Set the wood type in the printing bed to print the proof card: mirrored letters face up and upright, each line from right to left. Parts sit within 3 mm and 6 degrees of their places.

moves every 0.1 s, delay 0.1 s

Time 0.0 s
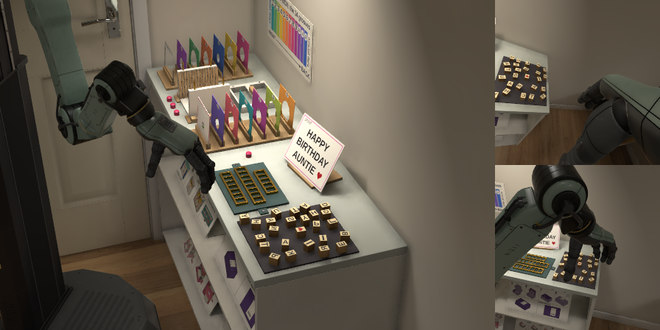C533 R458746616500600500597500475115t519487648i527625649m505626650r484626645e393744674

hold
Rm500498500
Ri497500500m500477498r500488501
Ri495500500m501448482r500451492
Ri494500499m502437455r502431465
Ri495500499m502457451r503444438
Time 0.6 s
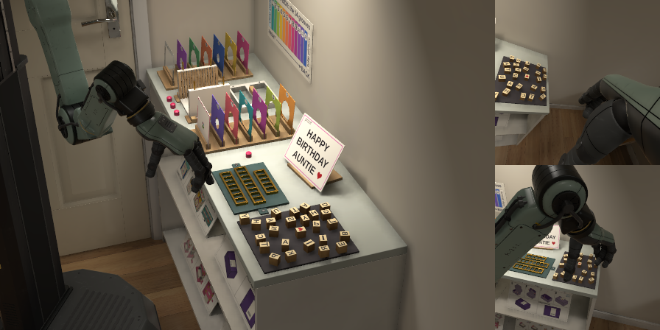C533 R458746616500600500597500475097t519487648i523624649m506582638r483588642e393744674

Rm502483467r504476447
hold
Rm500499492
Ri500501500
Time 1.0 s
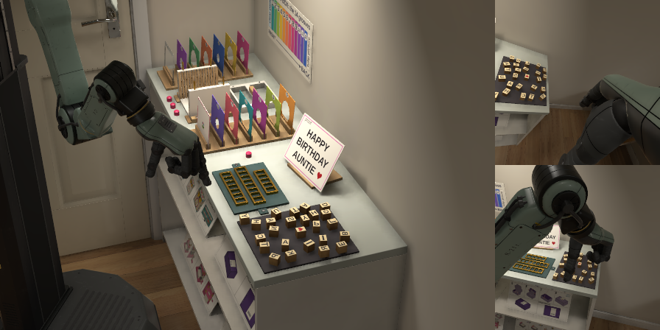C533 R458746616500600500597500475080t520487647i520620650m508553593r487549581e393745674

R503501504500499500500t500503501i500498500
R507501510500498500500t500507501i500494500
R516503524500496500500t500510501i500492500
R527507541500493500500t500510500i500491500
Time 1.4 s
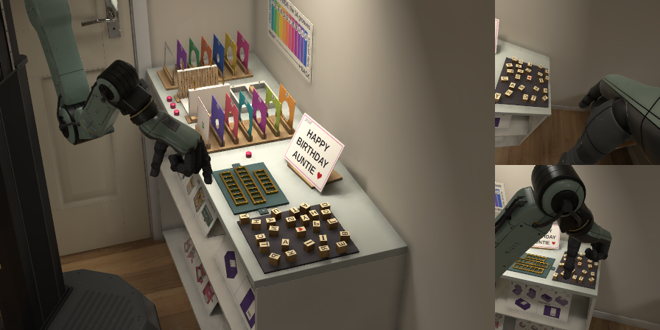C533 R460746620500600500597500477072t520493649i520615650m508553590r487549580e394745675

R534509556500490500500t500510500i500491500
R535510566500488500500t500510500i500490500
R532511571500488500500t500510500i500490500
R527511573501488499500t500511500i500489500
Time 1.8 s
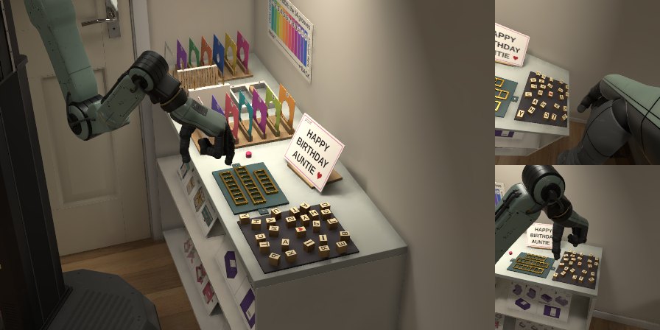C533 R475750645499600499600501493053t520506649i520602650m508553590r487549580e396748686

R521511574501487499500t500511500i500489500
R516511574501487499500t500510500i500489500
R511511574501487499500t500510500i500490500
R506511574501487499500t500510500i500494500
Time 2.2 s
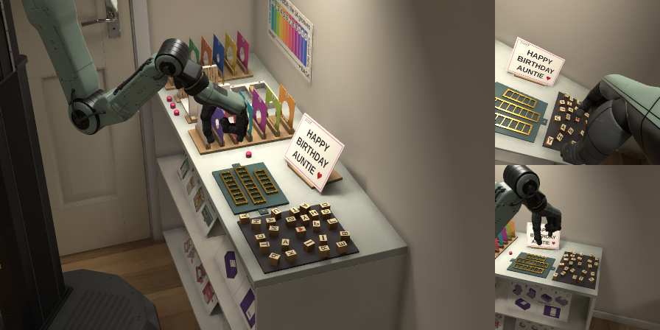C533 R484755677500600499599501511032t520519649i520588650m508552590r487549580e395751699

R500511574501488500500t500510500i500494500
R495511572501488500500t500499500i500497500
R490510570501487499500t500506499i501488498m500500498r500500498
R486511569502487500500t500501500i500497500m501500500r500500499
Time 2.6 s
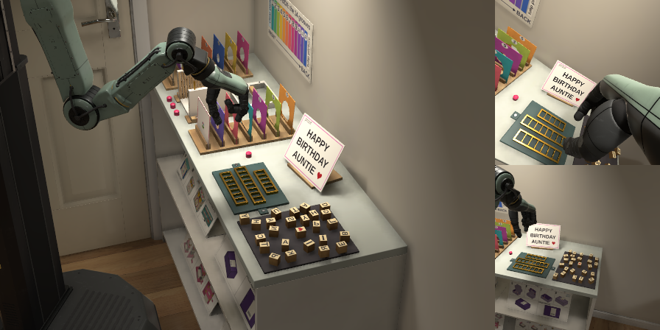C533 R483760709500600498595501530022t520527649i520582650m508552590r487549580e389753709

R483511564502488500500t500504500m500500501
R481510556501489500500t500503500i500499500m500500501
R484507541501492500500i500501500
R489504524502495500500
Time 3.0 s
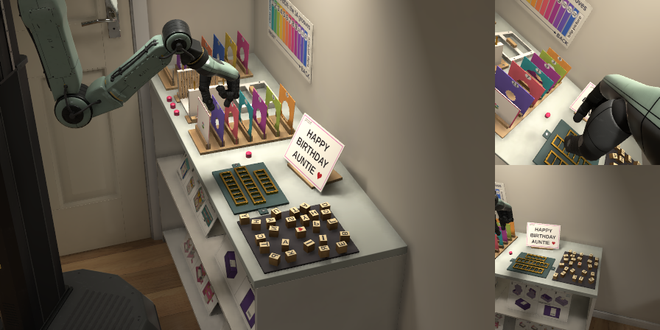C533 R476765736500600498589501546014t520532649i521577650m508552590r487549579e381755714

R495502511
hold
hold
R500500500
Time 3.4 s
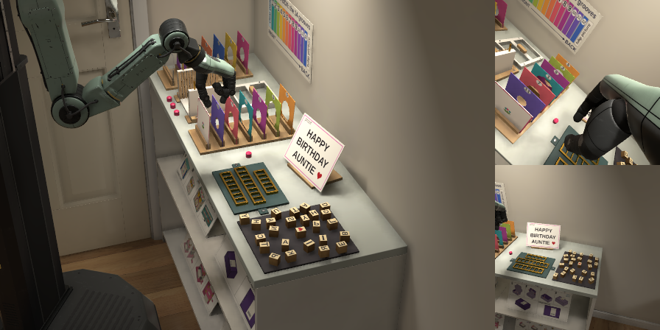C533 R474765740500600500588500548014t520532649i521579650m508552590r487549579e378755714

hold
B500500497
B500500490
B499500479
R500500499 B499500468
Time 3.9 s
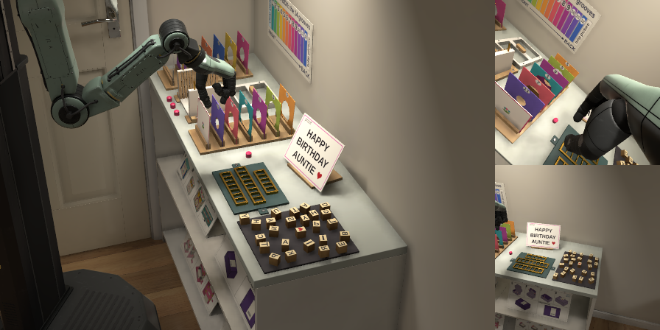C533 R474765739500600500588500547014t520532649i521579650m508552590r487549579e378755714

B499500459
R500500499 B499500452
R500500499 B499500445
B499500441
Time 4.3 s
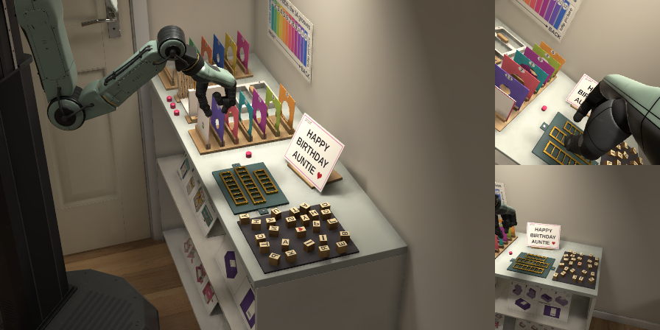C533 R475765724500600500593500536014t520532649i521579650m508552590r487549579e377755711

B498500438
B498500437
B498500438
B499500440
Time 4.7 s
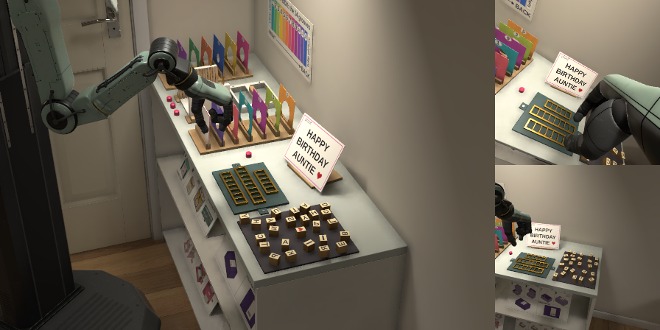C533 R473765701500600500598500519014t520532649i521579650m508552590r487549579e374755706

B499500444
B499500451
B499500459
B499500467
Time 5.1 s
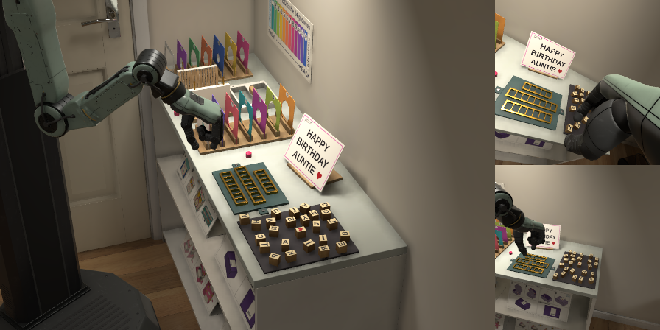C533 R467765678500600500600500500014t520532649i521579650m508552590r487549579e371755702

B499500476
B500500487
R501500501 B502500495
B510500493
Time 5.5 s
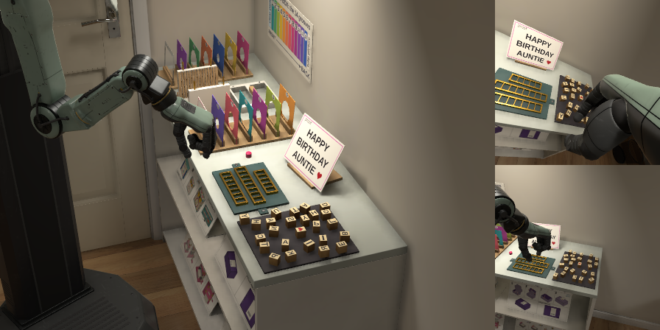C533 R464765671500600500600500494014t520532649i521579650m508552590r487549579e370755701

B522500485
B534499477
B544499471
B551499467
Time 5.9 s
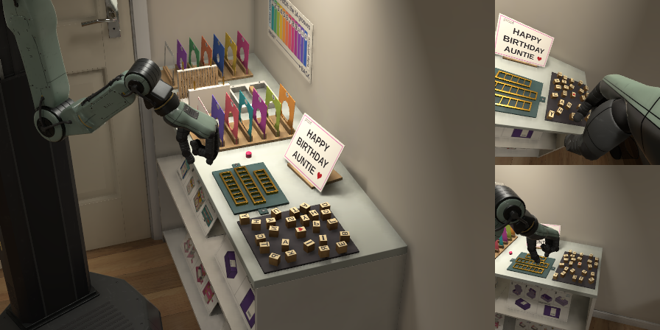C533 R468765661500600500599500489014t520532649i521579650m508552590r487549579e375755693

B554498464
R499500500 B554498462
B551498466
B545499470
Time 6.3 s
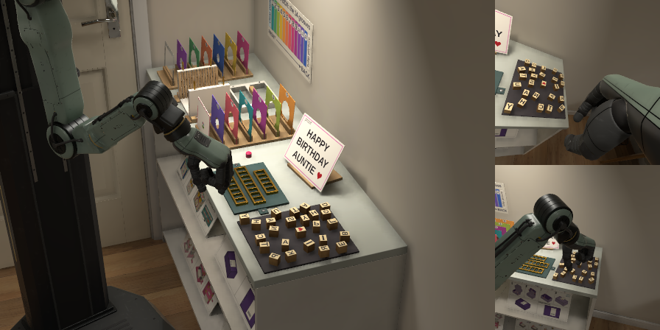C533 R476765630500600500598500479014t520532649i521579650m508552590r487549579e387755673

B537499476
B527499482
R499498503 B515500490
hold
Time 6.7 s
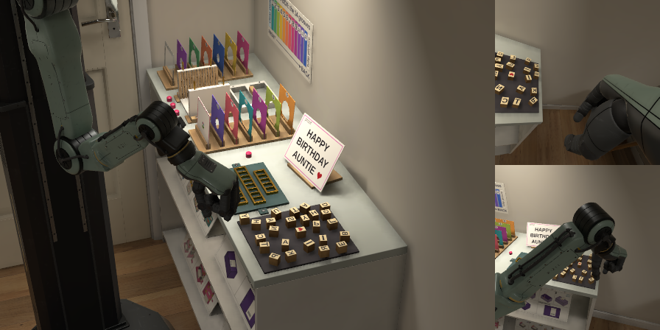C533 R479766607500600501596500471014t520532649i521579650m508552590r487549579e394755658

hold
hold
hold
R501501498
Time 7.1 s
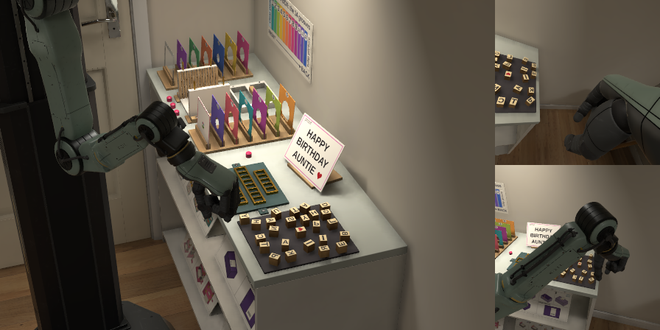C533 R479765607500600500596500471014t520532649i521579650m508552590r487549579e394755657

hold
hold
hold
R504504504t500503500i500498500
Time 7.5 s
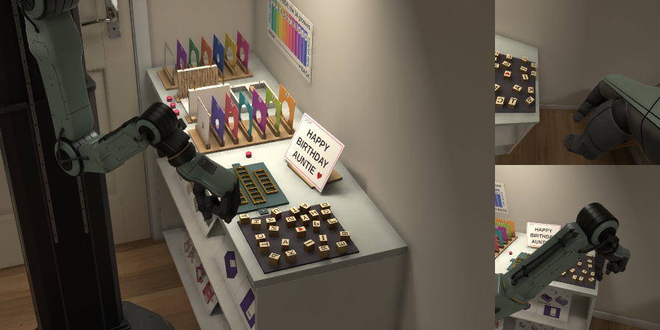C533 R480765606500600500596500471014t520532649i521579650m508552590r487549579e394755657

R510510508500499500500i500496499
R521521517500497500500t500508498i501490498m500500497r500500498
R532532527500495500500t500501500i500499500m500501500r500500501
R540540534500494500500t500502500i500498500m499500500r499500500
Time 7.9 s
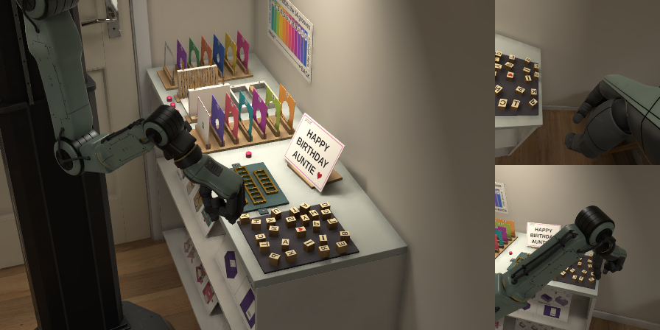C533 R484770610500600500596500473008t520537648i521574649m508552589r487549579e394755658

R544545538500493499500t499498501i499504501m500500502r500500501
R546546539500493498500
R545545539500493498500
R542541536500494499500t500499500
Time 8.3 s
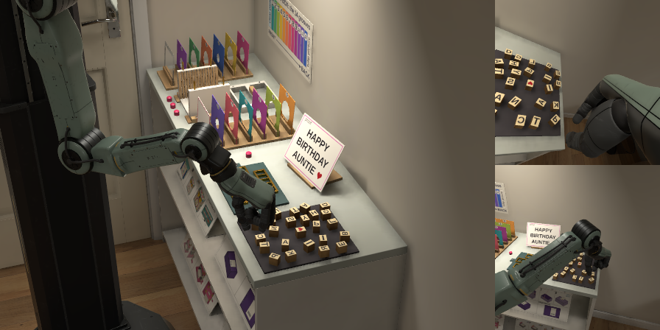C533 R503789626499600500598501483008t519537648i521575650m508553590r487549579e397755658

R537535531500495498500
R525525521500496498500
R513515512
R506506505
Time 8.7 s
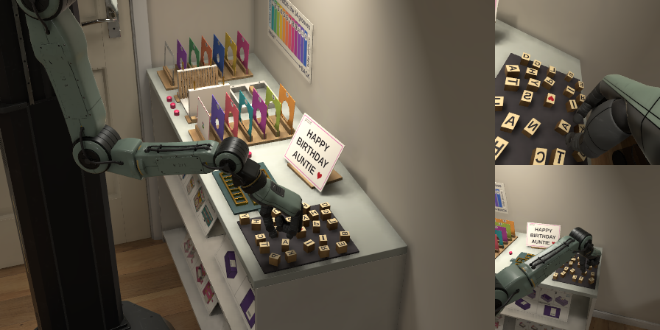C533 R518805639499600500600501490009t519536648i521576650m508553590r487549579e405754658

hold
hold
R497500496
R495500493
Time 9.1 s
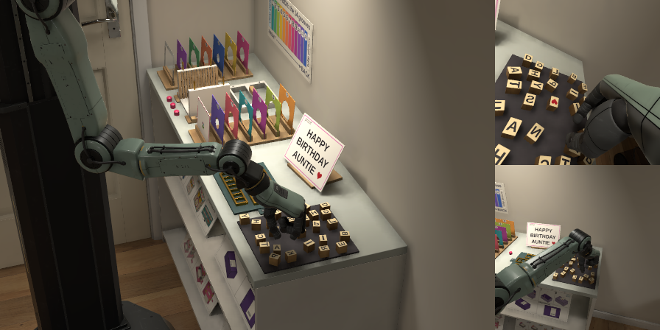C533 R520806640500600500600500491009t519536648i521576650m508553590r487549579e406754658

R496500495
hold
hold
R500500500
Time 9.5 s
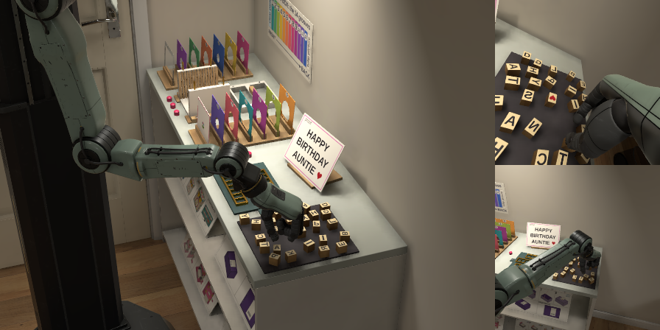C533 R518806638500600500600500491009t519536648i521576650m508553590r487549579e405754658

R499500498500499500500
R493500490500493500500
R489499484500489500500
R492499488500492499500
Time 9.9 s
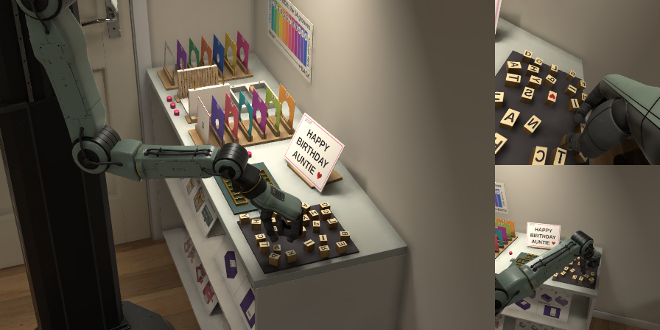C533 R517806636500600500600500495009t519536648i521576650m508553590r487549579e404754657

R497500495
hold
hold
R500507501500500501500
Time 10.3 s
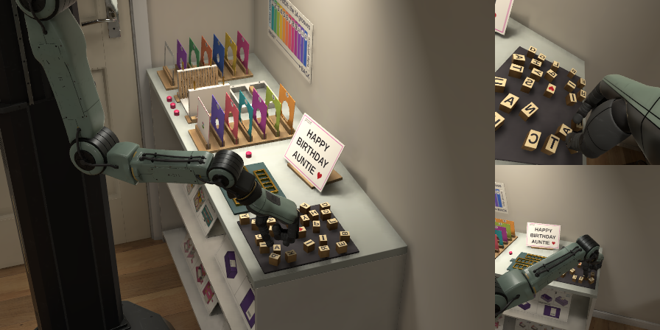C533 R515806633501600500600499502009t519536648i521576650m508553590r487549579e403754657

R500513500500501501500
R500513500
R500510500t500501500i500498500
R500506501t500505500i500495500
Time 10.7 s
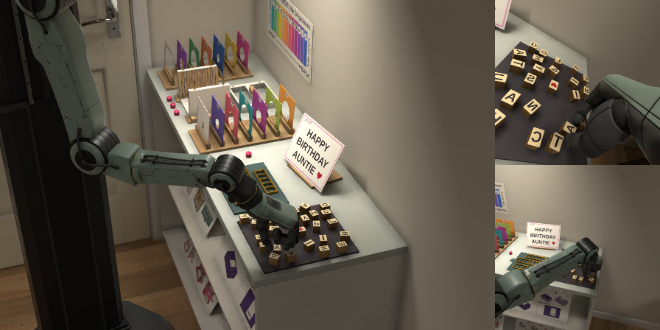C533 R515810633500600500600500501009t519536648i521576650m508553590r487549579e404754657

R500503500
Rt500504500i500495500
Rt501502499i501496499m500500499
Rt501507498i501492497m500500497r500500498
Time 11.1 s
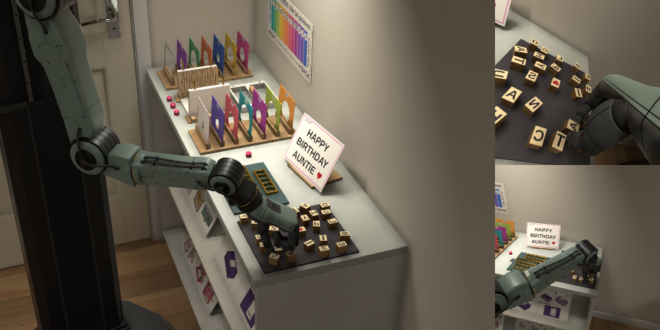C533 R515812633500600500600500501005t519539649i521573651m508553590r487549579e404754657

Rt501512496i502488495m500499496r500500496
R500498500t501513496i502489496m500500496
R500487500i502489497m500500496r500500497
R500476501m500500496r500500497
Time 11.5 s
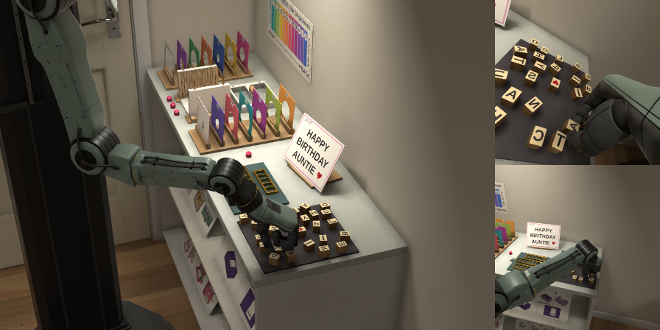C533 R515812633500600500600500501003t519539648i521571650m508552586r487549576e404754657

R499476505500503501500i502488496m500500496r500500497
R499482512501506501500m500500496r500500497
R498489523502512501500m500500496r500501497
R498495533502517502500
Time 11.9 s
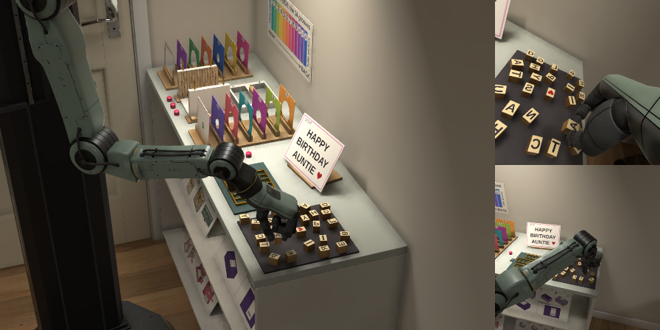C533 R515802636500600500600500497003t519540648i522571650m508553581r487549572e403754657

R497498538501520502500m500501497r500501497
R497498539502521501500
R497499539503521501500t502511497m500501498r499501498
R497500540503521502500
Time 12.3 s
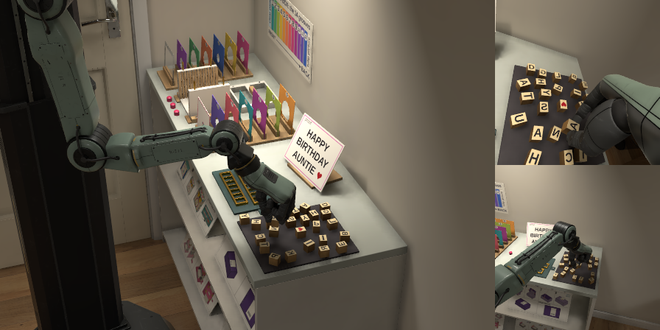C533 R514801652498600503595503468004t519540648i522571650m508554577r487550569e399755661

R497500542503522502500
R497500543503523501500
R497500545503524501500
R496500548503525501500
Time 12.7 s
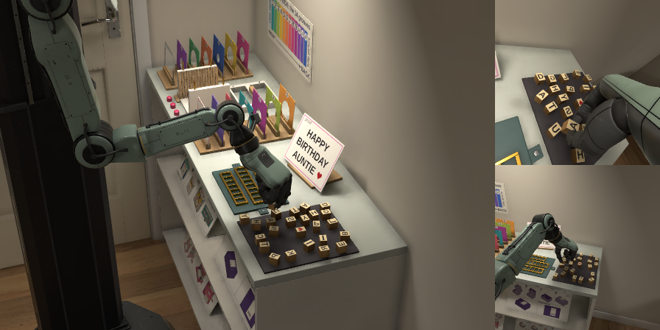C533 R512801670499600508579506439004t520540648i522571650m508554576r486551568e402754665

R495501550504526501500
R495502551504526500500
R496503549504525500500
R496504545504523500500
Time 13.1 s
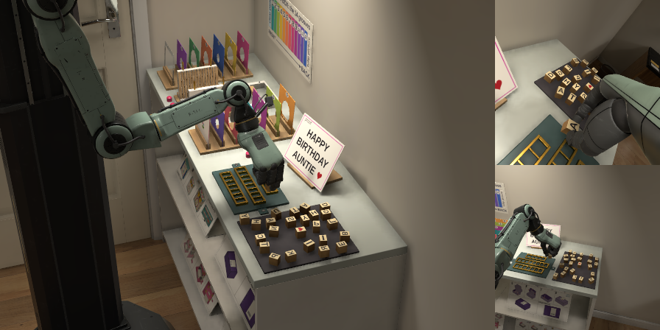C533 R510801692503599512549509414004t520540648i522571650m508554576r486551568e412752673

R497507532503517501500
R499511518502509501500
R500514507502504501500
R500514502
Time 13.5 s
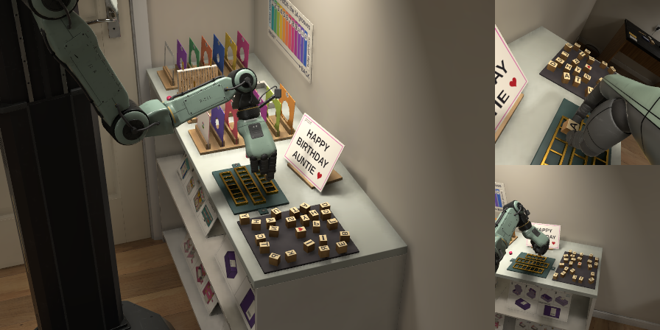C533 R509804706507599514526512404004t520540648i522571650m508554576r486551568e419748682

R499509500
hold
hold
hold
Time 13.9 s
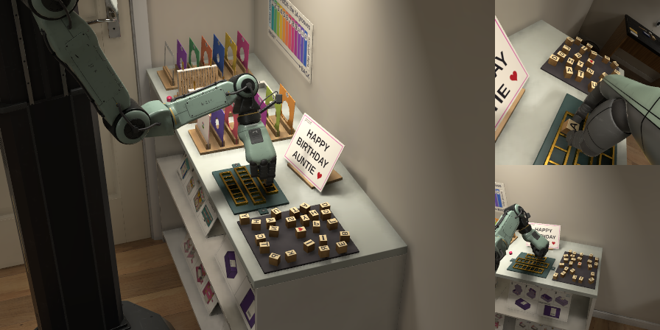C533 R509808707507599515524513404004t520540648i522571650m508554576r486551568e420748682

R500500499
R500502500499501500500
R500504501498501501500
R500503500
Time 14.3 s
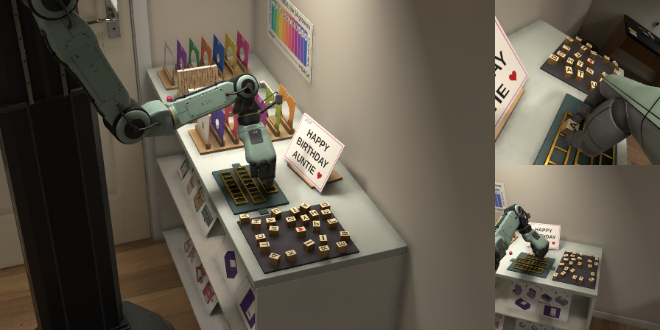C533 R509809707507599514524512404004t520540648i522571650m508554576r486551568e420748682

R498502497
R498501496499501500500
R499502499496501501500
R501504503492500503500
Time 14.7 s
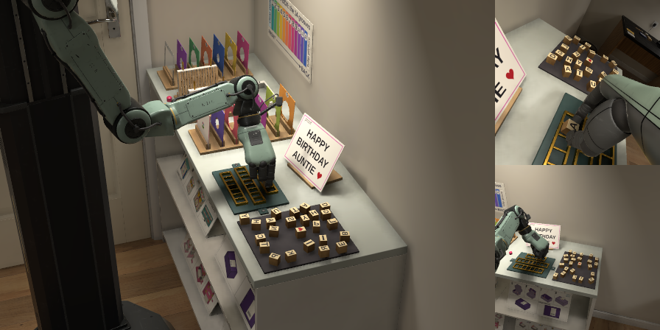C533 R508810706506599511523510403004t520539648i522571650m508554576r486551568e421747683

R503504504490500505500
R503504505489500505500
R502502503493500503500
Rt502512497i501489497r500501500
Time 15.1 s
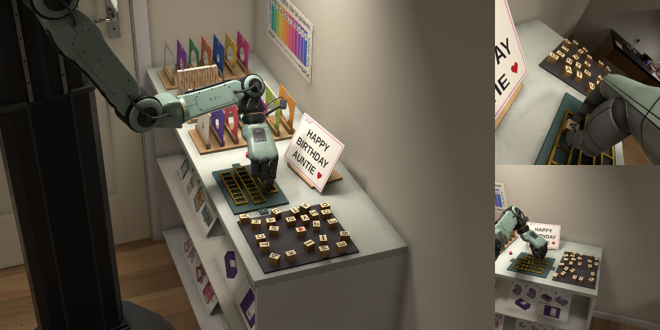C533 R509812708500600498523498403004t520539648i522571650m508554576r486551568e427744689

hold
hold
Rt502510497i501491497
Rt501504499i501496499
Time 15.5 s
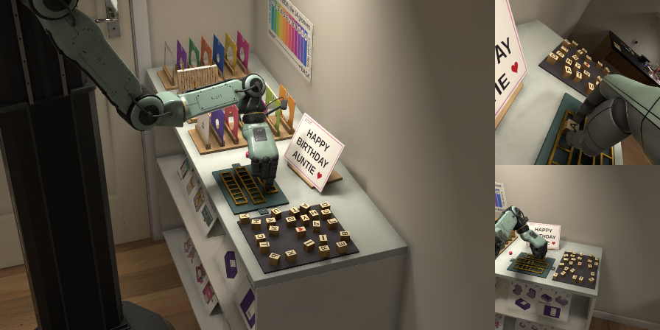C533 R509811707499600498523498403004t519539648i521571650m508554576r486552568e428743690

Rt500499500i500501500
R499500500
Rt500499500i500501500
hold
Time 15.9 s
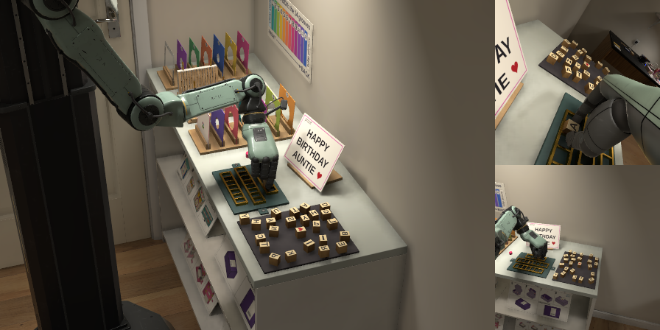C533 R509812707499600498523498403007t519538648i521573650m508554576r486552568e428743690

Rt500498500i499502500
Rt500497500i499502500
Rt501498500
Rt501500500i500501500
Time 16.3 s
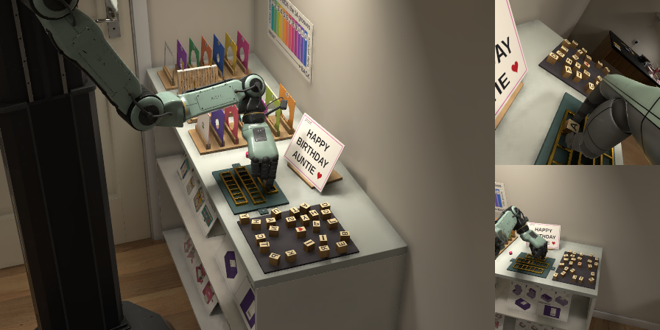C533 R509812707499600498523498403010t519535648i521575650m508554576r486552568e428743690

R500499500t500501500
R500493500
R500485499i500502500m500499506r500498505
R502482495m500499505r500499506
R505483488i500501500m500499509r500499506
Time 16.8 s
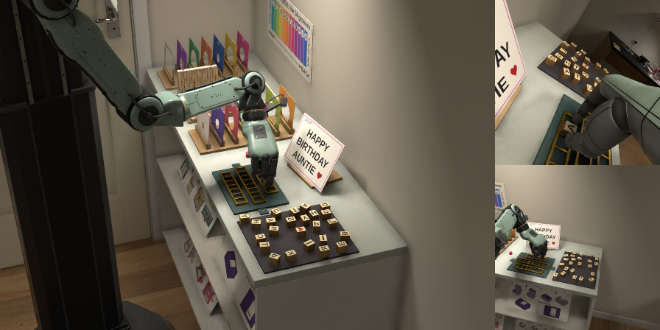C533 R509808707500600498523498403010t519536648i521576650m508553577r486551569e427743689

R511488473500499500500m500500505r500499506
R516493458m500501505r501498505
R520497446500499500500m500500503r501499504
R523499440501499499500m499500503
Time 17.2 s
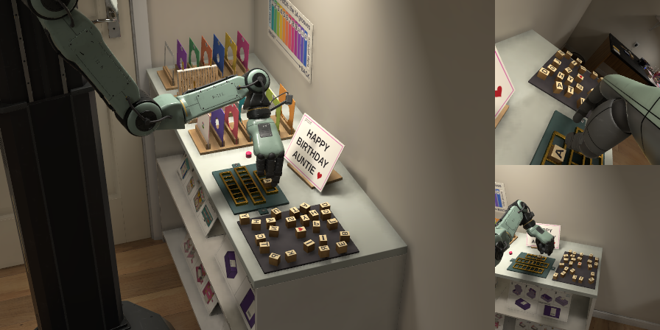C533 R513803696499600498523498403010t519536648i521577650m508553585r486549578e427745684

R524500438501499499500m499500502r500500501
R524501439m500500502
R522502443500498499500
R519503450
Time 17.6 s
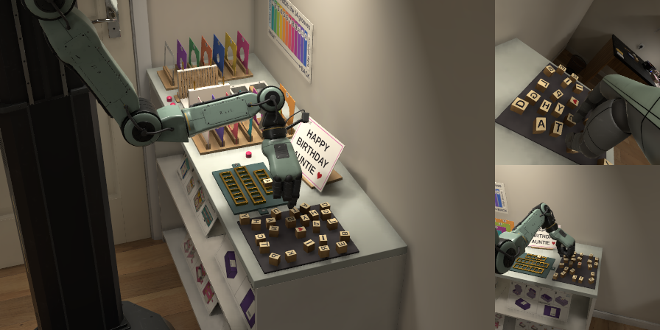C533 R524803670499600500525500403010t519536648i521577650m508553589r487548579e430745675

R514506465
R508509480
R503507492
hold
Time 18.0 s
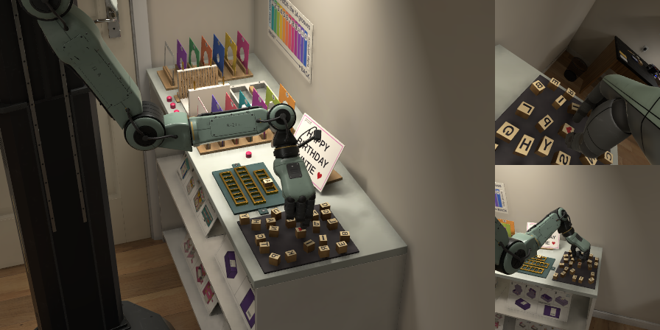C533 R530806653500600500526500404010t519536648i521577650m508552589r487548579e433744669

R500500501500500500500
hold
hold
R500506500
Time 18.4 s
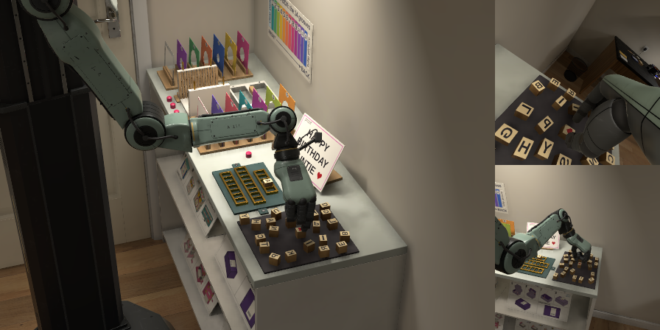C533 R530806653500600500526500404010t519536648i521577650m508552589r487548579e433744669

R500512500
R500513500
R500510500i500498500
R499506500t500504500i500494500
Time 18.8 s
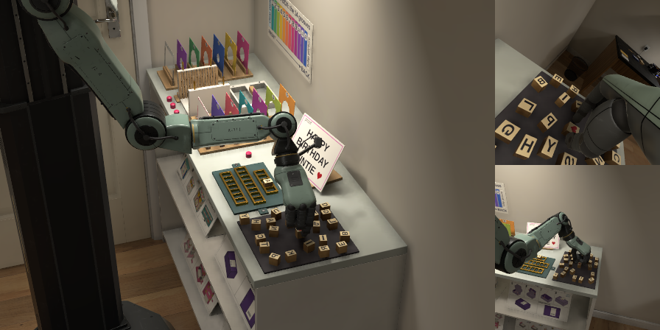C533 R530811653499600500526500404010t519536648i521577650m508552589r487548579e433744669

R499502500
Rt500504500i501494500
Rt500501500i500497499
R500501500t500506498i501492497m500500498r500500498
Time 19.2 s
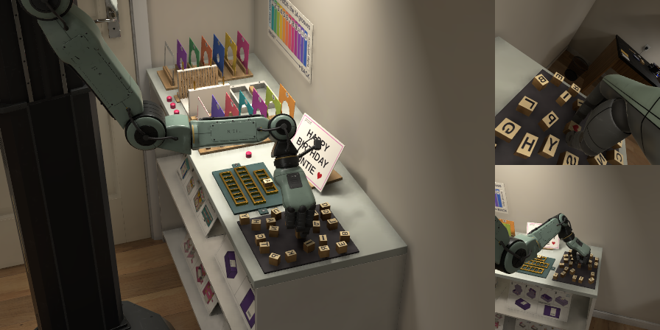C533 R530812653500600500526500404005t519538649i521572651m508552589r487548579e433744669

Rt501511497i502489496m500499496r500500496
R500499500t501513496i502488496
R500488500m500500496r500500496
R500476500m500500496r500500497
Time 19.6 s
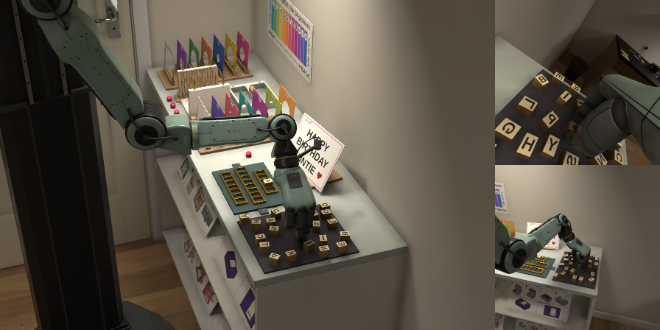C533 R530811653500600500526500404003t519539648i521571650m508552586r487549576e433744669

R498475502500497499500i502488496m500500496r500500497
R496482505500493500500m500500496r500501497
R491489512501484500500
R486495519502475500500t502512496m500500496r500501497
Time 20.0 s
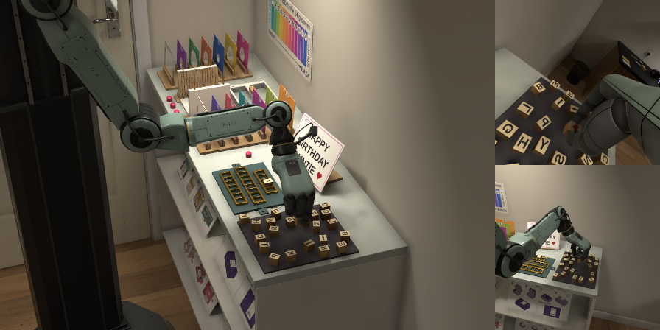C533 R529802655500600500534500406003t519539648i522571650m508552580r487549571e430746669

R482498524502468500500
R480498526502464500500t502512497m500501497r500501498
R479499527502462500500
R480500528503462500500m500502499r499502498
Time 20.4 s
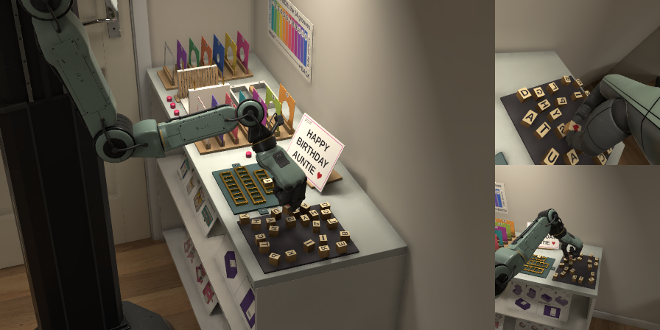C533 R521800665499600502575502434004t519539648i522571650m508553577r487550569e414752667

R481501528503463501500
R481501527503463501500
R481500527503464501500
R481500527503464501500
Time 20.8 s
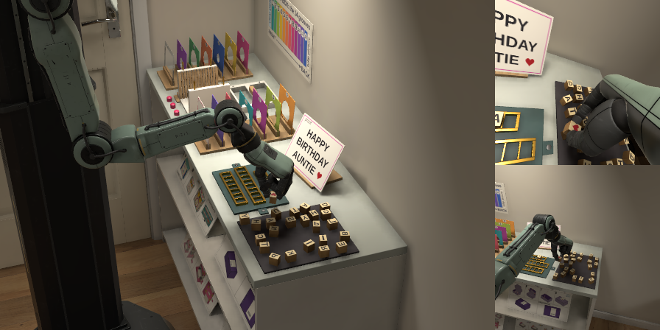C533 R511800679495600504599505491004t519539648i522571650m508554576r486552567e399755664

R481501527502463502500
R481500528502462503500
R481500529502462503500
R481500530502462503500
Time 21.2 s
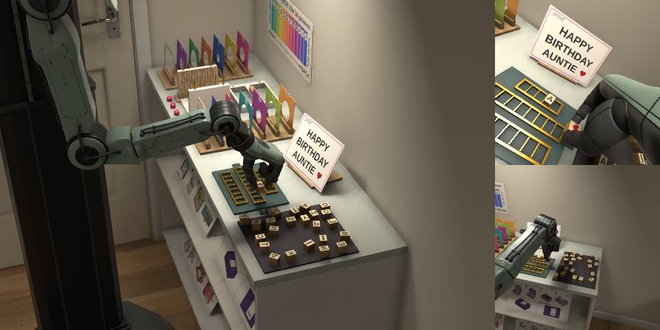C533 R504801690491600501591508540004t519539648i522571650m508554576r486552567e398755663

R480500530501462503500
R480500529501462503500
R480501530501462503500
R479501530500462504500
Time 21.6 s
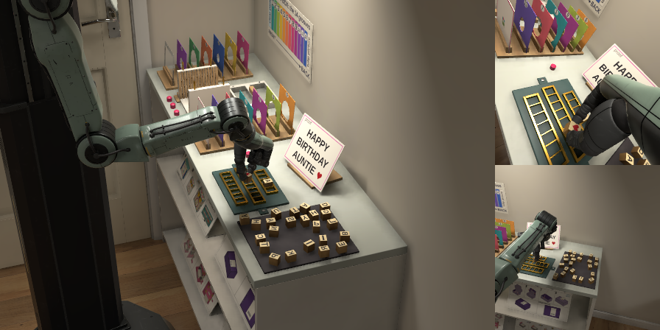C533 R495801702489599495555510583004t519539648i522571650m508554576r486552567e403754664

R479500530499462503500t503513496
R479500530499462503500
R480502528499464503500
R482503525499468503500
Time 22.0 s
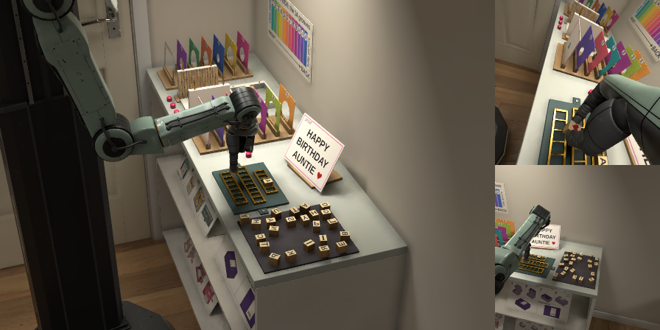C533 R486801715491599487501513599004t520539648i522571650m508554576r486552567e412752669

R486506519500476502500
R492509511500486501500
R496512505500493501500
R499513501
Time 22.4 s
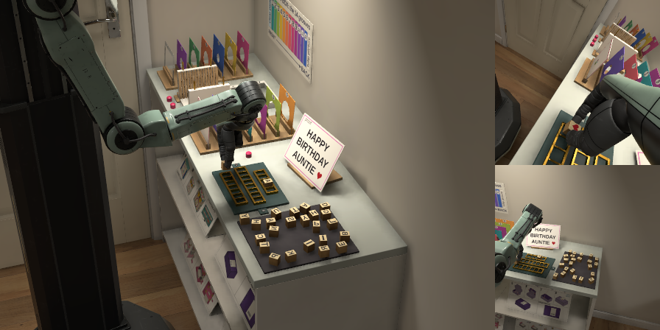C533 R481804722494598483470514594004t520540648i522571650m508554576r486552567e418750673

R500510500
hold
hold
hold
R500502500500501500500
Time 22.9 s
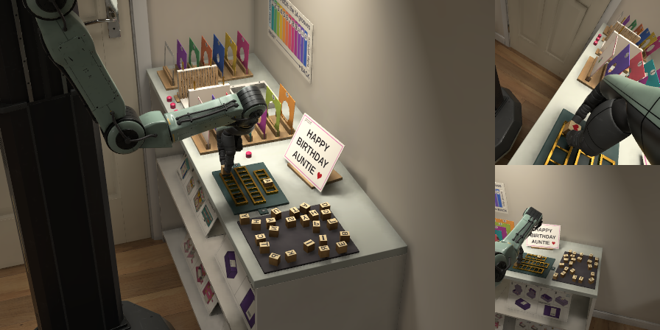C533 R481808722494598484469514594004t520540648i522571650m508554576r486552567e418750674

R500504500501502500500
R500504501501502499500
R501502503
R502501504
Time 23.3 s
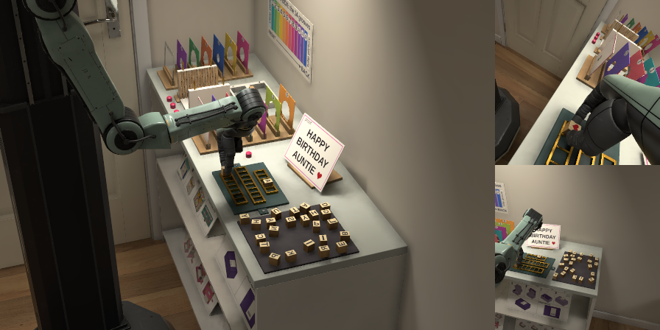C533 R481809722494599485471513595004t520540648i522571650m508554576r486552567e417750673

R501502501504500499500
R499504498508500497500
R498504495510500496500
R497504495510500496500
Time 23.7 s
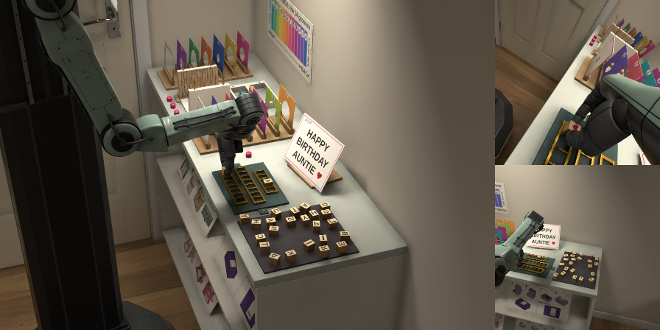C533 R481810722498600494472505596004t520539648i522571650m508554576r486552567e414751671

R498503497508500497500
R499502498
R500501499
R500500500
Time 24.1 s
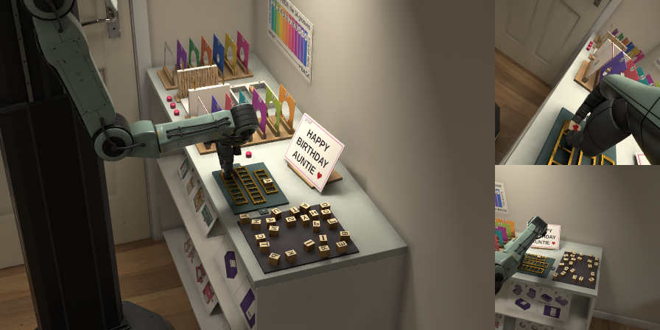C533 R480811722500600501472499596004t520539648i522571650m508554576r486552567e412752669

Rt502512497i501489497
Rt501506499i501495499
Rt500499500i501500500
Ri500500499
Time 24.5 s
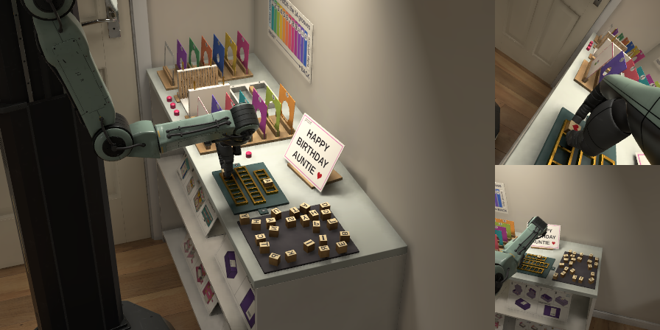C533 R481811722500600501472499596006t520539649i522572650m508554576r486552567e412752669

Rt500499500
Ri499501500
Rt500499500i500502500
Rt500498499i500503500
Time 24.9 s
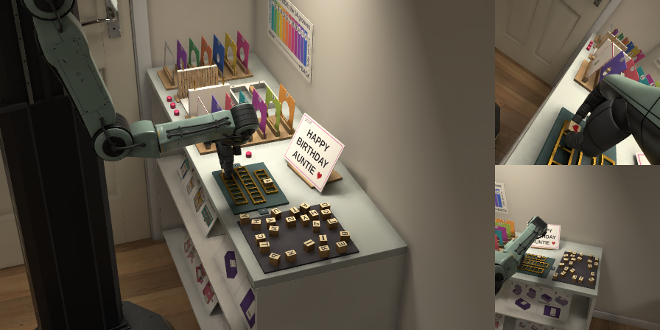C533 R481811722500600501472499596008t520537649i521573650m508554576r486552567e412752669

Ri500502500
Rt500499500i499502500m500498504r500498505
Ri499502500m500499504r500499506
R500495500m500499508r500499506
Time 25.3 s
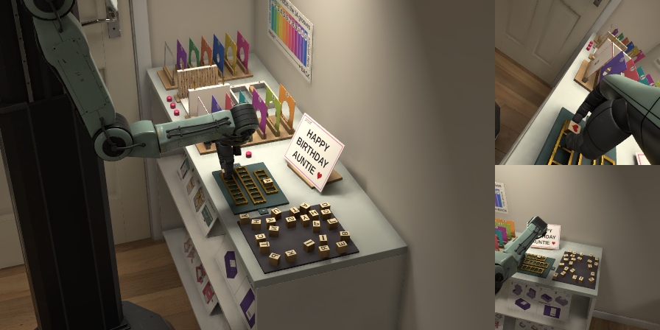C533 R481811722500600501472499596010t520535648i521576650m508553578r486551570e412752669

R500487500r501499506
R503483497500502500500m500500503r501499505
R507483493500505500500t500499500i500501500m499500503r500498505
R517487483500512500500t500497500i500502500r500499503
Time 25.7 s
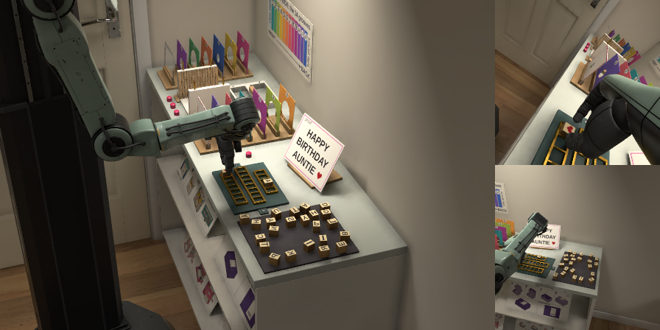C533 R482806721501600501474499597011t520535648i521577650m508553584r487549577e411752669

R530493472500520500500m500500503
R541497462500527500500m500500503
R548498456500532500500
R550499453499534500500
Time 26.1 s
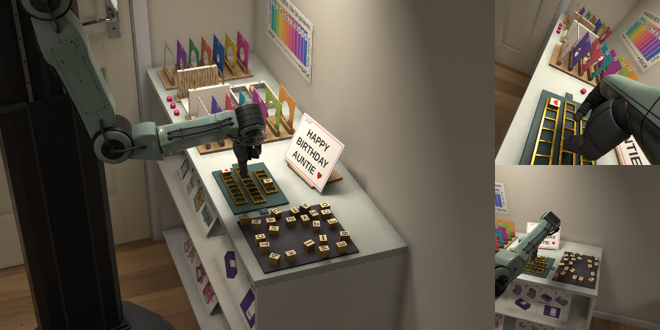C533 R499803705500600501514499599014t520532648i521580650m508552589r487549580e414752665

R551499452499535500500m500500501
R551500452499534499500
R551500452499534499500
R551500453499534499500
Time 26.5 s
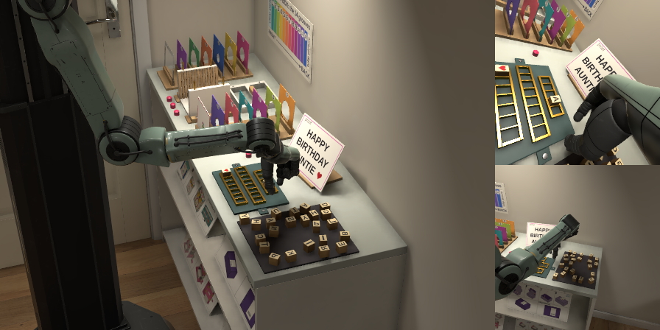C533 R518803686499600501556499583014t520532648i521580650m508552590r487549580e419750662

R552500453498535499500
R551500452498535499500
R551500452499534499500
R548501455499533499500
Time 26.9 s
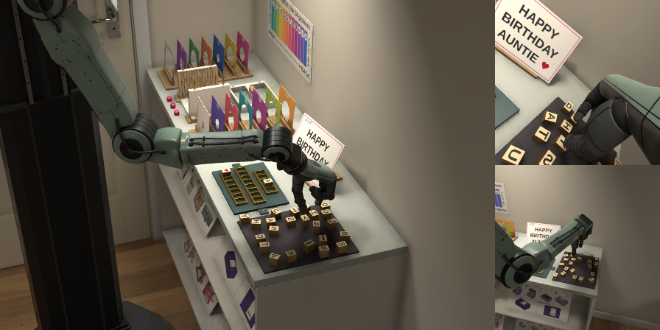C533 R540803665499600501590501544014t520532648i521580650m508552590r487549580e429746658

R544502460498530499500
R533505470498522498500
R520508482498514498500
R509508492499507499500
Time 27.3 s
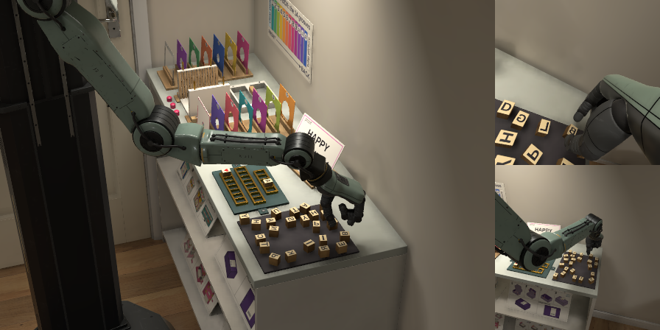C533 R557805650499600501600501507014t520532648i521580650m508552590r487549580e442739655

R503503498499502499500
hold
hold
hold
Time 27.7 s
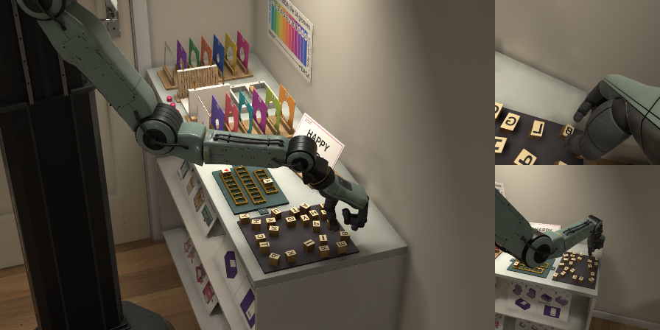C533 R558806648500600500600500503014t520532648i521580650m508552590r487549580e444738654

hold
R500507501
R500513501
R500513500
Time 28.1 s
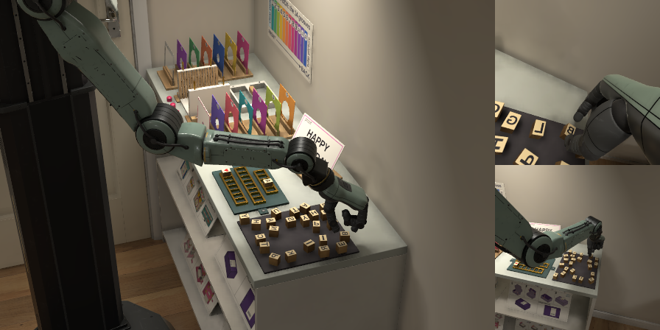C533 R558808649500600500600500503014t520532648i521580650m508552590r487549580e444738654

R500510500t500501500i500499500
R500506500t500504500i500496500
R500502500
Rt500503500i500495500
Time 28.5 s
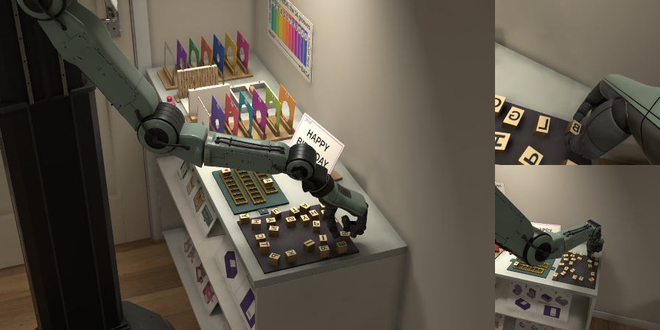C533 R558812649500600500600500503011t520535648i521577650m508552590r487549580e445737654

Rt500499500i500499500
Rt500503499i501496499m500500499r500500499
Rt500509498i501491497m500500496r500500496
R500498500t501512497i502489497
R500487500m500500496r500500496
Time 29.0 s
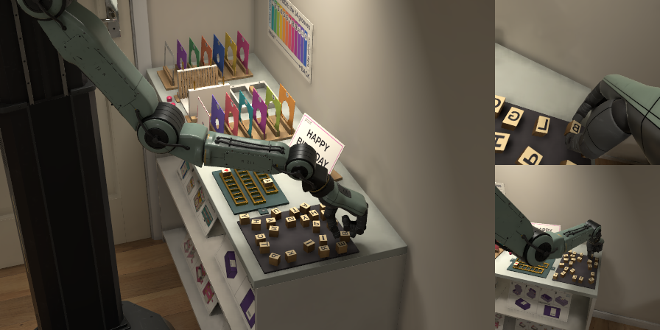C533 R558812649500600500600500503008t519536648i521575650m508552587r487549577e445737654

R499476500t502512497i502489497m500500496r500500497
R495476503500499500500m500500496r500500497
R489483508501498501500m500500496r500501497
R478489518502496502500m500500496r500501497
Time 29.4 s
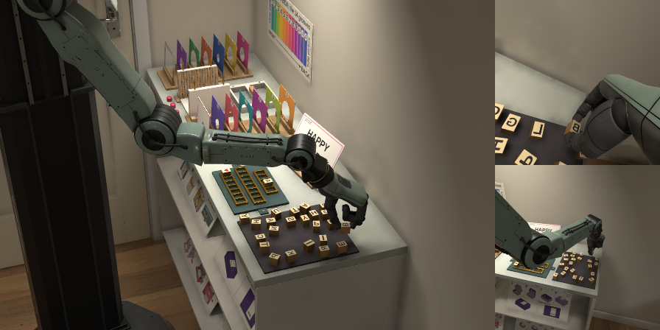C533 R558804649500600500600500503008t520537648i522575650m508552583r487549573e442739655

R466495527503495502500
R457498533503494503500m500500497r500501497
R452499537504493504500
R450500539504492504500m500501498r500501498
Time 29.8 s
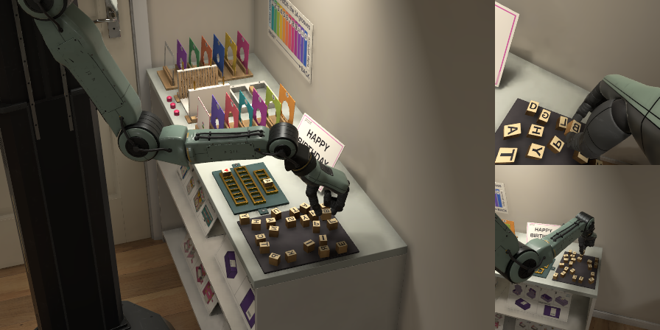C533 R544801660498600503599502510008t520537648i522575650m508553578r487550570e430746658

R450502539504492504500
R451502539504492505500
R451502538504492505500
R455503536504493505500
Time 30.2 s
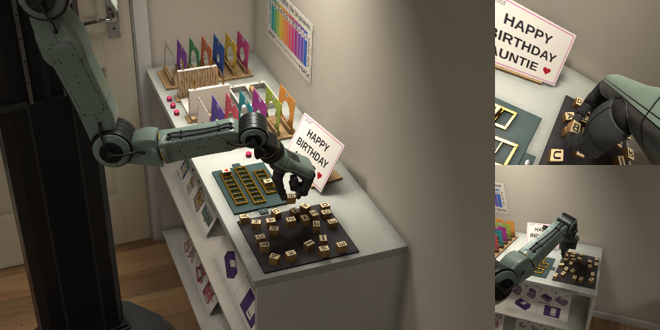C533 R522801677492599508597506522008t520537648i522575650m508554576r487551568e413752662

R461505531504494504500
R473508521503495503500
R485512512
R494514506501499502500
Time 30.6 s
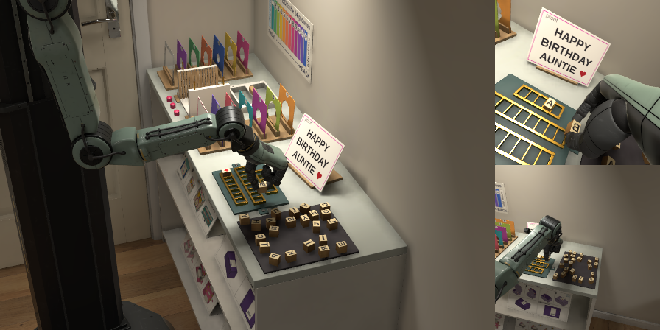C533 R505803690487599511595509531008t520537648i522575650m508554576r487551568e401755663

R498514502
R500508500
hold
hold
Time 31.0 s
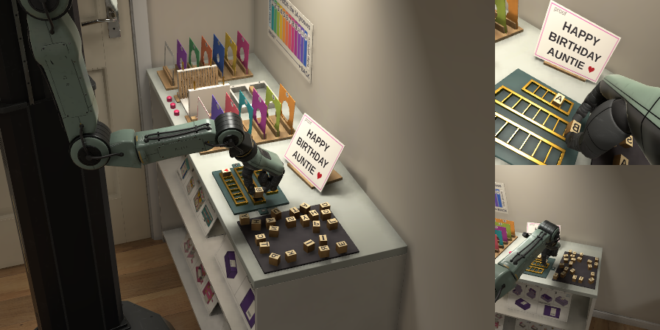C533 R504808691485598511594511532008t520537648i522575650m508554576r487551568e400755663

R499501500
R499502499499502499500
R498503498498503498500
R499503499
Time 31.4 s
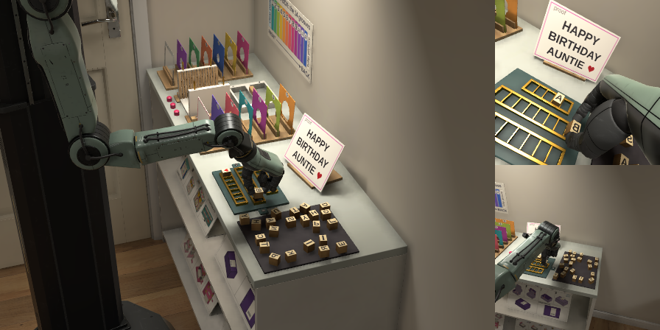C533 R504808691486598511595510530008t520537648i522575650m508554576r487551568e399755663

R500503500
R502502499500501500500
R504501497
R503502498499500499500
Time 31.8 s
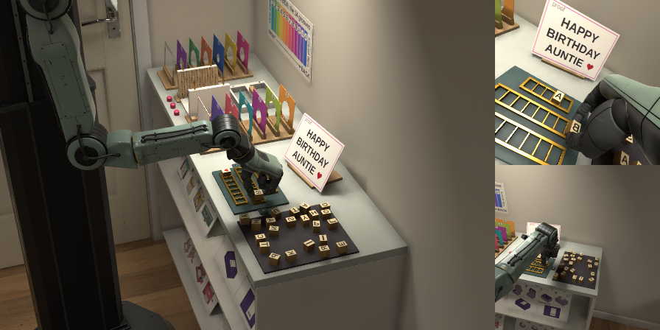C533 R504809691487599510595509528008t520537648i522575650m508554576r487551568e398755663

R500503501496500496500
R497504502494500492500
R496504503493500491500
R496504503493500491500t503512497i501490497m500501499r500501499
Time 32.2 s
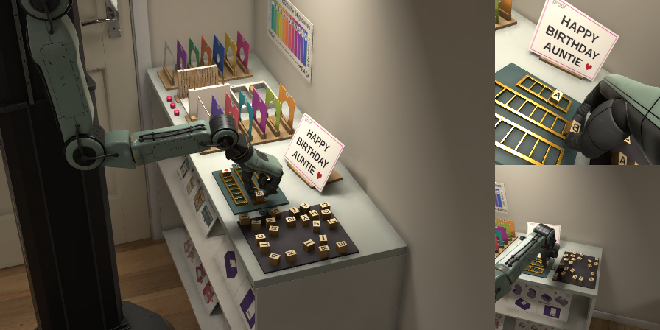C533 R504811691495600504596504528008t520536648i522574650m508554576r487551568e393755663

R497503502496500494500
hold
hold
hold
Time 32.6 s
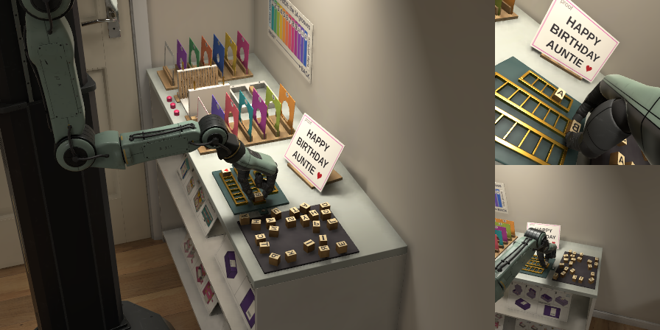C533 R503812691502600499596499528009t521537648i521574650m508555575r487552567e390755663

Rt501506499i501495499
Rt499500500i500499500
Rt500499500i500501500
hold
Rt500499500i500501500
Rt500499500
Rt500497500i499503500
Ri499502500
Rt500499500i499502500m500500502r500499503
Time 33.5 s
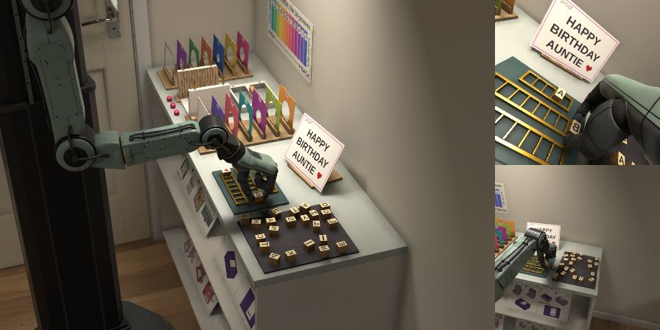C533 R503812691502600499596499528013t520534648i521577650m508555575r487552567e390755663

Ri500502500m500497505r500498506
R500495500t499500500m500496507r500499506
R500488500i500501500m500500506r500499507
R501483497500501500500m500500504r500499506
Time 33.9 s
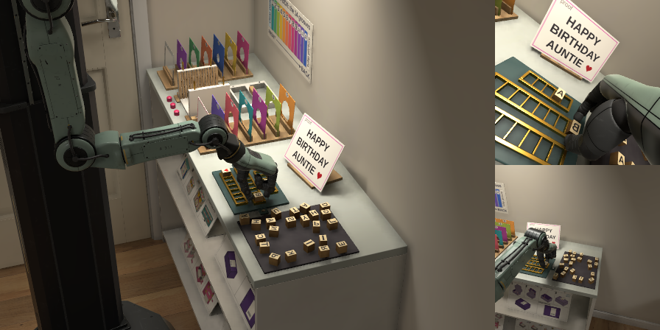C533 R503811691502600499596499528015t520532648i521581650m508551580r487550572e390755663

R502482493500502500500m500500503r500498505
R505485482500506501500i500499500m500500506r500499503
R509491467500511501500m500502504
R512496455500515501500m500500503
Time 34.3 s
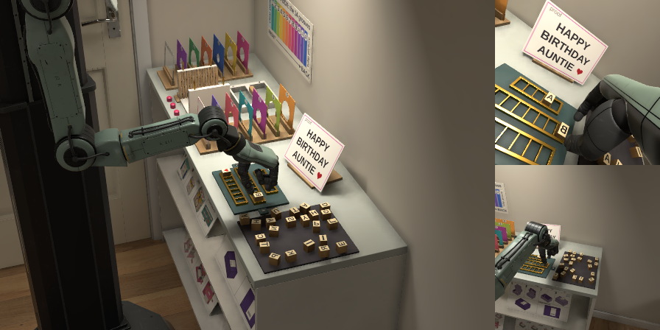C533 R504804687501600499597499523015t520532648i521581650m508551586r487548579e391755663

R514498449500518500500m500500501
R514501448500518500500
R513503451500517501500
R511505462500514500500
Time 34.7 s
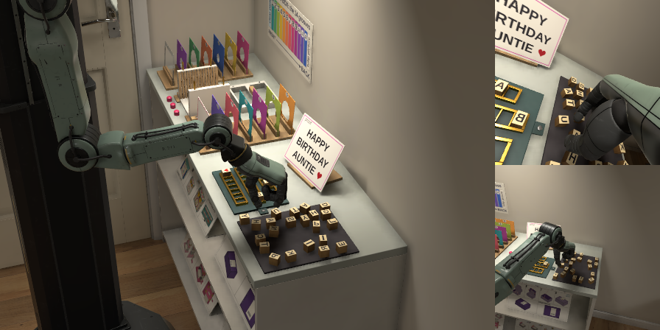C533 R510803666500600500600500499015t520532648i521580650m508552589r487548580e394755662

R507508476499508500500
R503508488499504500500
hold
R500501500
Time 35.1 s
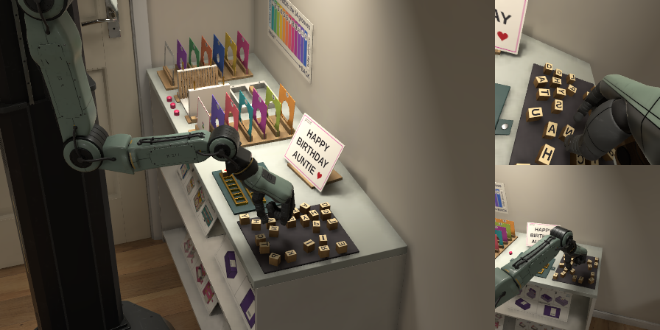C533 R513806654500600501599500484015t520532648i521580650m508552589r487548580e397755661

hold
hold
R499507500
R499514500499499500500
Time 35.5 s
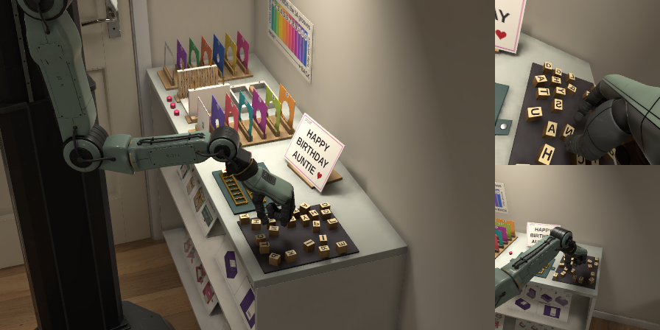C533 R513806654500600500599500484015t520532648i521580650m508552589r487548580e397755662

R499514500
R500509500t500501500i500498500
R500506500t500504500i500494500
hold
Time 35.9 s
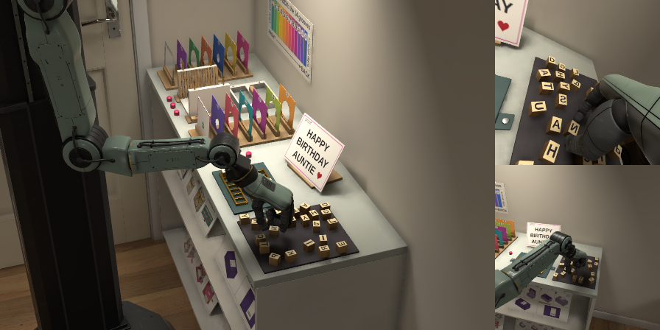C533 R513811654500600500599500485014t520532648i521580650m508552589r487548580e397755662

Rt500504500i501494500
Rt500501500i501497499
Rt500505499i501493498m500500499r500500498
Rt501511497i501489496m500500496r500500496
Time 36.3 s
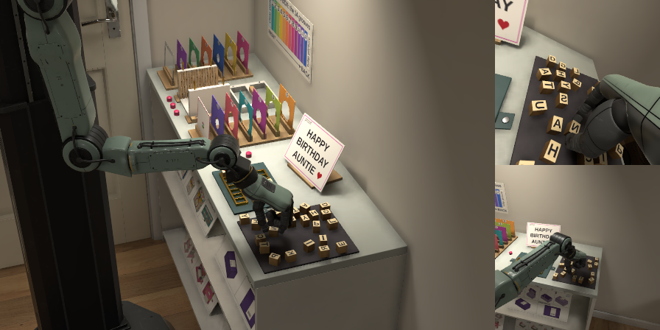C533 R513812654500600500599500485010t520535649i521575651m508552589r487548580e397755662

R500498500t501513496i501488496
R500487500t501513497i502488497m500500496r500500496
R499476501m500500496r500500497
R497476505501499500500m500500496r500500497
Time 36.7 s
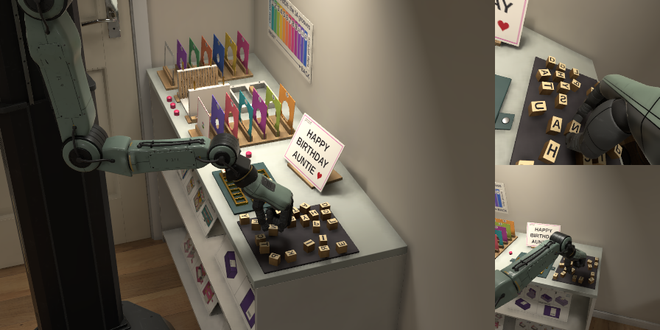C533 R513810654500600500599500485008t519536648i521574650m508552585r487548575e397755662

R494483511502497501500m500500496r500501497
R488490523503493502500
R481494535503490503500m500500496r500501497
R476497544504487503500
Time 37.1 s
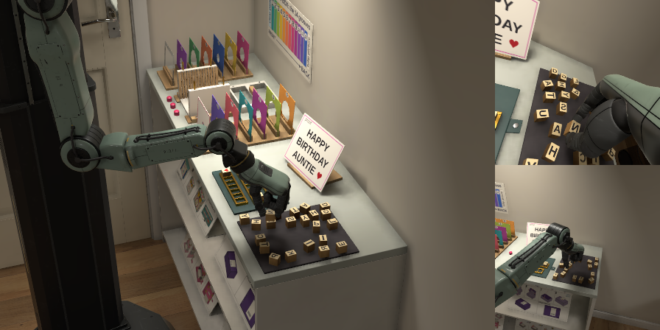C533 R510802660499600502600501490008t519536649i521574650m509552580r487549571e395755662

R473499549505486504500t502512497m500501497r500501497
R472500551506485504500
R473501551506485504500
R475503547505486505500m500501499r500501499
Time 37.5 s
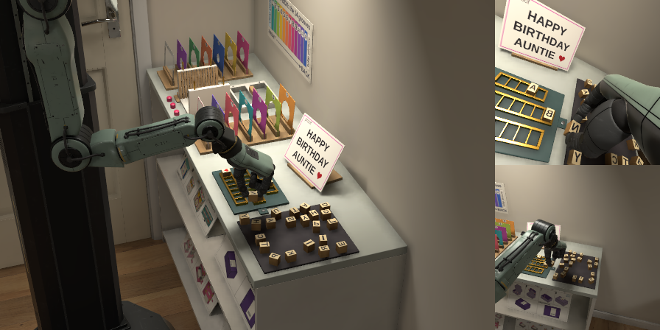C533 R498801681493600507599506511008t520536649i521574650m509553576r487550568e388755662

R478505541504488505500
R485508529503492503500
R492511516502495502500
R497514507
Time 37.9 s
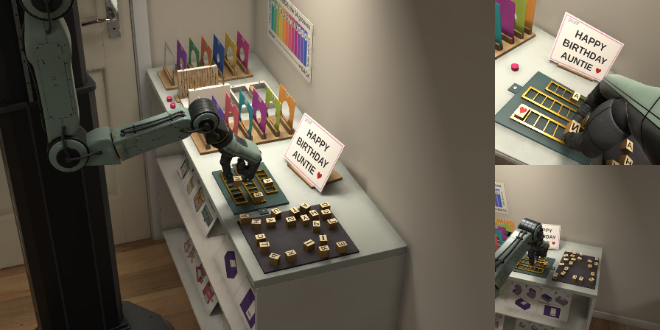C533 R489803698486599510595510528009t520536649i521574650m509554575r487551567e386755662

R500513502
R500508500
hold
hold
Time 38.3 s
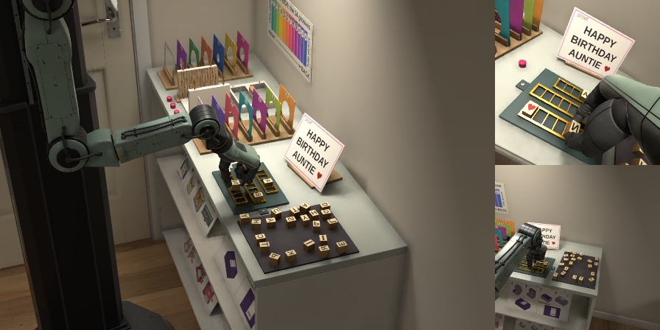C533 R488808700485598511595511530009t520536649i521574650m509554575r487551567e385755662

hold
R500502500
R501504500500501500500
R501505499
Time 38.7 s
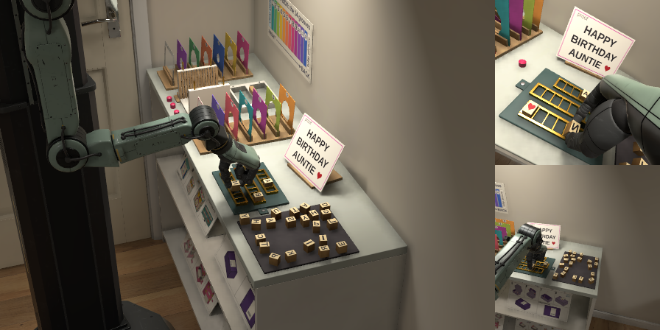C533 R488808700485598511595511530009t520536649i521574650m509554575r487551567e385755662

R502503498500501500500
R504501497
R503502498499500499500
R500503501496500495500
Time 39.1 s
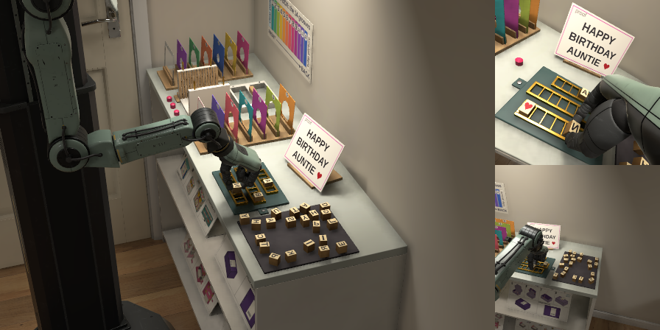C533 R489810699485598511595511529009t520536649i521573650m509554575r487551567e386755662

R497504503494500492500
R496504503493500491500
R496504503493500491500
R497503502
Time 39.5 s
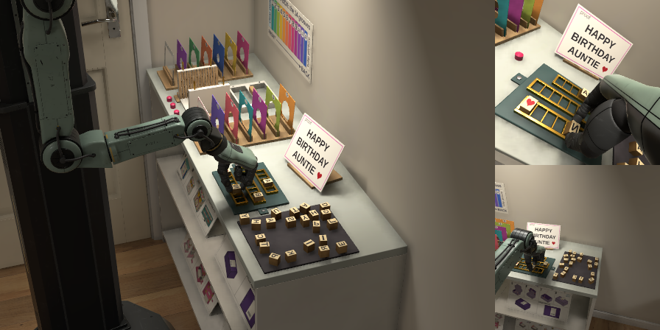C533 R488811700496600502596503528009t520535649i521573650m509554575r487551567e382755661

hold
R500501500500500500500
hold
Rt502509498i501492498
Rt500503499i500498499
Rt500499500i500501500
hold
Rt500499500
Rt500499500i500501500
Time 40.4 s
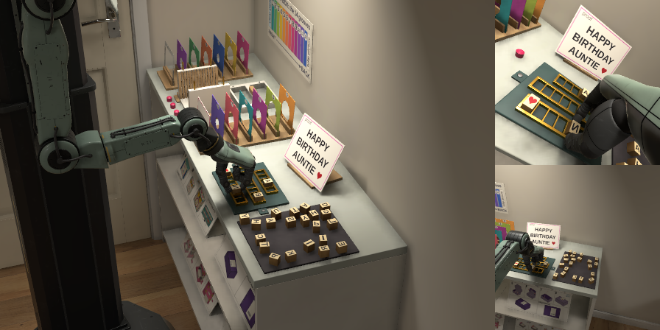C533 R488812700499600500596501528012t520534649i521575650m509554575r487551567e379755660

Rt500497500i499503500
Rt500496500i499504500
Rt500498500
Rt500501500i500502500m500499505r500498505
R500498500t500502500r500498506
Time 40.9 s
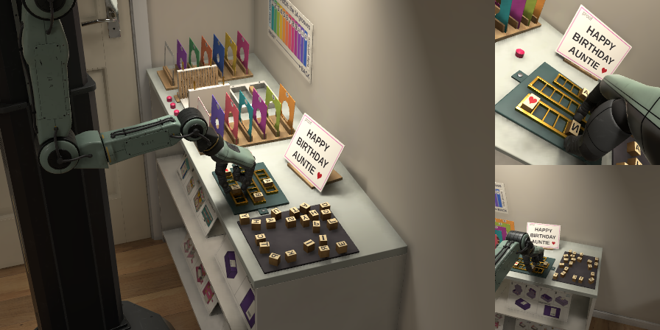C533 R488812700499600500596501528017t520530649i520579650m509554576r487551567e379755660

R500490500m499499509r500499508
R501484499m499500505r500499507
R505482495m500501505r500499505
R512483488501501500500t500503500i500497500m500500506r500499504
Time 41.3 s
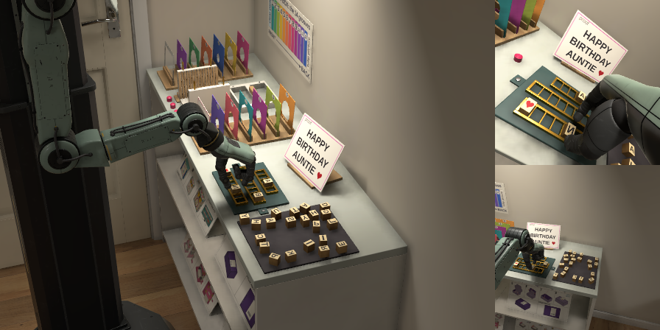C533 R489806699499600500596501528015t520532649i521580651m508553585r487549578e380755660

R525488475503503501500i500496499m500499505r500500502
R537494464505505502500t500507498i501492498m500499501r500500499
R546498455506505501500t499500500i500499500m500500501r499500500
R550499450506506501500t500502500i500497500m500500499r500500499
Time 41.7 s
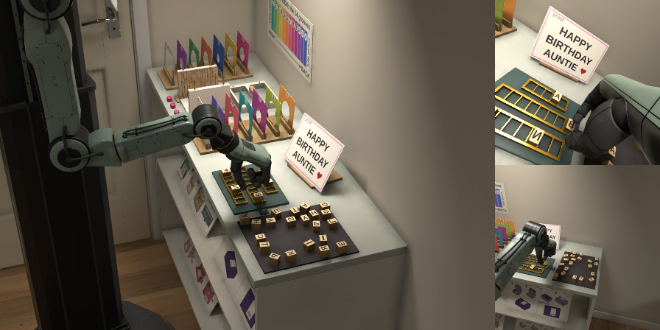C533 R501803688498600506597501523007t520537648i521574649m508552589r487548579e387755662

R551499448505506501500t500505499i500495499m500500497r500501497
R551499449505506500500t500499500i500501500m500500501r500500501
R551500449506506500500i499505501m500500502
R549502450505506500500i499505501
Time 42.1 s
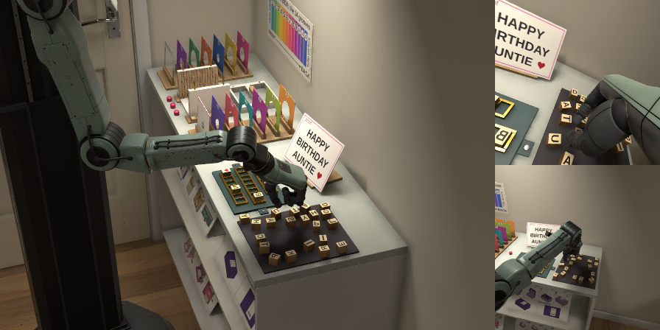C533 R523802666497599516599501515006t520538648i521573649m508552589r486548578e408753660

R546502453505506500500
R539504461504505500500
R526507474502504499500
R513509487
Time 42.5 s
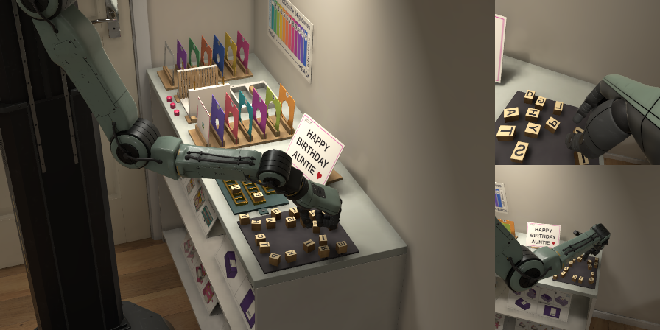C533 R542804647497597524600501508010t519535648i521576650m508552590r486548580e430746651

R505506496500501499500
R501502500
hold
hold
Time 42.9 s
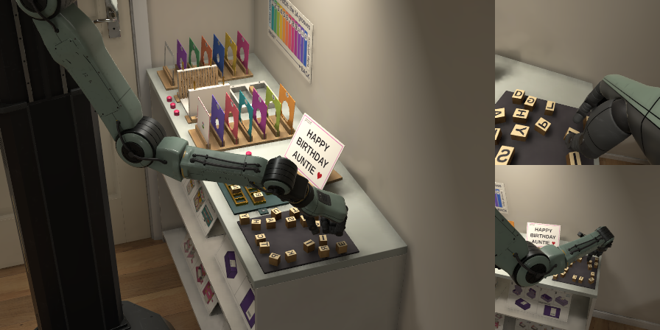C533 R544806645498597525600500507010t519535648i521576650m508552590r486548580e433743648

hold
R500501500
R500506500
R500512500
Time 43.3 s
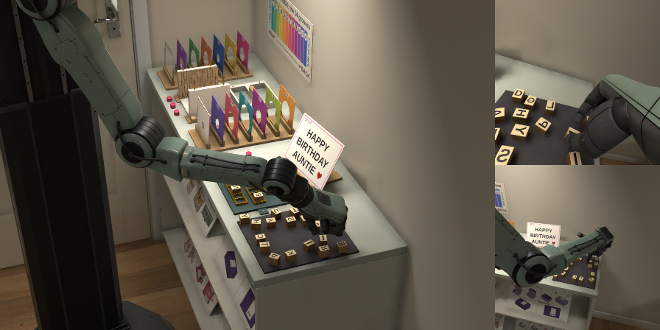C533 R544807645498597524600500507010t519535648i521576650m508552590r486548580e433744649

R499513500
R500510500t500501500i500498500
R500506500t500504500i501495500
hold
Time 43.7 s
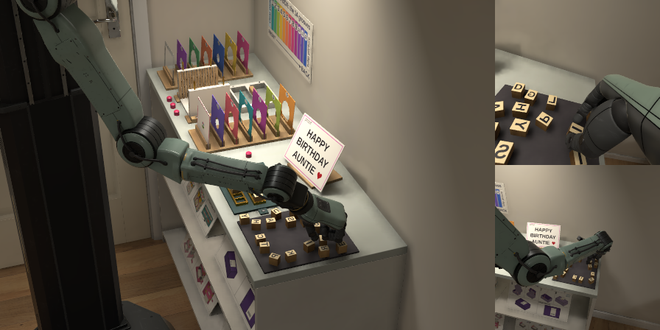C533 R544812645498597525600500507009t519536648i521575650m508552590r486548580e434743648

R499501500t500504500i501495500
Rt500501499i500498499
Rt501505499i501493498m500500498r500500498
Rt501510497i501489496m500499496r500500496
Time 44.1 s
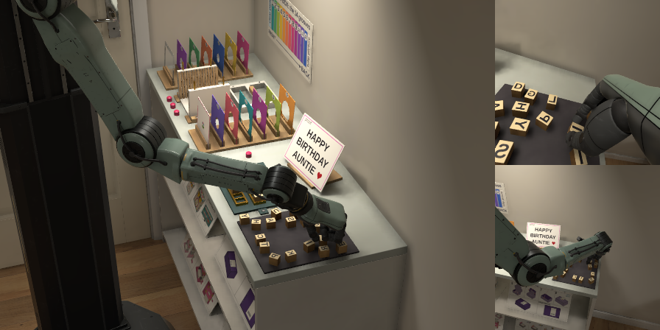C533 R544812645499597525600500507005t519538648i521572650m508552590r486548580e434743648

R500498500t501512497i501489496
R500487500t501512497i502489497m500500496r500500496
R500476501i502489497m500500496r500500497
R496475504500503500500m500500496r500500497
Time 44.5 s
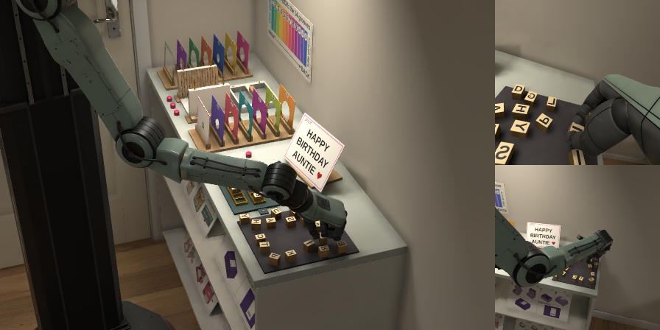C533 R544808645499597524600500506003t519539648i522571650m508552585r486548575e433743649

R490482510500506501500m500500496r500501497
R479491522501513502500
R471495533502519502500m500500496r500501497
R466498537502521502500
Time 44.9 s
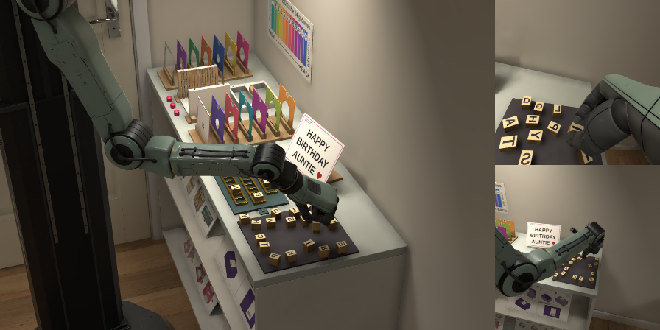C533 R538802652501597525600501492003t519539648i522571650m508552580r486549571e425748653

R466499537502521502500t502512497m500501497r500501497
R467500536503521502500
R468501535503520502500
R469501534503520502500m500501499r500501499
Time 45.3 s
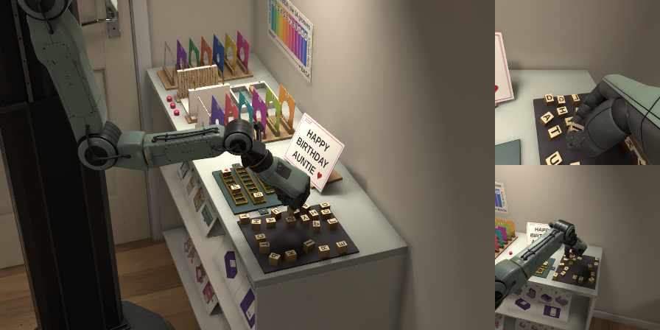C533 R523800668507596527592504460004t519539648i522571650m508553577r486550568e406754661

R468501535503520501500
R468501535503520501500
R468501535503519502500
R468502535503519502500
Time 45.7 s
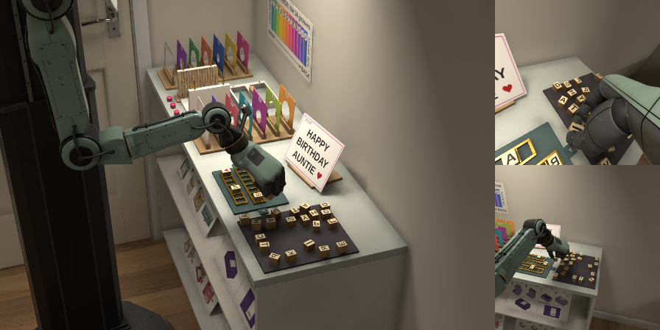C533 R510800683515595528575507434004t519539648i522571650m508554576r486551567e393755663

R468502536503520501500
R466502537503521501500
R465503539503521501500
R465504539503521501500
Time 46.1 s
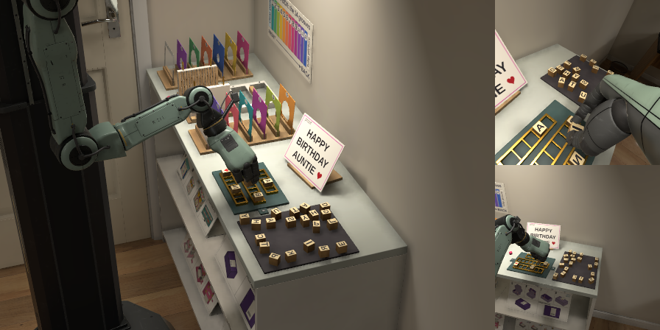C533 R495801698524594526551510415004t519539648i522571650m508554576r486551567e389755663

R471507533503518501500
R482511522502512501500
R491513511
R497515504501501502500
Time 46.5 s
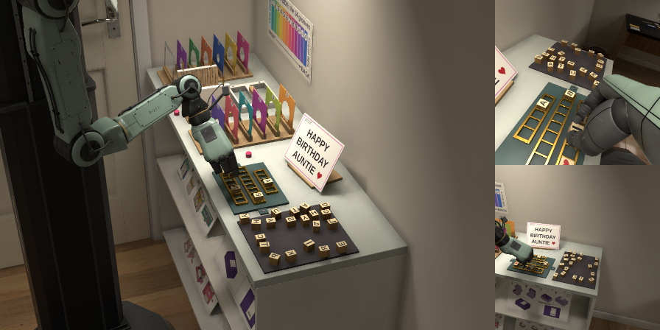C533 R485804710531593522530513405004t519539648i522571650m508554576r486551567e392755666

R499512501
R500505500
hold
hold
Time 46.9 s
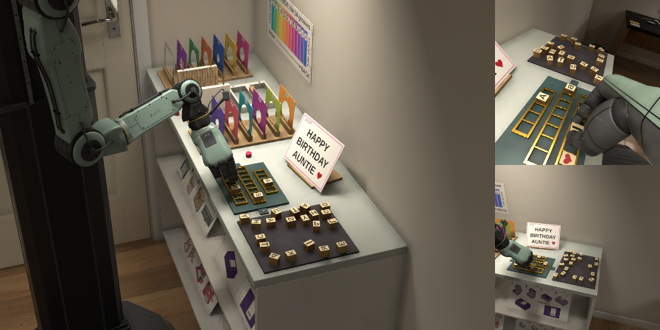C533 R485808710529593523530514405004t519539648i522571650m508554576r486551567e392755667

R499502500500501500500
R499504500501503501500
R499504499501503501500
R498503498
R497502496500501500500
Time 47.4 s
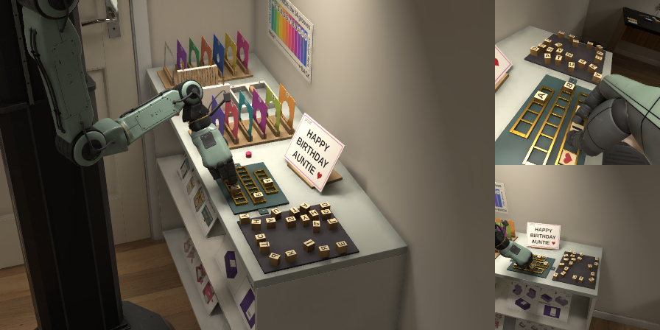C533 R485809710529593523526515405004t519539648i522571650m508554576r486551567e393755667

R498502497498501501500t503511497
R500502501494500503500
R501504504491500504500
R502505505490500504500
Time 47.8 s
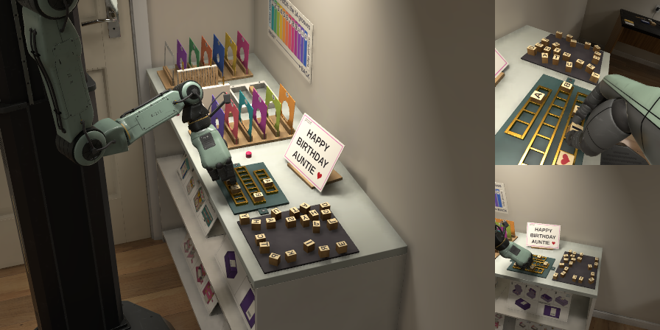C533 R484810710528594519526512404004t520539648i522571650m508554576r486551567e394755668

R502504504491500504500
R501502502495500503500
R500501501498500501500
hold
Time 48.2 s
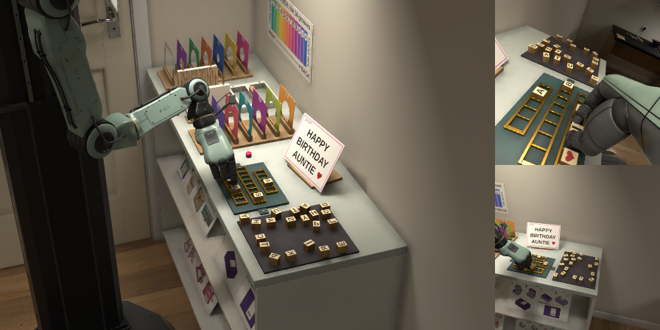C533 R484811711523597507525501403004t520539648i522571650m508554576r486551567e399754674

hold
Rt501508498i501493498
Rt500502500i500498500
Rt500499500i500501500
hold
Rt500499500i500501500
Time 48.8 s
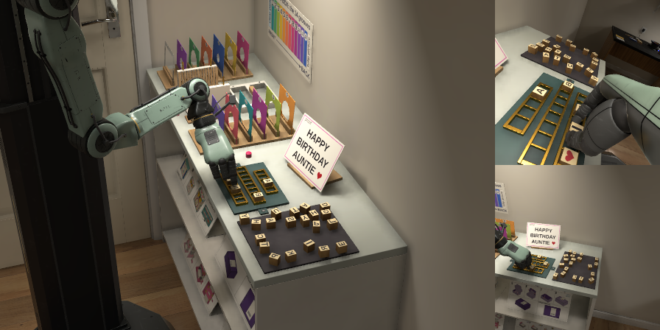C533 R484812711523597506525501403007t520537649i522572650m508554576r486551567e399754674

Rt500499500i500501500
Rt500497500i499503500
hold
Ri500501500
hold
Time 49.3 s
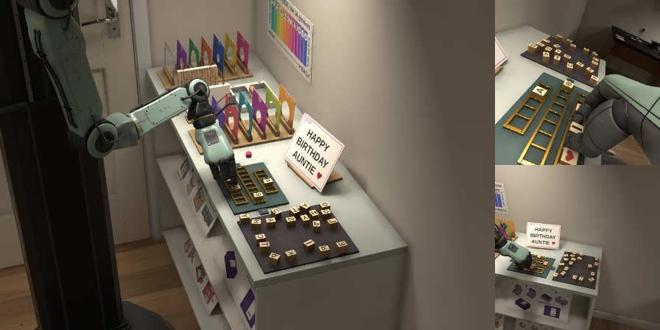C533 R484812711523597507525501403011t520535649i521575650m508554576r486551567e399754674

R500497500
R500490500t501500500
R501484498t500501500i499501500m500500502r500499503
R503482494i499502500m500496505r500498507
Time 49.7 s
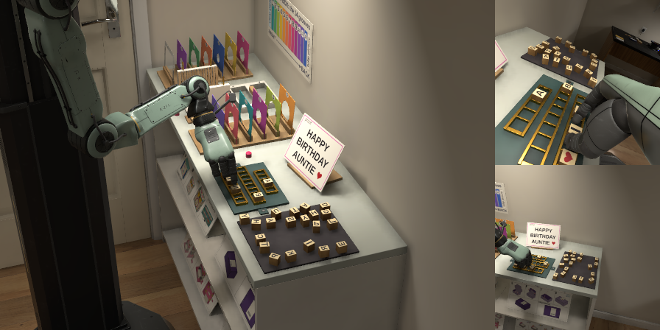C533 R484809711523597507525501403011t521534649i522575650m508554576r486551567e399754674

R508484486500501501500t499501500m500500506r500497508
R516490473499502502500m500500505r500499507
R523495461499502503500m499503506r500500505
R527497452499502503500m499500507
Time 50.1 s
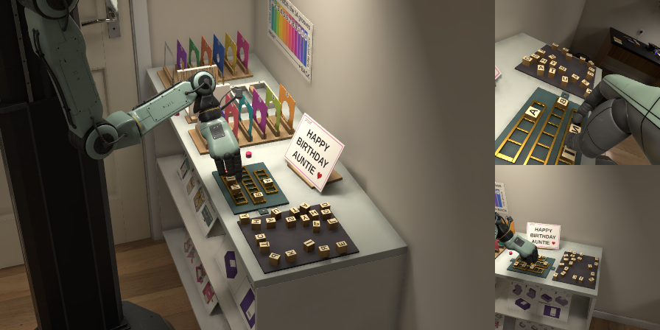C533 R489803702521598506523501403011t520535649i521577650m508553583r486549577e400754673

R530498447498503503500m500499505r500500502
R531500446498503503500m500499503
R530501447498503503500
R527502452498503503500
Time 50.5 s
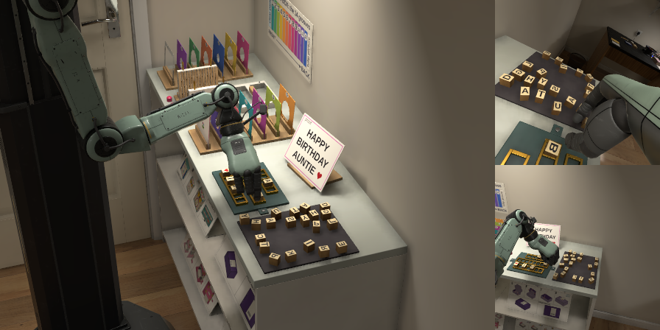C533 R502803679515599504520501402010t520535649i521577650m508552589r486549579e404754671

R523504460498503502500
R515507473
R508508486499501500500
R503505495
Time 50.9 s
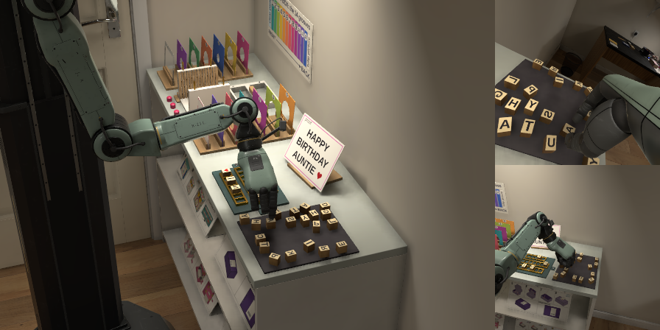C533 R510805664512599503517501401010t520535649i521577650m508552589r486549579e411752669

hold
hold
R499508500
R499514500
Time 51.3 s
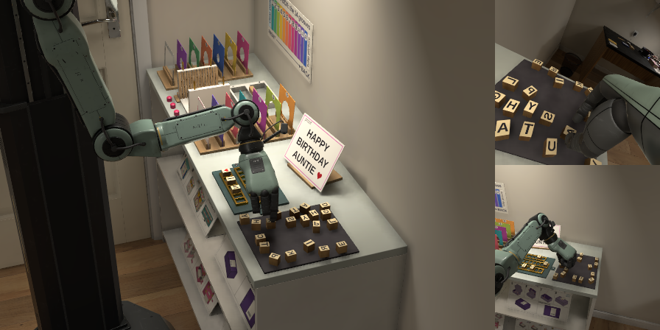C533 R511806663512599502516500401010t520535649i521577650m508552589r486549579e412752669

R500514500
R500510500t500502500i500497500
R500505500t500505500i501494500
R500502500t500505500i501494500
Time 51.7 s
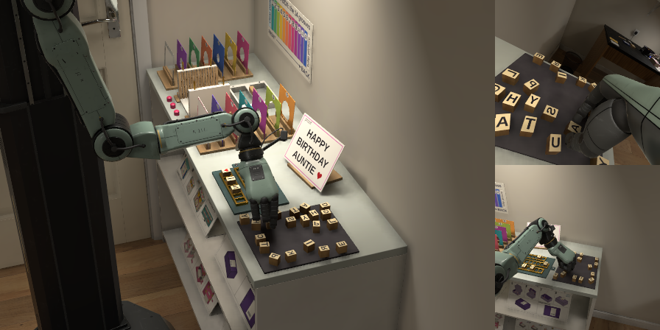C533 R511812663512599502516500401008t520536649i521575651m508552589r486549579e412752669

R500501500t500505500i501493500
Rt500503499i500495499
Rt501508497i501491496m500500497r500500498
Rt501513496i502487495m500500496r500500496
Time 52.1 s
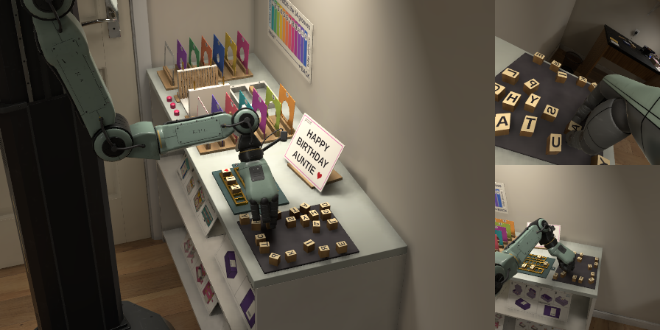C533 R511812663512599502516500401005t520538649i521572651m508552589r486549579e412752669

R500498500m500500496
R500487500t501513496m500500496r500500497
R499476501m500500496r500500497
R496476505501499499500m500500496r500500497
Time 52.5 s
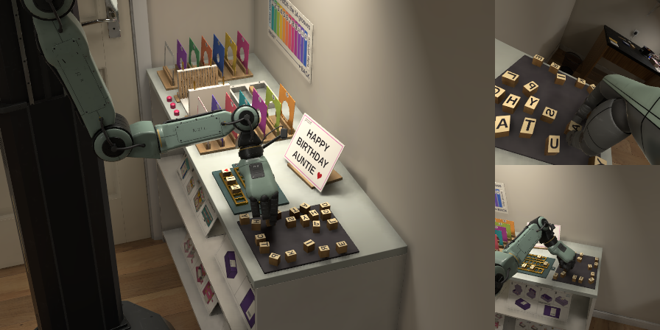C533 R511808663512599502516500401003t519540648i521571650m508553584r486549575e412752669

R490482512502498499500i502487496m500500496r500501497
R479489527504496498500m500500496r500501497
R469495540507493497500
R463500545508492496500m500501497r500501497
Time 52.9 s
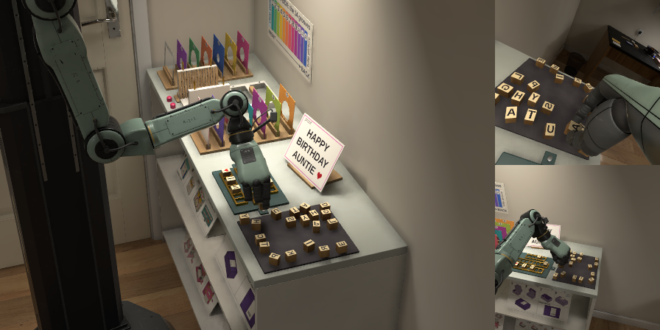C533 R504801672515599507521504402003t519540648i521571650m508553578r486550571e406753669

R465504544508493496500
R475509532506495498500
R486513518504497500500t502512497r500501499
R495514508
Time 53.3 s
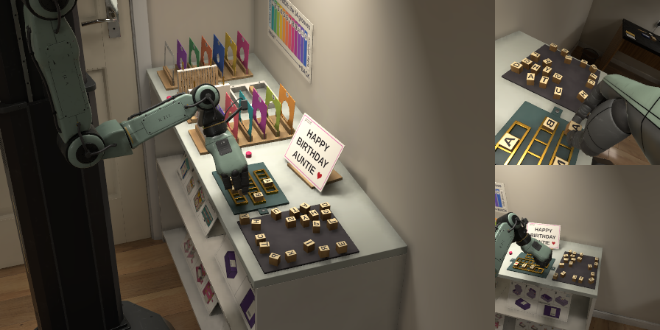C533 R491804689518597518530512405004t519540648i521571650m508554576r486551568e392755665

R499514502501499500500
R499509500
hold
R500499500
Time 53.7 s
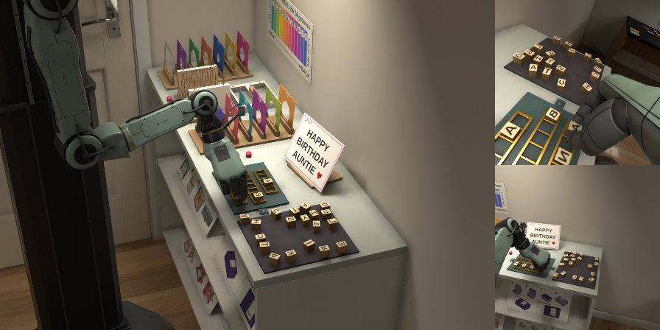C533 R491808689518597519531512406004t519539648i521571650m508554576r486552568e392755665

hold
hold
hold
R500501500501501500500
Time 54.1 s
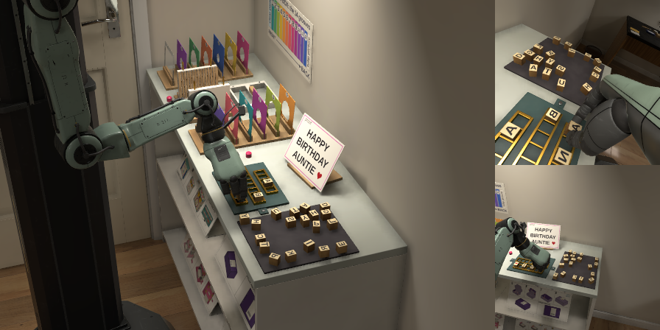C533 R491808689518597519531513406004t519539648i521571650m508554576r486552568e392755665

R500503501501502501500
R500504500500502501500
R499503498
R498502496
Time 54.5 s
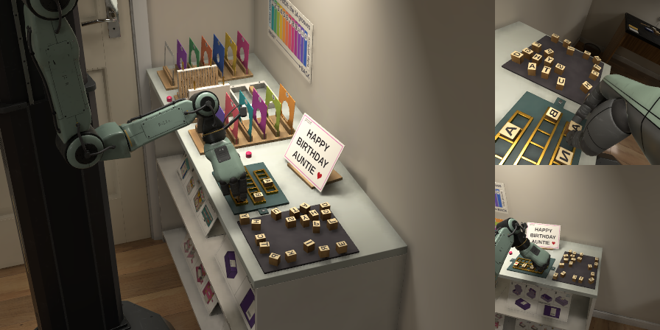C533 R491809689518597519529513405004t519539648i521571650m508554576r486552568e392755665

R498502498497500501500
R500503501494500503500
R502504504491500504500
R502505505489500505500
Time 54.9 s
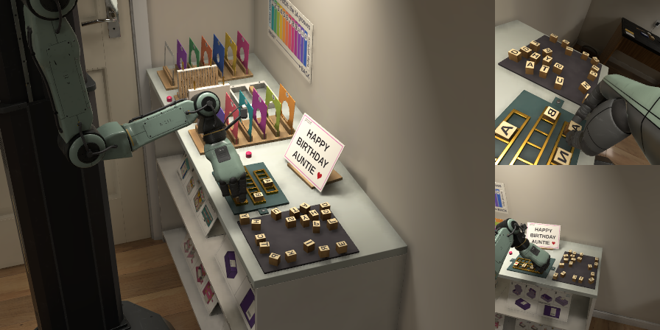C533 R490810689515598513528508404004t520539649i521571650m508554576r486552568e394755666

R502504504491500504500
hold
R500500500
R500500500
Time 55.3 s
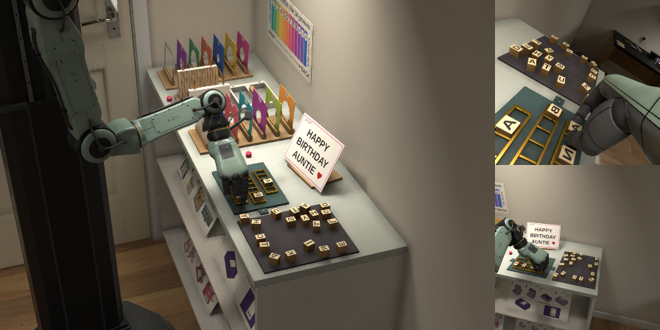C533 R491812690511599503528500404004t520539649i521571650m508554576r486552568e399754670

hold
Rt501507498i501493498
Rt500501500i500499500
Rt500499500i500501500
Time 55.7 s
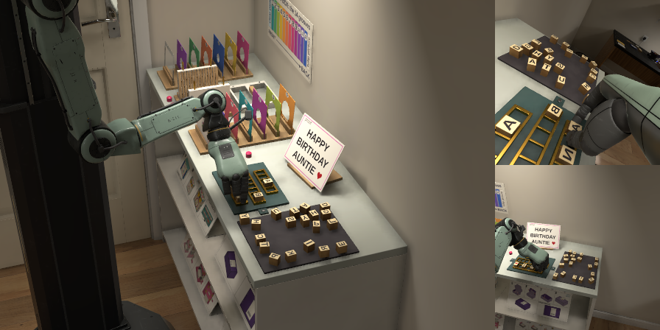C533 R491812690511599503528500404005t519539649i521572651m508554576r486552568e399754670

hold
Rt500499500i500501500
Rt500499500
Rt500497500i499503500
hold
Ri499503500m500500502r500499502
Rt500501500m500501505r500498506
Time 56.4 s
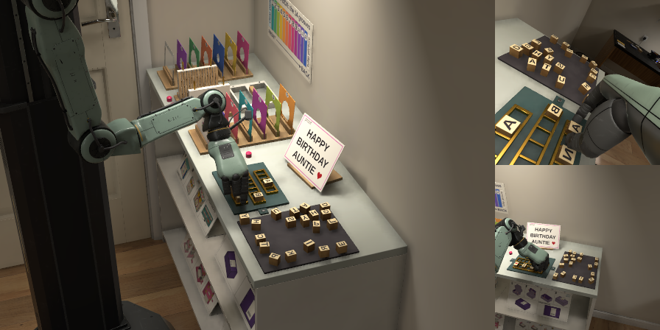C533 R491812690511599503528500404010t519535649i521575651m508554576r486552568e399754670

R500496500m500499505r500499506
R500488500m500497506r500499507
R502483498i500500499m500498506r500499506
R507483495499498501500m500500503
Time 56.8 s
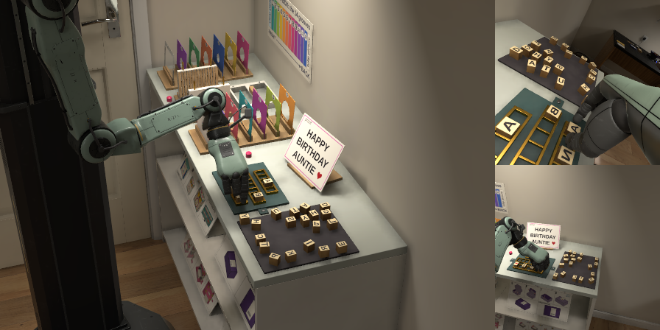C533 R491809690511599503528500404010t519536649i520577651m508552582r486550575e399754670

R517485489499494502500t500498500i500502500m500500503r500499502
R531490479499489504500t500497500i499503500m500500503r500500501
R541496472498486505500
R545501470497484505500i500501500m500501502
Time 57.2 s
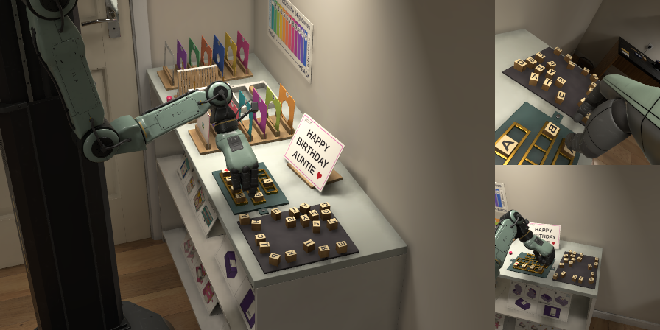C533 R498803685507600503537500407012t519534649i520579650m508551587r486548579e403754670

R538504474497486504500m500501502
R525508483498491502500
R512508491499496500500
R503505497
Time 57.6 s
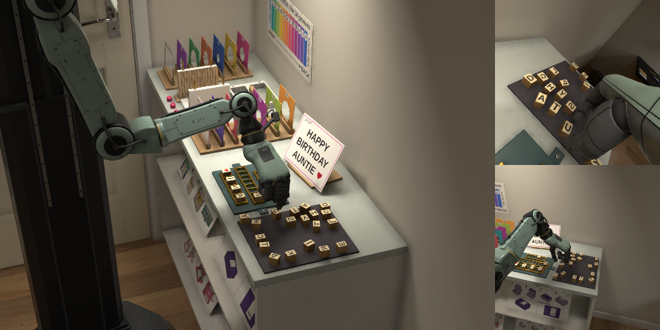C533 R514805674499600501554501416014t519533649i520580650m508552589r486549579e412752670

hold
hold
hold
R500507500500499500500
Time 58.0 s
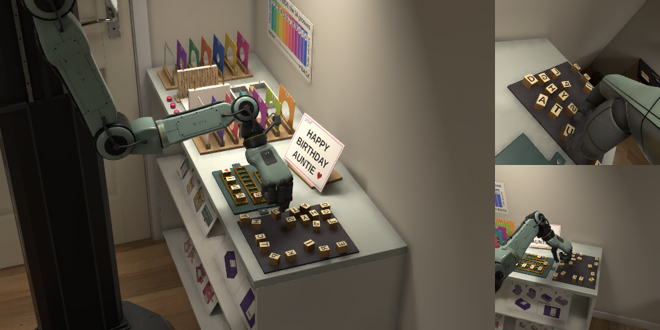C533 R515806673500600500555500417014t519533649i520580650m508552590r486549579e412752670

R500513499
R499513499
R499510500t500502500i500498500
R500506500t500505500i500495500
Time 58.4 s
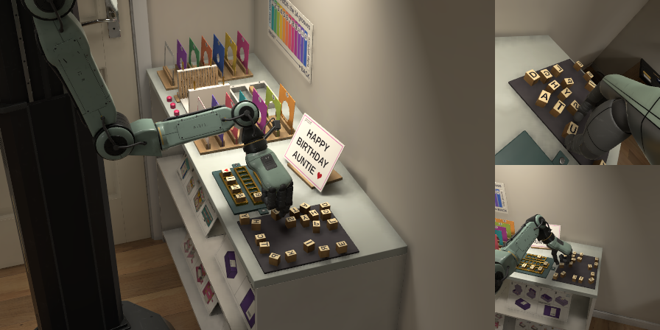C533 R515810673500600500556500417014t519533649i520580650m508552590r486549579e412752670

R500502500t500505500i500495500
Rt500505500i500494500
Rt501503499i501496499
Rt501507498i501492498m500500497r500500498
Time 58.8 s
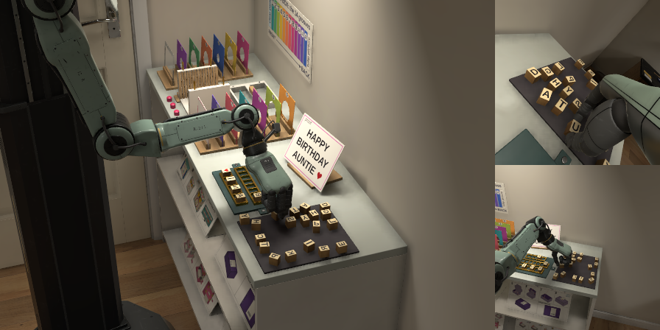C533 R515812673500600500556500417009t519536649i520577651m508552590r486549579e412752670

R500501500t501512496i502488496m500499496r500500496
R500498500t501513496i502488496
R500487500t501514496i502487496m500500496r500500497
R500476500500499500500m500500496r500500497
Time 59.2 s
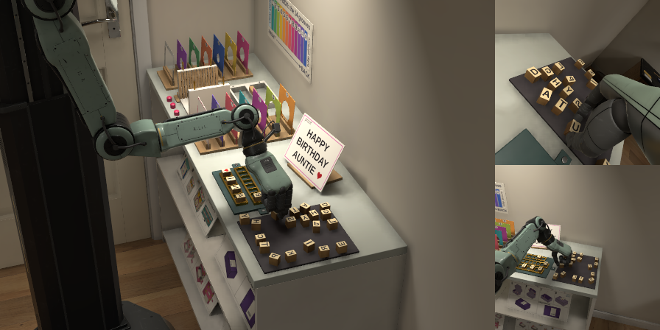C533 R515812673500600500556500417007t519537648i521575650m508552586r486549576e412752670

R498476502500496500500m500500496r500500497
R493483505501491500500t502513497m500500496r500501497
R486490511503481499500m500500496r500501497
R480494516504472499500
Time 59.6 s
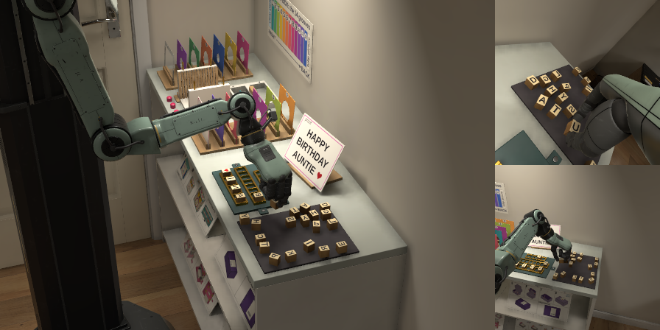C533 R514803674500600501561501421007t519537648i521575650m508552581r486549572e409753669

R476497518505466500500m500501497r500501497
R476499519506464500500
R477500519506464501500
R478500519506465501500m500501499r500501499
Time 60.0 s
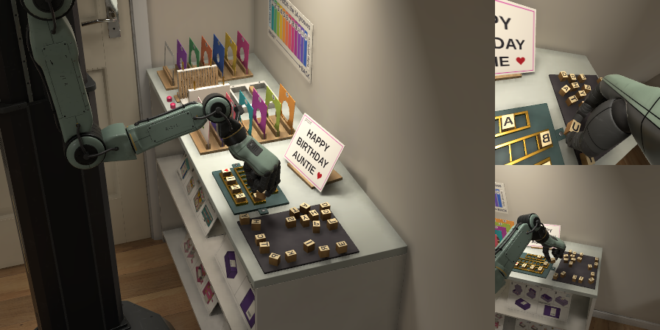C533 R503801683498600508594505465008t519537649i521575650m508553577r486551568e390755663

R478501519506466502500
R478502519505467503500
R480503517504470503500
R487505512504479502500
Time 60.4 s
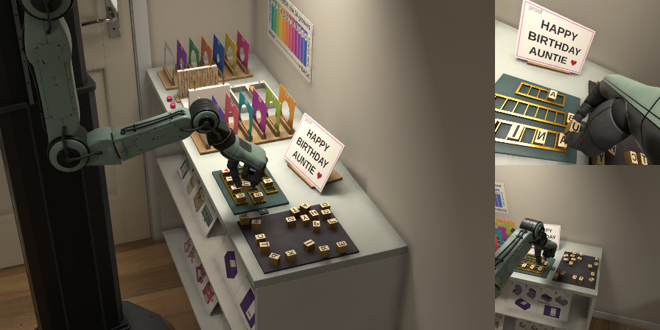C533 R494801690490599511599509510008t519537649i521575650m508554576r486551568e386755662

R494508507503488502500
R498513503501495501500
R499514501
R499511501
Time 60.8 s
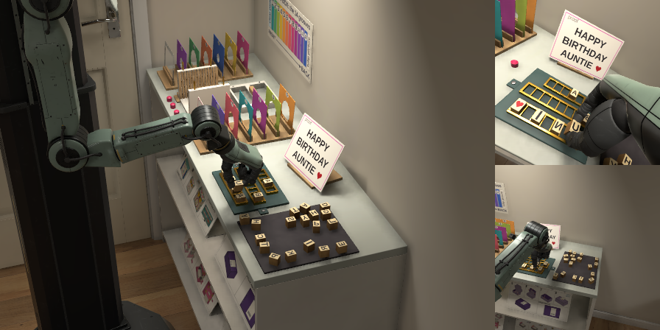C533 R490805694486598511595510531008t519537649i521575650m508554576r486551568e386755662

R499506502
hold
hold
hold
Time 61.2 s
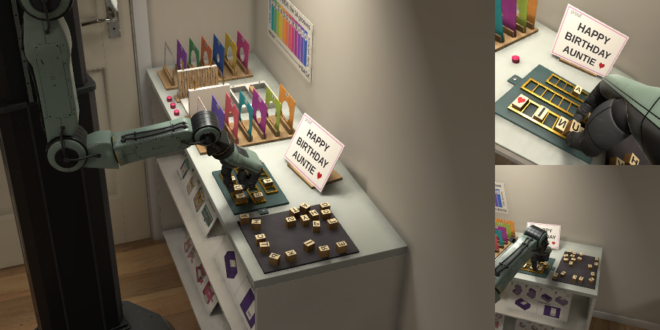C533 R489808695486598512595510531008t519537649i521575650m508554576r486551568e386755662

R500500500
R500502501
R501504501499500501500
R503503499
R505501498
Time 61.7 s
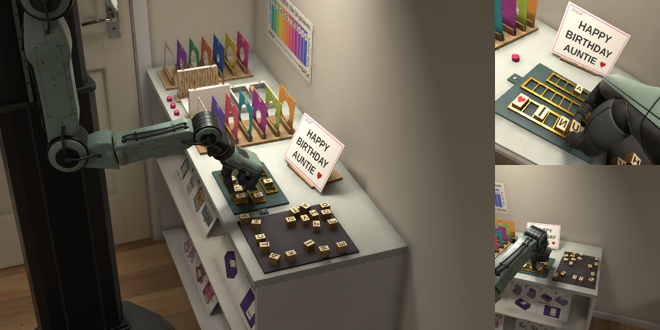C533 R490809695485598511594511531008t519537649i521575650m508554576r486551568e386755662

R502502498498500498500
R499503501496500495500
R497504503494500492500
R496504503493500491500
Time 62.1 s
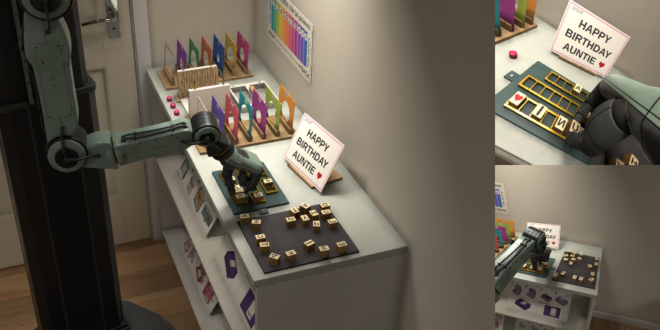C533 R490810694489599507595508530008t520537649i521574650m509554576r486551568e385755662

R496504503494500491500
R498503502496500495500
R499501501
hold
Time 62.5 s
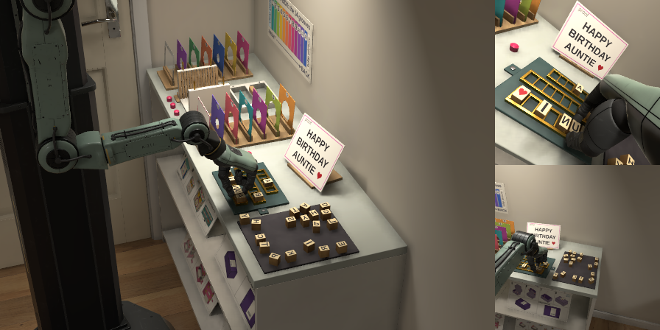C533 R489811695499600499595501530008t519537649i521575650m509554576r486551568e379755660

hold
Rt501510498i501491498
Rt500503499i500498499
Rt500499500i500500499
Ri500500499
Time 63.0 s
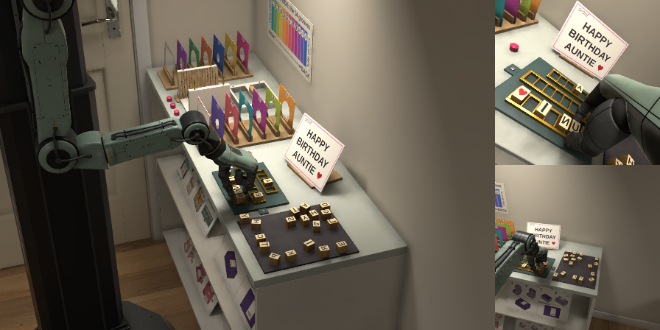C533 R489811695499600499595501530009t519536649i521576650m509554576r486551568e379755660

Rt500499500i500501500
Rt500499500
Rt500497500i499503501
hold
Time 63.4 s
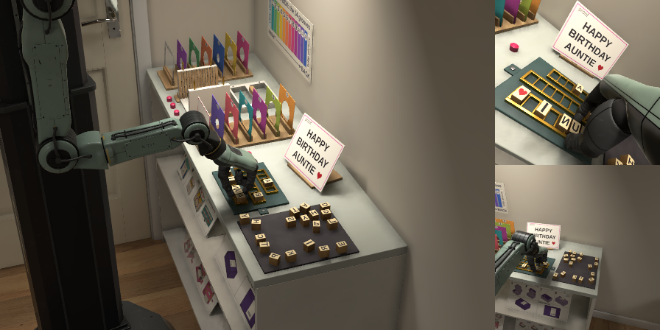C533 R489811695499600499595501530012t519534649i521577650m508554576r486551568e379755660

Ri500501500m500500502r500499503
Rm500501505r500499506
Ri500501500m500499505r500499506
Ri500501500m499499508r500499506
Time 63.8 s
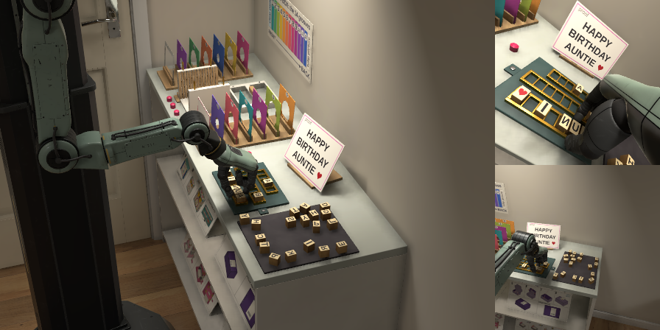C533 R489811695499600499595501530015t519532649i520579650m509554580r486550573e379755660

R500498500m499500505r500499505
R500491500m500501504r500499505
R500484498m500500503r500499503
R501482493500501500500m500500502
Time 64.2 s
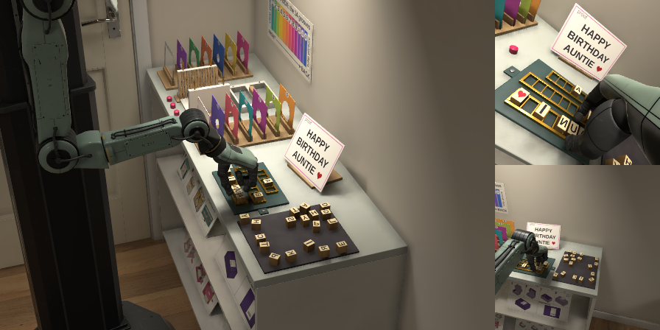C533 R489809695499600499595501530016t519532649i521580650m508554586r486549579e379755660

R504485485500502500500m500500502
R510490469500503500500m500500502
R515494454500504500500
R517497444500506500500m500499501
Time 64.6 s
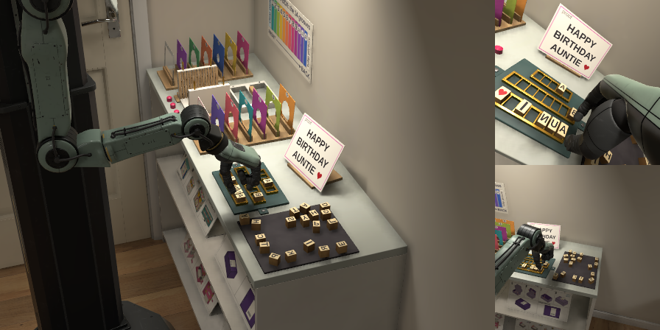C533 R492803685499600499596501527015t519532649i521580650m508553589r486548580e380755661

R518499440500506500500
R519500437500506500500
R520501436499507499500
R519502441499507499500
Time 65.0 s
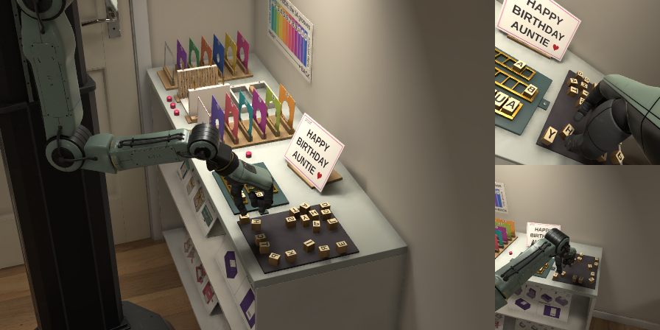C533 R501802658500600501598500518015t519532649i521580650m508552589r486548580e387755662

R516504449499505500500
R510507464499504500500
R506509480
R503507492
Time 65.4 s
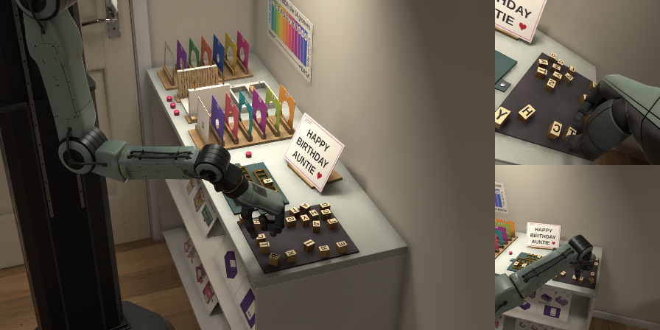C533 R507805638500600501599500511015t519532649i521580650m508552589r486548580e397755659

hold
hold
hold
R499507500
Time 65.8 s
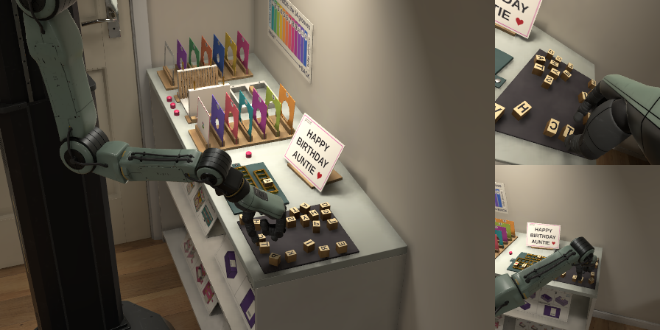C533 R507806638500600500599500511015t519532649i521580650m508552589r486548580e397755659

R498513500
R499513500
R500509500t500503500i500498500
R500506500t500506500i500495500
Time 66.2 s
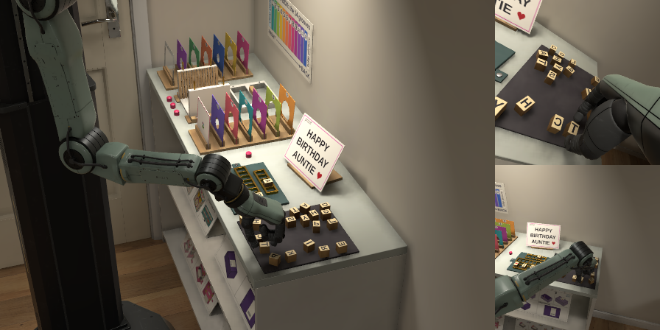C533 R507811638500600500599500511014t519533649i521580650m508552589r486548580e396755659

Rt500506500i500495500
Rt500506500i500494500
Rt501503499i501496499
Rt501508497i501492497m500500497r500500498
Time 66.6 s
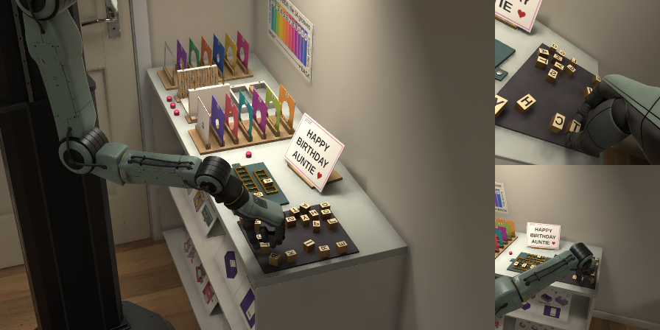C533 R507812638500600500599500511009t519537649i520576651m508552589r486548580e396755659

R500501500t501512496i502487496m500500496r500500496
R500498500t501513496m500500496
R500487500m500500496r500500496
R500476501m500500496r500500497
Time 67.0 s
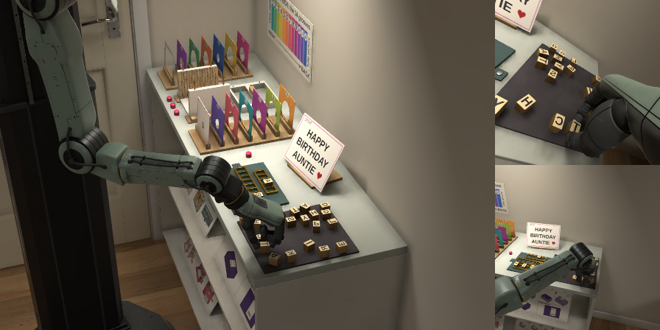C533 R506811638500600500599500511007t519538648i521575650m508552585r486548576e396755659

R498476505m500500496r500500497
R496483512501499501500m500500496r500501497
R492490527502497502500
R488494542502496503500m500500497r500501497
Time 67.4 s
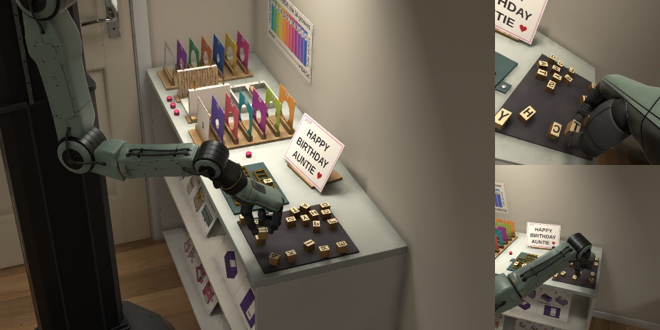C533 R505802642500600501599500512007t519538648i521575650m508553580r486549571e395755660

R484497553503495503500
R482499558504494503500t502512497i502487496m500501497r500501497
R482500560504494503500
R482500560505494504500
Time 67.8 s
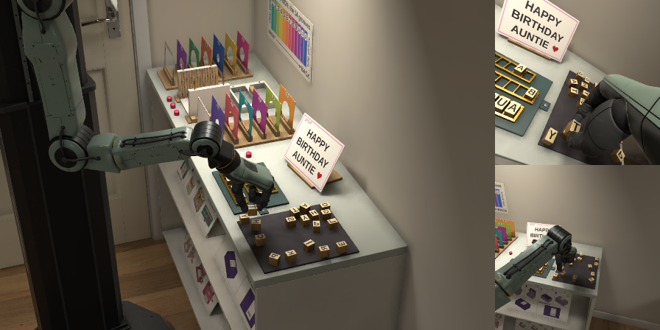C533 R498801666495600504598504519008t519538648i521575650m508553577r486550568e389755662

R482501560505494504500
R483501559504494504500
R484501555504494503500
R486502548504495503500
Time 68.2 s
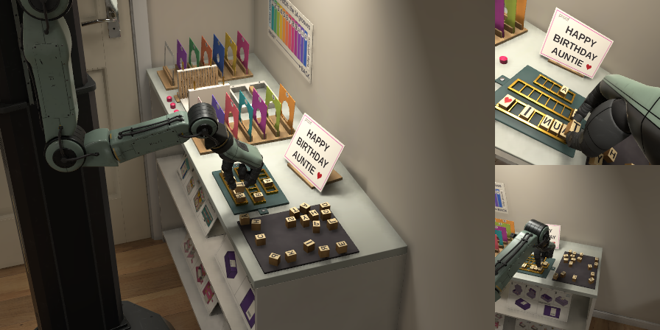C533 R490801692489599508596508528008t519537648i521575650m508554576r486551568e385755662

R490505533503497503500
R495507519
R498511508502499500500
R500514502
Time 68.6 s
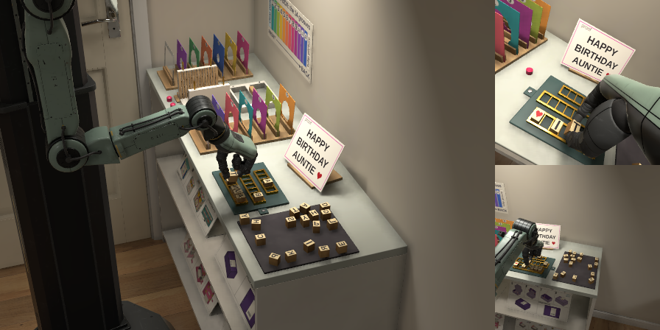C533 R486803704486598510594510532008t519537648i521575650m508554576r486551568e385755662

R500512501
R499507502
hold
hold
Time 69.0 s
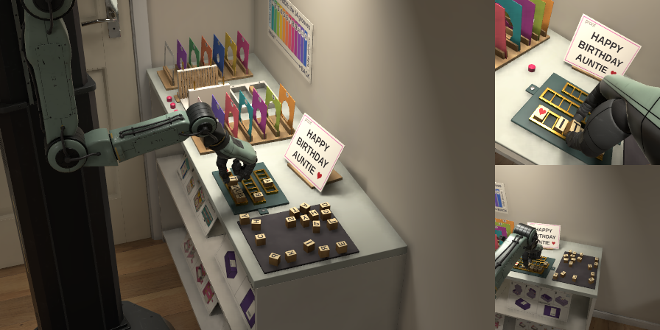C533 R486808705486598511594510533008t519537648i521575650m508554576r486551568e384755662

hold
R500501500
R500504500500501500500
R500505500
R502503499
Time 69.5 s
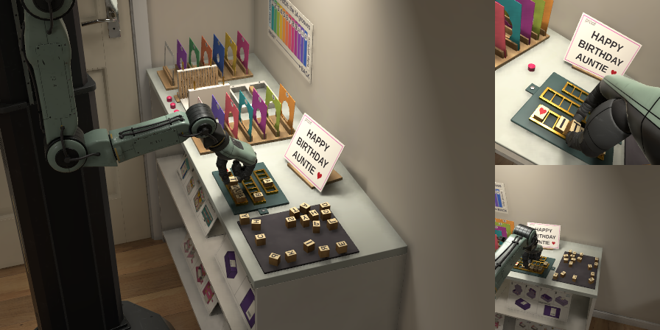C533 R486809705486598511594510532008t519537648i521575650m508554576r486551568e384755661

R504501498
R502501499498500497500
R499503501495500494500
R496504503493500492500
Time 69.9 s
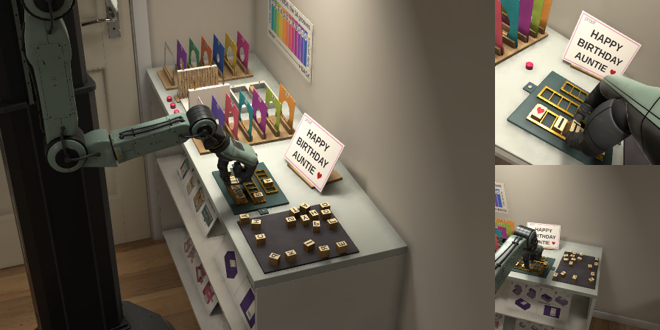C533 R487810705489599509594508532008t520537649i521575650m508554576r486551568e384755661

R496504503493501491500
R496504503494500492500
hold
R499500501499500499500
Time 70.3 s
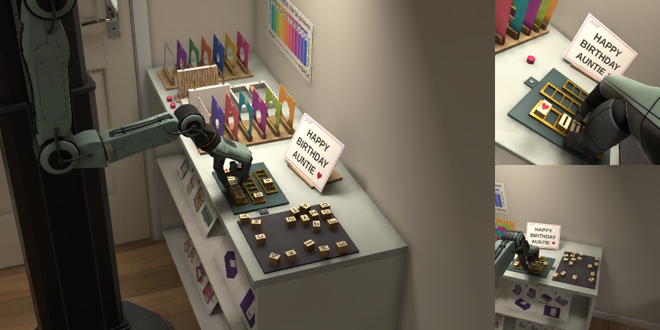C533 R486811706500600500595500531008t520537649i521575650m508554576r486551568e379755659

R500500500
hold
Rt501508498i501492498r500501500
Rt500502500i500498500r500501500
Rt500499500i500501500r500499500
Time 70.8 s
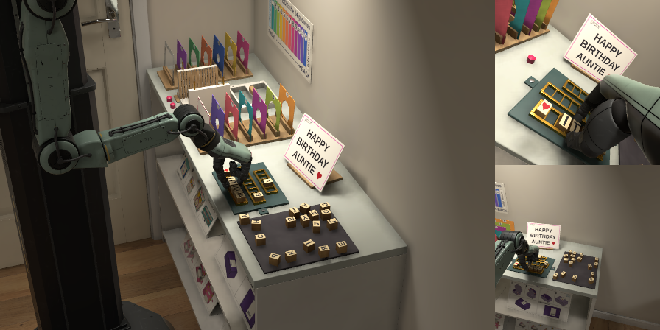C533 R486811706500600499595500531008t520537649i521575650m508554576r486551567e379755659

Rr500499500
Rt500499500i500501500
Ri500501500
Rt500498500i499502500
hold
Rt500498500i500501500m500500502r500500502
Ri500501500r500499506
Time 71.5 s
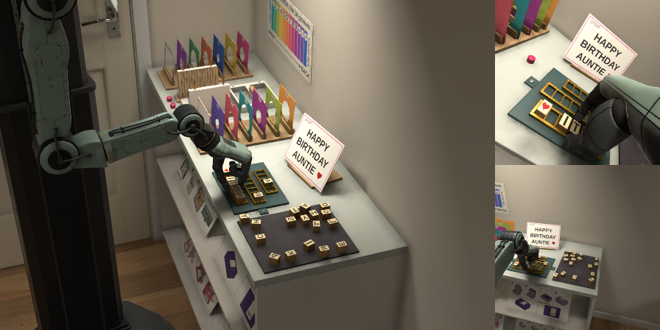C533 R486811706500600499595500531014t519533649i520579650m508554576r486550568e379755659

R500498500m500499508r500499506
R500490500m500499505r500499507
R500483498m500497506r500499506
R502482494500498500500m500498505r500499505
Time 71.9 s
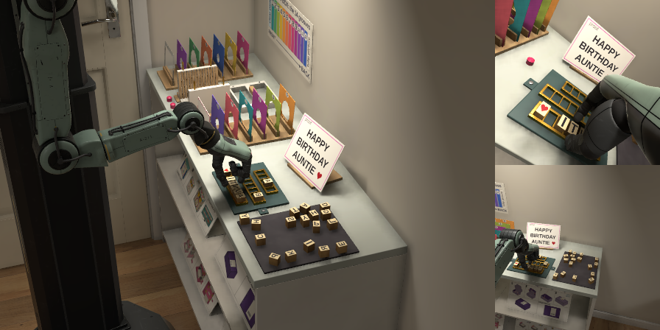C533 R486808706500600499595500531014t519533649i520580650m508552583r486549576e379755659

R505485486501496500500t500503500i500497500m499501506
R509490474501493500500t501505499i501495499
R512495465501490501500t500501500i500498500
R514498461502488501500t500499500
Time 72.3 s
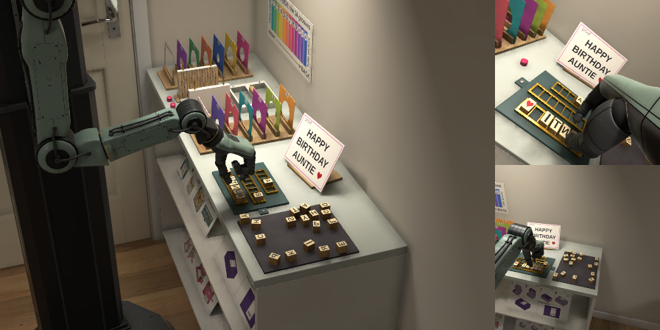C533 R489803695500600501591500541009t520536648i521576650m508552589r486548579e380755661

R515499459502488501500t500499500
R515499458501488501500i500499500
R516500455501487502500t500501500
R518500451501486502500
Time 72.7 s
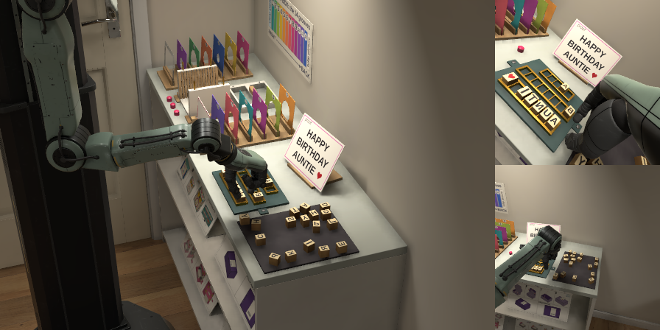C533 R495802679498600504583499556010t519535648i521577650m508552589r486548579e386755662

R520500447501484502500
R521500443501483502500
R521500442501483502500
R520500445500484503500
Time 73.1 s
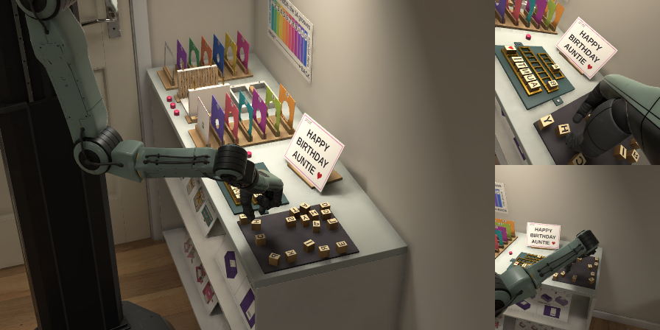C533 R503803655495600506567499574010t519536649i521576650m508552589r486548580e406754656

R518501449500485503500
R516501454500487502500
R515502459500488502500
R511506470500491501500
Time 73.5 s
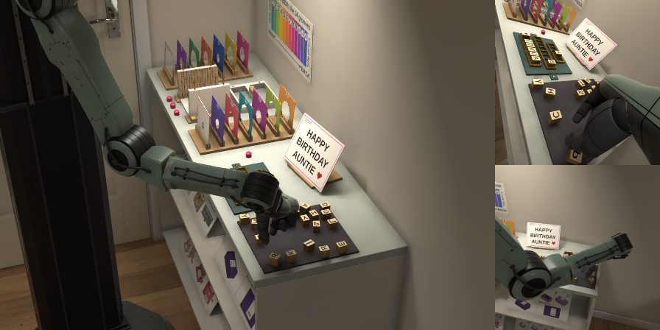C533 R511803634491599506549499587010t519536649i521576650m508552589r486548580e427745642

R507509482499495501500
R502507493499498501500
hold
hold
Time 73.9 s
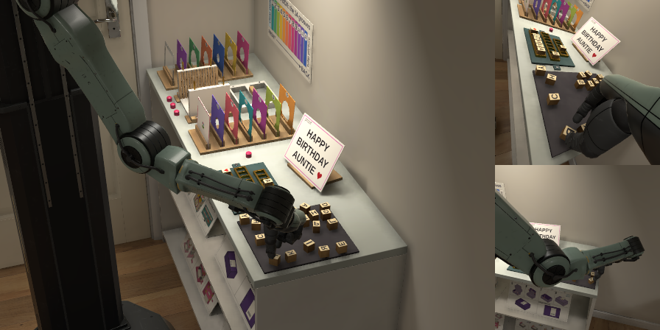C533 R513806627488599506543500590010t519536649i521576650m508552589r486548580e437738635

R500507500
R500513499
R500513499
R500509499t500501500i500497500
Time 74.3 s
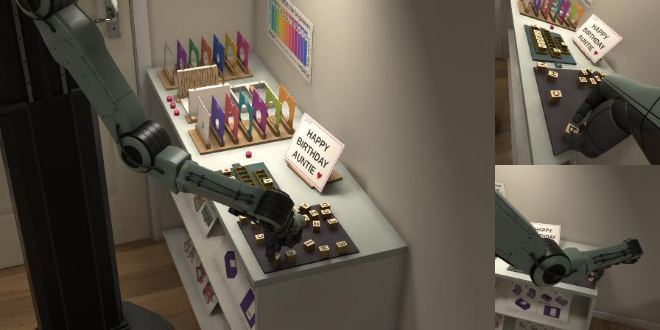C533 R513810626488599505543500590010t519536649i521576650m508552589r486548580e437738635

R500505500t500504500i501494500
R500502500t500504500
R500501500t500504500i501494500
Rt500503499i500496498
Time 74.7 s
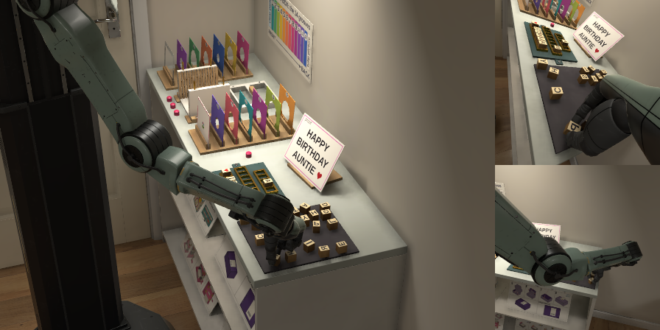C533 R513812626489599505543500590005t520538649i522572651m508552589r486548580e438738634

Rt501507498i501491497m500500497r500501497
Rt501512496i502487495m500500496r500500496
R500498500i502488496
R500487500t501513496i502488496m500500496r500500497
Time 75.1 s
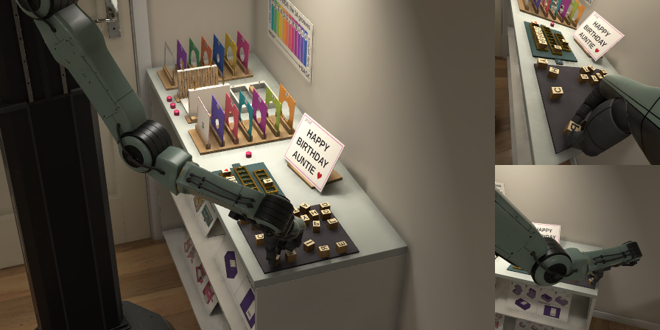C533 R513812626489599505543500590004t520539648i522571650m508553586r486548576e438738634

R500476501r500500497
R499476504500503500500m500500496r500500497
R499482509500507500500m500500496r500501497
R499490519500514501500r500501497
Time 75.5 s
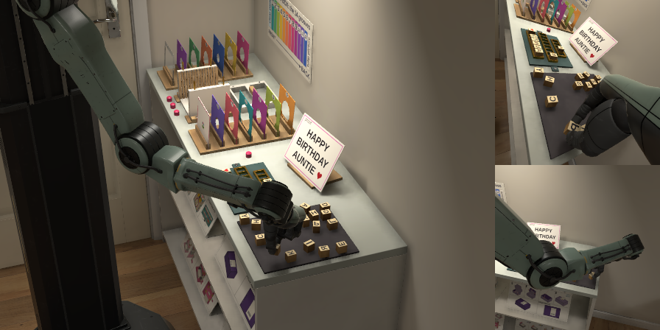C533 R513803627489599505546500589004t519539648i522571650m508553582r486548573e435739636

R498495529500521502500m500500497r500501497
R497498536500527502500m500500497r500501497
R497499540500530502500
R496499541500531502500t502512497m500501498r500502498
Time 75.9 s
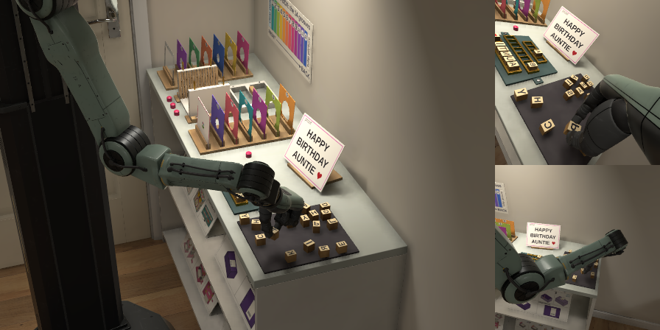C533 R512801641489599509573502568004t519539648i522571650m508553578r486550569e424747645

R496500539500530502500
R497500537501528501500
R498500535501527501500
R497500533501526501500
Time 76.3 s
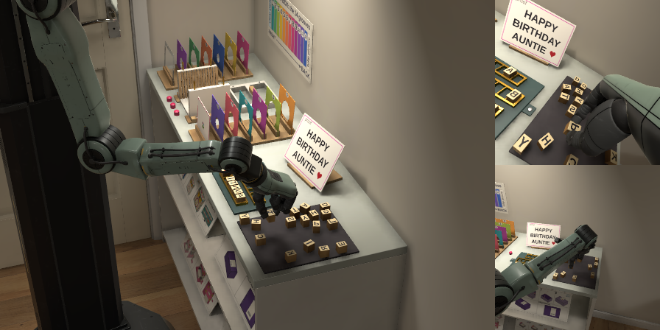C533 R511800658491599514595505530004t519539648i522571650m508554576r486552567e408753656

R497501532501524501500
R497501531502523501500
R497500530502523501500
R497500529501522501500
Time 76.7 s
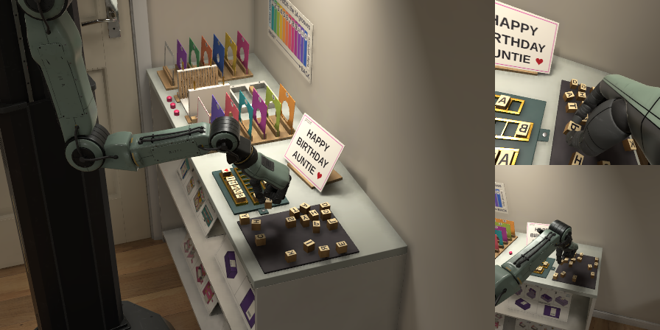C533 R510801672494598518600507493004t519539648i522571650m508554576r486552567e398755662

R497500529501522501500
R497500530502522500500
R497500530502522500500
R497501530502522501500
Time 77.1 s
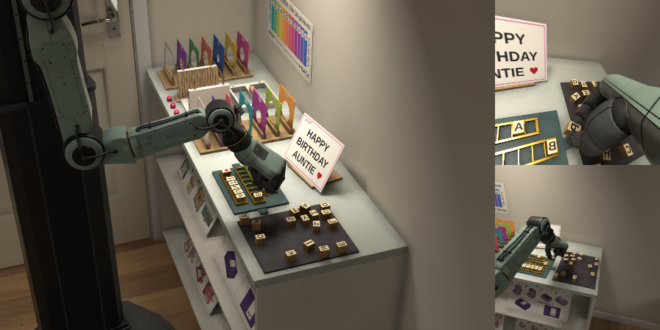C533 R509801685500598521592508461004t519539648i522571650m508554576r486552567e395755664

R497500531502523501500
R497500533502525501500
R497501535503526501500
R496501537503527501500
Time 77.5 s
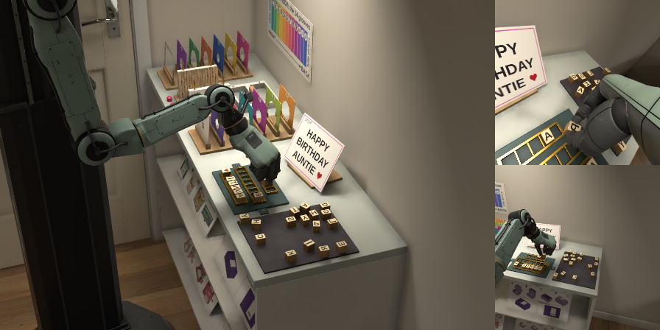C533 R508801699508597522571510431004t519539648i522571650m508554576r486552567e400754668

R496502537502527500500
R497503535502526500500
R498505528502520501500
R499508518501513501500
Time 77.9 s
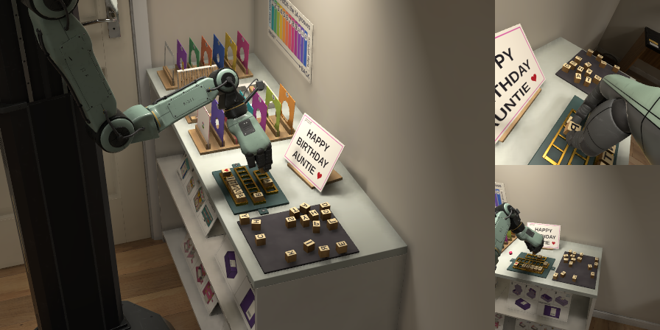C533 R507802714517596521539513409004t519539648i522571650m508554576r486552567e410752678

R499512509501506501500
R499514502501502501500
R500511500
hold
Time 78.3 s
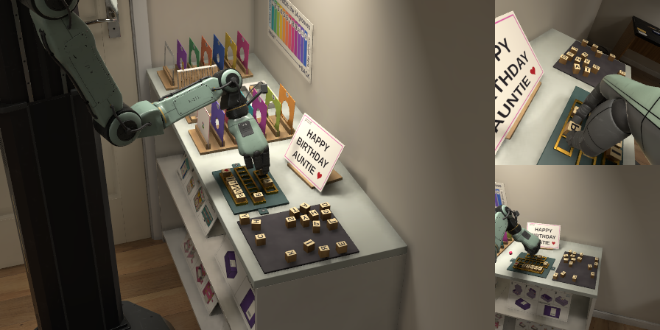C533 R506807718518596520531514406004t519539648i522571650m508554576r486552567e414750682

hold
hold
R499500499
R499501499500501500500
R500503499499503500500
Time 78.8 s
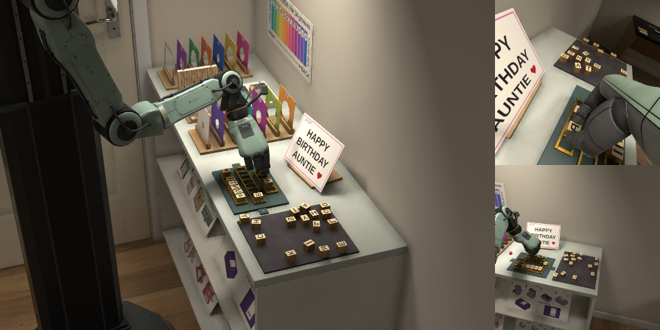C533 R506808718518596520531514406004t519539648i522571650m508554576r486552567e414750682

R500504499499503500500
R499503498
R497502496
R498502497497500502500
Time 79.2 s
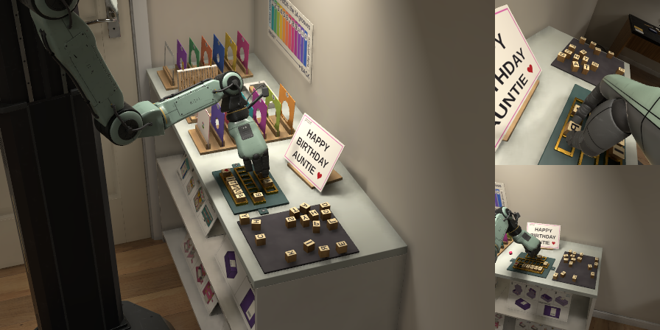C533 R506809717518597519528513405004t519539648i522571650m508554576r486552567e414750683

R500503501494500503500
R502504504491501504500
R503505505489501505500
R502504504491500504500
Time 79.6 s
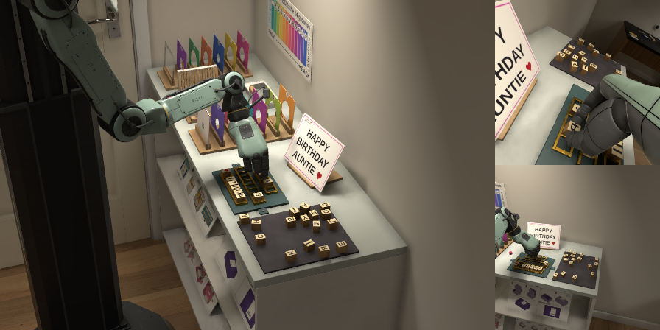C533 R506810717515598511527506404004t520539648i522570650m508554576r486552567e418748686

Rt503513496
R500500500499500500500
R500500499
R500500500501500500500
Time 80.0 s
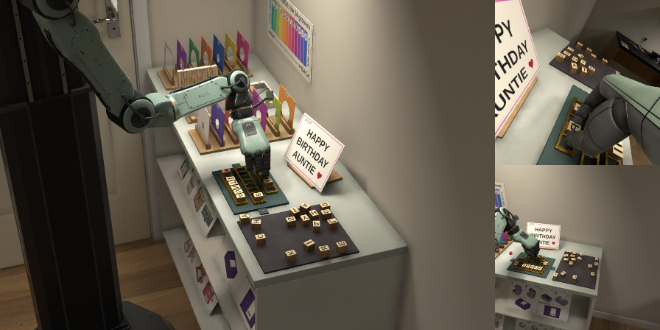C533 R506811718512599503527499404004t520539648i522571650m508554576r486552567e421745690

R500500500
hold
hold
hold
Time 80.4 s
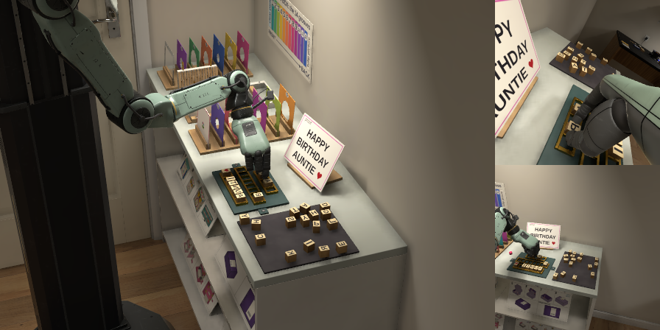C533 R506811718512599503527500404004t520539648i522571650m508554576r486552567e421746690

Rt501506498i501494498
Rt499500500i500499500
Rt500499500i500501500
hold
Rt501500500i500501500
Rt501499500i500501500
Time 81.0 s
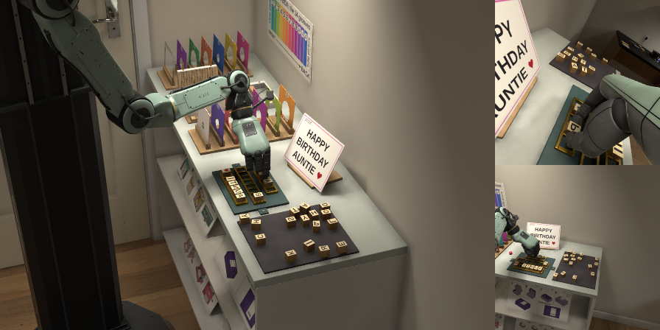C533 R506811718512599503527500404007t520537648i522573650m508554576r486552567e421746690

Rt500497500i499503500
hold
Rt500499500i500503500m500499503r500498504
Rt500501500i500502500m500498505r500497507
R500495500t499501500m500499509r500497508
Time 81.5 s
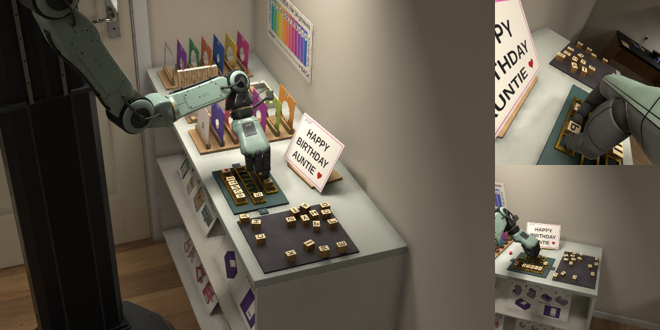C533 R506811718512599503527500404011t520535648i521576650m508553578r486550570e421746690

R500487500m500501506r500499507
R501483497i499500500m500500503r500500505
R504483492499501500500m500500503r500500503
R510486482499503500500t500497500i499503500m500500503
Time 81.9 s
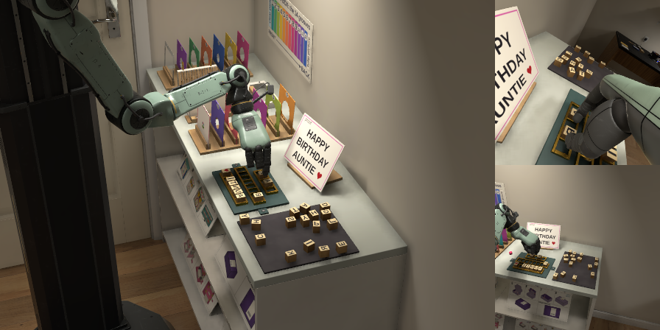C533 R507806717512599503527500404011t519535648i521577650m508553585r486548578e421746690

R519491469500505500500r500500501
R526496458500506500500t500498500m500500503
R530498451500507500500
R531499447500508500500
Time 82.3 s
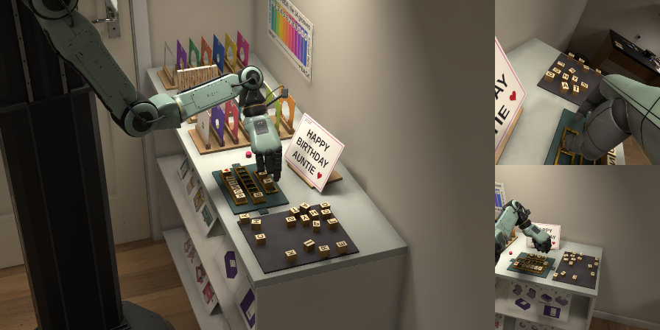C533 R516802702512599502519500402014t519533648i520580650m508552589r486548580e424745686

R531499447500508499500
R531500447499508499500
R532500446499508499500
R530501449499508499500
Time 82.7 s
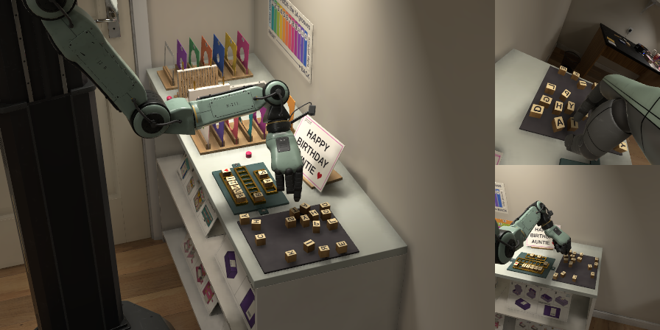C533 R529802679512599501507500400015t519533648i520580650m508552590r486548580e434743680

R527502454499507499500
R521504464499505499500
R513507478500503500500
R507508490500502500500
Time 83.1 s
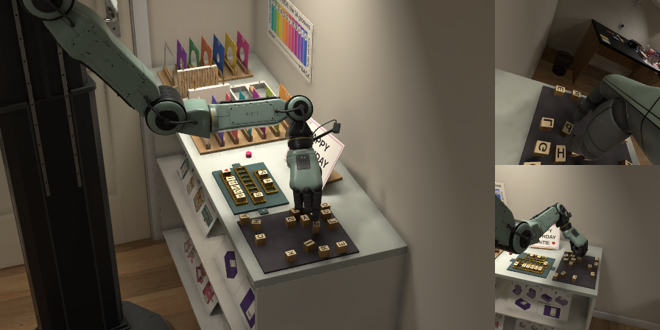C533 R540804660512599500498500400015t519533648i520580650m508552590r486548580e445737675

R502504497499501499500
hold
hold
hold
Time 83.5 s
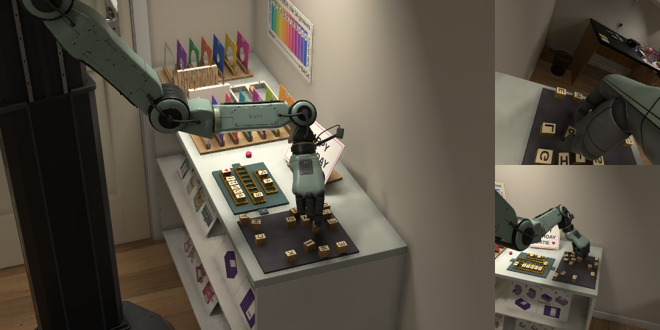C533 R541806659512599499496500400015t519533648i520580650m508552590r486548580e447735674

R500507500
R500514500500499500500
R500514499
R500509499t500502500i500497500
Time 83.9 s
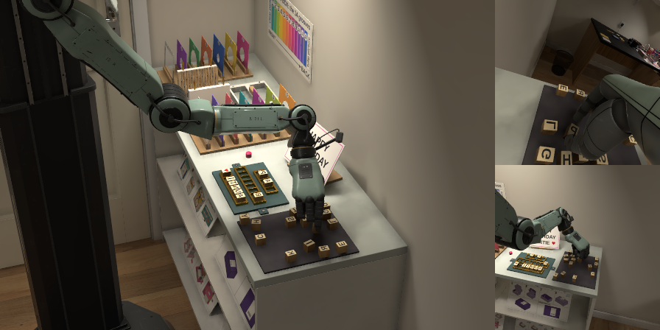C533 R541810659512599499497499400015t519533648i520580650m508552590r486548580e448735674

R500505500t500505500i501494500
Ri501494500
R500501500t500504500i501494500
Rt500502499i500496498m500500499
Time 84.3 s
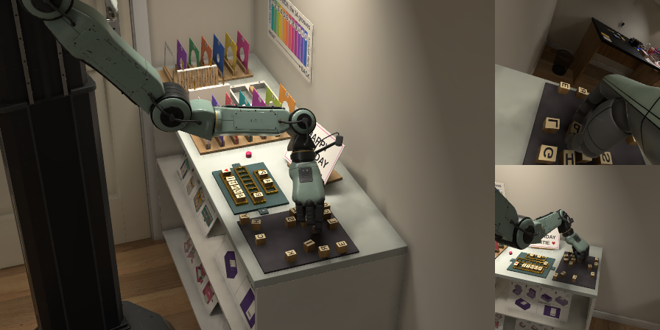C533 R541812659513599499497500400009t519536649i521576651m508552590r486548580e449734674

Rt501507498i501491497m500500497r500500497
Rt502512497i502488496m500499496r500500496
R500498500t502513497m500500496
R500487500i502488497m500500496r500500497
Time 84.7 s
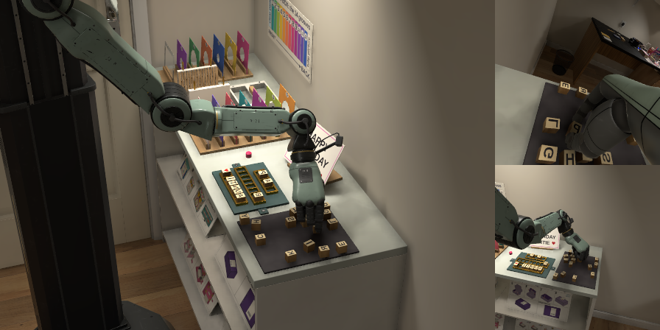C533 R541811659513599499497500400008t519536648i521574650m508552586r486548576e449734674

R499476501m500500496r500500497
R497476504501496500500m500500496r500500497
R495482508501491500500m500500496r500501497
R490490515501483499500m500500496r500501497
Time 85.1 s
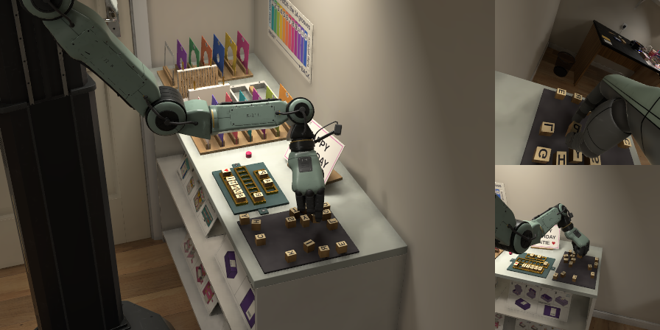C533 R540802660513599501504501400008t519536649i521574650m508552580r486549572e443738674

R486495522501476498500
R481498528502470498500m500501497r500501497
R479499533503465498500
R477500536503462498500
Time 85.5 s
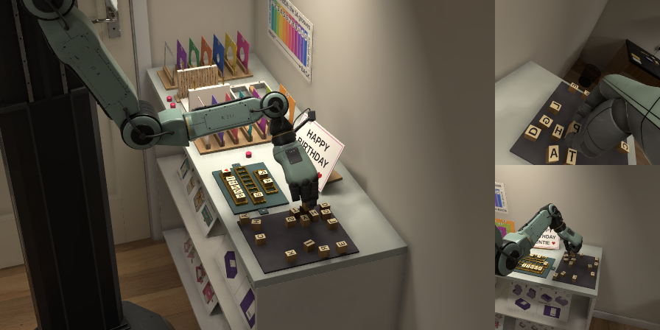C533 R534801671513599508539502408008t519536649i521574650m508553577r486550569e429746672

R477500536504461498500m500501499r500502499
R478500537505461499500
R479500536505462500500
R480501535505462500500
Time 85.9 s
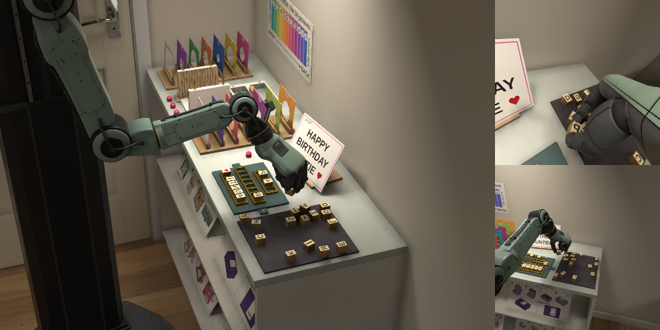C533 R524800687506598519583505445009t519536649i521574650m508554576r486552567e411752668

R481501535505463500500
R481501536504463501500
R481501535504464502500
R482502534504466502500
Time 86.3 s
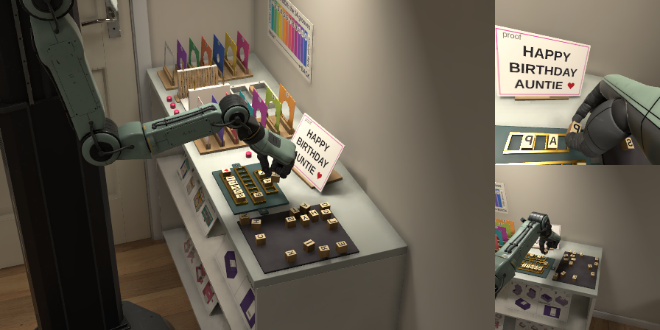C533 R514801703493597523600508498009t519536649i521574650m508554576r486552567e405754666

R487504526504474502500
R492506515503484502500
R496510507502492501500
R499513502
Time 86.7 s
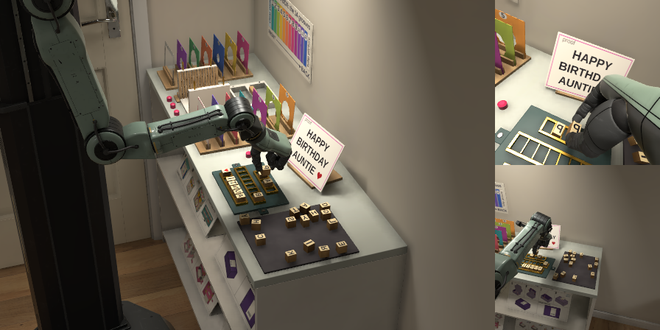C533 R509803712483596522594510531009t519536649i521574650m508554576r486552567e408753667

R500512501
R500508502
R500504502500500500500
hold
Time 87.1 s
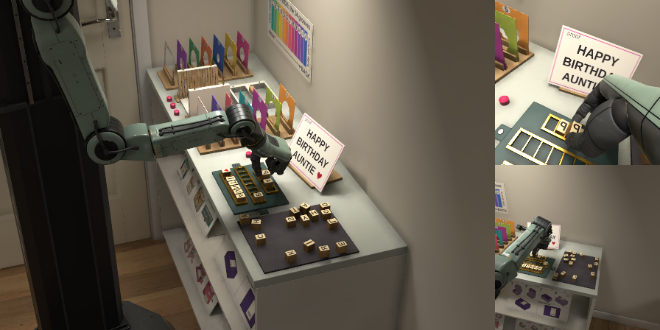C533 R509807713482596523594510532009t519536649i521574650m508554576r486552567e408753667

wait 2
R499501500499500500500
R499504501497500499500
R500504500497501498500
R502502499
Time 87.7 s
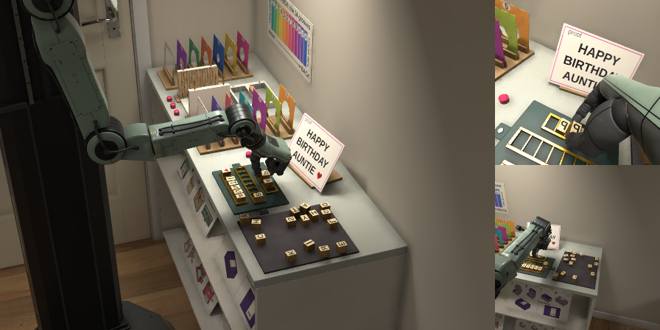C533 R509808713483596521594510532009t519536649i521574650m508554576r486552567e408753667

R504501498
R502502499498500497500
R498503501495500494500
R496504503493500492500
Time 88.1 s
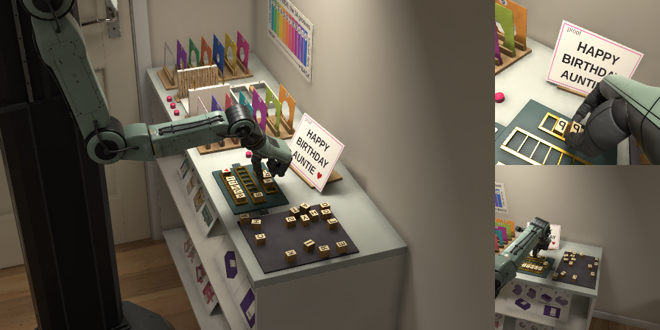C533 R510809713486597519595508531009t520536649i522574650m508554576r486552567e407753667

R495505503493500491500
R496504503494500493500
R498502501497500496500
Rt503513496i501489496
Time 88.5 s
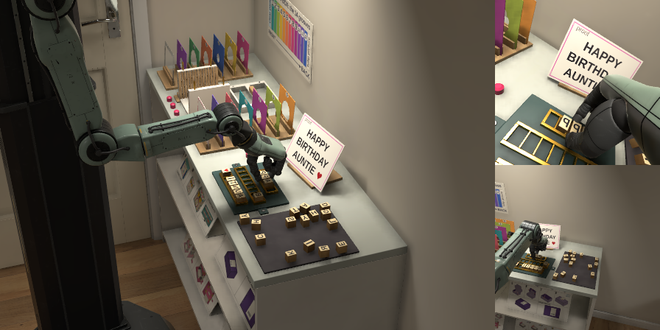C533 R508811714497600509595500531009t520536649i522574650m508554576r486552567e401754667

hold
hold
Rt501507499i501493499
R500500500t499500500i500499500
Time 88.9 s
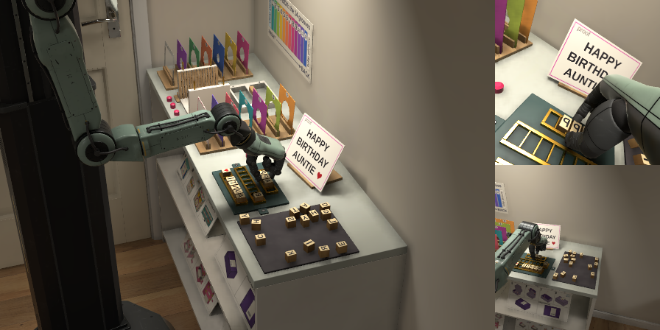C533 R508811714498600509595499531009t521537648i521575650m508554576r486552567e401754667

Rt499499500i501500500
Ri500500499
Rt500499500i500501500
Rt500499500
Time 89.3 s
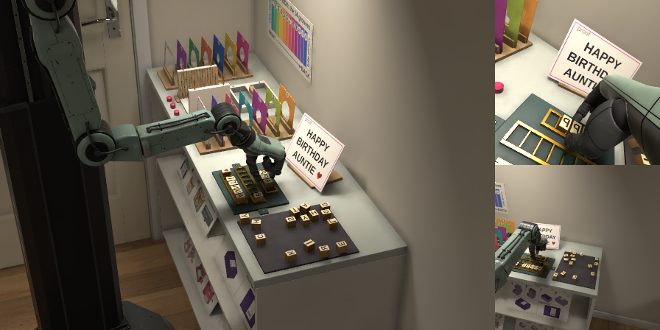C533 R509811714498600509595499531012t520534649i521577650m508554576r486552567e401754667

Rt500497500i500503500
Ri500502500
Rt500499500i499502500m500498503r500498503
Rm500498508r500497507
R500496500m500498509r500497508
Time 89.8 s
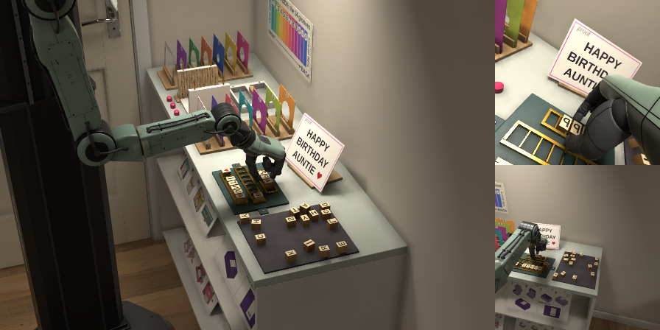C533 R508811714498600509595499531015t520532649i521579650m508553578r486551569e401754667

R500488500m500498505r500499507
R501483498500501500500m500501506r500500505
R503482493500504500500r500500503
R508486482499511500500t499503500i500497500m499501504
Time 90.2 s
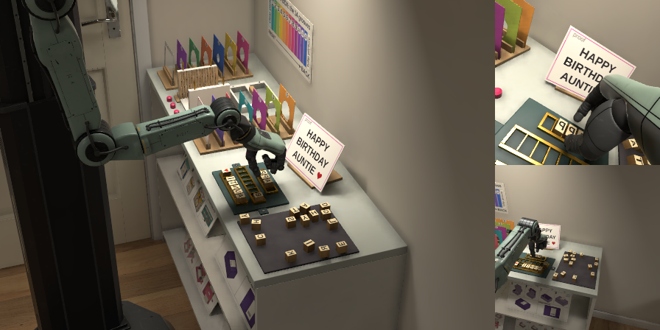C533 R509806713499600509596499529014t520532649i520579650m508552587r486549578e401754667

R515491466499520501500t500503499i501496499
R520495453498527501500t500501500i500498500m500500501r500500501
R524497445498532500500i500499500
R527499441497535500500t500504499i500495499m500500499r500500499
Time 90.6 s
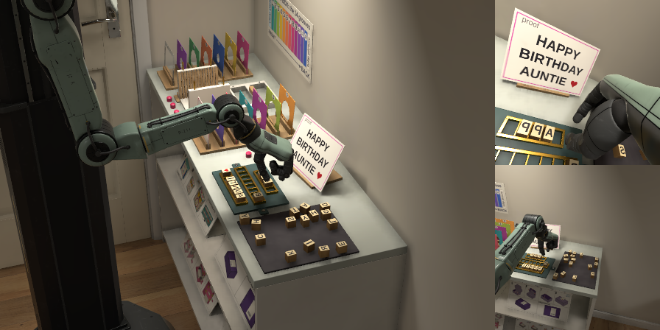C533 R516802697500600507600500497011t520535648i521577650m508552589r486549580e402754666

R527500440497536501500t500500501i500499500m500501500r500499500
R527500440497536500500t500500501i500499500
R527500440497537501500i500503501m500500501r500500501
R527500439497537501500i500502500
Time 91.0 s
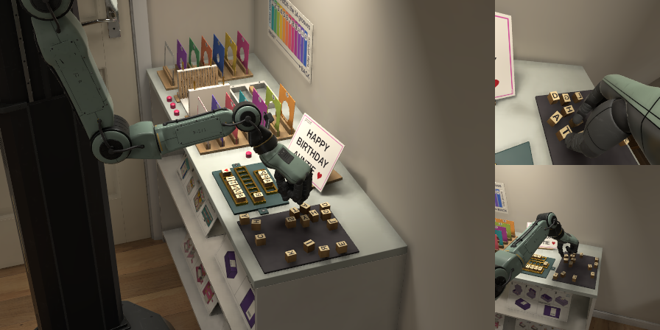C533 R528802670502600504584500446010t520535649i521575650m508553589r486548580e412752667

R528500439497536501500
R526501443497534502500
R523501450498530502500
R518503459498525501500
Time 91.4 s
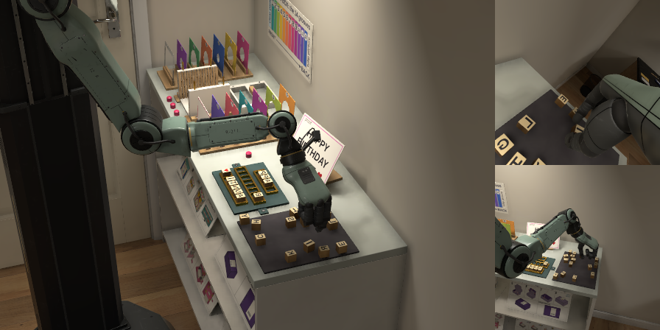C533 R539803645501600501545501411010t520535649i521576650m508552590r486548580e432745665

R512507472498517501500
R506509484499509501500
R503505494499504500500
hold
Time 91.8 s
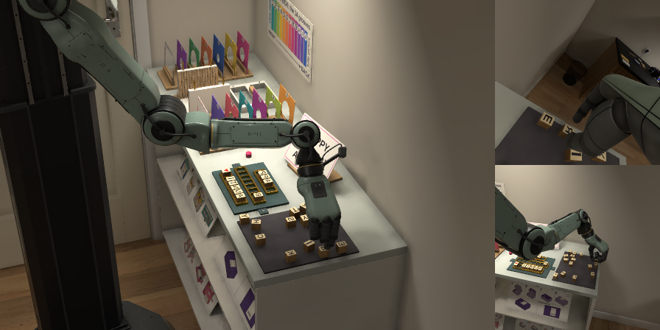C533 R544806634500600500524500403010t520535649i521576650m508552590r486548580e447736662

hold
R499500500
R499503500
R499509499
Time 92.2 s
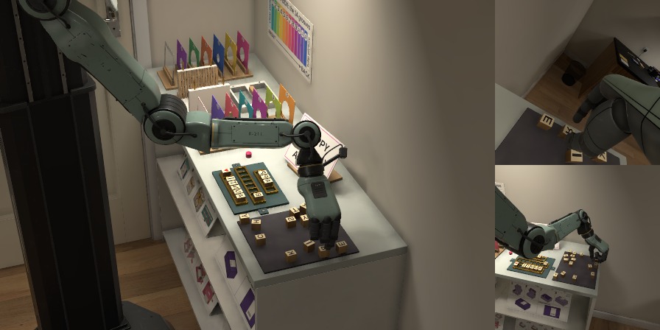C533 R544806634500600500524500403010t520535649i521576650m508552590r486548580e447736663

R499514499500501500500
R499513499
R500509500t500504499i500499500
R500505500t500507499i500496500
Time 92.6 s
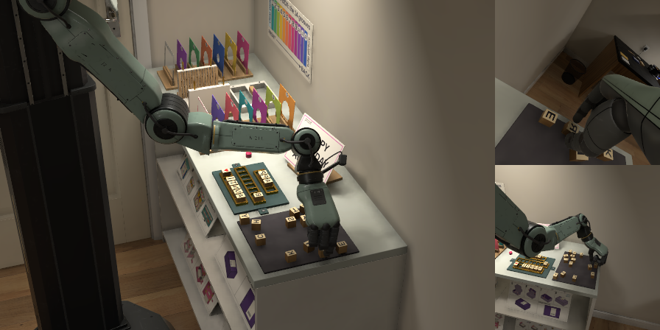C533 R543811634500600500523500403010t520535649i521576650m508552590r486548580e448736662

Rt500506500
R500500500i500496500
Rt500502499i500497499m500500499r500500499
Rt500507497i501493497m500500497r500500497
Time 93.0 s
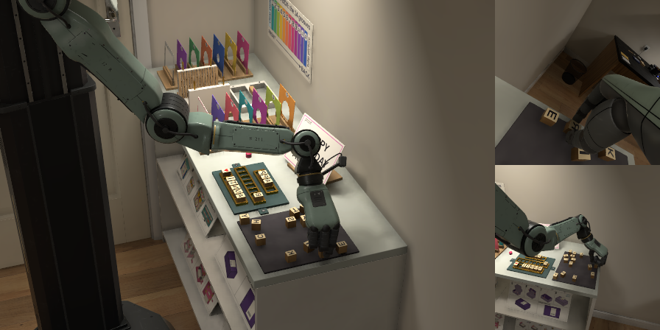C533 R544812634500600500523500403004t520540649i521574650m508552590r486548580e448735662

Rt501512496i502489496m500499496r500500496
R500496500m500500496r500500496
R500484500m500500496r500500496
R499475501501499500500m500500496r500500497
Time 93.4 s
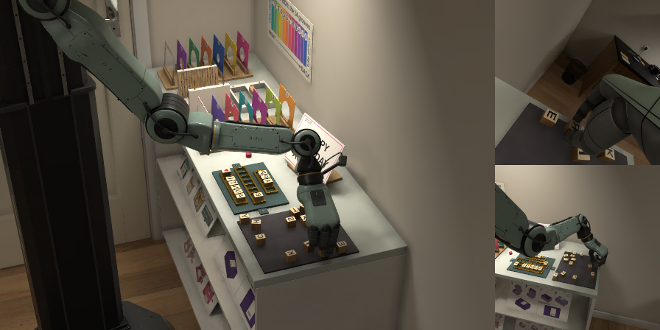C533 R544810634500600500523500403003t519541648i521573649m508552585r486548575e448735662

R497477503501496500500m500500496r500501497
R495484506500491500500m500500496r500501497
R491491514501481500500
R487496520502472500500m500500496r500501497
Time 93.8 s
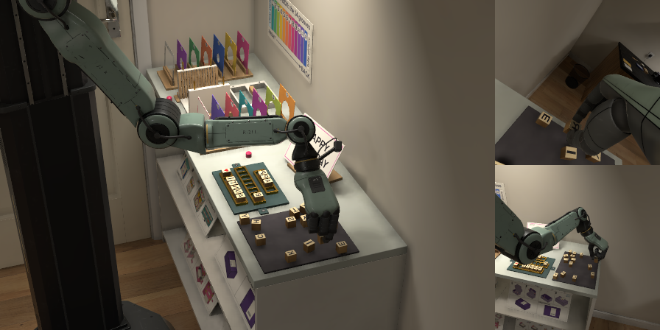C533 R542802636500600501533500406003t519541648i521573649m508552580r486549571e443739663

R483498524502466500500
R482498526502463499500
R483500526503463500500t502511497m500502498r500501498
R484501525503465500500
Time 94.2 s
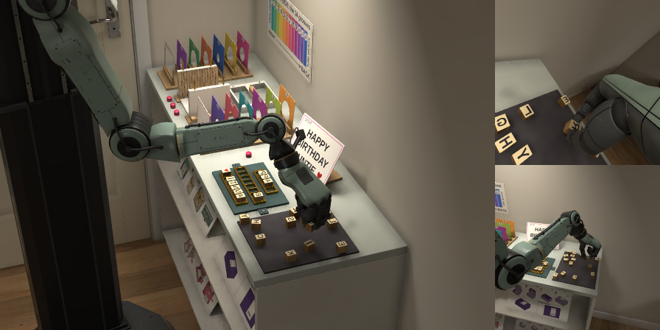C533 R535800647499600503576502435003t519541648i521573649m508553577r486550569e425748662

R485500525503465500500
R484500526502465501500
R484500525502465501500
R484501525503465501500
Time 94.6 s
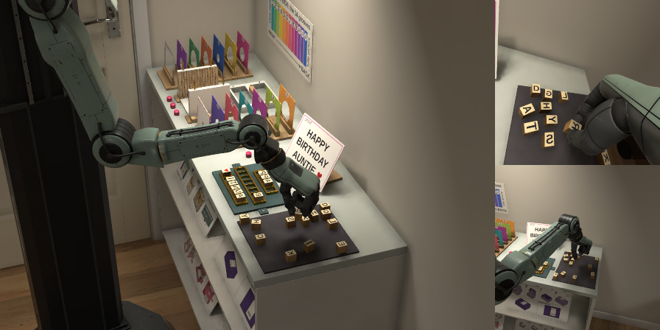C533 R528800658496600504598505482004t520541648i521573649m508555575r486551567e415752661

R484500526503464502500
R483501528502463503500
R483501529502462502500
R483500529502462503500
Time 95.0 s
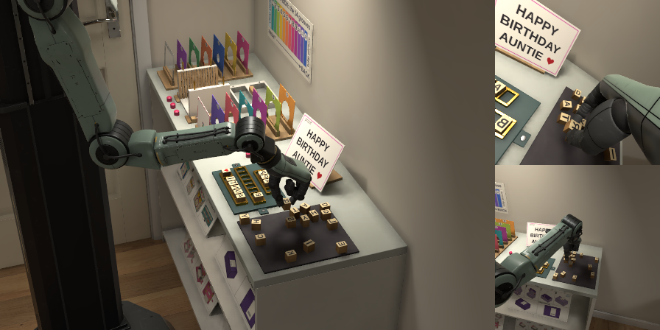C533 R520801670492600502593507536004t520541648i521573649m508555575r486551567e413752660

R483499529501461503500
R482500530501461503500
R482501530501461503500
R482501529500462503500
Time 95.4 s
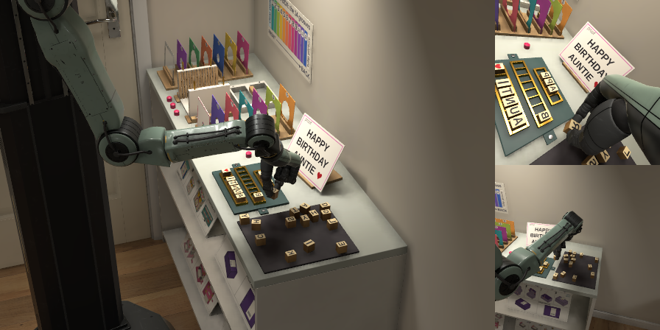C533 R512801682489599496557509582004t520541648i521573649m508555575r486551567e419750661

R482500529500462503500
R481501530499461503500
R482502528499463503500
R484503526499467503500
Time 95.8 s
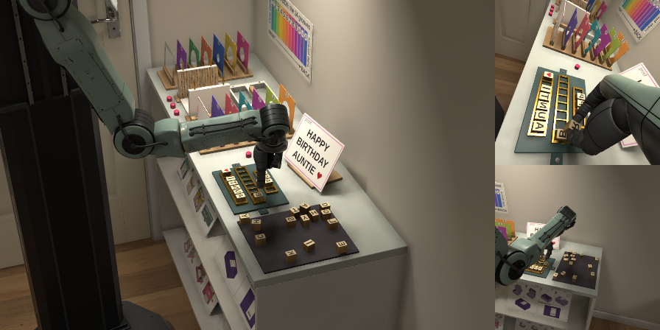C533 R504801695491599488502512599004t520541648i521573649m508555575r486551567e427747664

R488505520499475502500
R492509512500485501500
R496513505500493501500
R498514501
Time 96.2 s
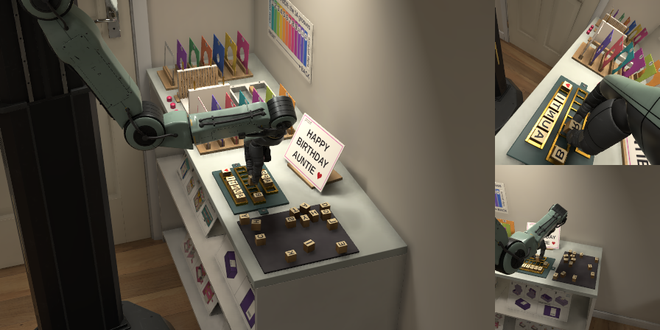C533 R500804702494599484471513595004t520541648i521573649m508555575r486551567e433745669

R500510500
R500505500
hold
hold
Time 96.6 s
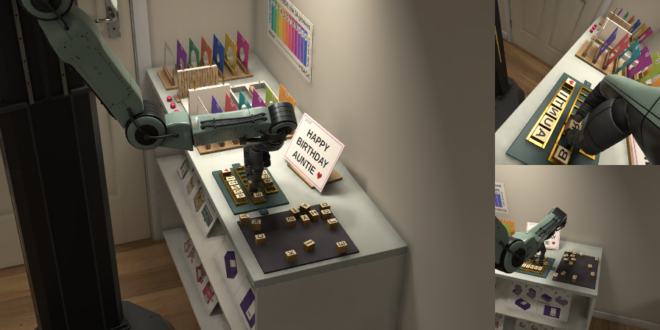C533 R500808702493598484470513594004t520541648i521573649m508555575r486551567e433744670

hold
R500501500501501499500
R500503500501502499500
R501504500501502499500
R502502502
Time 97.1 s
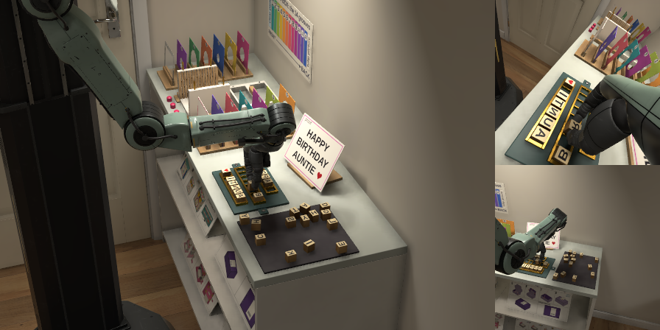C533 R500809702494599485471513595004t520541648i521573649m508555575r486551567e432745669

R502501504501501499500
R501502502503501498500
R499504497507500497500
R498504495510500496500
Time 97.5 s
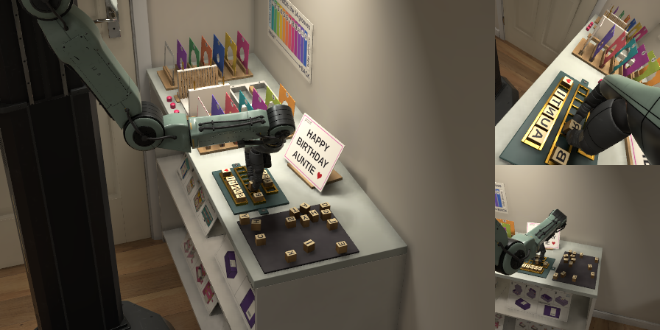C533 R501810703495599487473511596004t520541648i521573649m508555575r486551567e432745669

R497504495510500496500
R498503496508500497500
hold
R500501500
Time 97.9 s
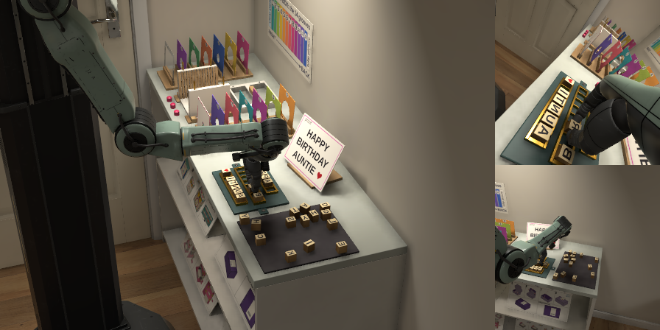C533 R500811701501600501473499596004t520541648i521573649m508555575r486551567e428747666

hold
Ri501491498r500501500
Rt501505499i500496499
Rt500499500i500499500r500499500
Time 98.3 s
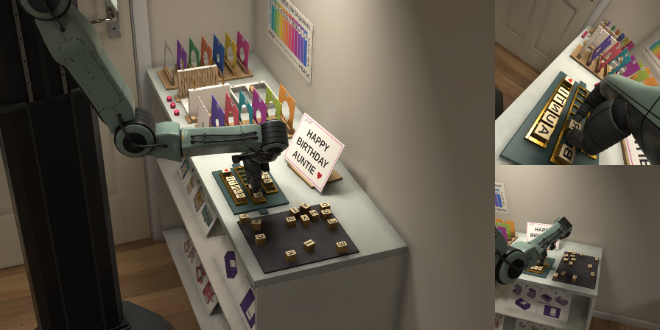C533 R500811701501600502473498596004t520541648i521573650m508555575r486551567e427747665

Ri500500499r500499500
Rt500499500
Ri500501500
Rt500499500i500502500
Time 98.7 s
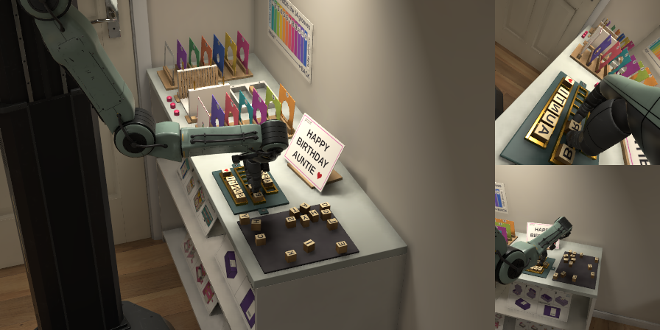C533 R500811701501600502473499596006t520539649i521574649m508555575r486551567e427747665

Rt500497500i500503500
Ri500502500
Rt500497500m500500502r500499505
Rt500498500m500497509r500497507
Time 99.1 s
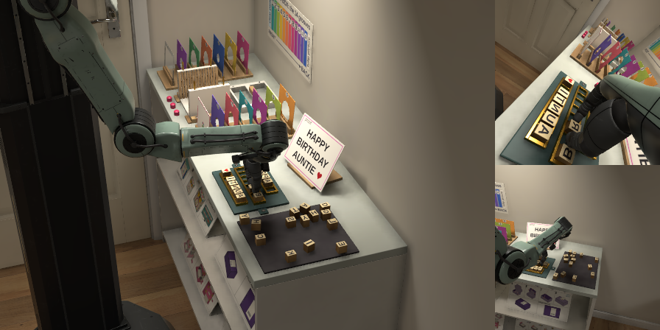C533 R500811701501600502473499596010t519536649i521577649m508554575r486551567e427747665

R500495500t500498500i499501501m500498510r500498509
R500487500m500499508r500499507
R500482496m499501505
R499482491500502500500t500501500i500498500m499500504r500500503
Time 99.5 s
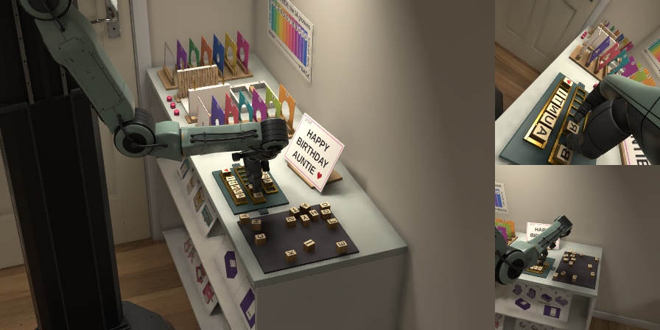C533 R500809701501600502473499596012t519534649i520579650m508552585r486548577e427747665

R500487479500506500500m500500503
R502492464499509501500
R503496451499512501500t500501500
R503499443499514501500
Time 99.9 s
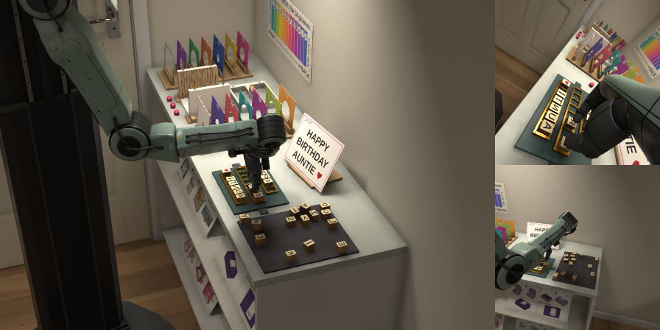C533 R500803692501600501481499598010t519535649i521577650m508552589r486548580e425748662

R502502444499514501500
R502503449499513500500
R502506461499510500500
R501509476499506501500
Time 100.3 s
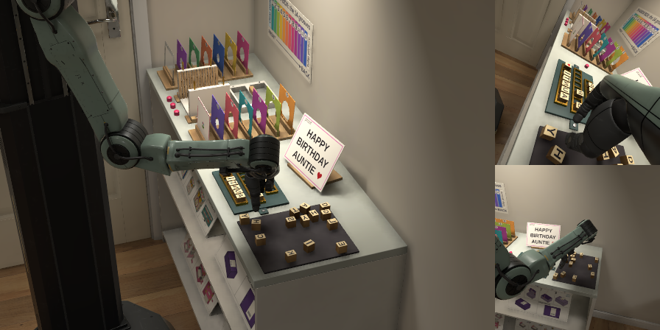C533 R501803668500600501502499600010t520536649i521577650m508552590r486548580e422749655

R501508489
R501504497499501500500
R500501500
hold
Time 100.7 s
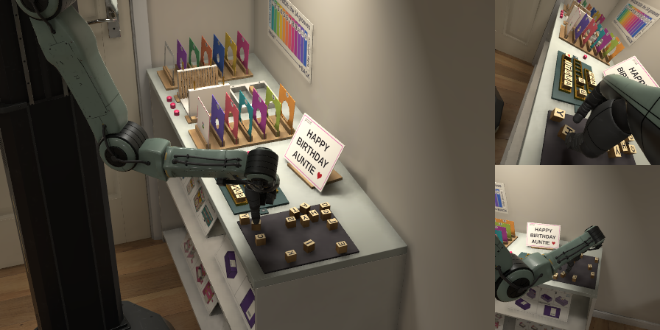C533 R502806662500600501508499600010t520536649i521577650m508552590r486548580e422749653

hold
R500504500
R500511499
R500513499
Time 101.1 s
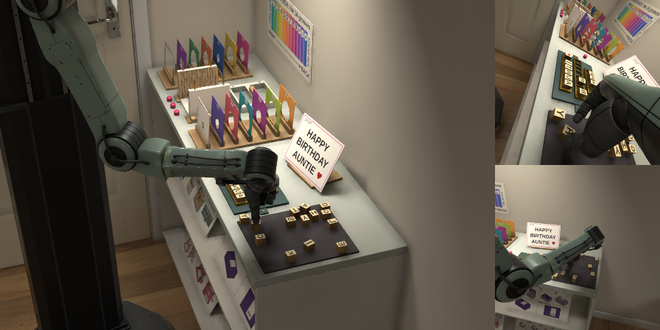C533 R502807662500600500508500600010t520536649i521577650m508552590r486548580e422749653

R500511500i500498500
R500507500t500503500i501495500
Rt500504500i501494500
R500501500t500504500i501494500
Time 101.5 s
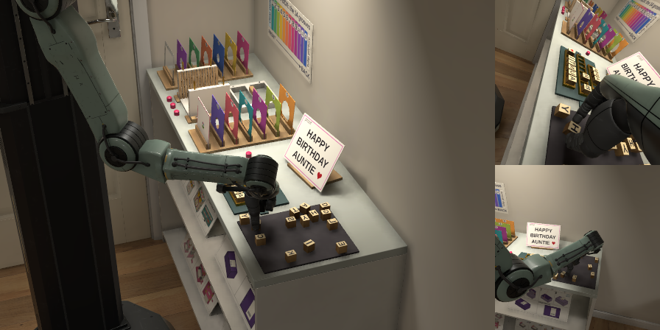C533 R502812662500600500508500600008t520536649i521575651m508552590r486548580e422749653

Rt500501500i500498499
Rt501505499i501494498m500500499r500500498
Rt501510497i502489496m500499496r500500496
Rt501513496i502487496
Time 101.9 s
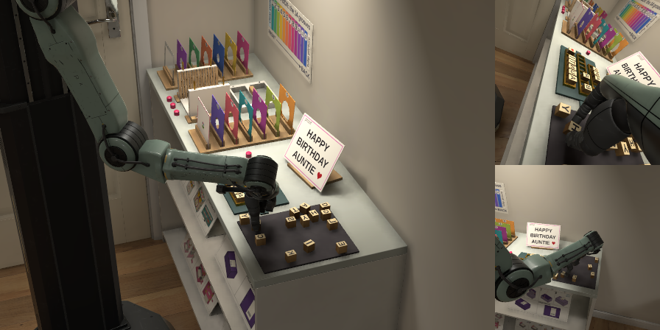C533 R502812662500600500508500600005t520538649i521572650m508552589r486548580e422749653

R500492500m500500496r500500496
R500479500t501513496i502487496m500500496r500500497
R499475504500499500500m500500496r500500497
R498480511499498501500m500500496r500501497
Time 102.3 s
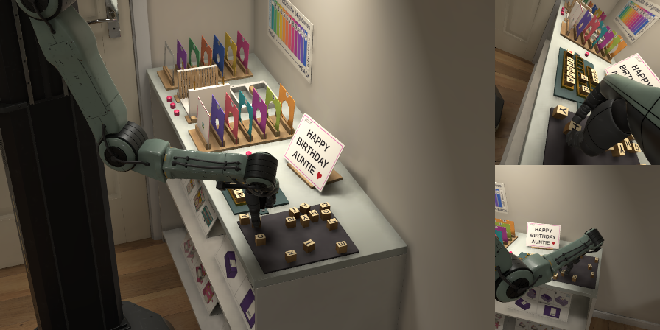C533 R502808661500600500508500600003t519539648i522571650m508552584r486548574e422749653

R497487528498494502500
R496493548496490503500t502512497m500500496r500501497
R495497562495488504500
R493499568495486505500m500501497r500501497
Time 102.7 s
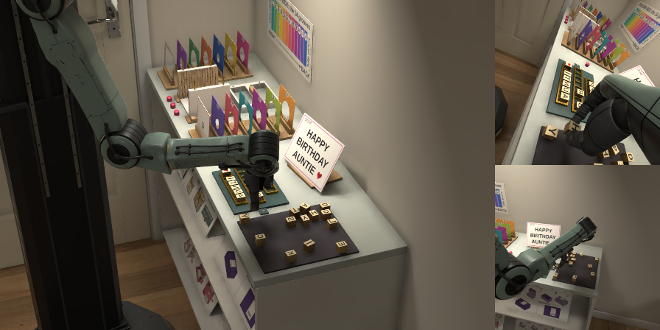C533 R500801673498600496499504600003t519539648i522571650m508552579r486549571e422749657

R492500569495485504500
R493502566495486503500
R494505554496489503500m500501499r500502499
R496508535498493502500
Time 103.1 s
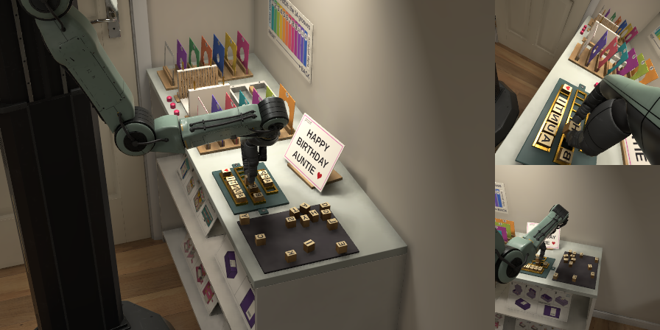C533 R497801703494599486477512597004t519539648i522571650m508553577r486550568e428747669

R498511517500497500500
R499514505501499500500
R500512500
hold
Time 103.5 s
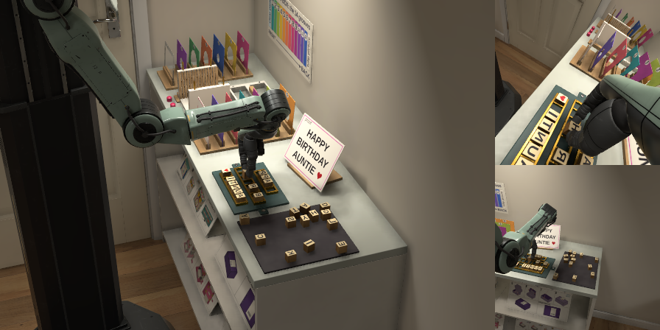C533 R496806712493598483470514594004t519539648i522571650m508554576r486552567e431745673

hold
hold
R500500500
R500501500500501499500
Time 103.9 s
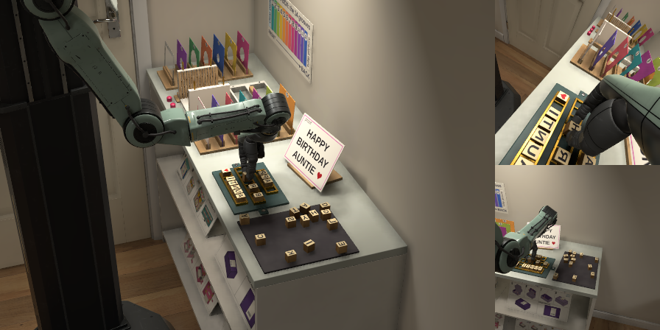C533 R496808712493598483470514594004t519539648i522571650m508554576r486552567e431745673

R501503500500503499500
R501505501501505499500
R501504502
R502502503500501499500
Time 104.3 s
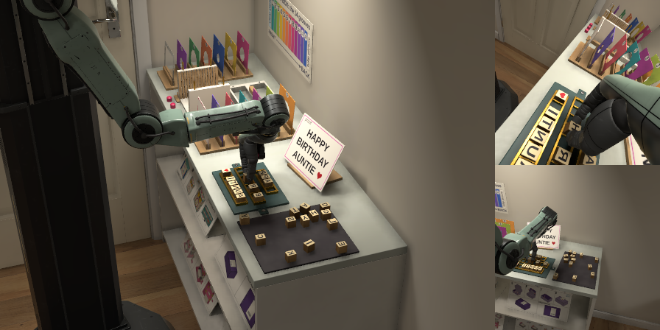C533 R496809713493599484474514596004t519539648i522571650m508554576r486552567e430746673

R502501503501500499500
R500502500504500498500t503513496
R499504497508500496500
R498505495511500495500
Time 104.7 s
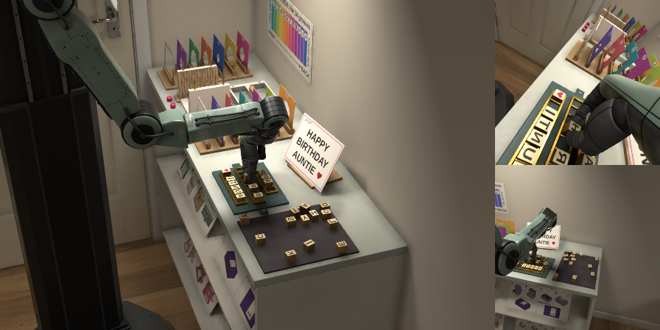C533 R497810714495599487476512596004t520539649i522570650m508554576r486552567e429746672

R497504495510500496500
R498502497506500497500
R500501499
R500501500
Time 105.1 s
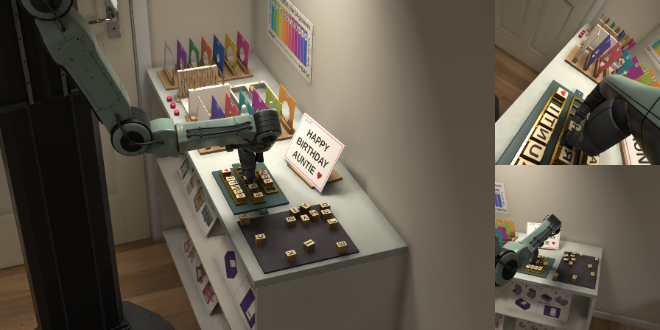C533 R496811712501600500476500597004t520539648i522571650m508554576r486552567e424748669

hold
Rt502509497i501491497
Rt500503499i500497499
Rt500499500i500501500
hold
Ri500501500
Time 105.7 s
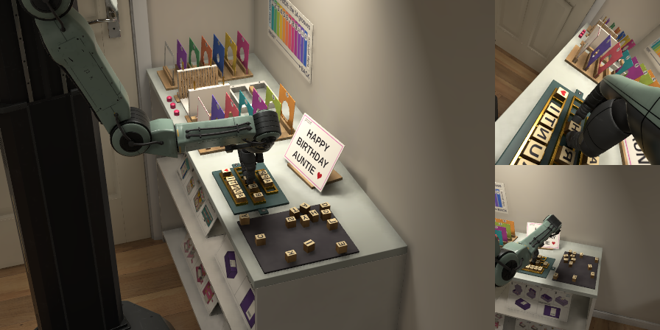C533 R496811712501600500476500597007t520537648i522572650m508554576r486552567e424748669

Rt500499500
Rt501497500i500503500
hold
Rt500498500m500500502r500499502
Rt499500500i499502500r500498506
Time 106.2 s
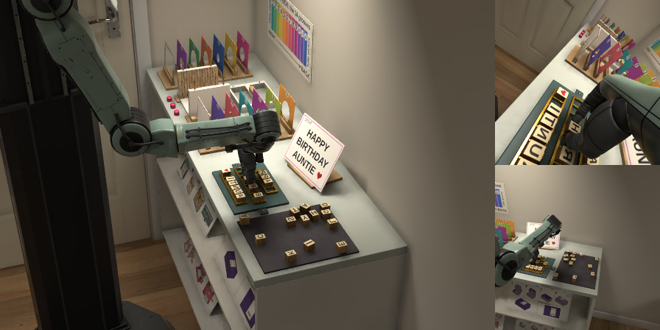C533 R496811712501600500476500597010t520535648i522575650m508554576r486552567e424748669

R500498500t499501500m500499508r500499506
R500492500m500499505r500499507
R500485499500501501500m500499508r500499506
R504482495500503501500m499500507r500498505
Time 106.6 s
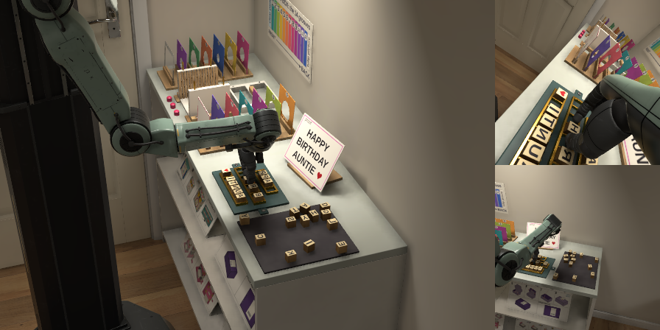C533 R496810712501600500476500597011t520535648i521577650m508553582r486550574e424748669

R510483488500506500500t500499500i499501499
R520489474500514500500t500497500i499503499
R531494461500522500500m500500501
R539497451500528500500
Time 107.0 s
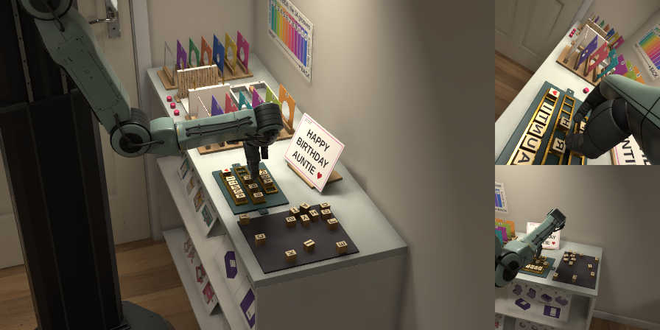C533 R501803706501600500487500599012t519534648i521578650m508553589r486548579e424748667

R543499446500531500500
R545500444500532500500
R545499443499532500500
R545500443499532499500
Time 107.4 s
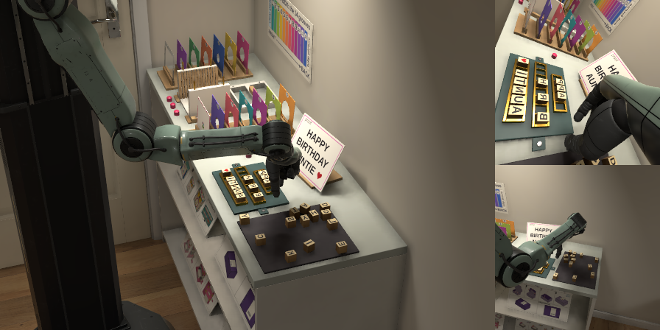C533 R519802684499600501532499595015t519532648i520579649m508552590r486548579e429746659

R545500443499532499500
R545500443499532499500
R544501445499531499500
R541502449499529499500
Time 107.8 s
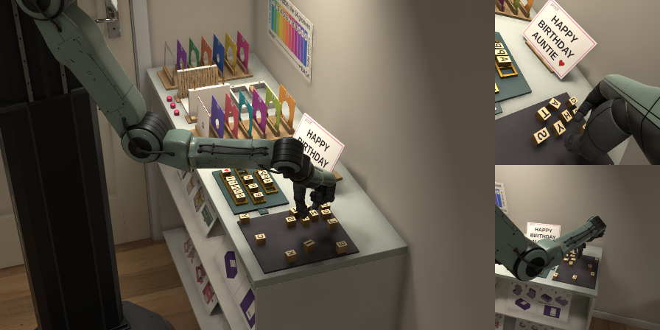C533 R539803659499600501572500569015t519532648i520580649m508552590r486548579e437742652

R536503455498526499500
R524506469498518499500
R513509483499510498500
R506507494499504498500
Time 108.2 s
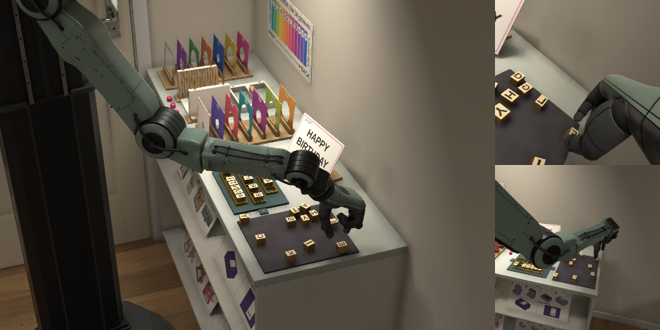C533 R554805639499600501593501537015t519532648i520580650m508552590r486548579e447735645

hold
R500500501
hold
R500501500
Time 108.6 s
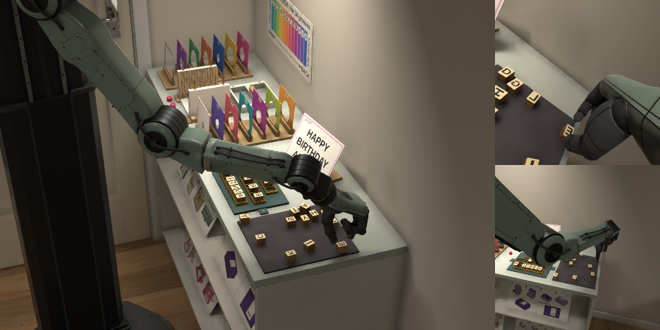C533 R555806638500600500594500535015t519532648i520580649m508552590r486548579e447735645

R500507500
R500512500
R500513500
R500510500t500502500
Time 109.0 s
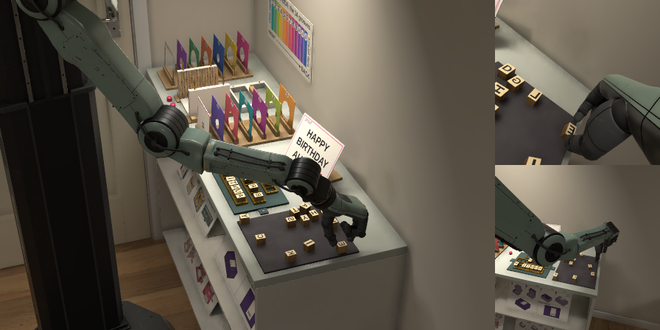C533 R555809638500600500594500535015t519532648i520580650m508552590r486548579e448734645

R499506500t500505500i500497500
Rt500505500
Rt500504500
R500500500t500499500i500501500
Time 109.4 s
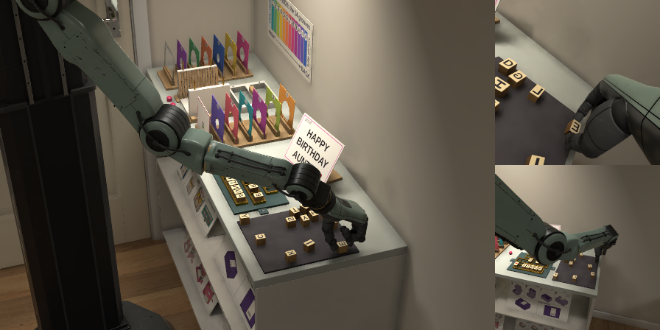C533 R555812638500600500594500535010t520536649i520578650m508552590r486548579e448734645

Rt500503499i500496499m500500499
Rt501508498i501492498m500500496r500500497
R500498500t501512497i502489497r500500496
R500487500m500500496
R499476501t501511497m500500496r500500497
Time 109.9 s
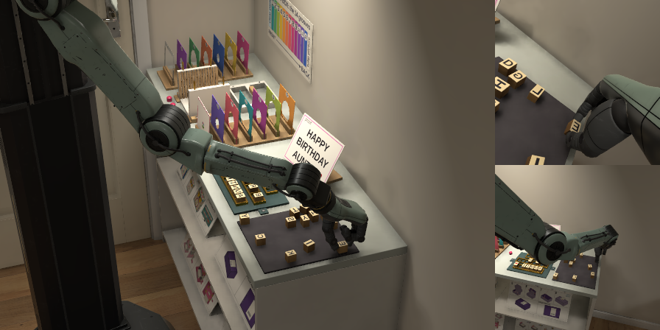C533 R555812638500600500594500535008t520538648i521576649m508552586r486548577e448734645

R495476504m500500496r500500497
R490482510501500501500m500500496r500501497
R479489523501500502500i501490497m500500496r500501497
R468495535501501503500
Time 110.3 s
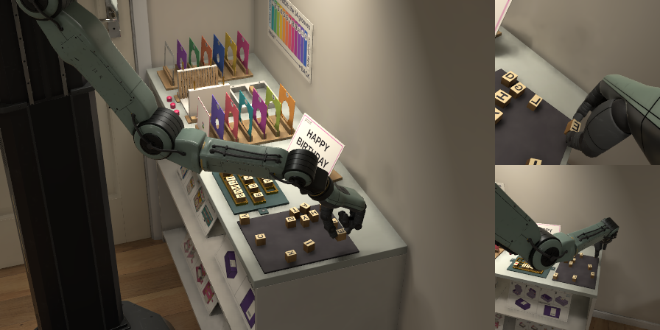C533 R553802640500600500594500535007t520538648i521576649m508553581r486549573e444737647

R458499544502501503500m500500497r500501497
R454499548503500503500
R452500550503500503500m500501498r500501498
R453500550503500504500
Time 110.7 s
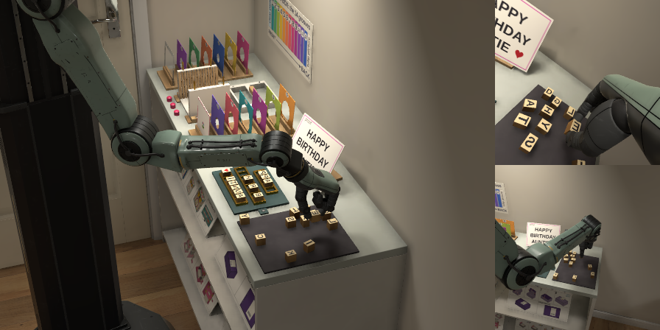C533 R534800661497600503594502534007t520538648i521576649m508553577r486550569e421749658

R453501550502500504500m500501499r500501499
R453501550503500504500
R453501550503500504500
R452501550503500503500
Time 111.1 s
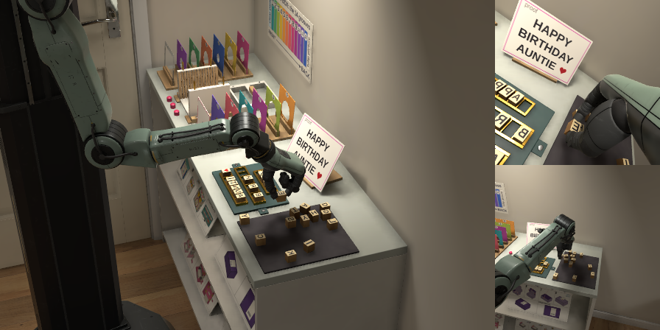C533 R513800682492599506594505533008t520538648i521576649m508554576r486551568e403754663

R452501551503500503500
R454502549503500504500
R457503545503500504500
R463503540503500503500
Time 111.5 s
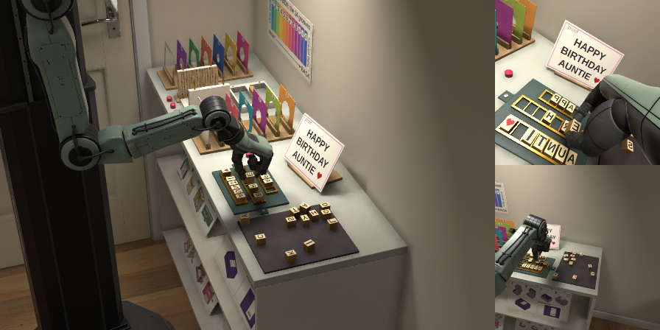C533 R495801702489599509594508533008t520538648i521576649m508554576r486551568e391755663

R474505528
R485508515
R494512506
R499515502501500501500
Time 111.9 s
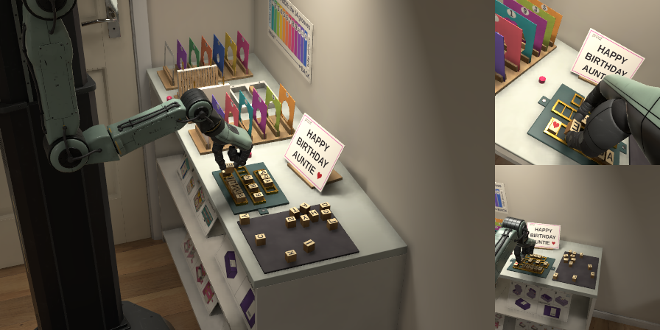C533 R483803714487599511594509533008t520538648i521576649m508554576r486551568e385755661

R500512502
R500506502
R499502501
hold
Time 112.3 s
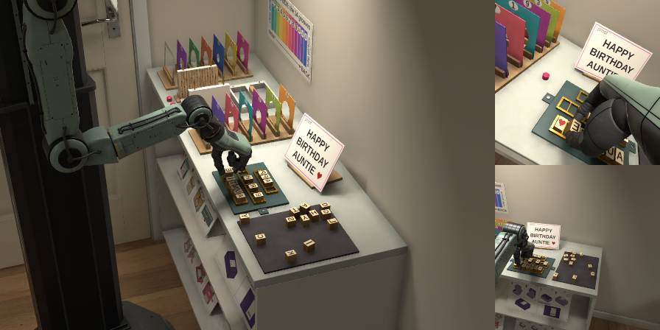C533 R482808715486598512594510533008t520538648i521576649m508554576r486551568e384755661

R500500500
hold
R500501501
R500502501499499499500
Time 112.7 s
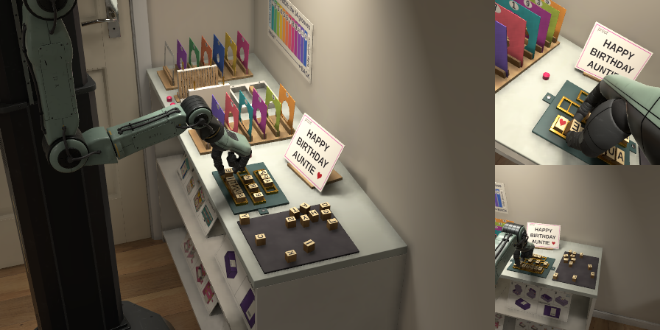C533 R482808715486598512594510533008t520538648i521576649m508554576r486551568e384755661

R499504501497498497500
R500504501497498497500
R503503499
R505502498500500499500
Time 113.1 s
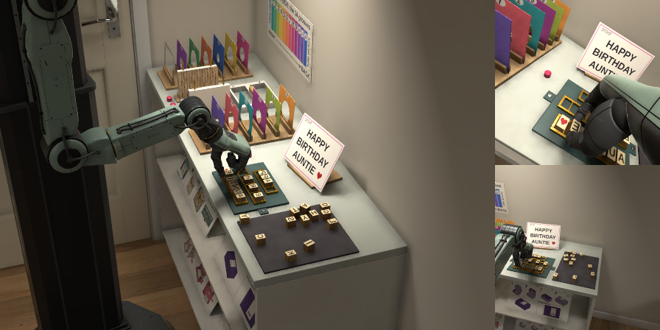C533 R482809716489599508593508535008t520538648i521576649m508554576r486551568e384755661

R502502499498500497500
R500500500500500500500
hold
hold
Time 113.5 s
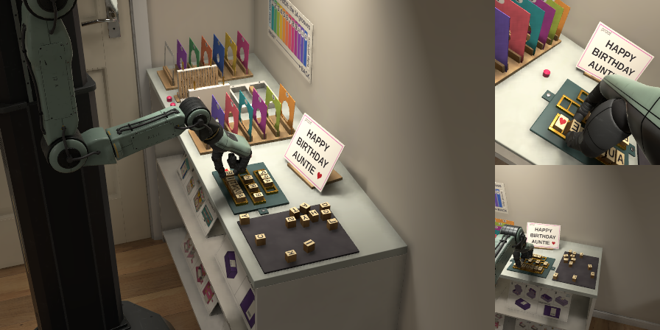C533 R483810715489599508593507535008t520537648i521576649m508554576r486551568e384755661

hold
hold
hold
hold
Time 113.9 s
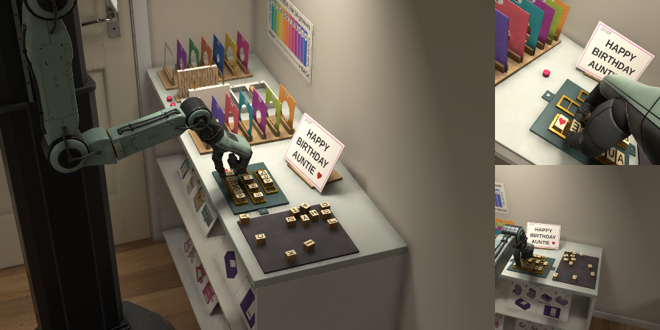C533 R483810715489599508593508535008t520538648i521576649m508554576r486551568e384755661

R499501501498500497500
R498503502495501494500
R497504503493501491500
R496504503492501491500
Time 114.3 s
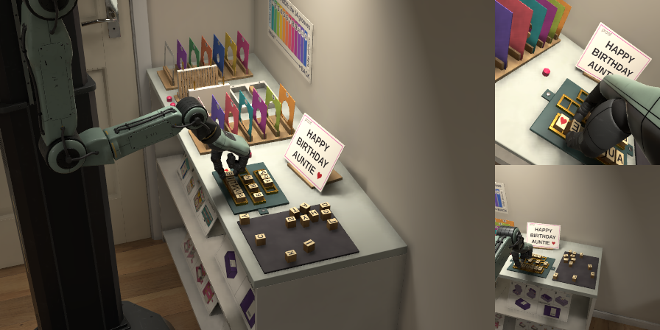C533 R483811716497600502594502534008t520537648i521575649m508554576r486551568e382755659

R497503502494500493500
hold
hold
R500500500i501492498
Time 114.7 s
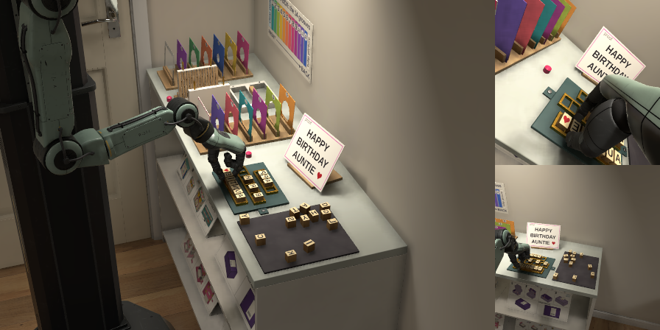C533 R482811716503600496594498533008t520538648i521576649m508554576r486551568e380755658

Rt501505499i501496499
Rt500499500i500499500
Ri500500499
Rt500499500i500501500
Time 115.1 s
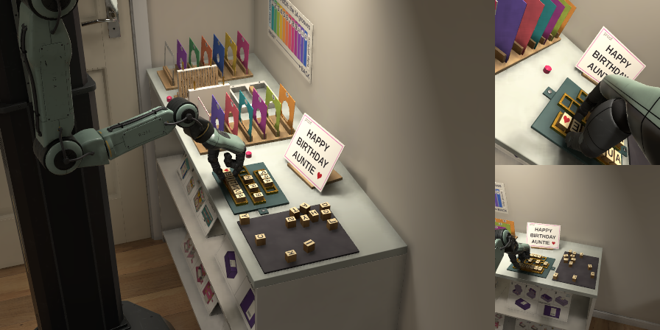C533 R482811716503600496594498533010t520536648i521577649m508554576r486551568e380755658

hold
Rt500499500i500501500
Rt500497500i499502500
hold
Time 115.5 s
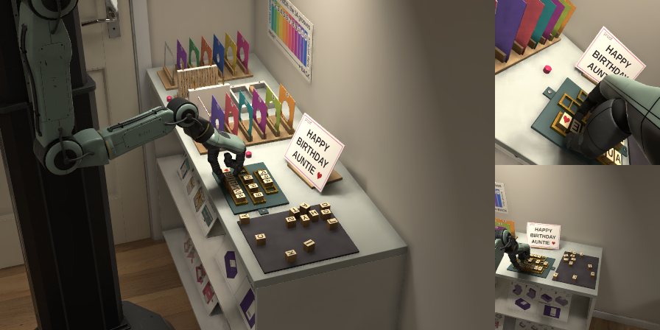C533 R482811716503600496594498533012t520535648i521578649m508554576r486551568e380755658

Rt500496500i500502500m500499504r500499503
Rm500500507r500498507
R500495500i500501500m500500507r500497508
R500487500t500499500i499501501m500497506r500499507
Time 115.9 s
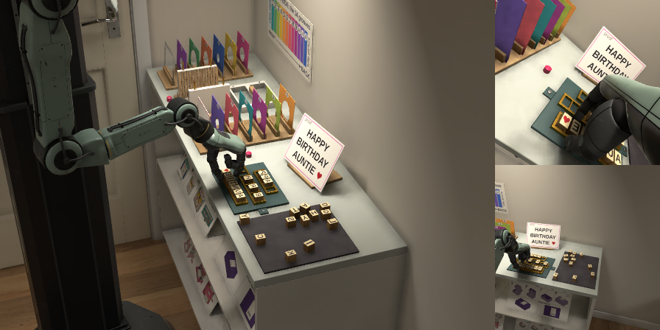C533 R482811716503600496594498533017t519531648i521581649m508553581r486549573e380755658

R502482498500503500500m500498505r500500505
R507482494500506500500i499502500m500500506r500500503
R517486484500514500500t500502500i500498500
R530492472500525500500t500503500i500496500m500501502
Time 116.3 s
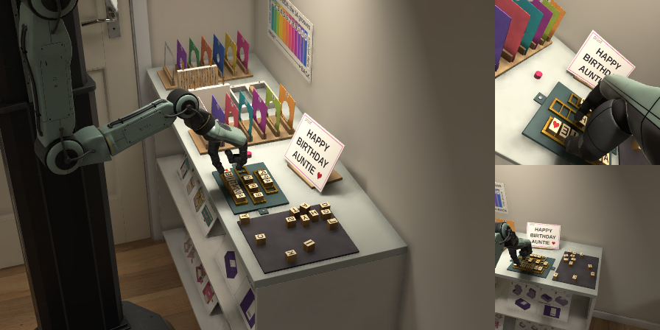C533 R486803713503600497597498523017t519531648i520583650m508552589r486548579e382755659

R539497462501533501500t501507499i501492499m500501497r500500498
R546498456501539501500t500500501i500499500m500501500r500500501
R548499454500541500500t500498500r500500501
R548499454500542500500
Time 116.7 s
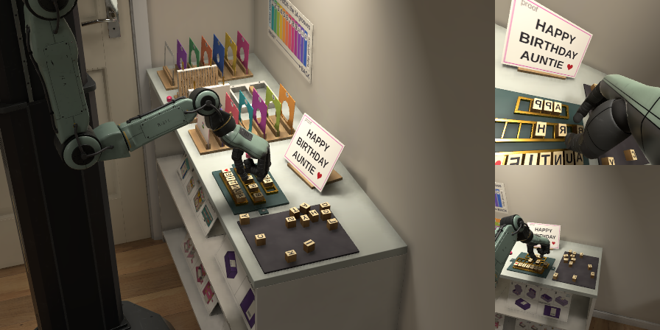C533 R502802697500600498597500475012t520534649i520578650m508553588r486548579e391755664

R548500454500542500500t500499500
R547500454499541499500
R543501457499537499500
R538502463499532499500
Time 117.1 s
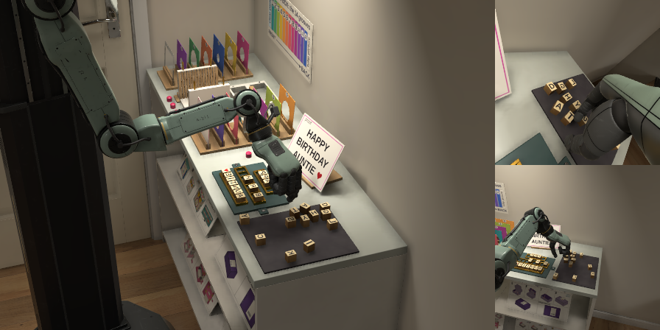C533 R522803677499600500565501424015t519532649i520580650m508553589r486548580e414751671

R531503470499527499500
R521506479499519499500
R511508488499511500500
R504506495
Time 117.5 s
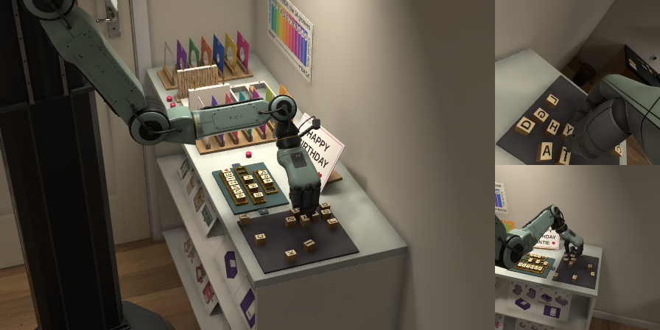C533 R534805666500600500534501406015t519532649i520580650m508553589r486548580e434743673

hold
R500499500500500499500
hold
hold
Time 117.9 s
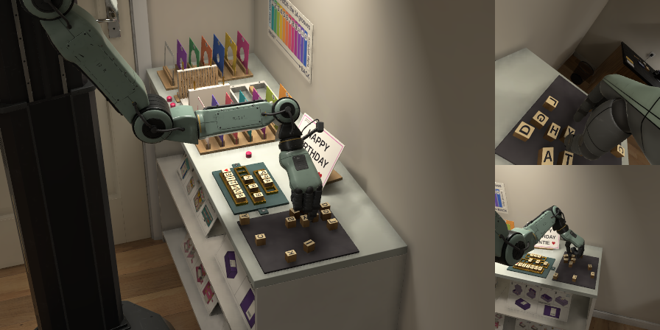C533 R535806665500600500532500405015t519532649i520580650m508553589r486548580e437742674

R500508500
R499514500
R499514500
R500510500t500502500i500498500
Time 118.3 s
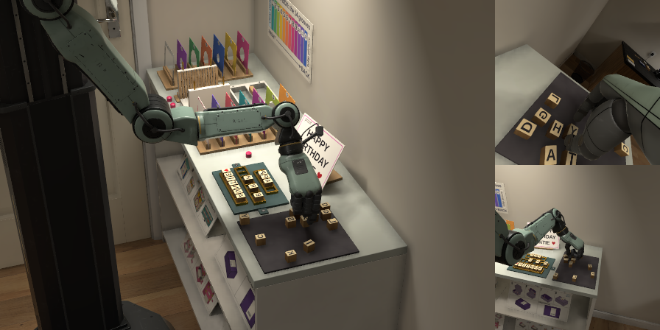C533 R534810665500600500532500405015t519532649i520580650m508553589r486548580e437742674

R500505500500501500500t500505500i501495500
R500502500i501495500
Rt500504500i501495500
Rt500502499i500497499
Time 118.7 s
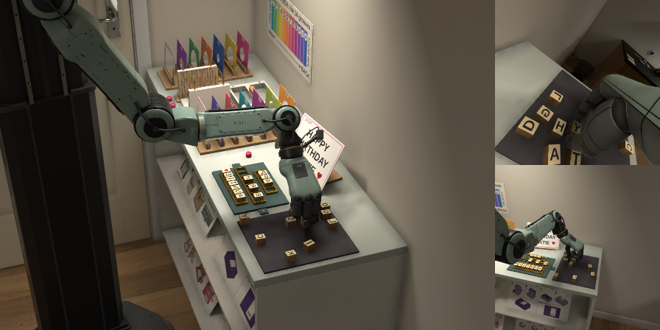C533 R535812665500600500532500405010t519536649i521576650m508553589r486548580e438741674

R499501500t501507498i501492498m500499497r500500497
Rt501512496i501488496m500499496r500500496
R500500500t501512497
Rt501513497i502488497m500500496r500500497
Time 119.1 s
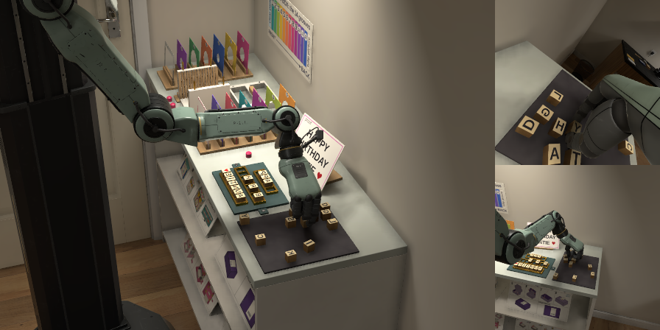C533 R534812665500600500532500405008t519537648i521575650m508552586r486548576e438742674

R500493500m500500496r500500497
R500480500m500500496r500500497
R499475502500498500500m500500496r500501497
R496479507500494500500t502512497i502487496m500500496r500501497
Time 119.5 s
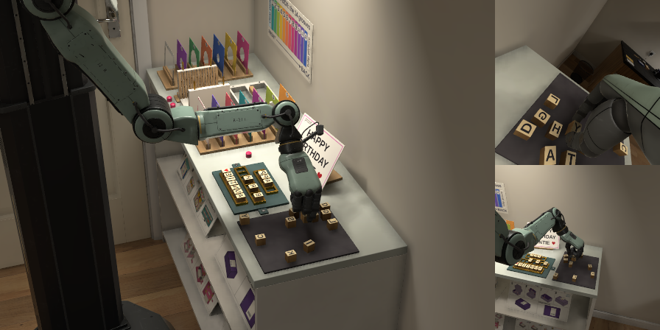C533 R534805665500600500533500406007t519537648i521575650m508552581r486549572e436742674

R490486517501486499500
R484493530503476499500m500501497r500501497
R478497542504468499500
R475498549504463499500
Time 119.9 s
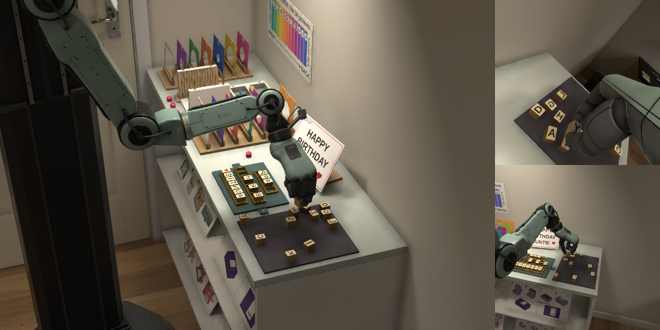C533 R529801675501600503556502417008t520537648i521575650m508553577r486550569e427747673

R474500551505460499500m500501499r500502499
R474501552506458500500
R474501553506458501500
R474501553506459502500
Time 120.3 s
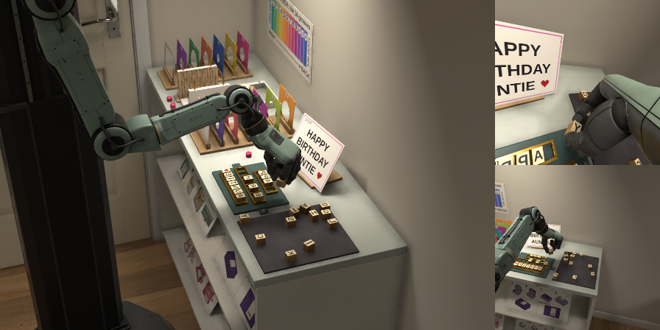C533 R518801698498600509593505465008t520537648i521575650m508554576r486552568e410752671

R476501551506460503500
R479502547505463503500
R484504537505472502500
R490507523504483502500
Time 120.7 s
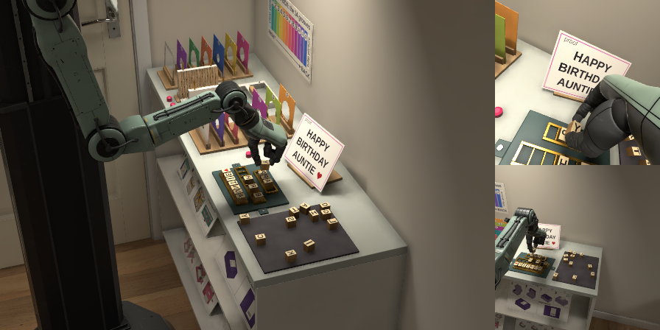C533 R508802719488599510597509521008t520537648i521575650m508554576r486552568e406753670

R495510512502491502500
R498514505
R499513501
R499509501501500500500
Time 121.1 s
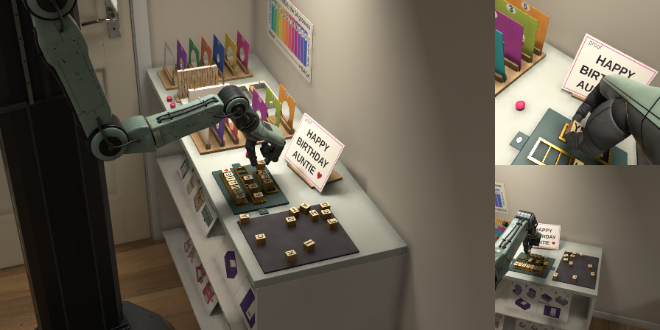C533 R505807724485598511594511533008t520537648i521575650m508554576r486552568e408753671

R499505501
hold
R500500500
hold
hold
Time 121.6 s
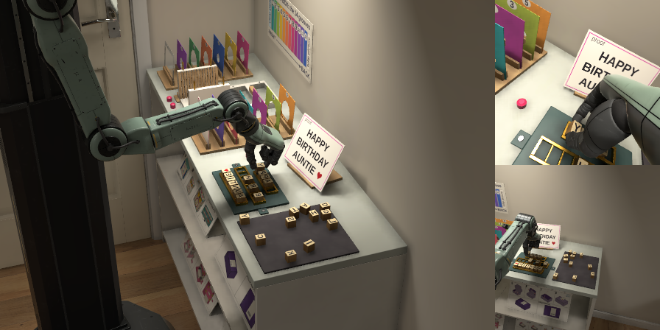C533 R505808724485598512594510533008t520537648i521575650m508554576r486552568e407753670

R500501500
R500502499500501500500
R501502499
R503502498
R504501498
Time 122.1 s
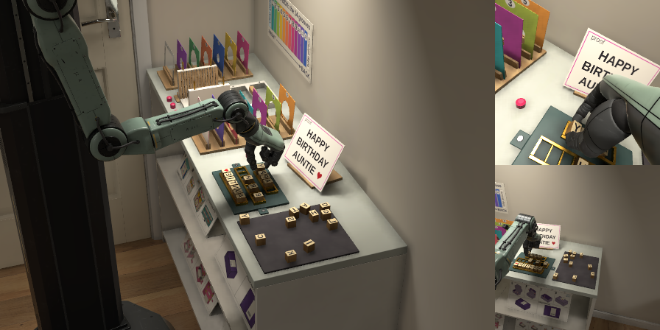C533 R505809724485598512594511532008t520537648i521575650m508554576r486552568e407753670

R502502499497500497500
R499504501495500494500
R496505503493500492500
R502498499502500503500
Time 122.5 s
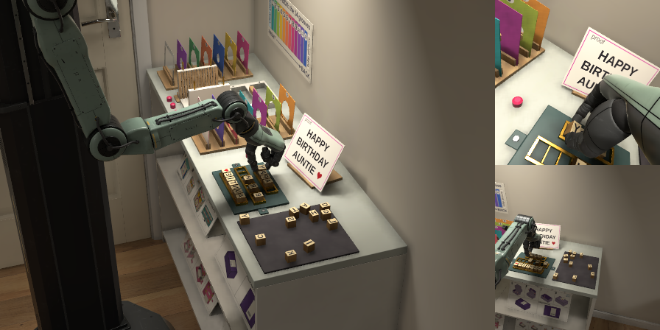C533 R506810724491599507595507531009t520536649i521574650m508554576r486552568e405754671

hold
R503498498
hold
Ri501490497
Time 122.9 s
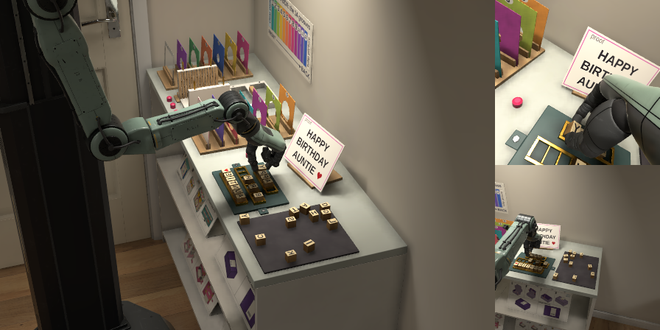C533 R506810723486599510594510532009t520536649i521574650m508554576r486552568e407753671

hold
R499501501498500497500
R497503502494500493500
R496504503491500491500
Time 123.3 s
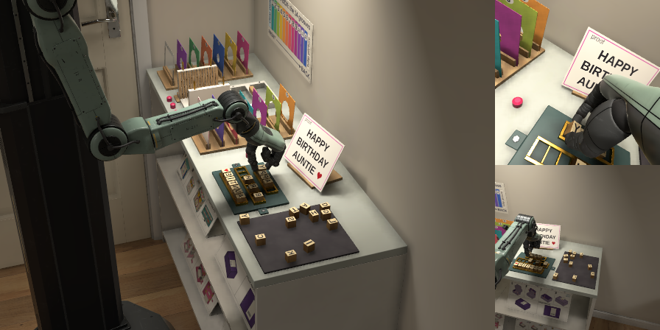C533 R506810723488599509594509532009t520536649i521574650m509554576r486552568e407753671

R496504504490500490500
R496503503492500492500
R498502502496500496500
hold
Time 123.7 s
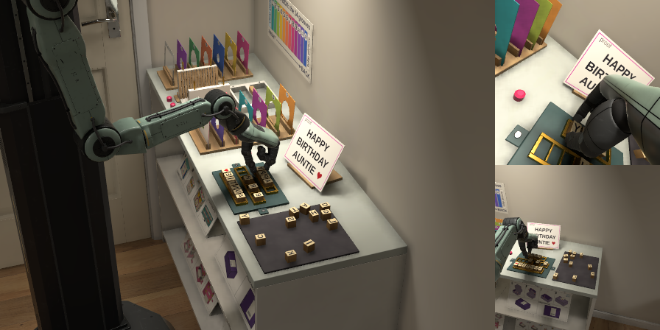C533 R505811724502600495595500531009t520537649i521574650m509554576r486552568e402754671

R500500500
hold
Rt501507498i501494498
Rt500499500i500499500
Ri500501500
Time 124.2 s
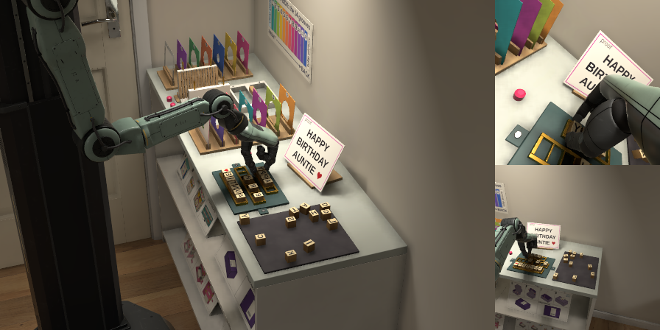C533 R505811724502600495595500531009t520536649i521575650m509554576r486552568e402754671

hold
Rt500499500i500501500
Ri500501500
Rt500497500i499503500
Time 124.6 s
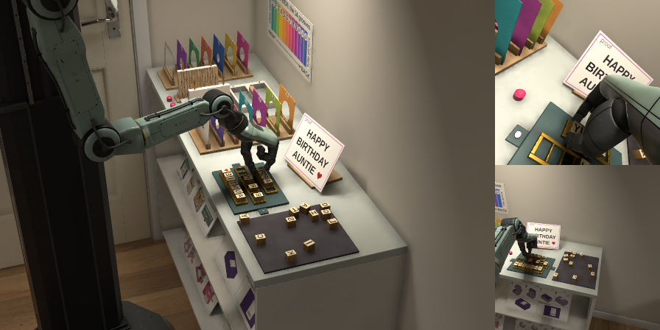C533 R505811724502600495595500531012t520534649i521576650m509554576r486552568e402754671

hold
Rt500499500i500502500m500498503r500498503
Rm500499504r500497507
R500496500m500499509r500497508
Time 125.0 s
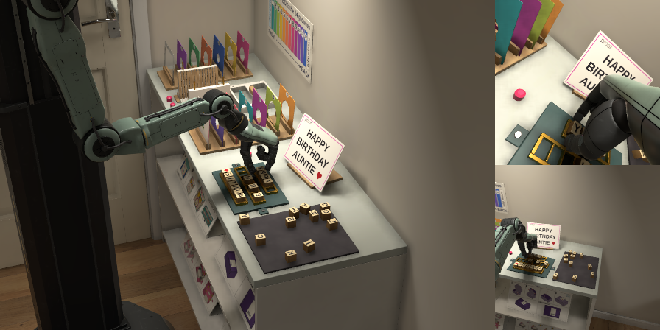C533 R505811724502600495595500531015t519532649i520579650m509554577r486552569e402754671

R500488500m499501506r500499507
R501482498500502500500m499500504r500500505
R502482494500505500500m500500503r500500503
R507486485500511500500m500500503
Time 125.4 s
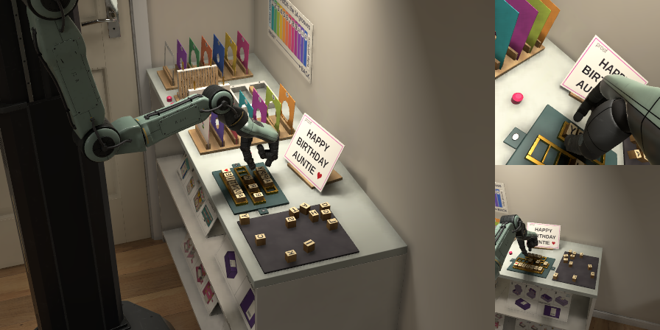C533 R505807724502600495595500530015t520532649i521580650m508553584r486549578e402754671

R512492473501521500500m500500503
R517496463501529500500m500500503
R520498457501533500500
R521498455501535500500
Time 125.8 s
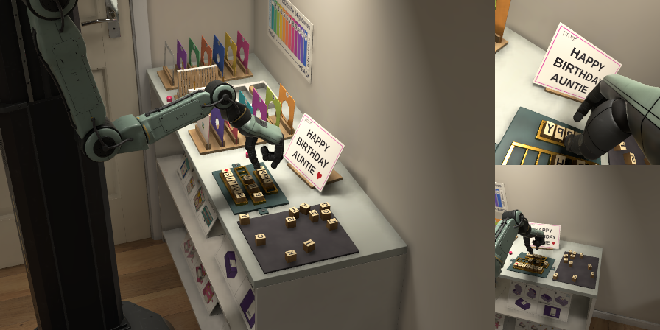C533 R510803713501600496600499501015t520532649i521580650m508552588r486549579e403754671

R520500453501536500500
R520500454500536499500
R520501453500536499500
R520501456500535499500
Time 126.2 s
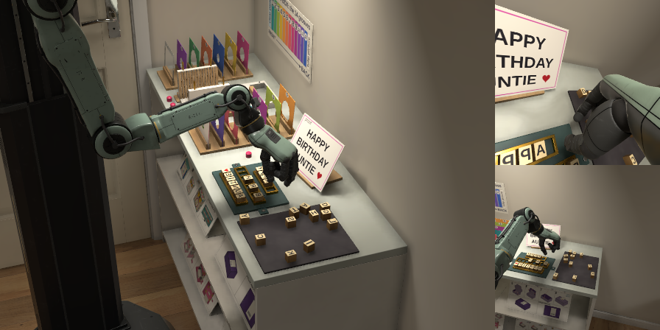C533 R519803693499600499587500450015t520532649i521580650m508552589r486549579e411752672

R518502460500532499500
R514504469499524499500
R508508480499515500500
R504508490499508500500
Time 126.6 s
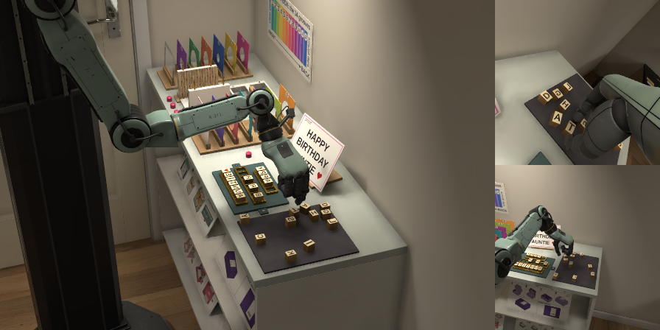C533 R526804676500600500555500417015t520532649i521580650m508553589r486549579e423748674

R501504497
hold
hold
R499507501500498500500
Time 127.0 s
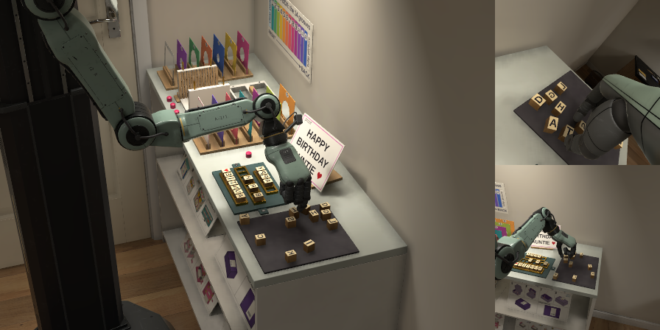C533 R527806674500600500549500413015t520532649i521580650m508553589r486549579e426747674

R499514501500497500500
R499514500
R500510500t500502500i500498500
R500506500t500506500i500495500
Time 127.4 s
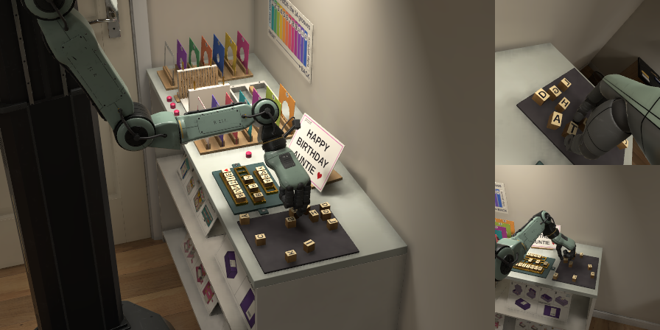C533 R527811674500600500552500414015t520532649i521580650m508553589r486549579e425748674

Ri500495500
Rt500505500i501494500
Rt500503499i500496499
Rt501507497i501492497m500500498r500500498
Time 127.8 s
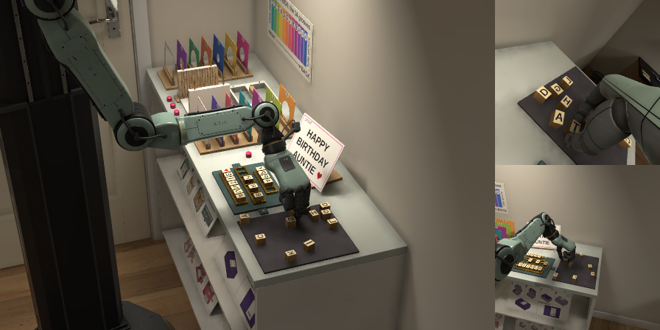C533 R527812674500600500552499414009t519536649i521576651m508553589r486549579e425748674

Rt501512496i502488496m500500496r500500496
R500498500t501513496
R500487500m500500496r500500497
R499476501500499500500m500500496r500500497
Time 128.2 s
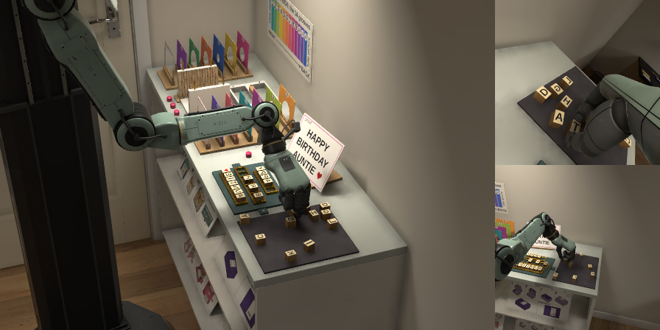C533 R527812674500600500552499414008t519537648i521575650m508553586r486549576e425748674

R497476503501496500500m500500496r500500497
R494483506501493500500m500500496r500501497
R488490512502485500500m500500496r500501497
R482495519503476499500
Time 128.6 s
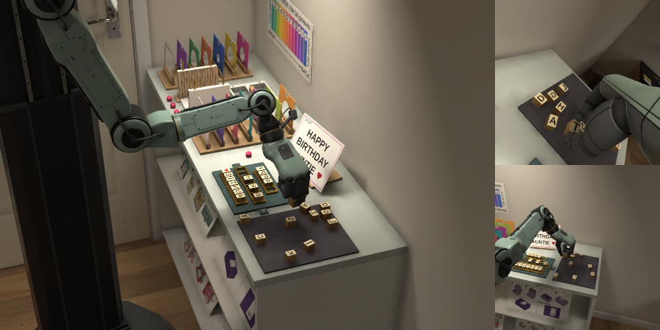C533 R526802675501600501556500417008t519537648i521575650m508553581r486549572e422749673

R477498524504470499500m500500497r500501497
R475498526505467500500
R475499527505465500500t502512497m500501498r500501498
R475501527506465501500
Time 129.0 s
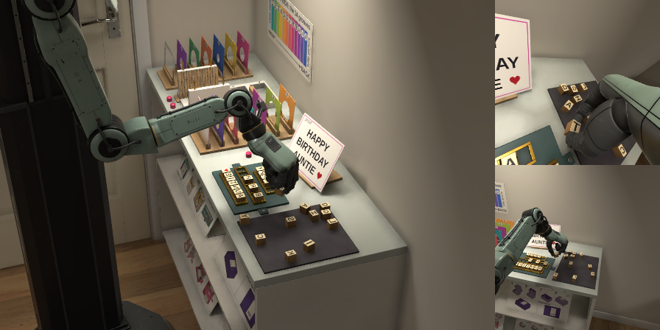C533 R516801686500600506586503449008t519537648i521575650m508553577r486550569e407753668

R475501528506465502500
R476501528505466502500
R478502526505469502500
R481503523505472503500
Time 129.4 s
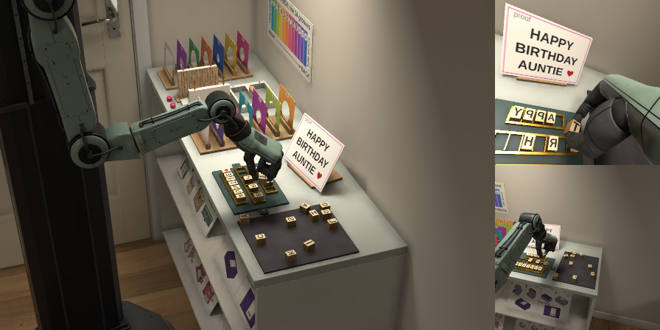C533 R505801698493599510600507499008t520537648i521575650m508554576r486551568e397755665

R487505516503480503500
R493508509502489501500
R497512504
R499515501501499501500
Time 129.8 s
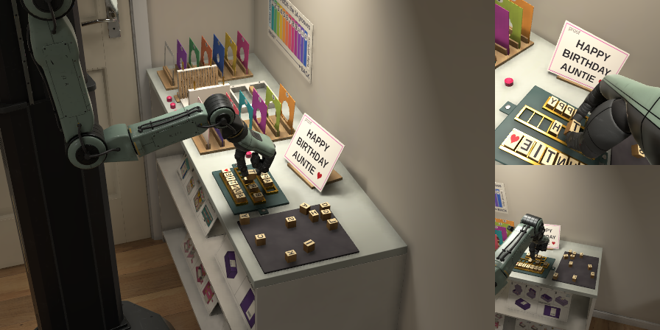C533 R499803706487599511595509530008t520537648i521575650m508554576r486551568e396755665

R500512501
R500506501
R499502501
hold
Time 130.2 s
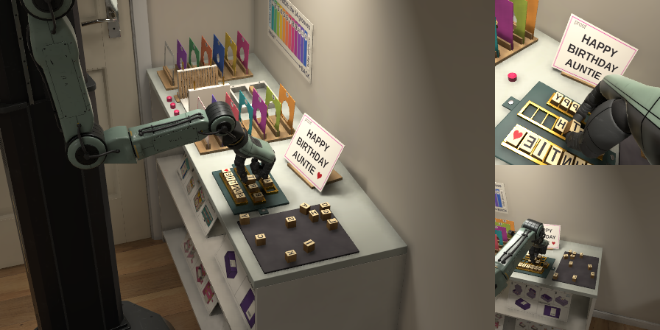C533 R499808706486598512595510531008t520537648i521575650m508554576r486551568e396755664

R500500500
hold
hold
R500502500499501499500
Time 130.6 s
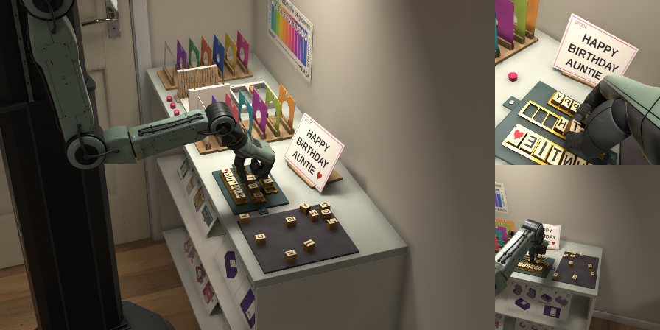C533 R498808706486598512595510531008t520537648i521575650m508554576r486551568e396755664

R499504500498502499500
R500504500
R503502498500501500500
R504502497500501499500
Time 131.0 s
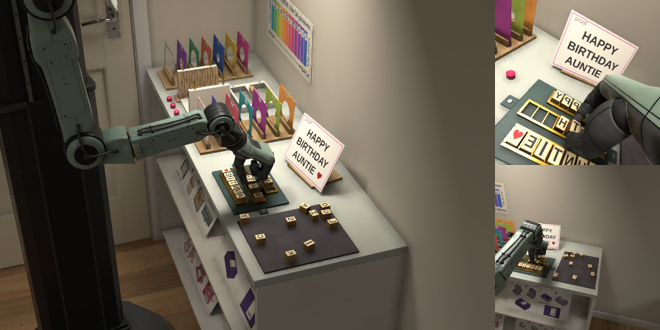C533 R499809706487599510595509529008t520537648i521575650m508554576r486551568e395755664

R501503500497500496500
R498503502494500493500
R496504503493500492500
R496505504493500491500
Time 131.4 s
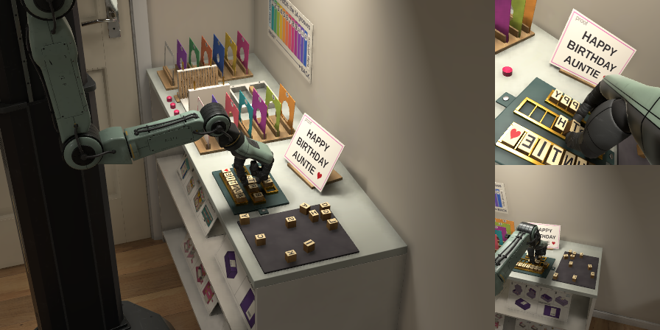C533 R499810706494600505596504528008t520537648i521575650m508554576r486551568e393755664

R497504503495500493500
hold
hold
Rt502511497i501490497r500501500
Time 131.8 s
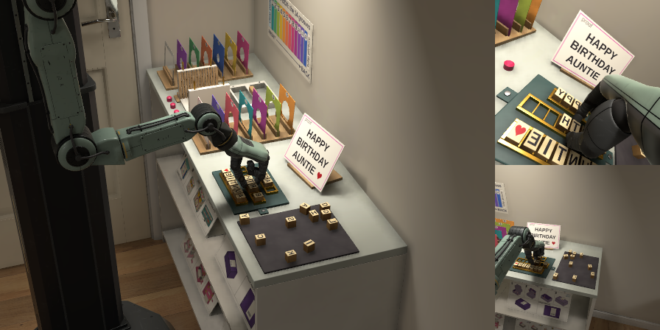C533 R498812707502600499596499528008t520537648i521575650m508554576r486551568e389755663

Rt501505499i500495499
Rt500499500i500501500r500499500
Rr500499500
hold
Rt500499500i500501500
Rt500498500i500502500
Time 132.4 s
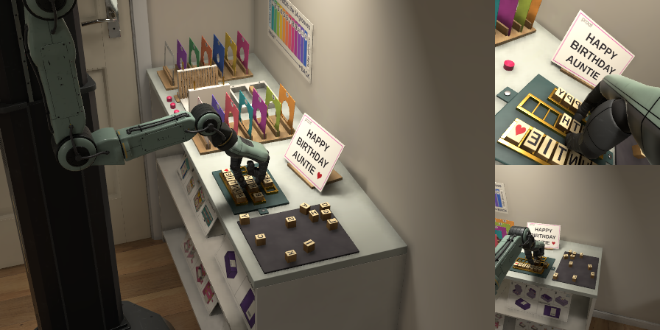C533 R498812707502600499596499528011t520535648i521577650m508554576r486551568e389755663

Rt500497500i500503500
Rt500498500m500500501r500500501
Ri499501500m500499506r500498506
R500499500m500499506
R500494500m500500502r500499504
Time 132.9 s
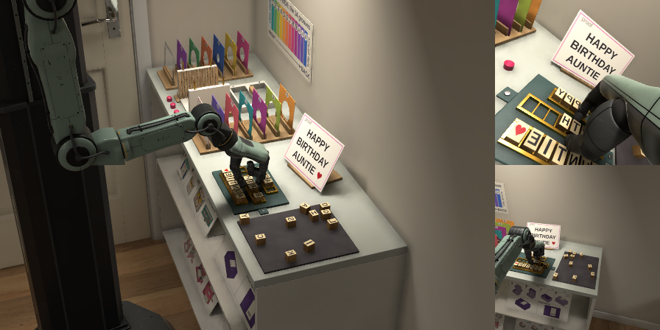C533 R498812707502600499596499528014t520533648i521579650m508553578r487550570e389755663

R500486500m500500503r500500502
R503482497500498500500m500499504r500500503
R509482493500496500500i500499500m499500508r500500506
R520487485500492500500t500503500i500497500
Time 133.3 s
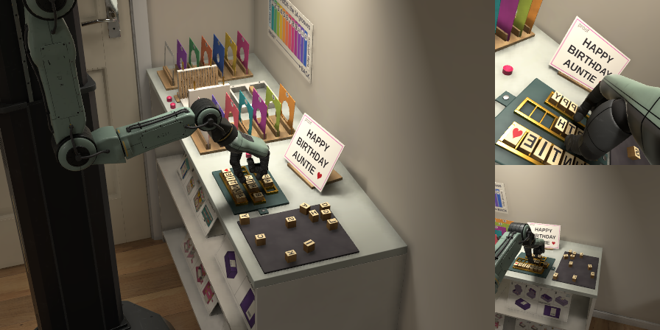C533 R499807706502600499596498529014t520533648i520580650m508552583r486549575e390755663

R532493476500487501500i500496499r500500502
R541497470500483501500t500500501i500499500r500500501
R545498466500481501500t500499500i500499500m500500501
R546500465500481501500t500504499i500495499m500500499r500500499
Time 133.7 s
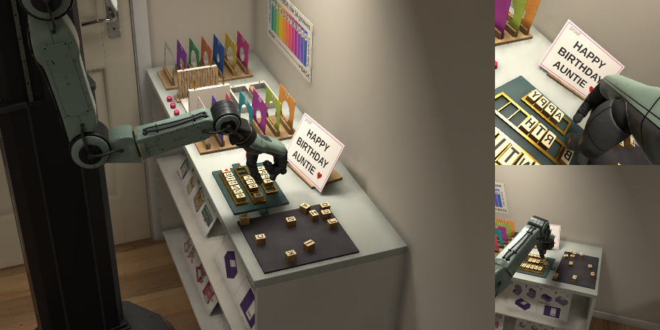C533 R511803697501600500589499546011t520535649i521577650m508553589r486549579e402754665

R544501466500482500500t500502500i500499500m500500501r500499500
R540502469500483500500t500503500i500498500m501500500r500500499
R528506478500488500500t500499501i500502501m500500501r500500501
R516508488500493500500t500499500i500502500
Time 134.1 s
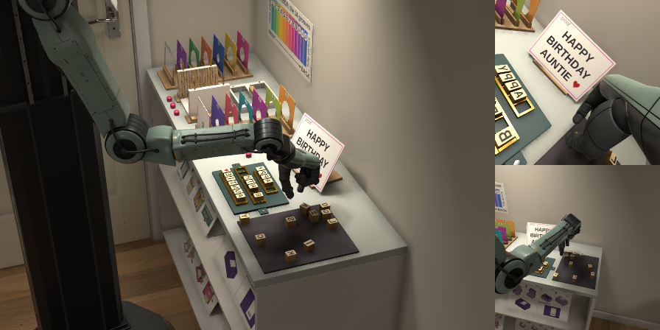C533 R530804682500600500572500569008t520537649i521575650m508553589r487548579e426748661

R506506496
hold
R499500500
hold
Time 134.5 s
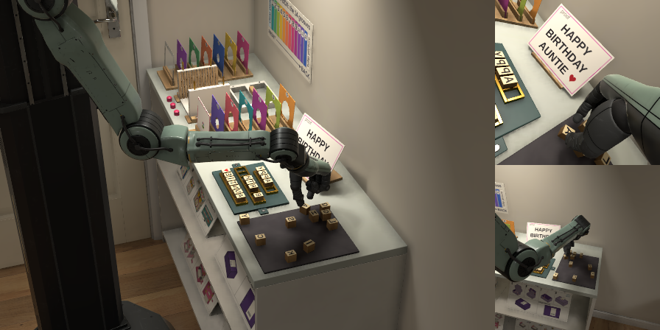C533 R535806679500600501568500574010t520536649i521576650m508553590r486548580e433745659

R500501500
R500507500
R500513499
R500513499
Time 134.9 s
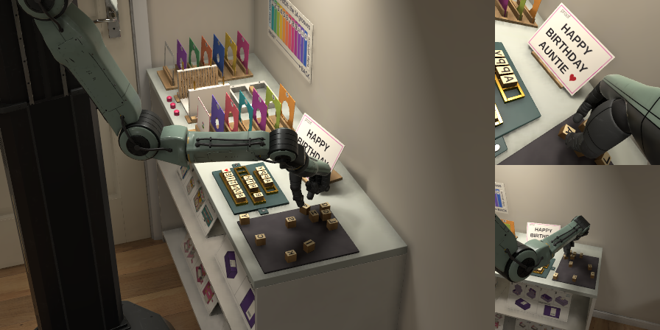C533 R535807679500600500568500573010t520536649i521577650m508553590r486548580e432745659

R500509500t500502500i500499500
R500505500t500505500i500496500
R500503500
Rt500504500i500496500
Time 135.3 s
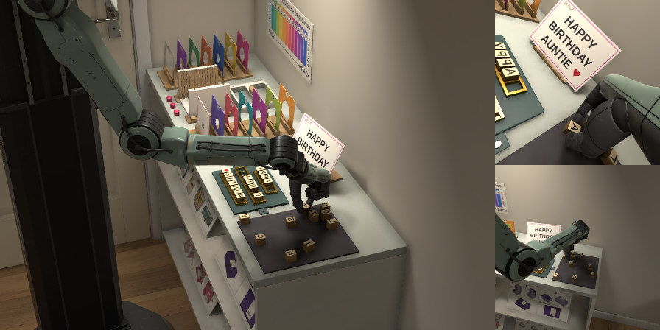C533 R535812679500600500568500573007t520538649i521575650m508553590r486548580e433745659

Rt500502500i500499500
Rt501506498i501494498m500500498r500500498
Rt501511496i502490496m500499496r500500496
R500498500t501512496i502489496
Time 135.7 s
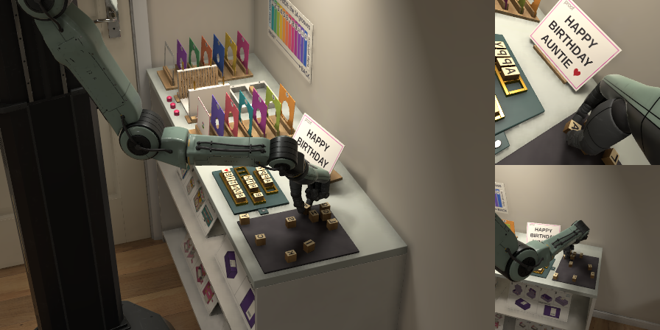C533 R535812679500600500568500573003t520540648i521573650m508553588r486549578e433745659

R500487500m500500496r500500496
R499476501500499500500m500500496r500500497
R496476504499497500500m500500496r500500497
R490482510499493501500m500500496r500501497
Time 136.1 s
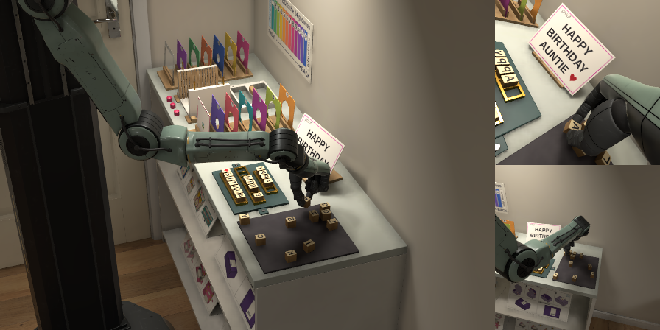C533 R534805679500600500567500574003t520541648i522573649m508552583r487549574e432745659

R479489523500485503500
R468494535499476505500m500500496r500501497
R460498544498470505500
R455500549498467506500m500501497r500501497
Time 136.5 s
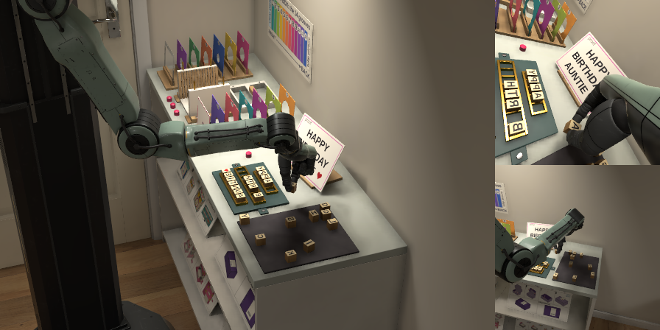C533 R524801691496600498545504589003t520541648i522573649m508553579r486550570e431746662

R452501551497466506500
R453501551496466505500
R456503547496468505500m500501499r500501499
R461504541497472505500
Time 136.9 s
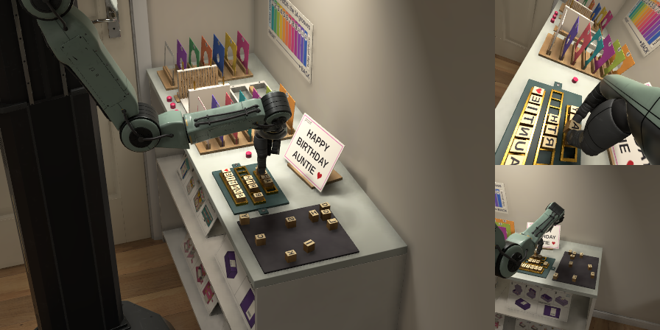C533 R503801712493599489495511599003t520541648i522573649m508554577r486551568e430746670

R473508529498481503500
R485512516499490502500
R494514506500496501500
R498513502
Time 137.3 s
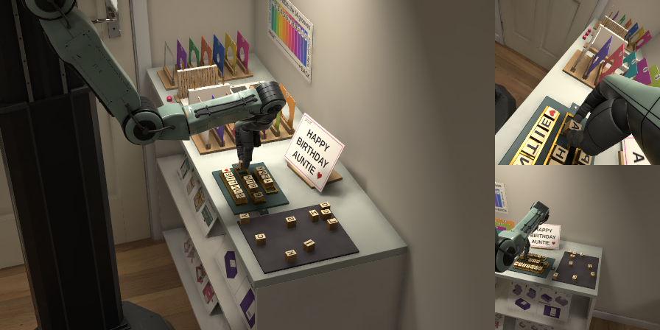C533 R493805722493598483471514595004t520541648i522573649m508554576r486552567e430745676

R499508501
hold
R500500500
hold
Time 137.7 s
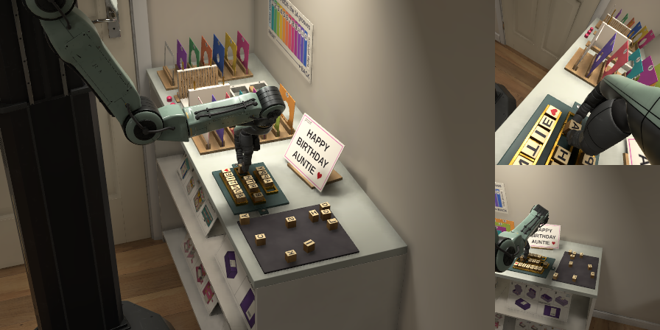C533 R493808723493598484470514595004t520541648i522573649m508554576r486552567e430745677

hold
R500502499501501500500
R500504499501502499500
R501504501501502499500
R502502504
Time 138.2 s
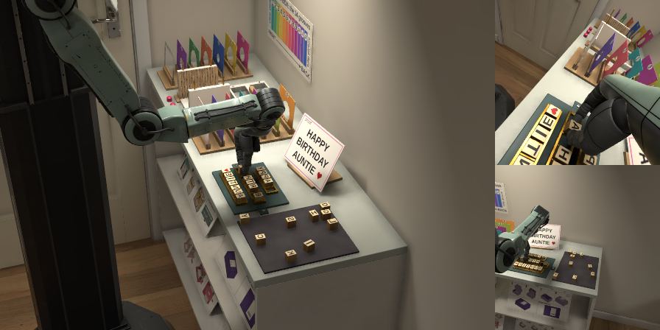C533 R493809722493599485472513595004t520541648i522573649m508554576r486552567e429746676

R502501504502500499500
R500502500505500498500
R499504496508500496500
R498505495510500495500
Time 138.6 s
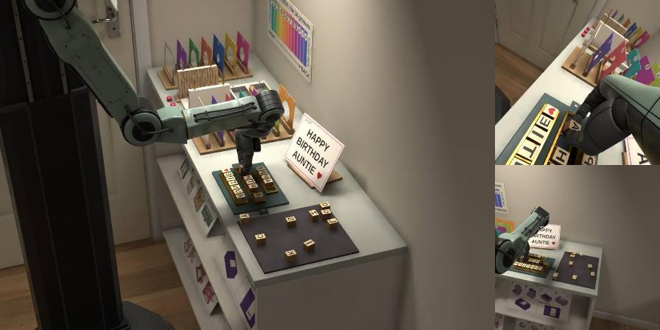C533 R494810724495599488473510596004t520540648i522572649m508554576r486552567e428746676

R498504495510500496500t502512497i501490497
R499503497506500497500
R499501499502500499500
hold
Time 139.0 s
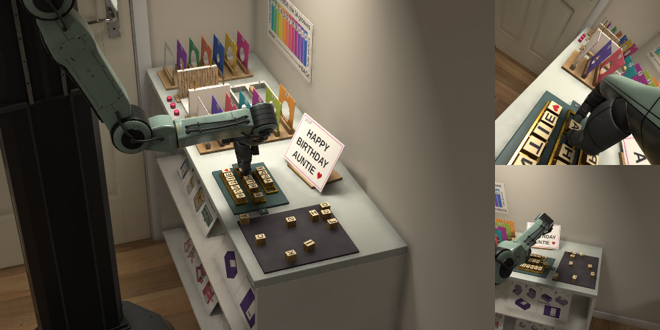C533 R493811722501600501473499596004t520541648i521573649m508554576r486552567e423749672

R500500500
Rt501509498i501491498
Rt501503499i501497499
Rt500499500i500500499
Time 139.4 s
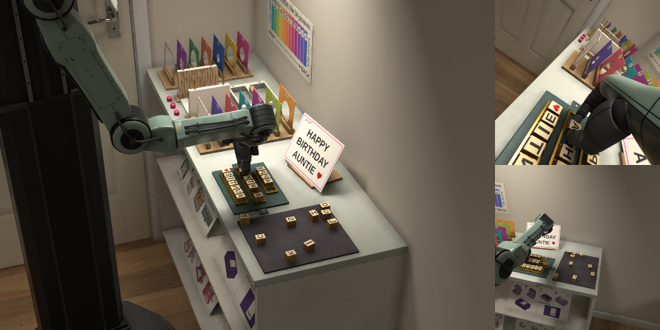C533 R493812722501600501473499596004t520541648i521573650m508554576r486552567e423749672

Ri500501500
hold
Rt500499500i500501500
Rt500497500i499502500
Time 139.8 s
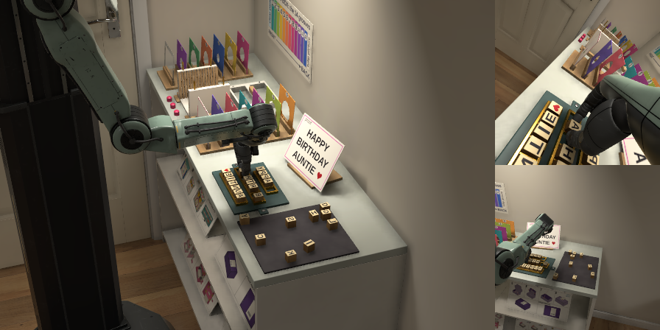C533 R493812722501600501473499596006t520539649i521575650m508554576r486552567e423749672

hold
Rt500497500m500500502r500499502
Rt500497500i500501500m500498505r500499506
R500499500m500498509r500499506
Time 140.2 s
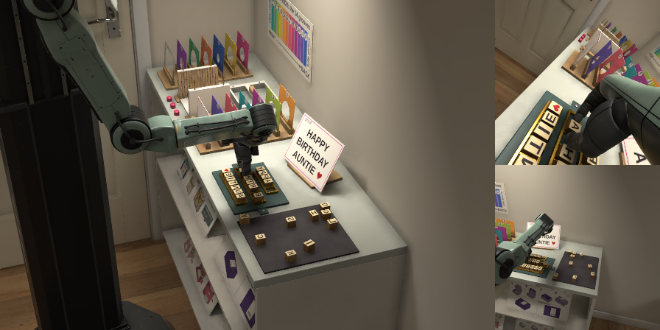C533 R493812722501600501473499596011t520535649i521577650m508553578r486550570e423749672

R500493500m500499505r500499507
R500485499m500500503r500498505
R502482495500502500500m500500503r500499504
R506483488500505500500t500498500i500502500r500499503
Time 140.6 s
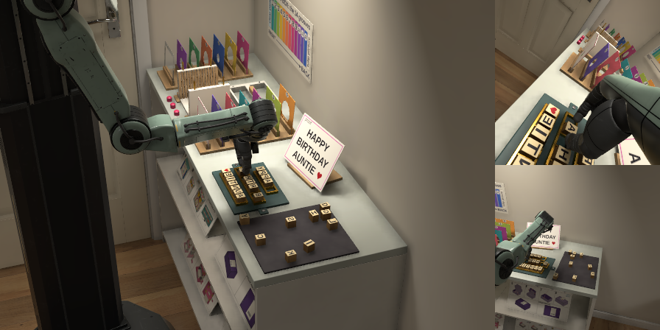C533 R493807722501600501473499596012t520534648i521578650m508552584r487549577e423749672

R514488473500511501500m500500503
R521493458500518501500m500500503r500500501
R527497446500523500500
R530499440500526500500m500501502
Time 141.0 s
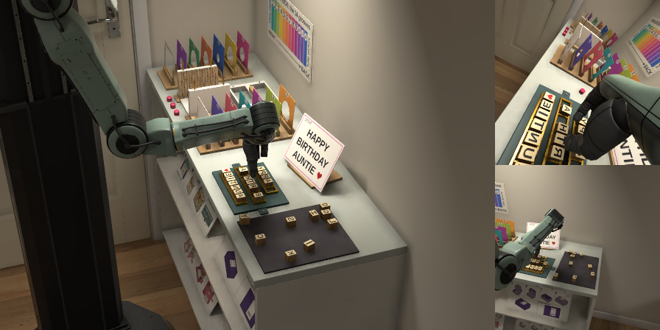C533 R500803708501600501494499600014t519533648i521580650m508552588r487548580e422749667

R532499438499527500500
R532500437499527500500
R532500437499526500500
R532501436498527500500
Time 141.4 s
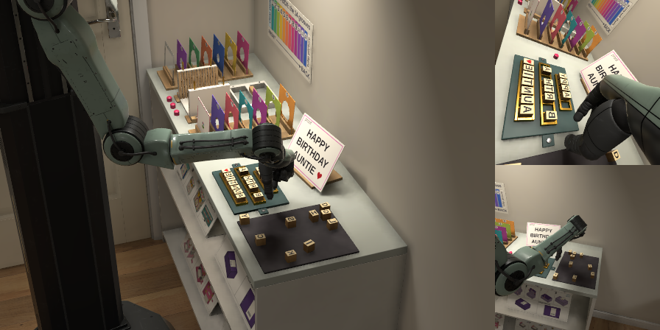C533 R514802681501600502534498594015t519533648i521580650m508553589r487548580e423749659

R532501437498527500500
R531501438499527500500
R530501442499525500500
R526503449499522500500
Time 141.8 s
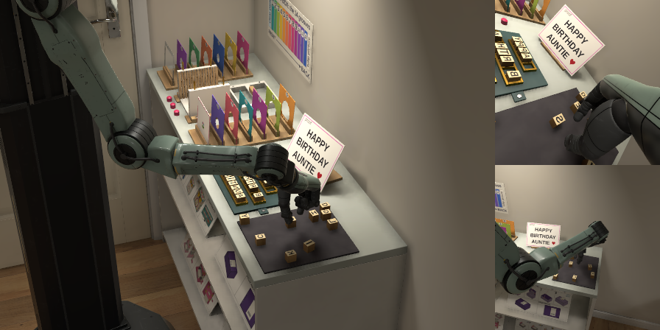C533 R528803653500600501568499573015t519533648i521580650m508553589r487548580e428746651

R519507463498515499500
R511510479498509499500
R504507492
hold
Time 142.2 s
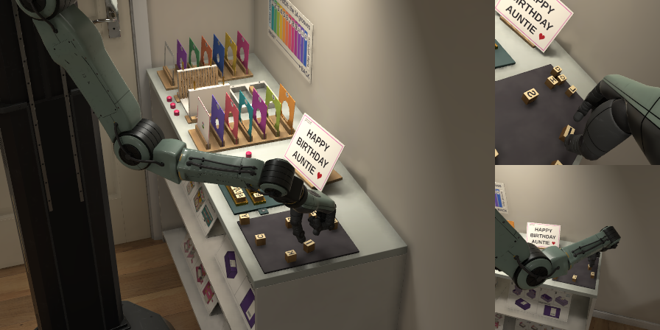C533 R535806639499600501582500558015t520533648i521580650m508553589r487548580e432744646

R501500500
hold
R500501500
R500506500
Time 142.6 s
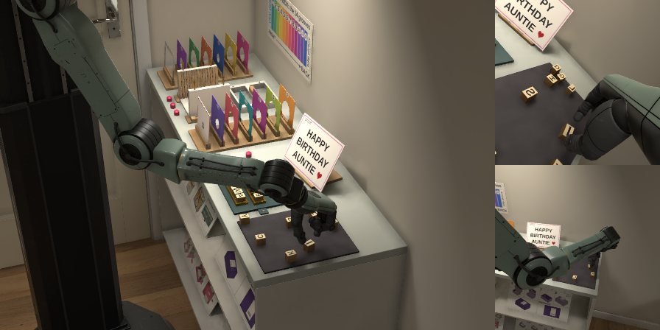C533 R535806639500600500582500558015t520533648i521580650m508553589r487548580e433743646

R500512500
R500513500
R500510500t500501500
R500506500t500504500i500496500
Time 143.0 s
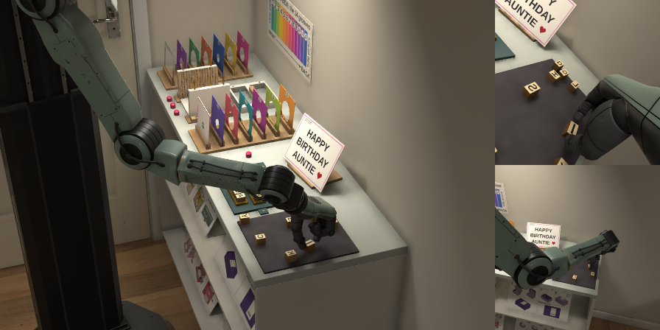C533 R535811639500600500582500558015t519533648i521580650m508553589r487548580e433743646

hold
R499501500t500504500i500496500
Rt500501500i500498500
Rt500503499i500496499m500500499
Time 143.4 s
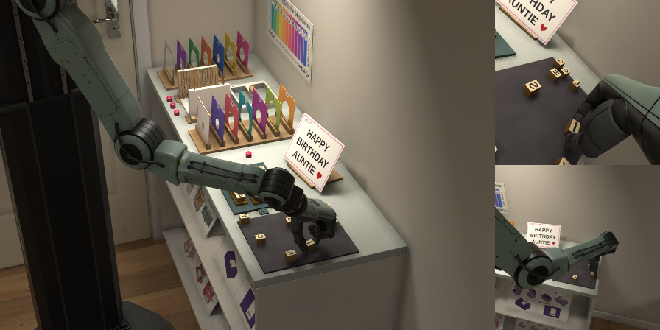C533 R535812639500600500582500558010t520536649i521577650m508553589r487548580e433743646

Rt501508498i501491498m500500496r500500497
R500499500t501512497i502488497r500500496
R500488500m500500496
R500476501t501513497i502488497m500500496r500500497
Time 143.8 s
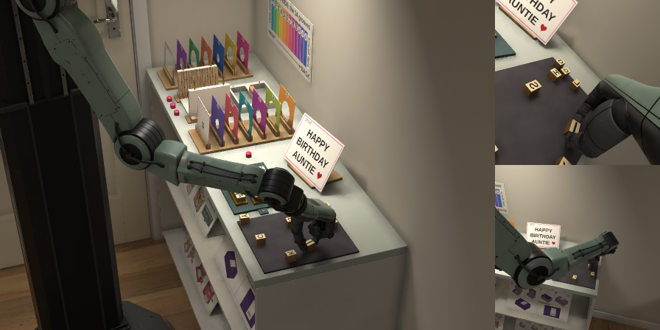C533 R535811639500600500582500558008t520537648i521575650m508553586r487548576e433743646

R497475505m500500496r500500497
R493482512501502501500m500500496r500500497
R484489528502505503500m500500496r500501497
R475494543502507505500
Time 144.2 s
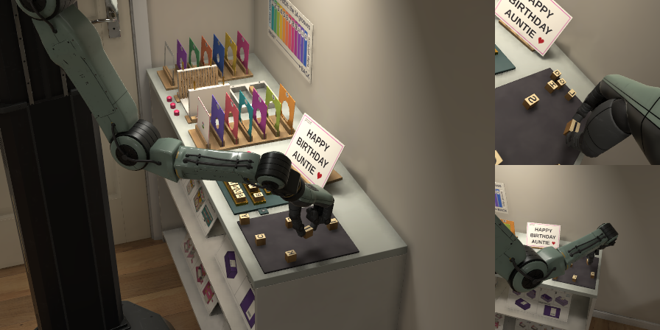C533 R533802643499600501583500556008t519537648i521575650m508553581r487549573e430745648

R468498554502509506500m500500497r500501497
R465499561502510505500
R463500563503510505500m500501498r500501497
R463501562504510506500
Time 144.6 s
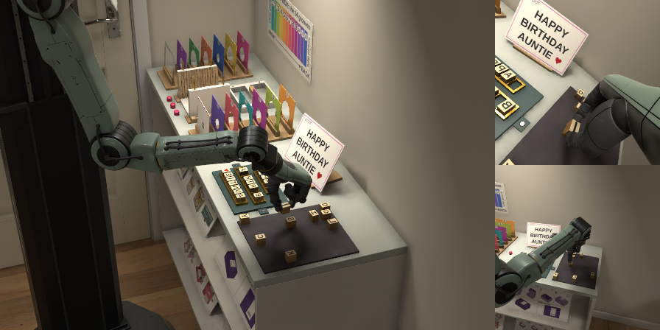C533 R518801668492600504590505544008t519537648i521575650m508553577r486550569e415751658

R466502557504509506500
R471503550503508505500
R479505535503506503500
R488508520502503502500
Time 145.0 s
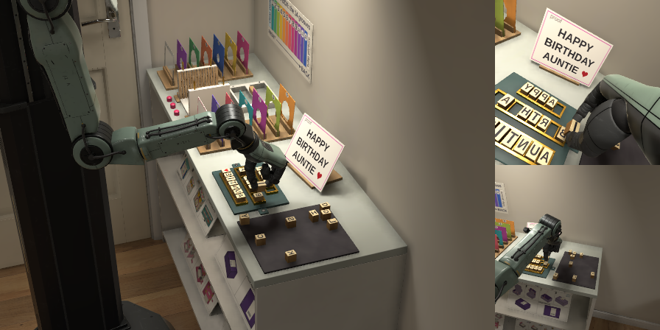C533 R504802691486599509594510532008t519537648i521575650m508554576r486551568e401754663

R495512509
R499514502501500500500
R500512501
R499507502
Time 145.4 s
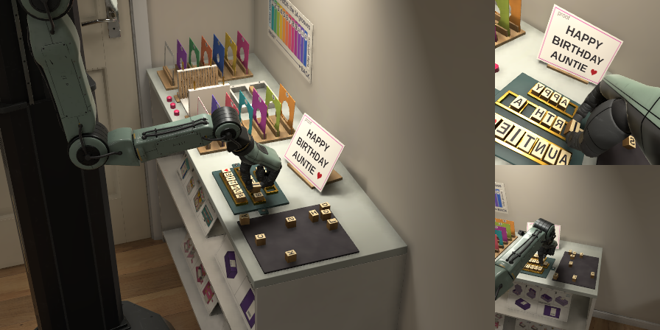C533 R502807695485598511595511530008t519537648i521575650m508554576r486551568e398755664

hold
hold
hold
R500501500499501500500
R500504501498502499500
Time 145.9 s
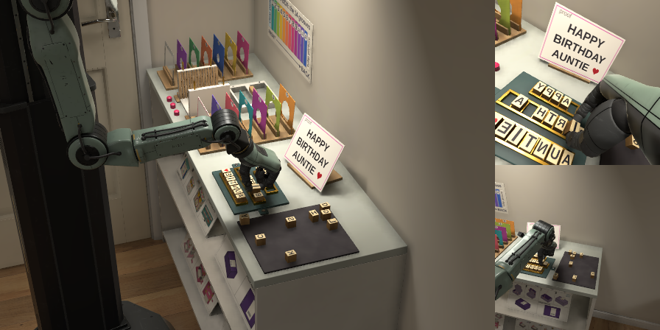C533 R502808695485598511595511530008t519538648i521575650m508554576r486551568e398755664

R500505502497502498500
R502503500
R504501497
R503502498499500498500
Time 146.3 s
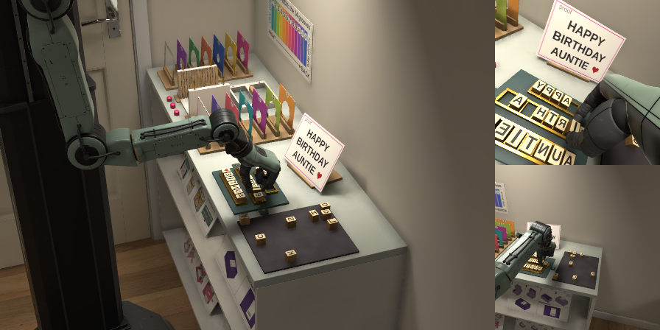C533 R502809696487599508596510527008t519538648i521575650m508554576r486551568e397755664

R500503501496500494500t502512497r500501500
R497503502494500492500
R496504503493500491500
R496505503493500491500
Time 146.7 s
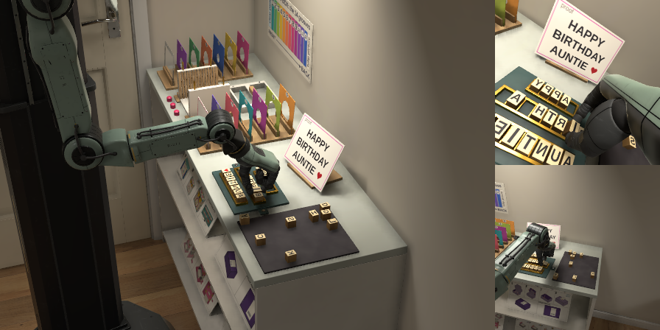C533 R503810696494600503596505527008t520537649i521574650m508554576r486551568e394755664

R498503502
R499501501
hold
hold
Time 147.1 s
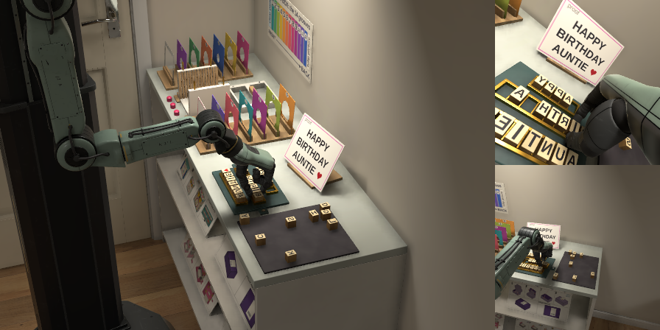C533 R502811696502600497596499527009t520537649i521574650m508554576r486551568e390755663

Rt502509498i501492498
Rt500503499i500498499
Rt500499500i500501500
hold
Rt500499500i500501500
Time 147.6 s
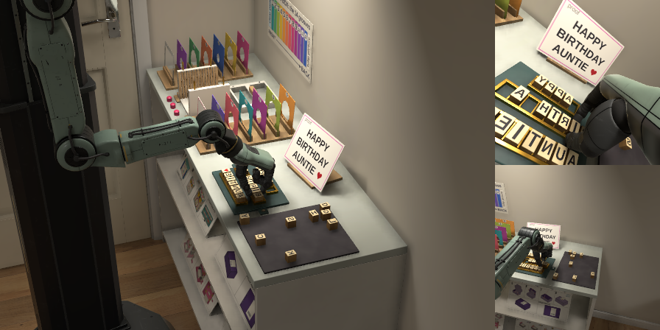C533 R502812696502600497596499527010t519535649i521575650m508554576r486551568e390755663

hold
Rt500497500i499503500
Rt501496500
Rt501498500i500503500m500499502r500499502
Ri500501500m500501504r500498505
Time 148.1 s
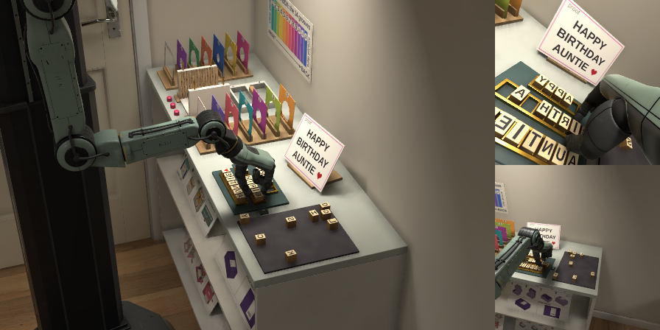C533 R502812696502600497596499527016t520532649i520579650m508554576r486551568e390755663

R500498500t500501500m500501504
R500491500m500500502
R499484498m500500502r500500503
R498482493m500497505r500499505
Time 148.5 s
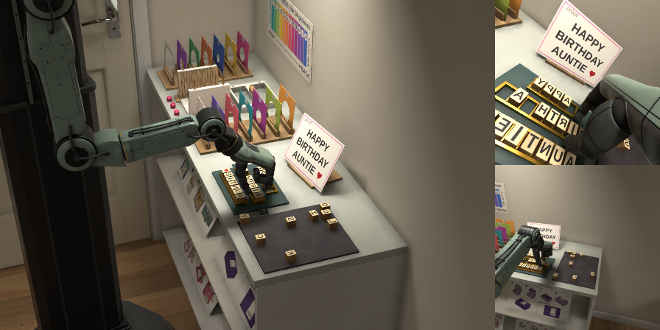C533 R502808696502600497596499527015t520532649i521580650m509554581r487549573e390755663

R496484485500501500500m500498505r500499505
R492489469501502501500m499499506r500499504
R488494455501503501500m499500503
R487499449501503501500m500500503
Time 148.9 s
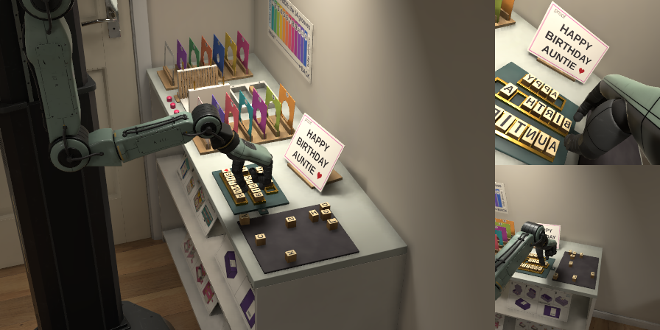C533 R499803686501600498597499525014t520533649i521580650m508552587r487548579e387755662

R487503452501502501500m500501502r500500501
R491508466501502501500
R495510482
R498507493
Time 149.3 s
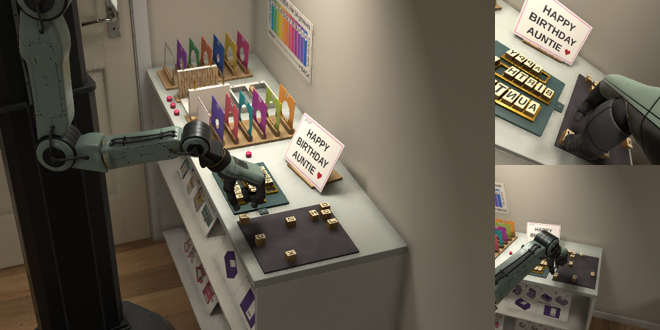C533 R494805669501600501598499522015t520533649i521580650m508553589r487548580e380755663

R500503498
hold
hold
R500506500
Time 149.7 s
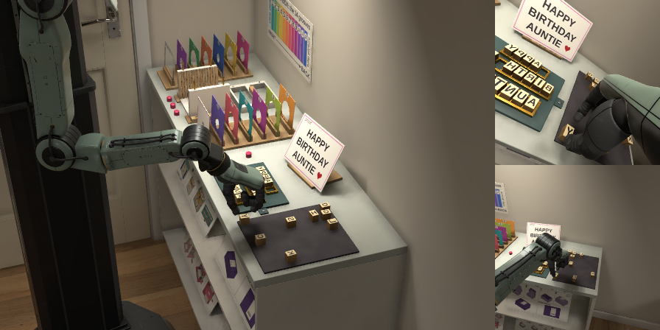C533 R494806668500600500598500522015t520533649i521580650m508553589r487548580e380755663

R499512500
R499513500
R499510500t499502500i500497500
R500505500t499505500i500494500
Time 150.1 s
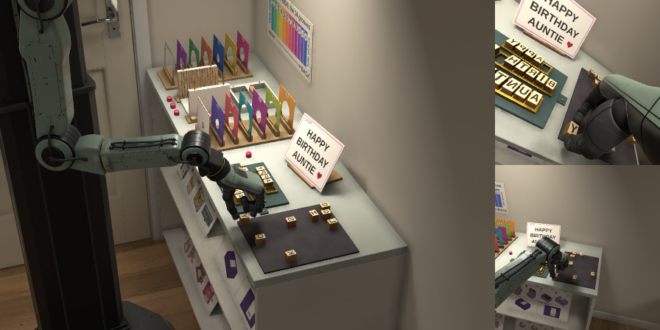C533 R494811668500600500598500522015t520533649i521580650m508553589r487548580e380755663

R500502500t500505500i501494500
Rt500505500i501494500
Rt500504499i500495499
R500501500t501508497i501491497m500500497r500501497
Rt501513496i502487495m500500496r500500496
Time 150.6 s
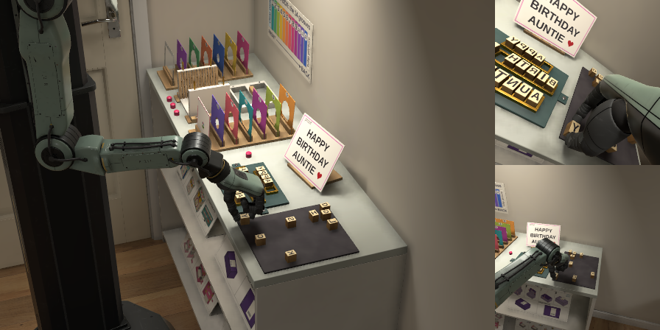C533 R494811668500600500598500522009t519536649i521575651m508553589r487548580e380755663

Rm500500496
Rt501514496i502487496m500500496r500500497
R500493500m500500496r500500497
R500480500m500500496r500500497
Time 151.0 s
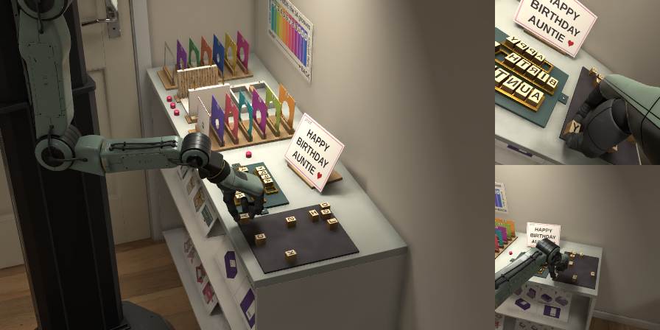C533 R494812668500600500598500522008t519536648i521574650m508553584r487548575e380755663

R500475503500500501500t502513497m500500496r500501497
R500479509m500500496r500501497
R499486522502499502500
R499492539503498503500m500501497r500501497
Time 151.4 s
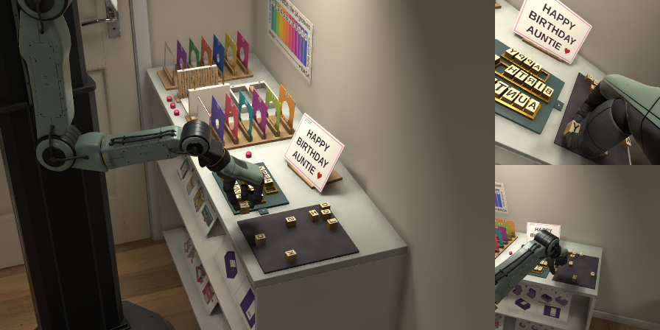C533 R494803669500600500598500522008t519536649i521574650m508553579r487549571e380755663

R499497553503498504500
R498499562504498504500
R498499566505497504500m500500499r500502499
R498500567505497505500
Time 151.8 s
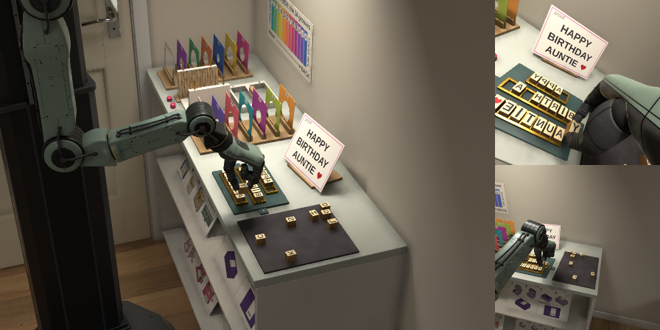C533 R493801695494600505597505525009t519536649i521574650m508554576r487550568e386755662

R499501563505497505500
R499502558505498504500
R499504546504498503500
R499506528503499502500
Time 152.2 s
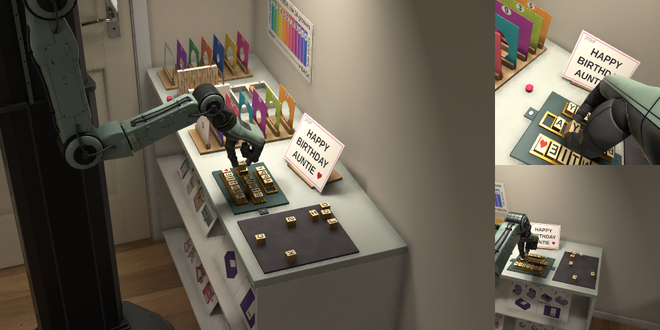C533 R492801719488599509595509528009t519536649i521574650m508554576r486552568e394755665

R499509513502499501500
R499513504
R500513501501500500500
R500509501
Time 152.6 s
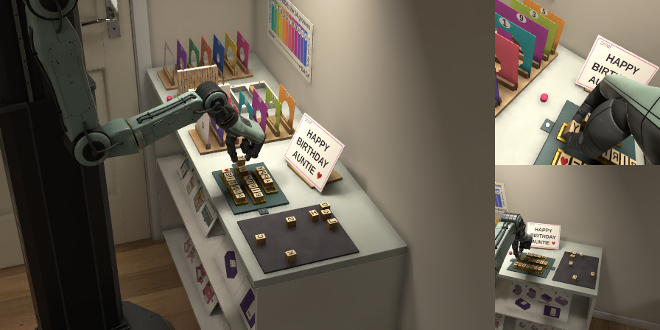C533 R492805727485598511595511530009t519536649i521574650m508554576r486552568e397755667

R500504501
hold
hold
hold
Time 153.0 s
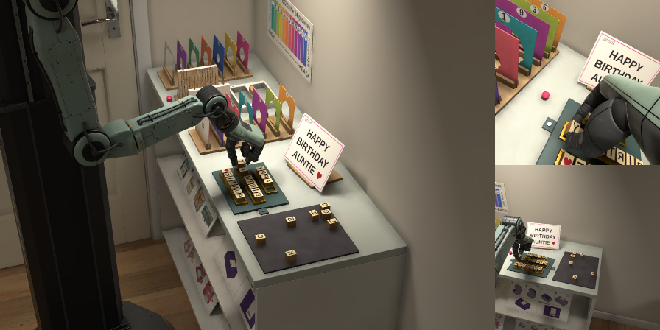C533 R492808727485598512595510530009t519536649i521574650m508554576r486552568e397755667

R500502500
R499504500
R499504500499500501500
R502503498
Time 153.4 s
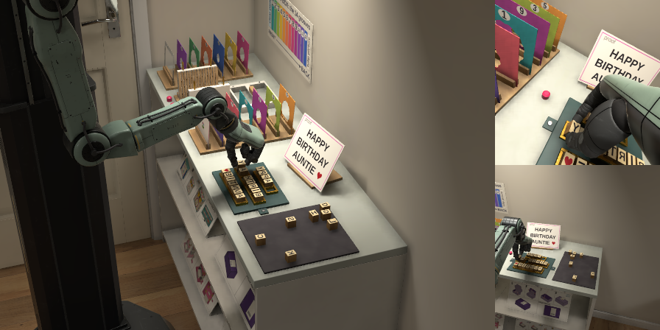C533 R491809727485598511595511530009t519536649i521574650m508554576r486552568e396755667

R504501497
R503502498499500498500
R500503501496500494500
R496504503494500492500
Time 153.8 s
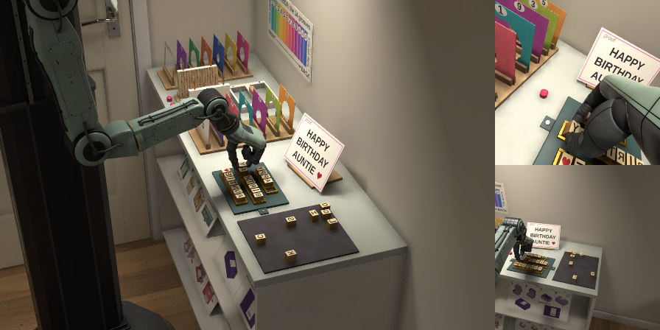C533 R492810727487599510595510530009t520536649i521573650m508554576r486552568e397755667

R495505503493500491500
R496504503493500492500
R498502502496500495500
hold
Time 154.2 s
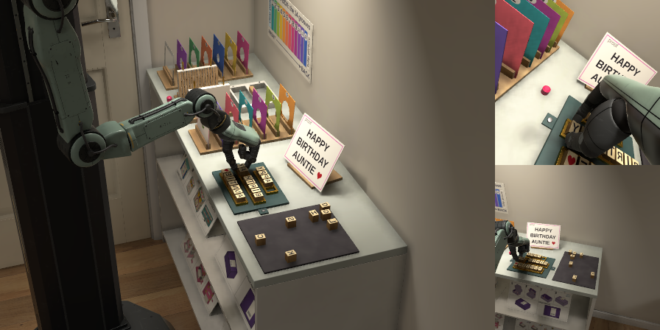C533 R491811728499600500596501529009t520536649i521574650m508554576r486552568e393755666

hold
Rt501510498i501492498
Rt500503499i500498499
Rt500499500i500501500
hold
Rt500499500
Rt500499500i500501500
Rt500497500i499503500
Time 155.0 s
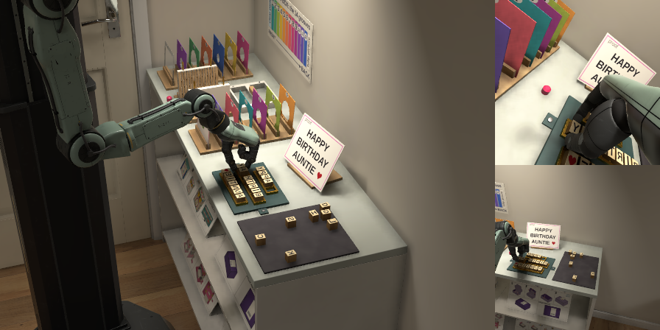C533 R491812728499600500596501529012t519534649i521575650m508554576r486552568e393755666

Rt500497500i499503500
Rt500498500m500500502r500499502
Rt500501500i500501500m500499506r500498506
R500498500
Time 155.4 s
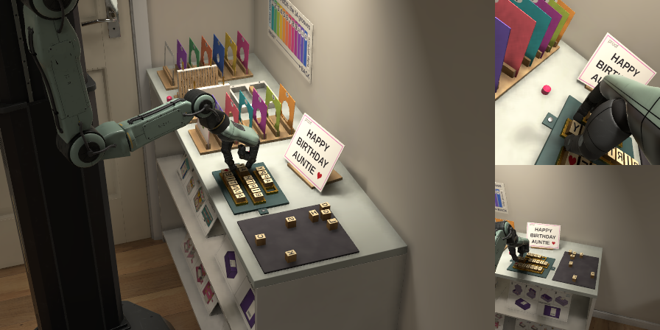C533 R491812728499600500596501529016t519532649i520579650m508554577r487551569e393755666

R500491500m500499506r500499504
R501484499500501500500m500499506r500499504
R504482495500504500500m500500506r500499505
R510484488501509500500m500499504r500499504
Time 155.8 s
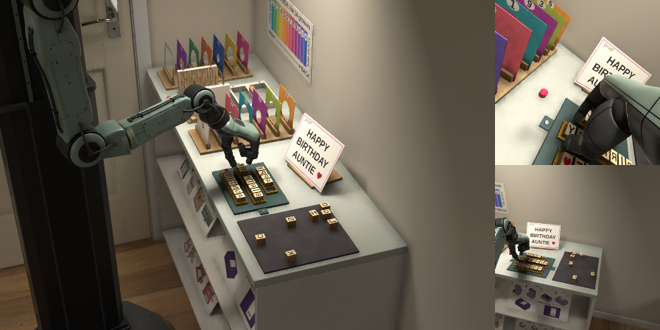C533 R492807727499600500596501528014t519533649i520579650m508552585r487549576e393755666

R522489475501518500500m500500503
R533493463502527500500r500500501
R540497454503534500500r500500501
R543499449503537500500
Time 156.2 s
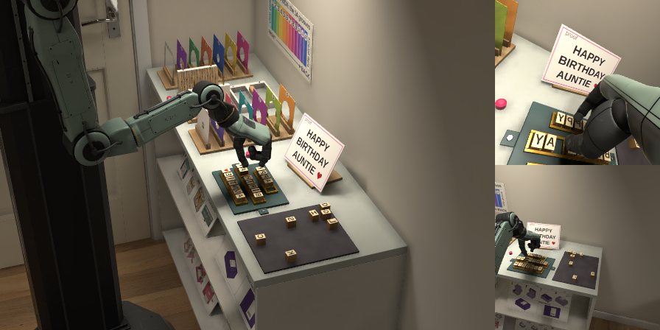C533 R502803715499600503600501496014t519533649i520579650m508552589r487549579e396755668

R544500447502538499500i500501500
R544500447501539498500
R543500448501539498500
R543501449501538497500
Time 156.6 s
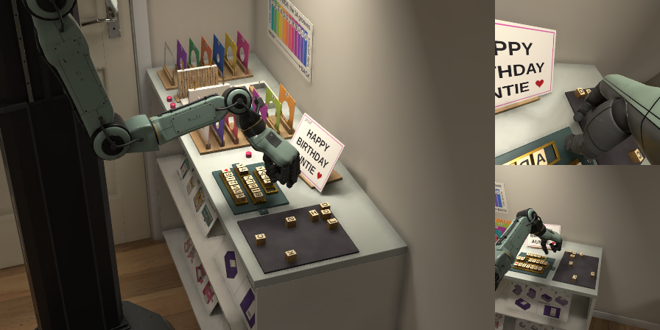C533 R522803692503600507582502442014t519533649i521580650m508552589r487549580e410753671

R540502453500535497500
R534503460500530498500
R523506474499521498500
R512509486499512498500
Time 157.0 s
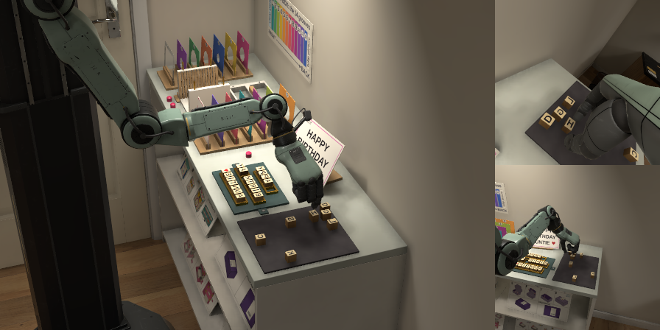C533 R539805672510599506543501410014t519533649i521580650m508552589r487549580e432744674

R504506494
hold
hold
hold
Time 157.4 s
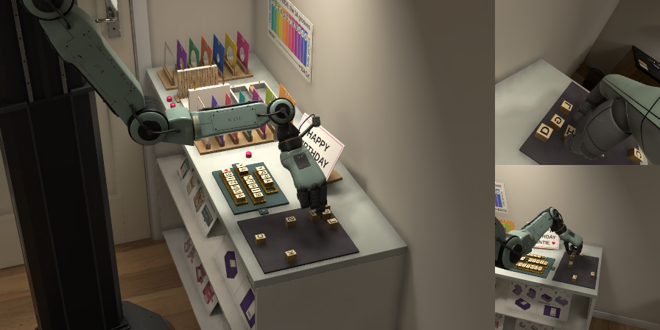C533 R540806670511599505539500408014t519533649i521580650m508552589r487549580e434743674

R500507500
R499513500
R499513500
R500510501t500503500i500498500
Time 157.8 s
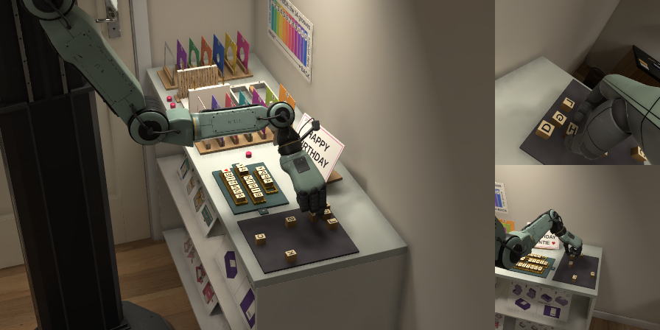C533 R540810670511599505539500408014t519533649i521580650m508552589r487549580e434743674

R500506500t500506500i500494500
hold
R500500500t500505500i501494500
Rt501504499i501495499
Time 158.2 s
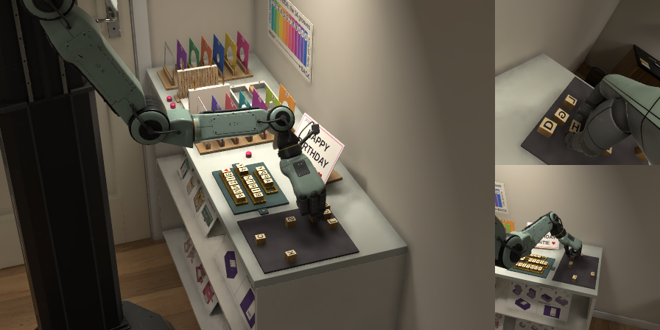C533 R540812671511599505539500408009t519536649i521576651m508552589r487549580e434743674

Rt501509497i502491497m500500497r500500497
Rt501513496i502487496m500500496r500500496
R500498500m500500496
R500487500t501514496i501487496m500500496r500500497
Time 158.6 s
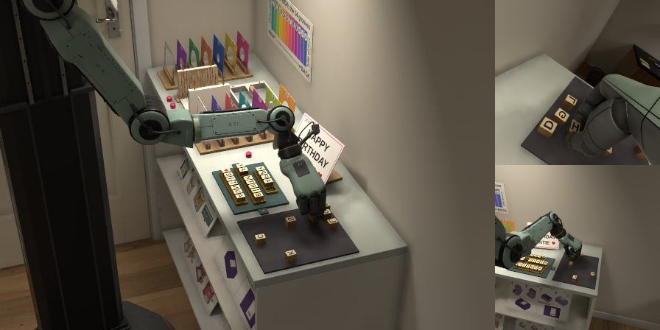C533 R540812671511599505539500408007t519537649i521575650m508552586r487549576e434743674

R499476500m500500496r500500497
R497476502500497500500i502487496m500500496r500500497
R495483505501492500500m500500496r500501497
R489490512502483500500
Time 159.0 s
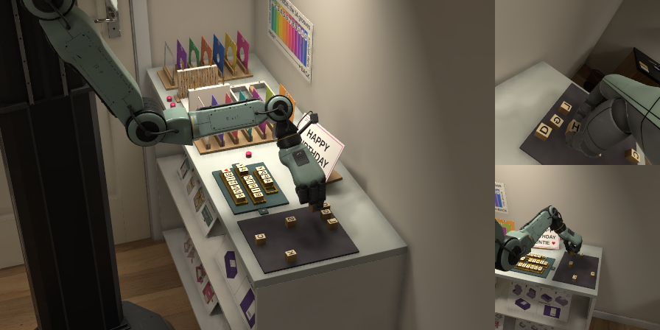C533 R539803671512599506542500409007t519538649i521575650m508552581r487549573e433744674

R483494518503474499500m500500497r500501497
R478498521504467499500
R477499523505464499500m500501498r500501497
R478500524505464499500
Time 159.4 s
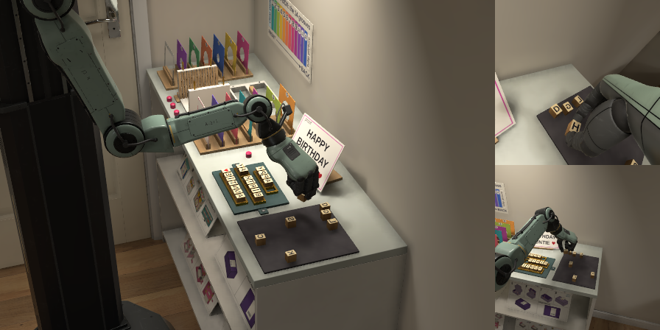C533 R531801680508599514575503434007t519538649i521575650m509552577r487550569e419750670

R480500523505465500500
R481501523505466501500
R481501524505466502500
R480501524505467502500
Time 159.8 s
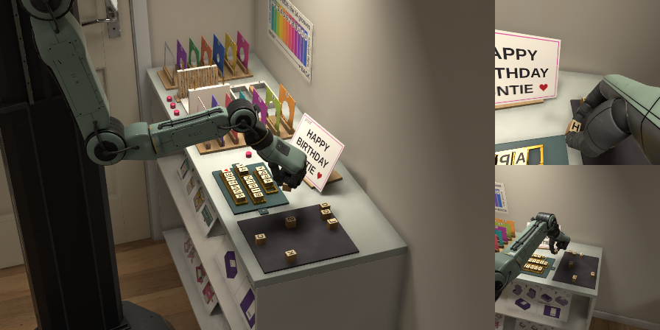C533 R522801691497598522598507481008t519538649i521575650m509553576r487551568e408753666

R481501523505468503500
R484503520504472503500
R490506513503481502500
R495509507502490501500
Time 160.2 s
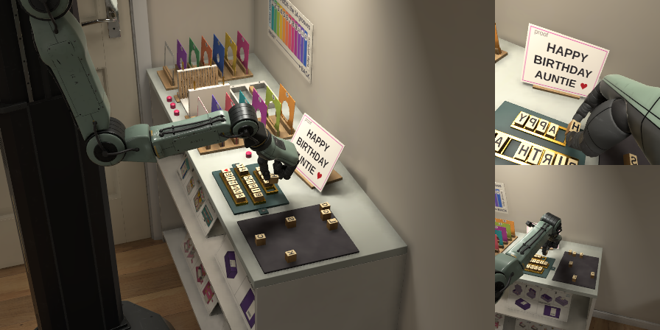C533 R514802700484596522596510525008t519538649i521575650m509553576r487551568e409753665

R498513503501496501500
R499514501t503513496m500501499r500501500
R498510502
R499506504
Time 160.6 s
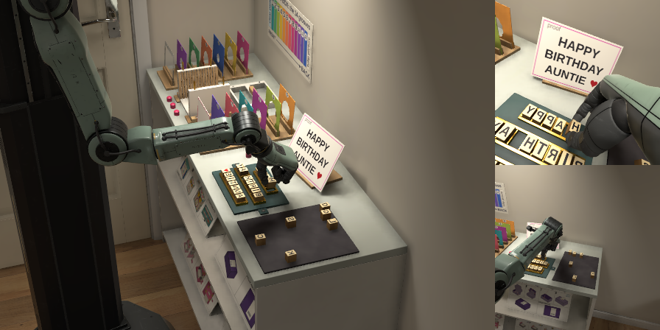C533 R513807701482596522594510531008t520538648i521575650m509554576r487551568e410753665

hold
hold
hold
R499500500499500499500
R498502501497499498500
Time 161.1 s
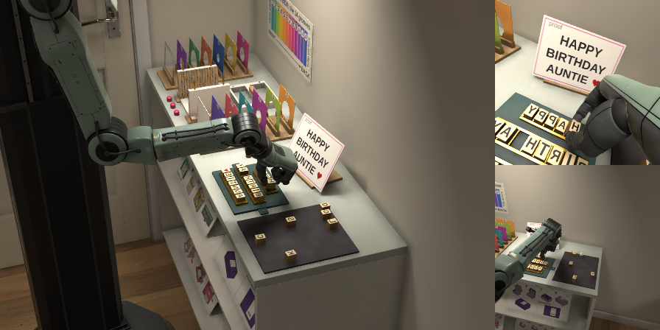C533 R512808702482596523595510531008t520538648i521575650m509554576r487552568e410753665

R499503501495498498500
R502503499
R504502498
R503502498498500497500
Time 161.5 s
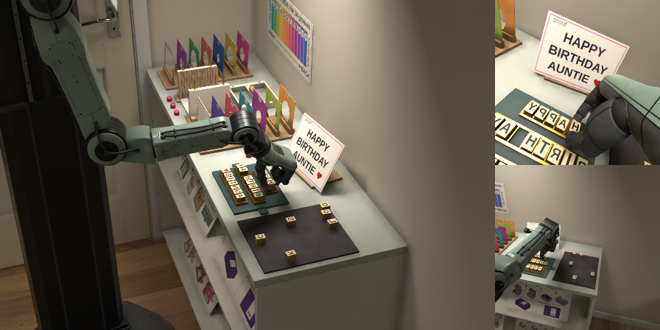C533 R512809702484597518594510532008t520538648i521575650m509554576r487552568e409753665

R499503501496500494500
R496504503494500492500
R495504503492500491500
R496504503493500492500
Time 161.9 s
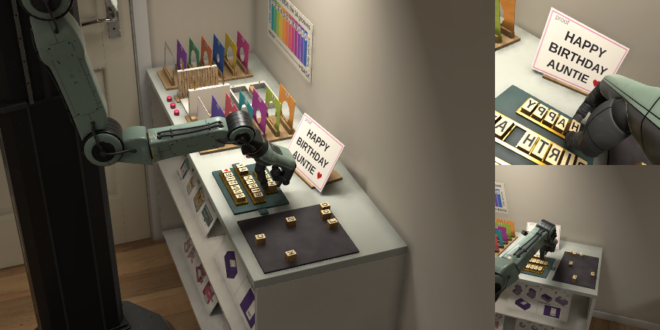C533 R513811702493599511595503532008t521537648i521575650m509554576r487552568e404754666

R498502501
hold
hold
Rt500512497i501489497
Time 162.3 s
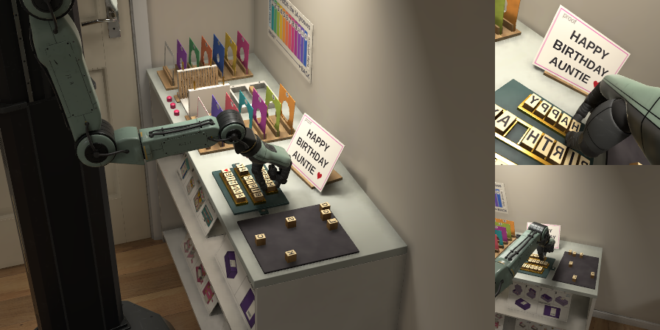C533 R512811702498600506595500532008t521537648i521575650m509554576r487552568e402754666

Rt500505499i500495499
Rt501500500i501500500
R500500500t500499500i500501500
Rt500499500
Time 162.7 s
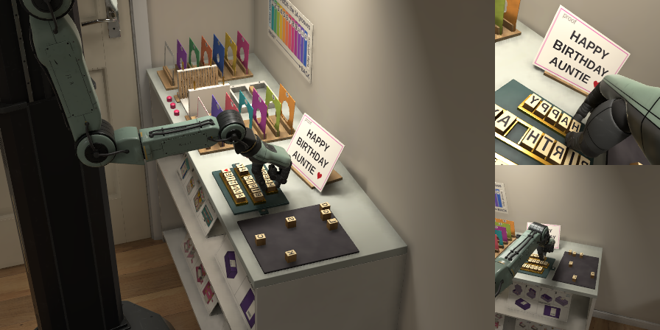C533 R512811702498600506595500532010t520536649i521576650m509554576r487552568e402754666

Rt500499500i500501500
Rt500498500i500502500
Rt501497500
Rt500498500m500499502r500499502
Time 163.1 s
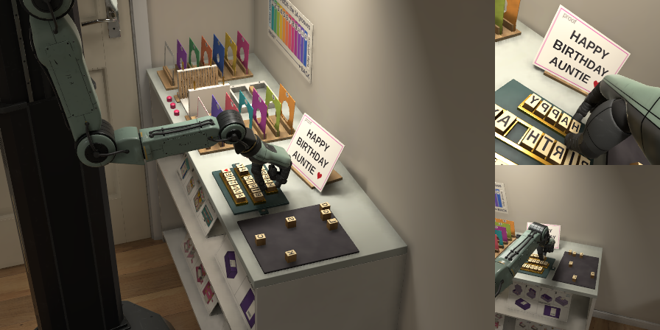C533 R512811702498600506595500532014t520534649i521579650m509554576r487552568e402754666

Rm500499506r500498506
R500499500m500499507
R500493500m500500502r500499504
R500485500i499501500m500499503r500499503
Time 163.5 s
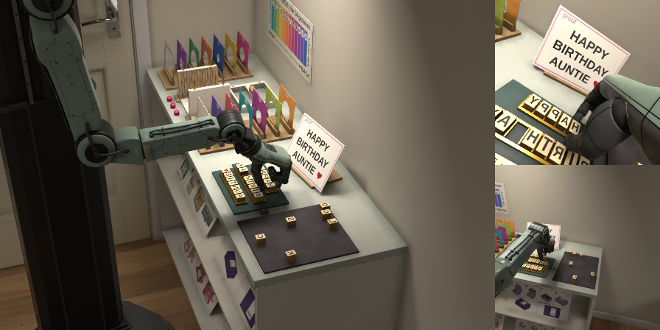C533 R512811702498600506595500532014t520533649i521579650m509553582r487550573e402754666

R504482498t499500500m499499504r500499504
R509483494500499500500m499498505r500499504
R522488486499498500500m500499504r500500503
R536494478498498500500m500500503r500500502
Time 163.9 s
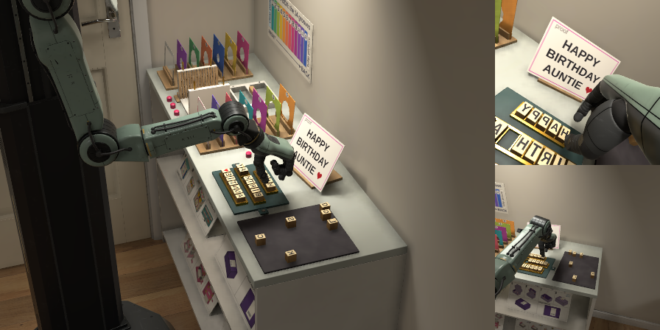C533 R515804700498600506595499533014t520533649i520580650m508551586r487548578e404754666

R547497471497497499500m500501502
R553499468497497499500m500501502r500500501
R551500469498497499500m500501502
R545502471498497499500
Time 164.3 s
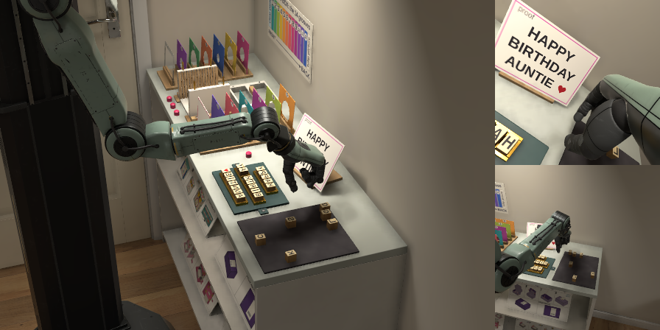C533 R536803688499600502593500537014t520533649i520580650m508552589r487548580e422749665

R532506479498498499500
R518508488
R507507496499500498500
hold
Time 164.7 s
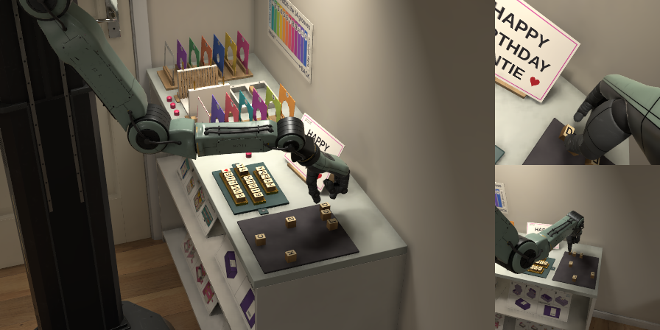C533 R548806680499600501592501539014t520533649i520580650m508552590r487548580e437743663

R499501500
hold
hold
hold
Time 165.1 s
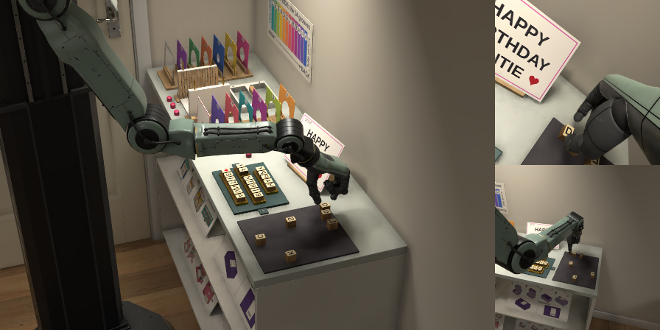C533 R548806680500600500592500539014t520533649i520580650m508552590r487548580e437743663

R499507501
R499513500
R500513500
R500509500t500502500i501496500
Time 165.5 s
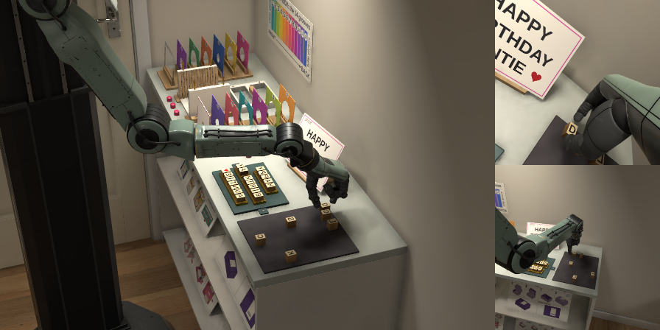C533 R548810680500600500592500539014t520533649i520580650m508552590r487548580e437743663

R500505500t500505500i501493500
R499502500i501493500
R500501500t500501500
Rt500504499i500494498m500500499r500500499
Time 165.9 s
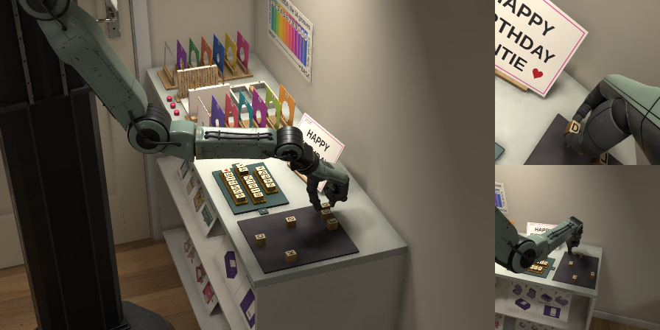C533 R548812680500600500592500539009t520535649i521575651m508552590r487548580e437743663

Rt501509497i502490496m500500496r500500497
Rt501513496i502487495r500500496
R500499500i502488496m500500496r500500496
R500493500t501513497m500500496r500500497
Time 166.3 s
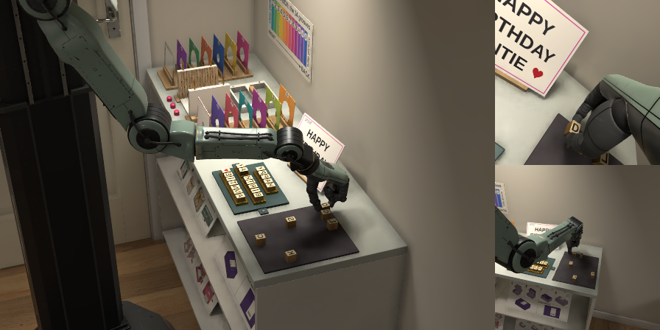C533 R548812680500600500592500539008t519536648i521574650m508552586r487549576e437743663

R500487500m500500496r500500497
R499482500m500500496r500500497
R499480500m500500496r500501497
R499483498500504501500m500500496r500501497
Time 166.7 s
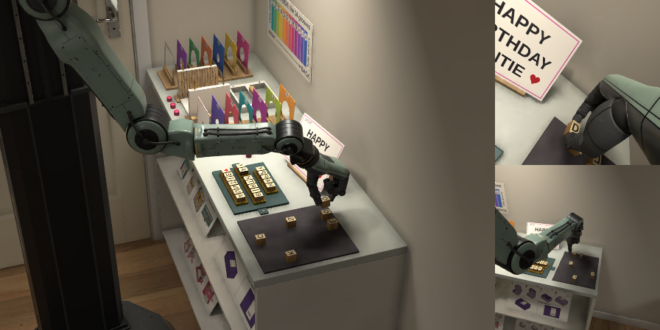C533 R548806680501600500592499539008t519536648i521574650m508553581r487549572e436743663

R498487496500508501500
R495492493500517500500m500501497r500501497
R493496490500525500500
R491499488500529500500
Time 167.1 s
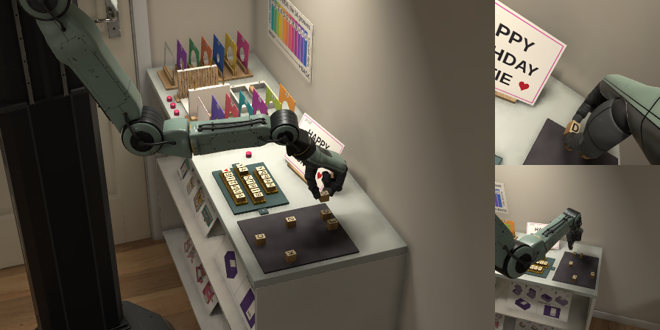C533 R546801677500600501599500516009t519536648i521574650m508554576r487550568e431746664

R491499488499531500500t502513497r500501499
R491500488499531500500
R491500487499531500500
R491500487499531500500
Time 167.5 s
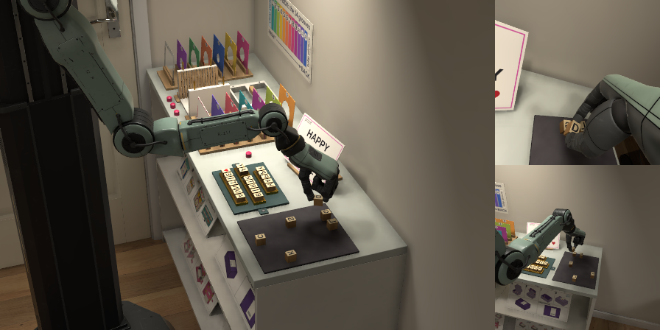C533 R542801672500600501597500475009t520536649i521574650m508554576r487551567e427747666

R491500487499533501500
R490500486499535501500
R490500485499537500500
R489500484499539501500
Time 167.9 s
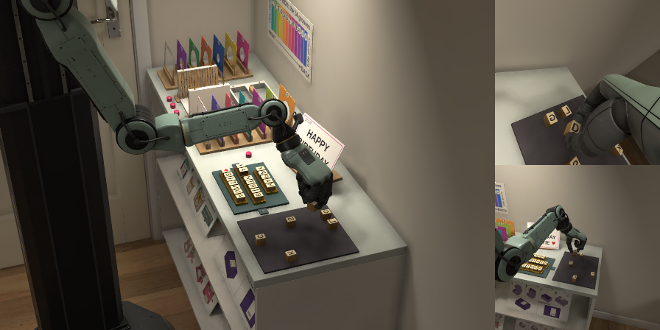C533 R538800666500600501572500431009t520536649i521574650m508554576r487551567e428747669

R489500484499539501500
R489500484499539501500
R488500484500540501500
R488500484500540501500
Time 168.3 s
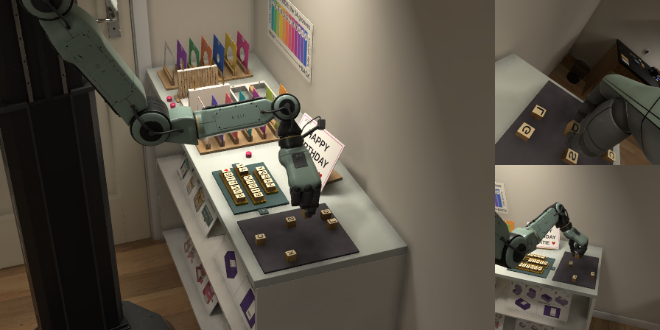C533 R533801659501600501521500402009t520536649i521574650m508554576r487551567e436743672

R489501483499540501500
R489501483500540502500
R489502485500537502500
R490503486500534501500
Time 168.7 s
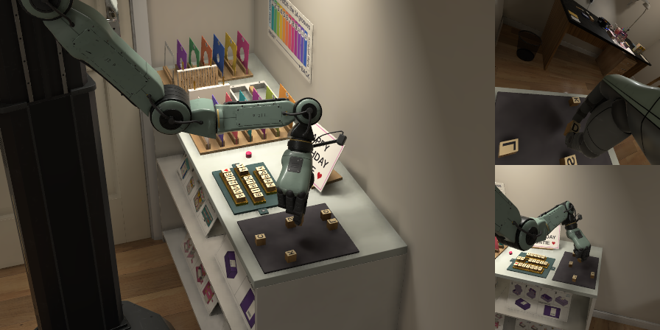C533 R528801651501600500456500410009t520536649i521574650m508554576r487551567e452732670

R492507489500526501500
R495511493500516501500
R497516497500508501500
R499520499
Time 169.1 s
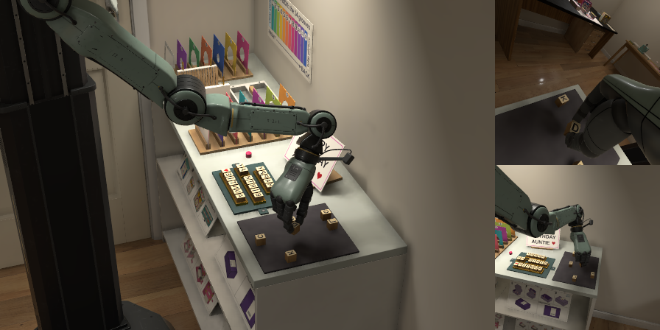C533 R525805648500600499434500425009t520536649i521574650m508554576r487551567e459726668

R500516500
hold
hold
R499500500
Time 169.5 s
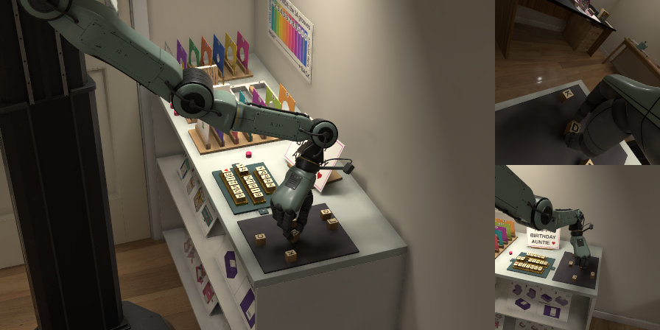C533 R525811648500600500433500426009t520536649i521574650m508554576r487551567e463722668

hold
hold
Rt502513496i501489497
R500502500
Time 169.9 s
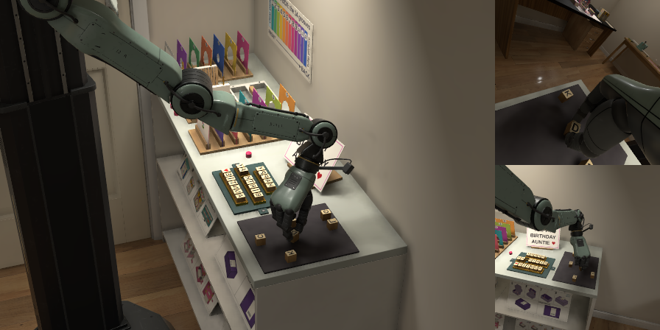C533 R525811648500600500433500426009t520536649i521574650m508554576r487551567e463722668

R500503500
R500503500
hold
hold
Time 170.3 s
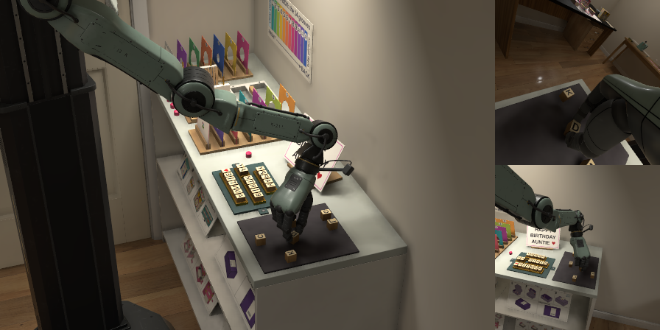C533 R525812648500600500433500426008t520537648i521575650m508554576r487551567e464721668

Rt502511497
Rt501505499i501494499
Rt499500500i500501500
Rt500499500
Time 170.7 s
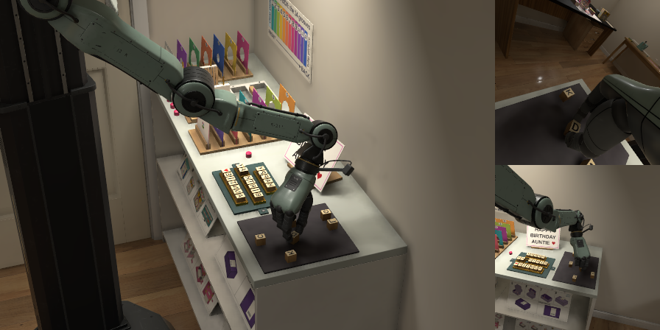C533 R525812648500600500433500426009t520536648i521575650m508554576r487551567e464721668

hold
Rt500499500i500501500
Rt500499500
Rt500498500i499503500
Ri499502500
Ri500502500m500498503r500499504
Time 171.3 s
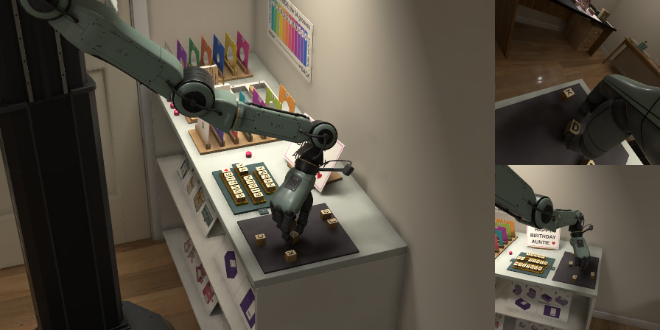C533 R525812648500600500433500426014t520533648i520579650m508554576r487551567e464721668

Rm500497505r500499506
Rm500499508r500499506
R500499500r500499507
R500498500m500500503r500499506
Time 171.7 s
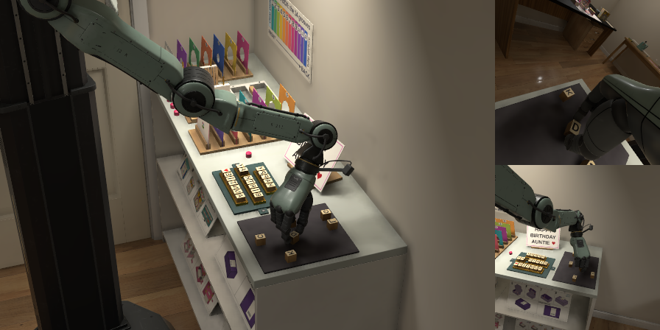C533 R525812648500600500433500426014t520533648i521580650m508551584r487550575e464721668

R499497500m500500503r500499504
R500493500r500499502
R500489500m500500503
R500485500500498500500m499500503
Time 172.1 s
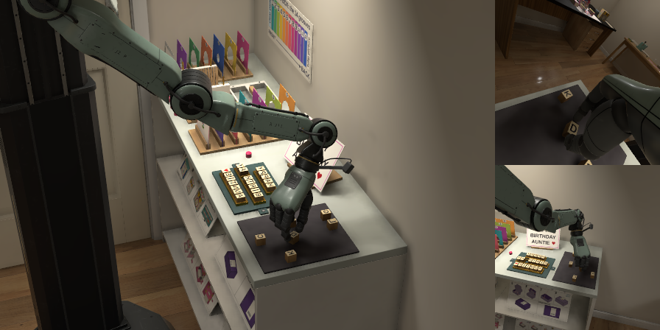C533 R525810648500600500433500426014t520533648i521580650m508551586r487548579e463722668

R500483500500494500500m499501502
R500485500500486500500
R499491500500476500500m500501501
R499496500500469500500
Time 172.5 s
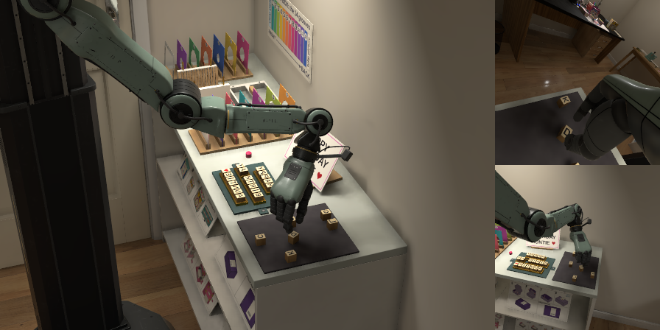C533 R525803648500600500445500416014t520533648i521580650m508552589r487548579e456729668

R500499500500464500500
R500500500500461500500
R500500499499459499500
R500500499499459499500
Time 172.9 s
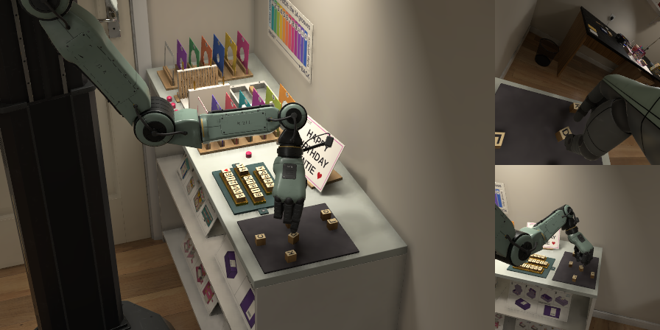C533 R525802648499600501498501400014t520533648i521580650m508552589r487548579e439741669

R500500500500459499500
R500500500500460499500
R500500500500463499500
R500500499500465499500
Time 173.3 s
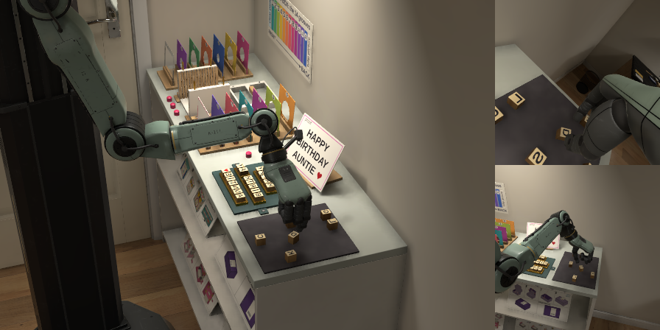C533 R525802648499600500555501417014t520533648i521580650m508552589r487548579e421750665

R501500499500467499500
R501500500500469499500
R500500500501470499500
R500501500501471499500
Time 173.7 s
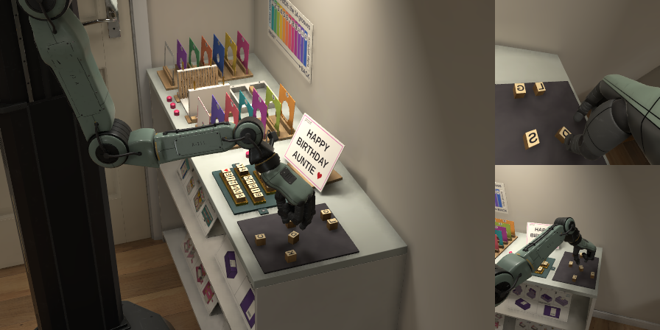C533 R526802648499600499588501452014t520533648i521580650m508552589r487548579e412752662

R501500499501472499500
R501500499500472499500
R500500500500471499500
R500500500501471500500
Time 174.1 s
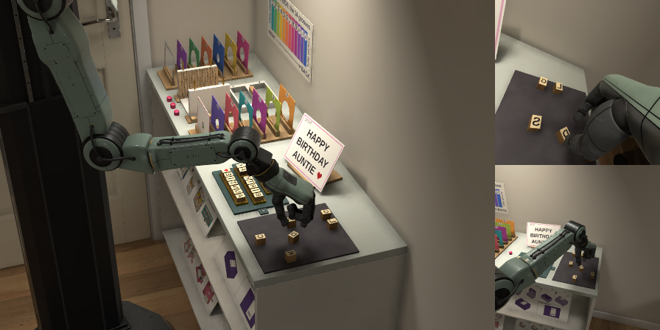C533 R526802648500600499600500494014t520533648i521580650m508552589r487548579e410753659

R501500499501471500500
R501501499501470500500
R500501500501469500500
R500501500501468500500
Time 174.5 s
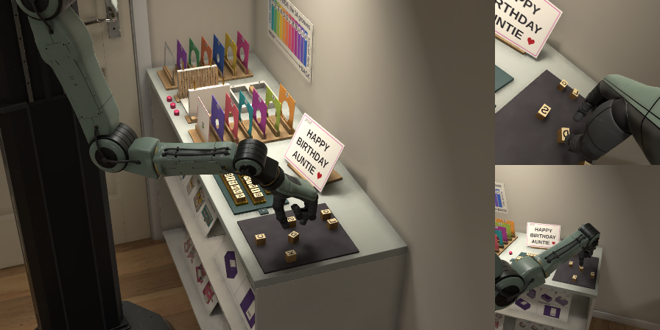C533 R526803648500600500592500539014t520533648i521580650m508552589r487548579e415751655

R501503500500468501500
R501506499500475501500
R500509500501485501500
R499507500501493500500
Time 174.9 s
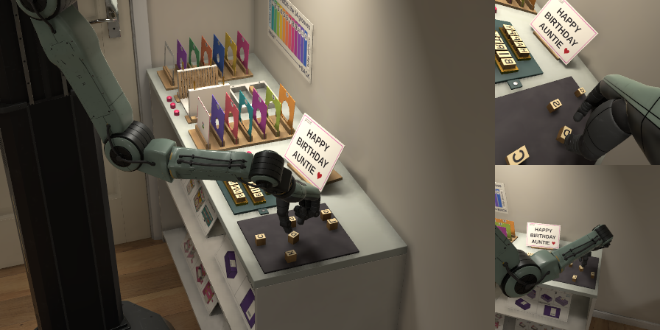C533 R526805648500600500569500572014t520533648i521580650m508552589r487548579e426747650

hold
hold
hold
R501507499
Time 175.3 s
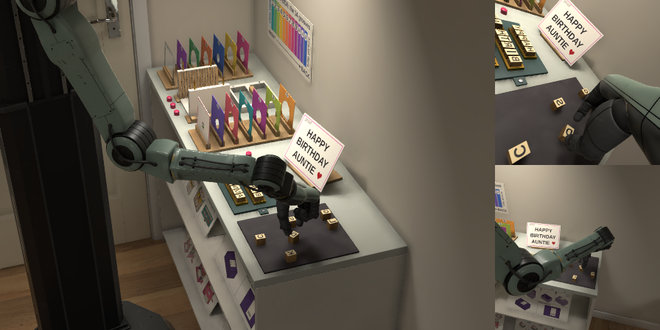C533 R526806648500600500566500575014t520533648i521580650m508552589r487548579e428746649

R500514498
R500514499
R500510500t500501501i500497500
R500506500t500504501i500494500
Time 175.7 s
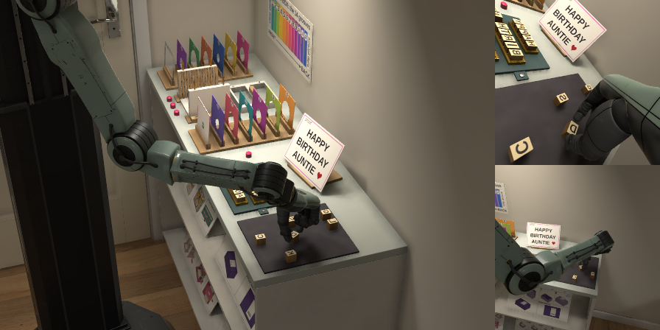C533 R526811648500600500566500575014t520533648i521580650m508552589r487548579e428746649

Rt500505500i500494500
Rt500506500i501493500
Rt500504499i501495499
R499501500t500509497i501491497m500500497r500501498
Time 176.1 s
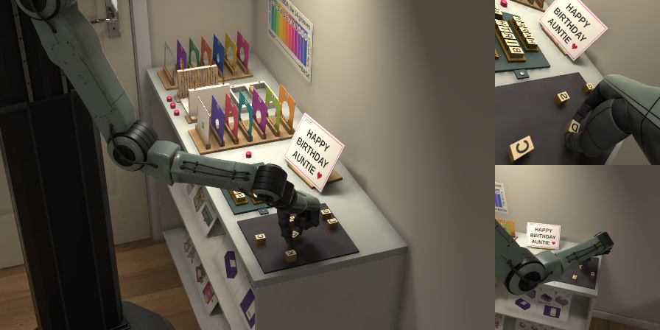C533 R526812648500600500566500575009t520536650i521575651m508552589r487548579e428746649

Rt501514495i502487495m500500496r500500496
hold
Rm500500496r500500497
R500492500t502513497m500500496r500500497
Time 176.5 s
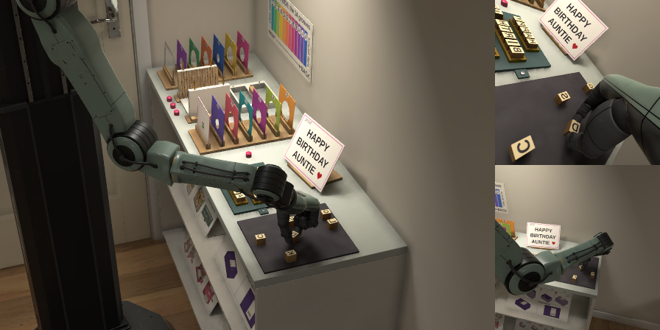C533 R526812648500600500566500575008t519537648i521574650m508552586r487548576e428746649

R500480500m500500496r500500497
R499475503500501501500m500500496r500501497
R496479508500502501500m500500496r500501497
R491486520500505502500
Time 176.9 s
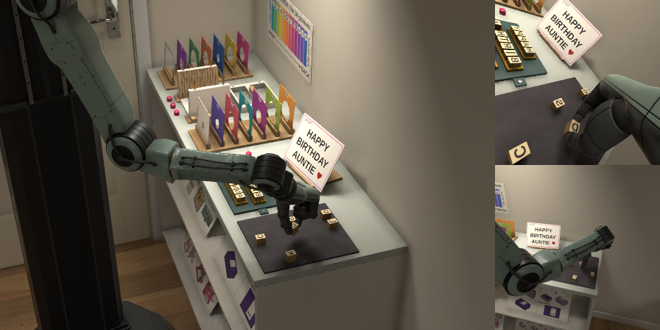C533 R525804649500600500567500574008t519537649i521574650m508553580r487549572e427746649

R485492536501509503500m500501497r500501497
R479496550501511504500
R475498558501513504500
R473499560501514504500m500501499r500502499
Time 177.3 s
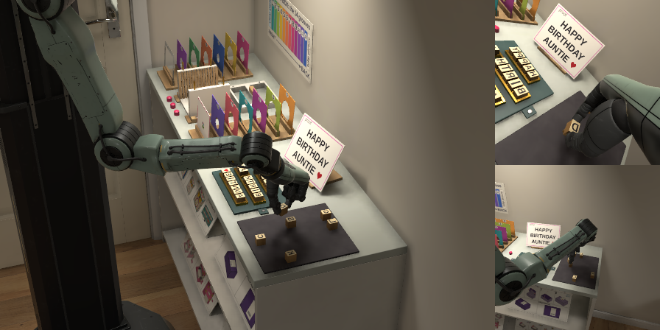C533 R518801666495600501577503564008t519537649i521574650m508554577r487550568e418750656

R472500561502514505500
R473501561503515505500
R473501560503515504500
R474501557503513504500
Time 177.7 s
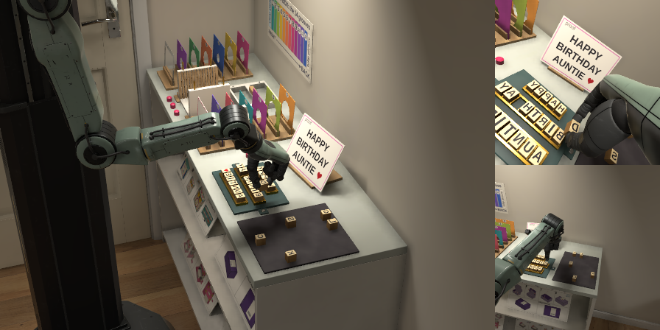C533 R505801693489599505589508545009t519537649i521574650m508555576r487552567e404754663

R476502553503512503500
R481504541503510503500
R489506525503506502500
R495510511502503501500
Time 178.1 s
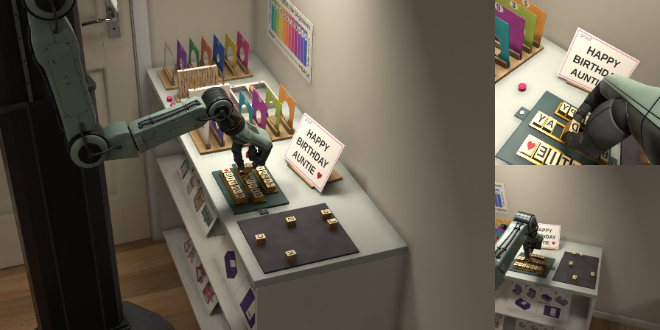C533 R496802714486598510595510530009t520537649i521574650m508555576r487552567e397755666

R498514504
R499514501
R499509501
R499504502
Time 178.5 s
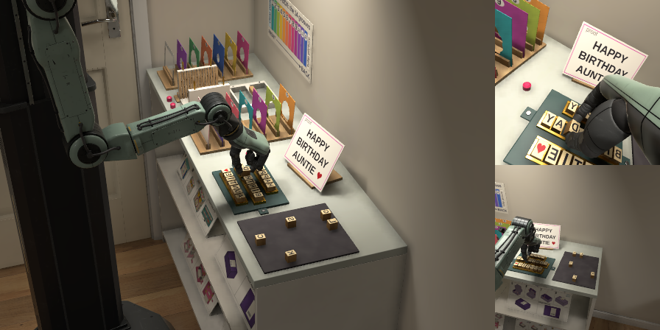C533 R495807716485598511595511529009t520537649i521574650m508555576r487552567e396755665

R500501501
hold
hold
hold
R500501501499500499500
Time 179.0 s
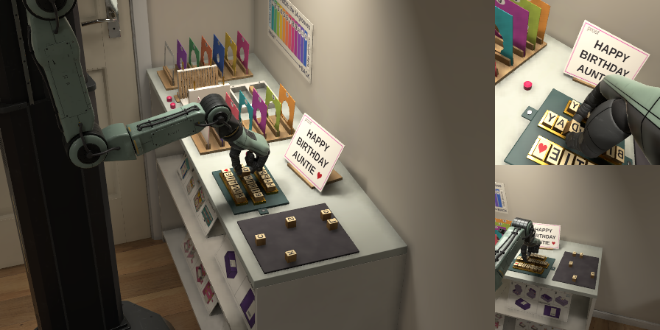C533 R495808716486598512595511529009t520537649i521574650m508555576r487552567e396755665

R500503502497499498500
R500504502496498497500
R502503500
R504502497t503513496
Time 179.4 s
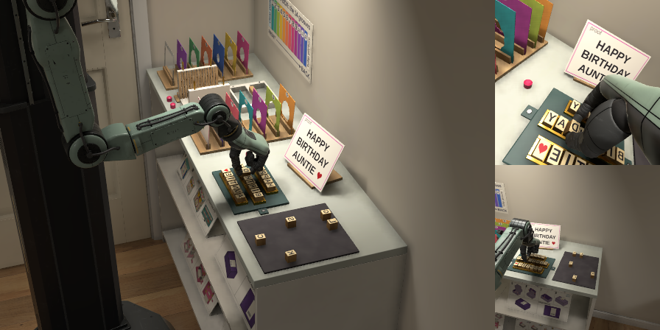C533 R495809717488599508595509530009t520537649i521574650m508555576r487552567e395755666

R503501498498500498500
R499503501496500495500
R497504503494500492500
R496505504493501491500
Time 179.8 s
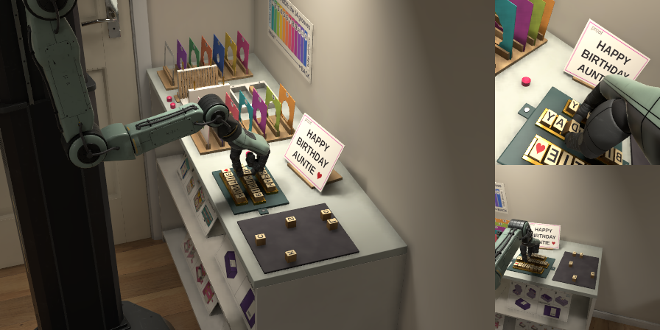C533 R496810716492600505595507530009t521536648i522573650m508555576r487552567e395755665

R496504503494501492500
R498502502496500495500
hold
hold
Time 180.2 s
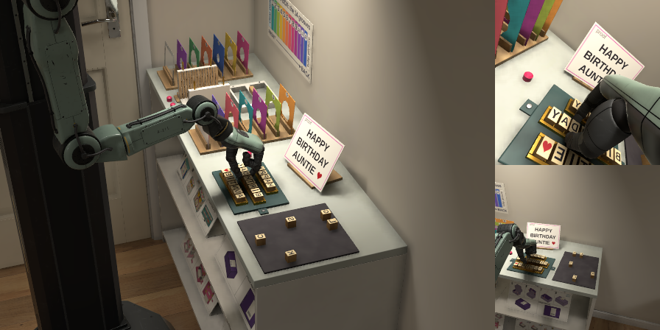C533 R495811717503600496596499529009t521536648i521574650m508555576r487552567e391755664

Rt501512497i501490497
Rt500505499i500496499
Rt500499500i500501500
hold
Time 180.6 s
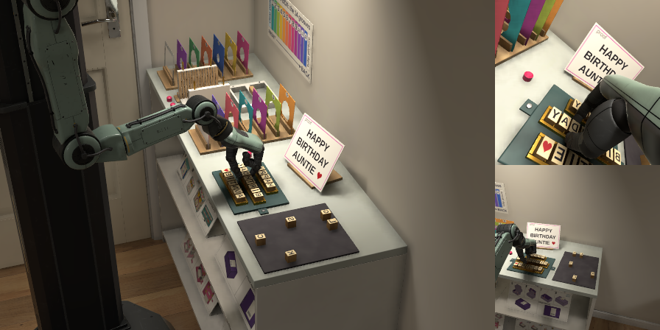C533 R495812717503600496596499529010t520536648i521574650m508555576r487552567e391755664

hold
Rt500499500i500501500
Rt501498500i500502500
Rt501497500i500503500
Rt500498500m500500501r500500501
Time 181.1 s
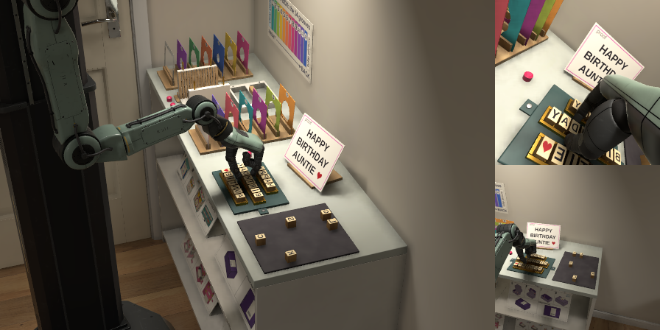C533 R495812717503600496596499529013t520533649i521576650m508555576r487552567e391755664

Rt499500500i499502500m500501504r500498505
Rm500498508r500498506
R500494500m500497505r500498505
R500484499i500501500m500499504r500499503
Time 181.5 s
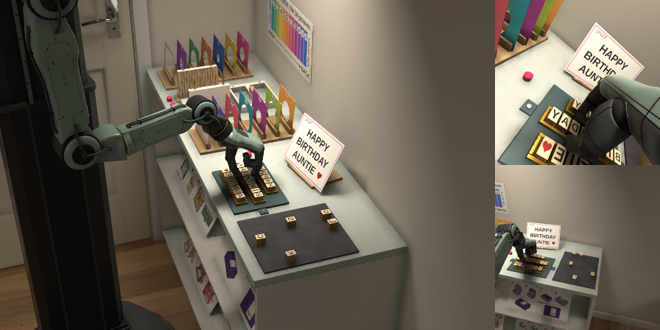C533 R495811717503600496596499529016t520532649i521579650m508554580r487550572e391755664

R498461498m500500503r500499503
R494437497m500499504r500499504
R487437494t499497500i499504500m500499504r500499504
R477458489t500493500i499507500m500500503
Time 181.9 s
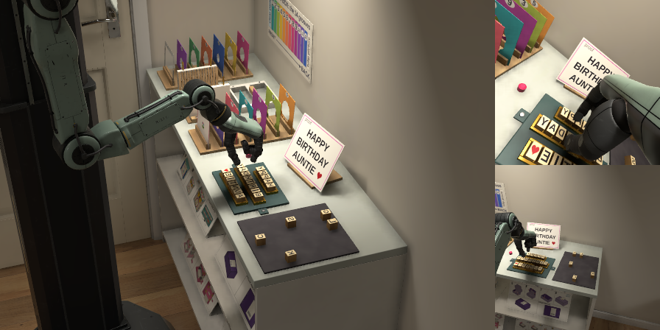C533 R494795716503600496596498529015t520532649i521580650m508552586r487549577e391755664

R468478484t500490500i499509500
R462488480500500502500t500489500i499510500m500501502r500500501
R461494480t500489500i500511500
R464497482t500489500i500511500
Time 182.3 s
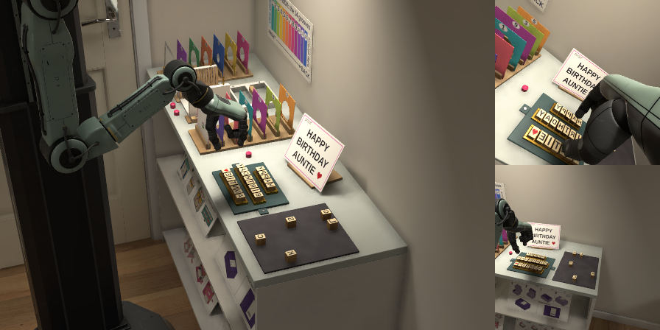C533 R481782710503600496596498529030t520522649i520590650m508552589r487548579e382755659

R473499486499500501500t500489500i500511500
R484500491
R492501496
R497501498
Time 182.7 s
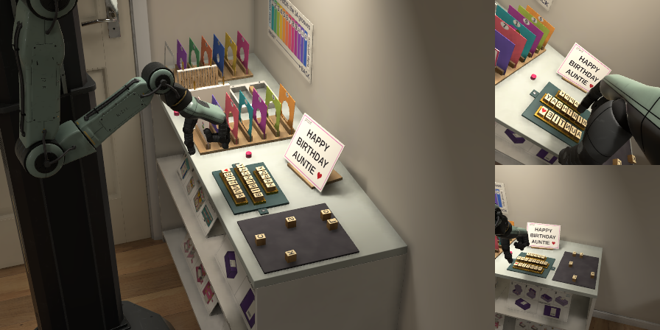C533 R469781704502600496596499529050t519509649i519604650m508553590r487548580e370753652

hold
hold
hold
hold
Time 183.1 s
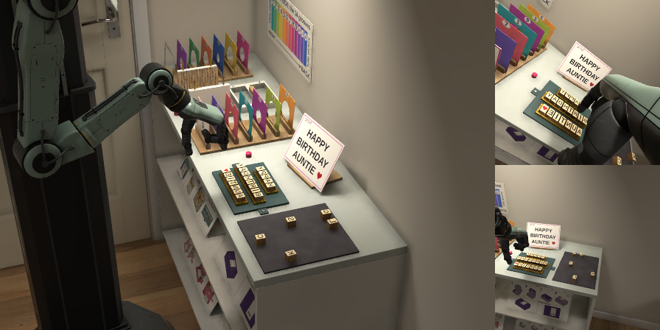C533 R468781703502600496596500529052t520508649i519605650m508553590r487548580e370753652

hold
hold
hold
hold
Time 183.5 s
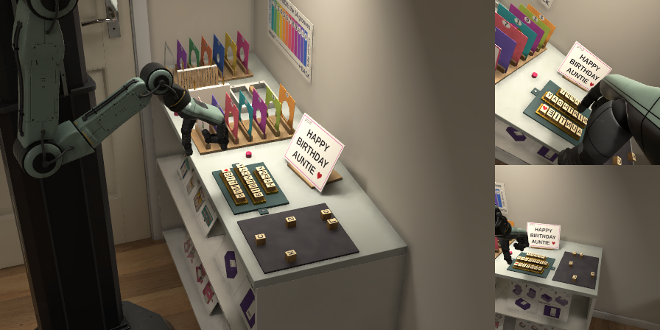C533 R468781703502600496596500529052t520508649i519605650m508553590r487548580e370753652

done
